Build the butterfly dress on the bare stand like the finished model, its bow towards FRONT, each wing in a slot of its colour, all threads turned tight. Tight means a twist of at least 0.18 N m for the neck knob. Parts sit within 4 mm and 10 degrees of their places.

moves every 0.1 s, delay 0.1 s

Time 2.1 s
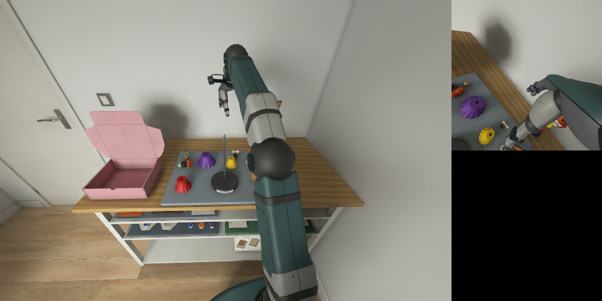C535 R498561420501600500478500598096t515488623i521606624m504606625e524552317 E487535

hold
R500499500
R500496500e500497500
R500493500e500492500
R500489500e500488499
R500486500e500485499
R500483500e500482499
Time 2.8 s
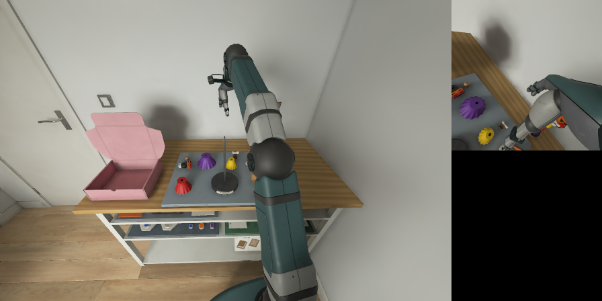C535 R498561420501600500478500598096t515488623i521606624m504606625e524553317 E487535

R500480500e500480500
R500477500e500480502
R500474500e499483505
R500475500e499483505
R500479500e500481501
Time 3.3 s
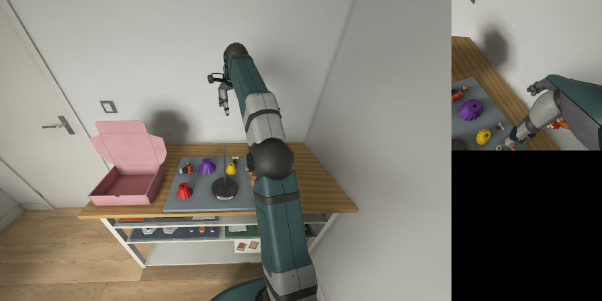C535 R497560420501600500478500598096t515488623i521606624m504606625e523553318 E487535

R500480500e500479499
R500478500e500480501
R500478500e500480501
R501480500e500479499
R501481500e501478498
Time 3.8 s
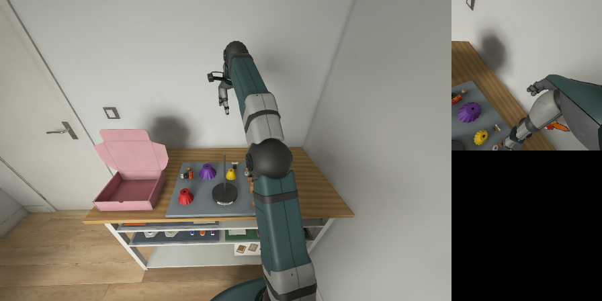C535 R497559420501600500478500598096t515488623i521606624m504606625e523554318 E487535

R500479500e500479500
R500480500e500479500
R500481500e500479499
R500479500e500480501
R500478500e500480501
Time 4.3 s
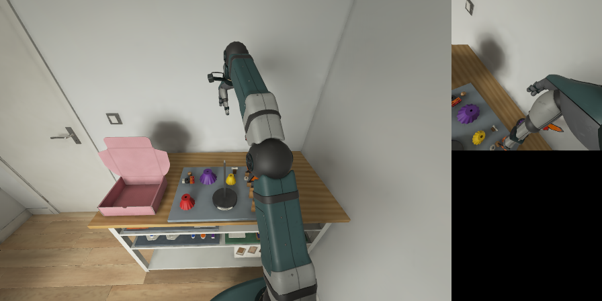C535 R498560420501600500478500598096t515488623i521606624m504606625e523553318 E487535

R500480500e500479500
R500480500e500479499
R500480500e500479499
R500478500e500480501
R500479500e500480501
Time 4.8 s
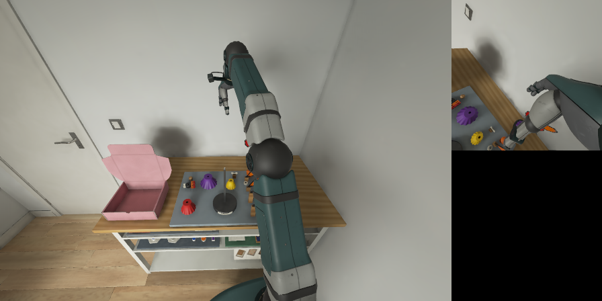C535 R498559420501600500478500598096t515488623i521606624m504606625e523554318 E487535

R500480500e500479500
R500480500e500479499
R500478500e500480501
R500479500e500479500
R500480500e500479500
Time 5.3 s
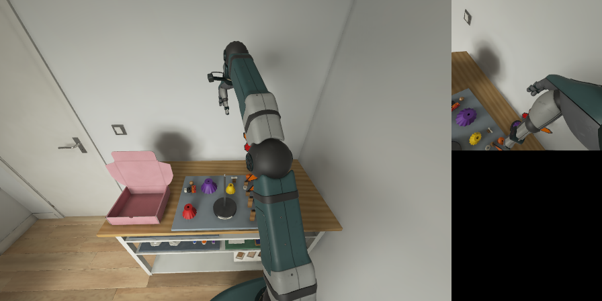C535 R497559420501600500478500598096t515488623i521606624m504606625e523554318 E487535

R500480500e500479499
R500480500e500479500
R501479500e500479500
R501479500e500479500
R500480500e500478499
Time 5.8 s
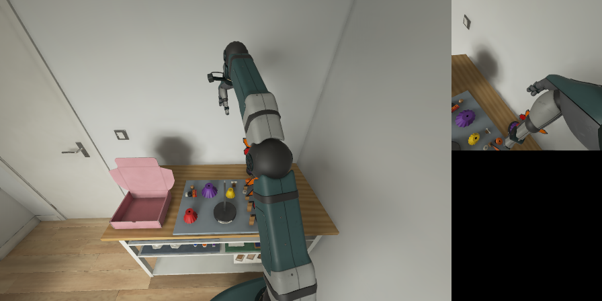C535 R498559420501600500478500598096t515488623i521606624m504606625e523554318 E487535

R500479500e500479500
R500478500e500480501
R500480500e500479500
R500480500e500479500
R500479500e500479500
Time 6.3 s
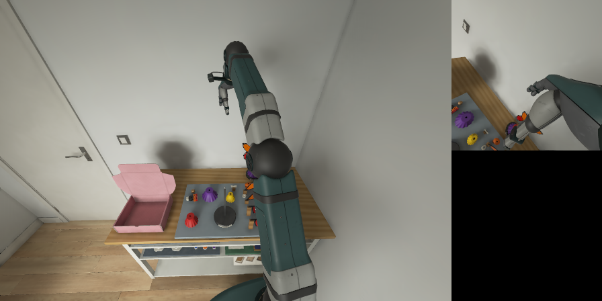C535 R498559420501600500478500598096t515488623i521606624m504606625e523554318 E487535

R500480500e500478498
R500483500e501476496
R500486500e501476494
R500489500e501483496
R500493500e500491499
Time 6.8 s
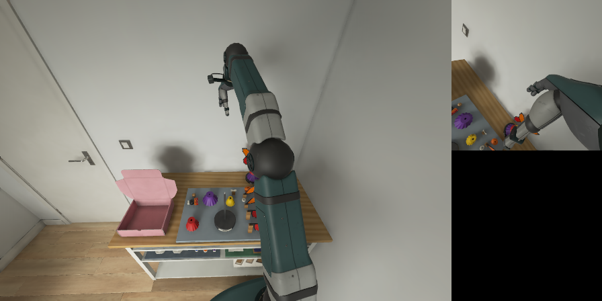C535 R497561420501600500478500598096t515488623i521606624m504606625e524553317 E487535

R500496500e500497500
hold
hold
hold
B500500502
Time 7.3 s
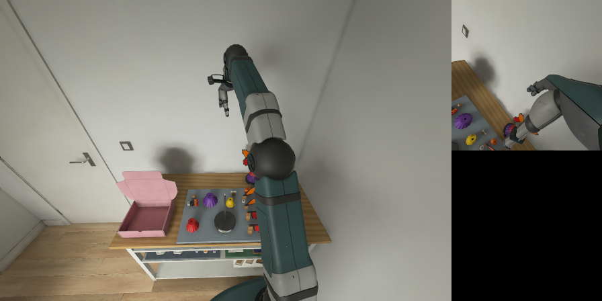C535 R497561420501600500478500598096t515488623i521606624m504606625e524552316 E487535

B501500508
B502500516
R500500500 B504500525
R499500500 B505500532
B505500539
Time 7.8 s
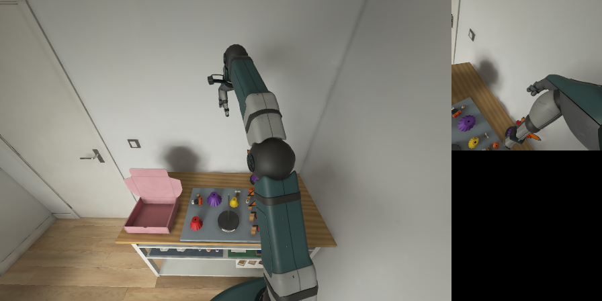C535 R497561420501600500478500598096t515488623i521606624m504606625e524552316 E487535

B506500545
B507500552
R499500500 B508500558
B509501563
B509501568
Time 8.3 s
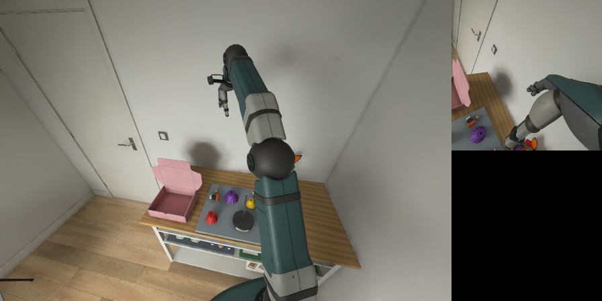C535 R497561420500600500478500598096t515488623i521606624m504606625e525552316 E487535

R499499499 B510501572
B510501576
B511501579
B511501581
B512501583
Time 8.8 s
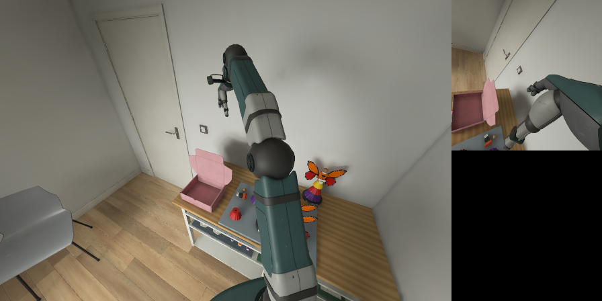C535 R497561419500600500478500598096t515488623i521606624m504606625e525552316 E487535

B512501585
B512501585
B511501584
B511501583
B511501582
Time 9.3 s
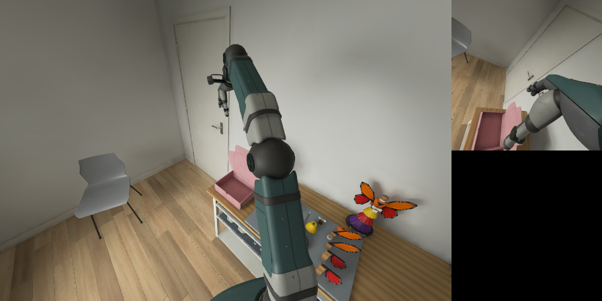C535 R497561419500600500478500598096t515488623i521606624m504606625e526552316 E487535

B511501579
B511501576
B510501573
B509501568
B508501562
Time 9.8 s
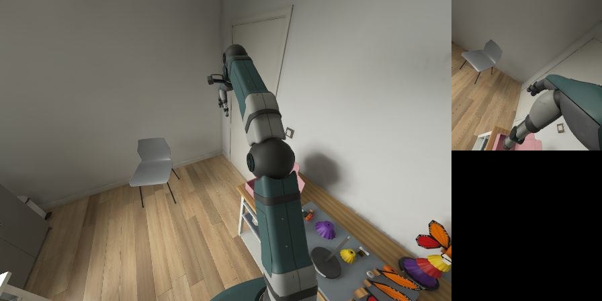C535 R497561419500600500478500598096t515488623i521606624m504606625e525552316 E487535

B508501557
R501500500 B507501552
B506501545
B505501538
B504501531
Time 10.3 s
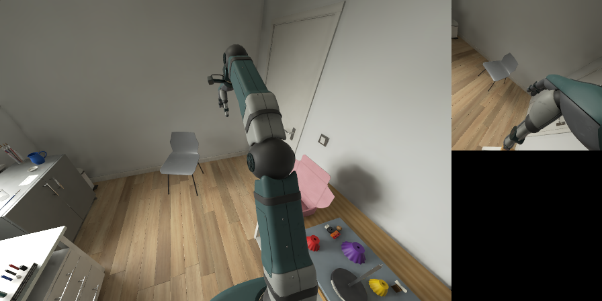C535 R497561420501600500478500598096t515488623i521606624m504606625e525552316 E487535

B503501524
R501500501 B502501517
B501500509
R501500500
hold
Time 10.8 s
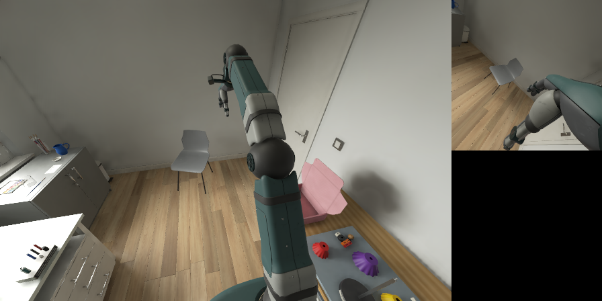C535 R497561420501600500478500598096t515488623i521606624m504606625e524552317 E487535

hold
hold
E498500
E485502
E460505
E428509
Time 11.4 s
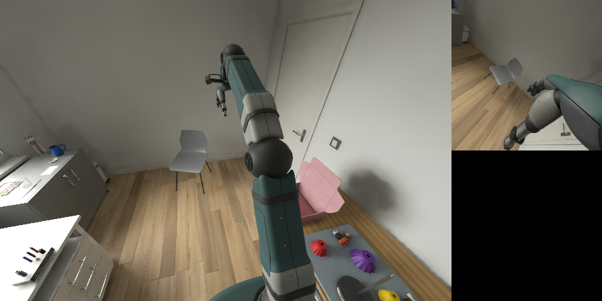C535 R492561420501600500475500597096t515488623i521606624m504606625e521552317 E485535

E396513
E369517
E351519
E344520
E348520
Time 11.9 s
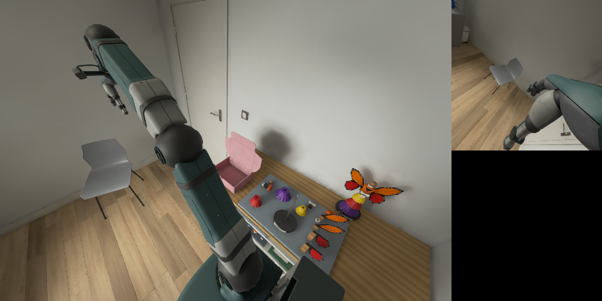C540 R384560381500600500424500565096t515488623i521606624m504606625e466551315 E450540

E362518
E385515
E416510
E451506
hold
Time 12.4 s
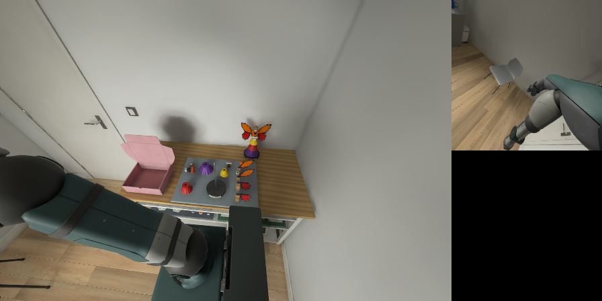C544 R315558282500600501400500506096t515488623i521606624m504606625e422549279 E413545

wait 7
Ri501500500m501500500
Ri502500500m502500500
hold
hold
hold
Ri501500500
hold
R500500504500501500500t500506501i501492501m500493500
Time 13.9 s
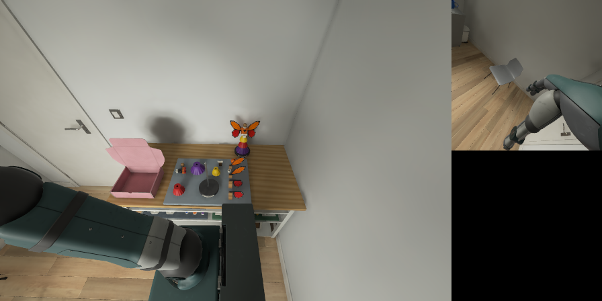C545 R313558273500600501400500501096t515488623i524605624m506606625e420549275 E410545

R502500518500503500500t500511501i500492501m500488500
R503500534500506500500t500508501i500493501m500488500
R504499547500508500500t500506500i500495500m500495500
R505500554500510500500t500505501i500497500m500499500
R507501557500510500500t500517501i499491501m500493500
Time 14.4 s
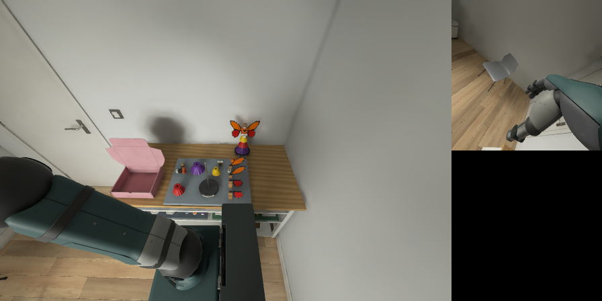C545 R314558288500600501401500511082t515498624i524595626m506595625e421548279 E410545

R509501557500510500500t500506501i500498500m500497500
R511501557500510500500t500513500i500494501m500492500
R512501557500510500500t500492499i500503499m501503500
R513502556501510500500
R515503555501510500500
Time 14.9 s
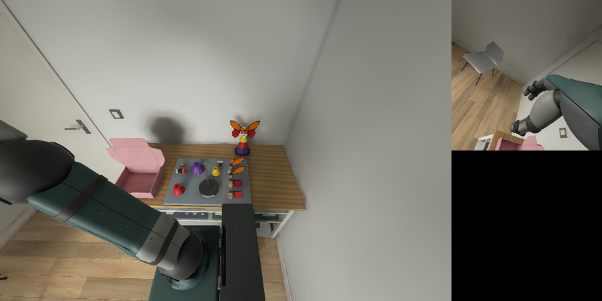C545 R319558317500600500404500529068t515508625i524591626m506590625e423548288 E410545

R517503555501509500500m500502500
R518504555501509500500
R519506555501509500500
R520507554501509500500
R522509553501509500500
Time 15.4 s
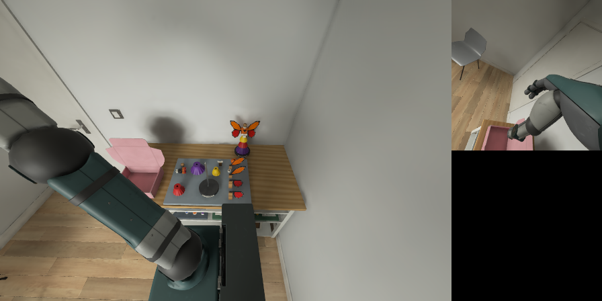C545 R328561345501600501411500546078t515501625i523593625m507593625e425549296 E410545

R522511552501508500500
R522513551502508499500
R522515550502507499500
R523517550502507500500
R524518549502507500500
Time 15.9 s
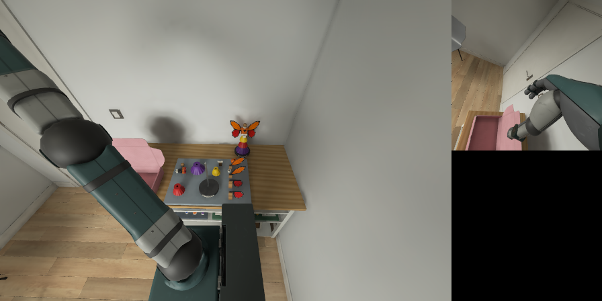C545 R340568372502600503419499558078t515501625i523593625m507593625e428550305 E410545

R524520547502506499500
R523523546503505499500
R523527545503505499500
R524528543503504499500
R525530541503504499500
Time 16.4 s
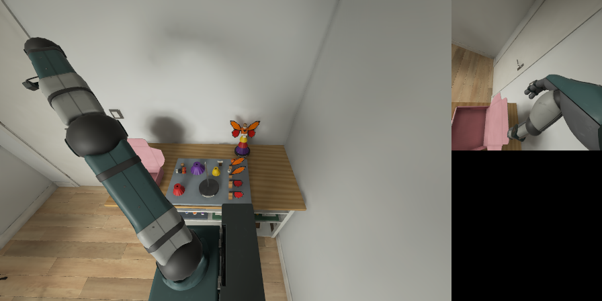C545 R352580396503600507425498566078t515501625i523593625m507593625e432552313 E410545

R524531539503503498500
R524532539503503498500
R524534538503503498500
R525535536503502498500
R526537532504502498500
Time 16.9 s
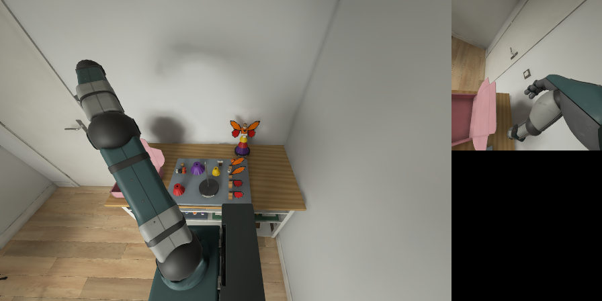C545 R364598417507599512429497570078t515501625i523593625m507593625e435556321 E410545

R526540528504501498500
R526541525504501498500
R527542524504501498500
R527544522503501497500
R527544521503500497500
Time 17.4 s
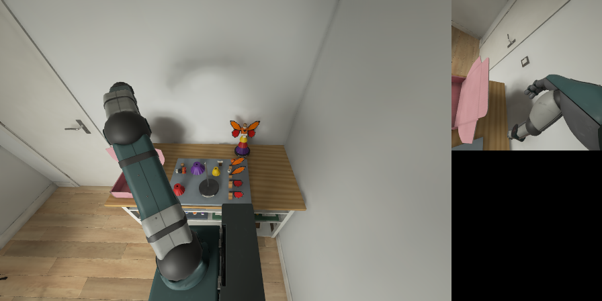C545 R378620431511598518430495572078t515501625i523593625m507593625e438559327 E410545

R527544521504500497500
R527544521504500497500
R527544520503500497500
R528545516503500497500
R529545511504500497500
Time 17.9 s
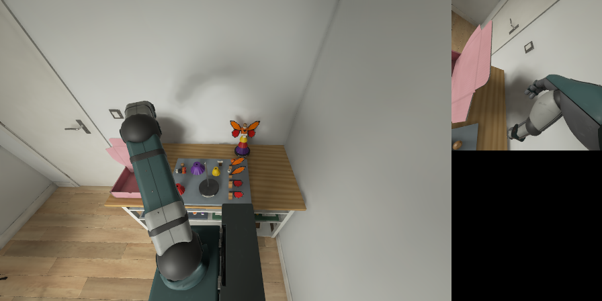C545 R392643442517596523430495572078t515501625i523593625m507593625e441565334 E410545

R530546504504499496500
R530545498504498496500
R530546493504498495500
R530545490504498495500
R530546489504498495500
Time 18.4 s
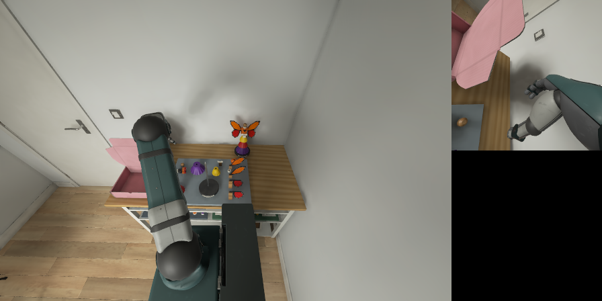C545 R408668443524592531428495569078t515501625i523593625m507593625e444570340 E410545

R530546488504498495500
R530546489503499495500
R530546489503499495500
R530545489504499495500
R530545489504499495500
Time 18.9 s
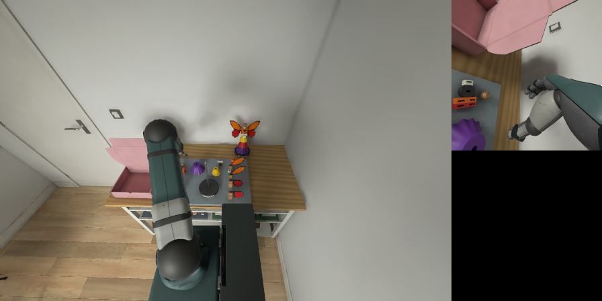C545 R424692437530588538426497567078t515501625i523593625m507593625e447577345 E410545

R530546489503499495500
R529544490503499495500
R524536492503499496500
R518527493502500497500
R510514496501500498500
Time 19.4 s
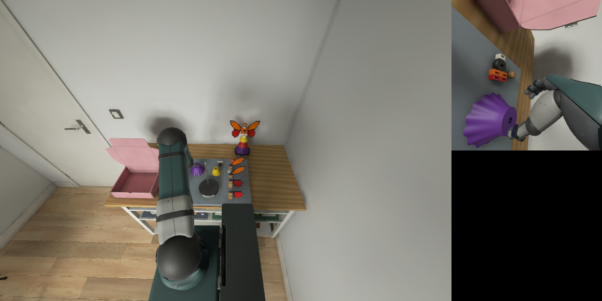C545 R439714432537582543425499566078t515501625i523593625m507593625e451590352 E410545

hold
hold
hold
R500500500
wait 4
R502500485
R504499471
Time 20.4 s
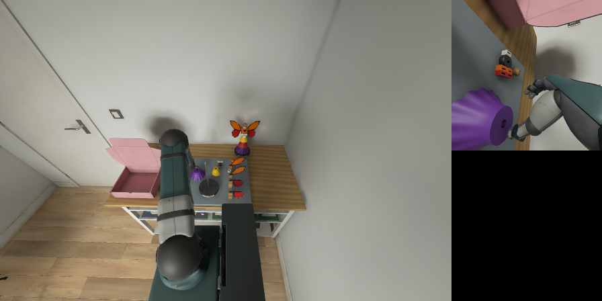C545 R440716431538582544424500566078t515501625i523593625m507593625e452592353 E410545

R505498468500500500500
R504499473
R503500485
R501501495
hold
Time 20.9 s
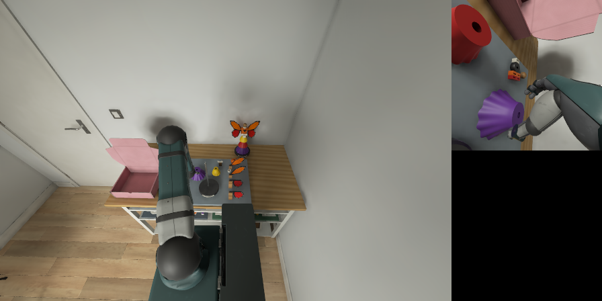C545 R442716418537582544424500565078t515501625i523593625m507593625e452587352 E410545

R500500500
hold
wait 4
R503507504
R506513507500501500500
R506513507
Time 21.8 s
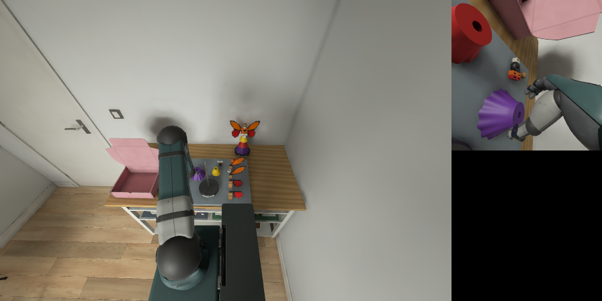C545 R443717419538582543424500566078t515501625i523593625m507593625e453588352 E410545

R505510506500501500500
R504507504
R503506503
hold
R500501500500500500500
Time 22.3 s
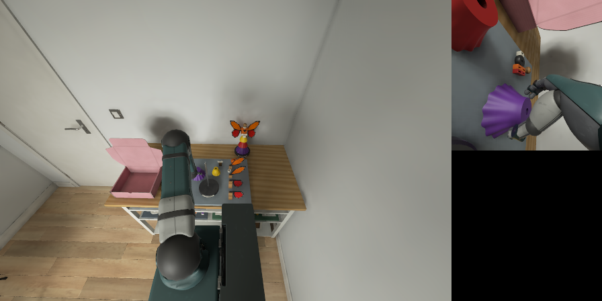C545 R445723421539582543426500567078t515501625i523593625m507593625e454594354 E410545

hold
hold
Rt500504500i500494500m500495500
hold
Rt500504500i500494500m500495500
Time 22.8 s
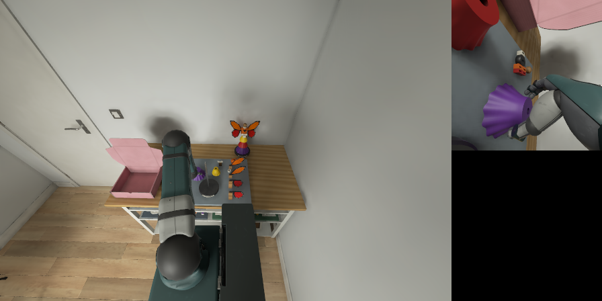C545 R445723421539582543426500567074t515502625i523591625m507591625e454594354 E410545

Rt500504500i500494500m500495500
Rt500504500i500494500m500495500
Rt500504500i500495500m500495500
Rt500504500i500495500m500495500
Rt500504500i500495500m500495500
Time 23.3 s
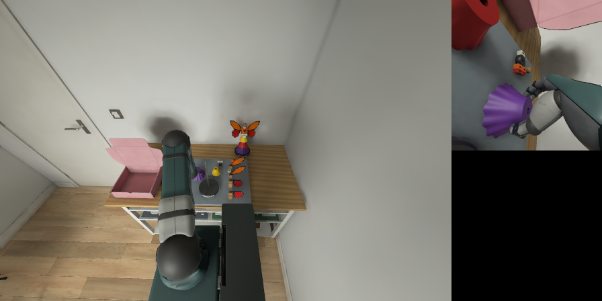C545 R445723421539582543426500567061t515507624i523582625m506584626e454594354 E410545

Rt500499500i501500500m500495500
Rm500495500
Ri500501500m500495500
Rm500495500
Rm500495500
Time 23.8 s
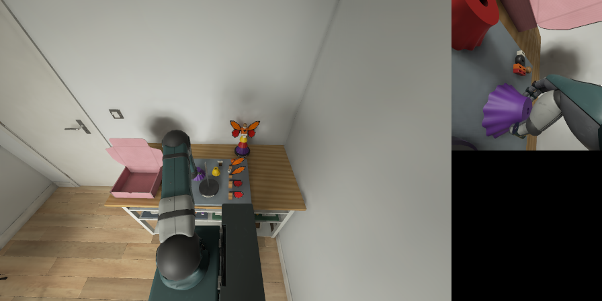C545 R445723421539582543426500567057t515507624i524582625m506576626e454594354 E410545

Rt500504500i500498500m500498499
Rt500511500i500495500m500497499
Rt501518499i499492500m500495498
Rm500493498
Rt501517498i499491499m500491497
Rm500490498
hold
R500498500
R501485500
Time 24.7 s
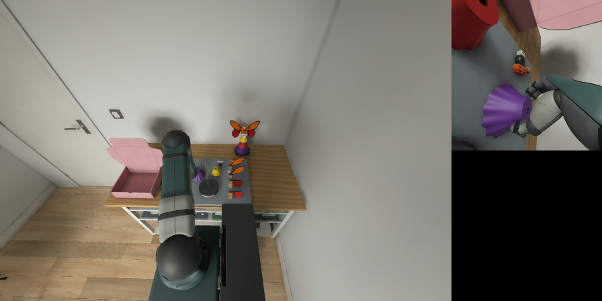C545 R445723421539582543426500567052t515510624i523579625m507574625e454594354 E410545

R501469499
R504456495500501500500
R506449492
R508446491500501500500
R508445491500501500500
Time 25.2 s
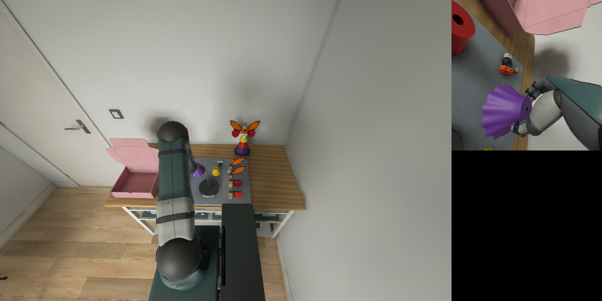C545 R447706420539582542426500567051t515510624i523578625m507574626e455579348 E410545

R508446491
R509446491500502500500
R509446491
R509446491
R509446491499501500500
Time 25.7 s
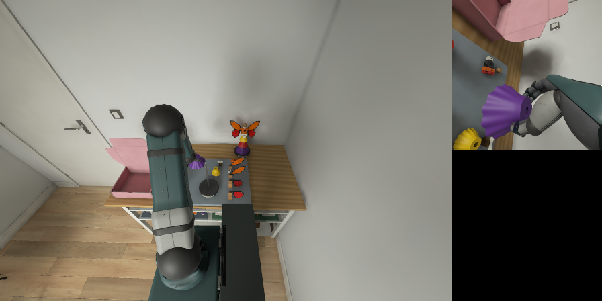C545 R450677415540582542428500569051t515510624i523578625m507574626e460556331 E410545

R510446490499502500500
R514451484500503500500
R520460476500503500500
R527476468500505500500
R531490463500506500500
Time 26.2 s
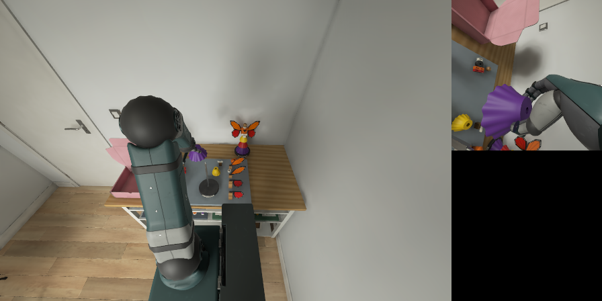C545 R457651406541582540430500572051t515510624i523578625m507574626e465540308 E410545

R528498468499506500500
R521500477499504500500
R512501489
R505500497500501499500
hold
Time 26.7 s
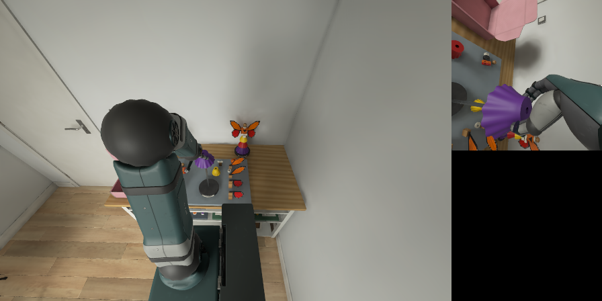C545 R468648392544582536436500577051t515510624i523578625m507574626e468536296 E410545

R501500500
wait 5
R500500500500500500500
hold
R500501500499501501500
R500503501498503503500
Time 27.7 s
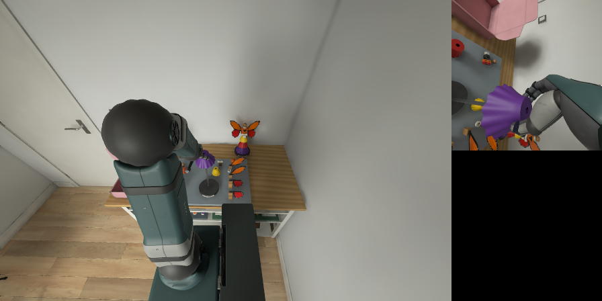C545 R469649392545582536436500577051t515510624i523578625m507574626e468536296 E410545

R501507502497505504500
R501511502498503503500
R500514501
R499516500500501501500
R500522500
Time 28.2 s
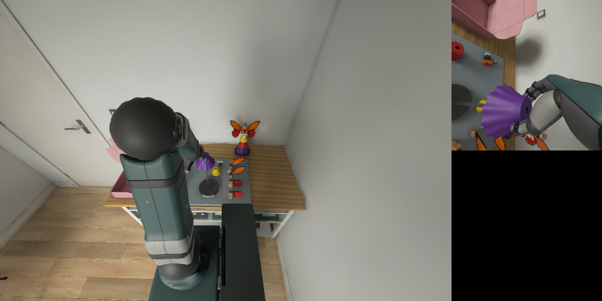C545 R469654392542585531440500580051t515510624i523578625m507574626e468537300 E410545

R500532500500500500500
R500541500
R500547500
R500550500
R500551500
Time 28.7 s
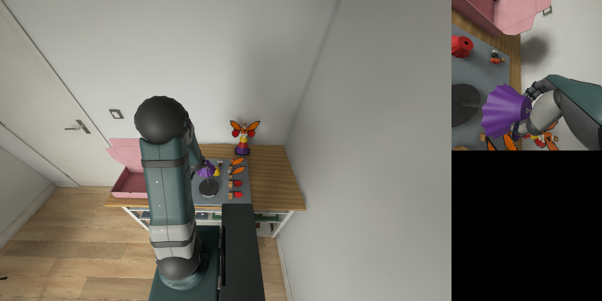C545 R469672393542585531441500581051t515510624i523578625m507574626e468545318 E410545

R499551500
R499551499
R500549499
R500548499
R499542500
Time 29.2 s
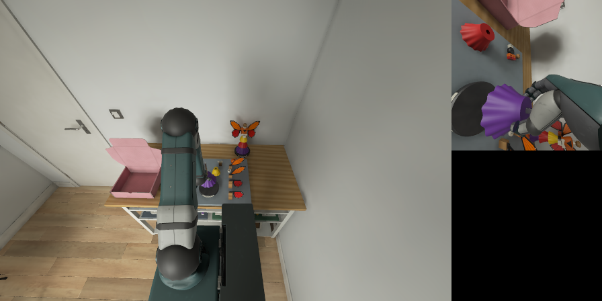C545 R469700393542585531441500581051t516510624i523578625m507574626e467566341 E410545

R499533500t499516499i501493500m499491497
R499523499
R500516499
R500510500
R500504500
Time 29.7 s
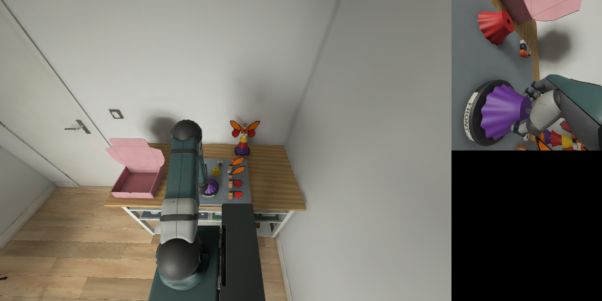C545 R469716392542585531441500580050t515510624i525578626m506574626e467581351 E410545

hold
hold
hold
Rt501509500i499497500m500495499
Rt500501500i500499500m500499500
Rt500498500i500502500m500502500
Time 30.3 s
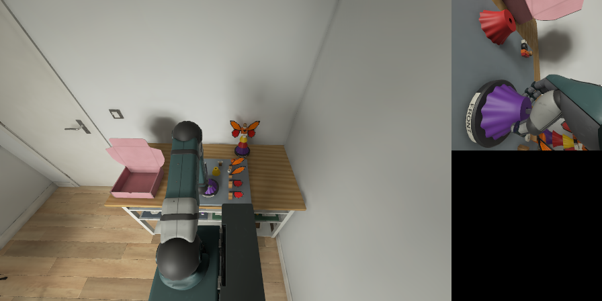C545 R469717392542585531441500581051t514510625i525578626m506573625e466582351 E410545

Rt500496500i501504500m500504500
Rt500492500i500512500m500515500
Rm500514500
Rt500498500i499507500
Rt500503499i499501499m500503499
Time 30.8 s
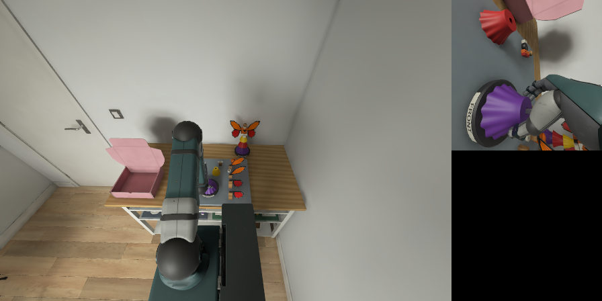C545 R469717392542585531441500580072t515501625i525589626m506587626e466582351 E410545

R500500500t500504500
hold
R498496498t500501500
R493486495500498500500
R488476491500497500500
R486471489500496500500
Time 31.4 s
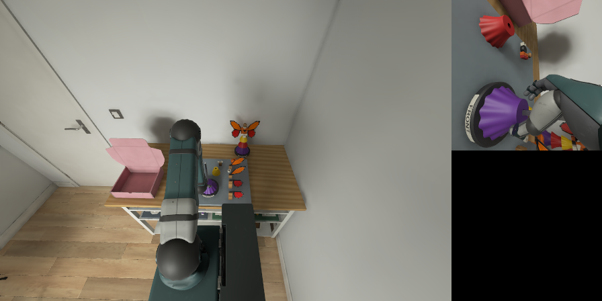C545 R467713391542585532439500579068t515505624i524589625m506588625e466580350 E410545

R485472489500496500500
R482475490500495500500
R475484491500493500500
R465500493501490499500
R457513496501488499500
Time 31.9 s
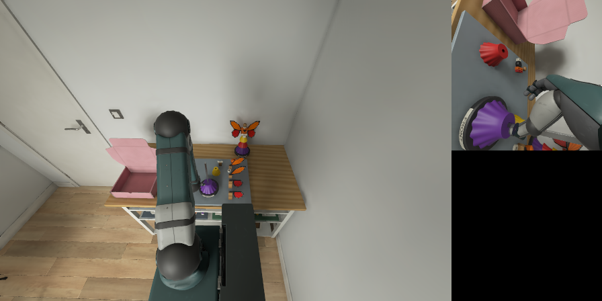C545 R456702386538585536431500573068t515505624i524589625m506588625e460567342 E410545

R454518497501487499500
R454518496501487499500
R453518495501487499500
R453518495501488499500
R454517496502488500500
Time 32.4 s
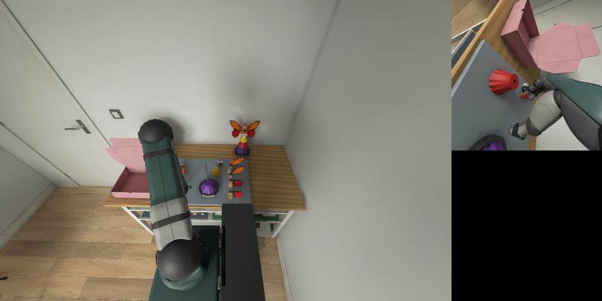C545 R432711385531583546416501555068t515505624i524589625m506588625e445576344 E410545

R458515496502489500500
R466512496501491500500
R477508497500494500500
R489504498
hold
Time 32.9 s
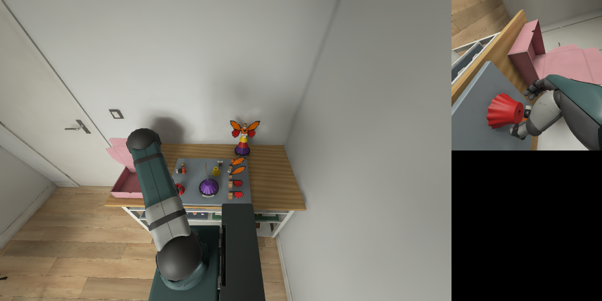C545 R415717383524582552409501541068t515505624i524589625m506588625e433584343 E410545

hold
hold
R501506503501501501500
R503512507501502501500
R503513508
R503510507500501500500
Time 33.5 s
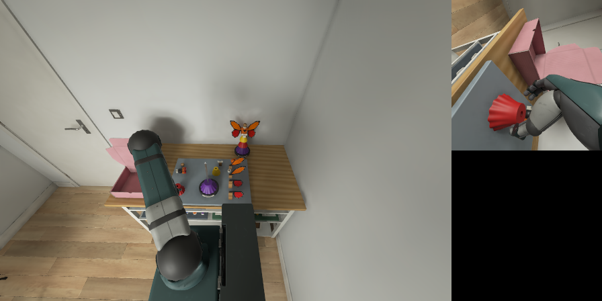C545 R415720385524582552409500542068t515505624i524589625m506588625e432587344 E410545

R503507504500501500500
R502505503
hold
hold
hold
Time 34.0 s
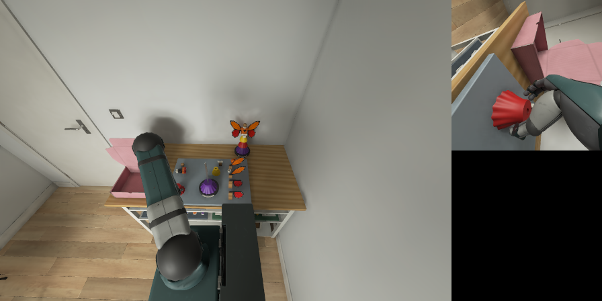C545 R416724387525582552410500544068t515505624i524589625m506588625e433590346 E410545

Rt500505500i500494500m500495500
hold
Rt500505500i500494500m500495500
Rt500505500i500495500m500495500
Rt500505500i500495500m500495500
Ri500495500m500495500
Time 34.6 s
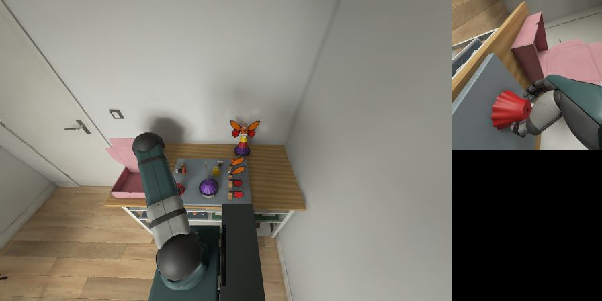C545 R416724387525582552410500544057t515511624i524582625m506583625e433590346 E410545

Rt500504500i500495500m500495500
Rt500504500i500495500m500496500
Rt500504500i500496500m500496500
Rt500499500i500501500m500496500
Rm500496500
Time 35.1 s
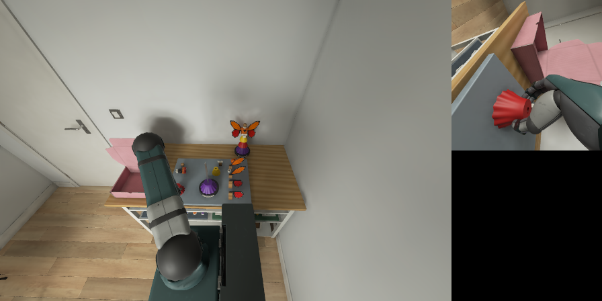C545 R416724387525582552410500544046t515515624i524576625m506576625e433590346 E410545

Rm500496500
Rt500503500i500499500m501500500
Rt501510499i500496500m500498499
Rt501516498i499493499m500495498
Rt501517498i499492499m500493498
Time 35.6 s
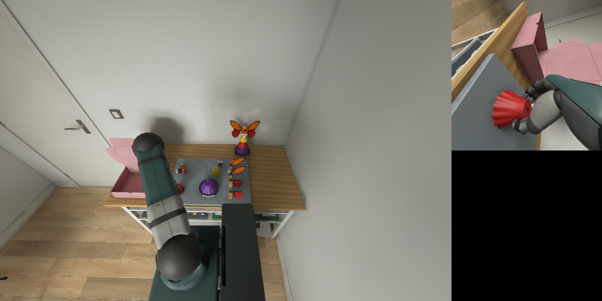C545 R416724387525582552410500544044t515516624i524576625m506573625e433590346 E410545

Ri499491499m500491498
hold
Rt501516497
hold
R500493500
R501479500
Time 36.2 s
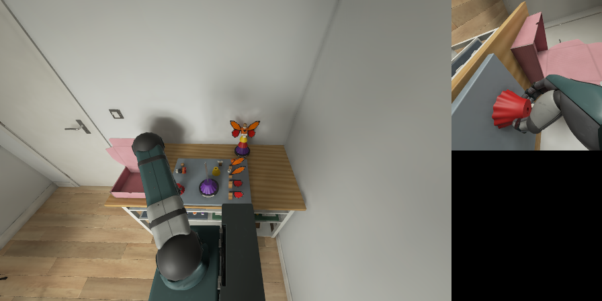C545 R416724387525582552410500544042t515517624i524575625m506572625e433590346 E410545

R505465501500501500500
R510455501500503500500
R514450501500503500500
R516449502500504500500
R517449503500504500500
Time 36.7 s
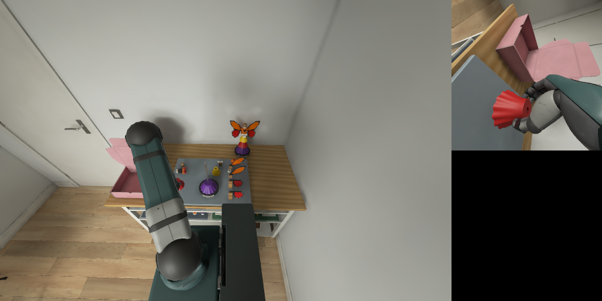C545 R420705387526582551411499546042t515517624i524575625m506572625e438572339 E410545

R517449503500504500500
R517450502500504500500
R517450502500504500500
R517450502500504500500
R518450502500504499500
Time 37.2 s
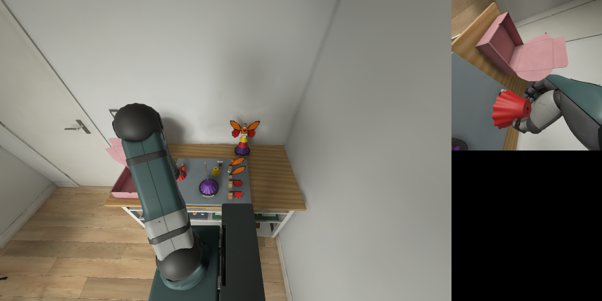C545 R428678388529582549415499552042t515517624i524575625m506572625e450550321 E410545

R521451503500505499500
R527455504500506500500
R535464505500508500500
R544476505500511500500
R550486506500512500500
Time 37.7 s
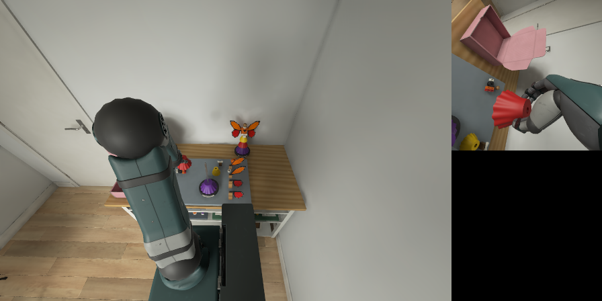C545 R441654389534582546421499561042t515517624i524575625m506572625e462538300 E410545

R552493507500513499500
R548497506500511499500
R539498505500509499500
R527499504500506500500
R513500502500503500500
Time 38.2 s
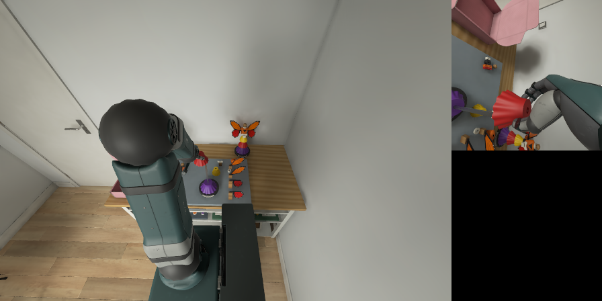C545 R465650391543582538434500576042t515517624i524575625m506572625e467536296 E410545

hold
hold
hold
hold
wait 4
R501506499500501501500
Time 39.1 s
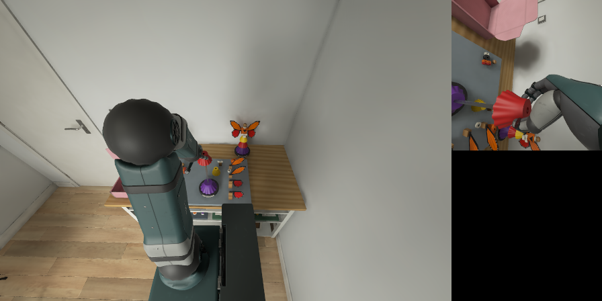C545 R468650392544582537437500577042t515517624i524575625m506572625e468536297 E410545

R502513499499502502500
R502517500
R501517500
R500522499500500500500
R500529500
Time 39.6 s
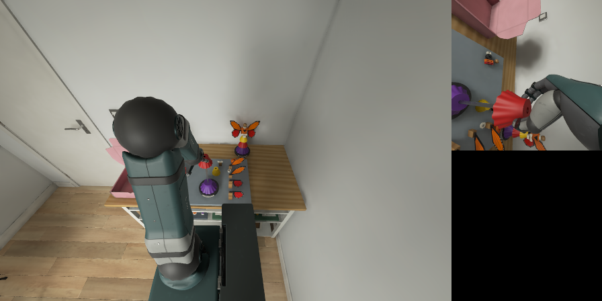C545 R469656392544583535438499579042t515517624i524575625m506572625e468538302 E410545

R500539500
R500547500
R500551500
R500552500
R499550500
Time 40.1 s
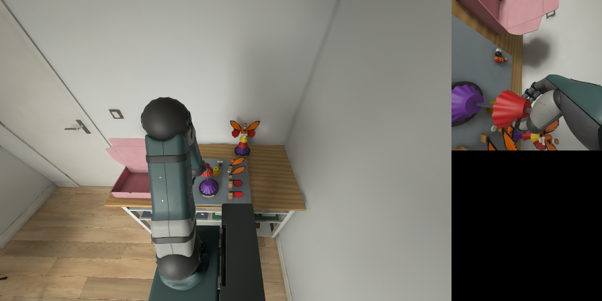C545 R469678392544583535438499579042t515517624i524575625m506572625e467549323 E410545

R499547500
R500538500
R500528500
R500518499
R500513499
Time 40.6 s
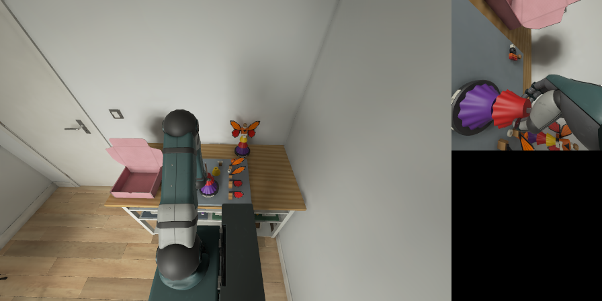C545 R469700392544583535438499579042t515517624i524575625m506572625e467567342 E410545

R500507500
hold
R499500500
hold
hold
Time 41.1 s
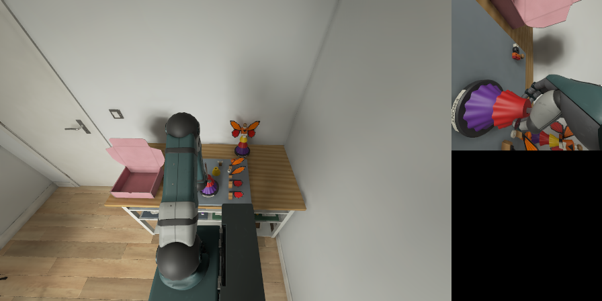C545 R469703392544583535438499579042t515517624i524575625m506572625e467570344 E410545

hold
Rt501508499i500496499m500496499
Rt500499500i500499500m500499500
Rt500498500i500502500m500502500
Rt500496500i500505500m500505500
Rt500494500i500509500m500511500
Ri500507500
Rt500498500i500504500m500506500
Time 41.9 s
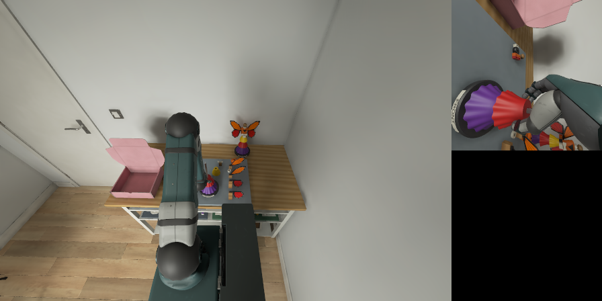C545 R469704392543583535438499579051t515512624i524579625m507577625e466570344 E410545

hold
R497494497
R492484493500498500500t501501500
R487475489500497500500
R485471487500496500500
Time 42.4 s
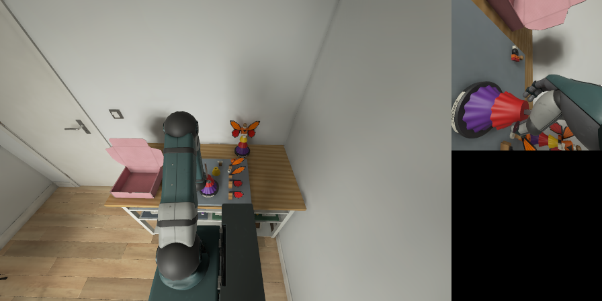C545 R467701390543583536437499578058t515510624i524583625m507583625e466567342 E410545

R483471491500496500500
R481473499500495500500
R478479514500495500500
R475486530500495499500
R473491541500494499500
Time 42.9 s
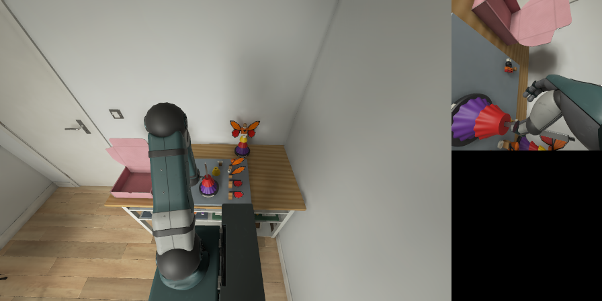C545 R458686389540583539431499572058t515510624i524583625m507583625e461555331 E410545

R472493545500495499500
R472493545501495500500
R472493543501496500500
R475493538501496500500
R479494530500497500500
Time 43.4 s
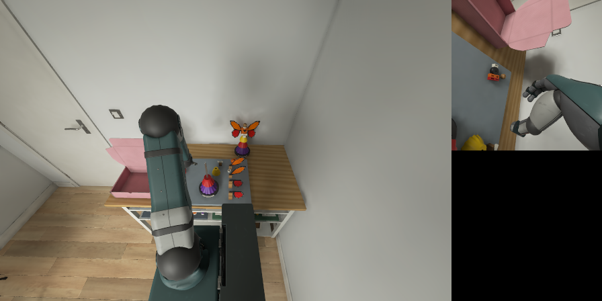C545 R444682412537582543425500566058t515510624i524583625m507583625e456559334 E410545

R486496519500498500500
R494499508
hold
hold
hold
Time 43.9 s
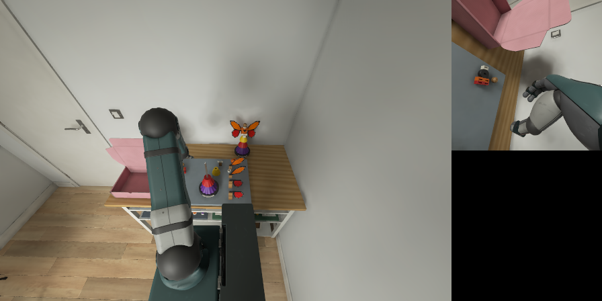C545 R438681422536582544423500563058t515510624i524583625m507583625e454561336 E410545

hold
B497500500
B487500500
B474500500
R503499500 B461500500
B450500499
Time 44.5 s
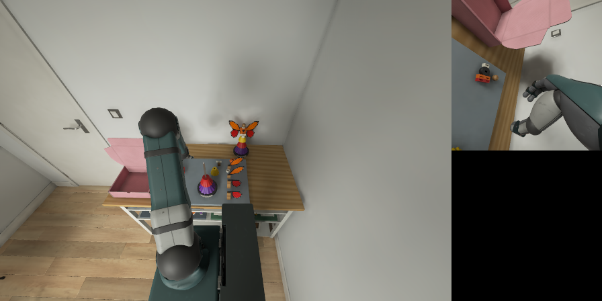C545 R438681422537582544423500563058t515510624i524583625m507583625e456561336 E410545

B442500499
B438500500
B438500500
B440500500
B446500500
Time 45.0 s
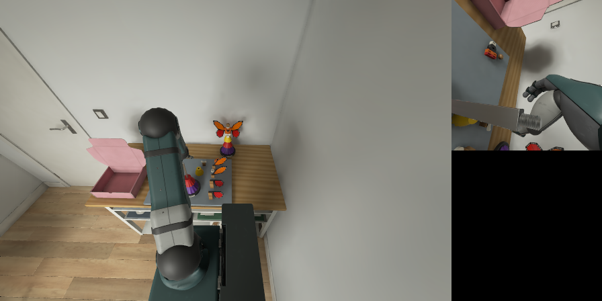C545 R438681421536582544423500563058t515510624i524583625m507583625e454561336 E410545

B456500500
B468500499
B481500499
hold
hold
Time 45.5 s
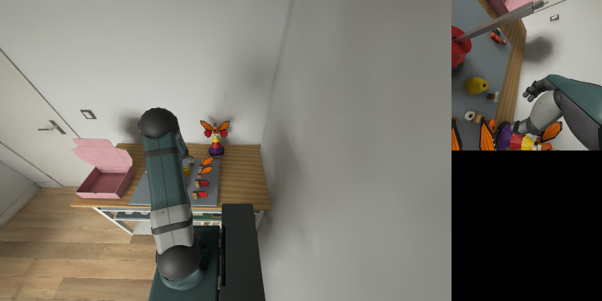C545 R437681421536582544423500563058t515510624i524583625m507583625e453561336 E410545

hold
hold
hold
R495511500500499500500
R488524500500498500500
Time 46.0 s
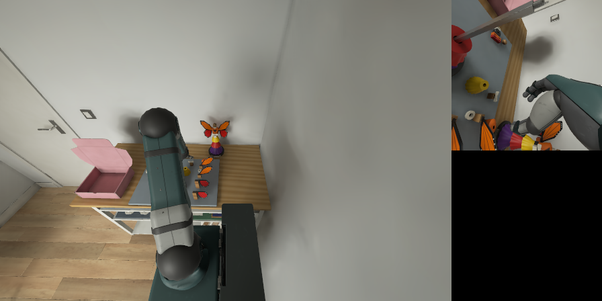C545 R437681421536582544423500563058t515510624i524583625m507583625e454561336 E410545

R484535500500497500500
R482539500500497500500
R481541500500496500500
R480542499500496500500
R480542499500496500500
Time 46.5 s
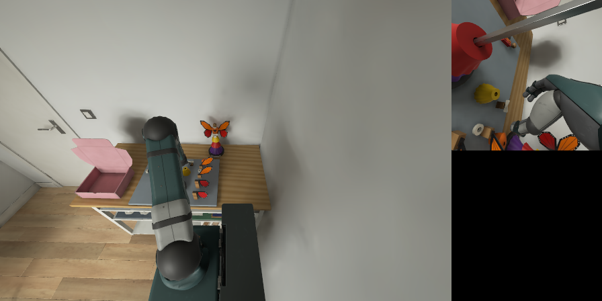C545 R430698422534582546420500559058t515510624i524583625m507583625e448574344 E410545

R481540499501497500500
R484533499501497501500
R488523499
R493512499500499500500
hold
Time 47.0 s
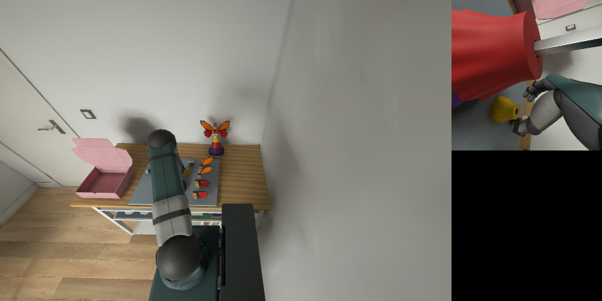C545 R421717422532582548417500555058t515510624i524583625m507583625e442591350 E410545

hold
hold
hold
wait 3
R502507504500501500500
R505513507
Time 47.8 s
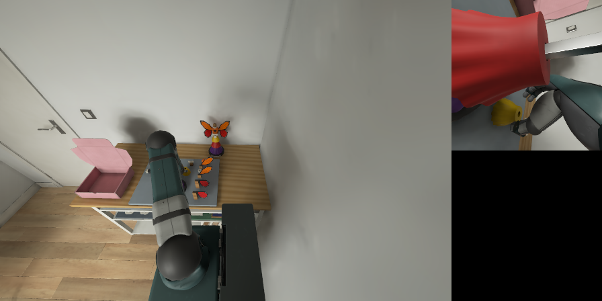C545 R421718422531582548416500555058t515510624i524583625m507583625e442592350 E410545

R505513508500501500500
R504510506500501500500
R503507504
R502505503500501500500
R502503502
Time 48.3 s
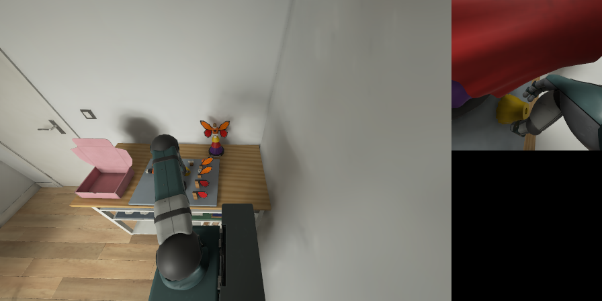C545 R423724425532582547417500556058t515510624i524583625m507583625e443598353 E410545

hold
R500500500
hold
Rt500505500i500495500m500495500
hold
Ri500495500m500495500
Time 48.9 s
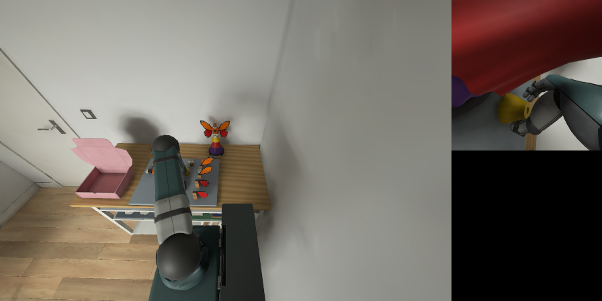C545 R423725425532582547418500557054t515512624i524581625m507581625e443599353 E410545

Rt500504500i500495500m500495500
Rt500504500i500495500m500495500
Ri500495500m500495500
Rt500504500i500495500m500495500
Rt499504500i500495500m500495500
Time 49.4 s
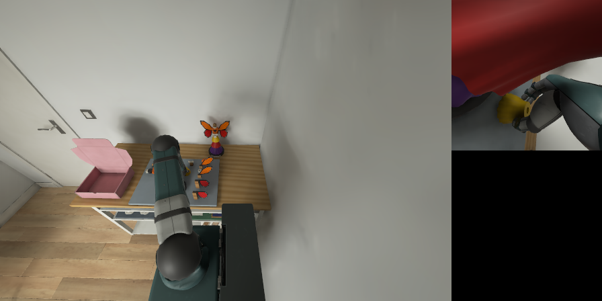C545 R423724425532582547418500557040t516518624i524573625m506573625e443599353 E410545

Rt499504500i500495500m500495500
Rt499500500i500499500m500495500
Rt500499500m500495500
Rm500495500
Rt501502500i500499500m500499500
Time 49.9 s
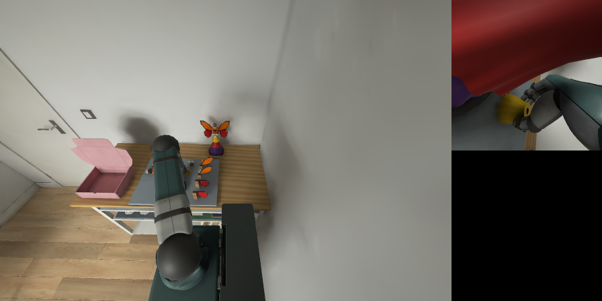C545 R423724425532582547418500557035t515519625i524571626m506566626e443599353 E410545

Rt501507499i500497499m500499499
Rt501508499
Rt500507499i500497499m500498499
Rt500507499i499496500m500497499
Rt500508499m500496499
R500498500
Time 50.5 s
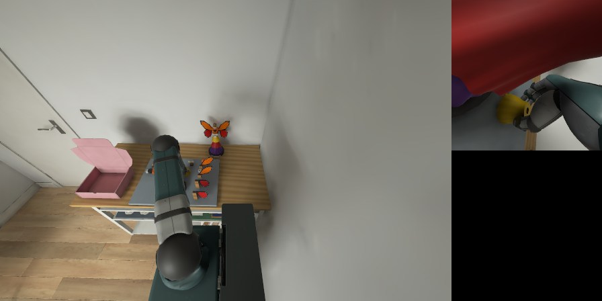C545 R423724425532582547418500557033t515520624i524570625m507566625e443599353 E410545

R500486499t501509499i500495499
R501472498
R504461494
R507454491t501510498m499496498
R509451489500501500500t501511498i499495499m499495498
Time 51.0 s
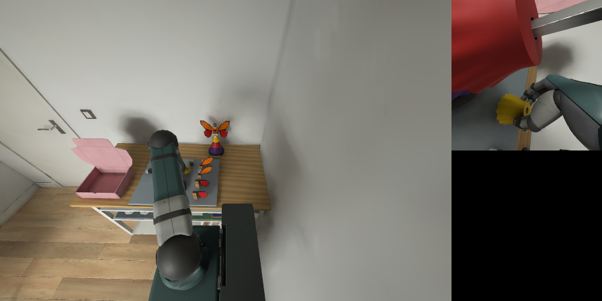C545 R424714424533582547418500557032t515521625i524569626m507566625e444589350 E410545

R509451488i499494498
R509451487500501500500
R509450488500501500500
R510451488
R510451488500501500500
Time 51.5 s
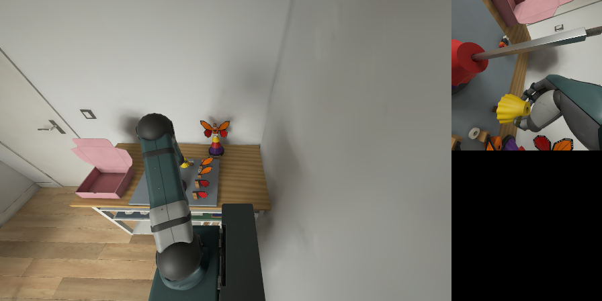C545 R428688418533582547418500558031t515521625i524569625m506565625e449566338 E410545

R510451488
R509451487499501500500
R506452485
R500454482500499500500
R488464477500496500500
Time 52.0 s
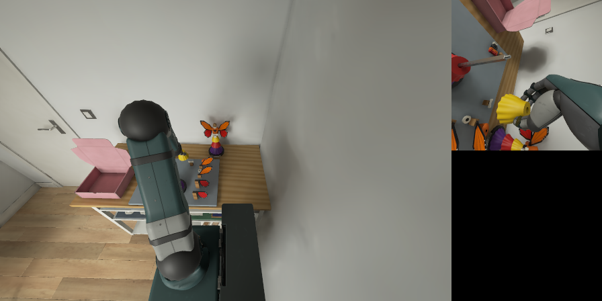C545 R432662410534582546419500559031t515521625i524569625m506565625e455547319 E410545

R475475472500493500500
R465487470500491500500
R462496471499490500500
R467500476499491500500
R475500482500493500500
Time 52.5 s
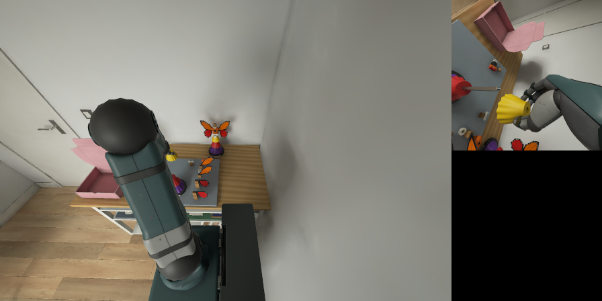C545 R419650396528582550412500548031t515521625i524569625m506565625e455540304 E410545

R485500490
hold
hold
hold
Rt500511498i499494499m501496499
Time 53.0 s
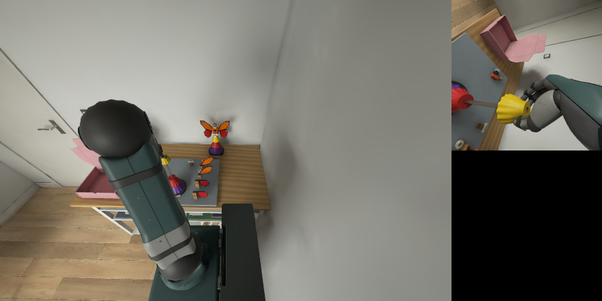C545 R412650392524582552410500543031t515521625i524569625m506565625e454539303 E410545

hold
hold
hold
hold
R500504500497502501500
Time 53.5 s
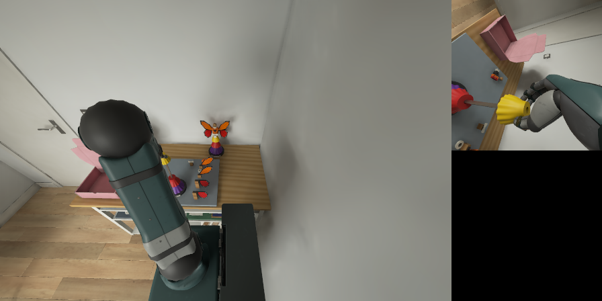C545 R412650392524582552410500543031t514521624i524569625m507565625e454540303 E410545

R500509501495504503500
R500513501496504502500
R500515501
R500518500
R500523500
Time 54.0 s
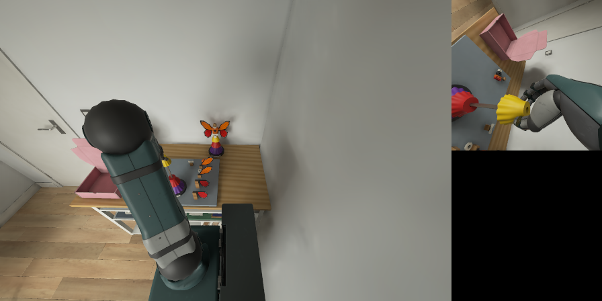C545 R412655392524585547412500547031t514521624i524569625m507565625e452541306 E410545

R499534500
R500544500
R500549500
R500547500
R500539499
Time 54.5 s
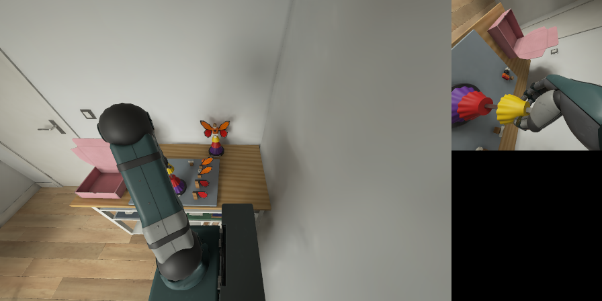C545 R412675392524585546412500547031t514521624i524569625m507566625e445550320 E410545

R500530499
R499521499
R500514499t502511498
R500507500
hold
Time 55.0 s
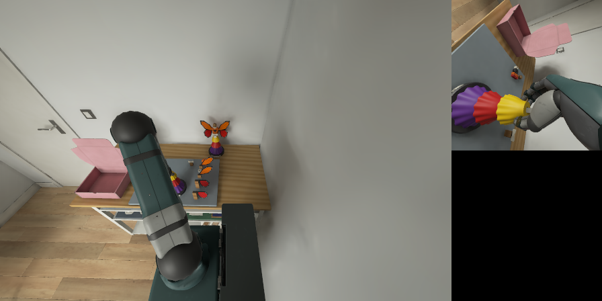C545 R412690392524585547412500547031t514521624i524569625m507566625e440561330 E410545

hold
Rt501509498i499496499m499497499
Rt500503500i500499500m500499500
Rt500499500i500501500m500501500
Rt500497500i500503500m501503500
Rt500495500i500505500m500505500
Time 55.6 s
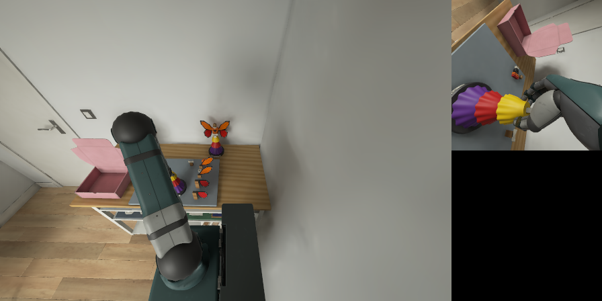C545 R412691392524585547412500547033t514520625i524569625m507566625e440561330 E410545

Rt501493500i500509500m500513500
Rt501496500i500506500m499510500
Rt501499500
Rt500502500
hold
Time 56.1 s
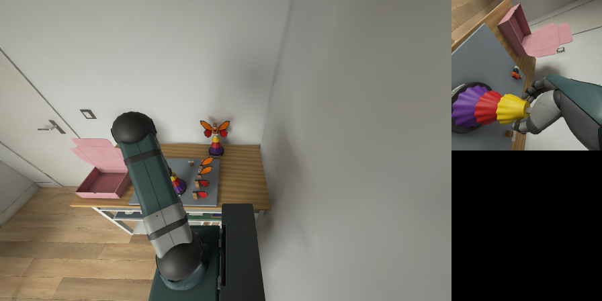C545 R412691392524585547412500547048t515515625i524578625m506578625e440561330 E410545

R499498499
R497490494500499500500
R494480488500498500500
R492472484500497500500
R492469482500496500500
R492471484500496500500
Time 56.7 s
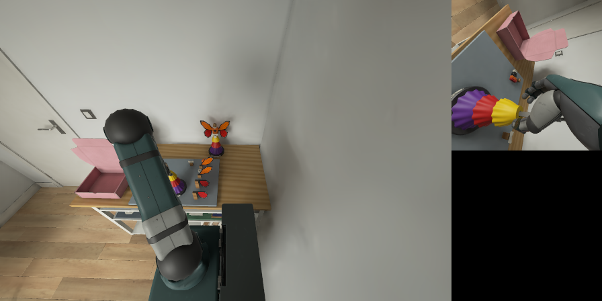C545 R410683388523585547410499544047t515516625i524578625m506578625e441555324 E410545

R493476487500497500500
R496487492
hold
R500500500
hold
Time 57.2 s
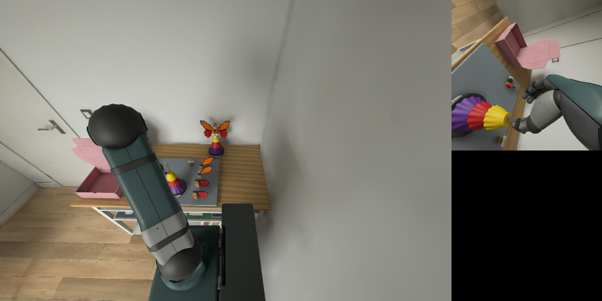C545 R407673382521585549408499540047t515516625i524578625m506578625e444548315 E410545

hold
Rt500497500i499504501m500495498
Rt500488501i497514502m499479487
Rt500479500i495519501m499471472
Rt500476498i494520498m500472458
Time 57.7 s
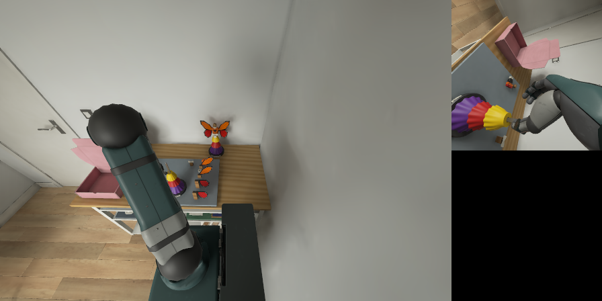C545 R407673382521585548408500540049t515513625i523583627m506571622e444548315 E410545

Rt500482497i494515496m501485463
Rt500490498i496509497m501496480
Rm500498493
Rm500500496
hold
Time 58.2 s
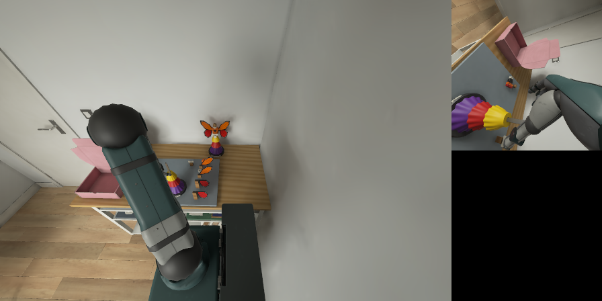C545 R407673382521585548408500540072t515488623i516605624m506544578e444548315 E410545

hold
R491500508497503503500t500512502i500482502
R482503517494507506500
R475513524492510508500t500514501i500485501
R472524527492511510500t500510500i500489500
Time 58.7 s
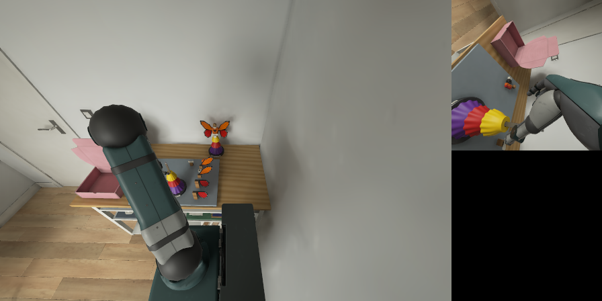C545 R403674386520588544411498545057t515496625i515592626m506544574e442549317 E410545

R471531528492512510500t500509500i500491500
R471534528491512510500t500510500i500496500
R471534528491512510500t500505500
R471535527492512510500t500502500i500496500m500500499
R471535527492512510500t500501500i500498500m500499500
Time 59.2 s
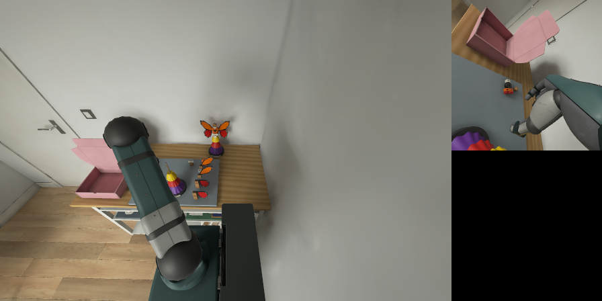C545 R388690400511596525424492564037t515510625i515582626m506544574e433566331 E410545

R471534527491513510500t500502500
R471533528491513509500m500500501
R471532528492513509500t500503500
R471531528492513510500t500501500i500497500
R472530527492513509500t500505499i500493499m500500498
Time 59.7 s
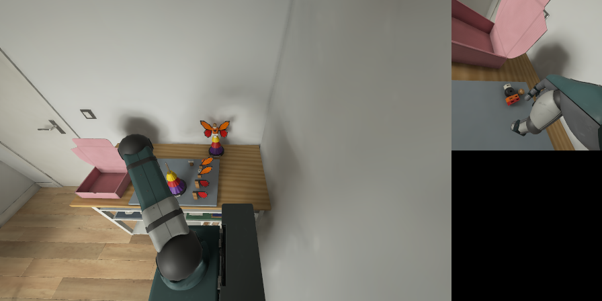C545 R373708414498600507442493581034t515512625i515580626m506544575e424590341 E410545

R472530527492513509500t500501500i500498500m500500499
R472529527493513509500i500502500
R476524523494511508500t500499500m500500501
R483518517496509506500
R491510509498505504500
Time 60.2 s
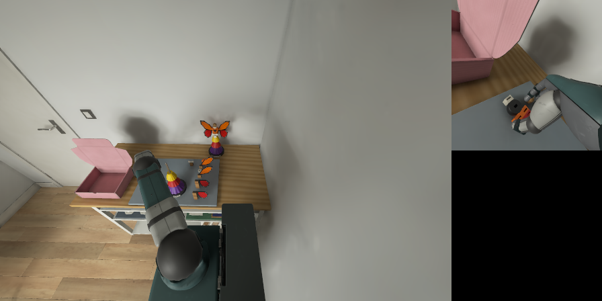C545 R358723427484599494464500593032t515514625i515578626m506544574e421622344 E410545

R497503503
hold
hold
R500507500
R499514500
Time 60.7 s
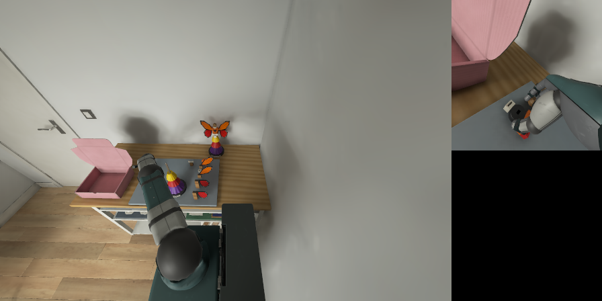C545 R355726429480598493468500595032t515514624i515579625m506544574e421630344 E410545

R498515499
R498510499
R499505500
R500502500
hold
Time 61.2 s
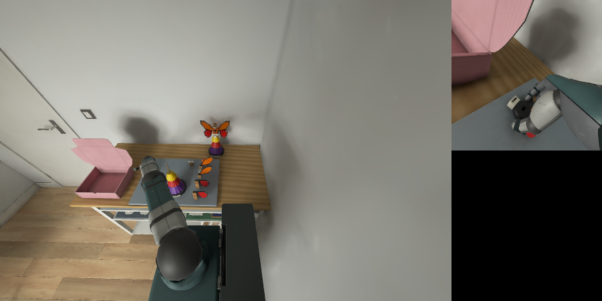C545 R355731429480598493468500595032t515514624i515579625m506544574e422640342 E410545

hold
Rt500506500i500495500
hold
Ri500495500
Rt500505500i500495500
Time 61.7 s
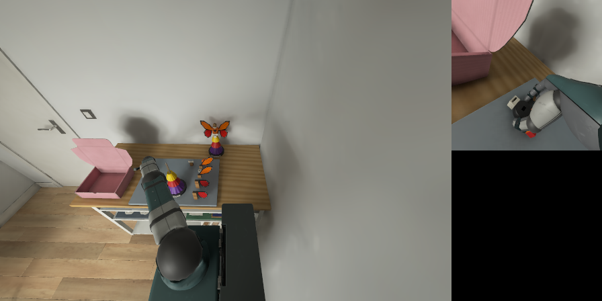C545 R355732429480598493468500595025t515519625i516575626m506544574e422640342 E410545

Rt500504500i500495500
Rt500504500i500495500
Rt500501500i500498500
Rt500505499i500495499m500500498
Rt500506498i500493498m500500497
Rt500508498i500492498m500500497
R500500499m500500497
R503500491500499500500m500500497
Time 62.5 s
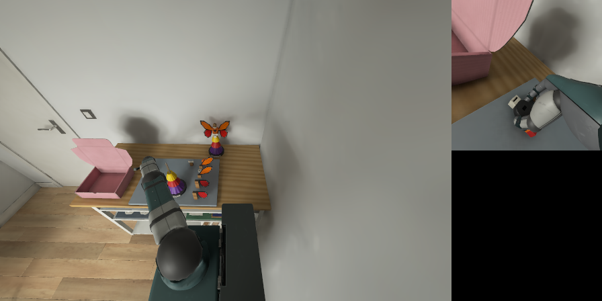C545 R355732429480598493468500595020t515522624i515570625m506544572e422640342 E410545

R506499483m500500497
R508499477500498500500i501493499m500500497
R507500477500498499500
R505500483501495497500m500500497
R502500489502491494500
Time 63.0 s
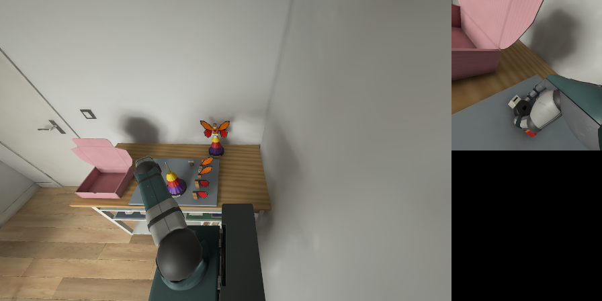C545 R358732421481598493466499594020t515522624i515570625m506544567e420624344 E410545

R499500494503488492500
R498501497504486491500
R498501499505486491500
R498501499506485491500
R498501498506485491500
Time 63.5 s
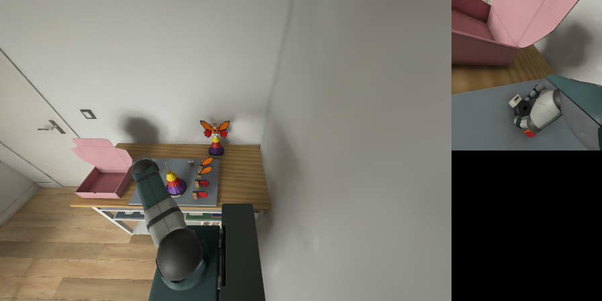C545 R358732418495600498446499584020t515522624i515570625m506544565e418622343 E410545

R499501498506485492500
R499501498507486492500
R498501498507485492500
R498501498508486493500
R499502498509486493500
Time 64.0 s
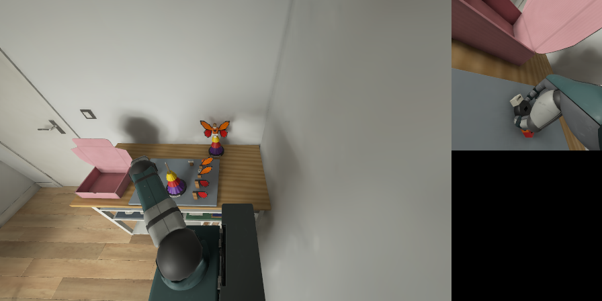C545 R358732418510599511425500566020t515522624i515570625m506544565e417622342 E410545

R499502497509486493500
R499502497509486494500
R500502497510486494500
R500502497511487494500
R500502497512487495500
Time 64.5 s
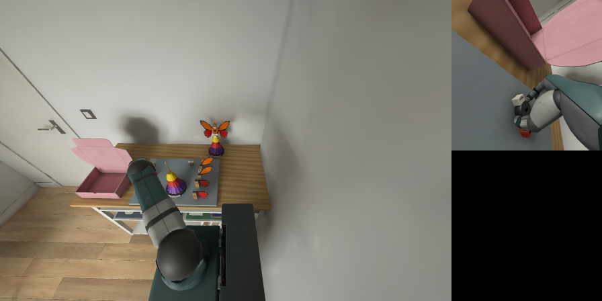C545 R358732417516594532411500545020t515522624i515570625m506544565e416620341 E410545

R500502497512488495500
R501502498513488496500
R501503498513489496500
R501503497514490497500
R501502497514491497500
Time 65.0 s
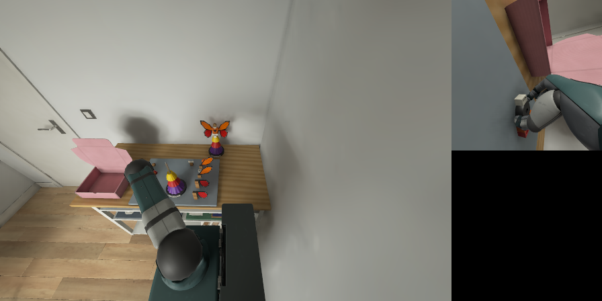C545 R358732417514582556403500524019t515522624i515570625m506544565e415619340 E410545

R500502498511493498500
R500502499507495498500
R500501500504498499500
hold
R500500500500500500500
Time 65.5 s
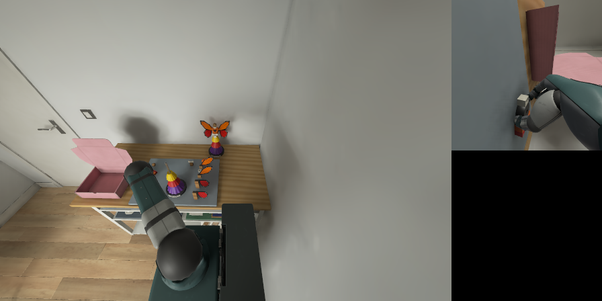C545 R358732416509571570401501512019t515522624i515570625m506544565e414620340 E410545

hold
Rt500505499i501495499m500501499
Rt500502500i500498500m500500499
Rt500499500i500501500m500499500
Rt500497500i500503500m500499501
Rt500495500i500505500
Rt500482500i500519500m500500504
Rt500474500i501534498m500500506
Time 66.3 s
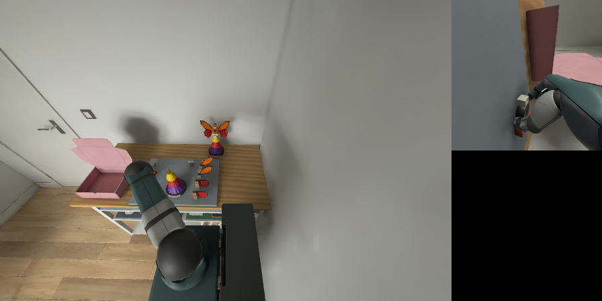C545 R358732416509571570401501512025t515518624i515574625m506543565e414620340 E410545

Rt501479500i502534496m500500506
Ri501516498m500500505
Ri500499501
R500498498t500499500i499492502m500501502
R499490490500499500500
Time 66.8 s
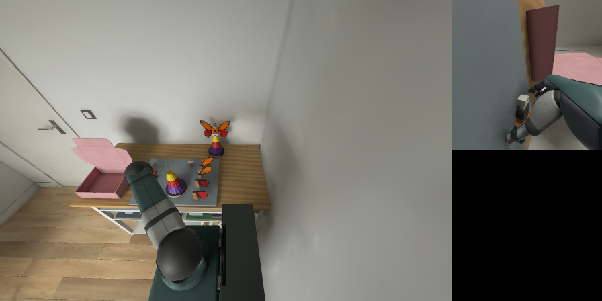C545 R358732416509571570401501512064t515495624i516604624m506543573e414620340 E410545

R499480482
R504471484497502503500m500500501
R510464492493507506500
R518459504488514509500
R525455513485519512500
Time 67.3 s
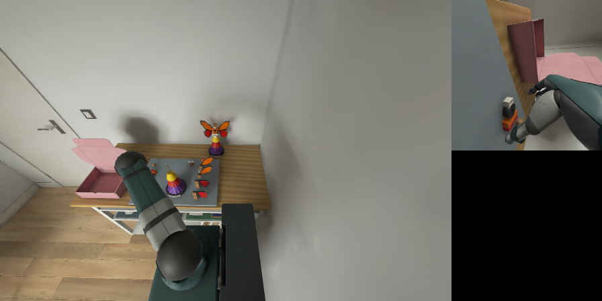C545 R360719410508576565402495518062t515494624i515600625m506544574e414605338 E410545

R528453518484522514500
R529453519484523515500
R530453519484524515500
R532456519485524514500
R539465519485525515500
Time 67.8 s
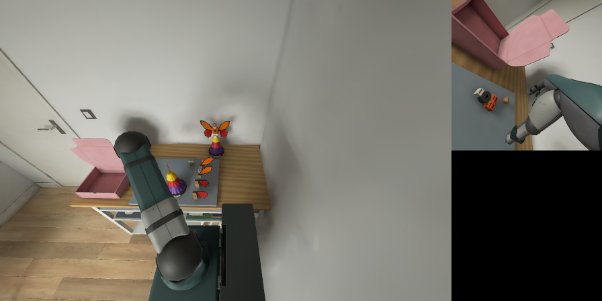C545 R375695418506593537421482559062t515494624i515600625m506544574e426583338 E410545

R546478518486526515500
R552493516488526514500
R555505515490525513500
R556510514491524512500
R556511513492524512500
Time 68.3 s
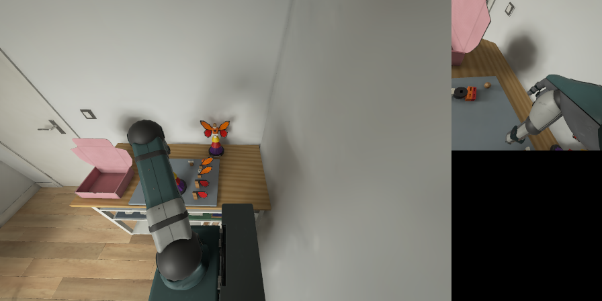C545 R400689425492599515463483591062t515494624i515600625m506544574e439574340 E410545

R557512513492525512500
R557512513493525512500
R557512512493525512500
R555511511494524512500
R547509509496521510500
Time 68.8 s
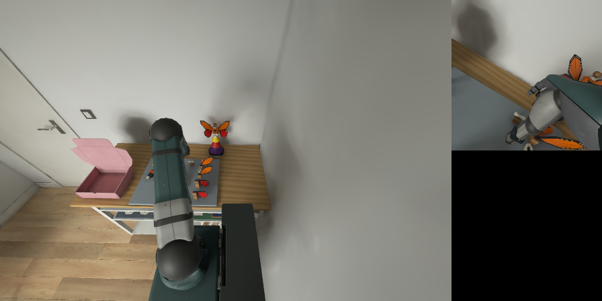C545 R428695431474596508510494599062t515494624i515600625m506544574e452576346 E410545

R536507507497516508500
R521504504498509504500
hold
hold
hold
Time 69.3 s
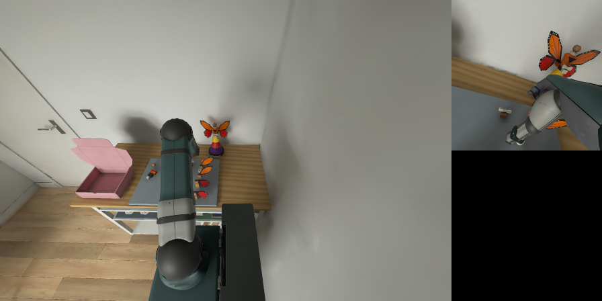C545 R440697434467594510530500595062t515494624i515600625m506544574e459578348 E410545

hold
hold
R500500500 B505500500
B514500500
B525500499
B535500499
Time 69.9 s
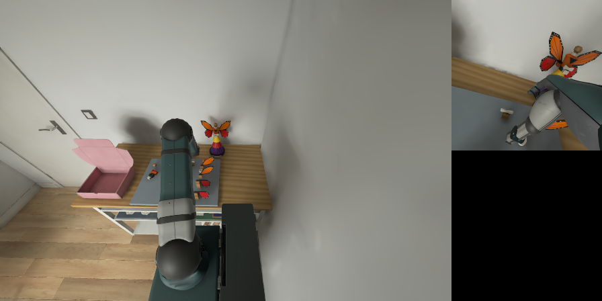C545 R440697434467594510530500596062t515494624i515600625m506544574e459578348 E410545

B544500500
B551500500
B557500499
B563500499
B567500499
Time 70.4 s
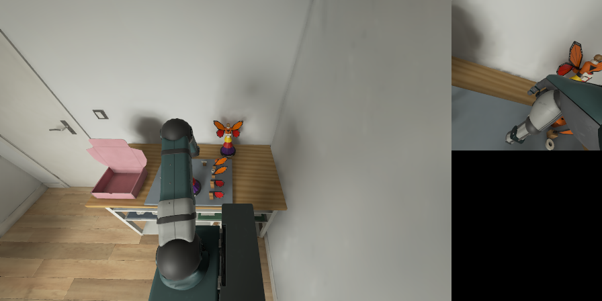C545 R440697434467594510530500596062t515494624i515600625m506544574e462578348 E410545

B569500499
B569500499
B568500499
B565500499
B561500499
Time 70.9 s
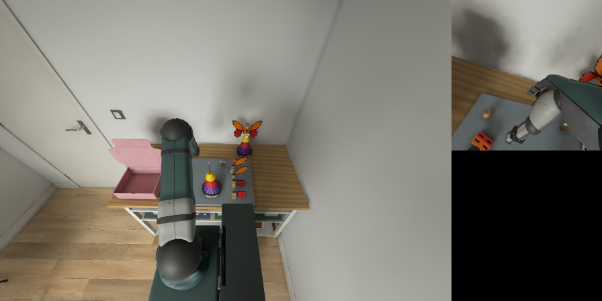C545 R440697434467594510530500596062t515494624i515600625m506544574e463578349 E410545

B556500499
B549500499
B541500499
B532500499
B522500500
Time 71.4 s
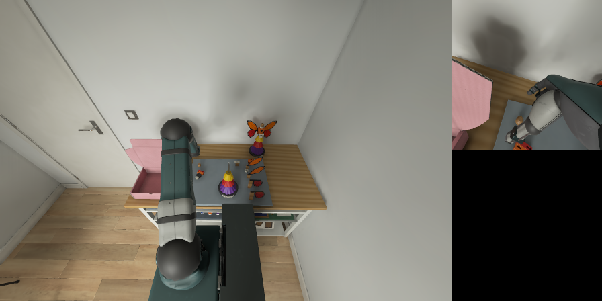C545 R441697434467594510530500596062t515494624i515600625m506544574e461578349 E410545

B512500500
hold
hold
hold
hold
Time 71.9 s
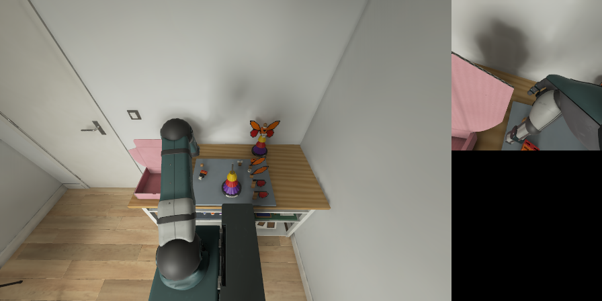C545 R440697434467594510530500596062t515494624i515600625m506544574e459578349 E410545

hold
R507512493500501500500
R515524486500502500500
R521534481500503500500
R523540477500504500500
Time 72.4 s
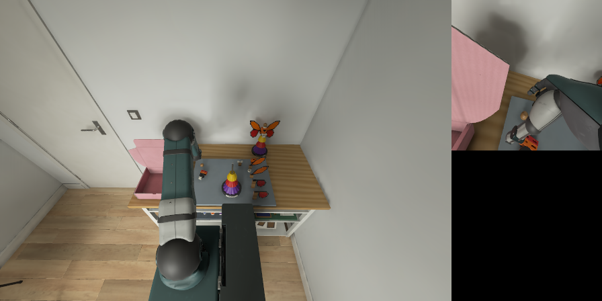C545 R444704430467594511532500595062t515494624i515600625m506544574e460580350 E410545

R524541476500505500500
R524540477500505500500
R521533481500504500500
R515525486500503500500
R509513492
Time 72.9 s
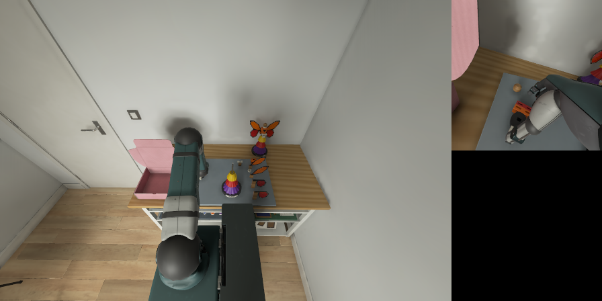C545 R456724419468594513539500592062t515494624i515600625m506544574e465592355 E410545

hold
hold
R500500500
R500501500
R498508501500499500500
R496514503
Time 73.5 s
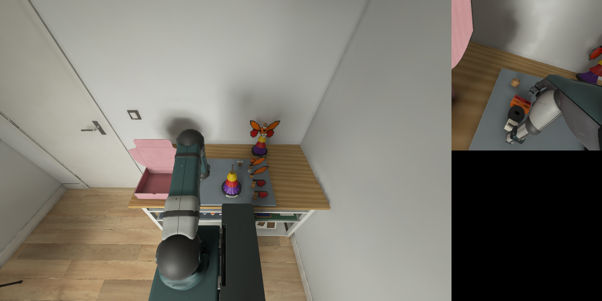C545 R457726418468594514539500592062t515494624i515600625m506544574e466594356 E410545

R496514503500499499500
R497509502
R499504501
R500501500500500500500
hold
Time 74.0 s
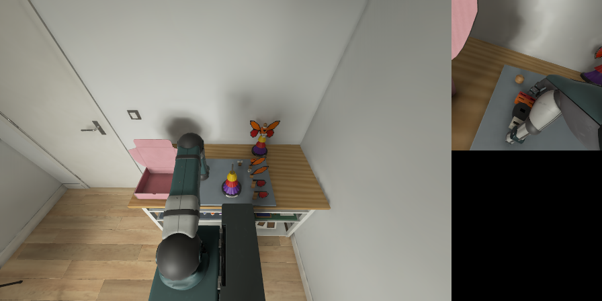C545 R456732419468594513538500593062t515494624i515600625m506544574e466599357 E410545

hold
Rt500506500i500493500
hold
Ri500494500
Rt500505500i500494500
Rt500505500i500493500
Rt500505500
Rt500502500i500497500
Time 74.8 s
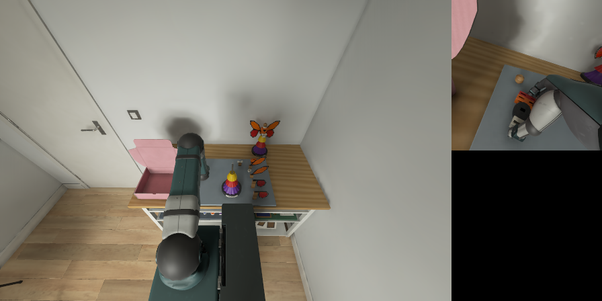C545 R456732419468594513538500593050t515502624i515589625m506544574e466599357 E410545

Rt500507501i500494501m500500498
Rt500511501i500490501m500500497
Rt500512501i501488501
Rm500500497
Rm500500497
R499493499m500500497
R498478499m500500497
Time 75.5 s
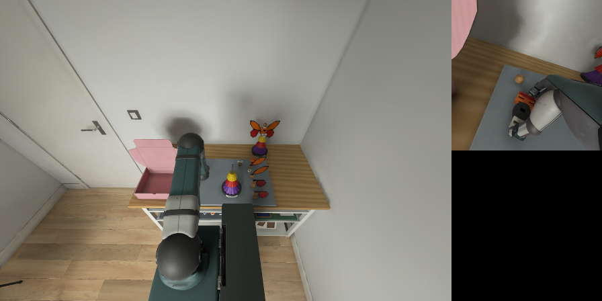C545 R456732419468594513538500593048t515503625i515588626m506544570e466599357 E410545

R492465496500498500500
R481458490500496500500t501511500m500500497
R473456486500494500500
R470456485500494500500i500489500m500500497
R470456485500494500500
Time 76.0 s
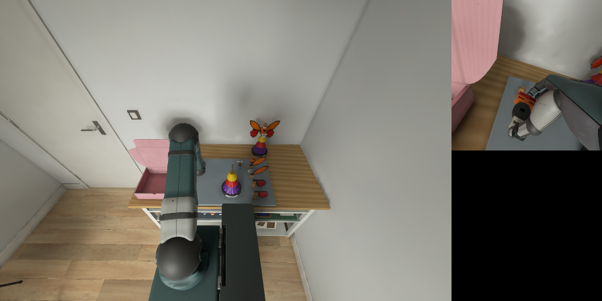C545 R449714415468594512533500594048t515503625i515588626m506544566e462583351 E410545

R469457484499493500500
R468457484499493500500m500501498
R468457484500493500500
R469456485500493500500
R469456485500493500500
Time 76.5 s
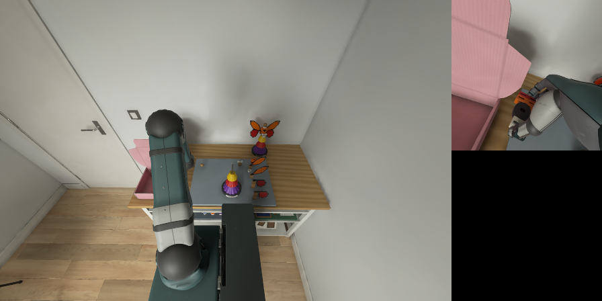C545 R434691407467594508522500598049t515503624i515588626m506545563e456563337 E410545

R469456484499493500500
R468457484499493500500
R469457484500493500500
R469457484500493501500
R472461486500494501500
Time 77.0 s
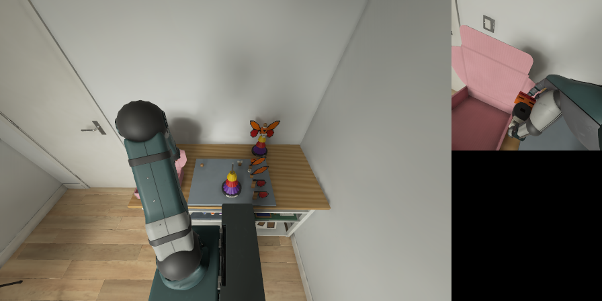C545 R418667399466594503509500600049t515503624i515588626m506545563e453548319 E410545

R477469489500495500500
R484480493499496500500
R492491497
hold
hold
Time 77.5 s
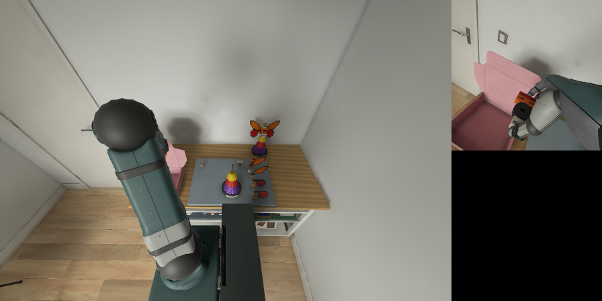C545 R408654394466594500501500600049t515503624i515588626m506545563e454542309 E410545

hold
B498500500
B491500500
B481500500
B470500500
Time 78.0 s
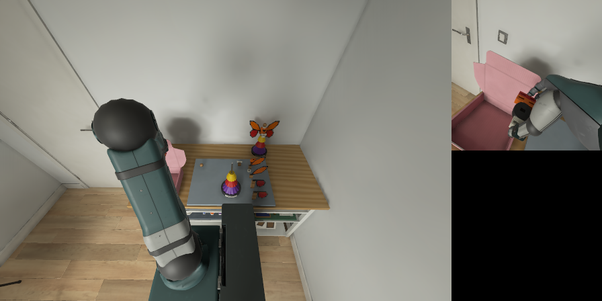C545 R409654394466594500501500600049t515503624i515588626m506545563e454542308 E410545

B461500500
B453500500
B446500500
B440500500
B435500500
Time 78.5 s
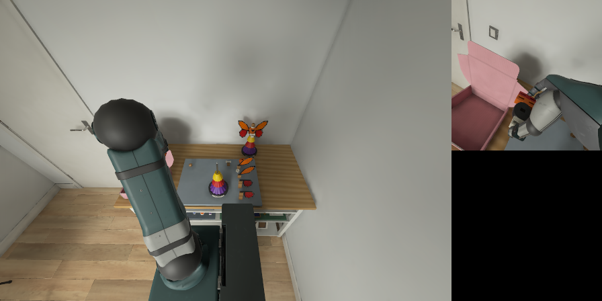C545 R408654394466594500501500600049t515503624i515588626m506545563e451542308 E410545

B432500501
B431500501
B432500500
B433500500
B436500500
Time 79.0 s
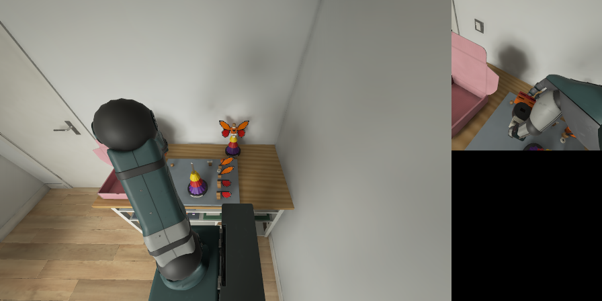C545 R408654394466594500501500600049t515503624i515588626m506545563e450542308 E410545

B441500500
B447500500
B454500500
B463500500
B473500500
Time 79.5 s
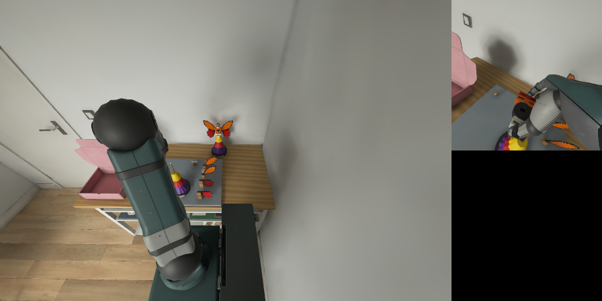C545 R408654394466594500501500600049t515503624i515588626m506545563e451542308 E410545

B482500501
hold
hold
hold
hold
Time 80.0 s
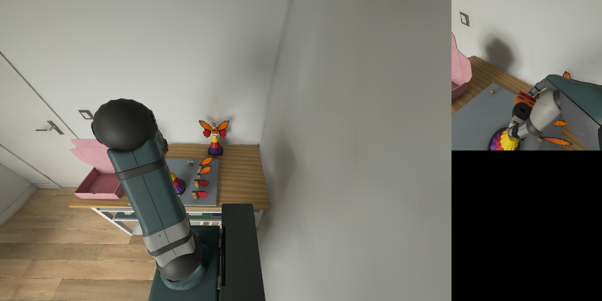C545 R408654394466594500501500600049t515503624i515588626m506545563e454542308 E410545

Rt499511500i501489500
hold
hold
hold
hold
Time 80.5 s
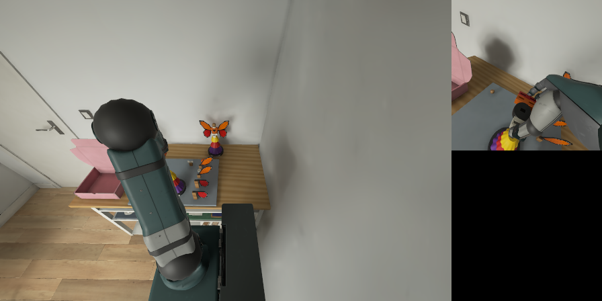C545 R408654394466594500501500600049t514503624i515588626m506545563e454542308 E410545

hold
Rt502512501
hold
hold
hold
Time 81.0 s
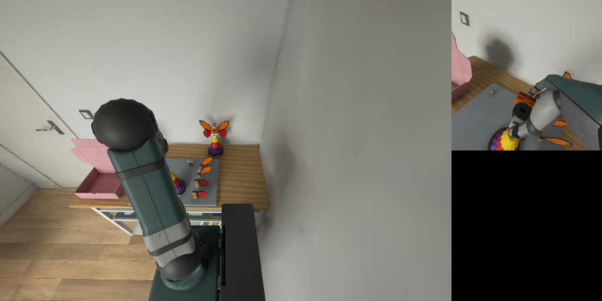C545 R408654394466594500501500600049t515503625i515588626m506545563e454542308 E410545

hold
R506507500501501500500
R512514500501502500500
R512515500501502500500
R507513500
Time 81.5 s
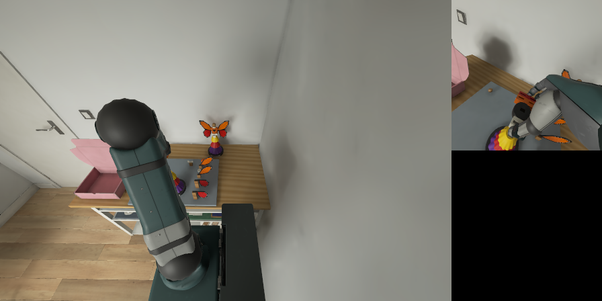C545 R411657394466594502503499600049t515503625i515588626m506545563e454543310 E410545

R503511499
R501509500
R501509500
R501508500
R500508500
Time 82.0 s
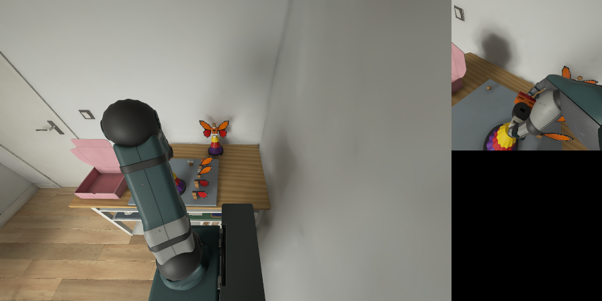C545 R412663394466594502503499600049t515503625i515588626m506545563e453545314 E410545

R500508500
R500505500
hold
hold
R500512500
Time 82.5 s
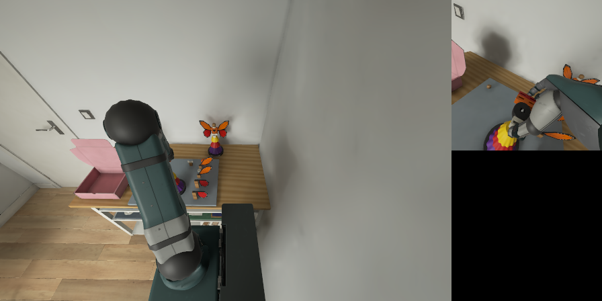C545 R412666394466594502503499600049t515503625i515588626m506545563e452546316 E410545

R500524500
R500531500
R500531500
R501527500
R501521500
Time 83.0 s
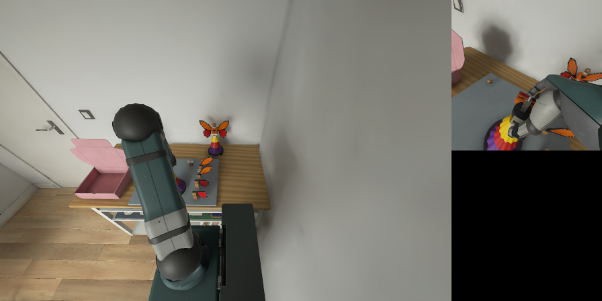C545 R412679393466594502503499600049t515503625i515588626m506545563e449552324 E410545

R500515500
R500510500
R500505500
hold
Rt499512500
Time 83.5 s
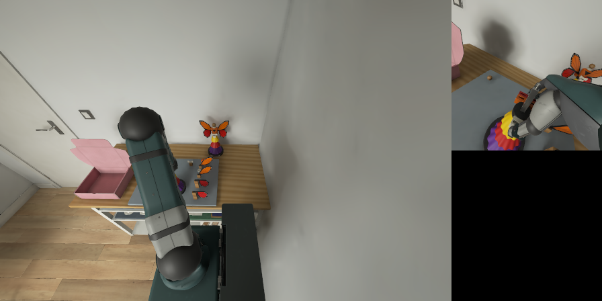C545 R412685394466594502503499600049t515503625i515588626m506545563e447557329 E410545

hold
Rt500509500i501492500
Rt500503500i500497500
Rt501499500i500501500
Rt501497500i500503500
Rt500495500i500505500
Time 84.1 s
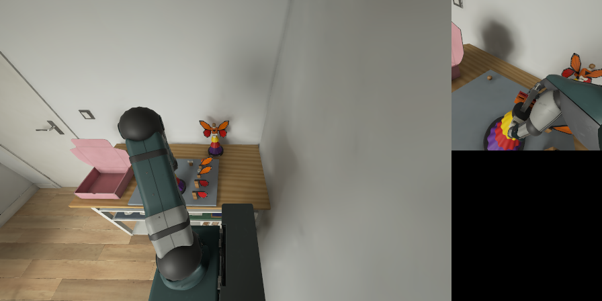C545 R412685394466594502503499600051t515501624i515590625m506545563e447557329 E410545

Rt500494500i500508500m500499505
Rt500497500i500506500m500499506
Rt500499500i500503500m500501507
R501498500m500500506
R504489500500501500500m500500505
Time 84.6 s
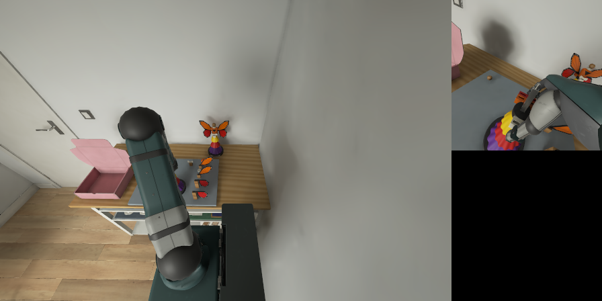C545 R412685394466594502503499600060t516496625i515598626m506544569e447557329 E410545

R508479499m500499504
R510474498500502500500
R509476498
R505486500500501500500
hold
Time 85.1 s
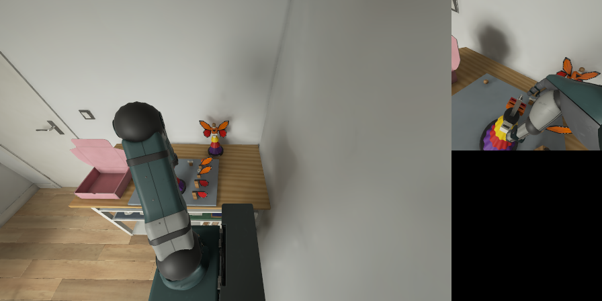C545 R416674393466594504506498600059t515496625i515598626m506544574e451550322 E410545

R500500500
R500500500
R502500502t500505500i500495500
R510500512501500497500t500512500i500489500
R519501523501500495500i500489500
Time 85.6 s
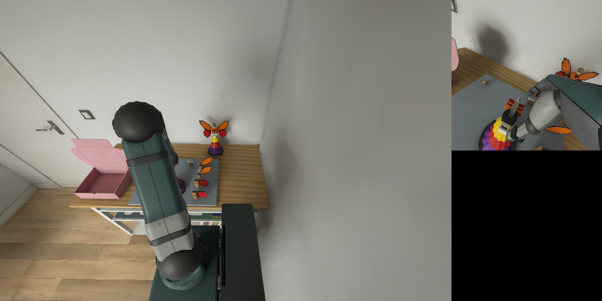C545 R417674394467594504506498600055t516499625i515595626m506544574e451550322 E410545

R523509534501500494500t500511500i500490500
R523520539502500494500t500510500i500489500
R518530540502501496500t500510500i500489500
R513537538501501497500t500510500i500489500
R510539537501501498500t500509500i500487500
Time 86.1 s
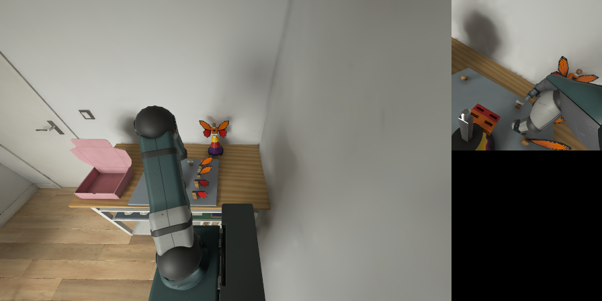C545 R427683413475597506506496600030t515515625i515577626m506544574e454558333 E410545

R510540536501501498500t500509500i500489500
R510540536501501498500t500510500i500493500
R510540536501500498500t500501499i500496499
R509539537501500498500t500505498i501492498m500500498
R509538536501500498500t500501499i500497499m500500501
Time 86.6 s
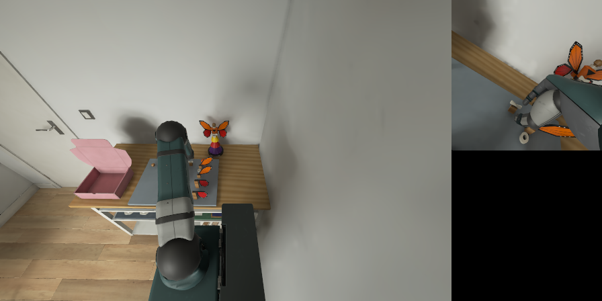C545 R432705432479598506507495600013t515526624i515565625m506544574e454581349 E410545

R508532530t500506499i500495499m500500499
R506524522501500499500t500508499i500494499m500500497
R504513511t500509498i501493498
Rt499498501i499505501m500500502
R501500500m500500502
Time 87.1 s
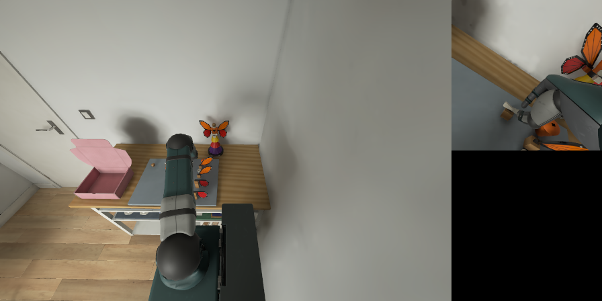C545 R435718444482598506507495600000t516535622i516555623m506544571e455600356 E410545

Rt500494502m500500502
Rt500498501m500500501
hold
hold
hold
R498507501
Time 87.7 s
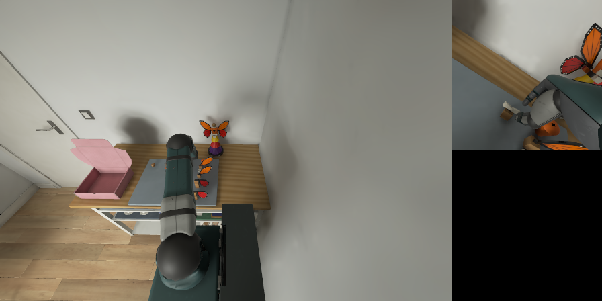C545 R435717444482598507507494600009t515529624i515564625m506544574e456600356 E410545

R497514501
R497514501501500500500
R498509501
R499505500
R499501500500500500500
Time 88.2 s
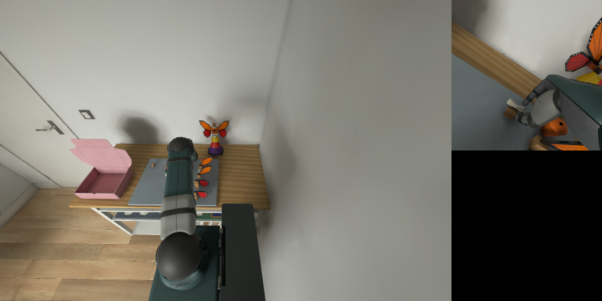C545 R434723444481598507507494600009t515529624i515564625m506544574e455605357 E410545

hold
R500500500
Rt500506500i500496500
hold
Rt500506500i500496500
Rt500505500i500495500
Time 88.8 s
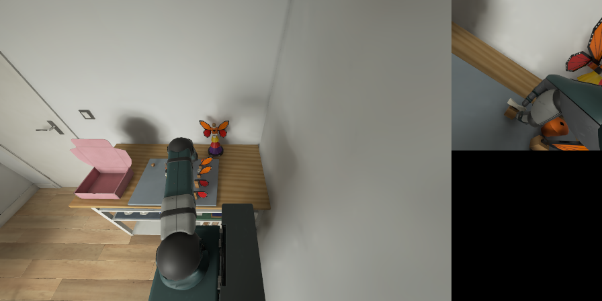C545 R434723444481598507507494600004t515533625i515561625m506544574e455605357 E410545

Rt500505500
Rt500505500i501495500
Rt500505500i501495500
Rt500500499i501495500
Rt500503499i500497500
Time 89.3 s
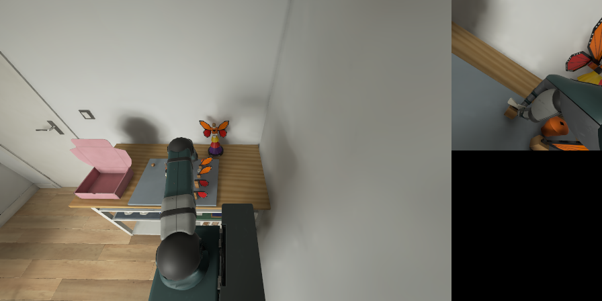C545 R434723444481598507507494600000t515539625i516555626m506544574e455605357 E410545

Rt501507498i501496498m500500499
Rt501512497i501493497m500500497
Rt501513496i501491496
R500499500i501491496m500500497
R500493501i502490496m500500497
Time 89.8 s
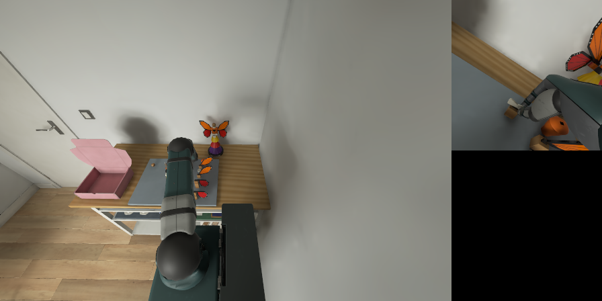C545 R434723444481598507507494600000t515541625i516554625m506544572e455605357 E410545

R500486500m500500497
R500478499m500500497
R501473495
R505471481m500500497
R508471466
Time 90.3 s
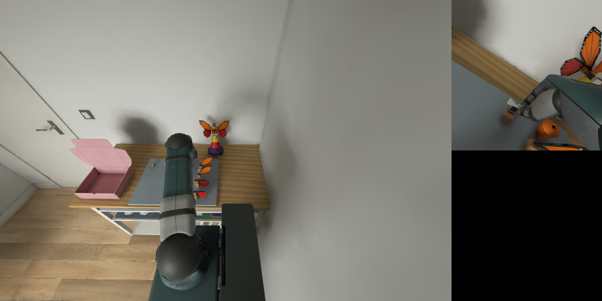C545 R434715443481598508507494600000t515541624i517554625m506544568e455597355 E410545

R509471459
R509472458499501500500m500500497
R509472458
R510472458
R510473457t502511496m500501499
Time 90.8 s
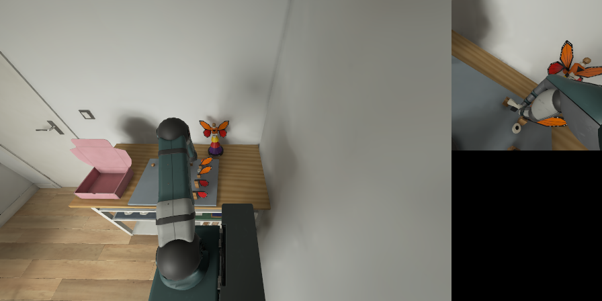C545 R439699423481598508508494599000t515541624i517554625m507544564e457574346 E410545

R509473457
R509473457499501500500
R509472457
R509472458
R509474460
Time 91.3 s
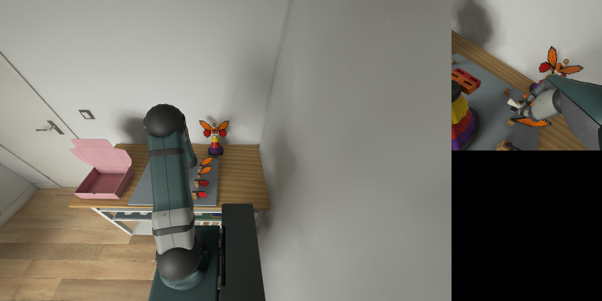C545 R444685400481598508509494599000t515541624i517554625m507545563e461555331 E410545

R507479466499501500500
R505484475
R503491487
hold
hold
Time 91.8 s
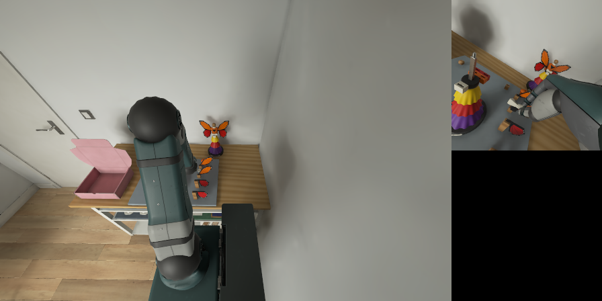C545 R448674385481598508510494599000t515541624i517554625m507545563e463545317 E410545

hold
R503500492
R506500485500501500500
R507500484500502501500
R506500487500502501500
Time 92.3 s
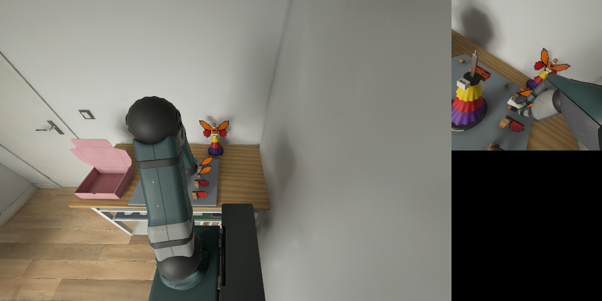C545 R449674382482598507511494599000t515541624i517554625m507545563e464544315 E410545

R504501492
hold
hold
hold
B504500500
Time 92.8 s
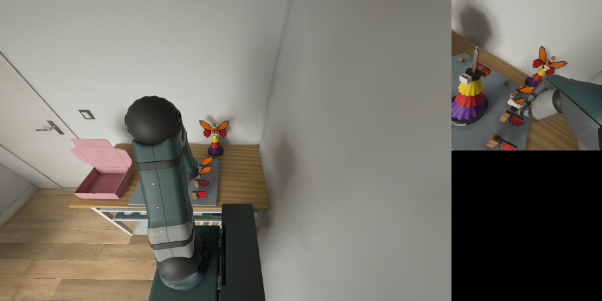C545 R451675378481598508513494599000t515541624i517554625m507545563e464543314 E410545

B515500500
B531500500
B545500500
R496500500 B553500500
B554500500
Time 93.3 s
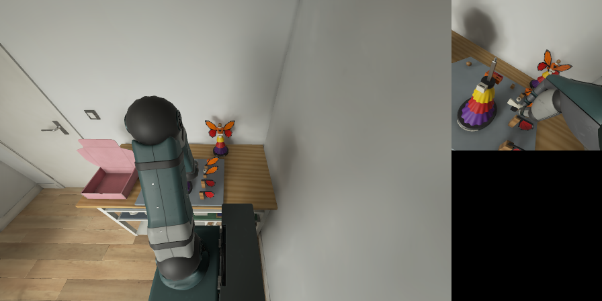C545 R451675378481598508512494599000t515541624i517554625m507545563e467543314 E410545

B550500500
B540500500
B525500500
hold
hold
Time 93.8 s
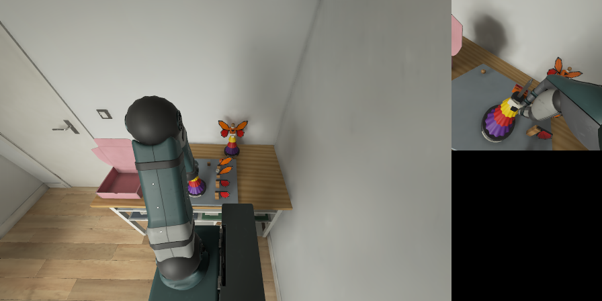C545 R452675378482598508513494599000t515541624i517554625m507545563e466543314 E410545

hold
hold
hold
hold
hold
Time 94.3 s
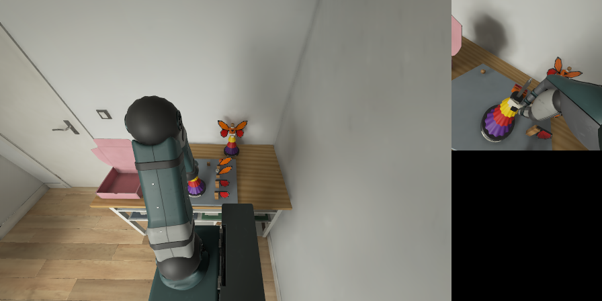C545 R451675378481598508513494599000t515541624i517554625m507545563e465543314 E410545

hold
hold
Rt503510496
hold
hold
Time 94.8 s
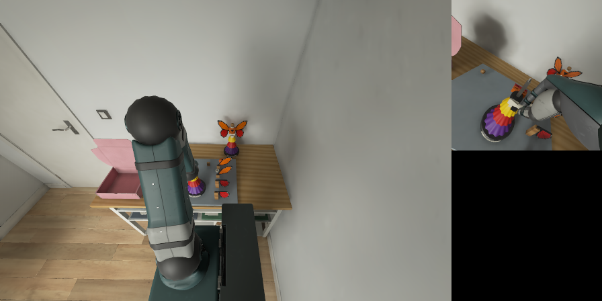C545 R451675378481598508513494599000t515541624i517554625m507545563e464543314 E410545

R500500507
R499500514500501500500
R500500515500501501500
R500500512
R500500507
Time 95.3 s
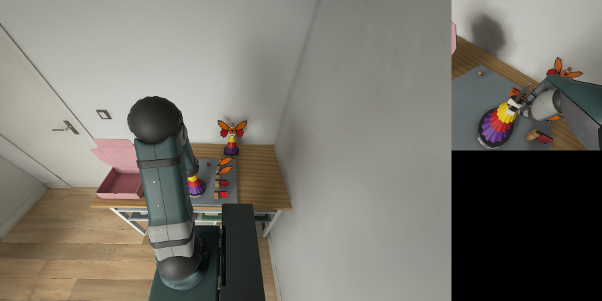C545 R451675383481598508514495599000t516541624i517554625m507545563e464544315 E410545

R500500502501500500500
hold
hold
hold
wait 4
R500503501
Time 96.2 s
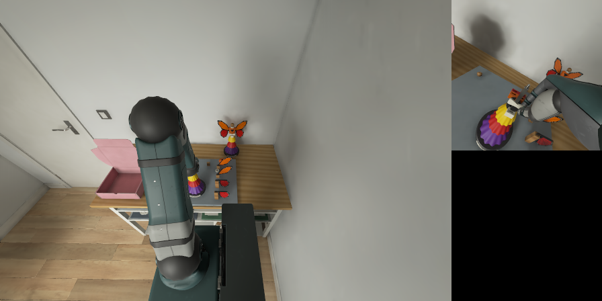C545 R451675385481598509514494599000t516541624i517554625m507545563e464545317 E410545

R500507501500499499500
R500509500
R500509500500499499500
R500509500
R500509500
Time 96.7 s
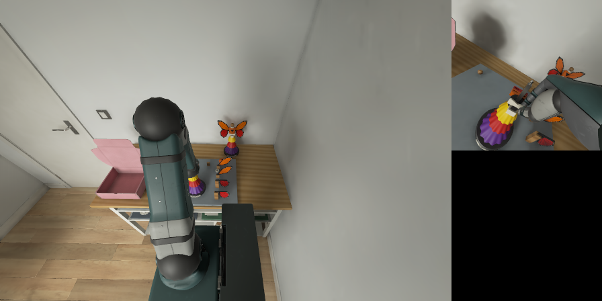C545 R451678385482598509512494599000t516541624i517554625m507545563e464547320 E410545

R500506500
hold
hold
hold
Rt501505499i500495498
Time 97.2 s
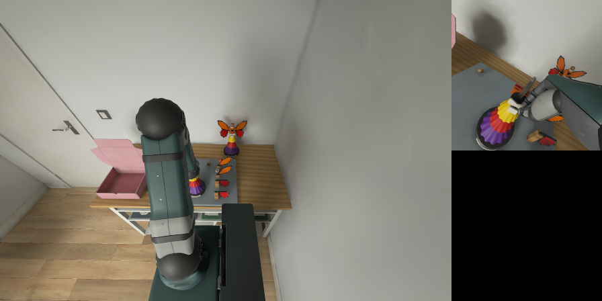C545 R451681385482598509512494599000t516541624i517554625m507545563e463548322 E410545

Rt499500500i500499500
Rt500498500i500502500
Rt500496500i500504500
Rt501493500i500507500m500500502
Rt500493500i499507500m500497504
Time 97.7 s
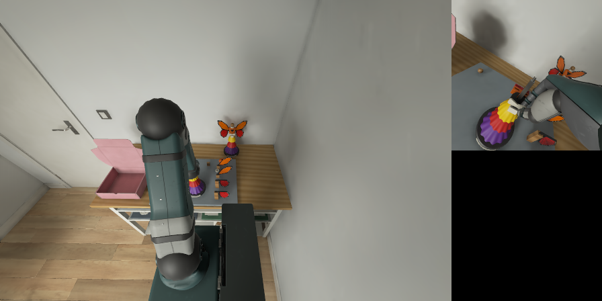C545 R451680385482598509512494599000t515538624i517556625m507545563e464548322 E410545

Rt500496500i499504500m500499507
Ri499501500m500500504
R501493499m500500503
R504480498500501500500m500500502
R505471497
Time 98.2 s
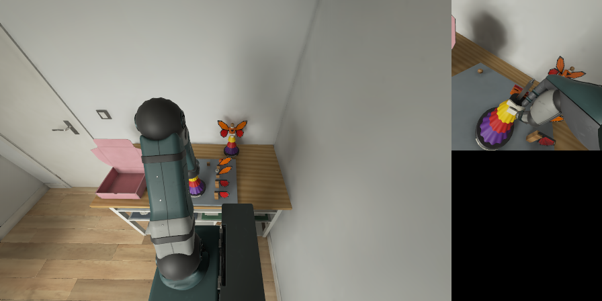C545 R451678384482598509512494599005t515533624i516562625m507543569e464548321 E410545

R504470497500501500500m500500502
R503478499m500500502
R501490500m500500502
Rm500500502
Rm500500502
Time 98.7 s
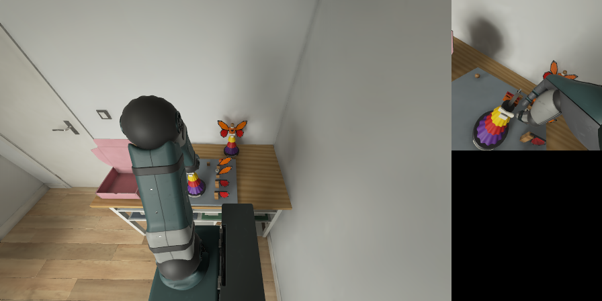C545 R453668384482598509514493599005t515533624i516562625m507543572e466541309 E410545

hold
Rt500498500i500502501m499501502
Rt499489502i500513502m499501510
Rt499474502i502527502m498514535
Rt500464500i505535500m498536548
Rt501465497i504530498m499558540
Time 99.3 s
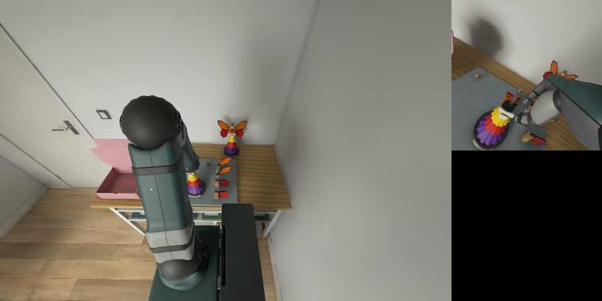C545 R452668384482598509514493599021t515523626i516574628m506544586e466541309 E410545

Ri506519496m502546518
Rt500489497i505509497m502531502
Rm502513499
hold
Ri500501500
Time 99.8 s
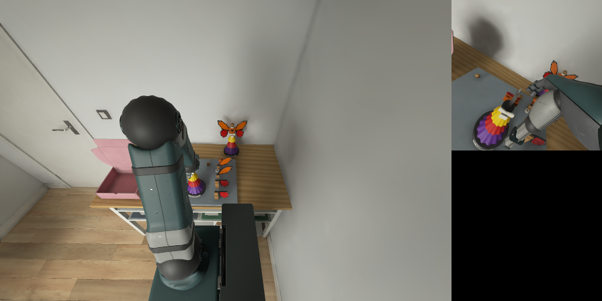C545 R452668384482598509514493599096t515488623i524605624m506603625e466541309 E410545

R501501500t500506501i500496501m500496500
R508508502500500498500t500517502i500483502m500488500
R517517505500499495500i500484501m500488500
R526526507501498493500t500513500i500488500m500488500
R532532508501498491500t500510500i500490500m500488500
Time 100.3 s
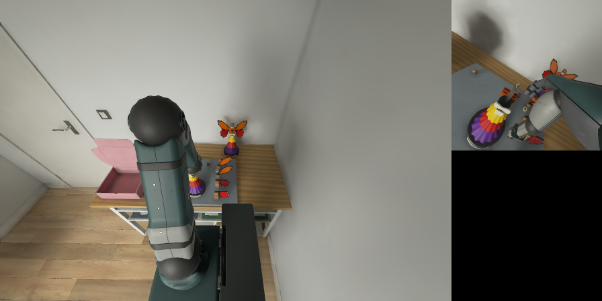C545 R457673385486599509512493599075t515503625i524590626m506595625e466543313 E410545

R534535508501498491500t500512500i500488500m500488500
R535535509501497490500t500513500i500488500m500488500
R535535509500497490500t500511500i500488500m500488500
R535534509500497490500t500509500i500488500m500488500
R535534508500497490500t500509500i500488500m500488500
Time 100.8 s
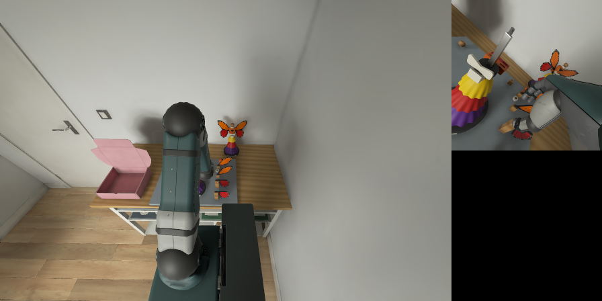C545 R476691390503600509506490599041t515519625i524574626m506577625e473555331 E410545

R535533508499497491500t500509500i500494500m500493500
R530529507499498492500t500504500i500496500m500495500
R523522505500498494500t500504500m500496500
R514512502500499496500t500503499i500497499m500497499
R506504500t500502500i500499500m500498500
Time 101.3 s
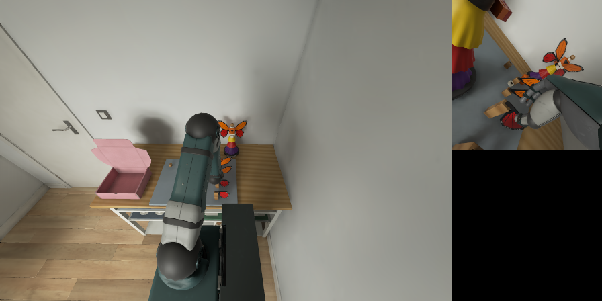C545 R491706393517598508500492600023t515528625i524565626m506566626e482569342 E410545

hold
hold
R501509501
R503517502
R503517501
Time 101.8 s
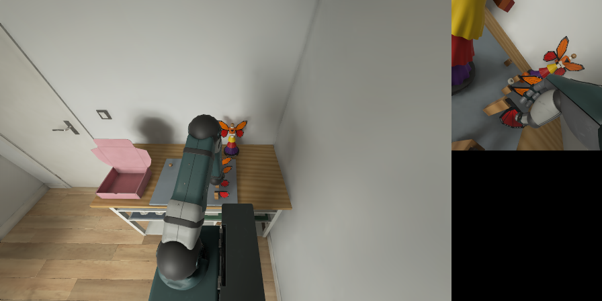C545 R492709394517598509500491600020t515529625i524564626m506565626e483572344 E410545

R502512501
hold
hold
hold
R501500500500500500500
hold
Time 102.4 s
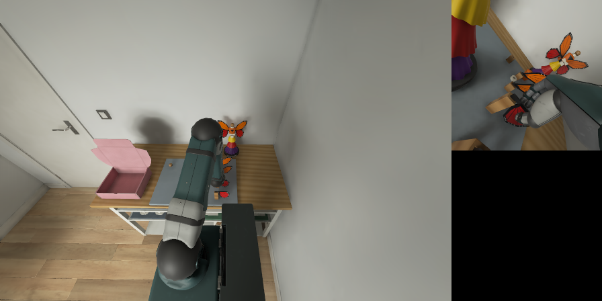C545 R493713394518598508500491600020t515529625i524564626m506565626e484576347 E410545

hold
Rt500506500i500494500m500495500
hold
Rt500506500i500494500m500494500
Rt500506500i500493500m500494500
Rt500506500i500494500m500494500
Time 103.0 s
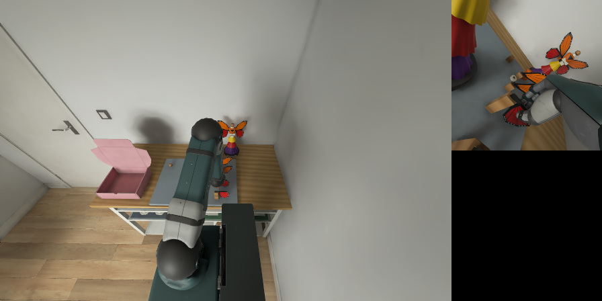C545 R493713394518598508500491600010t515534625i524559626m506560626e484577347 E410545

Rt500506500i500493500m500494500
Ri499496499
Rt500506497i499496498m500498498
Rt501511495i498495497m500497497
Rt501514494i498494497m499495496
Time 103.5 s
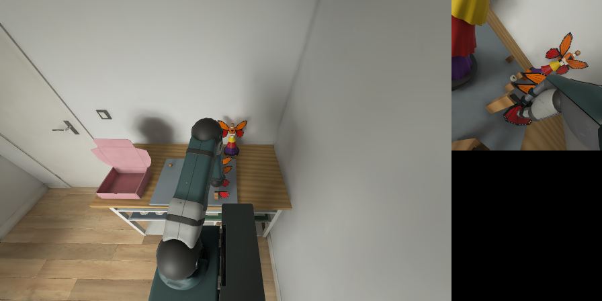C545 R493713394518598508500491600000t515538625i524553626m507554626e484576347 E410545

Rt501512495
Rt501512496m499495498
hold
R500500500
R500496500
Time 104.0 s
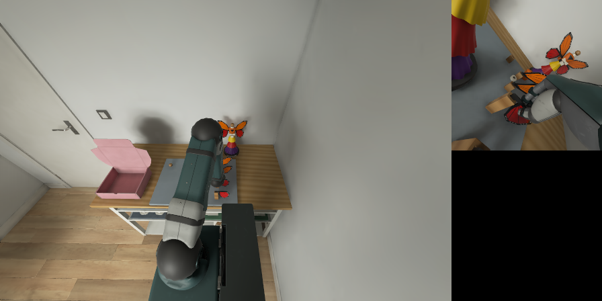C545 R493713394518598508500491600000t515540624i524553625m506554625e484577347 E410545

R500490500
R500482501500501501500
R500474502499502502500
R502473508497508507500
R504477518493516515500
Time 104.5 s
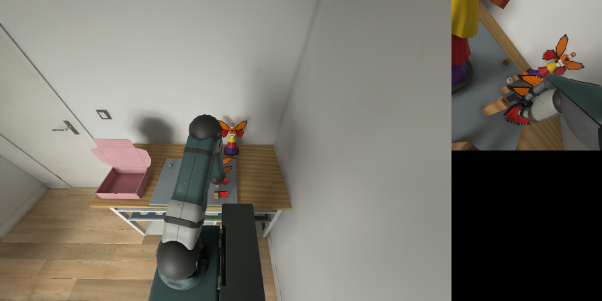C545 R493706394516598508502492600000t515540624i524553625m506554625e483570343 E410545

R505481525490522519500
R505482526490525520500
R504481526490526519500
R504482525489527517500
R505483525489527516500
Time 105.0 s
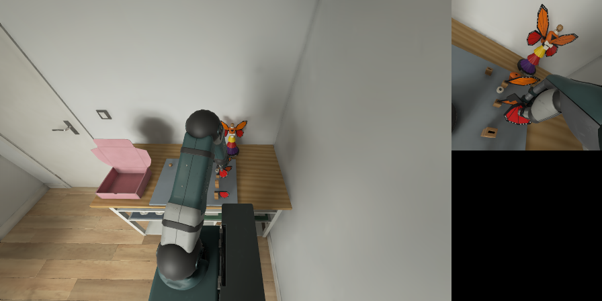C545 R494695406484598492539514591000t515540624i524553625m506554625e484564338 E410545

R505483525489528515500
R504482524488529513500
R504483523487529512500
R504483524487529510500
R503483524487530508500
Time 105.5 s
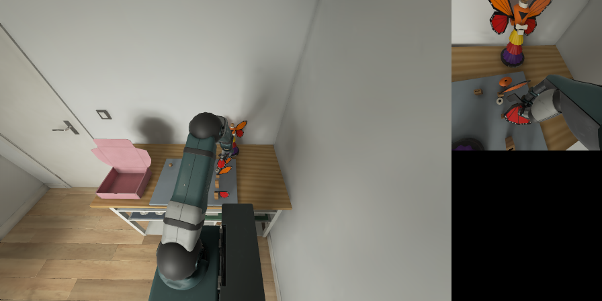C545 R495686419454588488571545554000t515540624i524553625m506554625e485569342 E410545

R502484521487530507500
R502485516486530505500
R502489507486530504500
R501495496485530502500
R500498488485530500500
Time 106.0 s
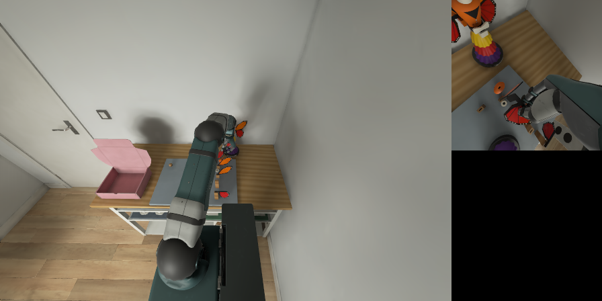C545 R496677429439579498579561497000t515540624i524553625m506554625e486580348 E410545

R500499484485530499500
R500500483484529497500
R500500483484529496500
R499500484483528494500
R499499484483528492500
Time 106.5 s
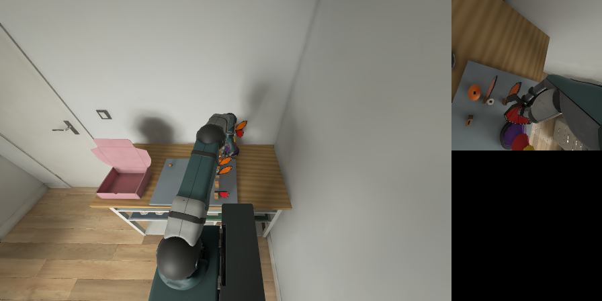C545 R496677421444582509563549440000t515540624i524553625m506554625e486585350 E410545

R499499485483527491500
R499499485482526489500
R499499485481525488500
R499500485481524486500
R499500487483521486500
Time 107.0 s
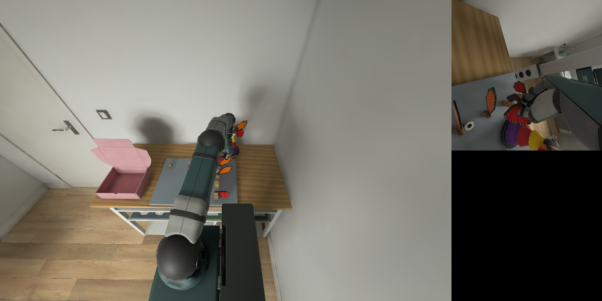C545 R496677413464593504529515406000t515540624i524553625m506554625e486594354 E410545

R499500489486517488500
R499500493491511492500
R500500496496505496500
hold
hold
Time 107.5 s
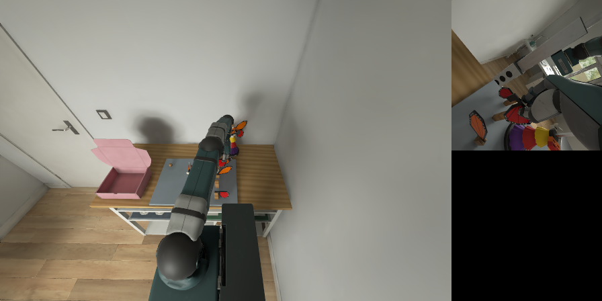C545 R496677408481598491504491400000t515540624i524553625m506554625e485603356 E410545

hold
hold
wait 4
B502500500
B510500500
R499500500 B522500500
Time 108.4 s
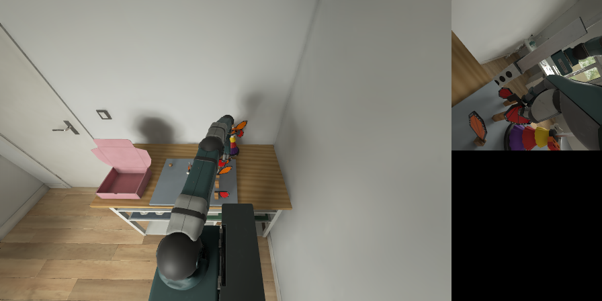C545 R496677407480598491504491400000t515540624i524553625m506554625e485603356 E410545

B534500500
B544500500
B553500500
B560500500
B564500500
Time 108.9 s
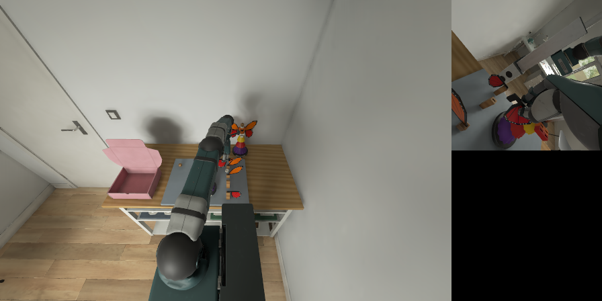C545 R496677408480598491504491400000t515540624i524553625m506554625e488603356 E410545

B566500500
B565500500
B562500500
B558500499
B551500499
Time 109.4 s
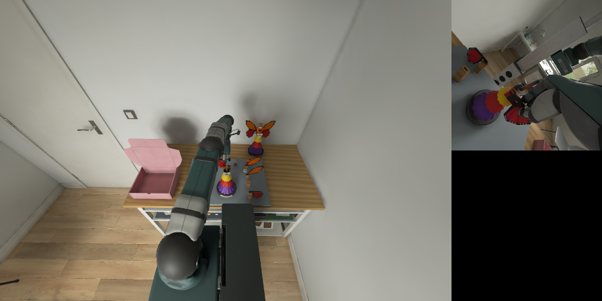C545 R497677408481598491504491400000t515540624i524553625m506554625e488603356 E410545

B542500500
B531500500
B519500500
hold
hold
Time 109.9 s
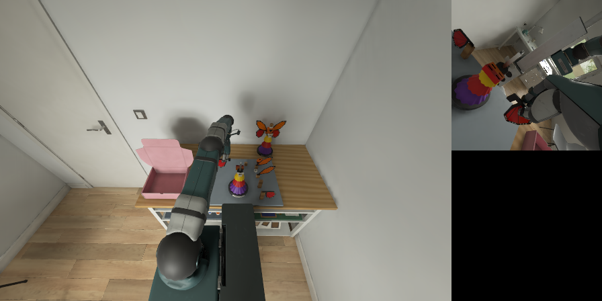C545 R497677408481598491504491400000t515540624i524553625m506554625e486603356 E410545

R502500500 B500500500
hold
hold
hold
hold
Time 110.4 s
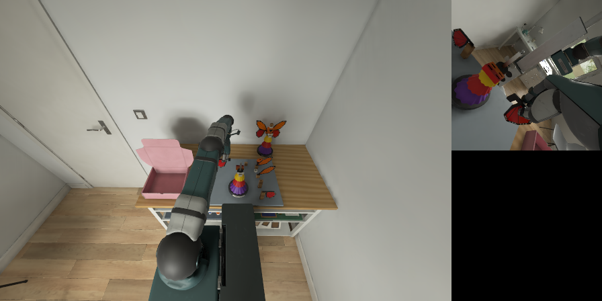C545 R497677408481598491504491400000t515540624i524553625m506554625e486603356 E410545

hold
R513500493500503500500
R527500486500505501500
R532500483500506501500
R527499486499506501500
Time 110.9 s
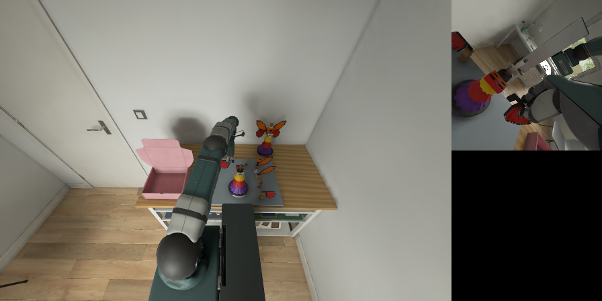C545 R504677404479597492499491400000t515540624i524553625m506554625e489601355 E410545

R514500492
hold
hold
hold
hold
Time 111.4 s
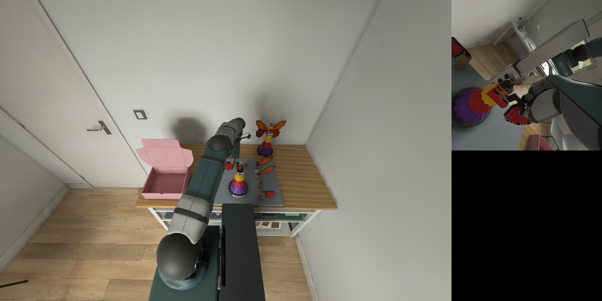C545 R509677401478597492495491401000t515540624i524553625m506554625e493599353 E410545

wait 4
R500503500
R501507501
R501508501
R500507500
R500504499
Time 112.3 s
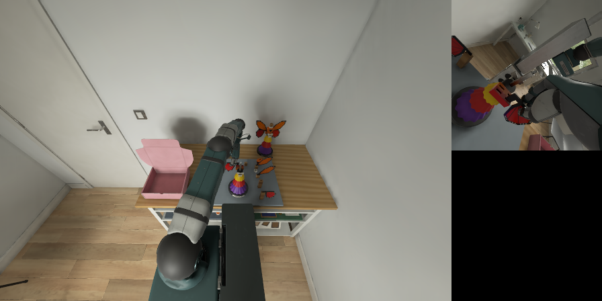C545 R509679401478597492495490401000t515540624i524553625m506554625e493601354 E410545

hold
hold
hold
hold
hold
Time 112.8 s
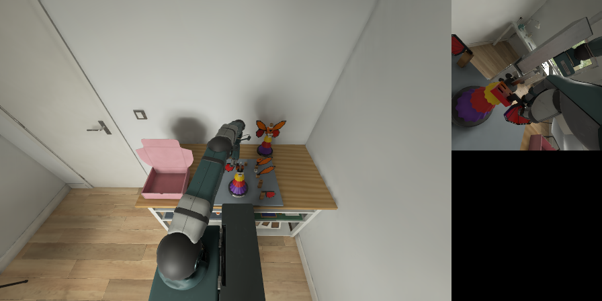C545 R509680401478597492495490401000t515540624i524553625m506554625e493601354 E410545

R499503500
R499506500t502511496m500494497
R499507500
R500506500
hold
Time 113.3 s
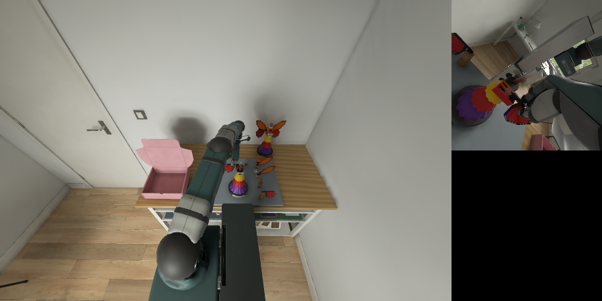C545 R509682401478597492495490401000t515540624i524553625m506554625e493602354 E410545

R500501500
hold
hold
hold
Rt501507498i499496499m500497499
Rt500501500i500499500m500499500
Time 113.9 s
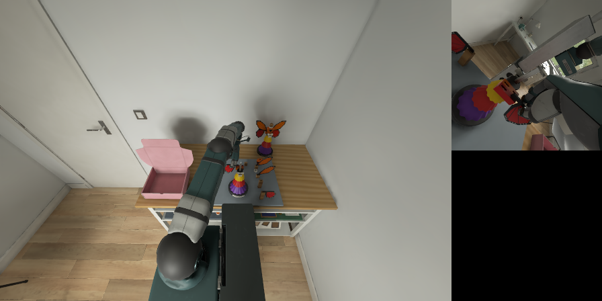C545 R509683401478597492495490401000t515540624i524553625m506554625e493603354 E410545

Rt500498500i500502500m500502500
Rt500496500i500504500m500504500
Rt500492500i501509500m500508500
Rt500491500i500511500m500509500
Rt500494500i500508500
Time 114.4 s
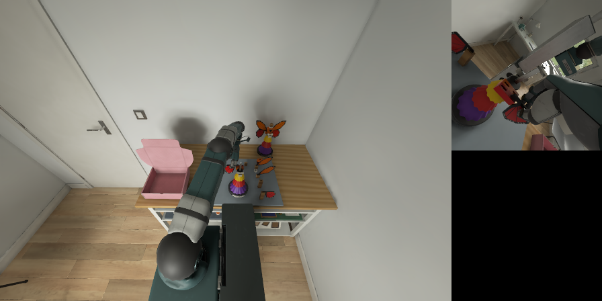C545 R509683401478597492495490401007t515536624i524557626m507558625e493603354 E410545

Rm500503500
hold
hold
R501495500i500499500
R504483501500501500500
R505476504502499501500
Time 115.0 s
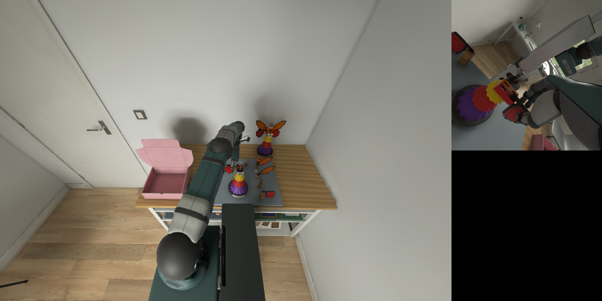C545 R509682401478597492495490401020t515530624i524565626m507564625e493602354 E410545

R504478509508493505500
R502486513513486509500
R500494516516481511500
R499499519518477512500
R499500521519475511500
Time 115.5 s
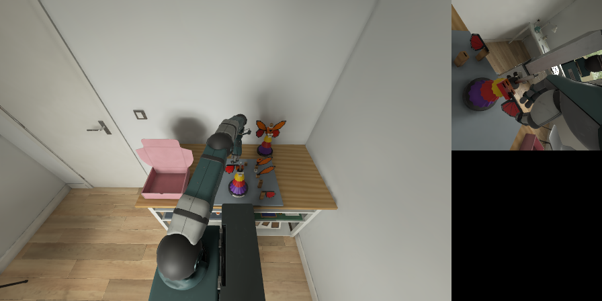C545 R510674407468595503512507401019t515530624i524564626m507564625e494594352 E410545

R499500520519474510500
R498500520519473508500
R498500521518472507500
R498501521517472505500
R498500522517472504500
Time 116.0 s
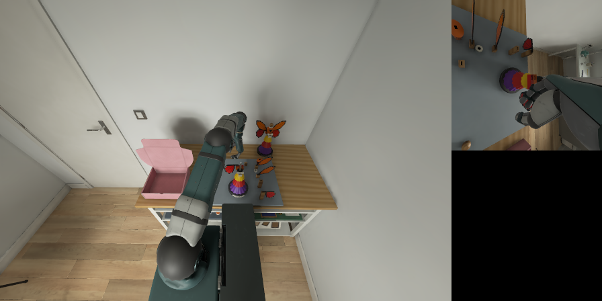C545 R508674419447584512552543426019t515530624i524564626m507564625e493588350 E410545

R498500521516471503500
R497500521515471501500
R497500521515471500500
R497502519515470498500
R496506515514470497500
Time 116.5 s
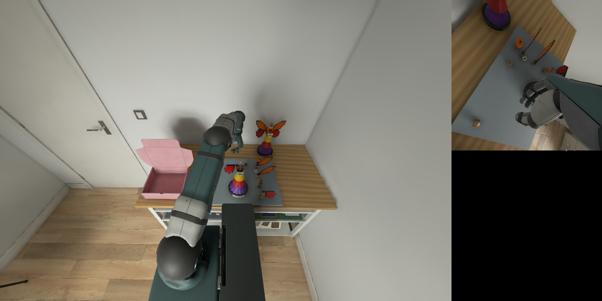C545 R507674430439579504576561478019t515530624i524564626m507564625e492586350 E410545

R495510510514470496500
R495513505514470494500
R495516502513470493500
R495516501512471491500
R495517502512471490500
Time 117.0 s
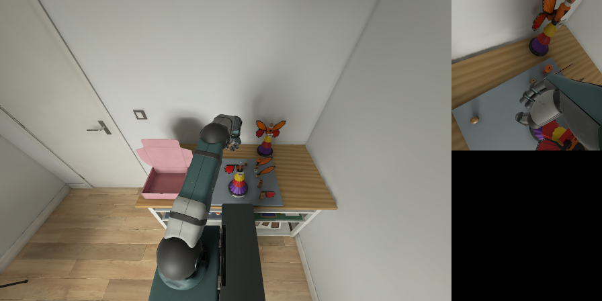C545 R505680434447585491577552537019t515530624i524564626m507564625e490582348 E410545

R494516502512471489500
R493516501512471487500
R493516500511472486500
R494516500511473485500
R494516501510473484500
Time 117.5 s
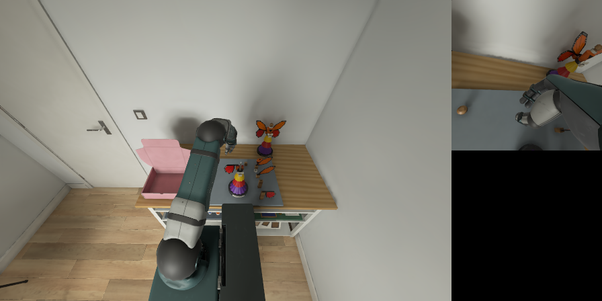C545 R503689435473596488552525582019t515530624i524564626m507564625e487579347 E410545

R493516500510473483500
R493517499510474482500
R493516499510477482500
R494513500508481485500
R496510500505487489500
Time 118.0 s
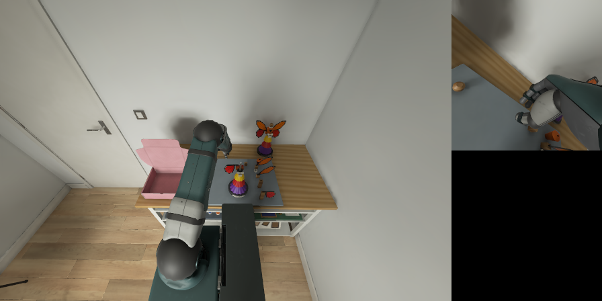C545 R501698435508600502511497599019t515530624i524564626m507564625e485580348 E410545

R498505500503494494500
hold
R500499500500500500500
hold
R500500500
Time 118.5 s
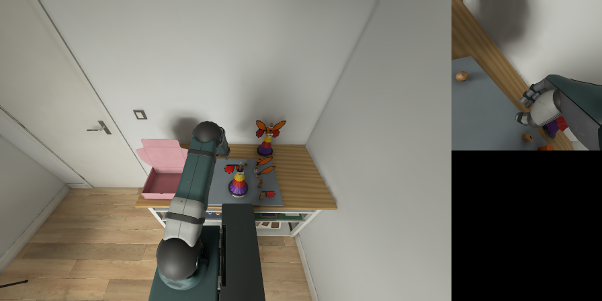C545 R500700436518598509499492600019t515530624i524564626m507564625e484581349 E410545

B498500500
B491500500
B479500500
B466500500
B454500501
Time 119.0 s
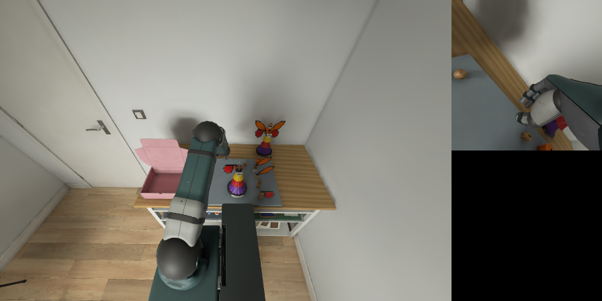C545 R501700436518598508499492600019t515530624i524564626m507564625e485581349 E410545

B446500501
B440500501
B436500501
B435500501
B436500501
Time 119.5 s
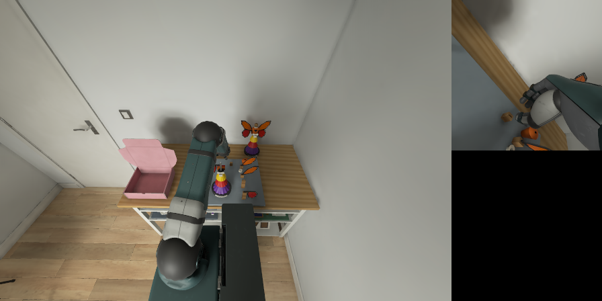C545 R500700436518598508499492600019t515530624i524564626m507564625e484581349 E410545

B441500500
B448500500
B456500500
B467500501
B480500501
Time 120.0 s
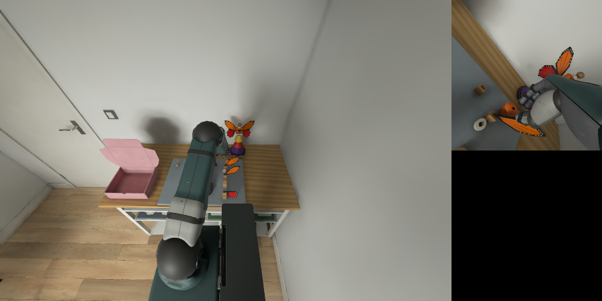C545 R500700436518598508499492600019t515530624i524564626m507564625e483581349 E410545

hold
hold
hold
hold
hold
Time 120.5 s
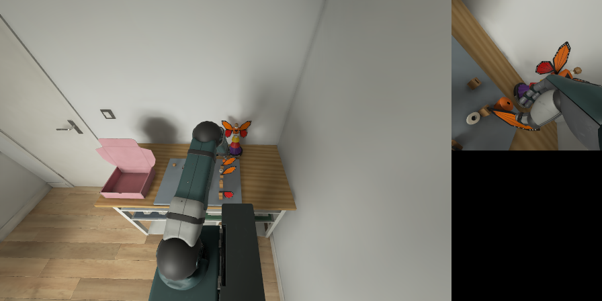C545 R500700436518598508499492600019t515530624i524564626m507564625e485581349 E410545

hold
hold
R503510500
R507521500500501500500
R506525501
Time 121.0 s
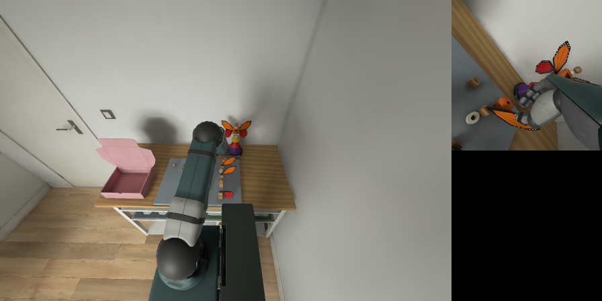C545 R501702436518598508499492600019t515530624i524564626m507564625e485582350 E410545

R504521502
R503516501
R503511501
R502506500
R500502500501500500500
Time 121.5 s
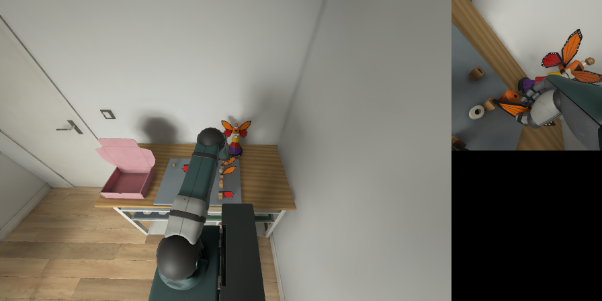C545 R503712436518598508500492600019t515530624i524564626m507564625e486591353 E410545

hold
R500499500500500500500
hold
hold
Rt500505500i500494500m500495500
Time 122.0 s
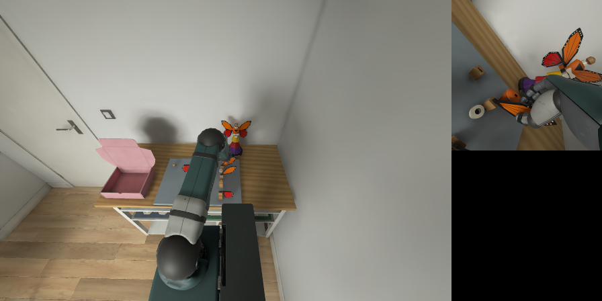C545 R503712436518598508500492600019t515530624i524564626m507564625e486591353 E410545

hold
Rt500505500i500494500m500495500
Rt500505500i500494500m500495500
Rt500504500i500494500m500495500
Rt500504500i500494500m500495500
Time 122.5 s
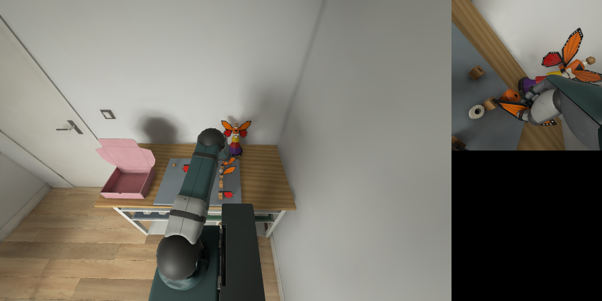C545 R503712436518598508500492600006t515536624i524556626m507558625e486591353 E410545

Rt500505500i500495499m500495500
Rt500502500i500498499m500497500
Rt500505498i499496498m499499499
Rt501510496i498495498m499497498
Rt501513495i498493498m499496497
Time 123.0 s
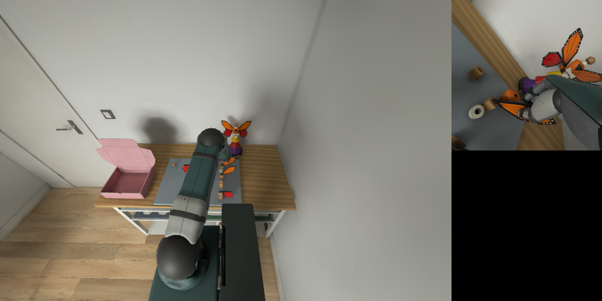C545 R503712436518598508500492600000t515538625i524552626m506554625e486591353 E410545

Rt501512496
Ri498492497m500495497
Rm500495498
R500499500
R500493500
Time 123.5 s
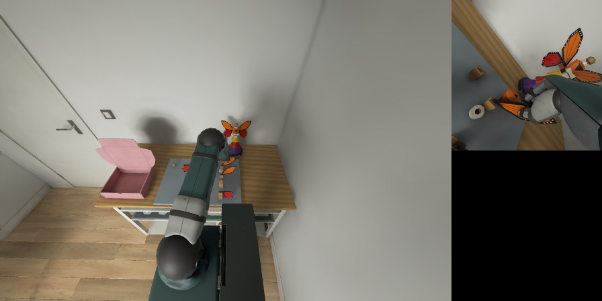C545 R503712436518598508500492600000t515539624i524552626m506553625e486591353 E410545

R500486500
R501477499499502502500
R501473497498505505500
R502475494495513512500
R503482491492521518500
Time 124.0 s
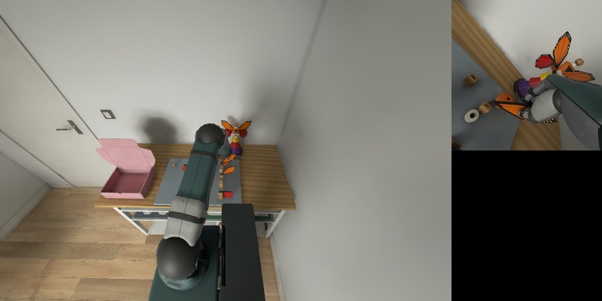C545 R503702436513599506506494600000t515539624i524551625m506553625e486584350 E410545

R504485489490525520500
R504485489490526519500
R503485489490527518500
R503486488490528517500
R504487488489528515500
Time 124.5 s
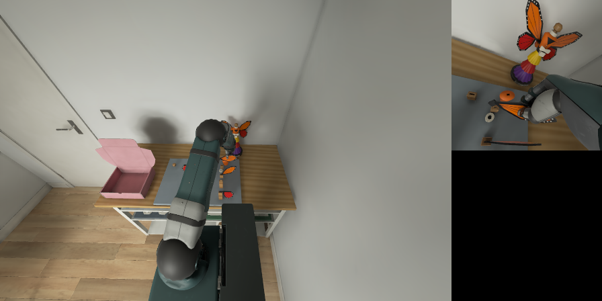C545 R503694429477597491549520585000t515539624i524551625m506553625e488577346 E410545

R504486488489529514500
R503486487488530513500
R503486487488530512500
R502486487488530510500
R502486487488530509500
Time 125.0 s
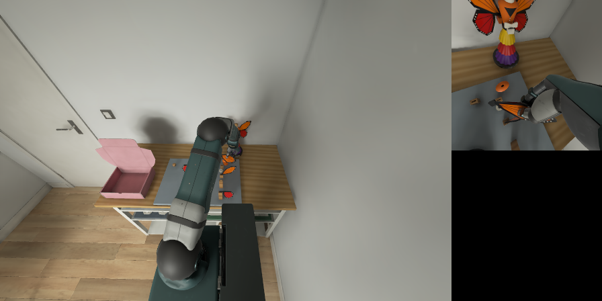C545 R504687422449586492577549541000t515539624i524551625m506553625e489574344 E410545

R501486486487530507500
R501486486486530506500
R501485486485530504500
R500485486485531503500
R500484486485531501500
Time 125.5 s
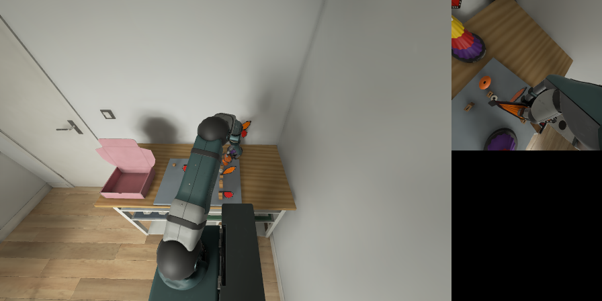C545 R504678415439579505577561482000t515539624i524551625m506553625e490572343 E410545

R499484486484530500500
R499484487483529498500
R499485487483529497500
R498485487482528495500
R498484487481528493500
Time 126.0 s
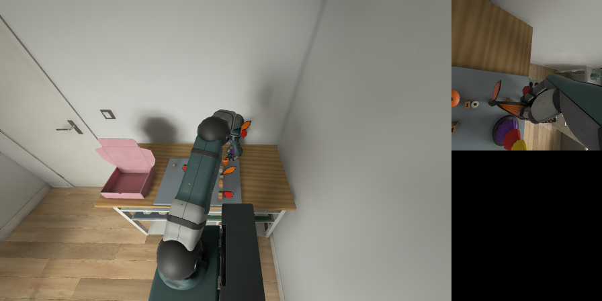C545 R504670408447584513553545428000t515539624i524551625m506553625e490573343 E410545

R498484487481527491500
R498484488481526490500
R498484488480525488500
R498484489481523487500
R498487491483519488500t502512496i498494498
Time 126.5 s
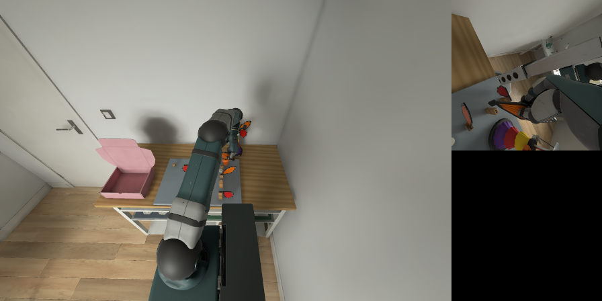C545 R504661401469595503515508401000t515539624i524551625m506553625e489578346 E410545

R499490493487514490500
R500496496493508495500
R500499498
R500500499499500500500
hold
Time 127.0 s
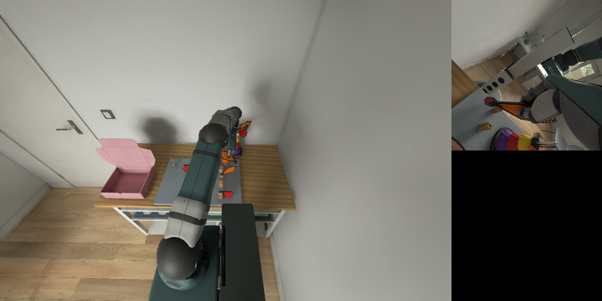C545 R504658398480598492497491400000t515539624i524552626m506553625e489582349 E410545

hold
hold
hold
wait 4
B506500500
B516500500
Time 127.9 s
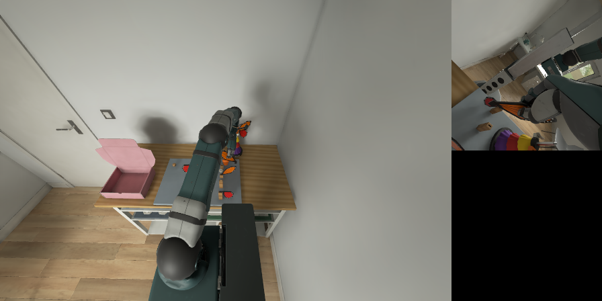C545 R504658398479597492497491400000t515539624i524552626m506553625e489583349 E410545

B529500500
B540500500
B550500500
B558500500
B563500500
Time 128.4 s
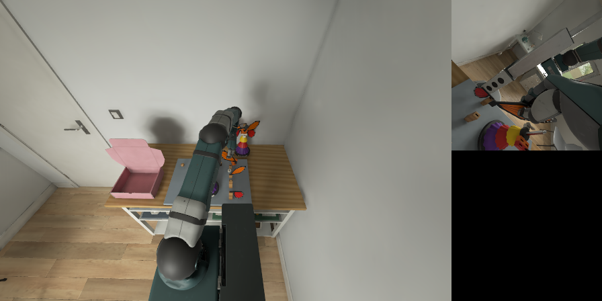C545 R504658398479597492497491400000t515539624i524552626m506553625e492583349 E410545

B565500500
B564500500
B562500500
B556500500
B548500500
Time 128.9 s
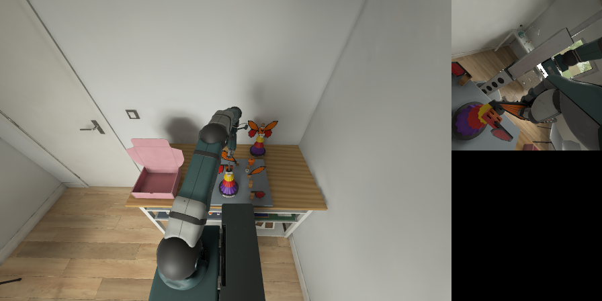C545 R504658398479598492497491400000t515539624i524552626m506553625e492583349 E410545

B538500500
B528500500
B515500500
hold
hold
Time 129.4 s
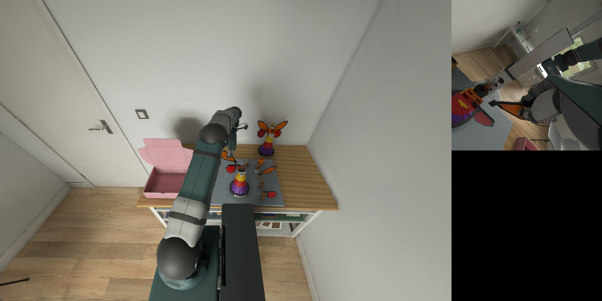C545 R504658398480598492497491400000t515539624i524552626m506553625e490583349 E410545

hold
hold
hold
hold
hold
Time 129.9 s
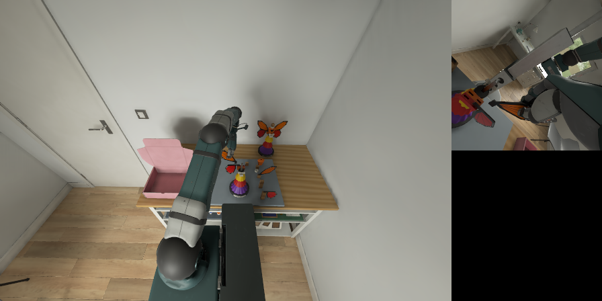C545 R504658398479598492497491400000t515539624i524552626m506553625e489583349 E410545

hold
hold
hold
R506505499500501500500
R511511499500503500500
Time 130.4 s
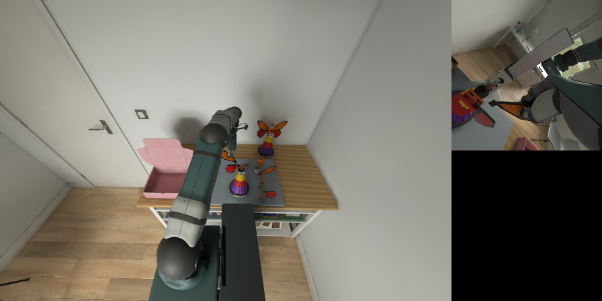C545 R504658398479598492497491400000t515539624i524552626m506553625e489583349 E410545

R513512499500503500500
R511510499500502500500
R506506499
hold
hold
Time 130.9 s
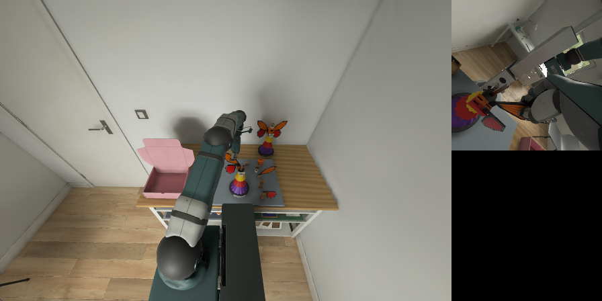C545 R509663398479597492494491401000t515539624i524552626m506553625e492586350 E410545

hold
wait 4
R500503500499501499500
R500506500
R499508500
R500507500
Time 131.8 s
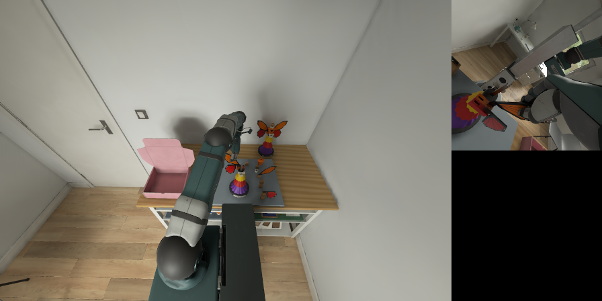C545 R509665398480598492493490401000t515539624i524552626m506553625e492587350 E410545

R500504500
hold
hold
R500503500
R500506500
R499508500
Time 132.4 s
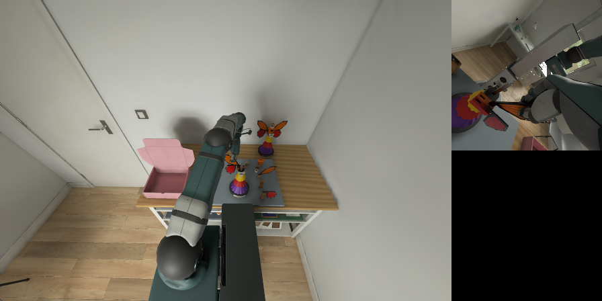C545 R509667398480598492493490401000t515539624i524552626m506553625e493589350 E410545

R499507500500499501500
hold
hold
hold
R500493499
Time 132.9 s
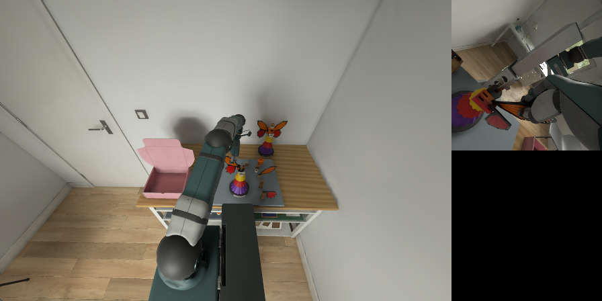C545 R508670398479597492494490401000t515539624i524552626m506553625e493590351 E410545

R500487499
R500485500
R500487500
R500492500
hold
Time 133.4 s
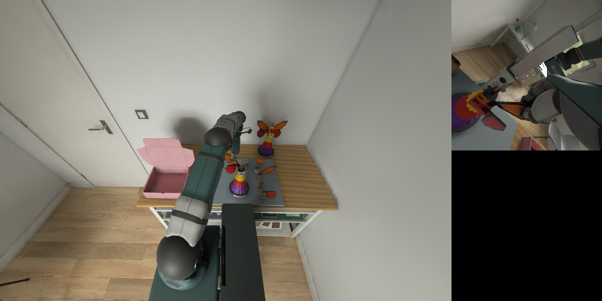C545 R508664398479597492494490401000t515539624i524552626m506553625e492587350 E410545

hold
hold
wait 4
R500503500
R501507500501501499500
R501508500
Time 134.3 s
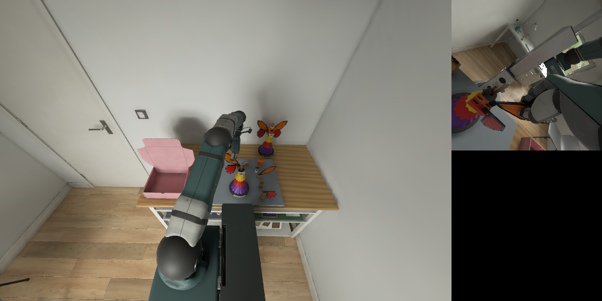C545 R509664398479597492493490401000t515539624i524552626m506553625e492587350 E410545

R500506500
R500504500
hold
hold
hold
hold
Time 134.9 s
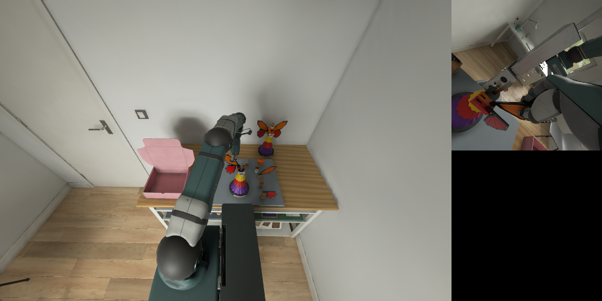C545 R509667398480598493493491401000t515539624i524552626m506553625e492588350 E410545

R500503500
R499506500499500501500
R499507499
R499506499
R500503500500500500500
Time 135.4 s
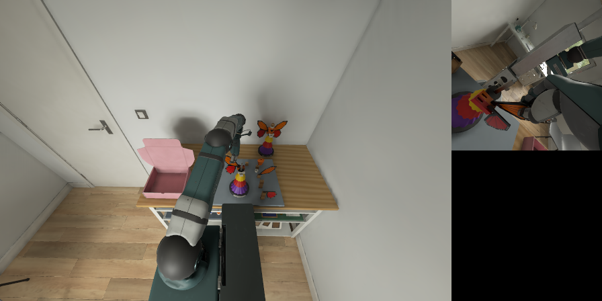C545 R509669398479597492493490401000t515539624i524552626m506553625e493590351 E410545

hold
R500500500
hold
Rt502509497i499495498m500497498
Rt501503499i500498499m500499499
Rt500499500i500501500m500501500
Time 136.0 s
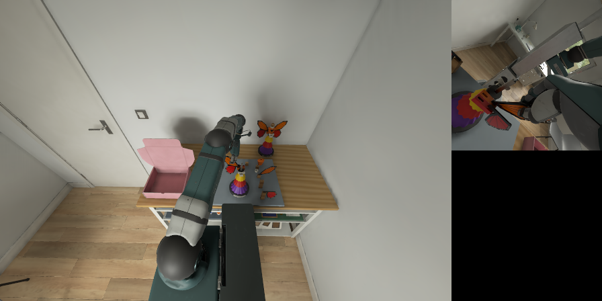C545 R509670398479597492493490401000t515539624i524552626m507553625e493590351 E410545

Rt500497500i500503500m500503500
Rt500495500i500505500m500505500
Rt500490500i500513500m500509500
Rt500494500i500510500
hold
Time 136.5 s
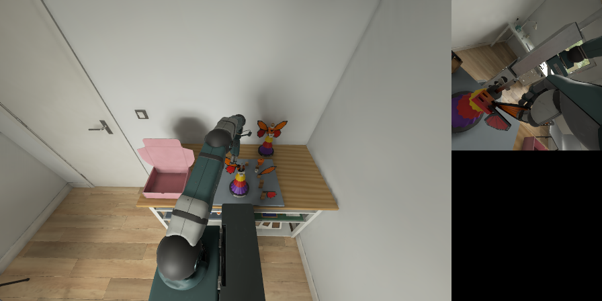C545 R509669398479597492493490401014t515531624i524560626m507560625e493590351 E410545

Ri500501500
hold
R500497500
R503485501501500500500
R506471502503501499500
R508465502504502499500
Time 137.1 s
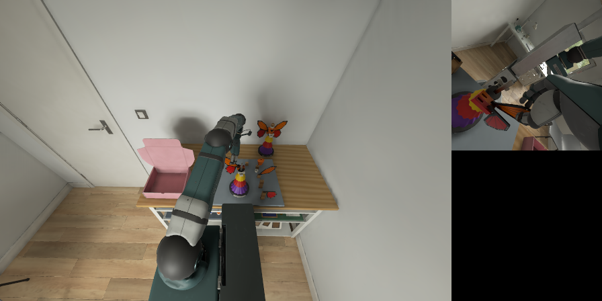C545 R509667398479597492493490401019t515530624i524563626m507564625e493589350 E410545

R507467501503501499500
R504480501
hold
R499500501500500500500
hold
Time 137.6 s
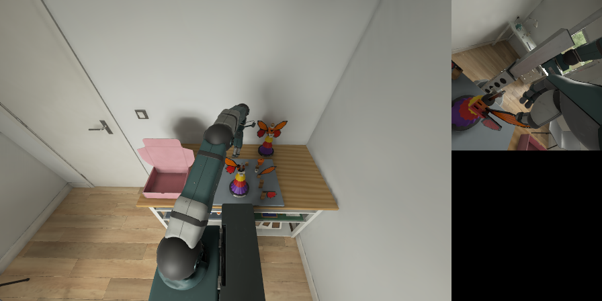C545 R512654399480598497491495401019t515530624i524563626m507564625e493582347 E410545

hold
Rt500496501i499506501m499496498
Rt500483503i498520503m498485486
Rt500469501i497532501m499480468
Rt500465498i494534497m500486459
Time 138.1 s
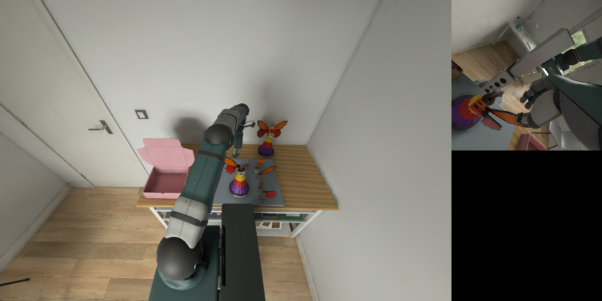C545 R512654399480598497491495401024t515525626i523570627m505558621e493582347 E410545

Rt501473496i495524495m501496466
Ri494512496m501500481
Rm501499492
Rm500499496
hold
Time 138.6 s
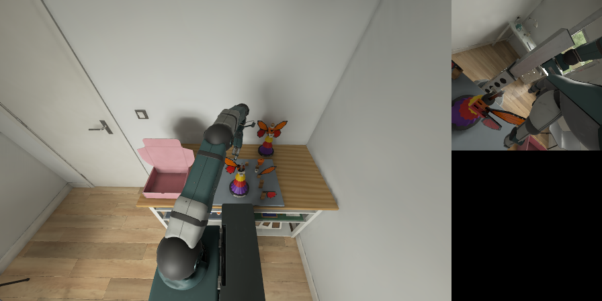C545 R512654399480598497491495401070t516489623i516605624m506544576e493582347 E410545

Rm500500499
R501500501502498502500t500514501i500484502
R502500505508491506500t500517501i500482502
R502500509514484510500t499515501i500484501
R502500512517478512500t499513500i500488500
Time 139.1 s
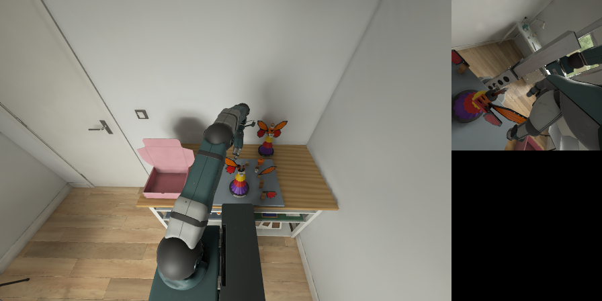C545 R512655401475597502500502400050t516502624i515590625m506543574e493581347 E410545

R503500515519475512500t500505500i500496500
R503500516519473511500t500504500i500498500
R503501515519472510500t500504500i500497500
R502501516518471508500t500502500i500498500
R502500516518470506500t500503500i500496500
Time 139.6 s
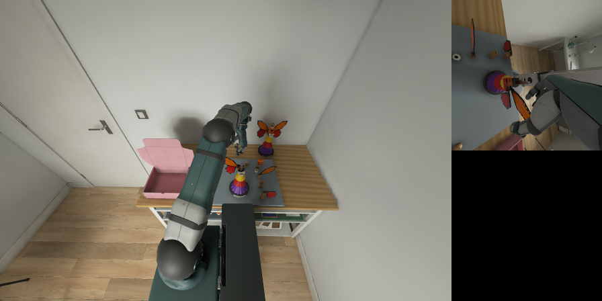C545 R513655409451586515542538418037t515511624i515582625m506543574e494574343 E410545

R502500517517470505500t500501500i500499500
R501500517516469503500t500503500i500496500
R501500517516469501500t500501500i500501500
R500501517516468500500
R498504517514468499500t500499500
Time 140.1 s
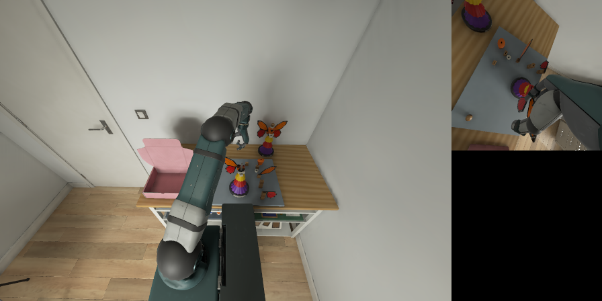C545 R513654418439579507573560467033t515513624i515580625m506543574e493571340 E410545

R494509517513468497500
R488517517513468496500
R482524516512468495500
R479528515512467494500
R477530515511467493500
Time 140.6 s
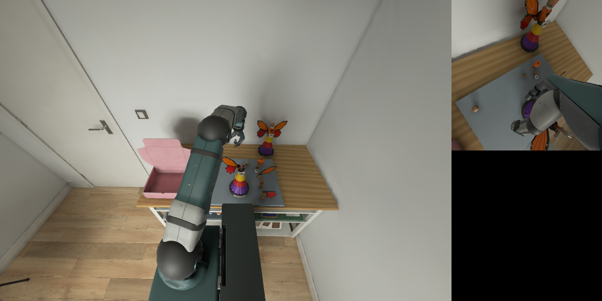C545 R507663427445583489578556529035t515512624i515581625m506543574e491571341 E410545

R477530515511468492500
R476530515511468491500
R476530515510468490500
R476531514510469489500
R475531514511469488500
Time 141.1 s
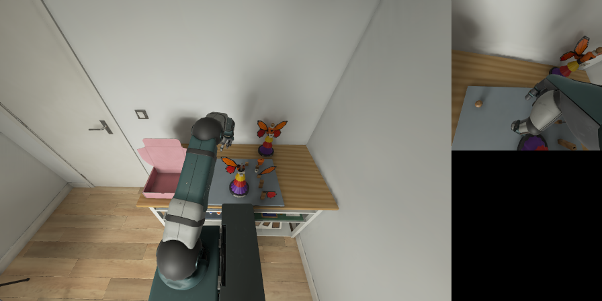C545 R496679434469593479552535578035t515512624i515581625m506543574e485575346 E410545

R475530513511470487500
R475530513510470486500
R475531513510470485500
R475532512511471484500
R476529511511473485500
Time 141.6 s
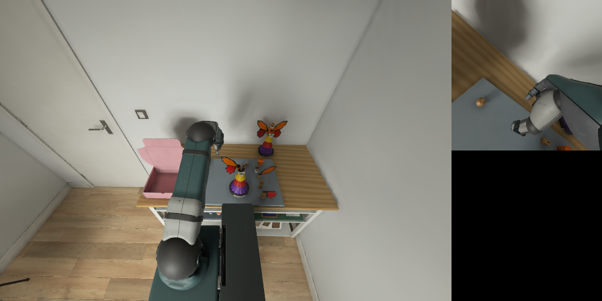C545 R485696442504599490505510599035t515512624i515581625m506543574e478583351 E410545

R481524509509478487500
R486517506506485490500
R492509503503492495500
hold
hold
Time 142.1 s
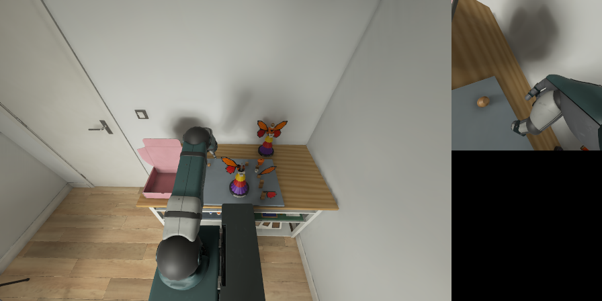C545 R478705446522597505476500597035t515512624i515581625m506543574e473590354 E410545

hold
B498500500
B492500500
B482500500
B471500500
B461500500
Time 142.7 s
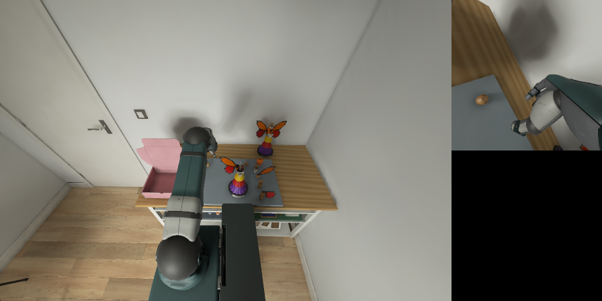C545 R479705446522597505477500597035t515512624i515581625m506543574e474590354 E410545

B452500499
B444500499
B439500499
B434500500
B432500500
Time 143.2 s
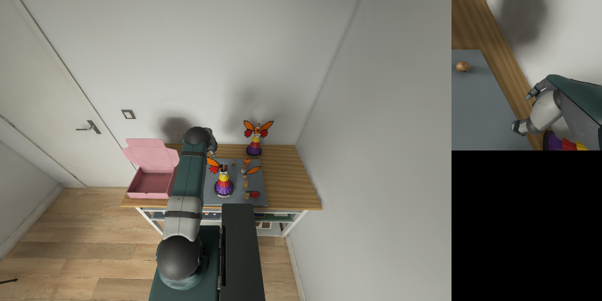C545 R478705446522597505477500597035t515512624i515581625m506543574e474590354 E410545

B432500500
B433500499
B437500499
B442500500
B448500500
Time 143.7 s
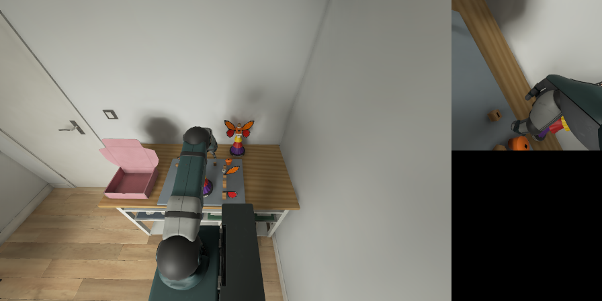C545 R478705446522597505477500597035t515512624i515581625m506543574e473590354 E410545

B455500500
B465500500
B476500500
B487500500
hold
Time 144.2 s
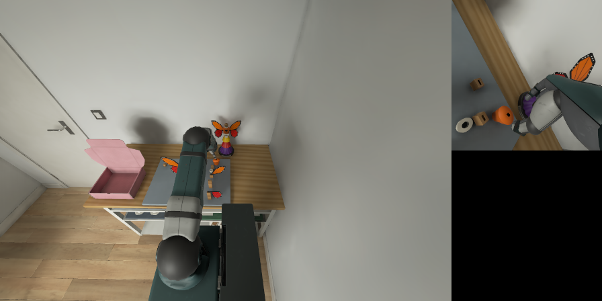C545 R477705446522597505477500597035t515512624i515581625m506543574e472590354 E410545

hold
hold
hold
hold
R499511500
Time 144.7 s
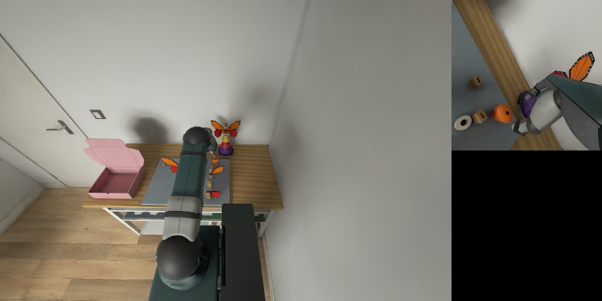C545 R478705446522597505477500597035t515512624i515581625m506543574e473590354 E410545

R499523500
R499529501
R500530501
R501527501
R503522501
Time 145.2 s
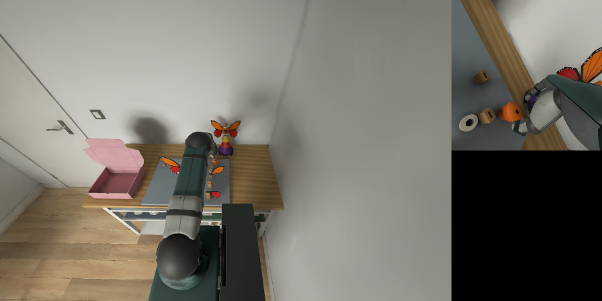C545 R478716446522597505476501597035t515512624i515581625m506543574e473599357 E410545

R504516501501500500500
R503511500
R501505500
R500501500500500500500
hold
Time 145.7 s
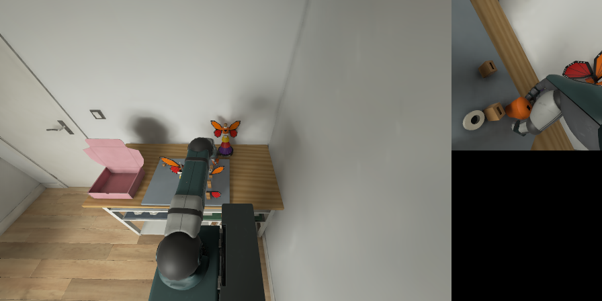C545 R479724447522597505477500597035t515512624i515581625m506543574e474606358 E410545

hold
Rt500505500i500495500
hold
Rt500505500i500495500
Rt500504500i500495500
Rt500504500i500495500
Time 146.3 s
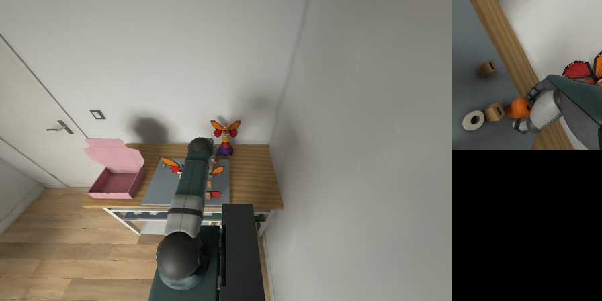C545 R479724447522597505477500597028t515517624i515577625m506543574e474606358 E410545

Rt500504500i500495500
Rt500504500i500495500
Rt500504500i500495500
Rt500504500i500495500
Rt500504500i500495500
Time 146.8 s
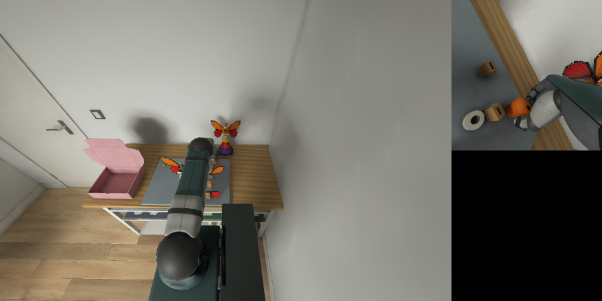C545 R479724447522597505477500597020t515522624i515570626m506543574e474606358 E410545

Rt500503499i500496499m500500499
Rt500505499i500495499m500500497
hold
Rt500507499i501493499m500500497
Rm500500497
R500500500500504503500
R501501500499508506500m500500497
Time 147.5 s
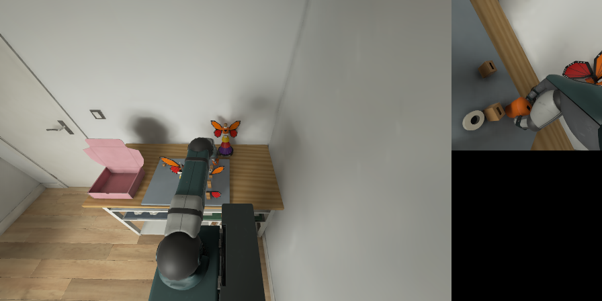C545 R479724447522597505477500597018t515523624i515568626m506544570e474606358 E410545

R501501500499511509500
R501502500499513510500
R502502500499514510500
R502502500500515511500t502507499m500501499
R502503500500515511500
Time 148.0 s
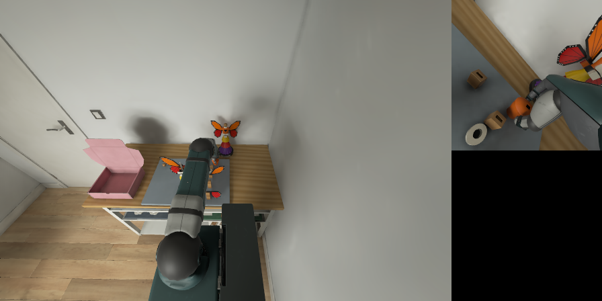C545 R479724447506600501500499600018t514523624i515568626m506544567e475607358 E410545

R503503500501514510500
R503503499502514510500
R502503499502515510500
R502502499502515511500
R502502498503514510500
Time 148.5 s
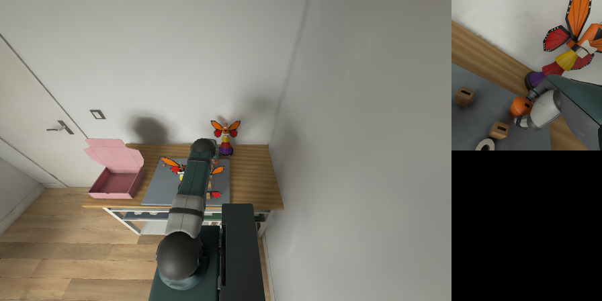C545 R479725447487599504527499596018t515523624i515567626m506544567e476607358 E410545

R502502498504514510500
R502502498504514510500
R502502498505513510500
R502502498505512510500
R501502498504510508500
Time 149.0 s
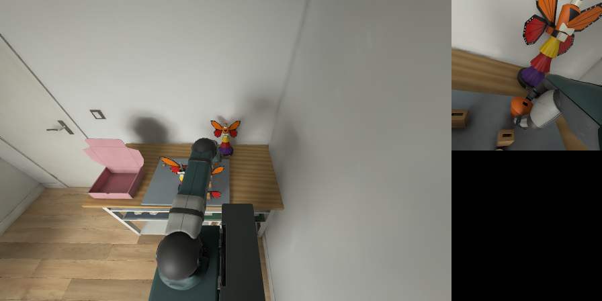C545 R480725447471594517550499587018t515523624i515567626m506544567e478607358 E410545

R501501499503507505500
R501501499502503503500
hold
hold
Rt501508499i501492498
R500498500t501511498i501489497m500500498
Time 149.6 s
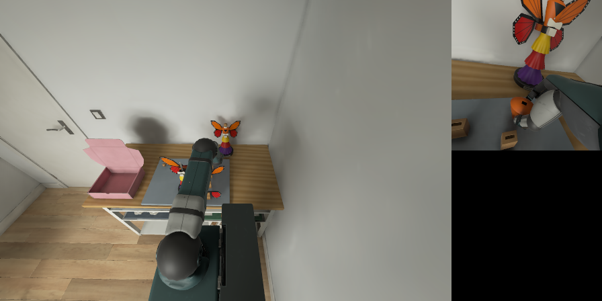C545 R480725447467591523557500582017t516523624i515567626m506544567e478607358 E410545

R499486500499499499500m500500497
R497472499498497497500
R492467493494488492500t500512497
R486468488488479486500
R482471487486474484500
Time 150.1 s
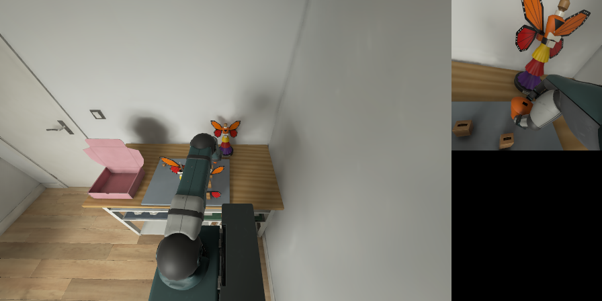C545 R479716445470594517551500586017t516524624i515567625m507545564e477598356 E410545

R481472487486473484500
R481473486486472485500
R481473485486471486500
R481473485486470487500
R481474486486470488500
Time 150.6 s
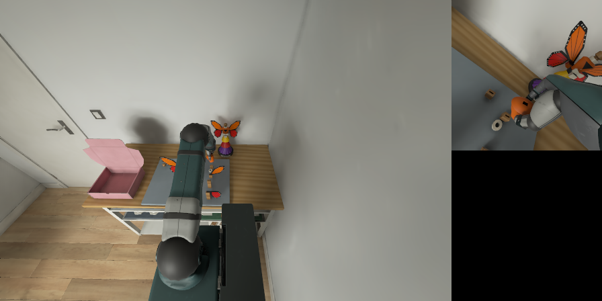C545 R471702436498599485505515599017t515524624i515567625m507544564e472584352 E410545

R482474485487469489500
R481475485487469490500
R482475484487469492500
R482476484487468493500
R482478484487468494500
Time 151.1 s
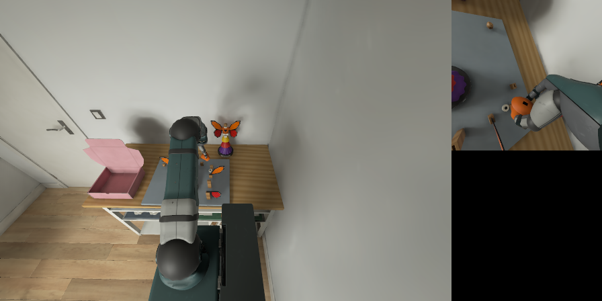C545 R463688428530591470458541581017t515524624i515567625m507544564e465578349 E410545

R482480483487468495500
R483482483488468496500
R484482483488468497500
R484483483487468498500
R484483483487468499500
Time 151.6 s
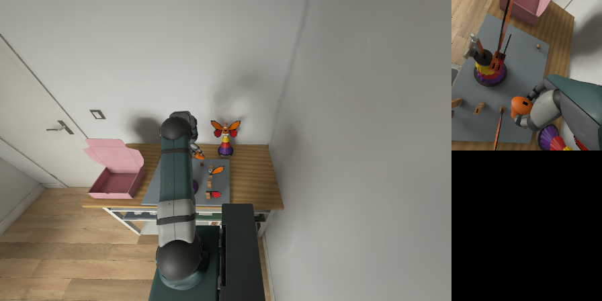C545 R455677419555581477427559534017t515524624i515567625m507544564e459575347 E410545

R484483483487468500500
R485482482487468501500
R486482482486468502500
R487482482486469503500
R486482483486469504500
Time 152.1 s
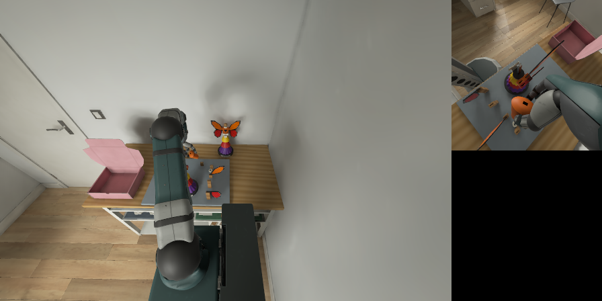C545 R447667410563578495424560473017t515524624i515567625m507544564e453574345 E410545

R486482483485469505500
R487482482485470506500
R487482483485471507500
R487481483484471508500
R487481483483471508500t500510498i502488497m500501499
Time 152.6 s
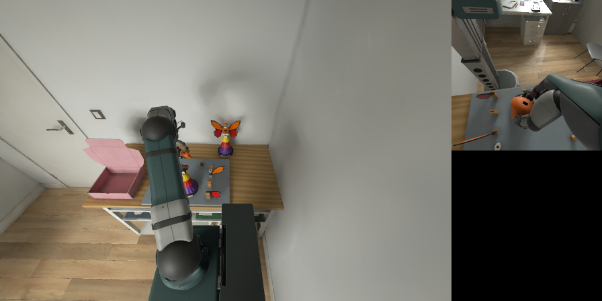C545 R439658401553584508450539423017t515524624i515567625m507544564e448572342 E410545

R487481484482472509500
R488481485483474510500
R490484487485478509500
R492488490488484507500
R495494494493491504500
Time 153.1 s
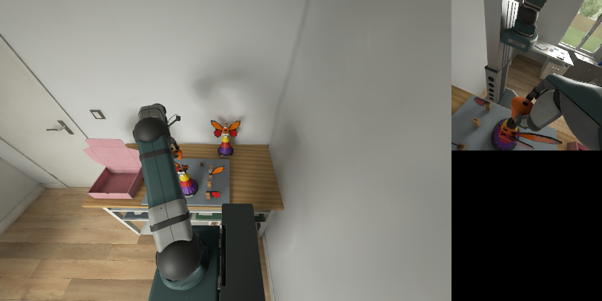C545 R432648393534594503491506401017t515524624i515567625m506545563e443572341 E410545

hold
hold
hold
hold
hold
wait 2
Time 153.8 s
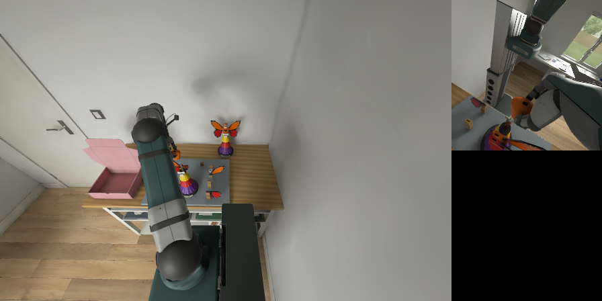C545 R431647391531595499498500400017t515524624i515567625m506545563e443572341 E410545

hold
hold
B502500500
B503500500
hold
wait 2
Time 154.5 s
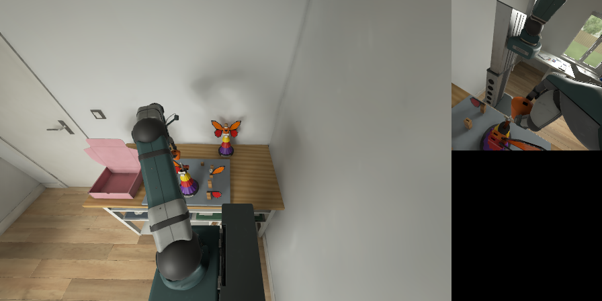C545 R431647391531595499498500400017t515524624i515567625m506545563e443572341 E410545

hold
hold
hold
hold
hold
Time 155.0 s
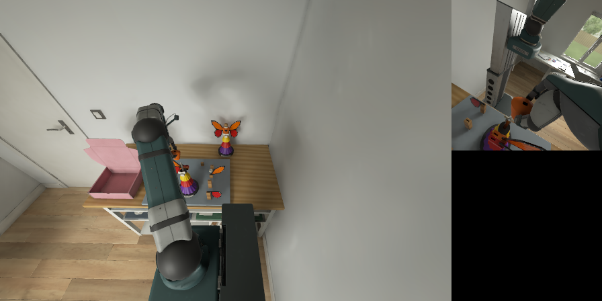C545 R431647391531595499498500400017t515524624i515567625m506545563e443572341 E410545

hold
hold
R502505500500501499500
R505511500499502499500
R506514500499503498500
R506514500500503498500
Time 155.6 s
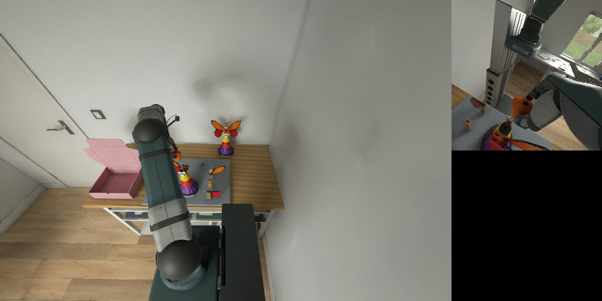C545 R432649391532595498497499400017t515524624i515567625m506545563e443573342 E410545

R504512500
R502510500
R501509500
R501509500
R500509500
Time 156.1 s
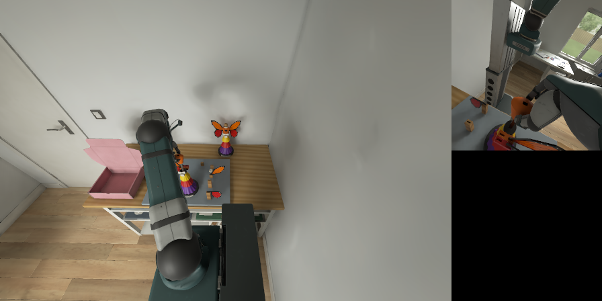C545 R433655392533594497494499400017t515524624i515567625m506545563e443576343 E410545

R500509499
hold
R500502500
R500500500500500500500
hold
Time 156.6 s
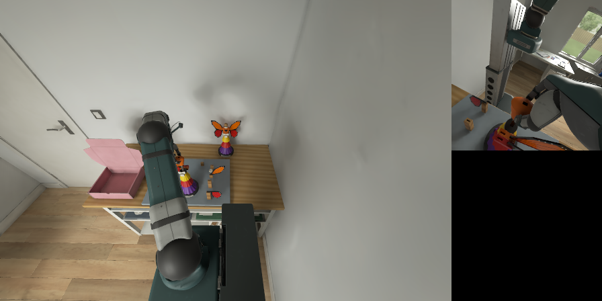C545 R433659391533594497494499400017t515524624i515567625m506545563e443577344 E410545

R500501500
R500509500
R501519500
R501524500
R500525500
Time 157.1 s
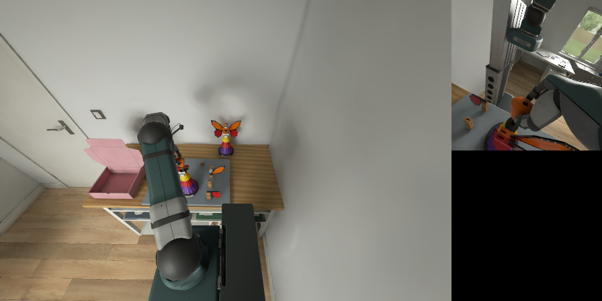C545 R434663391533594497494499400017t515524624i515567625m506545563e443579345 E410545

R500520499
R500514500
R500510500
R500507500
Rt502511498
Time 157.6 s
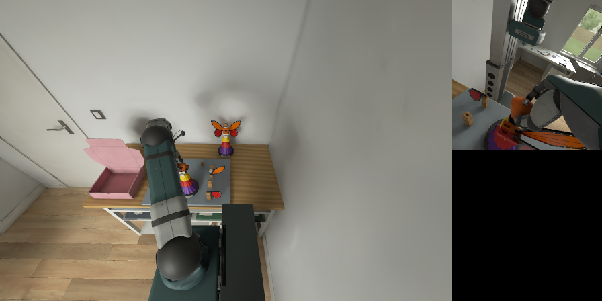C545 R434673391533594497494499400017t515524624i515567625m506545563e442584347 E410545

hold
hold
hold
Rt500506499i500494499
Rt499500500i500499500
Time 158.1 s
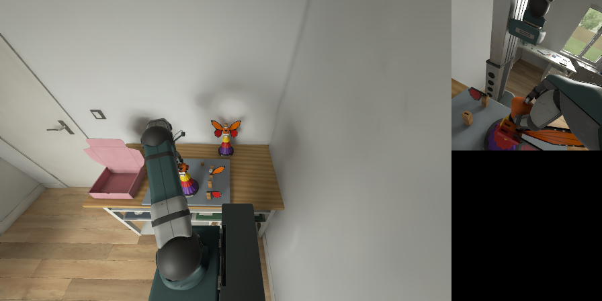C545 R434673391533594497494499400017t516524624i515567625m506545563e442584347 E410545

Rt500498500i500502500
Rt500496500i501504500
Rt500491500i500511500m500499503
Rt500491500m500499506
Rt500495500i500507500
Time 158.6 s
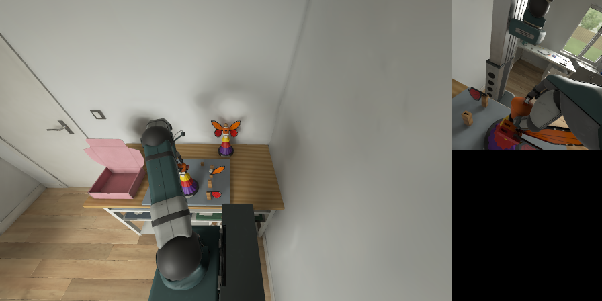C545 R434673391533594497494499400024t515519624i515572626m507545563e442584347 E410545

Rt500499500i500502500m500500506
Rt500501500m500500505
Rm500499505
R498494500
R494482500500499500500
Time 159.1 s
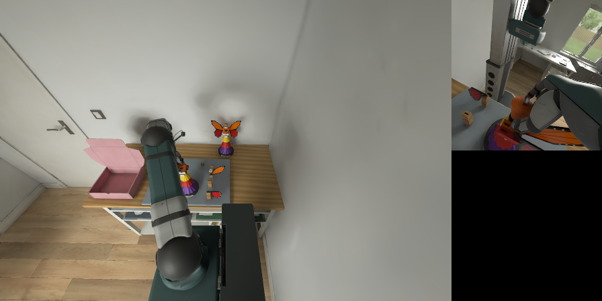C545 R434673391533594497494499400032t515515624i515579626m507544572e442584347 E410545

R491473500500498500500
R490471500
R492479500500499500500
R496490501
hold
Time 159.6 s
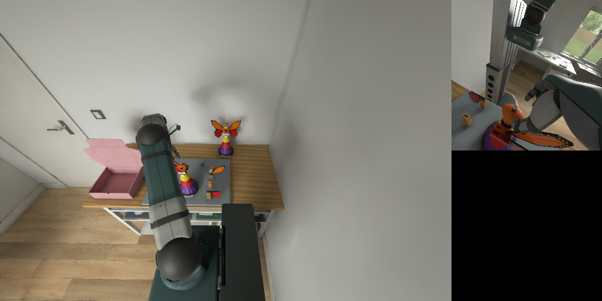C545 R430662392534594499497500400031t515515624i515579626m506543574e440580345 E410545

hold
R500500499500500500500
hold
R500500500
R501494501501501500500t500505500i500494500
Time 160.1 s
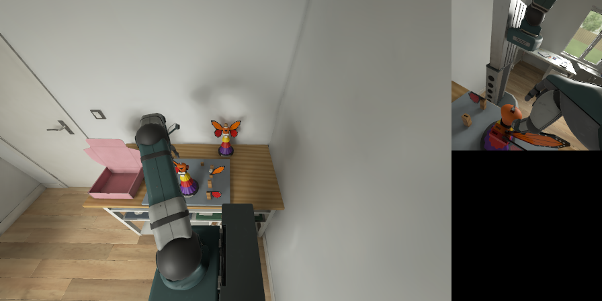C545 R429661392534594499497500400031t515515624i515579626m506543574e440580344 E410545

R502482502503503499500
R506479505508509497500t500505500
R511488510516517495500t500503499i500496499
R515498513521522494500t500502500i500499500
R515501515522524495500
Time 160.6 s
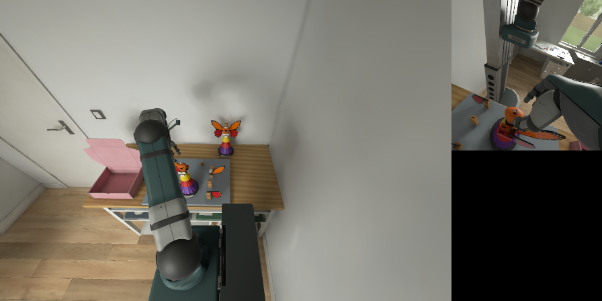C545 R432655395538592506484513402023t515520624i515573626m507543574e443574342 E410545

R515500515521525496500i500501500
R515500514520526497500
R516500515520527498500
R515500515520527500500
R515500515519527501500
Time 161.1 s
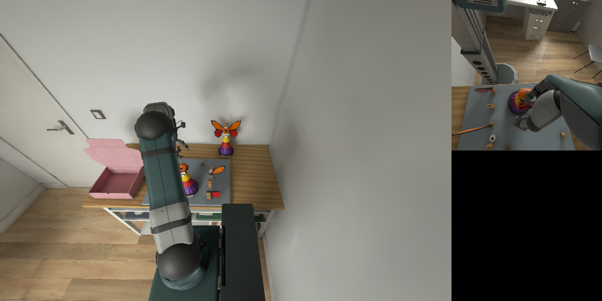C545 R441655403551584519445548432022t515521625i515573625m507543574e450564337 E410545

R515500515518527502500
R516500516518527503500
R515500516518528504500
R515499515518528506500
R515499515518527507500
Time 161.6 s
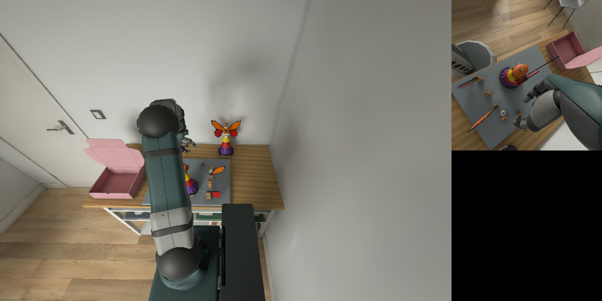C545 R449655411558580518421560487022t515521625i515573625m507543574e457557332 E410545

R516499516517526508500
R516500516517526509500
R516499516517526510500
R517499515517526512500
R517499515518525513500
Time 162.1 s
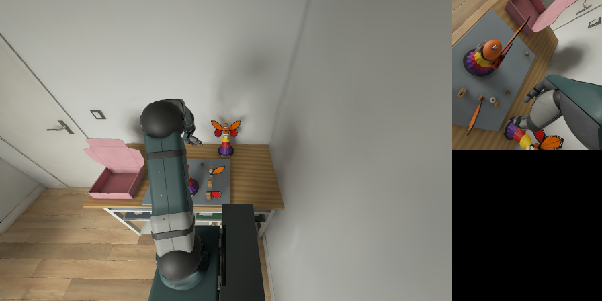C545 R458655420553583515421542545022t515521625i515573625m507543574e462552327 E410545

R517499515518524514500
R516509513516522514500
R514526511514518512500
R510541508510512509500
R505549505505506504500
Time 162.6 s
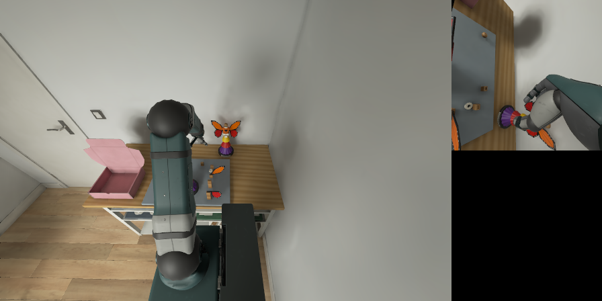C545 R465660427540589521443506582022t515521625i515573625m507543574e467552328 E410545

R501553501
R500553500501500500500
R500553500
R499553500
R499553500
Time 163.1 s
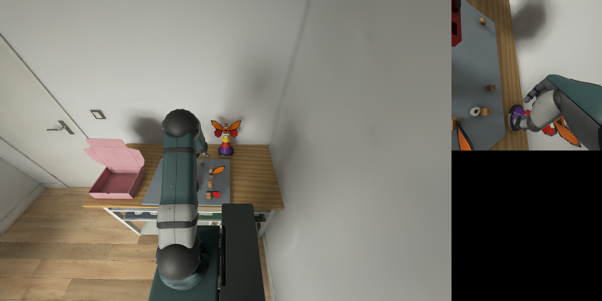C545 R467687429537590523448500585022t515521625i515573625m507543574e467567342 E410545

R499553499
R500552499
R499552500
R499547500
R499537499
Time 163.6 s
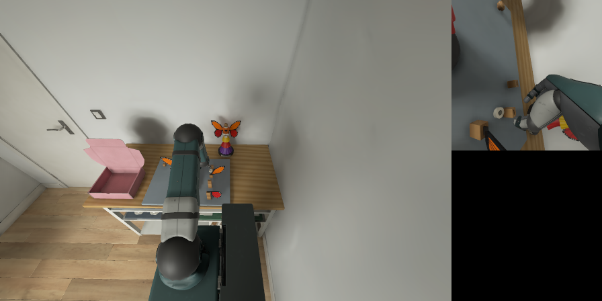C545 R467716429537590523447500585022t515521625i515573625m507543574e467588354 E410545

R500523499
R500510500
hold
hold
R499499500
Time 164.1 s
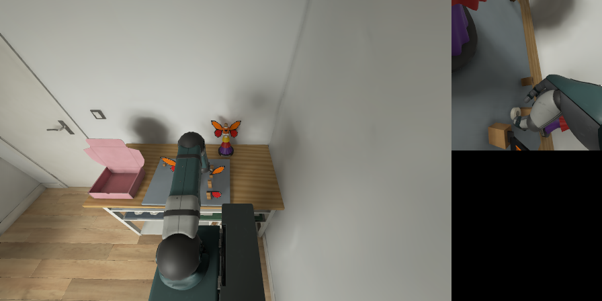C545 R467727429537590523447500585022t515521625i515573625m507543574e466598357 E410545

hold
hold
R500499500
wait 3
R503507501502500499500
R506514502503500499500
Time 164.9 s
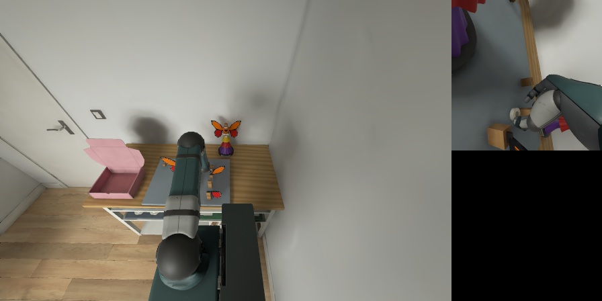C545 R467727429537590523447500585022t515521625i515573625m507543574e466598357 E410545

R506514503
R504511502501500500500
R502505502501500500500
R501503500
Rt501499500
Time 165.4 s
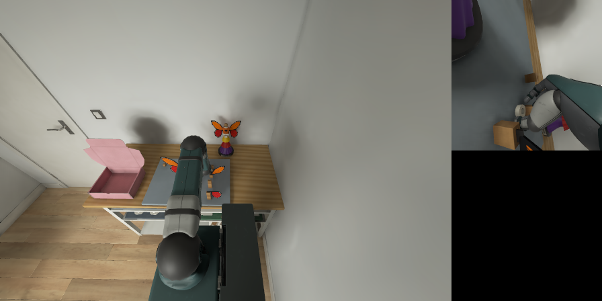C545 R469732430538589526447498585021t514522624i515573625m507543574e468603358 E410545

hold
Rt501504500i500495500
hold
hold
Rt501504500i500495500
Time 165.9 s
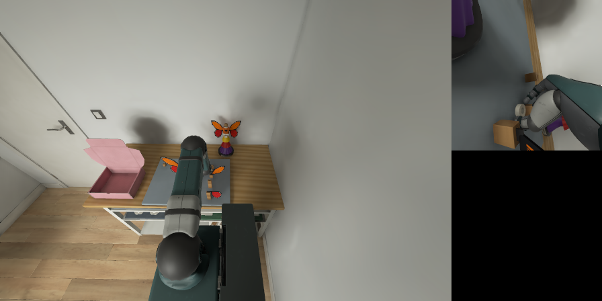C545 R469732430538589526447498585019t514523624i515570625m507543574e468604358 E410545

Rt502504500i500495500
Rt502504500i500495500
Rt502505500i500495500
Rt502506500i501495500
Rt502503500i500496500
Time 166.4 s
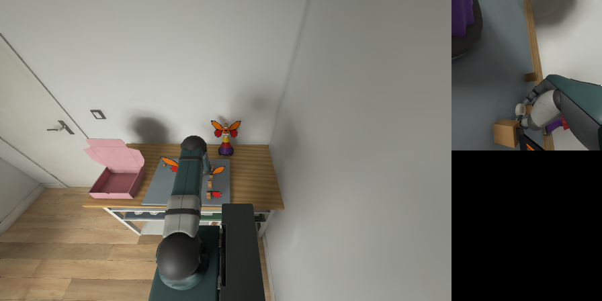C545 R469732430538589526447498585014t513525624i515564626m507543574e468604358 E410545

Rt502505499i500495499
Rt502509498i501492497m500500497
Rt503510498
Rt503511498i502490497m500500497
Ri501491498m500500497
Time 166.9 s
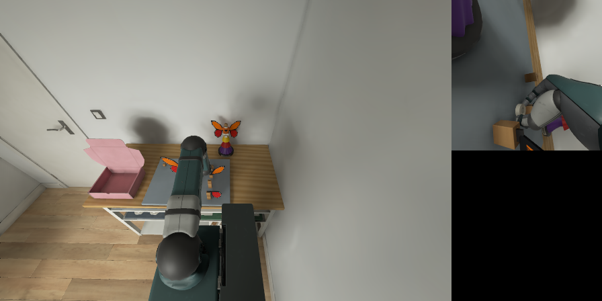C545 R469732430538589526447498585012t513526625i515562625m507543572e468604358 E410545

Rm500500497
hold
R499500499m500500497
R494488495500499500500
R488474491500498500500
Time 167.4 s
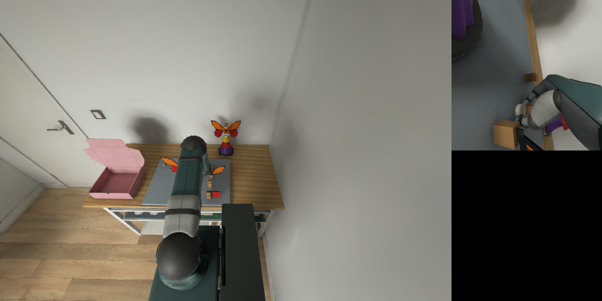C545 R469732430538589526447498585012t513526625i515562626m507544568e467603358 E410545

R486461485500497500500t501508498i501493498m500500497
R486454479t501507498i501494498m500501498
R487451476499498500500t501508498i501493498m500501499
R488452475499497500500t500509498i501492498
R488451475500497500500i501491498
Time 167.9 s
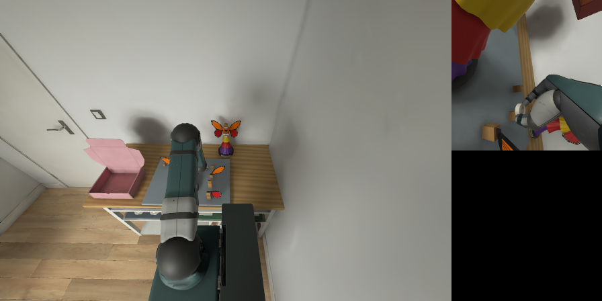C545 R462712421537589528444497583012t515526624i515562626m507544565e464583351 E410545

R488451475500497500500t501510498m500500499
R488452475499497500500
R488452475499497500500m500500498
R488451475500497500500i502490497
R488451474500497500500
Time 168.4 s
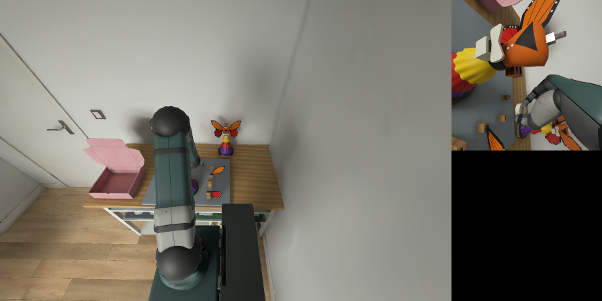C545 R456686408535589530439497579012t514527624i515563626m507545564e462559334 E410545

R488452474499497500500
R485454475499496500500
R473464478500493500500
R462477482500490500500
R460489488499491500500
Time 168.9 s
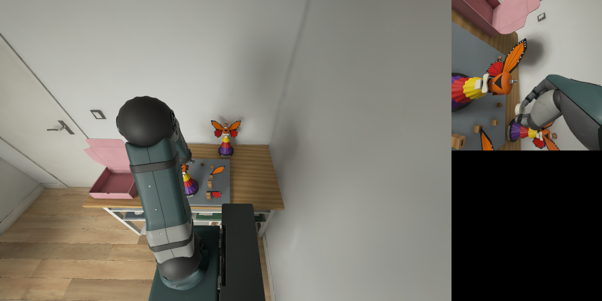C545 R447662395533588533432497574012t514526624i516562626m507545563e461542311 E410545

R467496493499493500500
R481500496500496500500
R492500498500498500500t500507499i500493498
Rt500506499i500495498m500500502
Rm500500503
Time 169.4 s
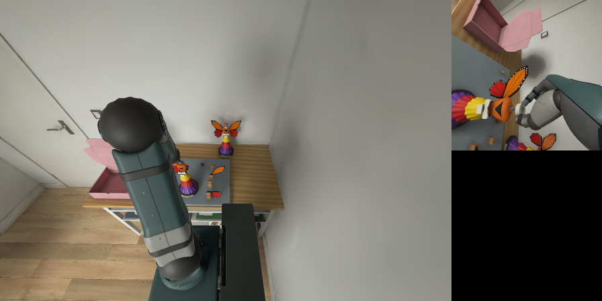C545 R434659391529589536425498566012t514526625i516562626m507545563e458540307 E410545

Ri501495499m500499504
hold
hold
hold
hold
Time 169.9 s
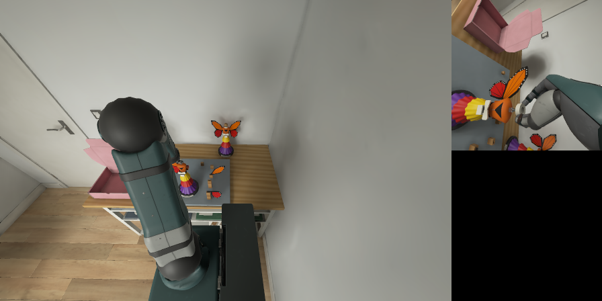C545 R433659391529589536425498566012t514526625i515563626m507543567e458540306 E410545

R500504500
R501507500501500500500
R501508500
R500507500
R500507500
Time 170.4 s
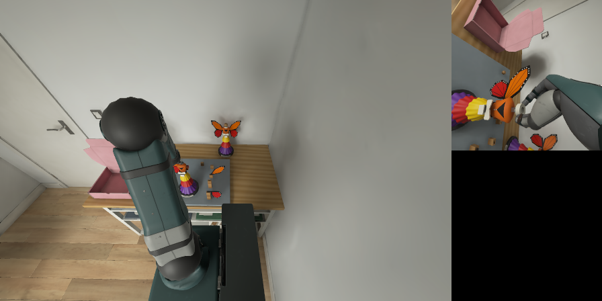C545 R433662391529588537425497566012t514526625i516563626m507543567e458541308 E410545

R500507500
R500508500
R500508500
R500505500
hold
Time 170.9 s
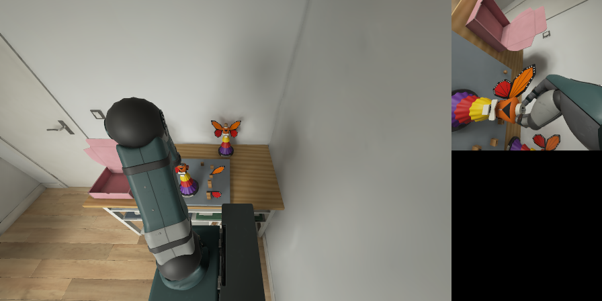C545 R433666391529588537425497566012t514526625i516563626m507543567e457543312 E410545

hold
hold
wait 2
R500501500
hold
hold
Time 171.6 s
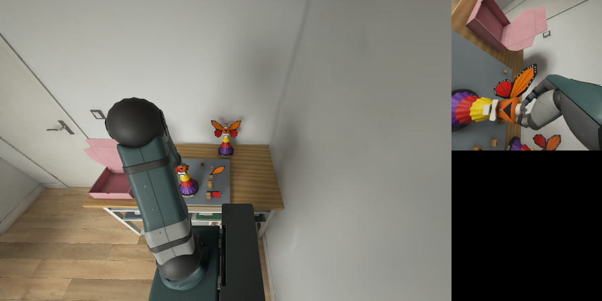C545 R433666391529588537425497566012t513526625i516563626m507543567e456543312 E410545

Rt501504499i500495498m500500501
Rt500501500i500498500
Rt500499500i500501500m500500499
Rt500497500i500503500m500500499
Rt500495500i500505500
R500500500t501488499i500515499m500500502
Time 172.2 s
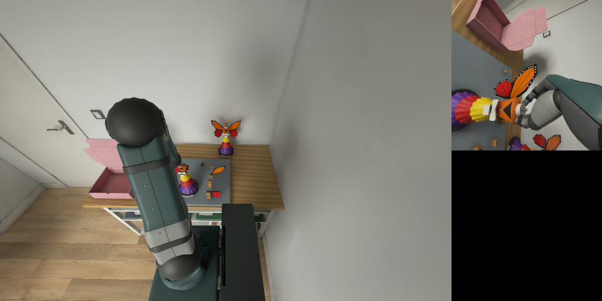C545 R433666391529588537425497566014t513525625i515564626m507543567e456543312 E410545

Rt502493500i500511500m500499504
Rt502497500m499500506
Ri500501500m499500505
hold
R499498499m500501502
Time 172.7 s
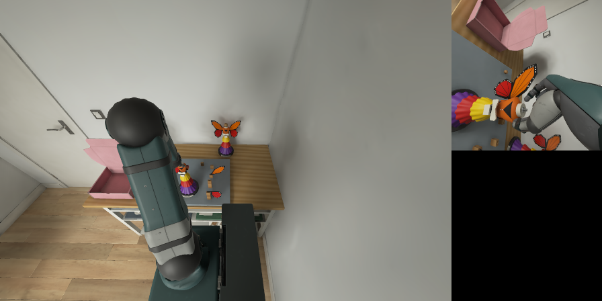C545 R434666391529588537425497566028t515517625i515577626m506543572e456543312 E410545

R496488495500499500500
R493478492500498500500
R493478501498502502500
R495485516496507505500
R498499532494511507500
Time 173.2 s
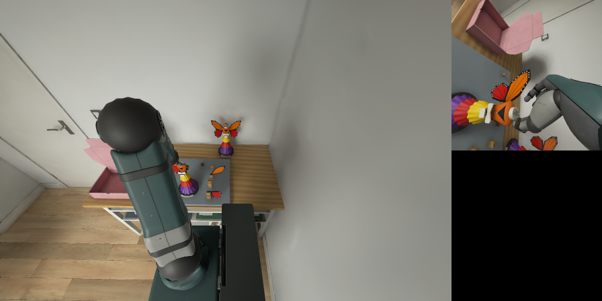C545 R431659390527589536424497565028t515517625i515576626m506544574e458540307 E410545

R500511541494513508500
R501516543494514509500
R501518542494515509500
R502521542494515509500
R502526543495514509500
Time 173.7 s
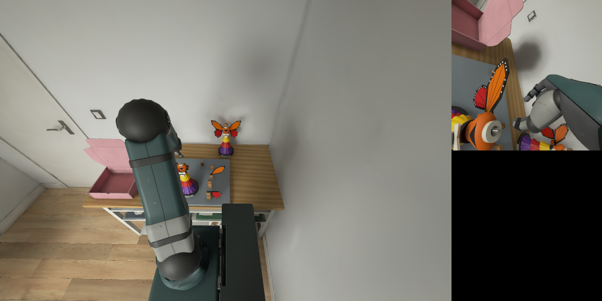C545 R431664409520596519443495582028t515517625i515576626m506544574e456548321 E410545

R502533541496513508500
R501539537496512507500
R501542532496511507500
R502544530497510506500
R502545529497510506500
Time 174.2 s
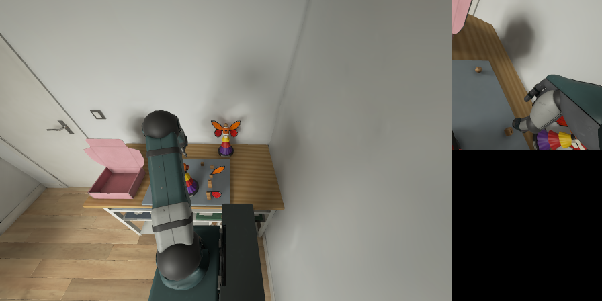C545 R431682429509599506464498593028t515517625i515576626m506544574e454567340 E410545

R501544528497510506500
R501537523498508505500
R501528517499505503500
R501515509500503502500
hold
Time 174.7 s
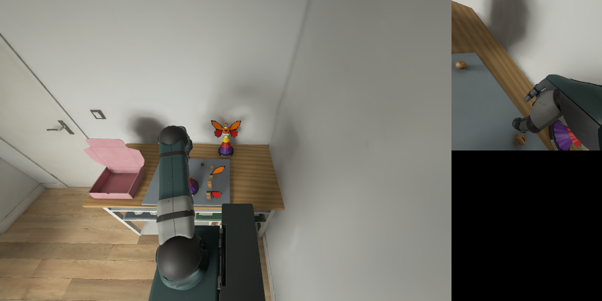C545 R431703442501600499479501598028t515517625i515576626m506544574e453589352 E410545

hold
R500499500
B501500500
B507500500
B519500500
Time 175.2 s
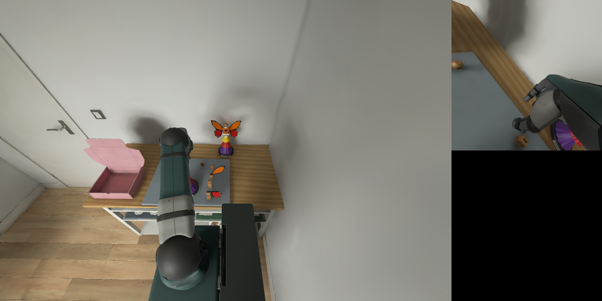C545 R431704443500600500481500598028t515517625i515576626m506544574e453590353 E410545

B534500500
B546500500
B555500500
B560500501
B562500501
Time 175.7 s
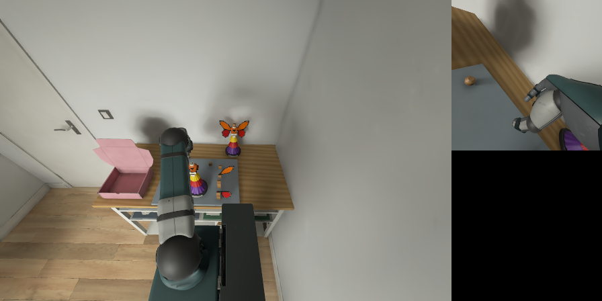C545 R431704443500600500480500598028t515517625i515576626m506544574e453590353 E410545

B560500500
B555500500
B545500500
B534500500
B521500500
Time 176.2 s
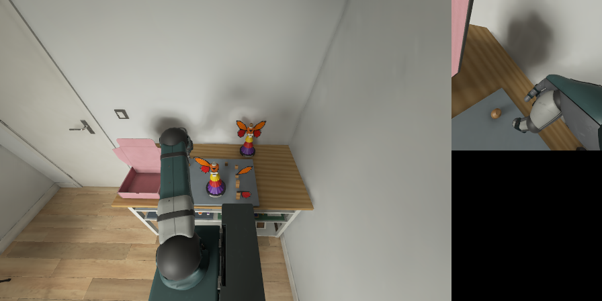C545 R432704443500600500480500598028t515517625i515576626m506544574e454590353 E410545

hold
hold
hold
hold
hold
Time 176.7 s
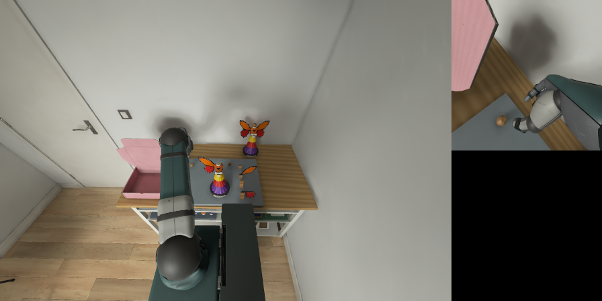C545 R431704443500600500480500598028t515517625i515576626m506544574e452590353 E410545

R500512500
R501524500
R501535500
R500539500
R500534500
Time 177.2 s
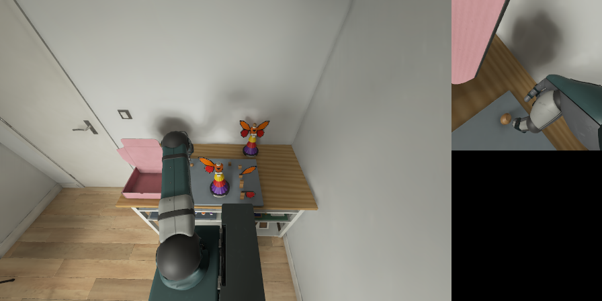C545 R431713443500600500480500598028t515517625i515576626m506544574e452597355 E410545

R500524500
R500513500
hold
hold
hold
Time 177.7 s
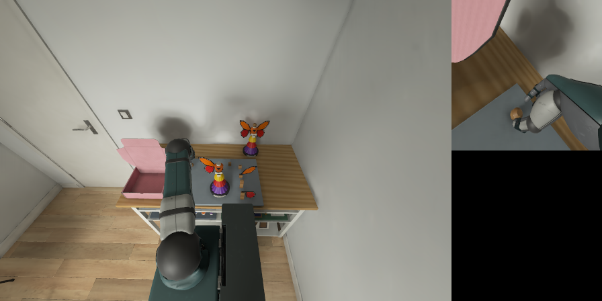C545 R431724443500600500480500598028t515517625i515576626m506544574e452607357 E410545

hold
R502509500
R503517500
R502518499500501500500
R501512500
hold
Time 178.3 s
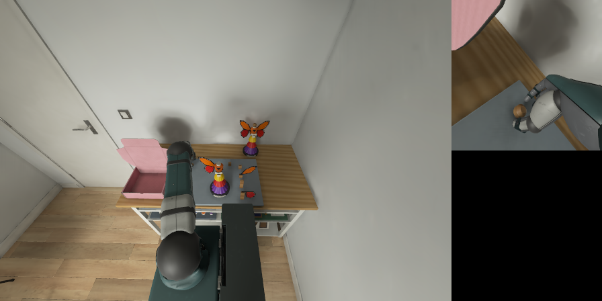C545 R432729443500600500481500598028t515517625i515576626m506544574e453611357 E410545

R500501500501500500500
hold
hold
Rt500505500i500494500
hold
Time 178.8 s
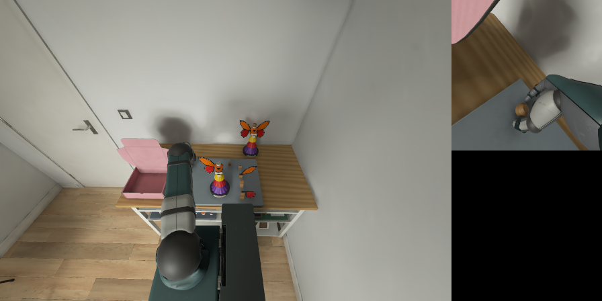C545 R432731443500600501481499598027t515517625i515576626m506544574e453613358 E410545

Rt500505500i500494500
Rt500505500i500494500
Rt500504500i500494500
Rt500505500i500494500
Rt500505500i500493500
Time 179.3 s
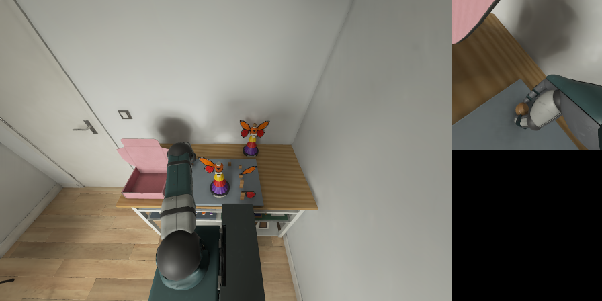C545 R432731443500600501481499598015t515525625i515567626m506544574e453612358 E410545

Rt500502500i500493500
Rt500504499i500495499
Rt500508498i501492497m500500498
Rt501512497i502490496m500500497
hold
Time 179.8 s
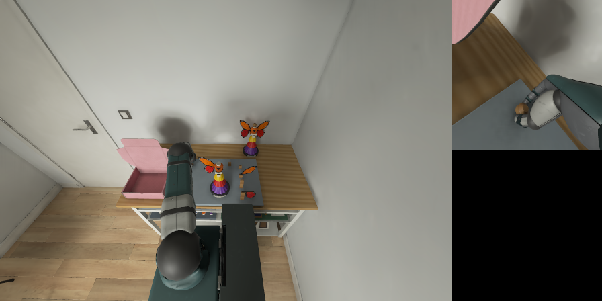C545 R432731443500600500481499598013t515526625i515563626m506544573e453612358 E410545

R500498500t501513497i502488497m500500497
R501486500m500500497
R502472499m500500497
R509460497500501500500
R516454494500502500500m500500497
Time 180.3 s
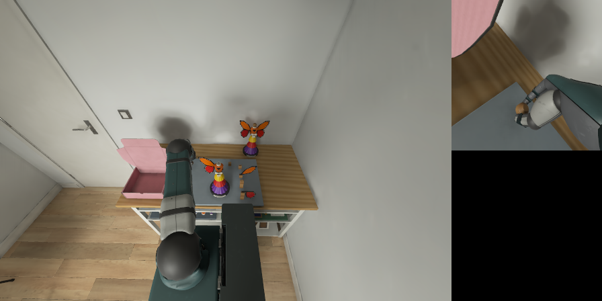C545 R433723443500600501481499598012t515527625i516563626m506544569e453607357 E410545

R520452492499503500500
R521453492499503500500
R521453492500504500500m500500497
R521452493500504500500
R521452493499503500500
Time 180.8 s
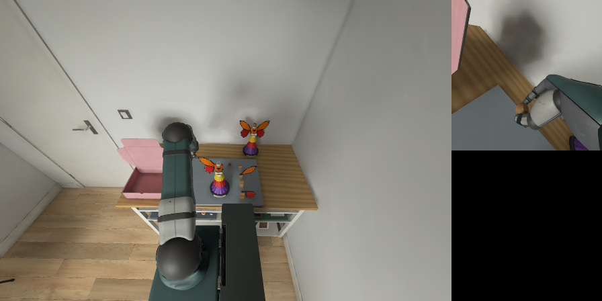C545 R443698439500600501487499599012t515526625i516563626m507544565e458583351 E410545

R521453492499503500500m500501498
R521453492499503500500
R522453492499504500500
R523454490500504500500
R525458485500504500500
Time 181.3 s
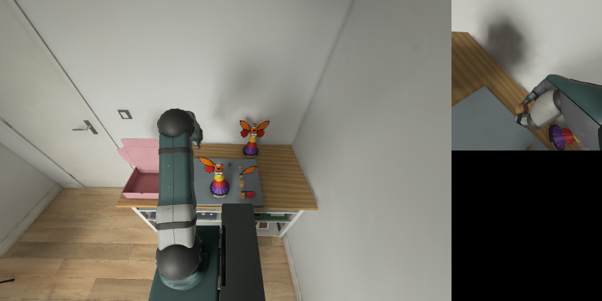C545 R455672434500600501494499600013t515527625i516563626m507545563e464564340 E410545

R528466477499504500500
R531475469499505500500
R532486463500506500500
R531494460500506500500
R531499458499506500500
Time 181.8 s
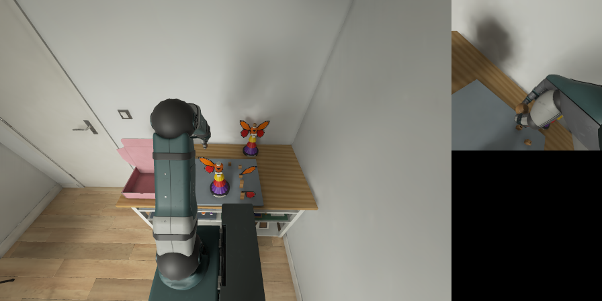C545 R470658419500600501504499600013t515527625i516563626m507545563e470550324 E410545

R531500457499507500500
R532500457499507500500
R531500459499507500500
R526500466499506500500
R519501474500505500500
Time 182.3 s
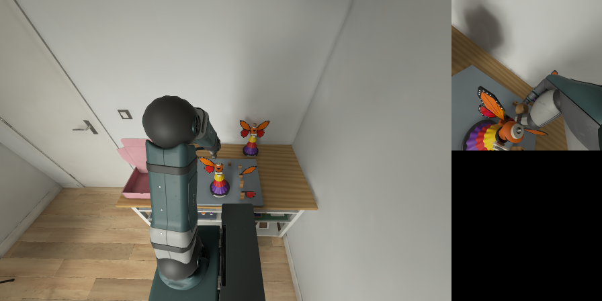C545 R485658397500600501516499599013t515527625i516563626m507545563e474541310 E410545

R511501486
R505500495499501500500
hold
R501500501
hold
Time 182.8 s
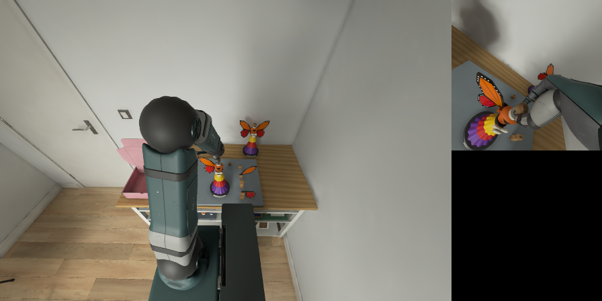C545 R489658392500600500520500598013t515527625i516563626m507545563e475539305 E410545

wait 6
R500502500
R500505500
R501506500501500500500
R501505500
R500504500
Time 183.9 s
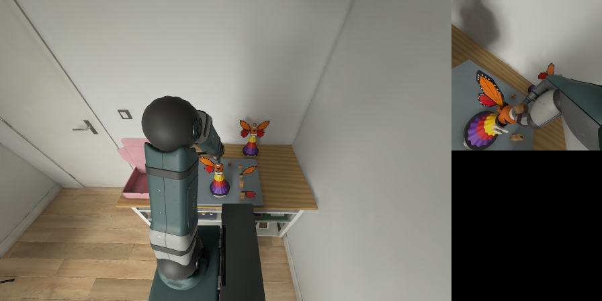C545 R489660392500600501520499598013t515527625i516563626m507545563e476540307 E410545

R500504500
hold
R500501500
hold
hold
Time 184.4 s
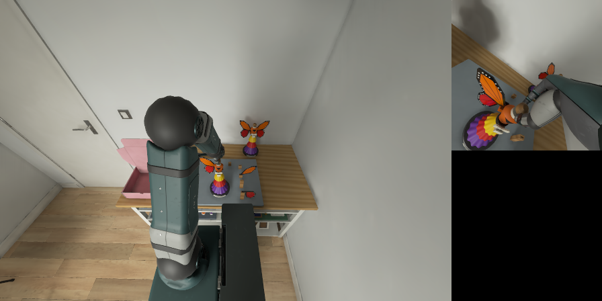C545 R489662392500600501520499598013t515527625i516563626m507545563e476541308 E410545

Rt501505499i501495499m500500501
Rt500496500i500504500m500500502
Rt498495500i501505500m500500503
Rt493497500i507503500m500500503
Rt487502500i512498500
Rt485507500i515493500m500500502
Rt489508500i510492500
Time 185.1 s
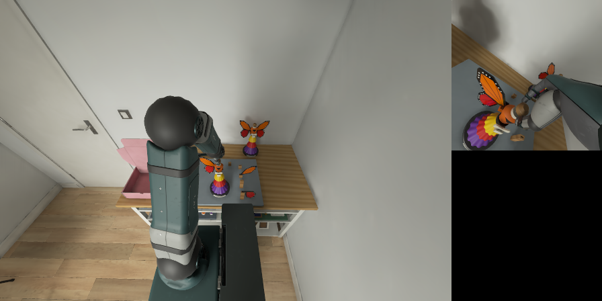C545 R489662392500600501520499598018t509523625i522567626m507545566e476541308 E410545

Rt498510500i503491499m500500502
Rt506511500i495489498
Rt510512499i493488497
Rt510507500i494491498
Rt510506499i494492497
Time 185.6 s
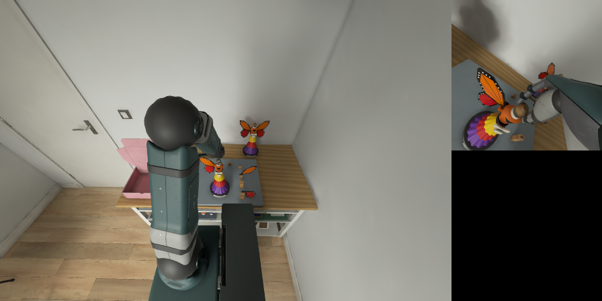C545 R489662392500600501520499598003t501533625i530557626m507545568e476541308 E410545

Rt511506499
Rt511507498i493492496m500500501
Rt512508498i493492496
Rt513509497i493492496
Rt512510497i493490496
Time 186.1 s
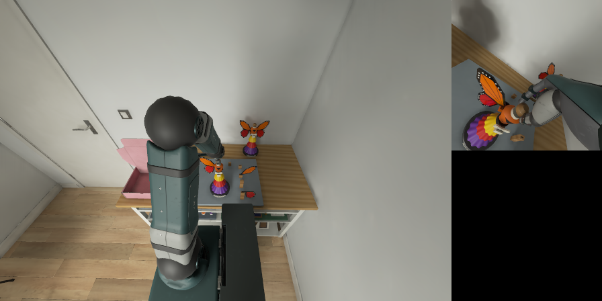C545 R489662392500600501520499598008t506529625i524560626m507545569e476541308 E410545

Rt511511497
Rt509512497
Rt504499500i498501500
Rt503496499i499504500
Rt502496500i499505500
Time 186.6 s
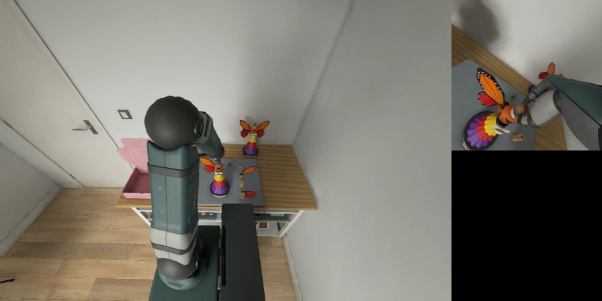C545 R489662392500600501520499598013t515526625i515563626m507545569e476541308 E410545

Rt496497500i504503500
Rt488500500i510500500
Rt483505500i515495500
Rt485508500i514493500
Rt494509499i507491499
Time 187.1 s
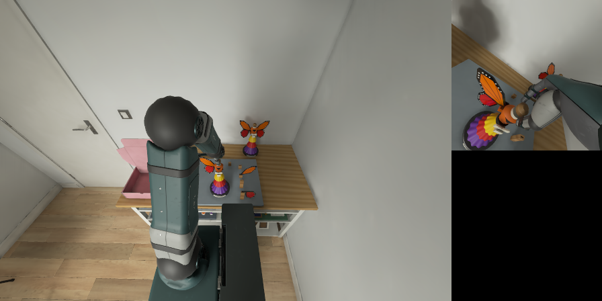C545 R489662392500600501520499598017t506523625i524566626m507545569e476541308 E410545

Rt503511499i498489498
Rt509513499i493487497
Rt510508500
Rt510507500i494492498
Rt510506499i494492497
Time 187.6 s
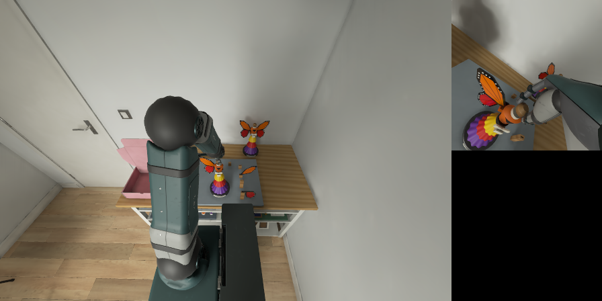C545 R489662392500600501520499598003t501533625i529557626m507545569e476541308 E410545

Rt511506498i493492496
Rt512507498i493492496
Rt513508498i493492496
Rt513510497i493491496
Rt512511497i494490496
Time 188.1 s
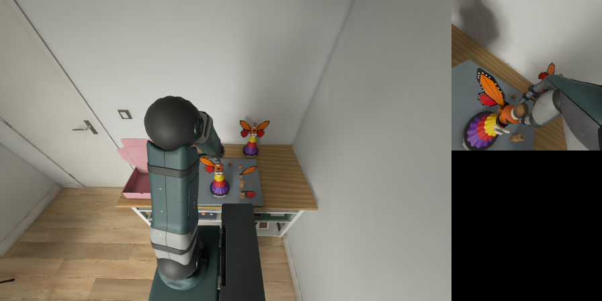C545 R489662392500600501520499598010t507529625i523561626m507545569e476541308 E410545

Rt510512497
Rt504500500i497500500
Rt503497500i499503500
Rt502495499i499505500
Rt499496500i502503500
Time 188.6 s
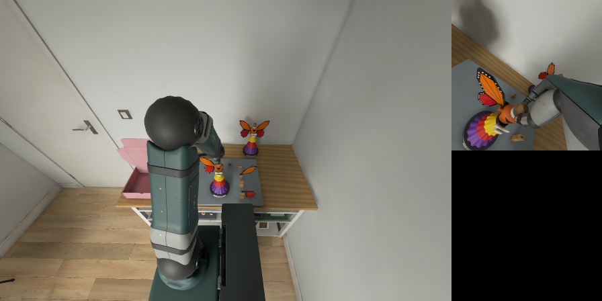C545 R489662392500600501520499598014t516526625i515565626m507545569e476541308 E410545

Rt492499500i508501500
Rt485504500i514496500
Rt483508500i515493500
Rt489509500i509492500
Rt499510500i501491499
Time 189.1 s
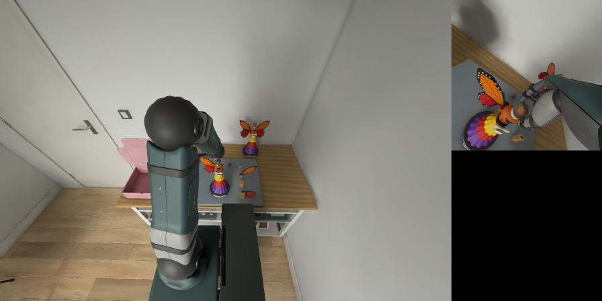C545 R489662392500600501520499598014t503525625i528564626m507545569e476541308 E410545

Rt507512499i494488497
Rt510512498i493488496
Rt510507499i494491497
Rt511506499i495492497
Rt511506499i494492497
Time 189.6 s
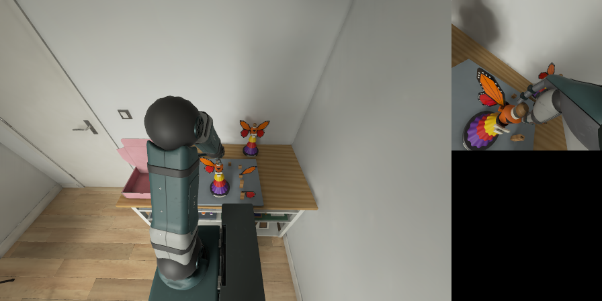C545 R489662392500600501520499598003t501534625i529557626m507545569e476541308 E410545

Rt512507498i494492496
Rt512508498i493492496
Rt513509497i493491496
Rt513510497i493490496
Rt512511497i495489497
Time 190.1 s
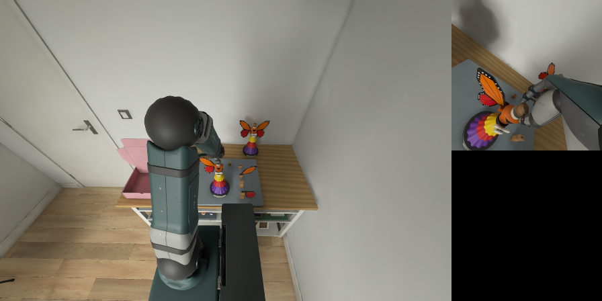C545 R489662392500600501520499598010t507528625i522562626m507545569e476541308 E410545

hold
Rt505499500i499502500
Rt503496500i499505500
Rt501495500
Rt495497500i505503500
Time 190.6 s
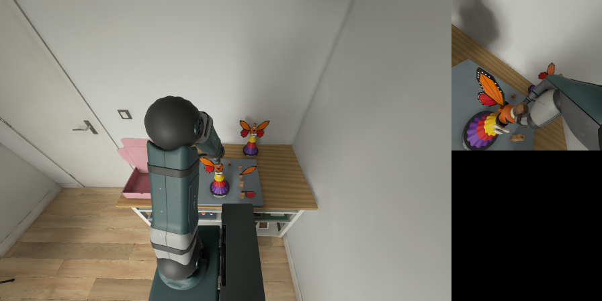C545 R489662392500600501520499598015t516525625i515565626m507545569e476541308 E410545

Rt487501500i512498500
Rt483506500i516494500
Rt487509500i513492500
Rt495510500i504491499
Rt505512499i497489498
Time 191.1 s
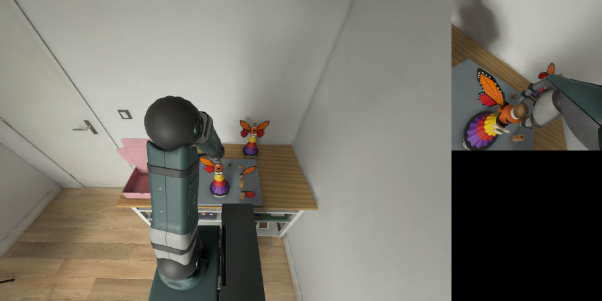C545 R489662392500600501520499598012t500527625i530563627m507545569e476541308 E410545

Rt509513499i492487497
Rt511507499i494491497
Ri494492497
Rt511506499
Rt511507498i493492496
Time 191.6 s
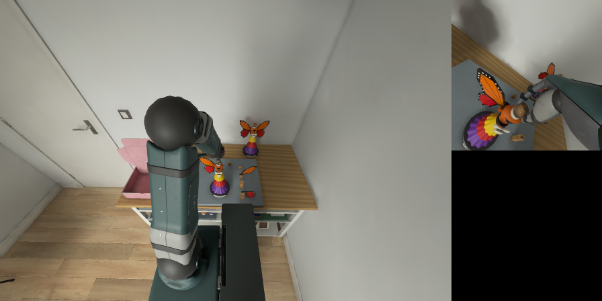C545 R489662392500600501520499598004t502532625i528558626m507545569e476541308 E410545

Rt512508498i493492496
Rt513508497i493492496
Rt513510497i494490496
Ri495489497
Rt510512497
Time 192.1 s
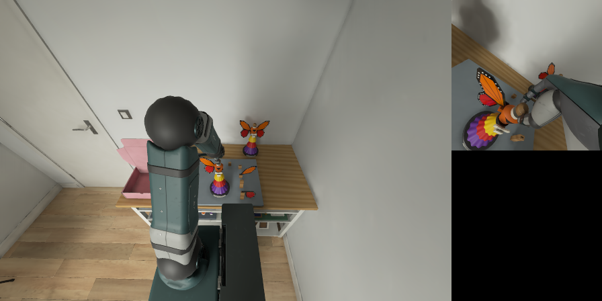C545 R489662392500600501520499598011t510528625i520562626m507545569e476541308 E410545

Rt505499500i497501500
Rt503496500i498503500
Rt502495500i498505500
Rt497497499i502503499
Rt490500500i509501500
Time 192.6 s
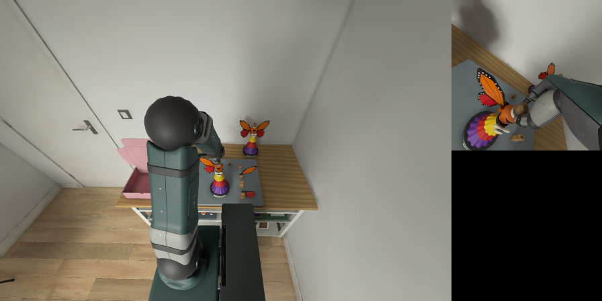C545 R489662392500600501520499598017t516524625i515566627m507545569e476541308 E410545

Rt484505500i515496500
Rt484508500i515493500
Rt492509500i509491499
Rt501510499i500490498
Rt508512499i493488497
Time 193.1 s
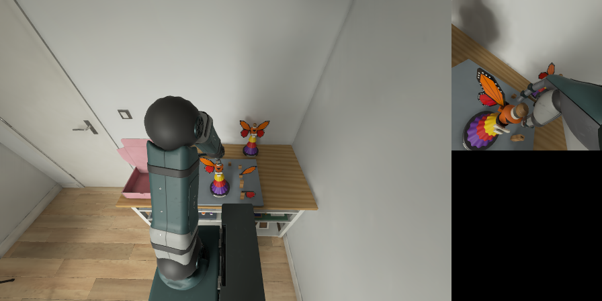C545 R489662392500600501520499598009t499529625i532561626m507545569e476541308 E410545

Rt509511499i492488497
Rt510506500i494492498
Rt511506499i495492497
Ri494492497
Rt512507498i494492496
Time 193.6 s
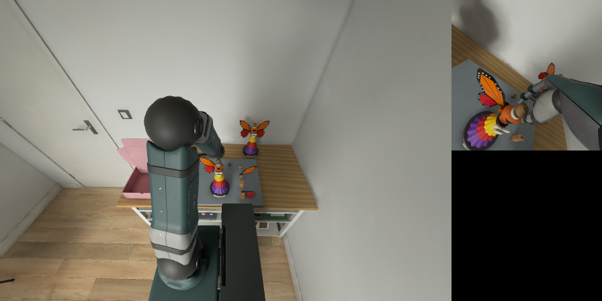C545 R489661392500600501520499598005t502532625i528558626m507545569e476541308 E410545

Rt513508498i493492496
Rt513509497i493491496
Rt513511497i494490496
Rt511512497i496489497
hold
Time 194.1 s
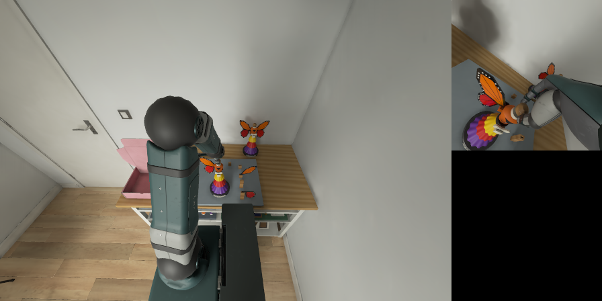C545 R489662392500600501520499598012t511527625i519563626m507545569e476541308 E410545

Rt504498500i498502500
Rt502495500i498505500
Rt500495499i500504499
Rt493498500i506502500
Rt486503500i513498500
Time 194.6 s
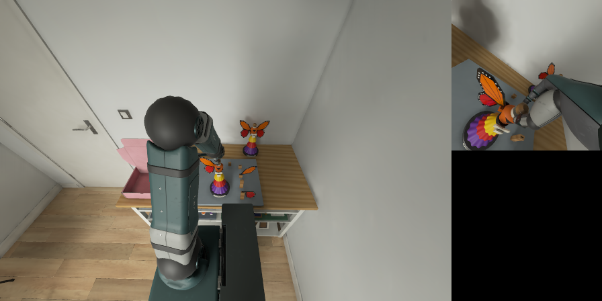C545 R489662392500600501520499598018t516523625i515567626m507545569e476541308 E410545

Rt483507500i515494500
Rt488509500i511492500
Rt497510500i503491499
Rt506512499i496489497
Rt510512499i493487497
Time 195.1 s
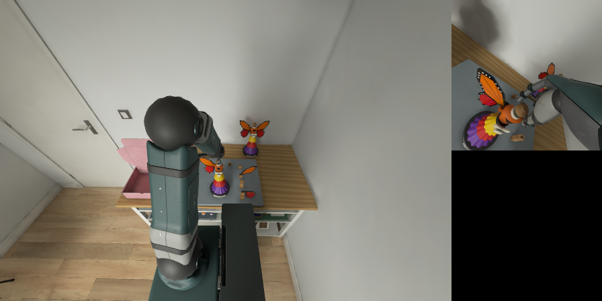C545 R489662392500600501520499598007t499530625i532560626m507545569e476541308 E410545

Rt510507500i494491498
Rt510506499
Rt511506499i494492497
Rt511507498i493492496
Rt512508498i492492496
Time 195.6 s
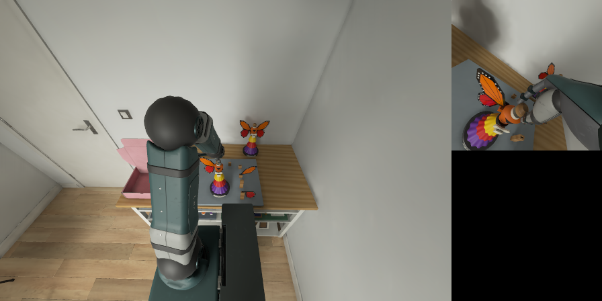C545 R489662392500600501520499598005t503532625i528558627m507545569e476541308 E410545

Rt513509497i493492496
Rt513510497i494491496
Rt512511496i495489496
hold
Rt505499500i498501500
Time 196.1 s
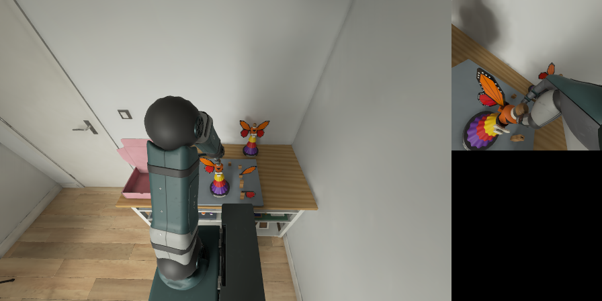C545 R489662392500600501520499598012t512527625i517563626m507545569e476541308 E410545

Rt503496500i499504500
Ri500505500
R500500500t496497500i504503500
Rt488501500i510500500
Rt483505500i515495500
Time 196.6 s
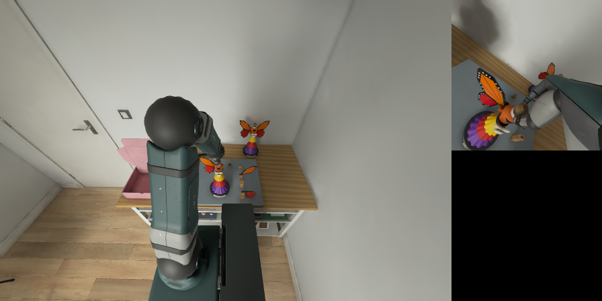C545 R489662392500600501520499598018t516523625i516567626m507545569e476541308 E410545

Rt485508500i514492500
Rt494509500i507491499
Rt503511499i498489498
Rt509513499i493488497
Rt510508500
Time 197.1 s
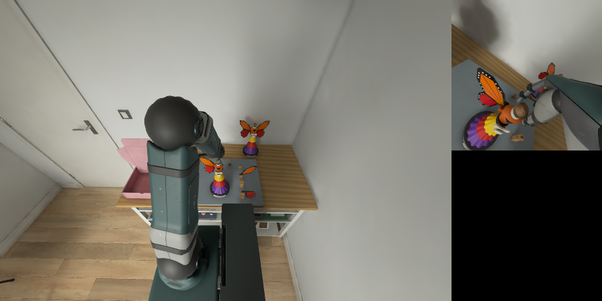C545 R489662392500600501520499598005t500532625i531558626m507545569e476541308 E410545

Rt510506500i494492498
Rt510506499i494492497
Rt511507498i493492496
Rt511508498i493492496
Rt512509497i493492496
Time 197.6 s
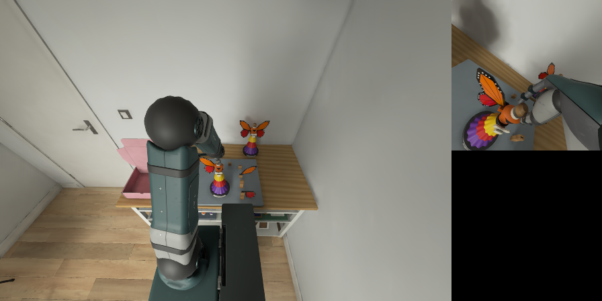C545 R489662392500600501520499598007t504530625i527559626m507545569e476541308 E410545

Rt512510497i493491496
Rt511511497
Rt510512497i497489497
Rt505500500i497501500
Rt504497499i498503500
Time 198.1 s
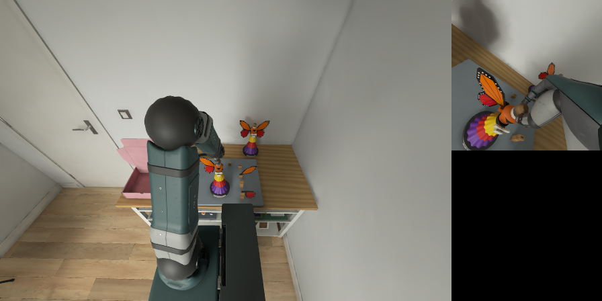C545 R489662392500600501520499598012t513527625i517563626m507545569e476541308 E410545

Rt502495500i498505500
Rt498496500i501503500
Rt491499500i508501500
Rt485504500i514497500
Rt484508500i515493500
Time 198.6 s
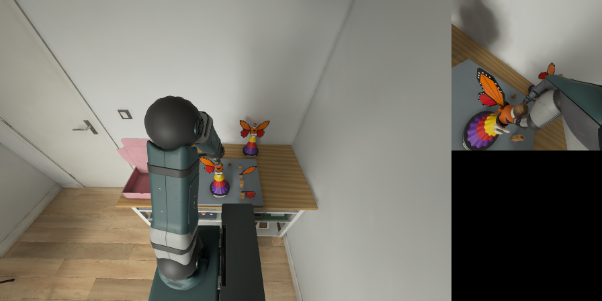C545 R489662392500600501520499598019t514522625i517567626m507545569e476541308 E410545

Rt490509500i510492500
Rt499510500i501490499
Rt507512499i495488497
Rt510512498i493488496
Rt510507499i494492497
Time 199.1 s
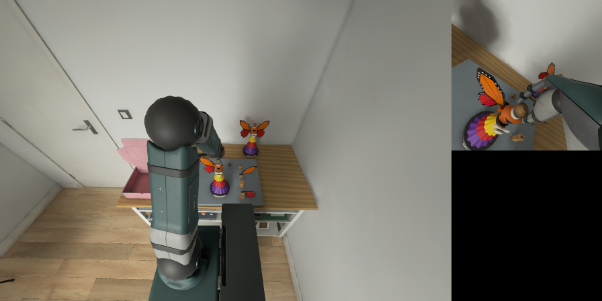C545 R489662392500600501520499598003t501533625i530557626m507545569e476541308 E410545

Rt510506499i494492497
Rt511506499i494492497
Rt511507498i493492496
Rt513508498i493492496
Rt513509497i493492496
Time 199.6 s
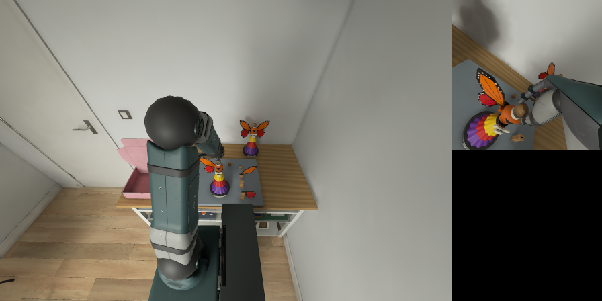C545 R489662392500600501520499598007t504530625i526559626m507545569e476541308 E410545

Rt513510497i494490496
Ri495489497
Rt509512497
Rt504499500i497502500
Rt503496500i499505500
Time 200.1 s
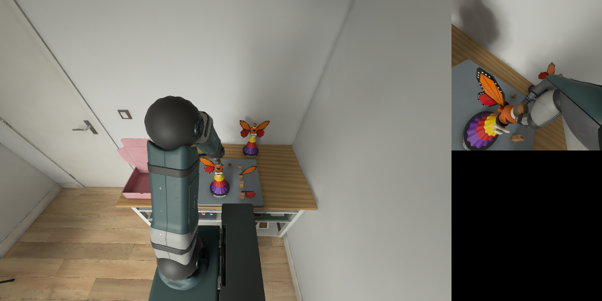C545 R489662392500600501520499598013t514527625i516563626m507545569e476541308 E410545

Rt501496500
Rt495497500i505503500
Rt487501500i512499500
Rt483506500i516494500
Rt487509500i513492500
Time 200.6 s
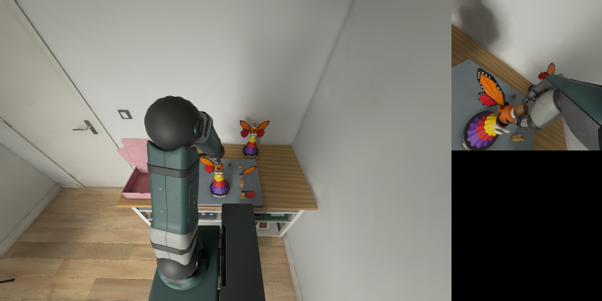C545 R489662392500600501520499598019t511522625i520568626m507545569e476541308 E410545

Rt495510500i504491499
Rt504512499i496489498
Rt509512499i493487497
Rt511507499i495491497
Ri494492497
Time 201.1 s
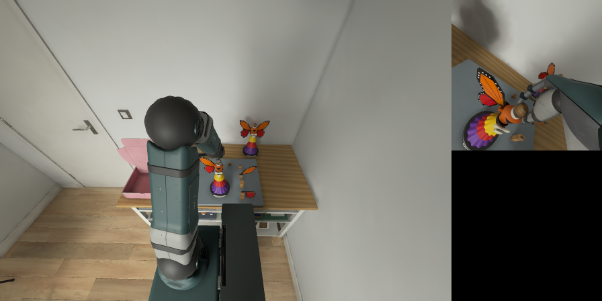C545 R489662392500600501520499598003t501533625i529557626m507545569e476541308 E410545

Rt511506499
Rt511507498i493493496
Rt512508498i494492496
Rt513509497i493492496
Rt513510497i494491496
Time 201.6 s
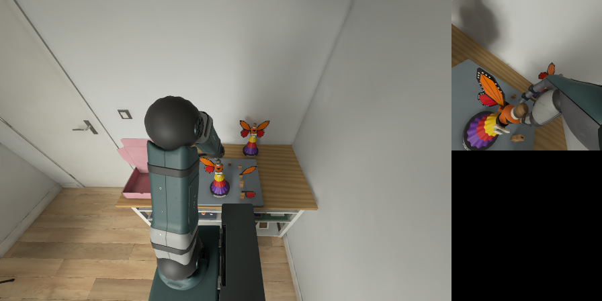C545 R489662392500600501520499598008t505530625i524560626m507545569e476541308 E410545

Rt512511497i494490497
Rt510512497
Rt505500500i497501500
Rt504497500i499503500
Rt502496500i499505500
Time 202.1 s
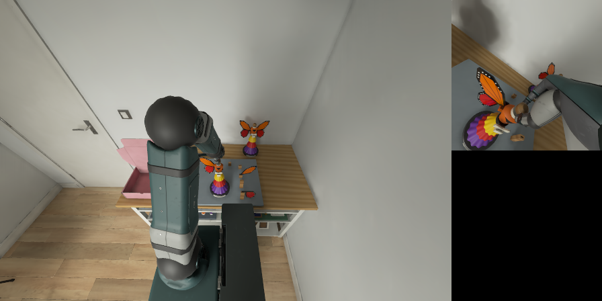C545 R489662392500600501520499598013t515526625i515564626m507545569e476541309 E410545

Rt498497500i503503500
Rt490499500i509501500
Rt484504500i515496500
Rt484508500i515493500
Rt491509499i508491499
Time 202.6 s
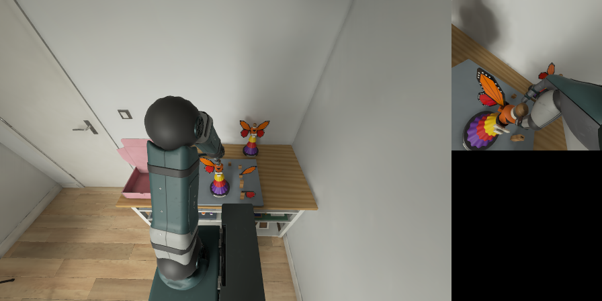C545 R489662392500600501520499598018t508523625i523567626m507545569e476541308 E410545

Rt501511499i500490498
Rt508512499i493488497
Rt510511499i493488497
Rt510506500i494492498
Rt510506499
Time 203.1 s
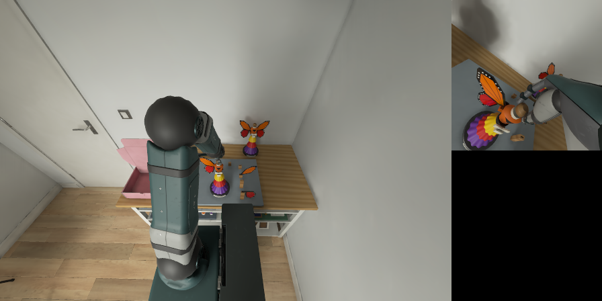C545 R489662392500600501520499598002t501534625i529557626m507545569e476541308 E410545

R500501500t511505499i493493497
Rt512507498i493492496
Rt513508498i493492496
Rt513509497i494491496
Rt512511497i494490496
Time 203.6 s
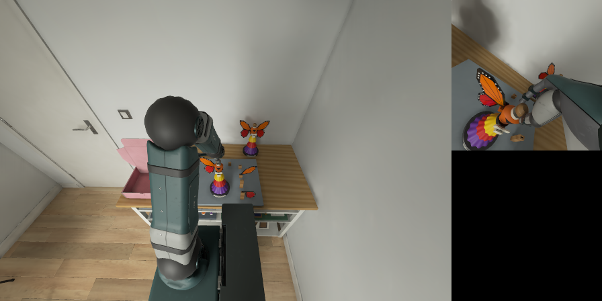C545 R489662392500600501520499598009t506529625i523561626m507545569e476541308 E410545

Rt511512497
Ri498489497
Rt504498500i498503500
Rt503495500i499505500
Rt500495500i500504500
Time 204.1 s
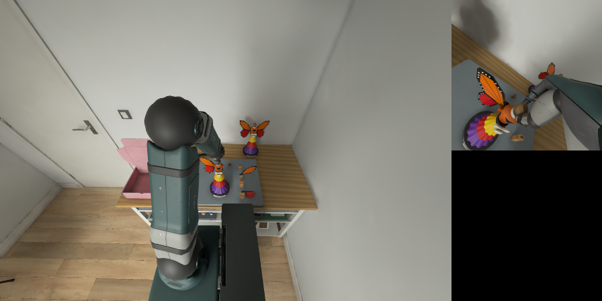C545 R489662392500600501520499598013t515527625i515564626m507545569e476541309 E410545

Rt493498500i506502500
Rt486502500i513498500
Rt484507500i516494500
Rt488509500i511492500
Rt497510499i503491499
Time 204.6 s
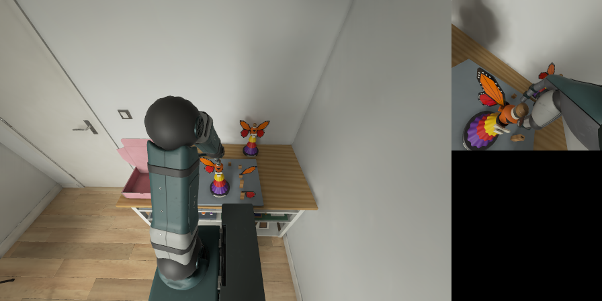C545 R489662392500600501520499598016t504524625i527565626m507545569e476541309 E410545

Rt506512499i496488498
Rt510512499i493487497
Rt510507500i494491498
Rt510506499i494492497
Rt511506499i494493496
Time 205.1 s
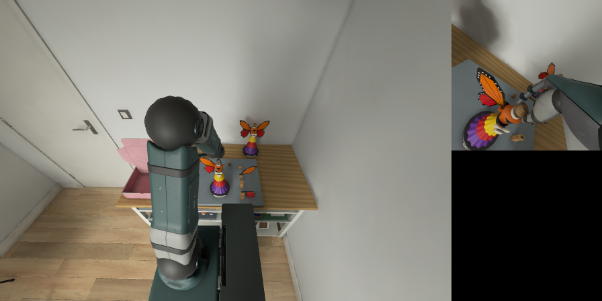C545 R489662392500600501520499598003t501533625i529557626m507545569e476541309 E410545

Rt512507498i493493496
Rt513508498i493492496
Rt513509497i493492496
Rt513510497i494490496
Rt512511497i495489497
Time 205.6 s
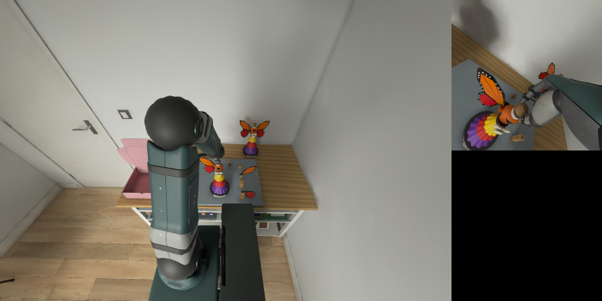C545 R489662392500600501520499598010t507528625i522562626m507545569e476541309 E410545

hold
Rt504499500i497501500
Rt503496500i499504500
Rt501496500i499505500
Rt496497500i504503500
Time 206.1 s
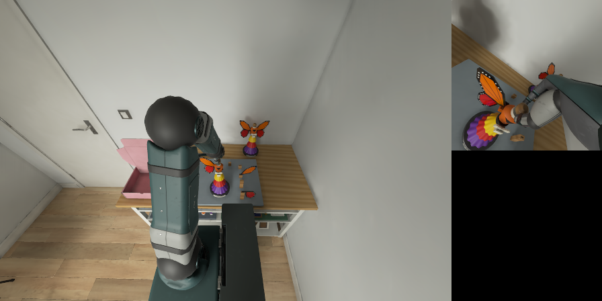C545 R489662392500600501520499598015t516525625i515565626m507545569e476541309 E410545

Rt488501500i510500500
Rt484505500i515495500
Rt485508499i514493499
Rt494509499i507491499
Rt502511499i498489498
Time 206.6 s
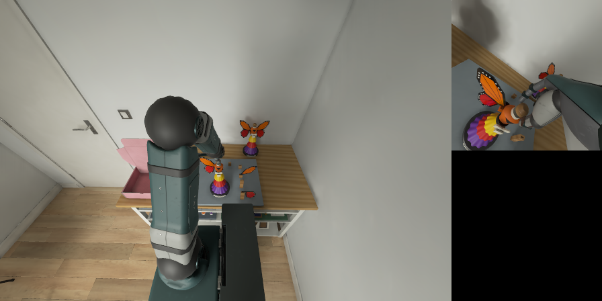C545 R489662392500600501520499598013t501526625i529563626m507545569e476541308 E410545

Rt509512499i493487497
Rt511508500
Ri494492498
Rt510506499i494493497
Rt511507499i493493497
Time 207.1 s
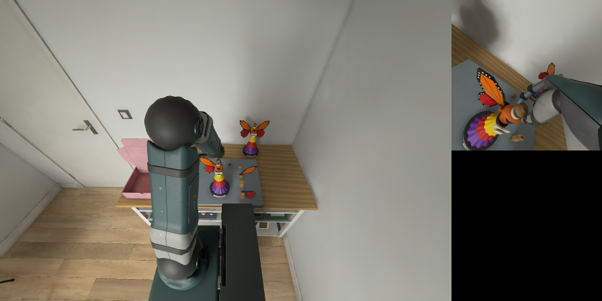C545 R489662392500600501520499598004t502533625i529557626m507545569e476541308 E410545

Rt511507498i493492496
Rt512508497i493492496
Rt513510497i494491496
Rt512511497i495490496
Rt511512497i497489497
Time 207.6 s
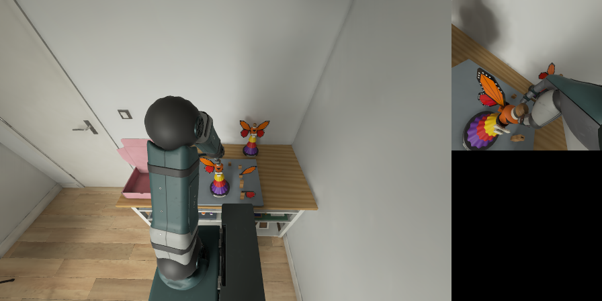C545 R489662392500600501520499598011t509527625i520562626m507545569e476541308 E410545

Rt506500500i497501500
Rt504497500i498503500
Rt502496500i498505500
Rt498497500i501503500
Rt491499500i507501500
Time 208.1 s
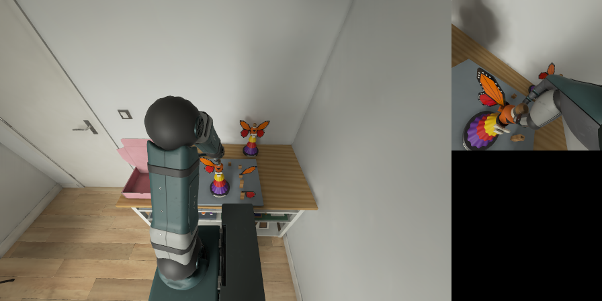C545 R489662392500600501520499598016t517524625i515566626m507545569e476541308 E410545

Rt485503500i514496500
Rt484507500i516493500
Rt490509499i510492499
Rt499510499i501491498
Rt507512499i494488497
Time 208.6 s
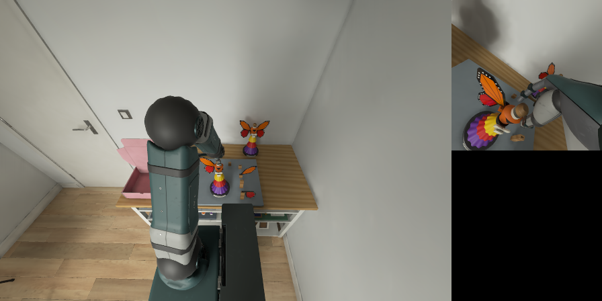C545 R489662392500600501520499598011t499528625i532562626m507545569e476541308 E410545

Rt510512499i493488497
Rt510507500i494492498
hold
Rt511506499i494492497
Rt512507498i494492496
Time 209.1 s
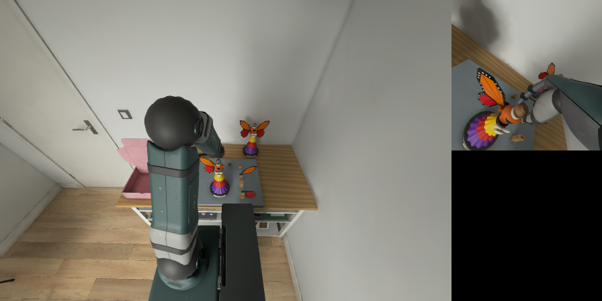C545 R489662392500600501520499598005t502532625i528558626m507545569e476541308 E410545

Rt513508497i493492496
Rt513509497i493492496
Rt512511497i493491497
Rt511512497
hold
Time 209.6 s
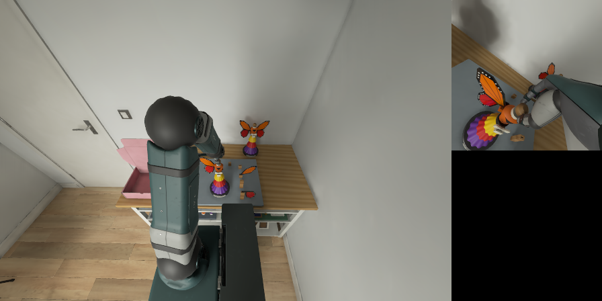C545 R489662392500600501520499598012t511527625i519562626m507545569e476541308 E410545

Rt504499500i498502500
Rt502495500i498505500
Ri499505500
Rt495497500i505503500
Rt488502500i512498500
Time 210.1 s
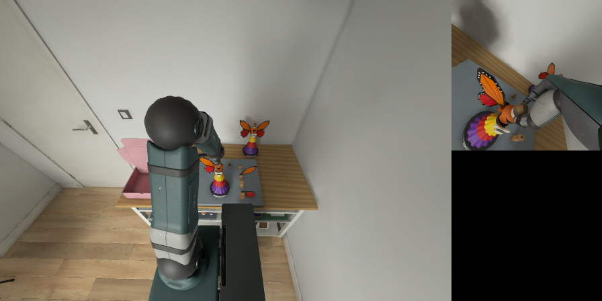C545 R489662392500600501520499598018t516523625i515567626m507545569e476541308 E410545

Rt483506500i516494500
Rt486509499i512492499
Rt495509499i505491499
Rt504511499i497489498
Rt509512499i493488497
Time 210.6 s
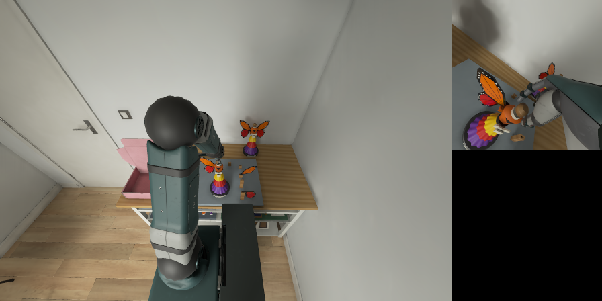C545 R489662392500600501520499598008t499530625i532560626m507545569e476541308 E410545

Rt510507500
Rt510507500
Rt510506499i494493497
Rt511507499i493493497
Rt512507498i492493497
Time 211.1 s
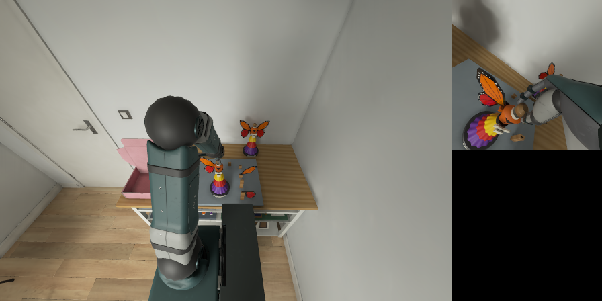C545 R489662392500600501520499598004t503532625i528558626m507545569e476541308 E410545

Rt513508497i493492496
Rt513510497i494491496
Rt512511497i495489496
Ri497489497
Rt505500500i497501500
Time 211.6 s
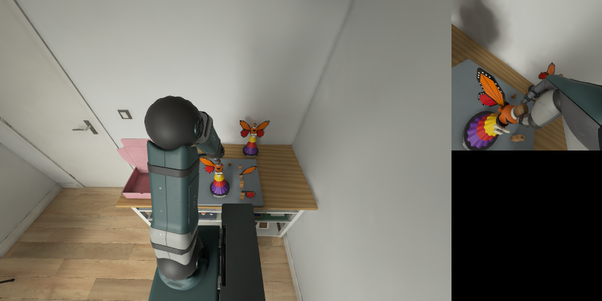C545 R489662392500600501520499598012t512527625i518563626m507545569e476541309 E410545

Rt503497500i498504500
Rt502496500i499505500
Rt498497500i502503500
Rt490500500i509500500
Rt484504500i514495500
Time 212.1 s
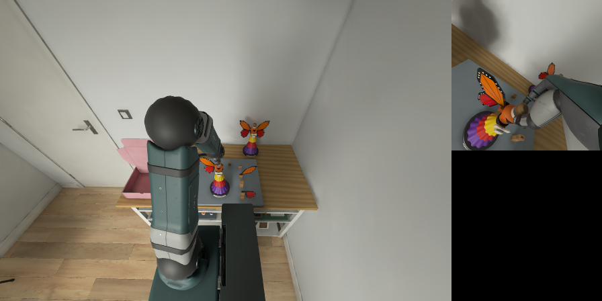C545 R489662392500600501520499598018t516523625i515568626m507545569e476541308 E410545

Rt484508500i515493500
Rt491509499i508492499
Rt501511499i500490498
Rt509512499i494488497
Rt510511499i493488497
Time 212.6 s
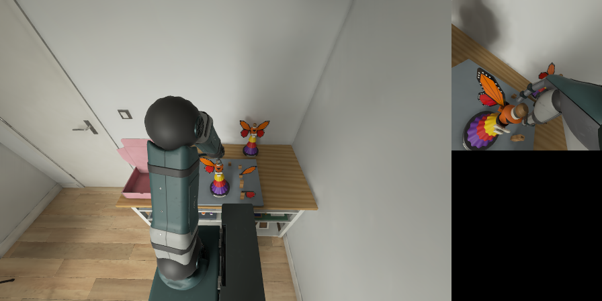C545 R489662392500600501520499598005t499532625i531559626m507545569e476541308 E410545

Rt510506500i494492498
Rt510506499
R500501500t512506499i494493497
Rt512507498i493492496
Rt513508498i493492496
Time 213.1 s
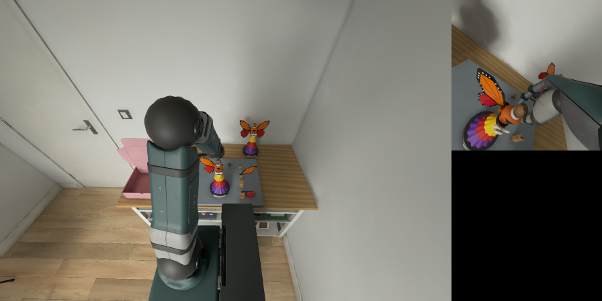C545 R489662392500600501520499598006t503531625i527558626m507545569e476541309 E410545

Rt513509497i493491496
Rt513511497i495490496
Ri496489497
Rt509513497
Rt504498500i498503500
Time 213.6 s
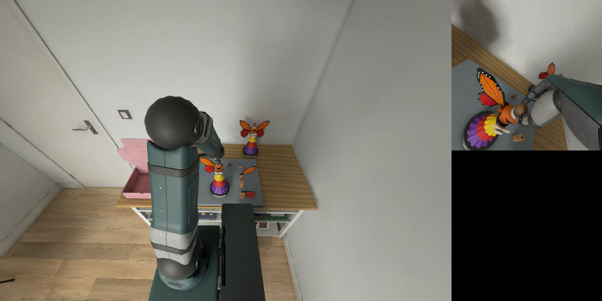C545 R489662392500600501520499598012t513527625i517563626m507545569e476541309 E410545

R500500500t503495500i499505500
Rt500496500i501505500
Rt493498500i506502500
Rt486503500i513498500
Rt483507500i515493500
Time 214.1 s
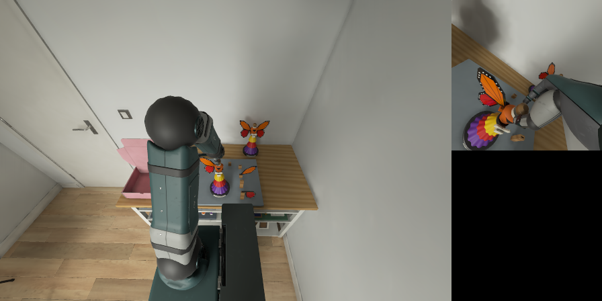C545 R489662392500600501520499598019t515523625i517568626m507545569e476541309 E410545

Rt488508499i511492499
Rt497510499i503491498
Rt506512499i496489498
Rt510512499i493488497
Rt510507500i494491498
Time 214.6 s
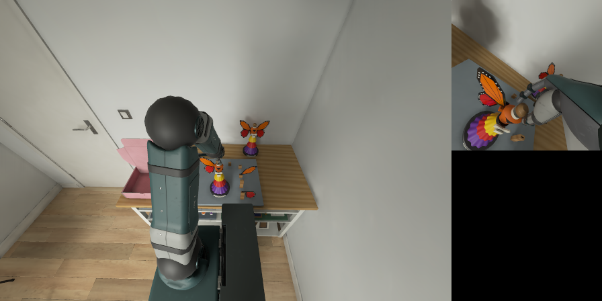C545 R489662392500600501520499598004t500533625i530557625m507545569e476541309 E410545

Rt510506499
Rt511506499i494492497
Rt512507498i494492496
Rt513508498i493492496
Rt513509497i493492496
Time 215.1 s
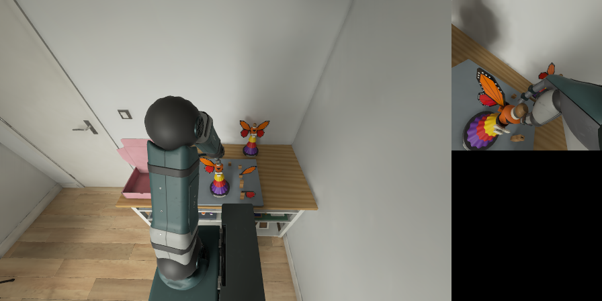C545 R489662392500600501520499598007t504530625i526559626m507545569e476541308 E410545

Rt513510497i493491496
Rt511512497
Rt509512497i497489497
Rt504499500i497501500
Rt503496500i498504500
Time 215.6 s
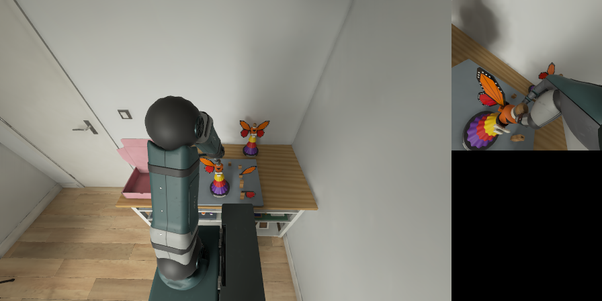C545 R489662392500600501520499598012t514527625i516563626m507545569e476541309 E410545

Ri499505500
Rt496497500i504503500
Rt489500500i511500500
Rt483505500i515495500
Rt485508500i514492500
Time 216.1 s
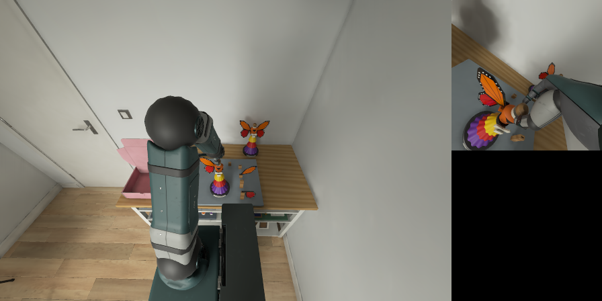C545 R489662392500600501520499598019t512523625i519567626m507545569e476541309 E410545

Rt493509499i506491499
Rt503511499i498489498
Rt509513499i493488497
Rt511508500
Rt510506500
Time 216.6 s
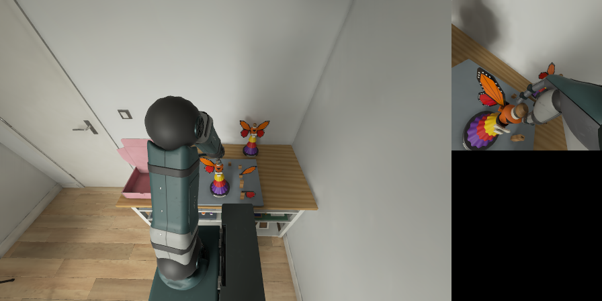C545 R489662392500600501520499598003t501533625i530557626m507545569e476541309 E410545

Rt511506499i495492497
Rt511506499i493492497
Rt512507498i492493496
Rt512508497i492492496
Rt513510497i493491496
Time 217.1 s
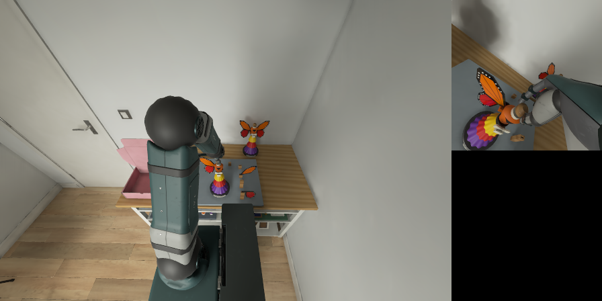C545 R489662392500600501520499598008t505530625i525560626m507545569e476541308 E410545

Rt512511497
Rt511512497i497489497
Rt506500500i497501500
Rt504498500i498503500
Rt503496500i499505500
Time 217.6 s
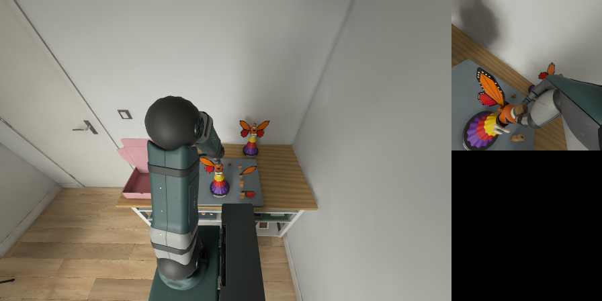C545 R489662392500600501520499598013t514526625i516564626m507545569e476541309 E410545

Rt499497500i502503500
Rt492499500i508501500
Rt485503500i514497500
Rt483507500i515493500
Rt489509499i509492499
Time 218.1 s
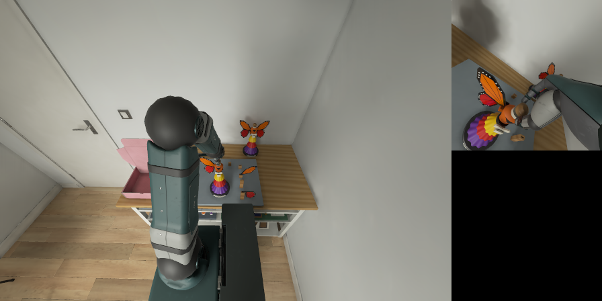C545 R489662392500600501520499598018t509523625i522567626m507545569e476541309 E410545

Rt499510499i501490498
Rt508512499i495488498
Rt510512499i493488497
Rt510507500i494492498
Rt510506499
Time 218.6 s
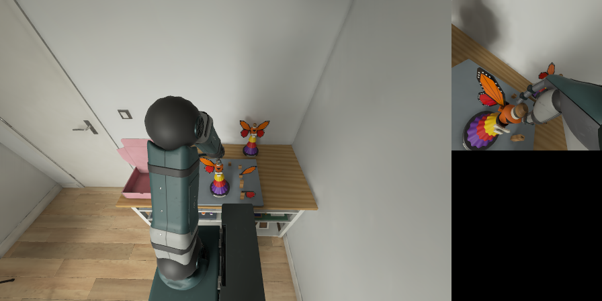C545 R489662392500600501520499598003t501533625i530557626m507545569e476541309 E410545

Rt511506499i494493497
Rt512507498i494493496
Rt513508498i493492496
Rt513509497i493492496
Rt512510497i493490497
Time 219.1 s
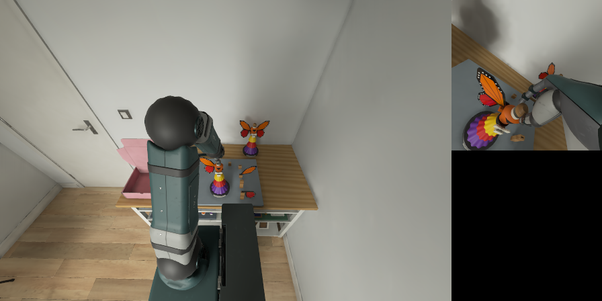C545 R489662392500600501520499598009t506529625i524560626m507545569e476541309 E410545

Rt511512497
Ri498489497
Rt504499500i498502500
Rt503496500i499505500
Rt501496500
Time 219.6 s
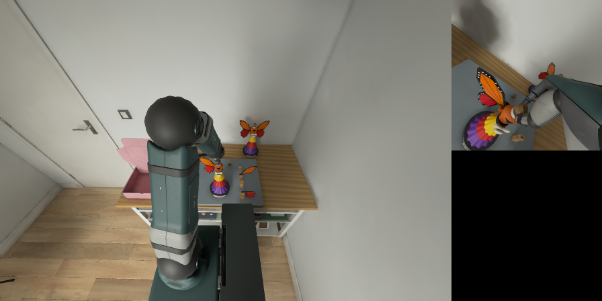C545 R489662392500600501520499598013t515526625i515563626m507545569e476541309 E410545

Rt495497500i505503500
Rt487501500i512499500
Rt483506500i515494500
Rt487509499i513492499
Rt496510499i505491499
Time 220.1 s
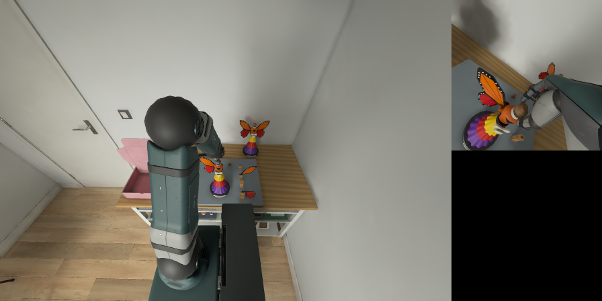C545 R489662392500600501520499598017t505524625i526566627m507545569e476541309 E410545

Rt504511499i497489498
Rt509512499i493488497
Rt510507500
Ri494492497
Rt511506499i494492497
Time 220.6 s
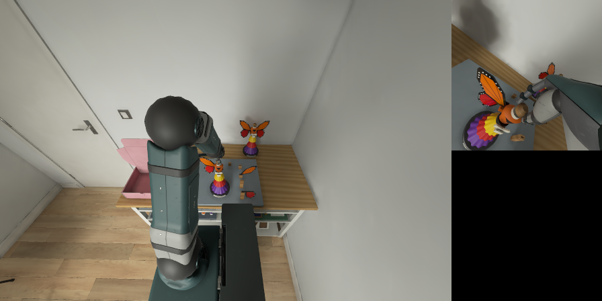C545 R489662392500600501520499598003t502533625i529557626m507545569e476541309 E410545

R500501500i493492497
Rt512508498i493492496
Rt513509497i493492496
Rt513510497i493491496
Rt512511497
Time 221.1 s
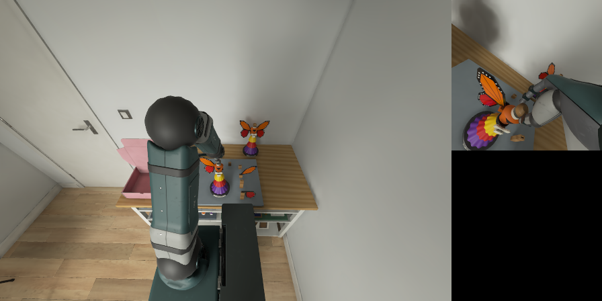C545 R489662392500600501520499598010t506528625i523561626m507545569e476541309 E410545

Rt510512497i497489497
Rt504500500i497501500
Rt503497500i498504500
Rt502495500i499505500
Rt498497500i503503500
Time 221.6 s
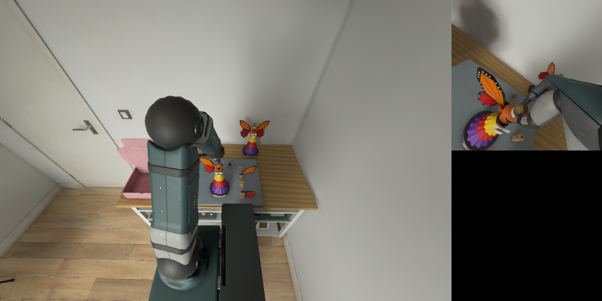C545 R489662392500600501520499598015t515525625i515565626m507545569e476541309 E410545

Rt490500500i509500500
Rt484504500i514495500
Rt484508500i514493500
Rt491509499i508492499
Rt501511499i500490498
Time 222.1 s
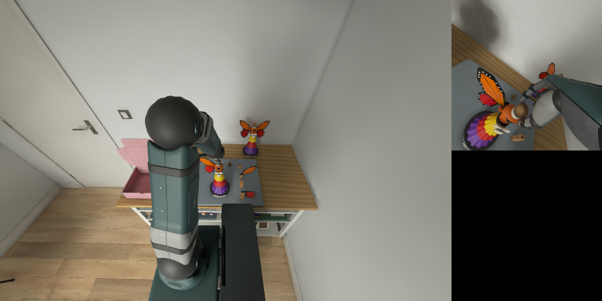C545 R489662392500600501520499598014t502525625i528564626m507545569e476541309 E410545

Rt508512499i494488497
Rt510511499i493488497
Rt510506500i494492498
Rt511506499
Rt512506499i494493497
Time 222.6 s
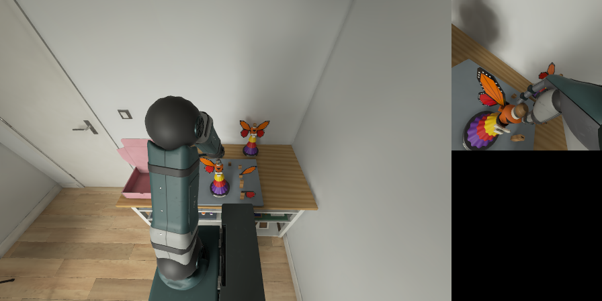C545 R489662392500600501520499598003t501533625i529557626m507545569e476541309 E410545

Rt512507498i493492496
Rt513508498i493492496
Rt513509497i493491496
Rt512511497i494490496
Rt511512497
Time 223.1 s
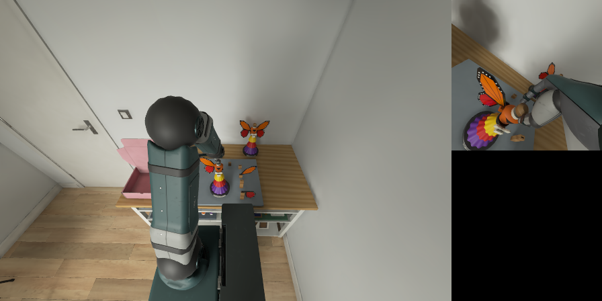C545 R489662392500600501520499598011t508528625i521562626m507545569e476541309 E410545

Rt509513497i499489497
Rt504498499i499503500
Rt503495499i499505500
Rt500496500i500505500
Rt493498500i506502500
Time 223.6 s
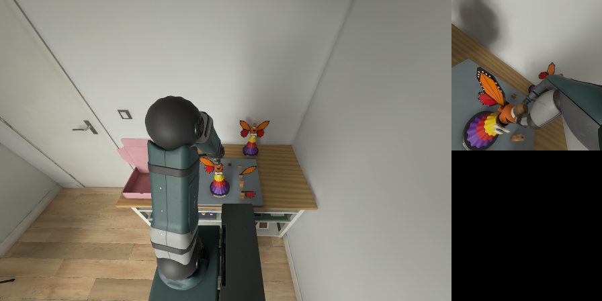C545 R489662392500600501520499598016t516525624i515565626m507545569e476541309 E410545

Rt486503500i513498500
Rt484507500i516493500
Rt488509500i511492500
Rt497510500i503491499
Rt506512499i496489497
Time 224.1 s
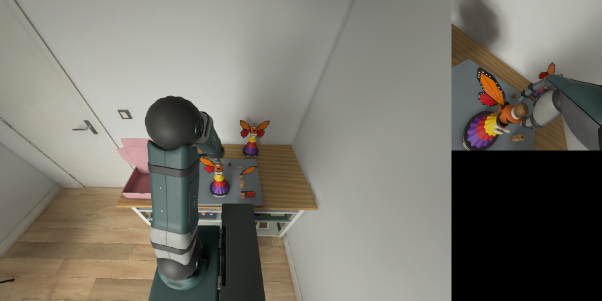C545 R489662392500600501520499598011t500528625i531562626m507545569e476541309 E410545

Rt510512499i493487497
Rt510506500i494491498
Rt510505500
Rt511506499i494493496
Rt512507498i493493496
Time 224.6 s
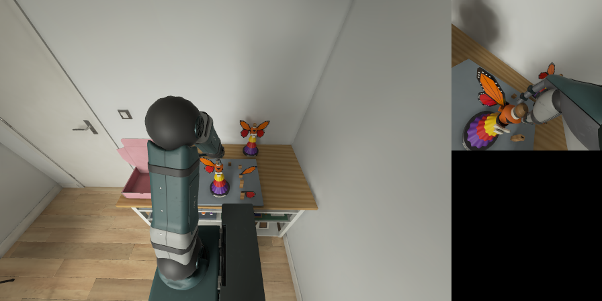C545 R489662392500600501520499598004t502532625i529557626m507545569e476541309 E410545

Rt512508498i492493496
Rt513509497i493492496
Rt513510497i494490496
Rt512511497i496489497
Ri497489497
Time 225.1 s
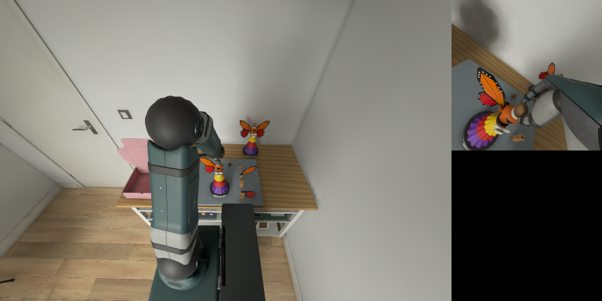C545 R489662392500600501520499598011t510528625i520562626m507545569e476541309 E410545

Rt504499500i497501500
Rt503496500i498504500
Ri499505500
Rt496497500i504503500
Rt489501500i511500500
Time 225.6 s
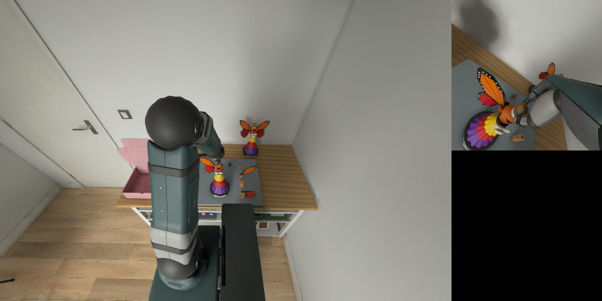C545 R489662392500600501520499598017t517524625i515566626m507545569e476541309 E410545

Rt483505500i515495500
Rt485508500i514493500
Rt493509499i506491499
Rt503511499i498489498
Rt509512499i493487497
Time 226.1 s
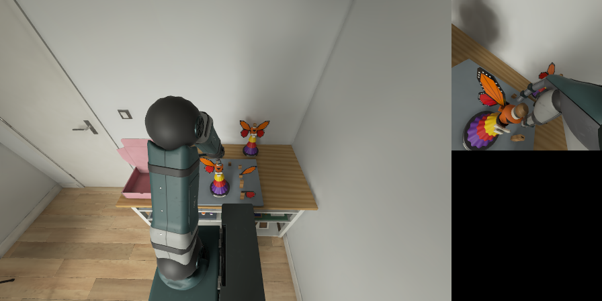C545 R489662392500600501520499598009t499529625i532561626m507545569e476541309 E410545

Rt511507500
Ri494492497
Rt510506499
Rt511507498i493492496
Rt512507498i493492496
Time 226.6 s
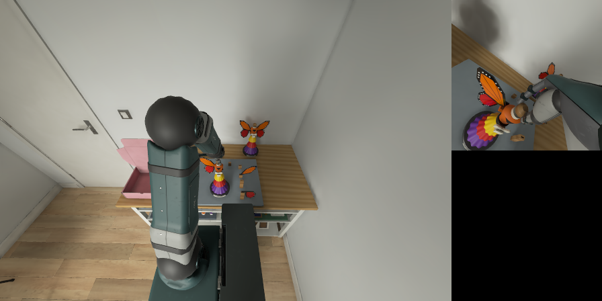C545 R489662392500600501520499598005t502532625i528558626m507545569e476541309 E410545

Rt513508497i493492496
Rt513510497i493491496
Rt512511497
Rt510512497i496489497
Rt505500500i497501500
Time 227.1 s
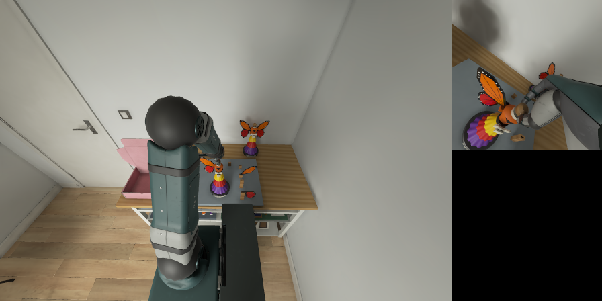C545 R489662392500600501520499598012t512527625i518563626m507545569e476541309 E410545

Rt504497500i499503500
Rt502495500i499505500
Rt499497500i502503500
Rt491499500i507501500
Rt485504500i514496500
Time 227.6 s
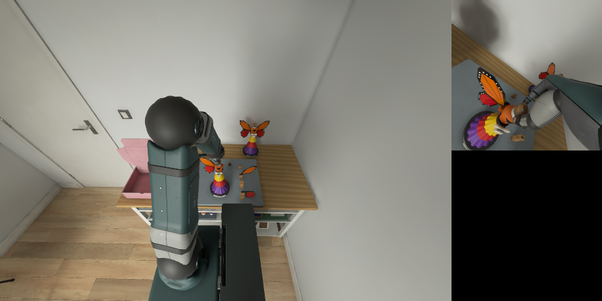C545 R489662392500600501520499598018t517523625i515567626m507545569e476541309 E410545

Rt483507500i515493500
Rt490509500i510492500
Rt499510500i501491499
Rt508512499i495488497
Rt510512498i493488496
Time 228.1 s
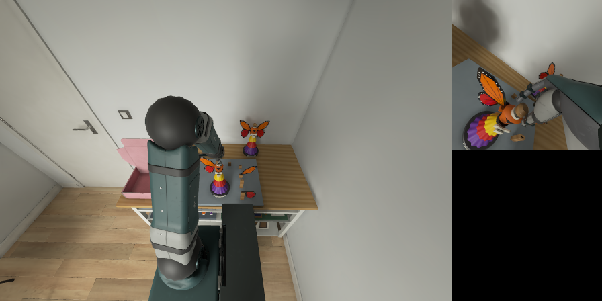C545 R489662392500600501520499598006t499531625i531559626m507545569e476541309 E410545

Rt510507499i494492497
Rt510506499
Rt511506499i494493497
Rt512507498i494492496
Rt513508498i493492497
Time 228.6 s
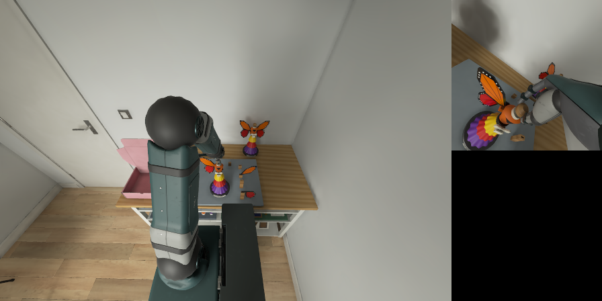C545 R489662392500600501520499598006t503531625i527558626m507545569e476541309 E410545

Rt513509497i493492496
Rt512511497i493491497
Rt511512497
Rt509513497
Rt505499500i498502500
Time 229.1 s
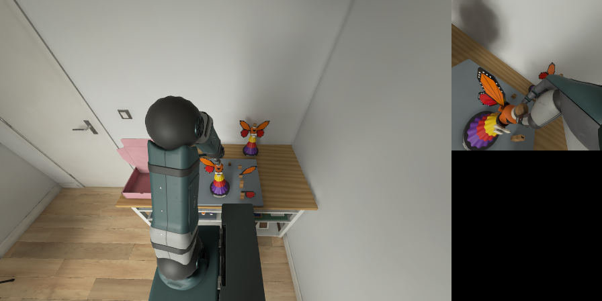C545 R489662392500600501520499598012t512527625i517563626m507545569e476541309 E410545

Rt503496500i498505500
Rt501496500i499505500
Rt495498500i505503500
Rt488501500i512498500
Rt484506500i516494500
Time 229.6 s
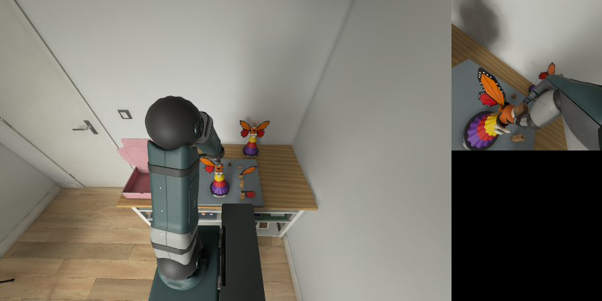C545 R489662392500600501520499598019t515523625i516568626m507545569e476541309 E410545

Rt487508499i513492499
Rt495510499i505491499
Rt504511499i497489498
Rt509512499i493487497
Rt510507500i493491498
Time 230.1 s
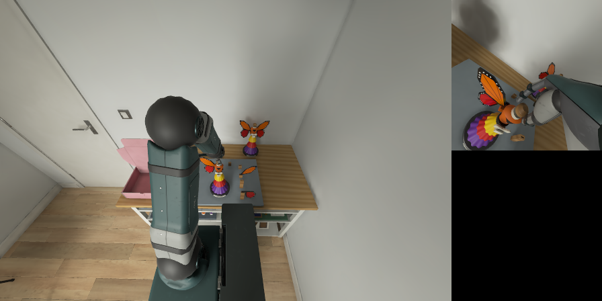C545 R489662392500600501520499598004t500532624i531557626m507545569e476541309 E410545

Rt510506500
Rt510506499
Rt511507498i494492496
Rt512508498i493492496
Rt512509498i492492496
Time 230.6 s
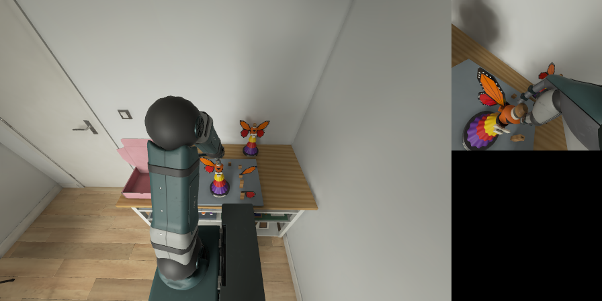C545 R489662392500600501520499598006t504531625i527558627m507545569e476541309 E410545

Rt513510497i493491496
Rt512511497i494490496
hold
Rt505499500i497501500
Rt504497500i499504500
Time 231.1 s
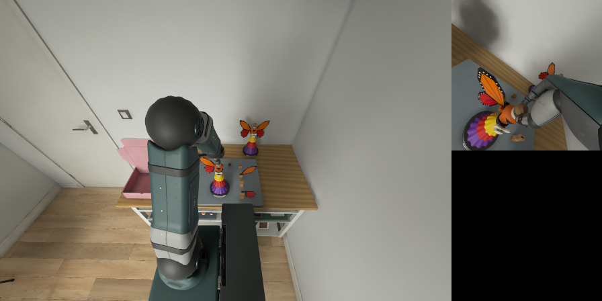C545 R489662392500600501520499598012t514527625i516563626m507545569e476541309 E410545

Rt502496500i499505500
Rt498497500i503503500
Rt490500500i509500500
Rt484504500i514496500
Rt484508500i515493500
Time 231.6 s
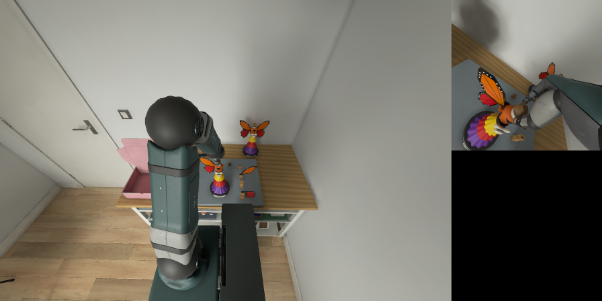C545 R489662392500600501520499598018t513523625i518567626m507545569e476541309 E410545

Rt491509499i508492499
Rt501511499i500490498
Rt508512499i493488497
Rt510511499i493488497
Rt510506500i494492498
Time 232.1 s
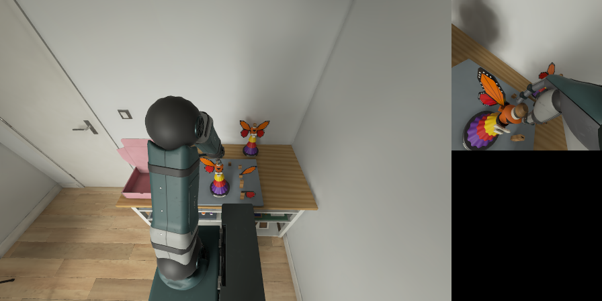C545 R489662392500600501520499598003t501533625i530557625m507545569e476541309 E410545

Rt511506499
Rt512506499i494493497
Rt512507498i493492496
Rt513508498i493492496
Rt513509497i493492496
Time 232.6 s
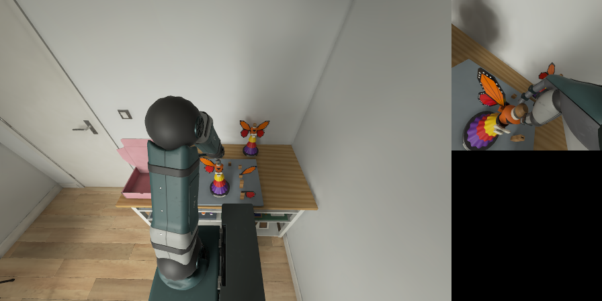C545 R489662392500600501520499598007t504530625i525559626m507545569e476541309 E410545

Rt513510497i494490496
Rt513512497i496490497
hold
Rt506498500i498503500
Rt504495500i498505500
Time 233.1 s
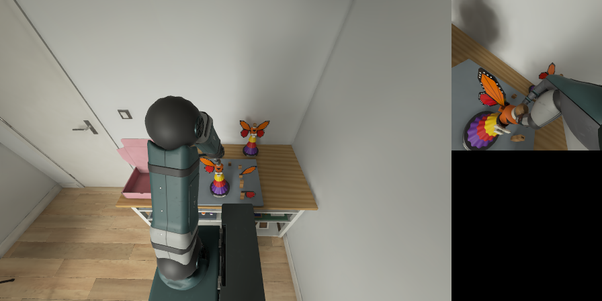C545 R489662392500600501520499598012t513527625i516563626m507545569e476541309 E410545

Rt501495500i500505500
Rt493498500i506502500
Rt486503500i513498500
Rt484507500i516493500
Rt488509500i511492500
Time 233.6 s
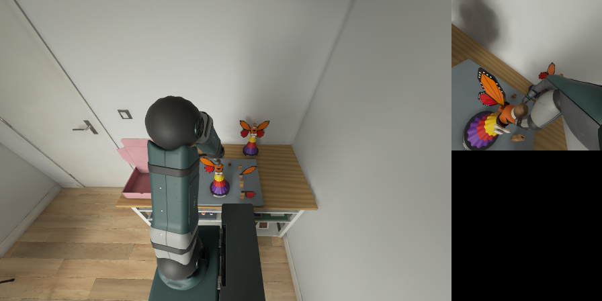C545 R489662392500600501520499598018t510523625i521567626m507545569e476541309 E410545

Rt497510500i503491499
Rt506512499i496489497
Rt510512499i493488497
Rt510507499i494491497
R500500500t510506499
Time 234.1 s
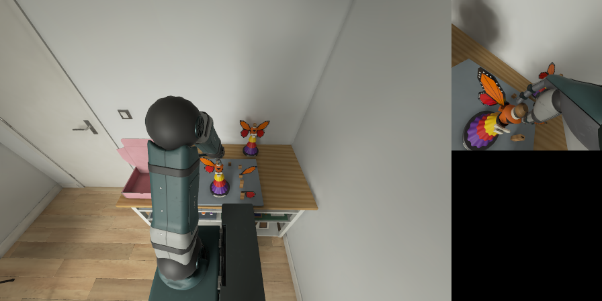C545 R489662392500600501520499598002t501534625i530557626m507545569e476541309 E410545

Rt511506499i494492497
Rt512506499i493493497
Rt513507498i492493496
Rt514508497
Rt515509497i494491496
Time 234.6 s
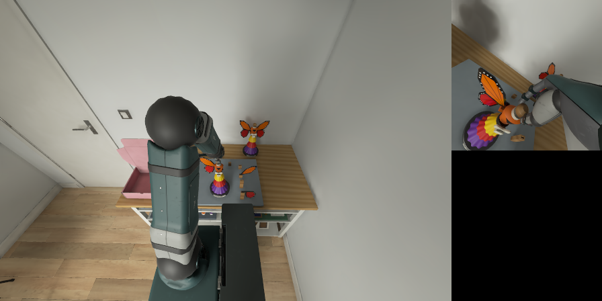C545 R489662392500600501520499598007t503530624i524560626m507545569e476541309 E410545

Ri495490497
Rt513512497
Rt508510498i498491498
Rt507503499i499498499
Rt506496500i499504500
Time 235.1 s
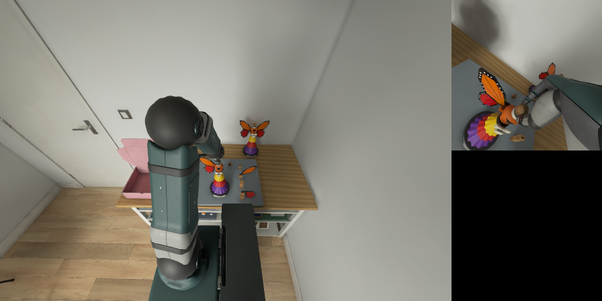C545 R489662392500600501520499598012t511527624i516563626m507545569e476541309 E410545

Rt506495500i499505499
Rt502497500i499504500
hold
Ri500501500
hold
Ri500501500m500499501
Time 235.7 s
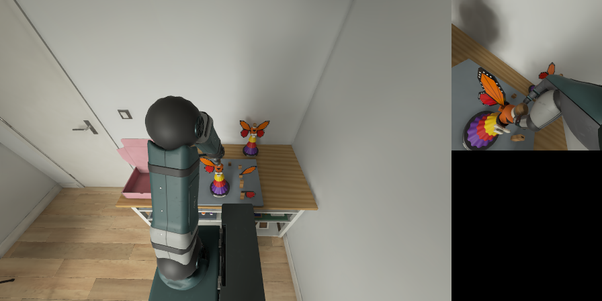C545 R489662392500600501520499598019t516522624i515568626m507545569e476541309 E410545

Rt499501500i500502500m500499504
hold
Rt499501500
Rt499496501i501507501m499500504
Rt499485502i502516502m499502522
Rt500477501i505526500m497524544
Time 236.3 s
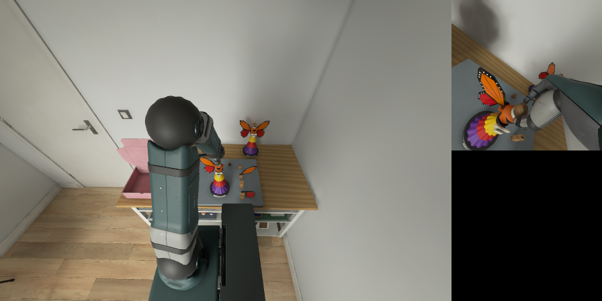C545 R489662392500600501520499598022t515521625i516573626m506544575e476541309 E410545

Rt501474499i507524499m497556547
Rt501481498i506520497m500553530
Rt500487497i504511497
Rt499492498i502506498m503517500
Rm502510499
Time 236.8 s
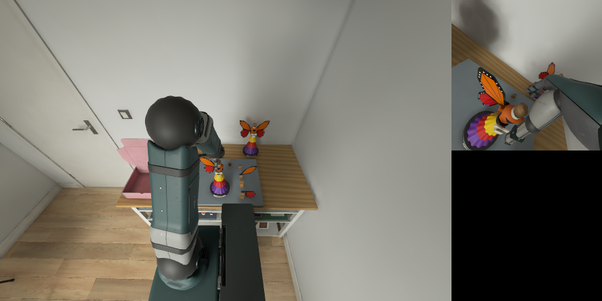C545 R489662392500600501520499598094t516492624i523603625m505598626e476541309 E410545

hold
Rt500502501i501500500m500499500
R499500500500498498500t500516501i500489500m500487500
R499500500499494496500t500511501
R498501500499490493500t501512501i500491500m500488500
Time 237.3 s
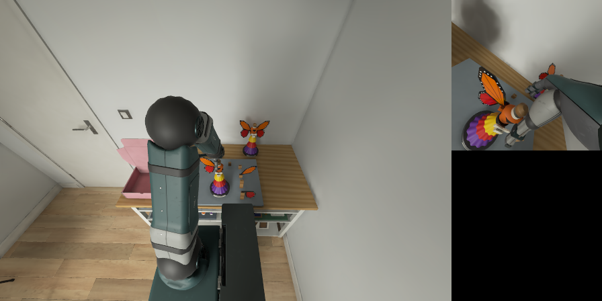C545 R489662392502600501518499598088t514494624i524597626m506598625e476541309 E410545

R498501500499487491500t501506500i500491499m500488500
R498501500499486490500i500489500m500488500
R498501500499486490500t500502498i500489500m500488500
R498501500500488492500t500508499i500488500m500488500
R498501500500492494500t500511500i500489500m500490500
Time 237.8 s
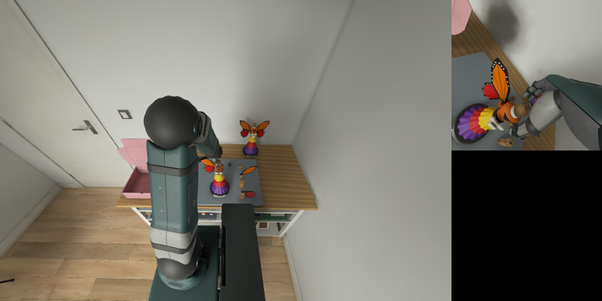C545 R489663392518598501494500600061t515505624i524581626m506580625e475541309 E410545

R499500500500495497500t500512500i500495500m500495500
Rt500511500i500496500m500497500
Rt500501500
Rt500503499i500495499m500496499
Rt500504500i500498500m500498500
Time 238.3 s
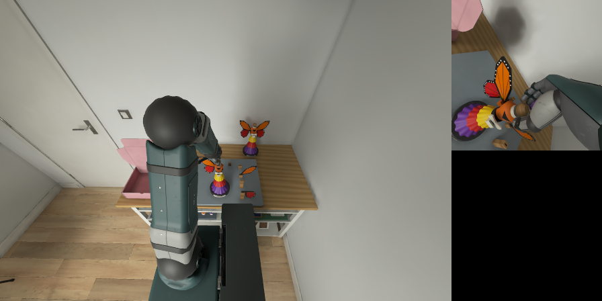C545 R489663392522597503488500599039t515517624i524572626m506572625e475541309 E410545

Ri500495500m500495500
Rt500504500
Rt500504500i500495500m500495500
R500500500500500500500t499504500i500495500m500495500
Rt499504500i500495500m500495500
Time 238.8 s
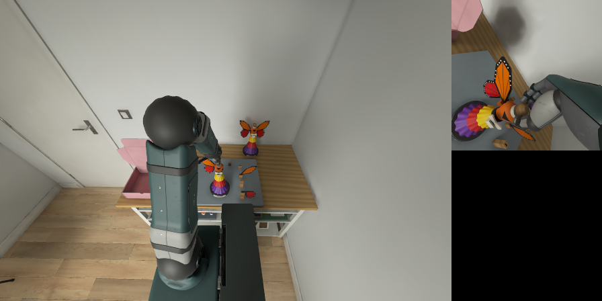C545 R488663392522597503488500599028t516523624i524566625m506566625e475541309 E410545

Rt500504500i500495500m500495500
Rt500499500i500495500m500495500
Rt500502500i500499500m500499500
Rt501514496i499494497m500495497
Rt502526492i498489496m499490495
Rt503532488i498486494m499487493
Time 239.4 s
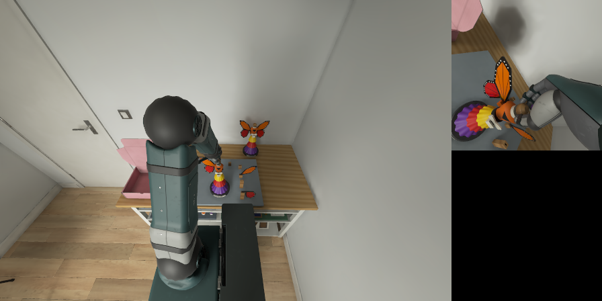C545 R488663392522597503488500599020t515526624i524561625m506561625e475541309 E410545

Rt503530489
Rt503530489i497485494m500486493
Rm500486494
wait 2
R500499500500502502500
R500499500500506504500
R501499500501509507500
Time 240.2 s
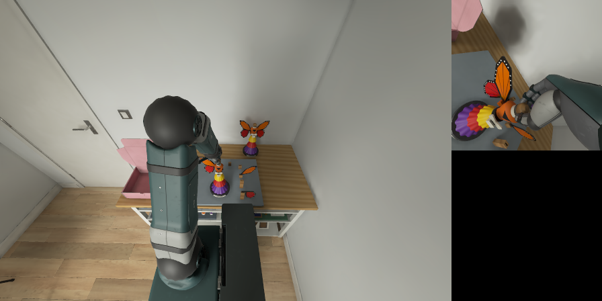C545 R489663392522598502489500599018t515528624i524561625m507561625e475541309 E410545

R501499500502512508500
R502499500502513509500
R502499500501513510500
R502500500501514510500
R502500499501514510500t508530489i498486495
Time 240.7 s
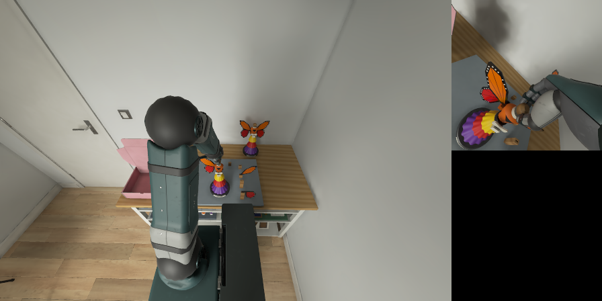C545 R489663392507600501510498599018t512528624i524560625m507561625e476541309 E410545

R502500499501513509500
R502500499501513509500
R502500499501511508500t511530489m499485493
R502500499501508506500
R501500500500505503500t513530489m498484493
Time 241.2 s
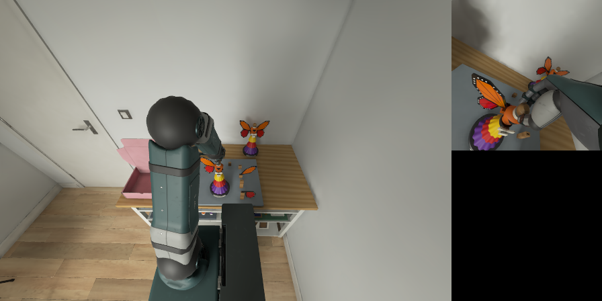C545 R489663392491600503533500595017t509529623i525559625m507561625e476541309 E410545

hold
hold
Rt510521493i497490496m500489495
Rt503506499i499497499m501497499
Rt500499500i500501500m501502500
Rt500497500i500503500m501504500
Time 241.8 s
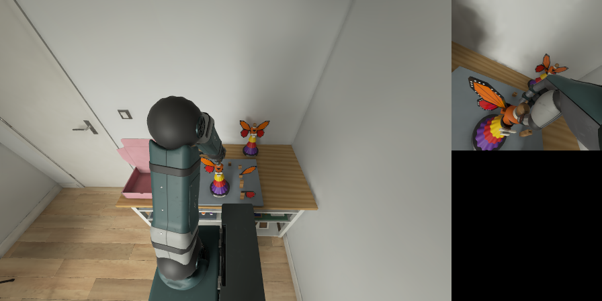C545 R489663392489599504536501593017t510528624i525560625m505561625e476541309 E410545

Rt501495500i500506500m500506500
Rt504493500i500511500m501510500
Rt505494500i499509500m501507500
Rt504498501i499505500
Rt502501501
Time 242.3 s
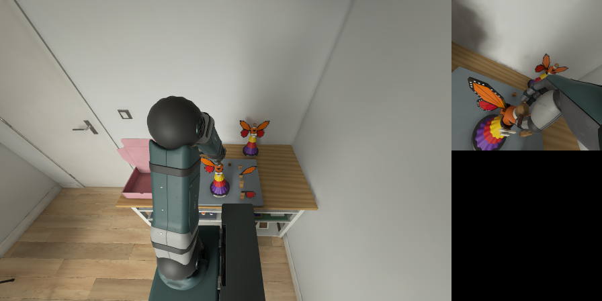C545 R489663392489599504537501593035t512521624i525570625m506571625e476541309 E410545

hold
Rt501502500
hold
hold
R499500500500496497500
R499500500500492495500
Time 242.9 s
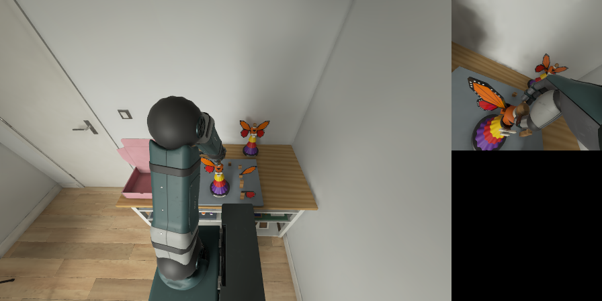C545 R489663392489599504536500593034t515522624i524571625m507571625e476541309 E410545

R498499500499490493500
R498499500499488491500
R498500500499487491500
R498500500499487490500
R498500500499486490500
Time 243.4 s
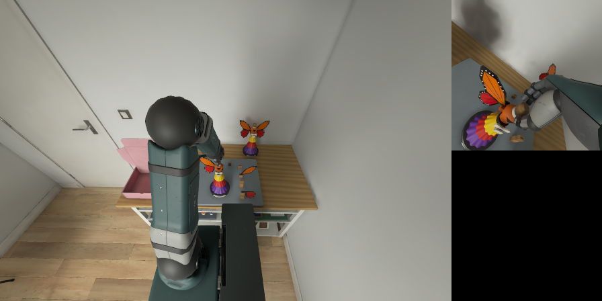C545 R489663392503600501516498599034t515522624i524571625m507571625e476541309 E410545

R497500500499487491500
R497500500499488491500
R498500500499488491500
R499500500499491493500
R499500500500494496500
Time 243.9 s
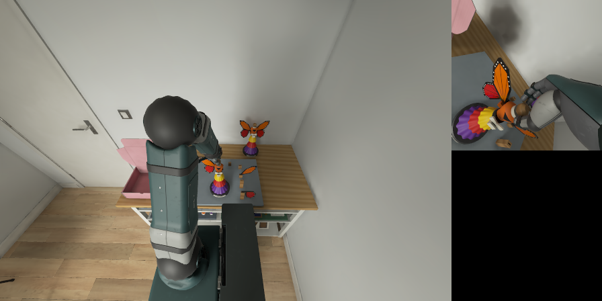C545 R488663392520598502492499600034t515522624i524571625m507571625e475541309 E410545

R499500500500497498500
hold
hold
Rt500505500i500495500m500495500
hold
Rt500505500i500495500m500495500
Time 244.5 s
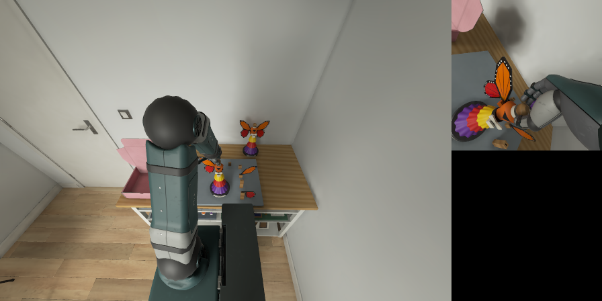C545 R488663392522597503488500599030t515524624i524569625m507569625e475541309 E410545

Rt500499500i500495500m500495500
Rt500499500i500495500m500495500
Ri500495500m500495500
Ri500495500m500497500
Ri500495500m500500499
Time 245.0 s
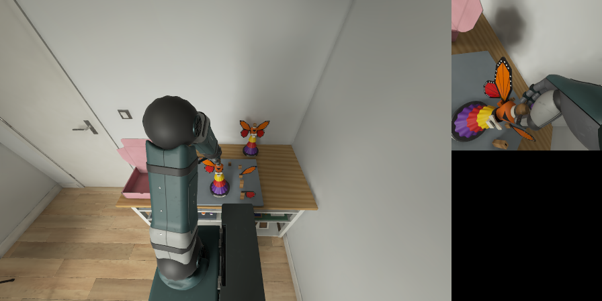C545 R488663392522597503488500599023t515524625i524562625m507563626e475541309 E410545

R500500499t501507498i499498499m500497498
Rt502519495i498493497m499491496
Rt502524493i497490496m499488496
Rt502522494
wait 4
R501499500500501501500
R501499500500504503500
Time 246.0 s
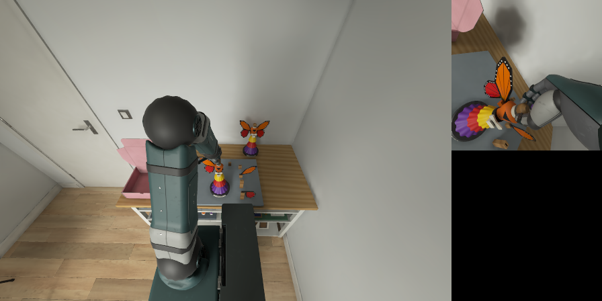C545 R488663392522597503488500599019t515528624i523561625m506562625e475541309 E410545

R501499500500508506500
R502499500501511508500t502523492i498488495m499487494
R503499500501512508500t503526491i498486495m499486494
R503499500501512508500t504529489i498485494m499484492
R503499500501512508500
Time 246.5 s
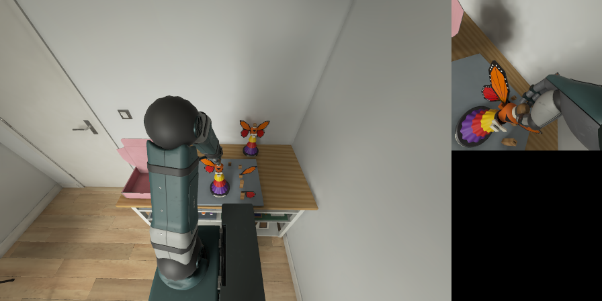C545 R488663392511599501505499600018t512528624i524560625m505562625e475541309 E410545

R503499500501512508500t506529489
R503499500501512508500t507529489i497487495m500484493
R503499500501512508500
R503500500500510507500
R503500500500507505500t509529489
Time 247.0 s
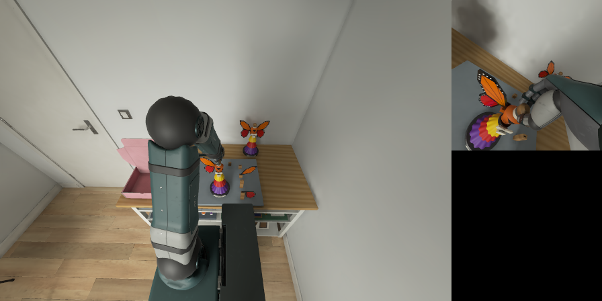C545 R489663392496600502525499597017t510528624i525559625m506562625e476541309 E410545

R502500500500505503500
hold
Rt510529489
hold
hold
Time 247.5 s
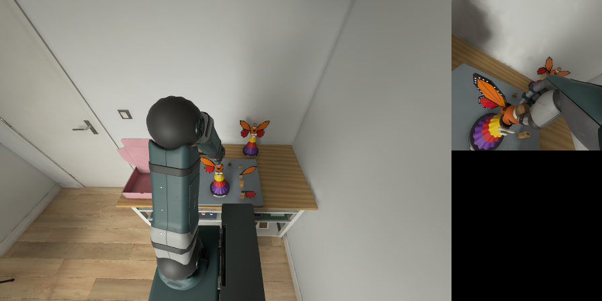C545 R489663392493600502530500595017t511528624i525559625m506562625e476541309 E410545

Rt505515496i498493498m500492497
Rt499500500i500499500m500499500
Rt500498500i500502500m500502500
Rt500496500i500504500m500504500
R501500499t501493500i500511500m500509500
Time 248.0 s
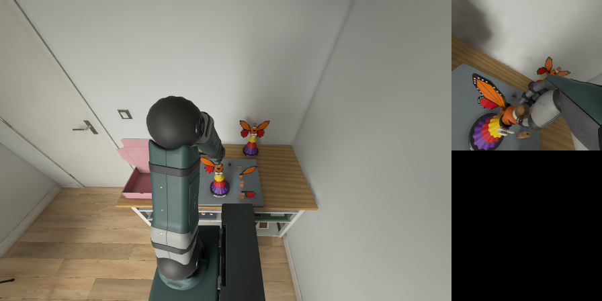C545 R489663392493600502530500595022t511525624i525561625m506563625e476541309 E410545

Rt503494500i499512500m500508500
Rt503498500i499508500
Rt503501500m500501500
Ri499500500
hold
Rt501501500
hold
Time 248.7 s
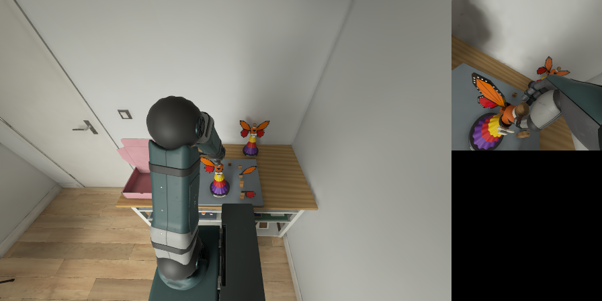C545 R489663392493600502531500595034t515522624i524572625m506571625e476541309 E410545

hold
R499500500500496497500
R499500500500492494500
R498500501499488492500
R498500501499486491500
R498500500499486490500
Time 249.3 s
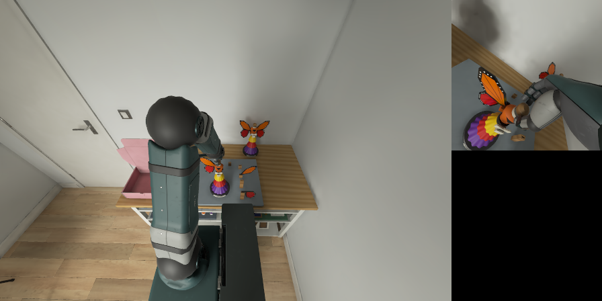C545 R489663392502600501518499598034t515522624i524572625m506571625e476541309 E410545

R498500500499486490500
R497500500499486490500
R497500500500487491500
R498500500500490493500
R499500500500493495500
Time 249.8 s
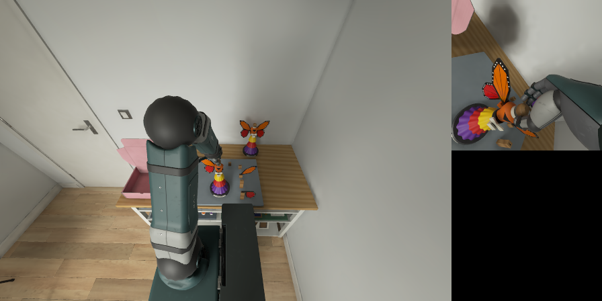C545 R488663392519598502493499600034t515522624i524572625m506571625e475541309 E410545

hold
R500500500500499499500
hold
hold
Rt500504500i500495500m501495500
hold
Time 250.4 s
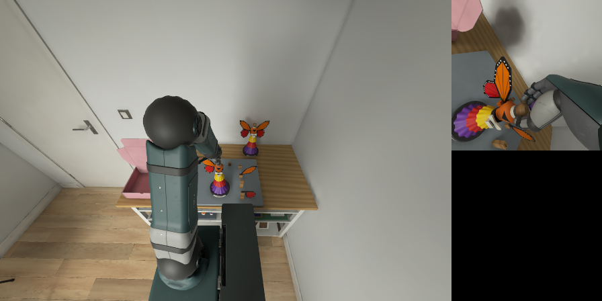C545 R488663392523597503488499599034t515522624i524572625m506571625e475541309 E410545

Rt500504500i500495500m500495500
Rt500499500i500495500m500495500
Ri500495500m500495500
Ri500495500m500495500
Ri500495500m500494500
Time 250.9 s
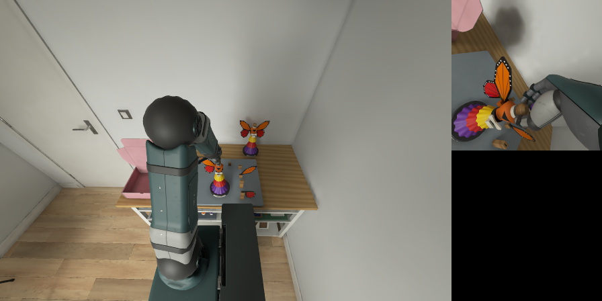C545 R488663392522597503488499599025t515524624i524564625m507563626e475541309 E410545

Ri500495500m500494500
Rm500500499
Rt501512498i499495498m499494497
Rt502524493i498490496m499489494
Rt503528492i498488495m499487494
Rt502521494i498490496m500489495
hold
Rt502521494i498489496
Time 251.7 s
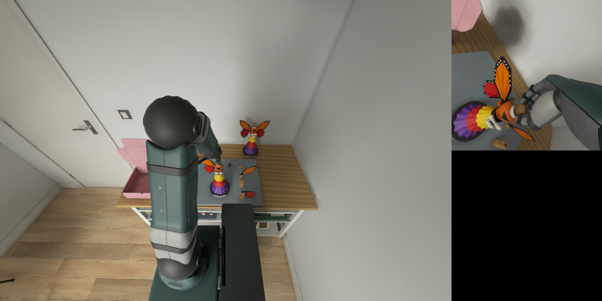C545 R489663392522597503488500599019t515526624i524560625m507560625e475541309 E410545

Rt502522493m499489495
hold
R499500499500503502500t502523493m499488495
R500500499500507505500i497488495
R500499500500510507500t503525492i497487495m499487494
R501499499500511508500t504528490i497486494m499485493
R501499499500512508500
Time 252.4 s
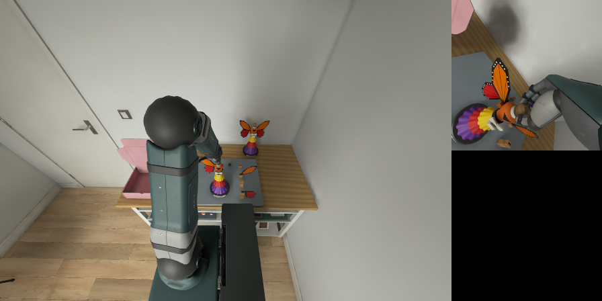C545 R488663392516599502496499600018t513526624i524559625m507560625e475541309 E410545

R501500499501512509500
R501500499501512509500t507528490
R501500499501512509500
R501500499501512508500
R501500498500511508500t511529490m497484492
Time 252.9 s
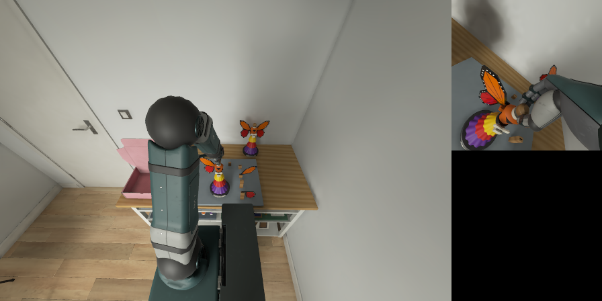C545 R489663392502600501518499598018t510527624i524559625m508561625e476541309 E410545

R501500498500509506500
R501500499500506504500
R501499499500504502500t513528490
hold
hold
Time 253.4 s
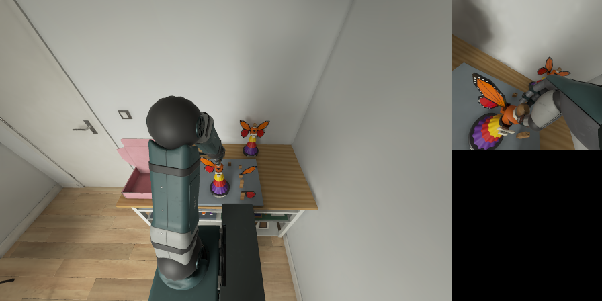C545 R489663392493600502530501595017t509528623i525559625m506561625e476541309 E410545

Rt511522493i497489496m500487494
Rt504507499i499496499m500496499
Rt500499500i500501500m500501500
Rt500497500i500503500m499503500
Rt500495500i500505500m499504500
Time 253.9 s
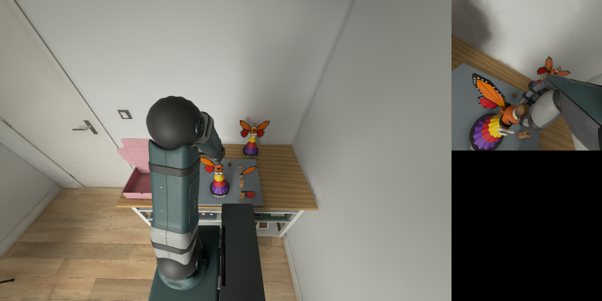C545 R489663392492600502531501595021t509526624i525561625m506563626e476541309 E410545

Rt503493500i500511500m500510499
Rt504495501i499510500
R500500500t505499501i499506500m501505500
R500500500500500500500
Rt502502500
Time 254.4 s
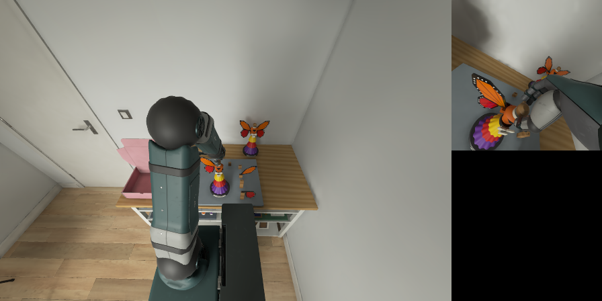C545 R489663392492600502531501595037t513520624i524572625m506572625e476541309 E410545

hold
hold
R499500500500496497500
R499500500500492494500
R498500500500488492500
R498500500499486491500
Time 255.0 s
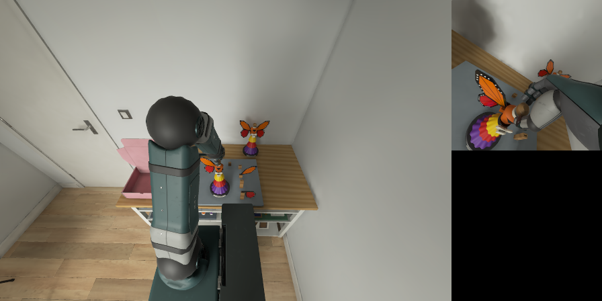C545 R489663392498600501523499597035t515522624i524571625m506572626e476541309 E410545

R498500500499486490500
R497500500499486490500
R497501500499486490500
R498501500499487490500
R499500500500490492500
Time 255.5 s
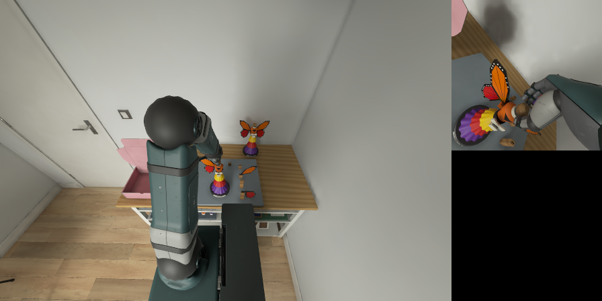C545 R488663392516599501497499600035t515522624i524571625m506572626e475541309 E410545

R499500500500493495500
R499500500
hold
R499500500500500500500
hold
R500500500t500505500i500496500m500494499
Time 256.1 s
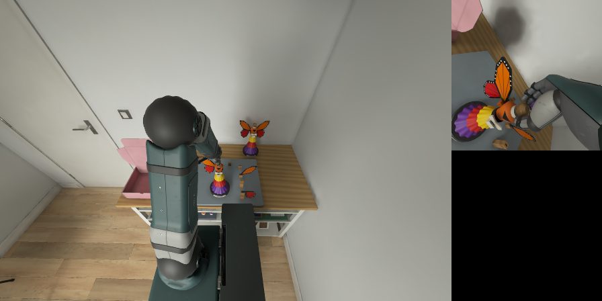C545 R488663392522597503488500599035t515522624i524571625m506572626e475541309 E410545

hold
Ri500496500m500494500
Rt500499500i500495500m500495500
Rm500496500
Ri500495500m500495500
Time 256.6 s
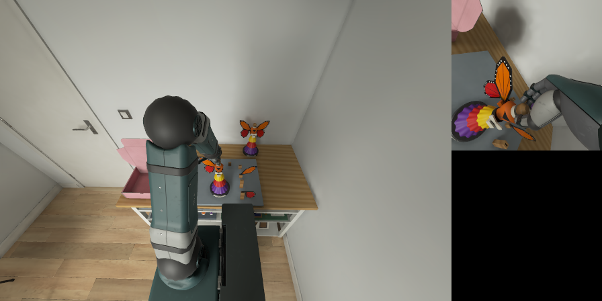C545 R488663392522597503488500599025t515525624i524566625m506564625e475541309 E410545

Ri500495500m500495500
Ri500495500m500499500
Ri500495500m500501500
Rt501507499i499498499m500496498
R500500499t502518496i498493497m499490496
Rt503528491i498488495m499486494
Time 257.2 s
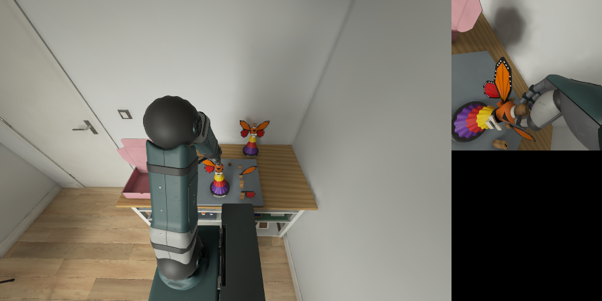C545 R488663392522597503488500599022t515524624i524561626m506562626e475541309 E410545

Rt502521493i498489496m499489495
Rt502520494
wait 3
R501499500500503502500
R501499500500506505500
R501499500500509507500
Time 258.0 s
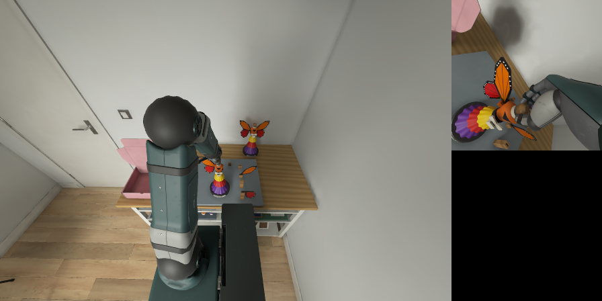C545 R488663392520598502491499600019t514527624i523560625m506560625e475541309 E410545

R502499500501511508500t503523493i499489496m500488495
R502499500501512508500t504526491i498487495m500486494
R502499499501512508500t505529490i498487495m499485493
R503499499501512508500m499484493
R503499499501512508500t507529490
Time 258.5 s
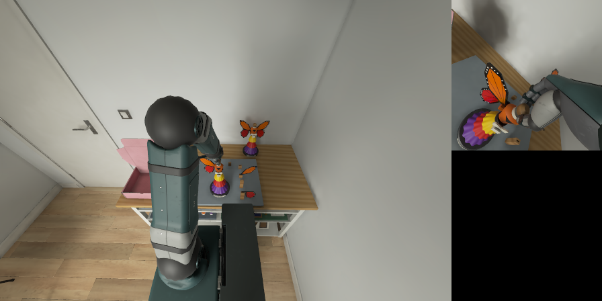C545 R488663392506600501511498599018t511527624i524559625m506561625e475541309 E410545

R502499499501511508500t508528490
R502499499500511508500
R502499499500509506500t510528490m498483492
R502499499500506504500
Rt512528490i497487495
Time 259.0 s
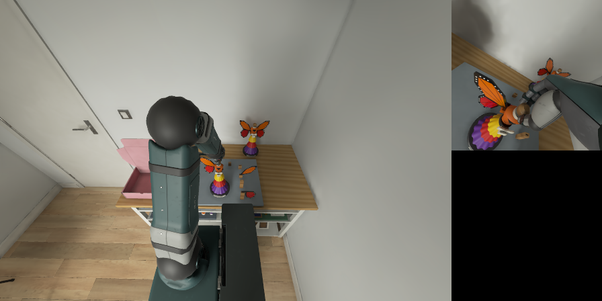C545 R489663392494600502529500596017t509528623i524559625m506561626e476541309 E410545

hold
hold
Rt507515496i499493497m501491496
Rt499500500i500499500m500499500
Rt500498500i500502500m500502500
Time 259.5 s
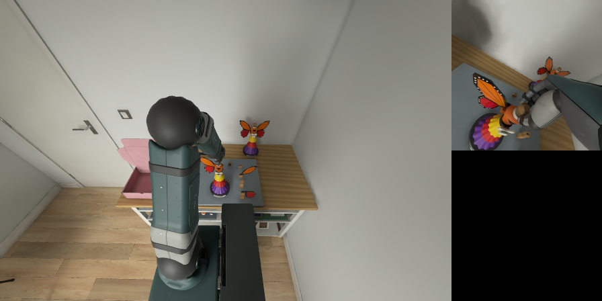C545 R489663392493600502530500595017t509528623i524559625m505561626e476541309 E410545

Rt500496500i500504500m499504500
Rt502493500i500510500m500510499
Rt505493500i500511499m501510499
R500500500t505498501i499508500m501506500
Ri499503500
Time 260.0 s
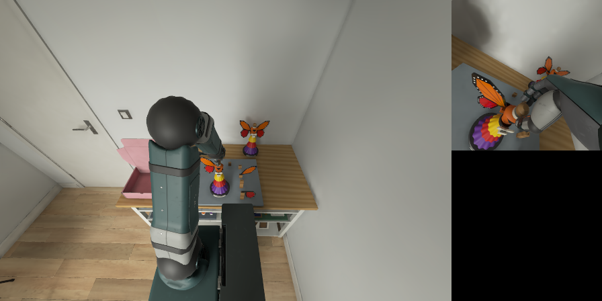C545 R489663392493600502530500595036t512520624i525570625m505571625e476541309 E410545

Rt502502501
Rm501499500
Rt501501500
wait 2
R499500500500496497500
R499500500500492494500
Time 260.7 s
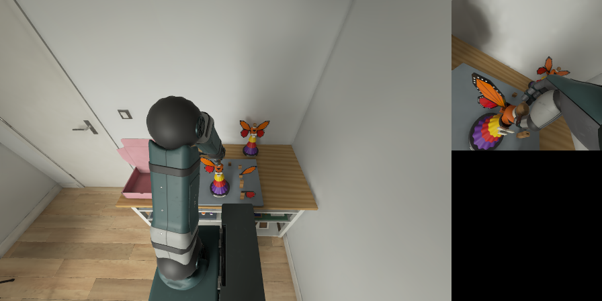C545 R489663392493600502530500595034t515522624i524572625m507571626e476541309 E410545

R498500500499488492500
R498500500499486491500
R498500501499486490500
R497500500499486490500
R497500500499486490500
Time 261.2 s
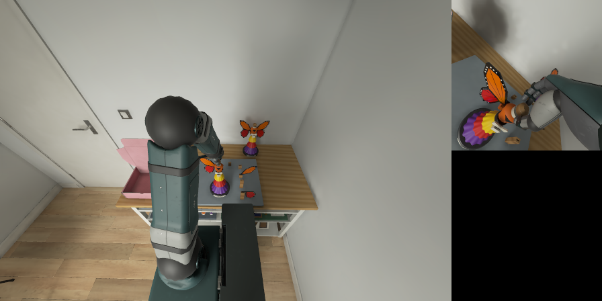C545 R489663392509600501507499600034t515522624i524572625m507571626e476541309 E410545

R498500500500487491500
R499500500500490493500
R499500500500493495500
hold
hold
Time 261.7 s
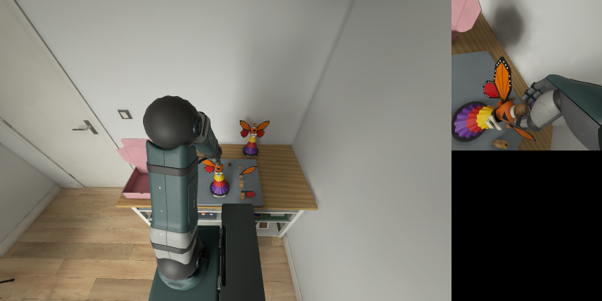C545 R488663392522597503488499599034t515522624i524572625m507571626e475541309 E410545

Rt500505500i500496501m500494500
hold
Rt500505500i500495500m500494500
Rt501500500i500493500m500494500
Rt500499500i500493500m500494500
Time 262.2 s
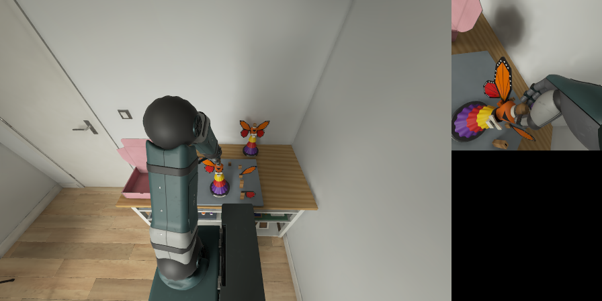C545 R488663392522597503488499599026t515525625i524567626m507565626e475541309 E410545

Ri500494500m500494500
Ri500493499m500499499
Rt500503499i500498499m500498499
Rt501515497i499494498m499494497
Rt502525493i498489496m499488495
hold
Rt502523493i498488496m499488495
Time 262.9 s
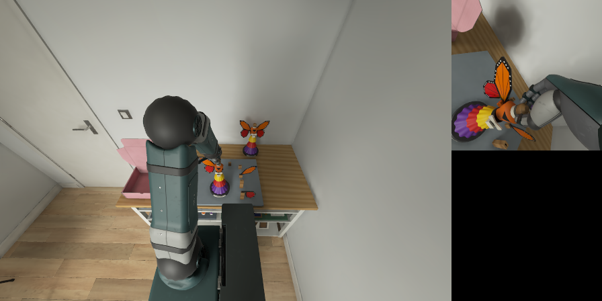C545 R488663392522597503488499599019t515526624i524560625m506560625e475541309 E410545

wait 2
R500500500
R500500500500503502500
R501500500500506504500
R502500500500509506500
R502500500500511508500t504524492i497488496m500488495
R502500500501512508500t505527491i497486495m500486494
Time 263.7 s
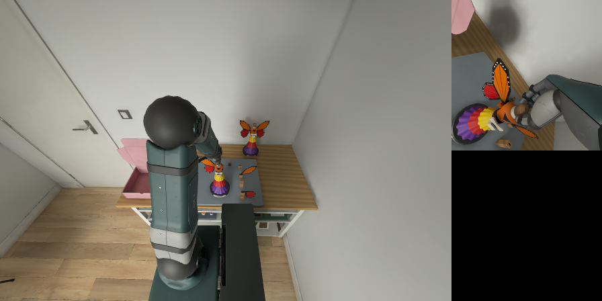C545 R488663392517599502496499600018t513526624i524560625m505560625e475541309 E410545

R502500499501512508500t506530489i497485494m500485493
R502500499501512508500t507532488i497485494m500484492
R502500499501512508500t508531488
R502500499501511508500
R501500499500511508500
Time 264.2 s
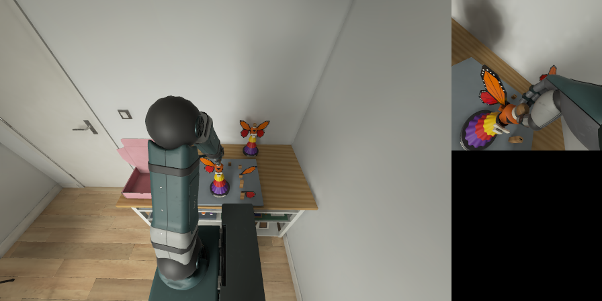C545 R489663392502600501518498598017t511528624i524559625m507561626e476541309 E410545

R501500499500509506500
R501500499501506504500t512530489i497484494m498482492
hold
Rt514530489m497482491
hold
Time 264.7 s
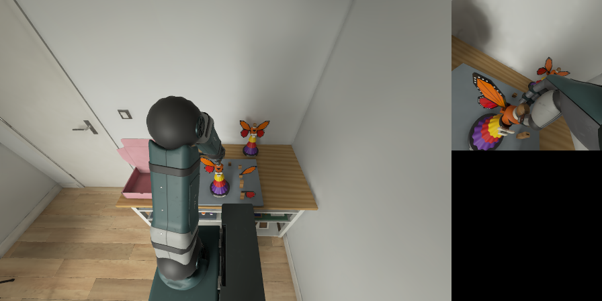C545 R489663392493600503530500595017t509529623i525559626m508561626e476541309 E410545

hold
Rt515530489i496484493
Rt512523493i497487495m502486494
Rt504508499i499496499m501496499
Rt499499500i500501500m500502500
Rt500497500i500503500m499503500
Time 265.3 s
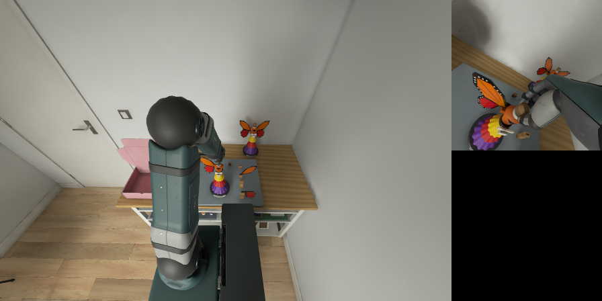C545 R489663392493600503530499595017t509528624i525559626m504560626e476541309 E410545

Rt500495500i500505500m499505500
Rt504491500i500512499m501510499
Rt505494500i499511499m502509499
Rt505499501i499507500m503505500
Ri499501500
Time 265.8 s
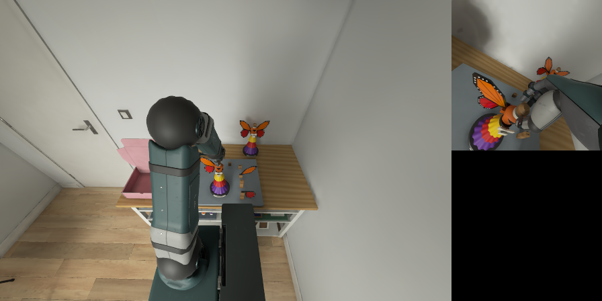C545 R489663392493600503530500595035t511520624i525570625m504570625e476541309 E410545

Rt502502500
hold
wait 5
R501500500
hold
hold
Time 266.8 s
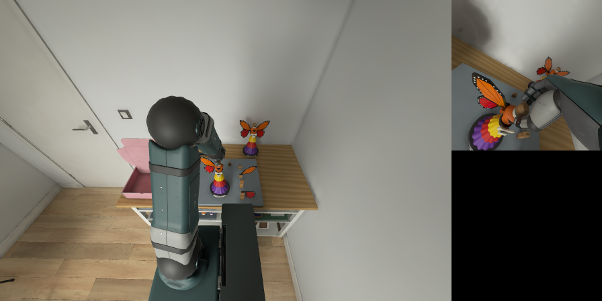C545 R489663392493600503530499595034t515522624i524571625m506571626e476541309 E410545

hold
R499499500499496497500
R499499500499492494500
R498500500499489492500
R498500500499487491500
R497500500499486490500
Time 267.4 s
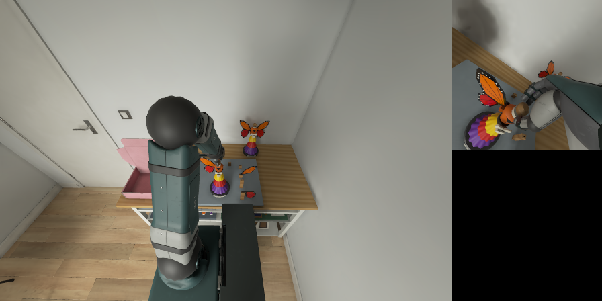C545 R489663392500600501520499598034t515522624i524571625m506571626e476541309 E410545

R497499500499485490500
R498500500498486490500
R498500500499487491500
R498500500499490493500
R499500500499493495500
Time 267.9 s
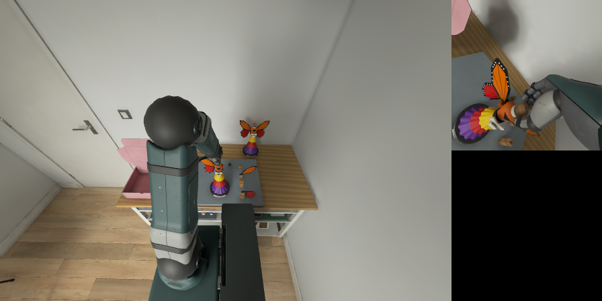C545 R489663392518598501494500600034t515522624i524571625m506571626e475541309 E410545

hold
hold
Rt500504500i500495500m500494499
hold
Ri500495500m500495500
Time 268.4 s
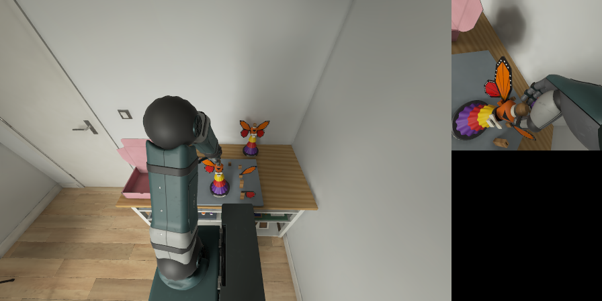C545 R489663392522598502488501599033t515522624i524570625m506570625e475541309 E410545

Rt500503500i500495500m500496500
Rt500503500i500495500m500496500
Rt500504500i500495500m500495500
Rt500499500i499500500m500495500
Rt501506499i499497499m500498499
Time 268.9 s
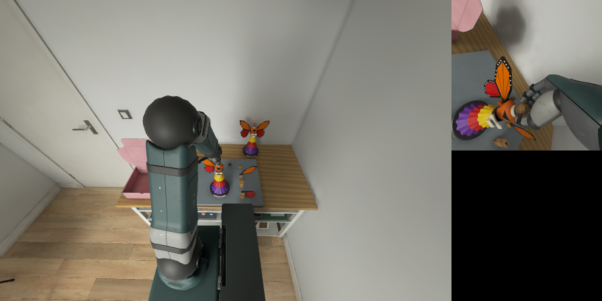C545 R489663392522598502488501599022t515526624i524563626m506562626e475541309 E410545

R500500500t502518495i498491497m500494496
Rt503528490i498487495m500490494
Rt502522493i498490497m500491496
Rt502522493i498488496m499490496
Rt502522493
Rt502523492
Rt502524492m500490496
R500499501501503502500i498488496
R500499501501506504500t502525492i498487496m500489496
R501499501501509506500t503527491m499488495
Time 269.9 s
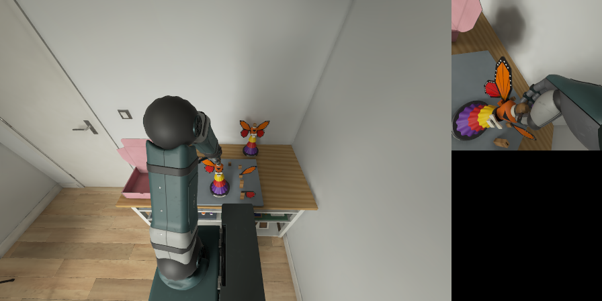C545 R488663392521598502490500599019t515528624i524562625m506562625e475541309 E410545

R501499501501511508500t504530489i498486495m499487494
R502499501501512508500t505530488i498486495
R502499501501512508500
R502499501501512508500
R502499501502512508500
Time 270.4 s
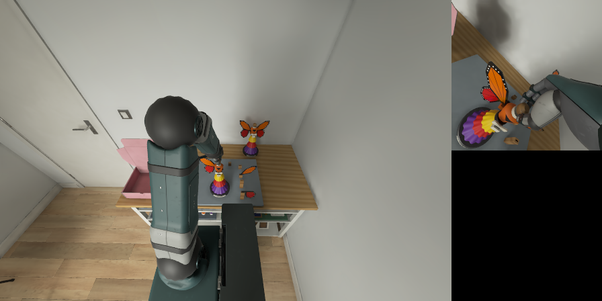C545 R488663392508600500509499600018t512528624i524561625m505561625e475541309 E410545

R502499501502512508500
R502499501501511508500
R502500501501509506500t511529489m500486494
R502500501501506504500
hold
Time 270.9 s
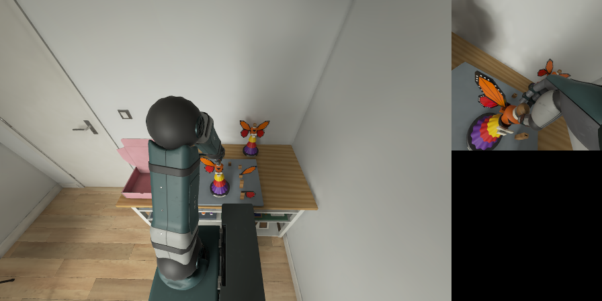C545 R489663392494600503528499596017t509529623i524560625m506562625e476541309 E410545

Rt513530489
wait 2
Rt507516496i498493498m500493497
Rt499500500i500499500m500499500
Rt500498500i500502500m500502500
Rt500496500i500504500m500504500
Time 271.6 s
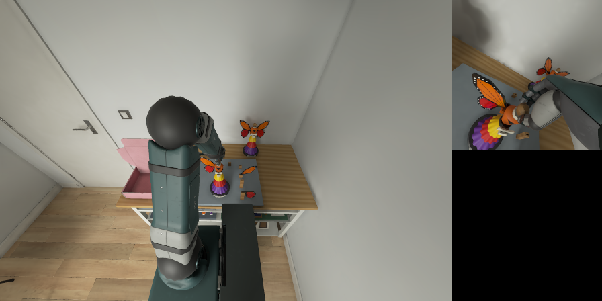C545 R489663392493600503530499595018t509528624i524560625m506562625e476541309 E410545

Rt503494500i500511500m500509500
Rt506494500i500510500
Rt506497500
Rt504500500i499502500
hold
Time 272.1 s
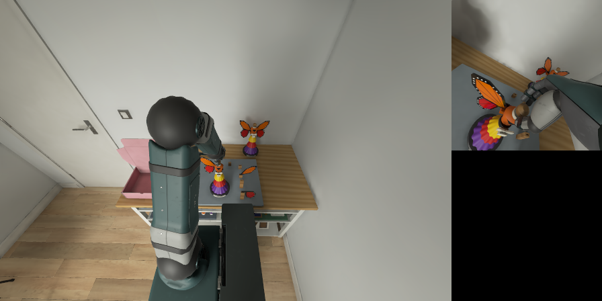C545 R489663392493600503531499595035t513520624i525571625m506571625e476541309 E410545

hold
R499500500499496497500t501501500
R498500500499492494500
R498500500499489492500
R498500500499487491500
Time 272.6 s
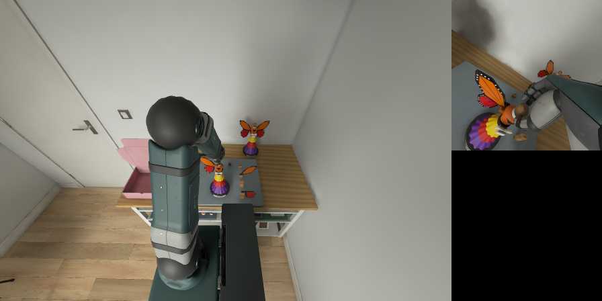C545 R489663392498600502523498597034t515522624i524571625m506571625e476541309 E410545

R498500500499486490500
R497500499498485490500
R497500499498486490500
R498500500499487491500
R499500500500490493500
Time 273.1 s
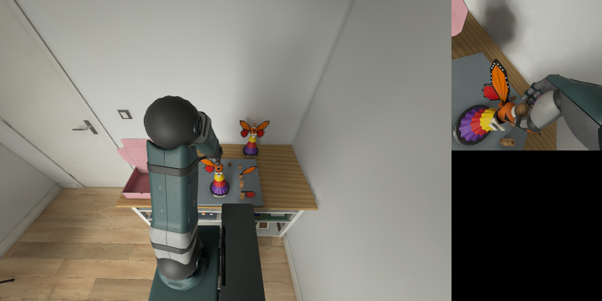C545 R488663392516599501497499600034t515522624i524571625m506571625e475541309 E410545

R499500500500493495500
hold
R499500500499499499500
hold
R500500500500500500500
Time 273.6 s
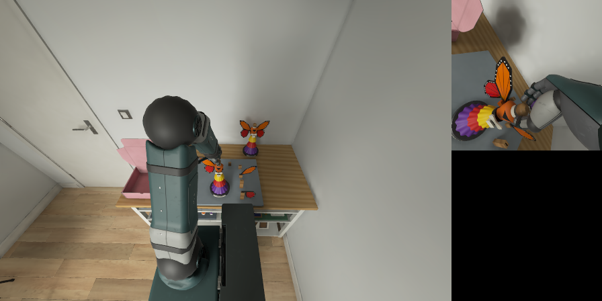C545 R488663392522597502488501599034t515522624i524571625m506571625e475541309 E410545

Rt500504500i500495500m500496500
hold
Ri500495500m500496500
Rt500503500i500495500m500496500
Rt500498500i500495500m500496500
Ri500495500m500496500
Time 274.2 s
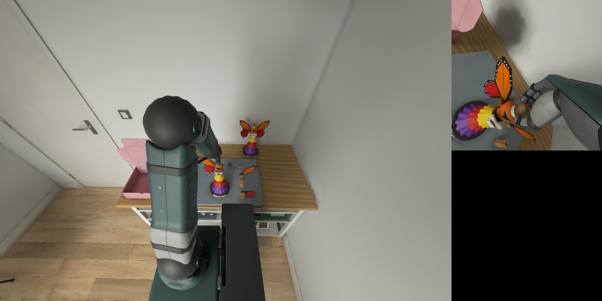C545 R488663392522597502488500599026t515525624i524565625m506567625e475541309 E410545

Ri500497500m500496500
Ri500500499m500496500
R500500499i500501499m500495500
Rt500505500i499496499m500498499
Rt501517497i499490498m500493497
Rt503527492i498485496m499488494
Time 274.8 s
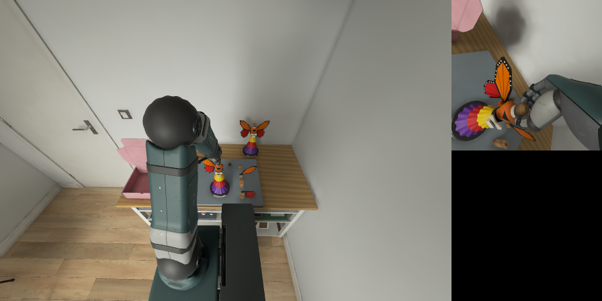C545 R488663392522597502488500599023t515524624i524563625m506562626e475541309 E410545

Rt503529490i498484494m499486493
Rt502523493i497486496m499487495
Rt502520494i497487496m500489495
hold
Rt503523492i497487495m500487494
R501500500500503502500t503522493m500488495
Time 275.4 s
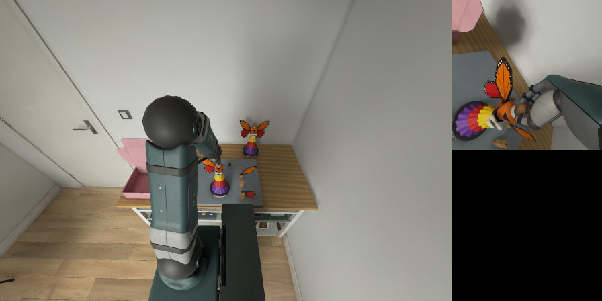C545 R488663392522597502488500599018t515527624i524560626m506561625e475541309 E410545

R502500500501507505500
R503500500501511507500
R503500499501512508500t504525491i498486495m500487494
R503500499501513509500t506528490i497485494m500485493
R503500499501513509500t507529489i497484494
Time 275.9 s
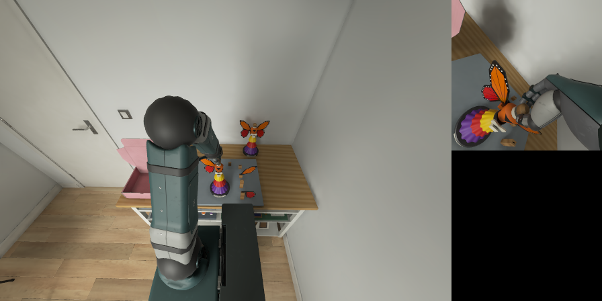C545 R488663392511599501504498600018t512527624i524559625m506561625e475541309 E410545

R503500499501513509500
R503500499501513509500
R503500499501513509500
R503500499501512508500t511529489m497483492
R503500499501509506500
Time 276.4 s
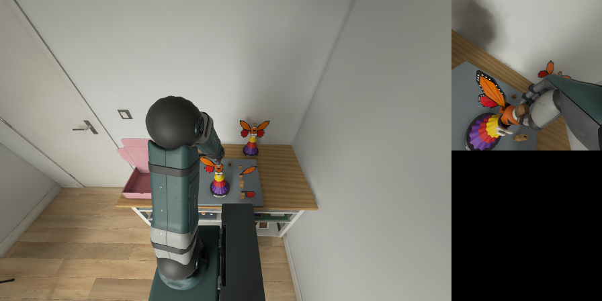C545 R489663392495600503527499596017t509528624i524558625m508562625e476541309 E410545

R503500499501507504500t514529489
R502500499500504503500
R502500500500502501500
Rt514529489i496483493m501485493
hold
hold
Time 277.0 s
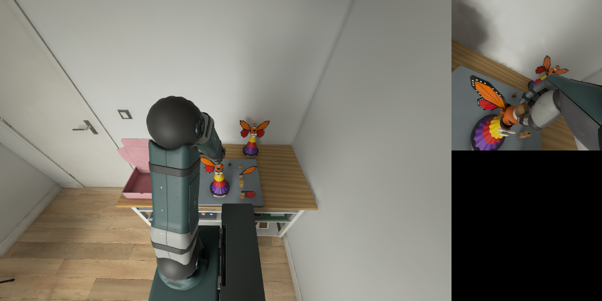C545 R489663392490599504534500594017t510528623i525559626m505561625e476541309 E410545

hold
Rt508515496i498491497m500492497
Rt499500500i499500500m499500500
Rt500498500i500502500m500502500
Rt500496500i500504500m500504500
Rt502492500i501512500m500510500
Rt504492500i500513499m500510499
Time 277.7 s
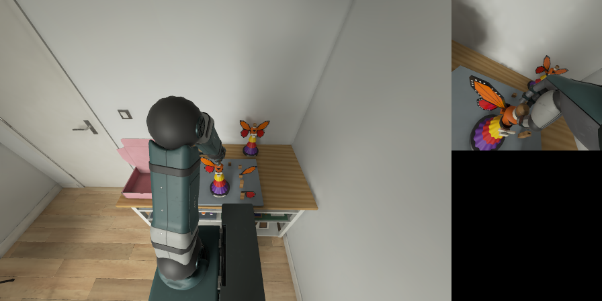C545 R489663392490599504534500594022t510525624i525562626m506563626e476541309 E410545

Rt504497500i499509499m501506499
Rt503502501i499502500m501502500
Ri499499500
hold
Rt501501500
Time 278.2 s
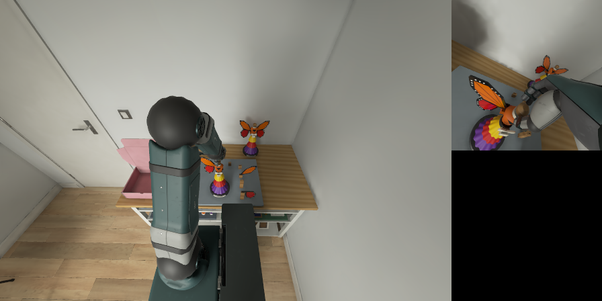C545 R489663392490599504534500594036t514521624i524572625m506572625e476541309 E410545

hold
hold
R499500500499496497500
R499500500499491494500
R498500500499487491500
R498500500499485490500
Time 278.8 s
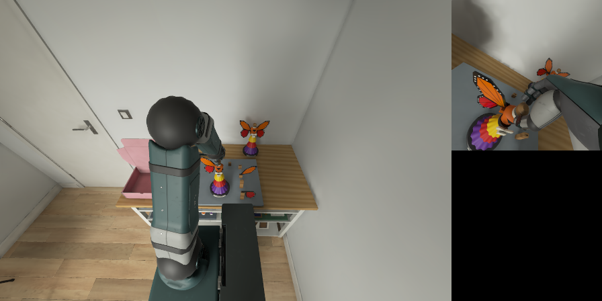C545 R489663392496600502526499597035t515522624i524572625m506572626e476541309 E410545

R497500500498485489500
R497500500498485489500
R497500500499485489500
R497500500499485490500
R498500500499488492500
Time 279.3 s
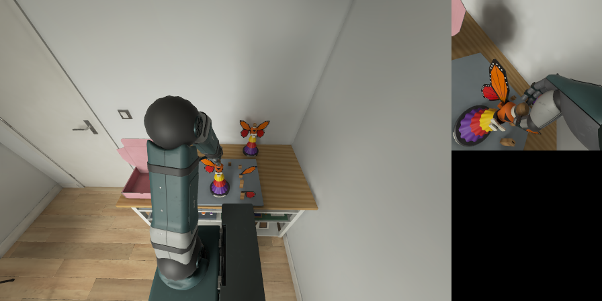C545 R489663392516599502498499600035t515522624i524572625m506572626e475541309 E410545

R499500500499492494500
hold
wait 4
R499500500
hold
hold
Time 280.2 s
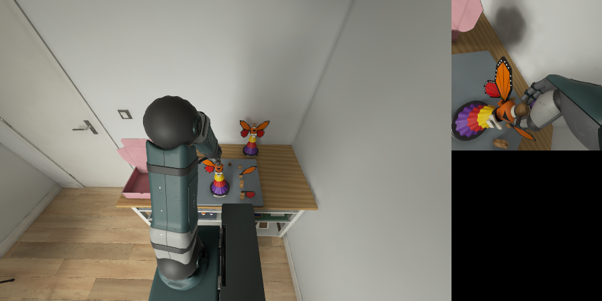C545 R488663392522597502488500599035t515522624i524572625m506572626e475541309 E410545

hold
Rt500505500i500496500m500494500
hold
Rt500505500i500496500m500494500
Rt500500499i500496500m500494500
Rt500499500i500496500m500494500
Ri500496500m500494500
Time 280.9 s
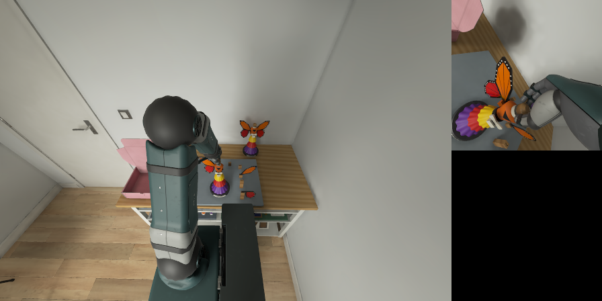C545 R488663392522597502488500599025t515526625i524567625m506565626e475541309 E410545

Ri500496500m500499499
Ri500496500
Ri500495500m500501499
Rt500503500i499500500m500498500
Rt501513497i499495498m500493498
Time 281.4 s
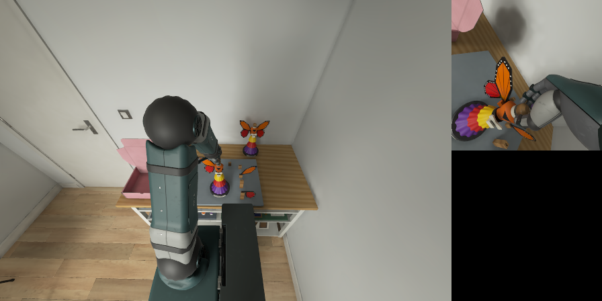C545 R488663392522597502488500599023t515524625i524562626m507563625e475541309 E410545

Rt502523493i498491496m499489495
Rt502524492i498489496m499488494
Rt502521494i498490497m499489495
Rt502521494i498490497m500488496
hold
Rm500488495
hold
R500499500501502501500
R501499500501505504500
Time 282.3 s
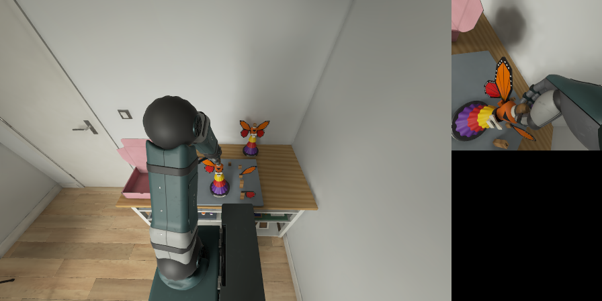C545 R488663392522598502488500599019t515527624i524561625m507561626e475541309 E410545

R501499500501508506500
R502499500501511508500t502523492
R502499500501512509500t503526491i498489496m499486494
R503499500501513509500t505529489i498487495m498485492
R503499500501513509500t506530489m498483492
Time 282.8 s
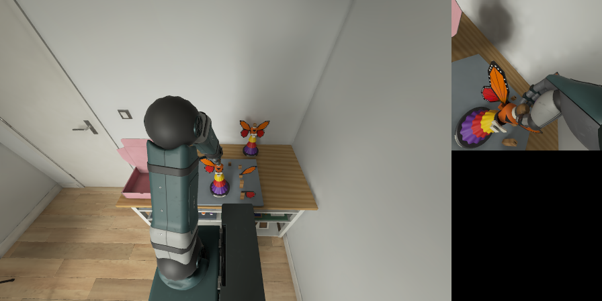C545 R488663392510600501506498600018t512527624i524560625m507562626e475541309 E410545

R503499500501513509500
R504499500501513509500t508530489
R504499500501512508500
R503499500501510507500t511530489
R503500500501508505500
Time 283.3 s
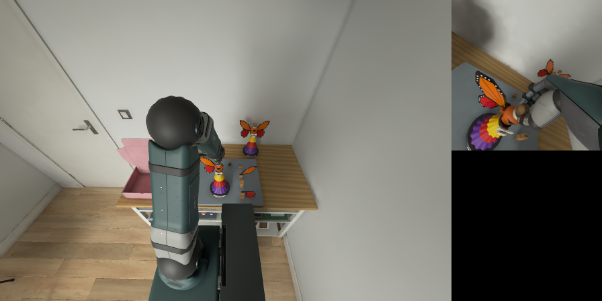C545 R489663392494600503528499596017t509528624i524559625m506562625e476541309 E410545

R502499500501505504500
Rt513530488
R502499500500501500500
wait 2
Rt507515496i498493498m500491496
Rt499500500i500499500m500499500
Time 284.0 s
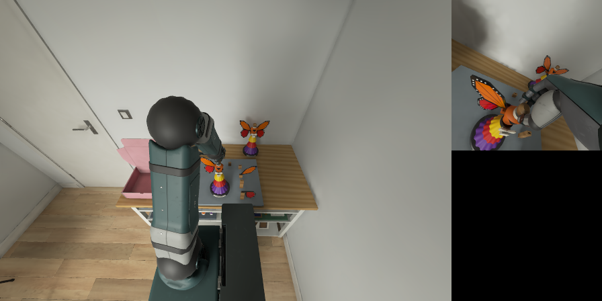C545 R489663392490599504534500594017t509529623i525559625m506561625e476541309 E410545

Rt500498500i500502500m500502500
Rt500497500i500504500m500504500
Rt502493500i500511500m500510500
Rt505494500i500512500m500509500
Rt505497500i499508500
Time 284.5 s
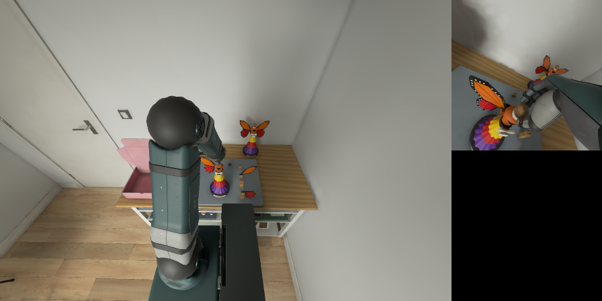C545 R489663392490599504534500594030t510522624i525567625m506568626e476541309 E410545

Rt504501500i499502500m500502499
hold
hold
R499500500500496497500
R498500500499491494500
R498500500499488491500
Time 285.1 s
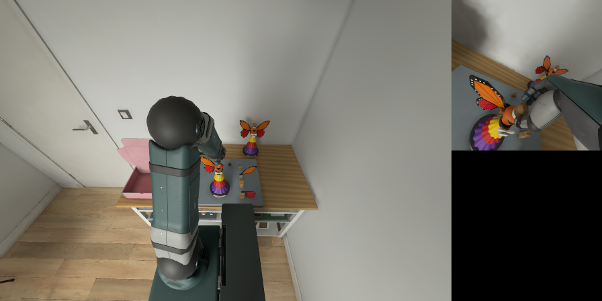C545 R489663392492600504532499595034t514522624i524571625m506572625e476541309 E410545

R498500500499486490500
R497501500498485489500
R497500500498484489500
R497500500499485489500
R497500500499486490500
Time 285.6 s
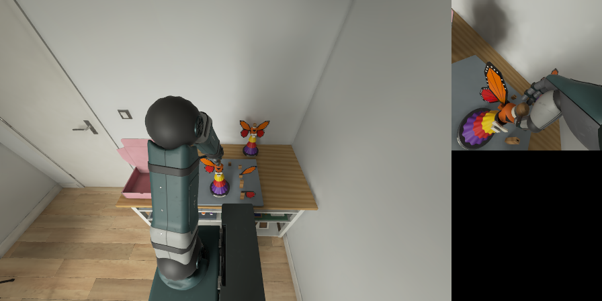C545 R489663392510600501506498600034t514522624i524571625m506572625e475541309 E410545

R498501500499489492500
R499501500500492494500
R499500500500496497500
hold
hold
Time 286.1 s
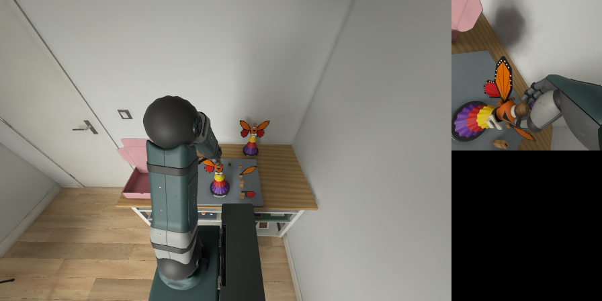C545 R488663392522597503488500599034t514522624i524571625m506572625e475541309 E410545

hold
Rt501504500i500496500m501496500
hold
Ri500496500m500496500
Rt500498500i500496500m500496500
Ri500496500m500496500
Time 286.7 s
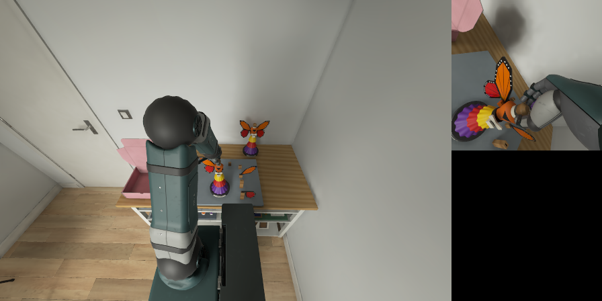C545 R488663392522597503488500599028t515525624i524567625m507568625e475541309 E410545

Ri500496500m500496500
Ri500496500m500496500
Ri500496500m500496500
Ri500495500m500496500
Rt501503500i500499500m500499500
Rt501512498i499495498m500496498
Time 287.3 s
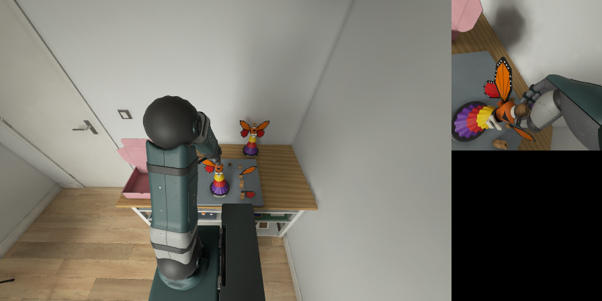C545 R488663392522597503488500599024t515522624i524561626m507562625e475541309 E410545

Rt502523494i498490496m499491495
Rt503529490i497486494m499487493
Rt503527491
Rt503528490i497484494m499485493
Rm499485494
hold
Rm500486494
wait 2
R501500500500502501500
R501500500500505504500
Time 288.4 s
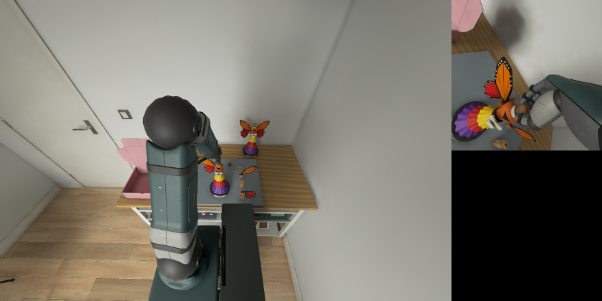C545 R488663392522597503488500599018t515527624i524559625m505560625e475541309 E410545

R502500500501509507500
R502499500501512508500
R503499500501513509500
R503500500501513509500
R503499500501513509500i497487495
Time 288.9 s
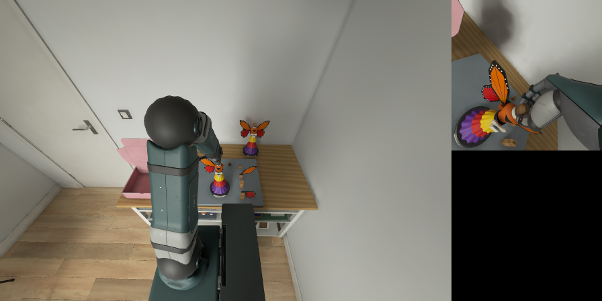C545 R488663392511599501504498600018t512527623i524558625m506561625e475541309 E410545

R503499499501513509500
R504500499501513509500
R504500499501513509500
R504499499501512508500t511528491m500484493
R503499499501509506500
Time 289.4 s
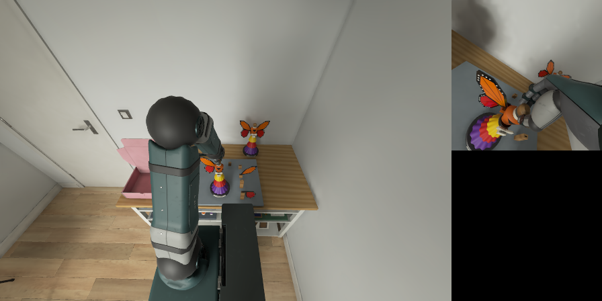C545 R489663392495600502527499596017t509528623i524558625m506562625e476541309 E410545

R502499499501505503500
R502499499500502501500t513528490i497486494m498484492
hold
hold
Rt514528490m499484492
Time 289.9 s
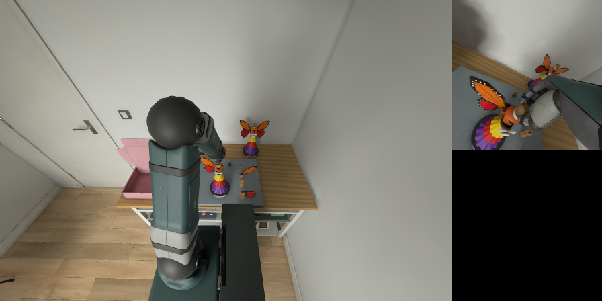C545 R489663392490599503535500594017t509528623i525559625m506561625e477541309 E410545

hold
R501499500
Rt515528490i496485494
hold
hold
Rt516528489
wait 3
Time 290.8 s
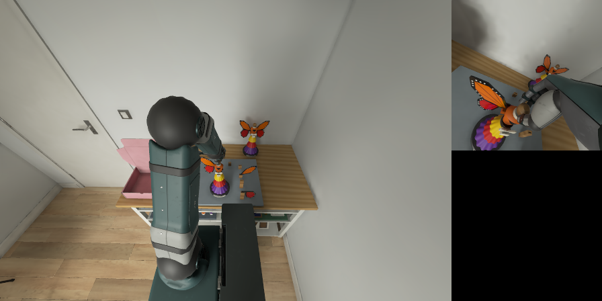C545 R489663392490599503535501594017t510528623i525559625m506561625e476541309 E410545

Rt513524492i496487494m499486493
Rt506510498i498494498m500494498
Rt500499500i500501500m500501500
Rt500497500i501503500m500503500
Rt500496500i501505500m500505500
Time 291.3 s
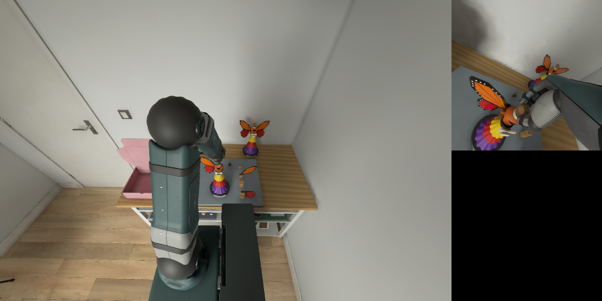C545 R489663392489599503535500594020t510526624i525560625m506563626e476541309 E410545

Rt503493500i500512500m500509500
Rt504494501i499510500
Rt504499501
Ri499502500m500501500
hold
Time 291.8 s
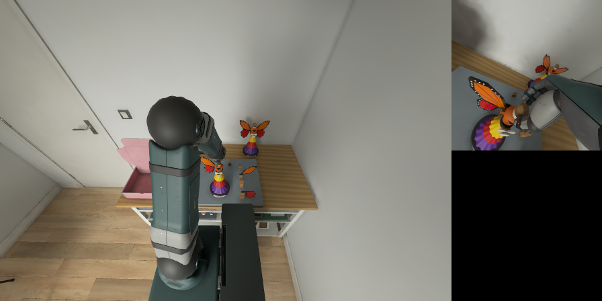C545 R489663392489599504535500594036t514520624i524572625m506572626e476541309 E410545

hold
Rt501501500
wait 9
Rt500497500i500502500m500503500
hold
Ri500502500
hold
R500498500
R501488499500501500500
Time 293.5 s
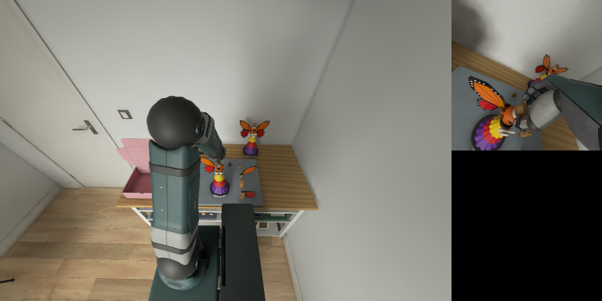C545 R489663392489599504535500594039t515520624i524574625m506574626e476541309 E410545

R503478499
R503474499500501500500
R502476499
R501486500
hold
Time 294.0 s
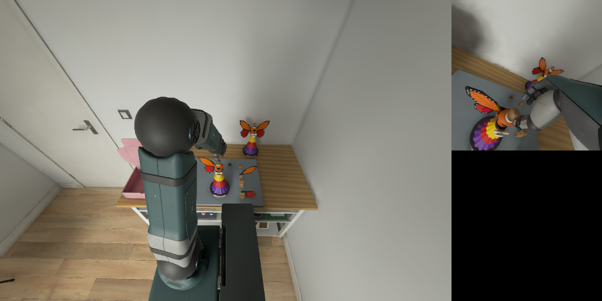C545 R490653392489599504537500593039t515520624i524574625m506574626e475538302 E410545

hold
R500500500
R502501498t500506500i500495500m500494500
R509505493503500497500
R515509489505499495500t500506500i500495500m500494500
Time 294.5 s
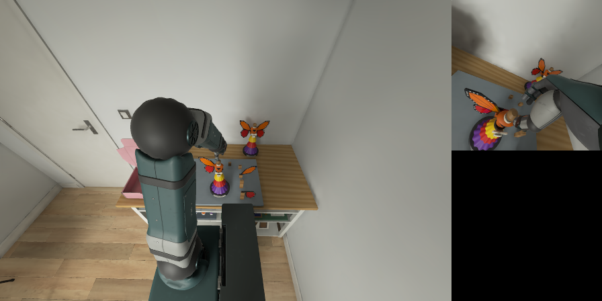C545 R490652391489599504537501593038t515520625i524573625m506573626e475538300 E410545

R517510487504499494500t500505500i500495500m500494500
R515509488503500495500t500504500i500495500
R509506493t500504499i500498500m500497499
R504502498501500499500t501514496i499493498m500493497
Rt501505499i500497500m500497499
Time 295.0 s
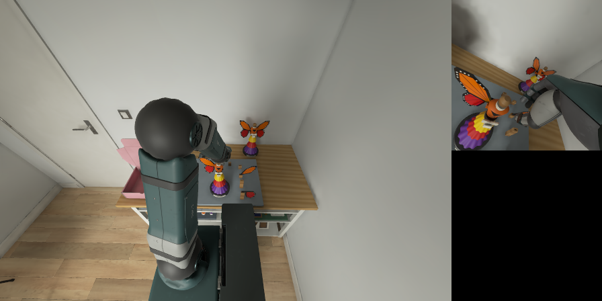C545 R498656386497599510536492593021t515528624i524565625m506565626e477538300 E410545

Rt501510497i499494498m500495498
Rt499493502i500502501m500504501 B499500500
B493500500
B482500500
B470500500
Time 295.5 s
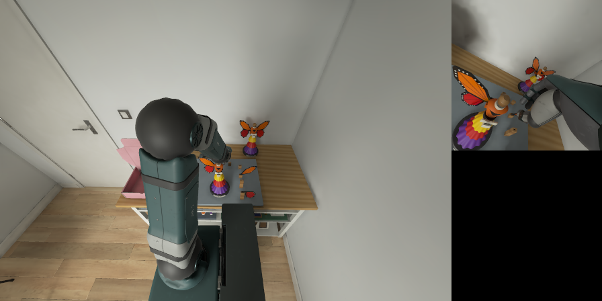C545 R498656386498599510535491593015t515533623i523563625m506563624e477538300 E410545

B459500501
B449500501
B442500501
B437500501
B435500501
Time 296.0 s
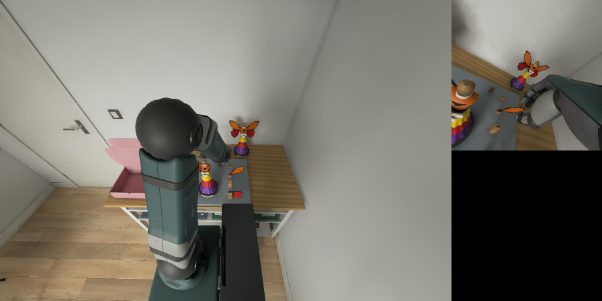C545 R498656386498599510535491593020t515529624i523564625m506565625e477538300 E410545

B434500501
B436500501
B439500501
B446500501
B454500501
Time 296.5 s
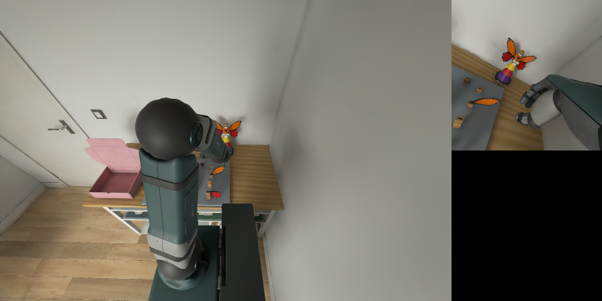C545 R498656386497599510535491593020t515529624i523564625m506565625e476538300 E410545

B464500500
B475500500
B487500500
hold
hold
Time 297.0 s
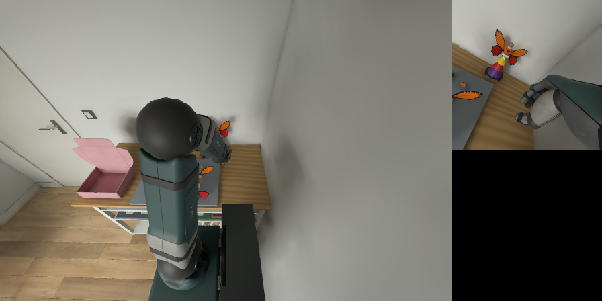C545 R497656386497599510535491593020t515529624i523564625m506565625e476538300 E410545

hold
hold
hold
hold
hold
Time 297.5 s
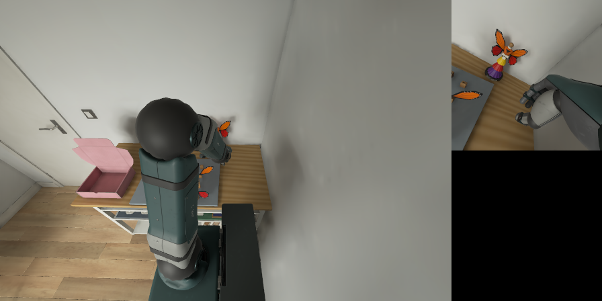C545 R498656386497599510535491593020t515529624i523564625m506565625e476538300 E410545

hold
hold
R492510497500498500500
R483522494500496500500
R477531491500495500500
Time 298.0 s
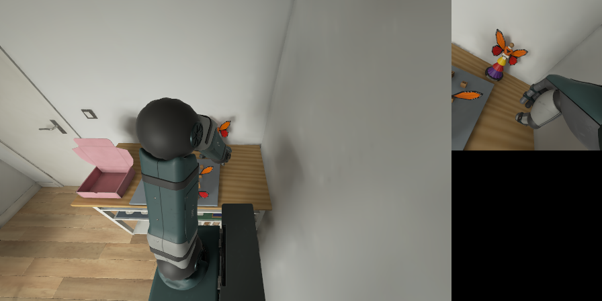C545 R497658386497599510534491593020t515529624i523564625m506565625e477538301 E410545

R474536490500494500500
R472538489500494500500
R470538489500493500500
R470537489500493500500
R470538490500493500500
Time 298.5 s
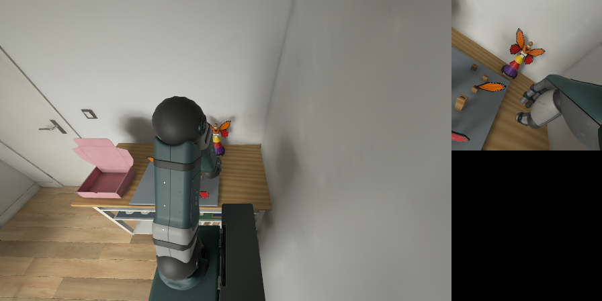C545 R483676381497599510524491597020t515529624i523564625m506565625e476544316 E410545

R471538490500493500500
R470538489500493500500
R470537489500492500500
R471536489500492500500
R476530491500494501500
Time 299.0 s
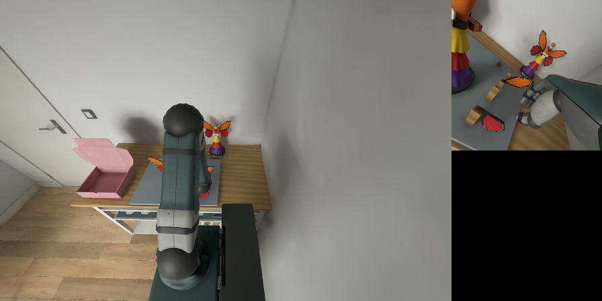C545 R468697375495599509510491599020t515529624i523564625m506565625e471559335 E410545

R483521494500496501500
R491511497
R496504498500499500500
hold
hold
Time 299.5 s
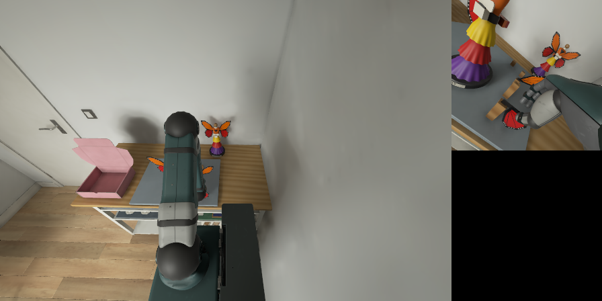C545 R461706372494599509503491600020t515529624i523564625m506565625e466569343 E410545

R499508501
R498517502
R498517502
R499512502500500500500
hold
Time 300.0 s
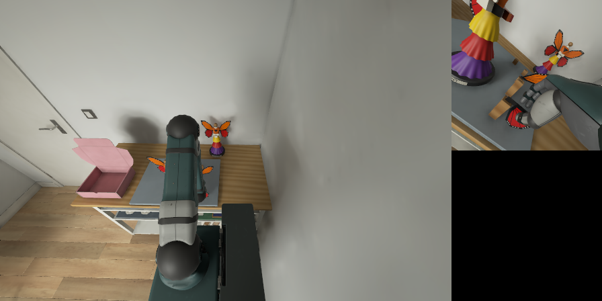C545 R460712372494599509503491600020t515529624i523564625m506565625e466574347 E410545

hold
R500500500
hold
Rt500505500i500495500m500496501
hold
Rt500505500i500495500m500496500
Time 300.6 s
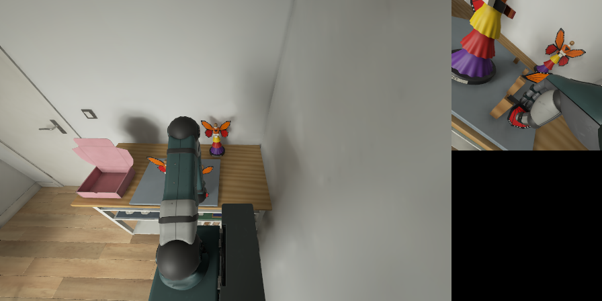C545 R460713373494599509503491600016t515531624i523562626m506563625e466576348 E410545

Rt500505500i500495500m500494500
Ri500495500m500494500
Rt500504500i500495500
Rt500504500i500494500m500494500
Rt500505500m500495500
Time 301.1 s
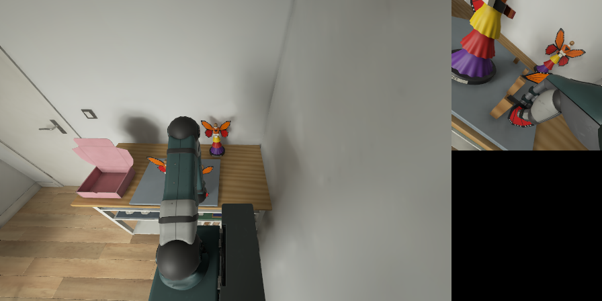C545 R460713373494599509503491600002t515537624i524554626m506555626e466576348 E410545

Rt500501499i500498499m500499499
Rt501506498i499497498m500499498
Rt501511496i499496498m500497497
Rt502513495i498494497m500495497
R500499500
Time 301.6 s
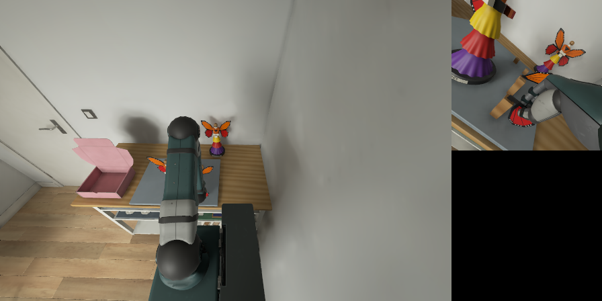C545 R460713373494599509503491600000t515539624i524553626m506554625e466576348 E410545

R500494500t501511496
R500487500m499494498
R500480500
R502474502
R507468512500502500500
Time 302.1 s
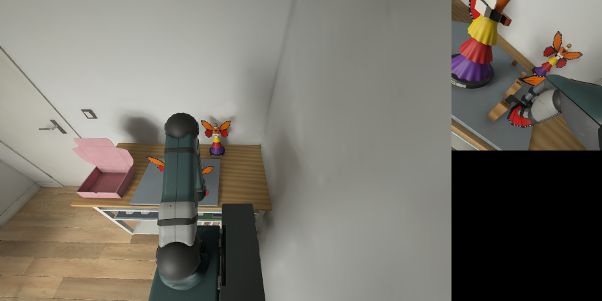C545 R460707373494599509503491600000t515540624i523553625m506553625e466570344 E410545

R513465522500503500500
R517463528500504499500
R518463530500504499500
R518464530500503499500
R517466528500503499500
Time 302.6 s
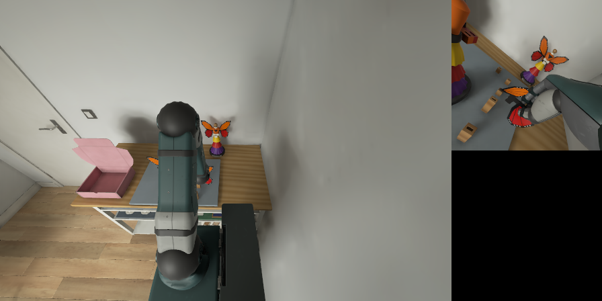C545 R468688386496599509509491599000t515539624i523553625m506553625e470554330 E410545

R515472523500502499500
R511479517500502499500
R506489509
R502496503
hold
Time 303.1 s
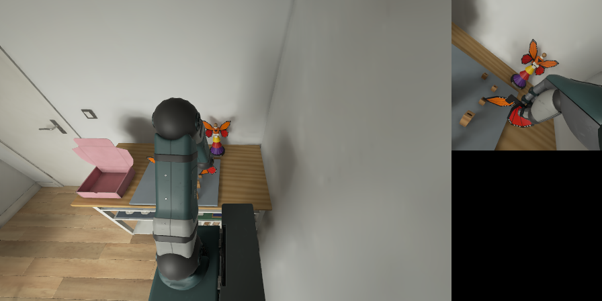C545 R473677395497600509512491599000t515539624i523553625m506553625e472548322 E410545

hold
R500500500
R500499501
R498495507500498498500
R496490513500495497500
R495488516500495497500
R496490513500496497500
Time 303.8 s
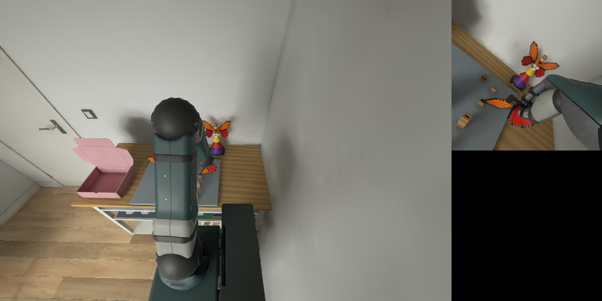C545 R473675397499600509508491599000t515539624i523553625m506553625e472548321 E410545

R498494508
hold
R500500500500500500500
hold
R500500500 B501500500
B508500500
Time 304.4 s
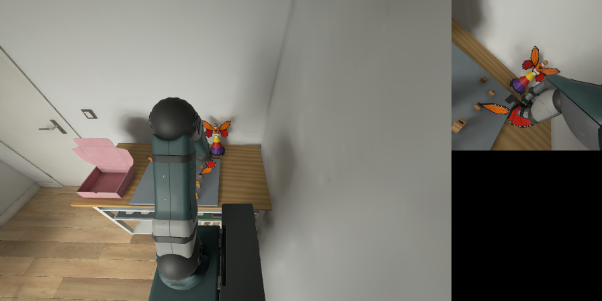C545 R472672401501600509504491600000t515539624i523553625m506553625e471547321 E410545

B521500500
B536500500
B548500500
B556500500
B559500500
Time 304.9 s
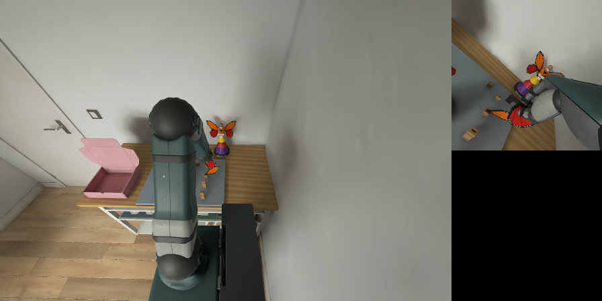C545 R471672401501600509504491600000t515539624i523553625m506553625e471547321 E410545

B557500500
B551500500
B542500500
B529500500
B514500500
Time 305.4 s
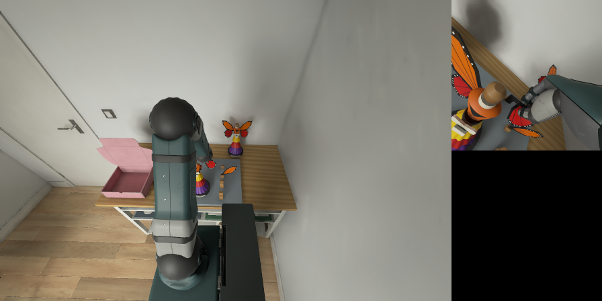C545 R472672401501600509504491600000t515539624i523553625m506553625e472547321 E410545

hold
hold
hold
hold
hold
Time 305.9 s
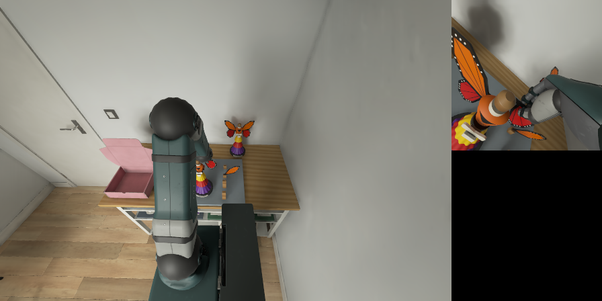C545 R471672401501600509504491600000t515539624i523553625m506553625e471547321 E410545

hold
hold
hold
hold
hold
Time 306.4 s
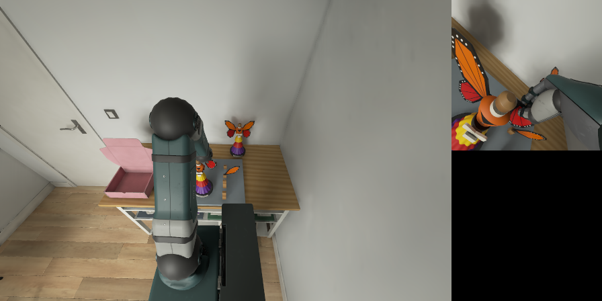C545 R472672401501600509504491600000t515539624i523553625m506553625e471547321 E410545

hold
R500504500
R500509500i499495499m500494497
R501511500
R501511500
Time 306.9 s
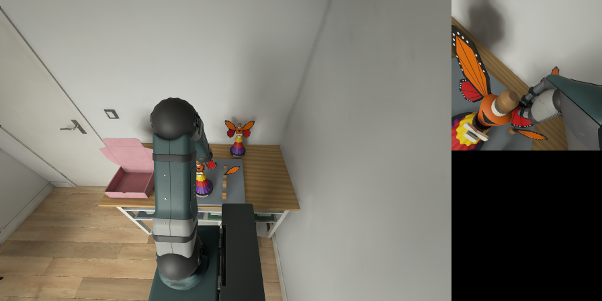C545 R472674401501600509504491600000t515540624i523553625m506553625e471548323 E410545

R501510500
R500509499
R500508500
R500508500
hold
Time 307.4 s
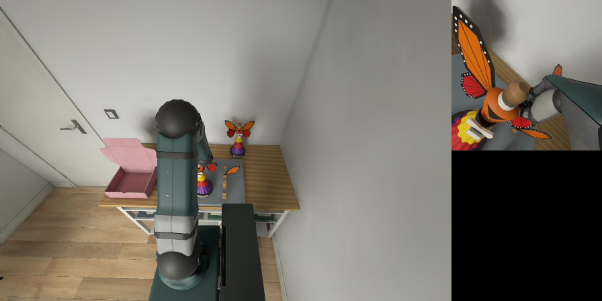C545 R472679401501600509504491599000t515539624i523553626m507553625e472551326 E410545

hold
hold
R500503499
R501506499499501501500
R501507500
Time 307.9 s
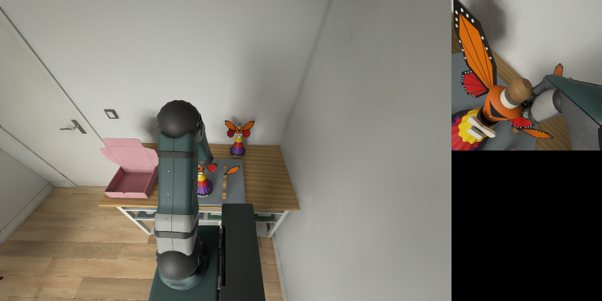C545 R472681401501600509504491599000t515539624i523553626m507553625e472552328 E410545

R500506500
hold
hold
hold
Rt500506499i500497499m500497499
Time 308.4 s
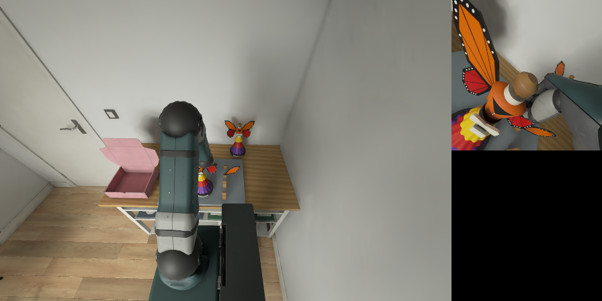C545 R472683401500600508506492600000t515539624i523553626m507553625e472554329 E410545

Rt501500500i500499500m500499500
Rt500498500i500502500m500502500
Rt500496500i499504500m500504500
Rt500491499i500512500m500512499
Rt500490500i500512500m500510500
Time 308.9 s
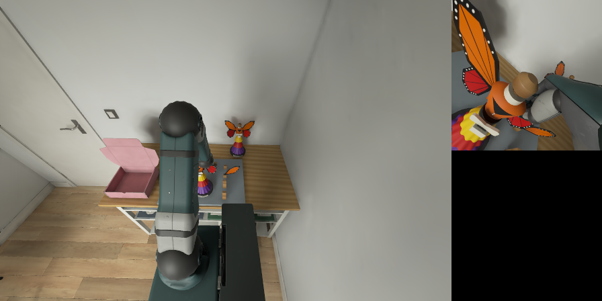C545 R472683401500600508506492600003t515537624i523554626m507555625e472554329 E410545

Rt500494500i500508499
Rt500498500
R500494499
R500483499t500501500i501499500
R497478502
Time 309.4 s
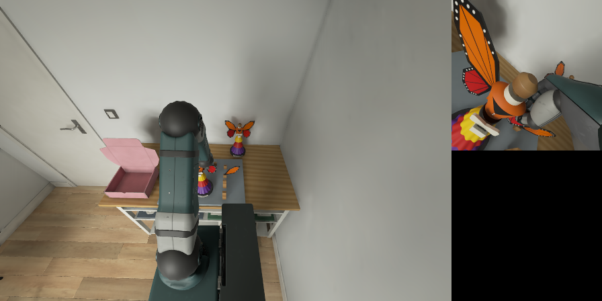C545 R472682401500600508505492600021t515529624i523565625m507564625e472553328 E410545

R490480509500499501500
R482490519500499502500
R476504527501499503500
R476513527501499503500
R481514521500499502500
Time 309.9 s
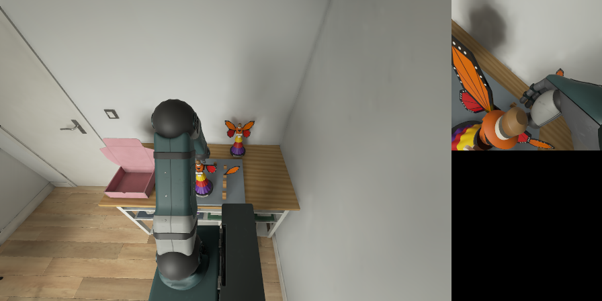C545 R466676408497600508504492600020t515529624i524564625m507565625e469552327 E410545

R488510512500499502500
R494505504501500501500
hold
hold
hold
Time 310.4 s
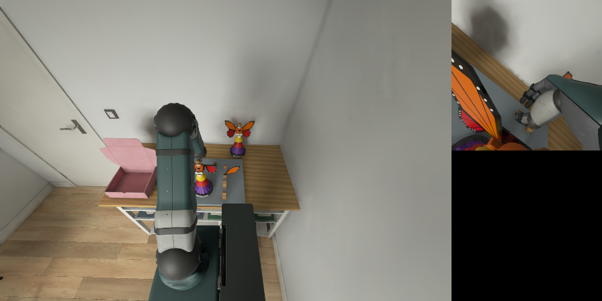C545 R460680414495599509503491600020t515529624i524564625m507565625e467556333 E410545

B496500500
B486500500
B472500500
B459500500
B448500500
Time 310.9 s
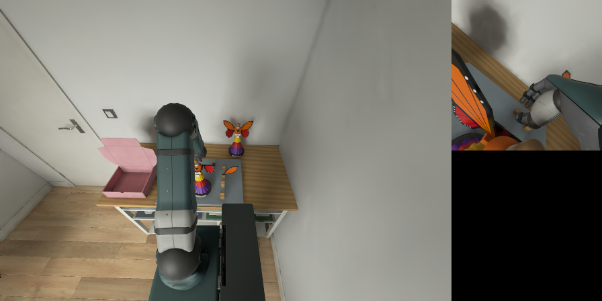C545 R461680414495599509504491600020t515529624i524564625m507565625e468556333 E410545

B442500500
B439500500
B441500500
B447500500
B457500500
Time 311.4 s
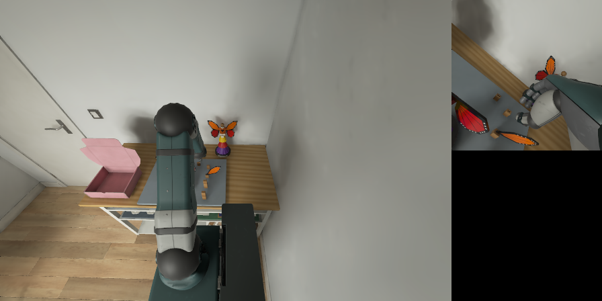C545 R460680414495599509504491600020t515529624i524564625m507565625e467556333 E410545

B469500500
B484500500
hold
hold
hold
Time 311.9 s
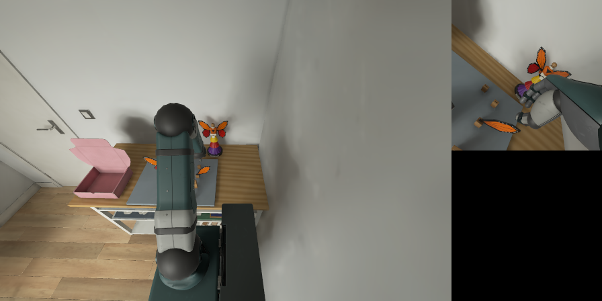C545 R459680414494599509503491600020t515529624i524564625m507565625e466556333 E410545

hold
hold
hold
hold
hold
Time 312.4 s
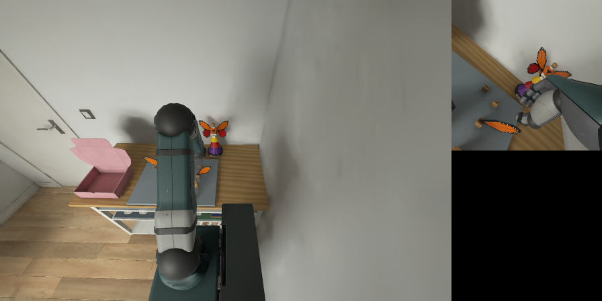C545 R460680414495599509504491600020t515529624i524564625m507565625e467556333 E410545

hold
R501512500
R500524500
R501535500
R501538500
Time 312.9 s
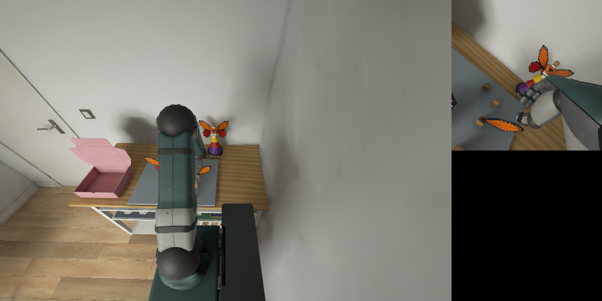C545 R460685414495599509504491600020t515529624i524564625m507565625e467560336 E410545

R502534500
R501524500
R501513499
hold
R500500500
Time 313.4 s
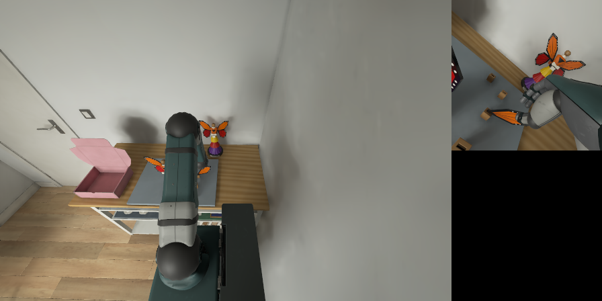C545 R461700414495599509504491600020t515529624i524564625m507565625e467570344 E410545

hold
R500501500
R499511501
R498521502
R497524503
R498522502
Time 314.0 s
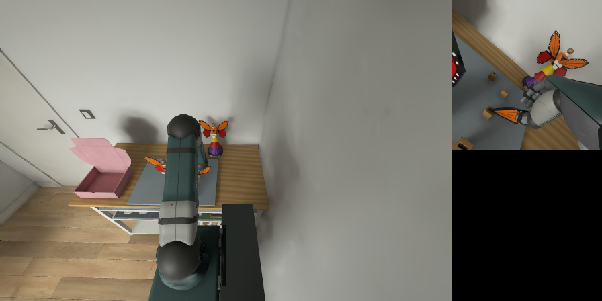C545 R460704414495599509504491600020t515529624i524564625m507565625e467574347 E410545

R499516501
R500510500500500500500
R500505500
hold
hold
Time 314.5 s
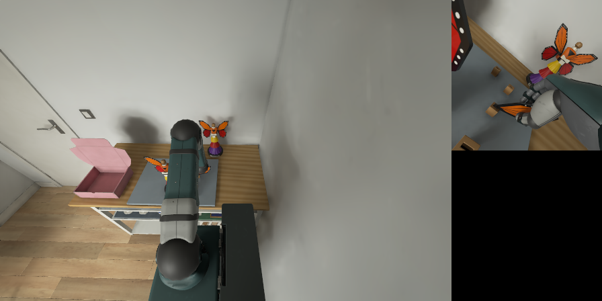C545 R460712415495599509503491600020t515529624i524564625m507565625e466580350 E410545

R500500500
Rt500504500i500496500m500495500
hold
Rt500504500i500496500m500495500
Rt500504500i500496500m500495500
Rt500504500i500496500m500495500
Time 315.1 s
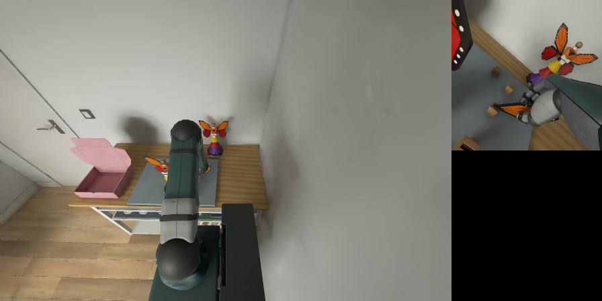C545 R460712415495599509503491600011t515533624i524560625m507560625e466580350 E410545

Ri500495500m500495500
Rt500504500i500495500m500494500
Rt500504500i500495500m500495500
Rt500504500i499495500
Rt500503499i499499500m499498499
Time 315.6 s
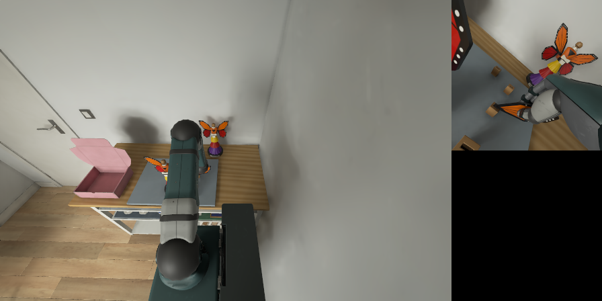C545 R460712415495599509503491600001t515537625i524553626m507553626e466580350 E410545

Rt501507497i499498498m499496497
Rt501512495i499496497m499494496
Ri499496498
Ri499495498
Rm499494497
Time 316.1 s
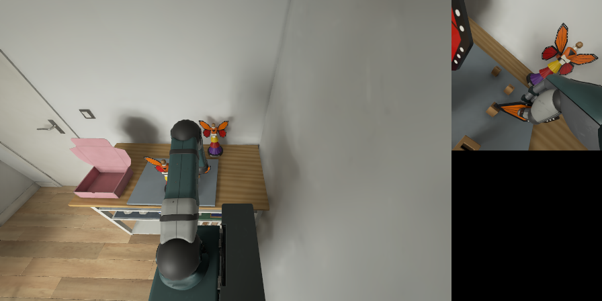C545 R460712415495599509503491600000t515539624i524553625m506552625e466580350 E410545

hold
R500499500
R500494500
R500487499
R500480499
R501473499
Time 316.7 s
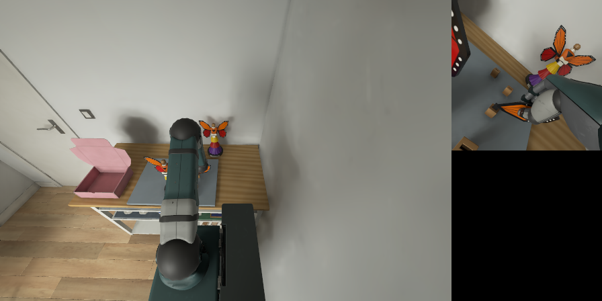C545 R459709415495599509503491600000t515539624i524553625m506552625e466578349 E410545

R503465496
R506457492500500499500
R508453489
R508453488499501499500
R508454488
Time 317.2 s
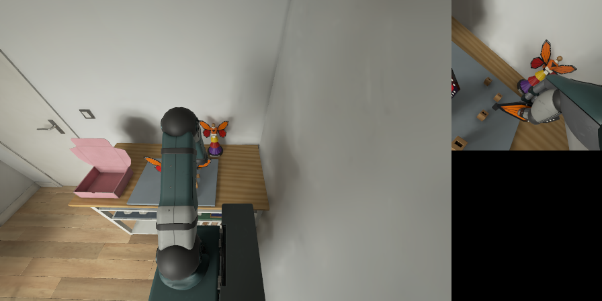C545 R462688411496599509504491600000t515539624i524553625m506552625e467562338 E410545

R508453489500501499500
R509453489
R508455489
R506463491499500499500
R505474494
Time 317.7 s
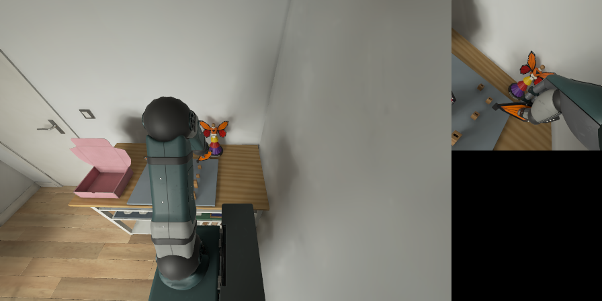C545 R466663405497600509505491599000t515539624i524553625m506552625e469546319 E410545

R503486497
hold
hold
hold
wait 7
B507500500
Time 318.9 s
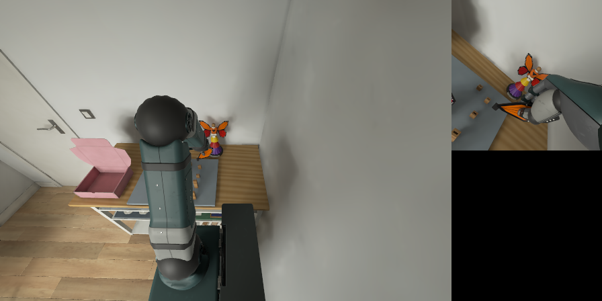C545 R467658404498600509505492600000t515539624i524553625m506552625e470542312 E410545

Rt500511496 B521500500
B537500500
B549500500
B555500500
B556500500
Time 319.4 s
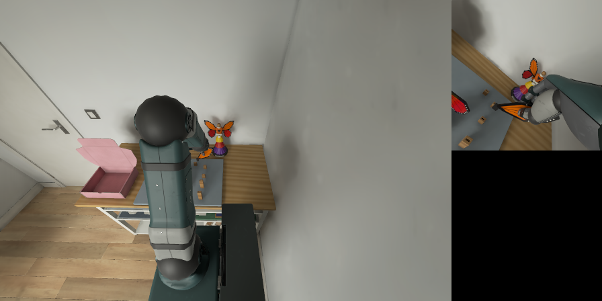C545 R467658404498600509505492600000t515539624i524553625m506552625e469542312 E410545

B551500501
B541500501
B527500500
B512500500
hold
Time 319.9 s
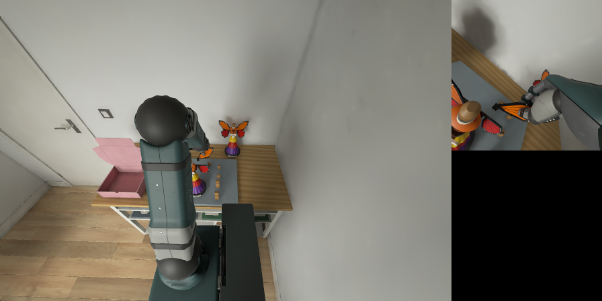C545 R468658404498600509505492600000t515539624i524553625m506552625e471542312 E410545

hold
hold
hold
hold
hold
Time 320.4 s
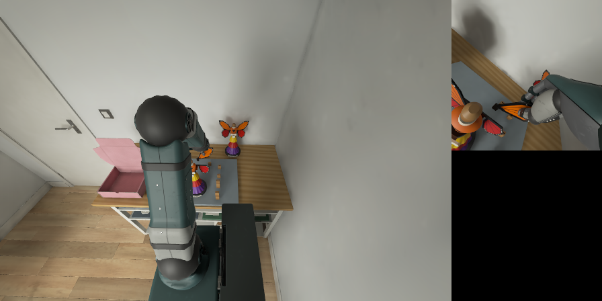C545 R467658404498600509505492600000t515539624i524553625m506552625e470542312 E410545

hold
hold
hold
hold
hold
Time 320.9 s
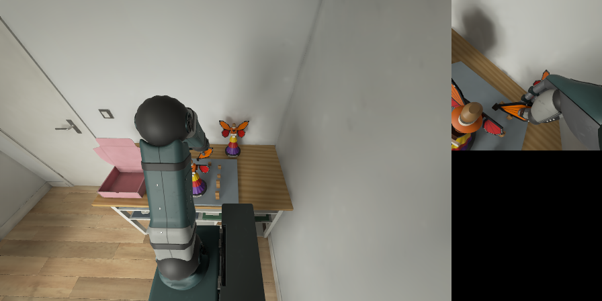C545 R467658404498600509505492600000t515539624i524553625m506552625e470542312 E410545

R494503492501498500500
R488506484502497499500
R489511484502497500500
R492514489501498500500
R496510495
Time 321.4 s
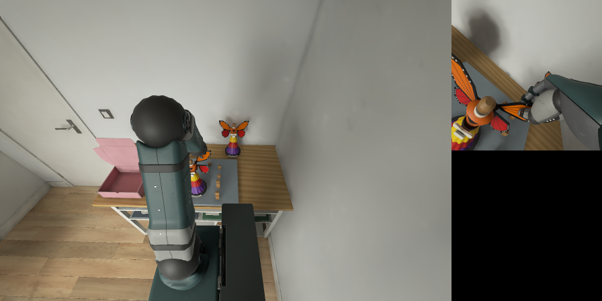C545 R464661400498599511502489599000t515539624i524553625m506552625e469542312 E410545

R498504499
hold
hold
hold
hold
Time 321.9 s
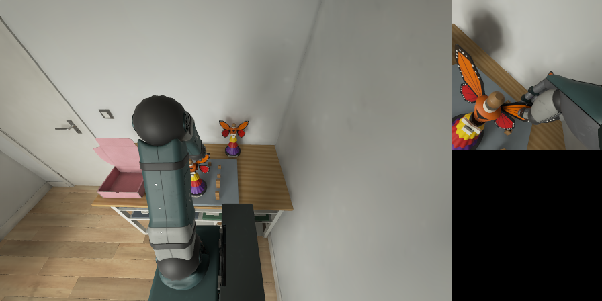C545 R463663398498599511501489599000t515539624i524553625m506552625e468542313 E410545

hold
hold
hold
R500503500
R500507499
R500508499
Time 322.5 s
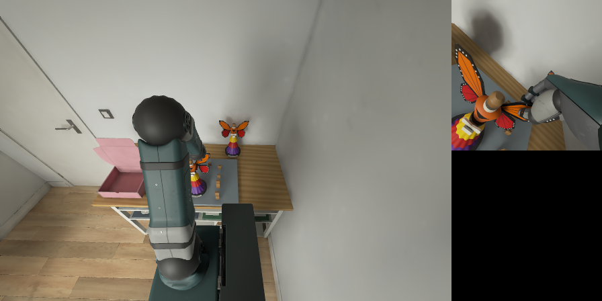C545 R463664398498599511501489599000t515539624i524553625m506552625e468543313 E410545

R500506500
R500504500
hold
hold
R500500500
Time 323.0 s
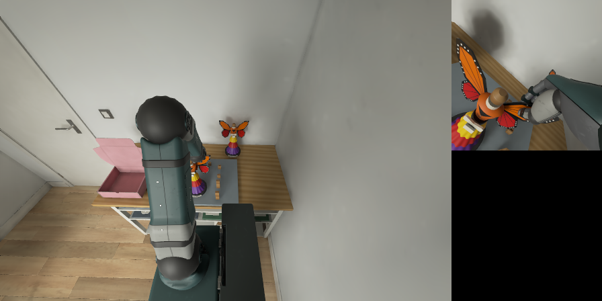C545 R463667398498599511501489599000t515539624i524552625m506552625e468544315 E410545

R500499500
R500495500
R501492500
R501494500
R500497500
Rt499511497m500493497
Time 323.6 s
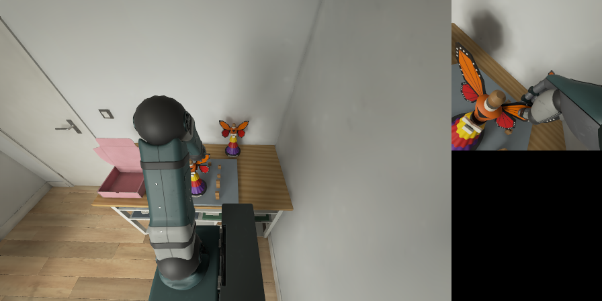C545 R463664398498599511501489599000t515539624i524553625m506552625e468543314 E410545

hold
hold
hold
hold
hold
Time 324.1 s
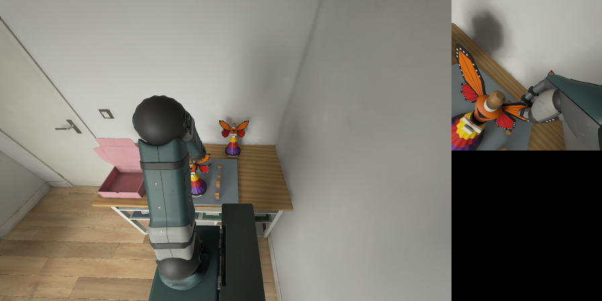C545 R463664398498599511501489599000t514539624i524552625m506552626e468543313 E410545

hold
R501503501
R501505502499499499500
R501506502
R500506500499500500500
hold
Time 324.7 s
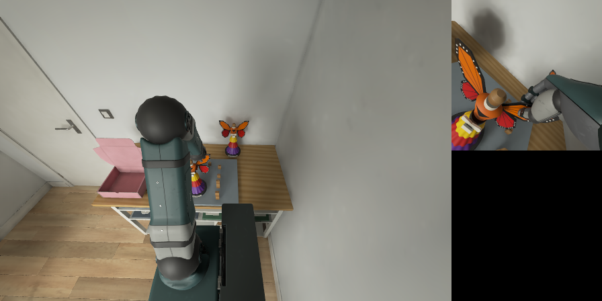C545 R463666398499600510500490600000t514539624i524552625m506552626e468544315 E410545

hold
hold
R500503501
R500506501
R500506500t500511496
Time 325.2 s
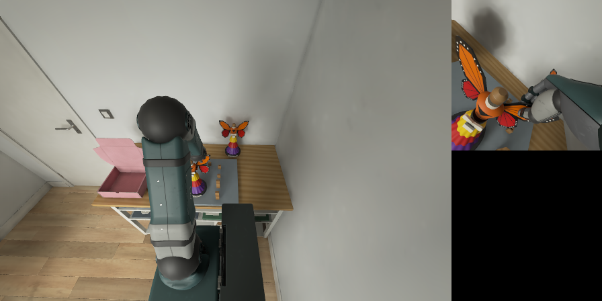C545 R463668399499600509500491600000t514539624i524552625m506552626e468544316 E410545

R500505500
hold
hold
hold
Rt500506498i499498499m500496498
Rt500500501i500499500m500499500
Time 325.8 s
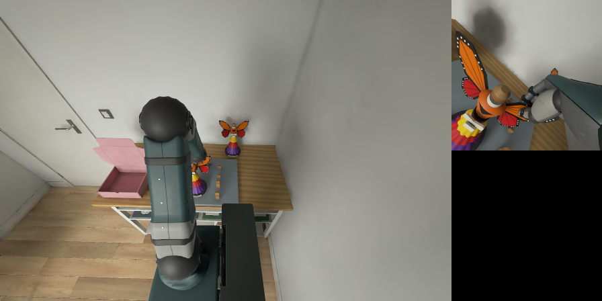C545 R463670398499600509500491600000t514539624i524553625m506552626e468545318 E410545

Rt500498500i500502500m500502500
Rt500496500i500504500m500505500
Rt500492499i500510500m500512499
Rt500492499
Rt501495500m500507500
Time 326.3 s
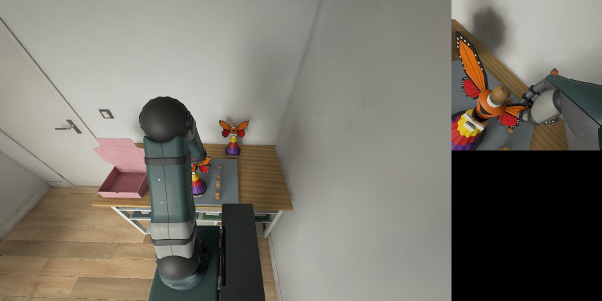C545 R463670398499600509500491600011t514533624i524559625m507560625e468545318 E410545

Rt501499500m500501500
R500493499
R500481498
R500470497
R498464497
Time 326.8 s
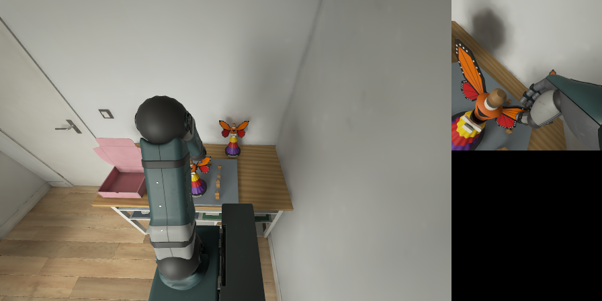C545 R463664398499600509500491600018t515530624i524563625m507563625e468544314 E410545

R492465501500498500500
R481470507500496500500
R473474512500494500500
R470477514500494500500
R471480513500494500500
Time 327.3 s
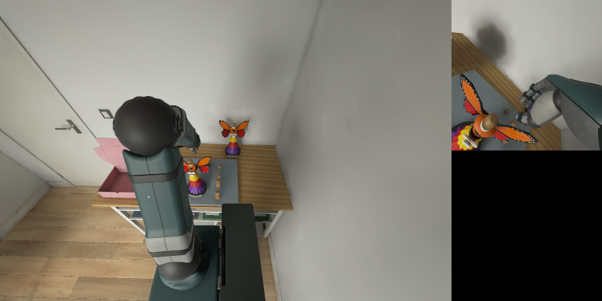C545 R455648401498600510494490599018t515530624i524563625m507563625e467538303 E410545

R475483511500495500500
R483489507500497500500
R492495503
hold
R499500500
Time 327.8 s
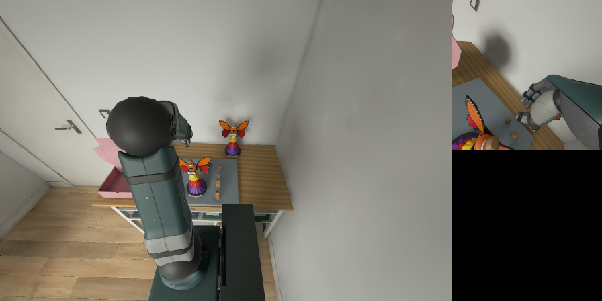C545 R446642405497600509488491599018t515530624i524563625m507563625e465538303 E410545

hold
R499500500500500500500
hold
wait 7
R495510496500502503500t500499500i500501500m500501500
R489520491499505507500
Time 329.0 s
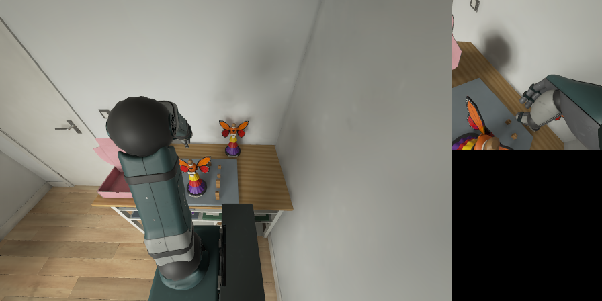C545 R446642405497600509488491599018t515530624i524563625m507563625e465538303 E410545

R485528487499507510500
R484531486499508511500
R486528487499507510500
R489521491499505507500
R494511495500503504500
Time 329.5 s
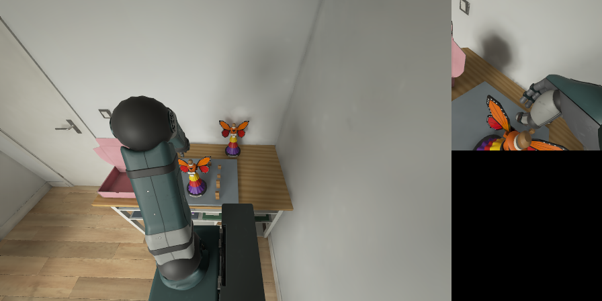C545 R439655399483598509501491600019t515530624i524564625m507564625e462541308 E410545

hold
R499500499
hold
R499502500
R498511501499499500500
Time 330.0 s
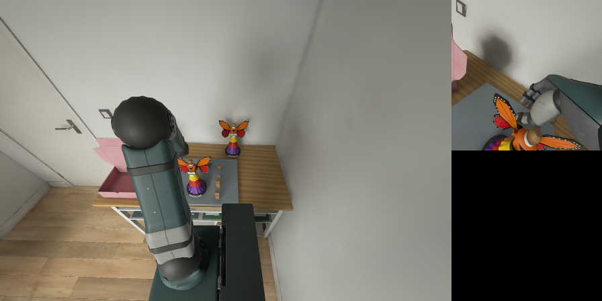C545 R437658398479597509504491600019t515530624i524564625m507564625e461541310 E410545

R496520502
R495523503500499500500
R495521502500499500500
R496516501500499500500
R498511500
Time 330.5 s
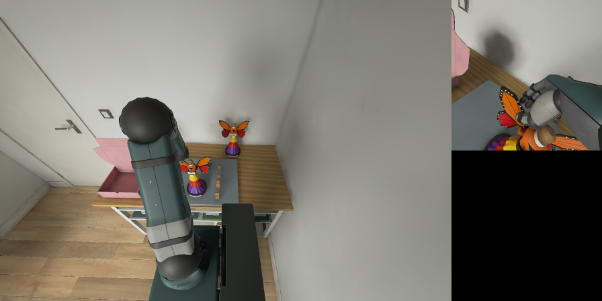C545 R435667398479598508503492600019t515530624i524564625m507564625e459546317 E410545

R499506500
hold
hold
hold
hold
Rt500504500i500496500m500495500
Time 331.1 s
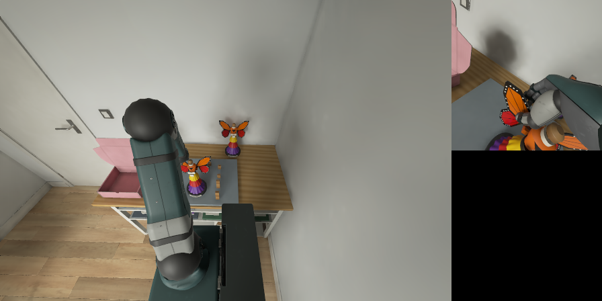C545 R434670399479597508502492600019t515530624i524564625m507564625e458547320 E410545

hold
Rt500504500m500495500
Rt500504500i500496500m500495500
Ri500496500m500495500
Rt500503500i500496500m500495500
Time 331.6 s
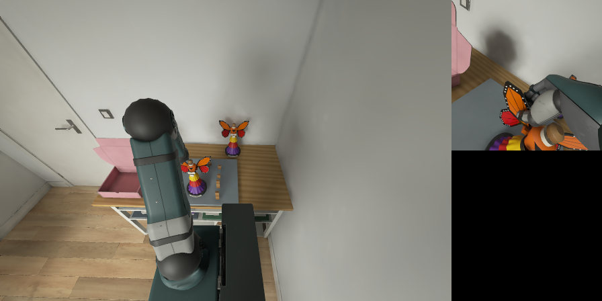C545 R434670399479597508502492600009t515535624i524559625m507558625e458547320 E410545

Rt500504500i500496500m500495500
Ri500496500m500495500
Rt500504500i500496500
Rt500499500i499495500m500500499
Rt500504499i499500500m499498499
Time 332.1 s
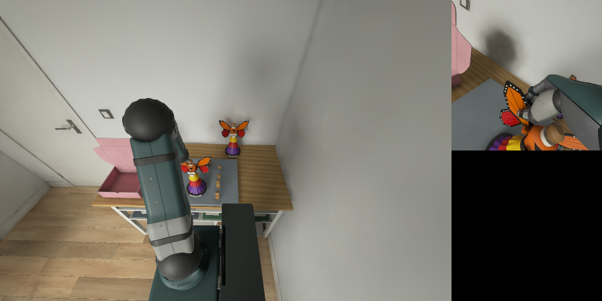C545 R434670399479597508502492600001t515537625i524553625m507552626e458547320 E410545

Rt500506498i499500499m499497498
hold
Ri500498499m500496498
hold
hold
R500500502
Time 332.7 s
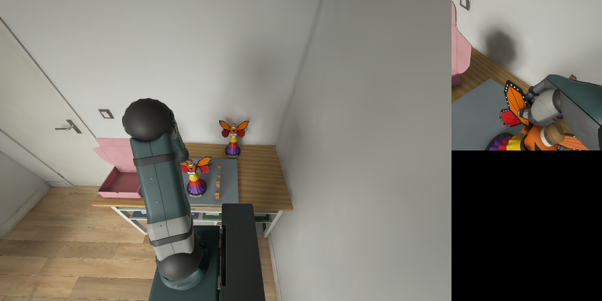C545 R434670399479597508502492600000t515538624i524553625m507552625e458547320 E410545

R500500503
hold
R500500501
hold
hold
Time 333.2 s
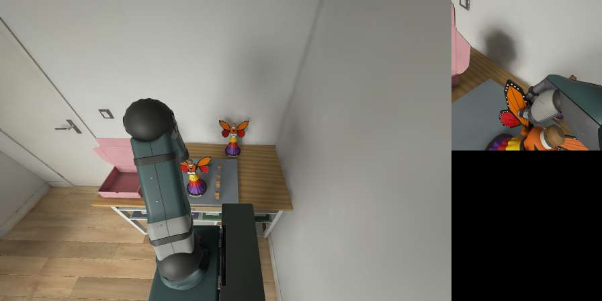C545 R434670400479598508502492600000t515538624i524553625m507552625e458548320 E410545

Rt500504499i499499500m500497499
Rt500501500i500499500m500499500
Rt500499500i500501500m500501500
Rt500497500i500503500m500503500
Rt500495500i500506500m500505500
Rt500491500i500509500m500511500
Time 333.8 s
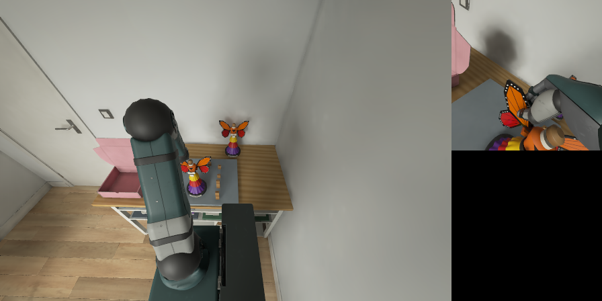C545 R434670400479598508502492600002t515537624i524554625m507554626e458548320 E410545

Rt500495500m500509500
hold
hold
hold
R501498500
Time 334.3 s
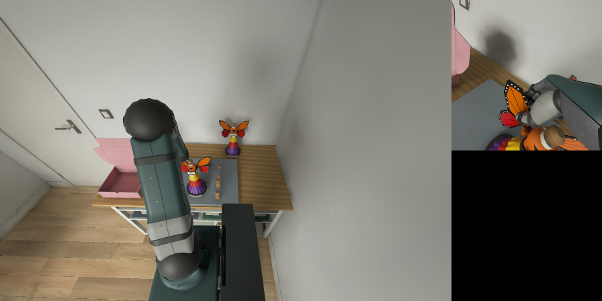C545 R434670400479598508502492600018t515530624i524563625m507564626e458548320 E410545

R503488499
R505476498500501500500
R506466497
R503463498
R491467505500498500500
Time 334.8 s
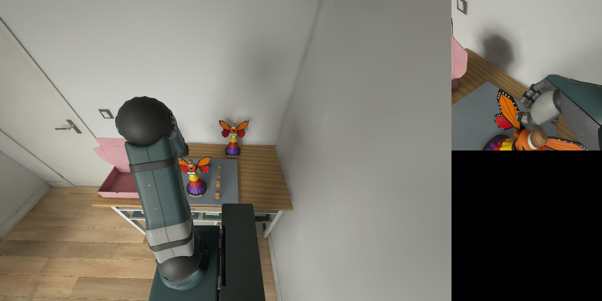C545 R436659399480598509503492600018t515530624i524563625m507564626e460543313 E410545

R478473511500496500500
R471477514500495500500
R470478514500495500500
R474481511500495500500
R479486508500496500500
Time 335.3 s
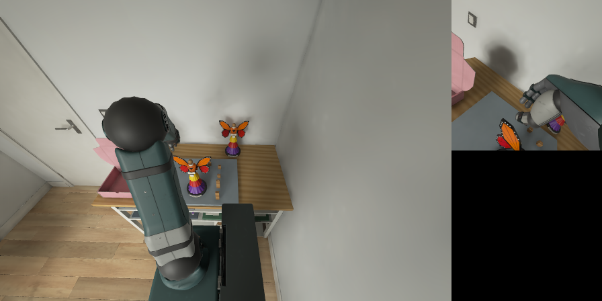C545 R425645405479598507496492600018t515530624i524563625m507564626e459541307 E410545

R488492505
R495497502
hold
hold
hold
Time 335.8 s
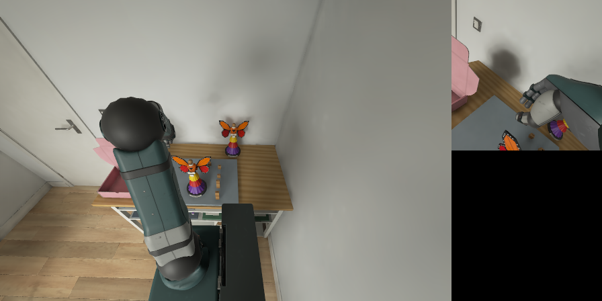C545 R420642406479598506493492599018t515530624i524563625m507564626e458541308 E410545

hold
hold
hold
hold
hold
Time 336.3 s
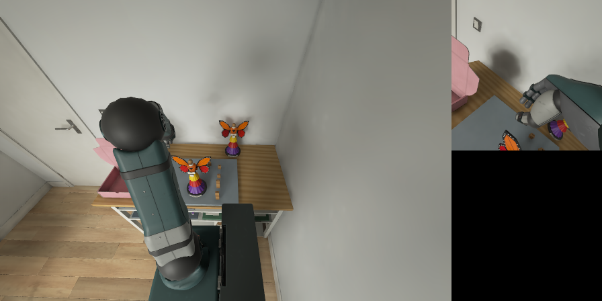C545 R420643406479598506493492599018t515530624i524563625m507564626e458541308 E410545

hold
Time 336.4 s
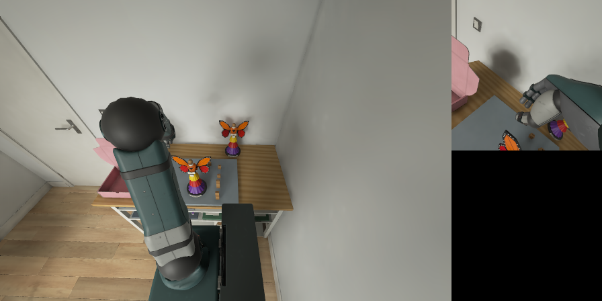C545 R420643406479598506493492599018t515530624i524563625m507564626e458541308 E410545

hold
hold
hold
hold
hold
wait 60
done
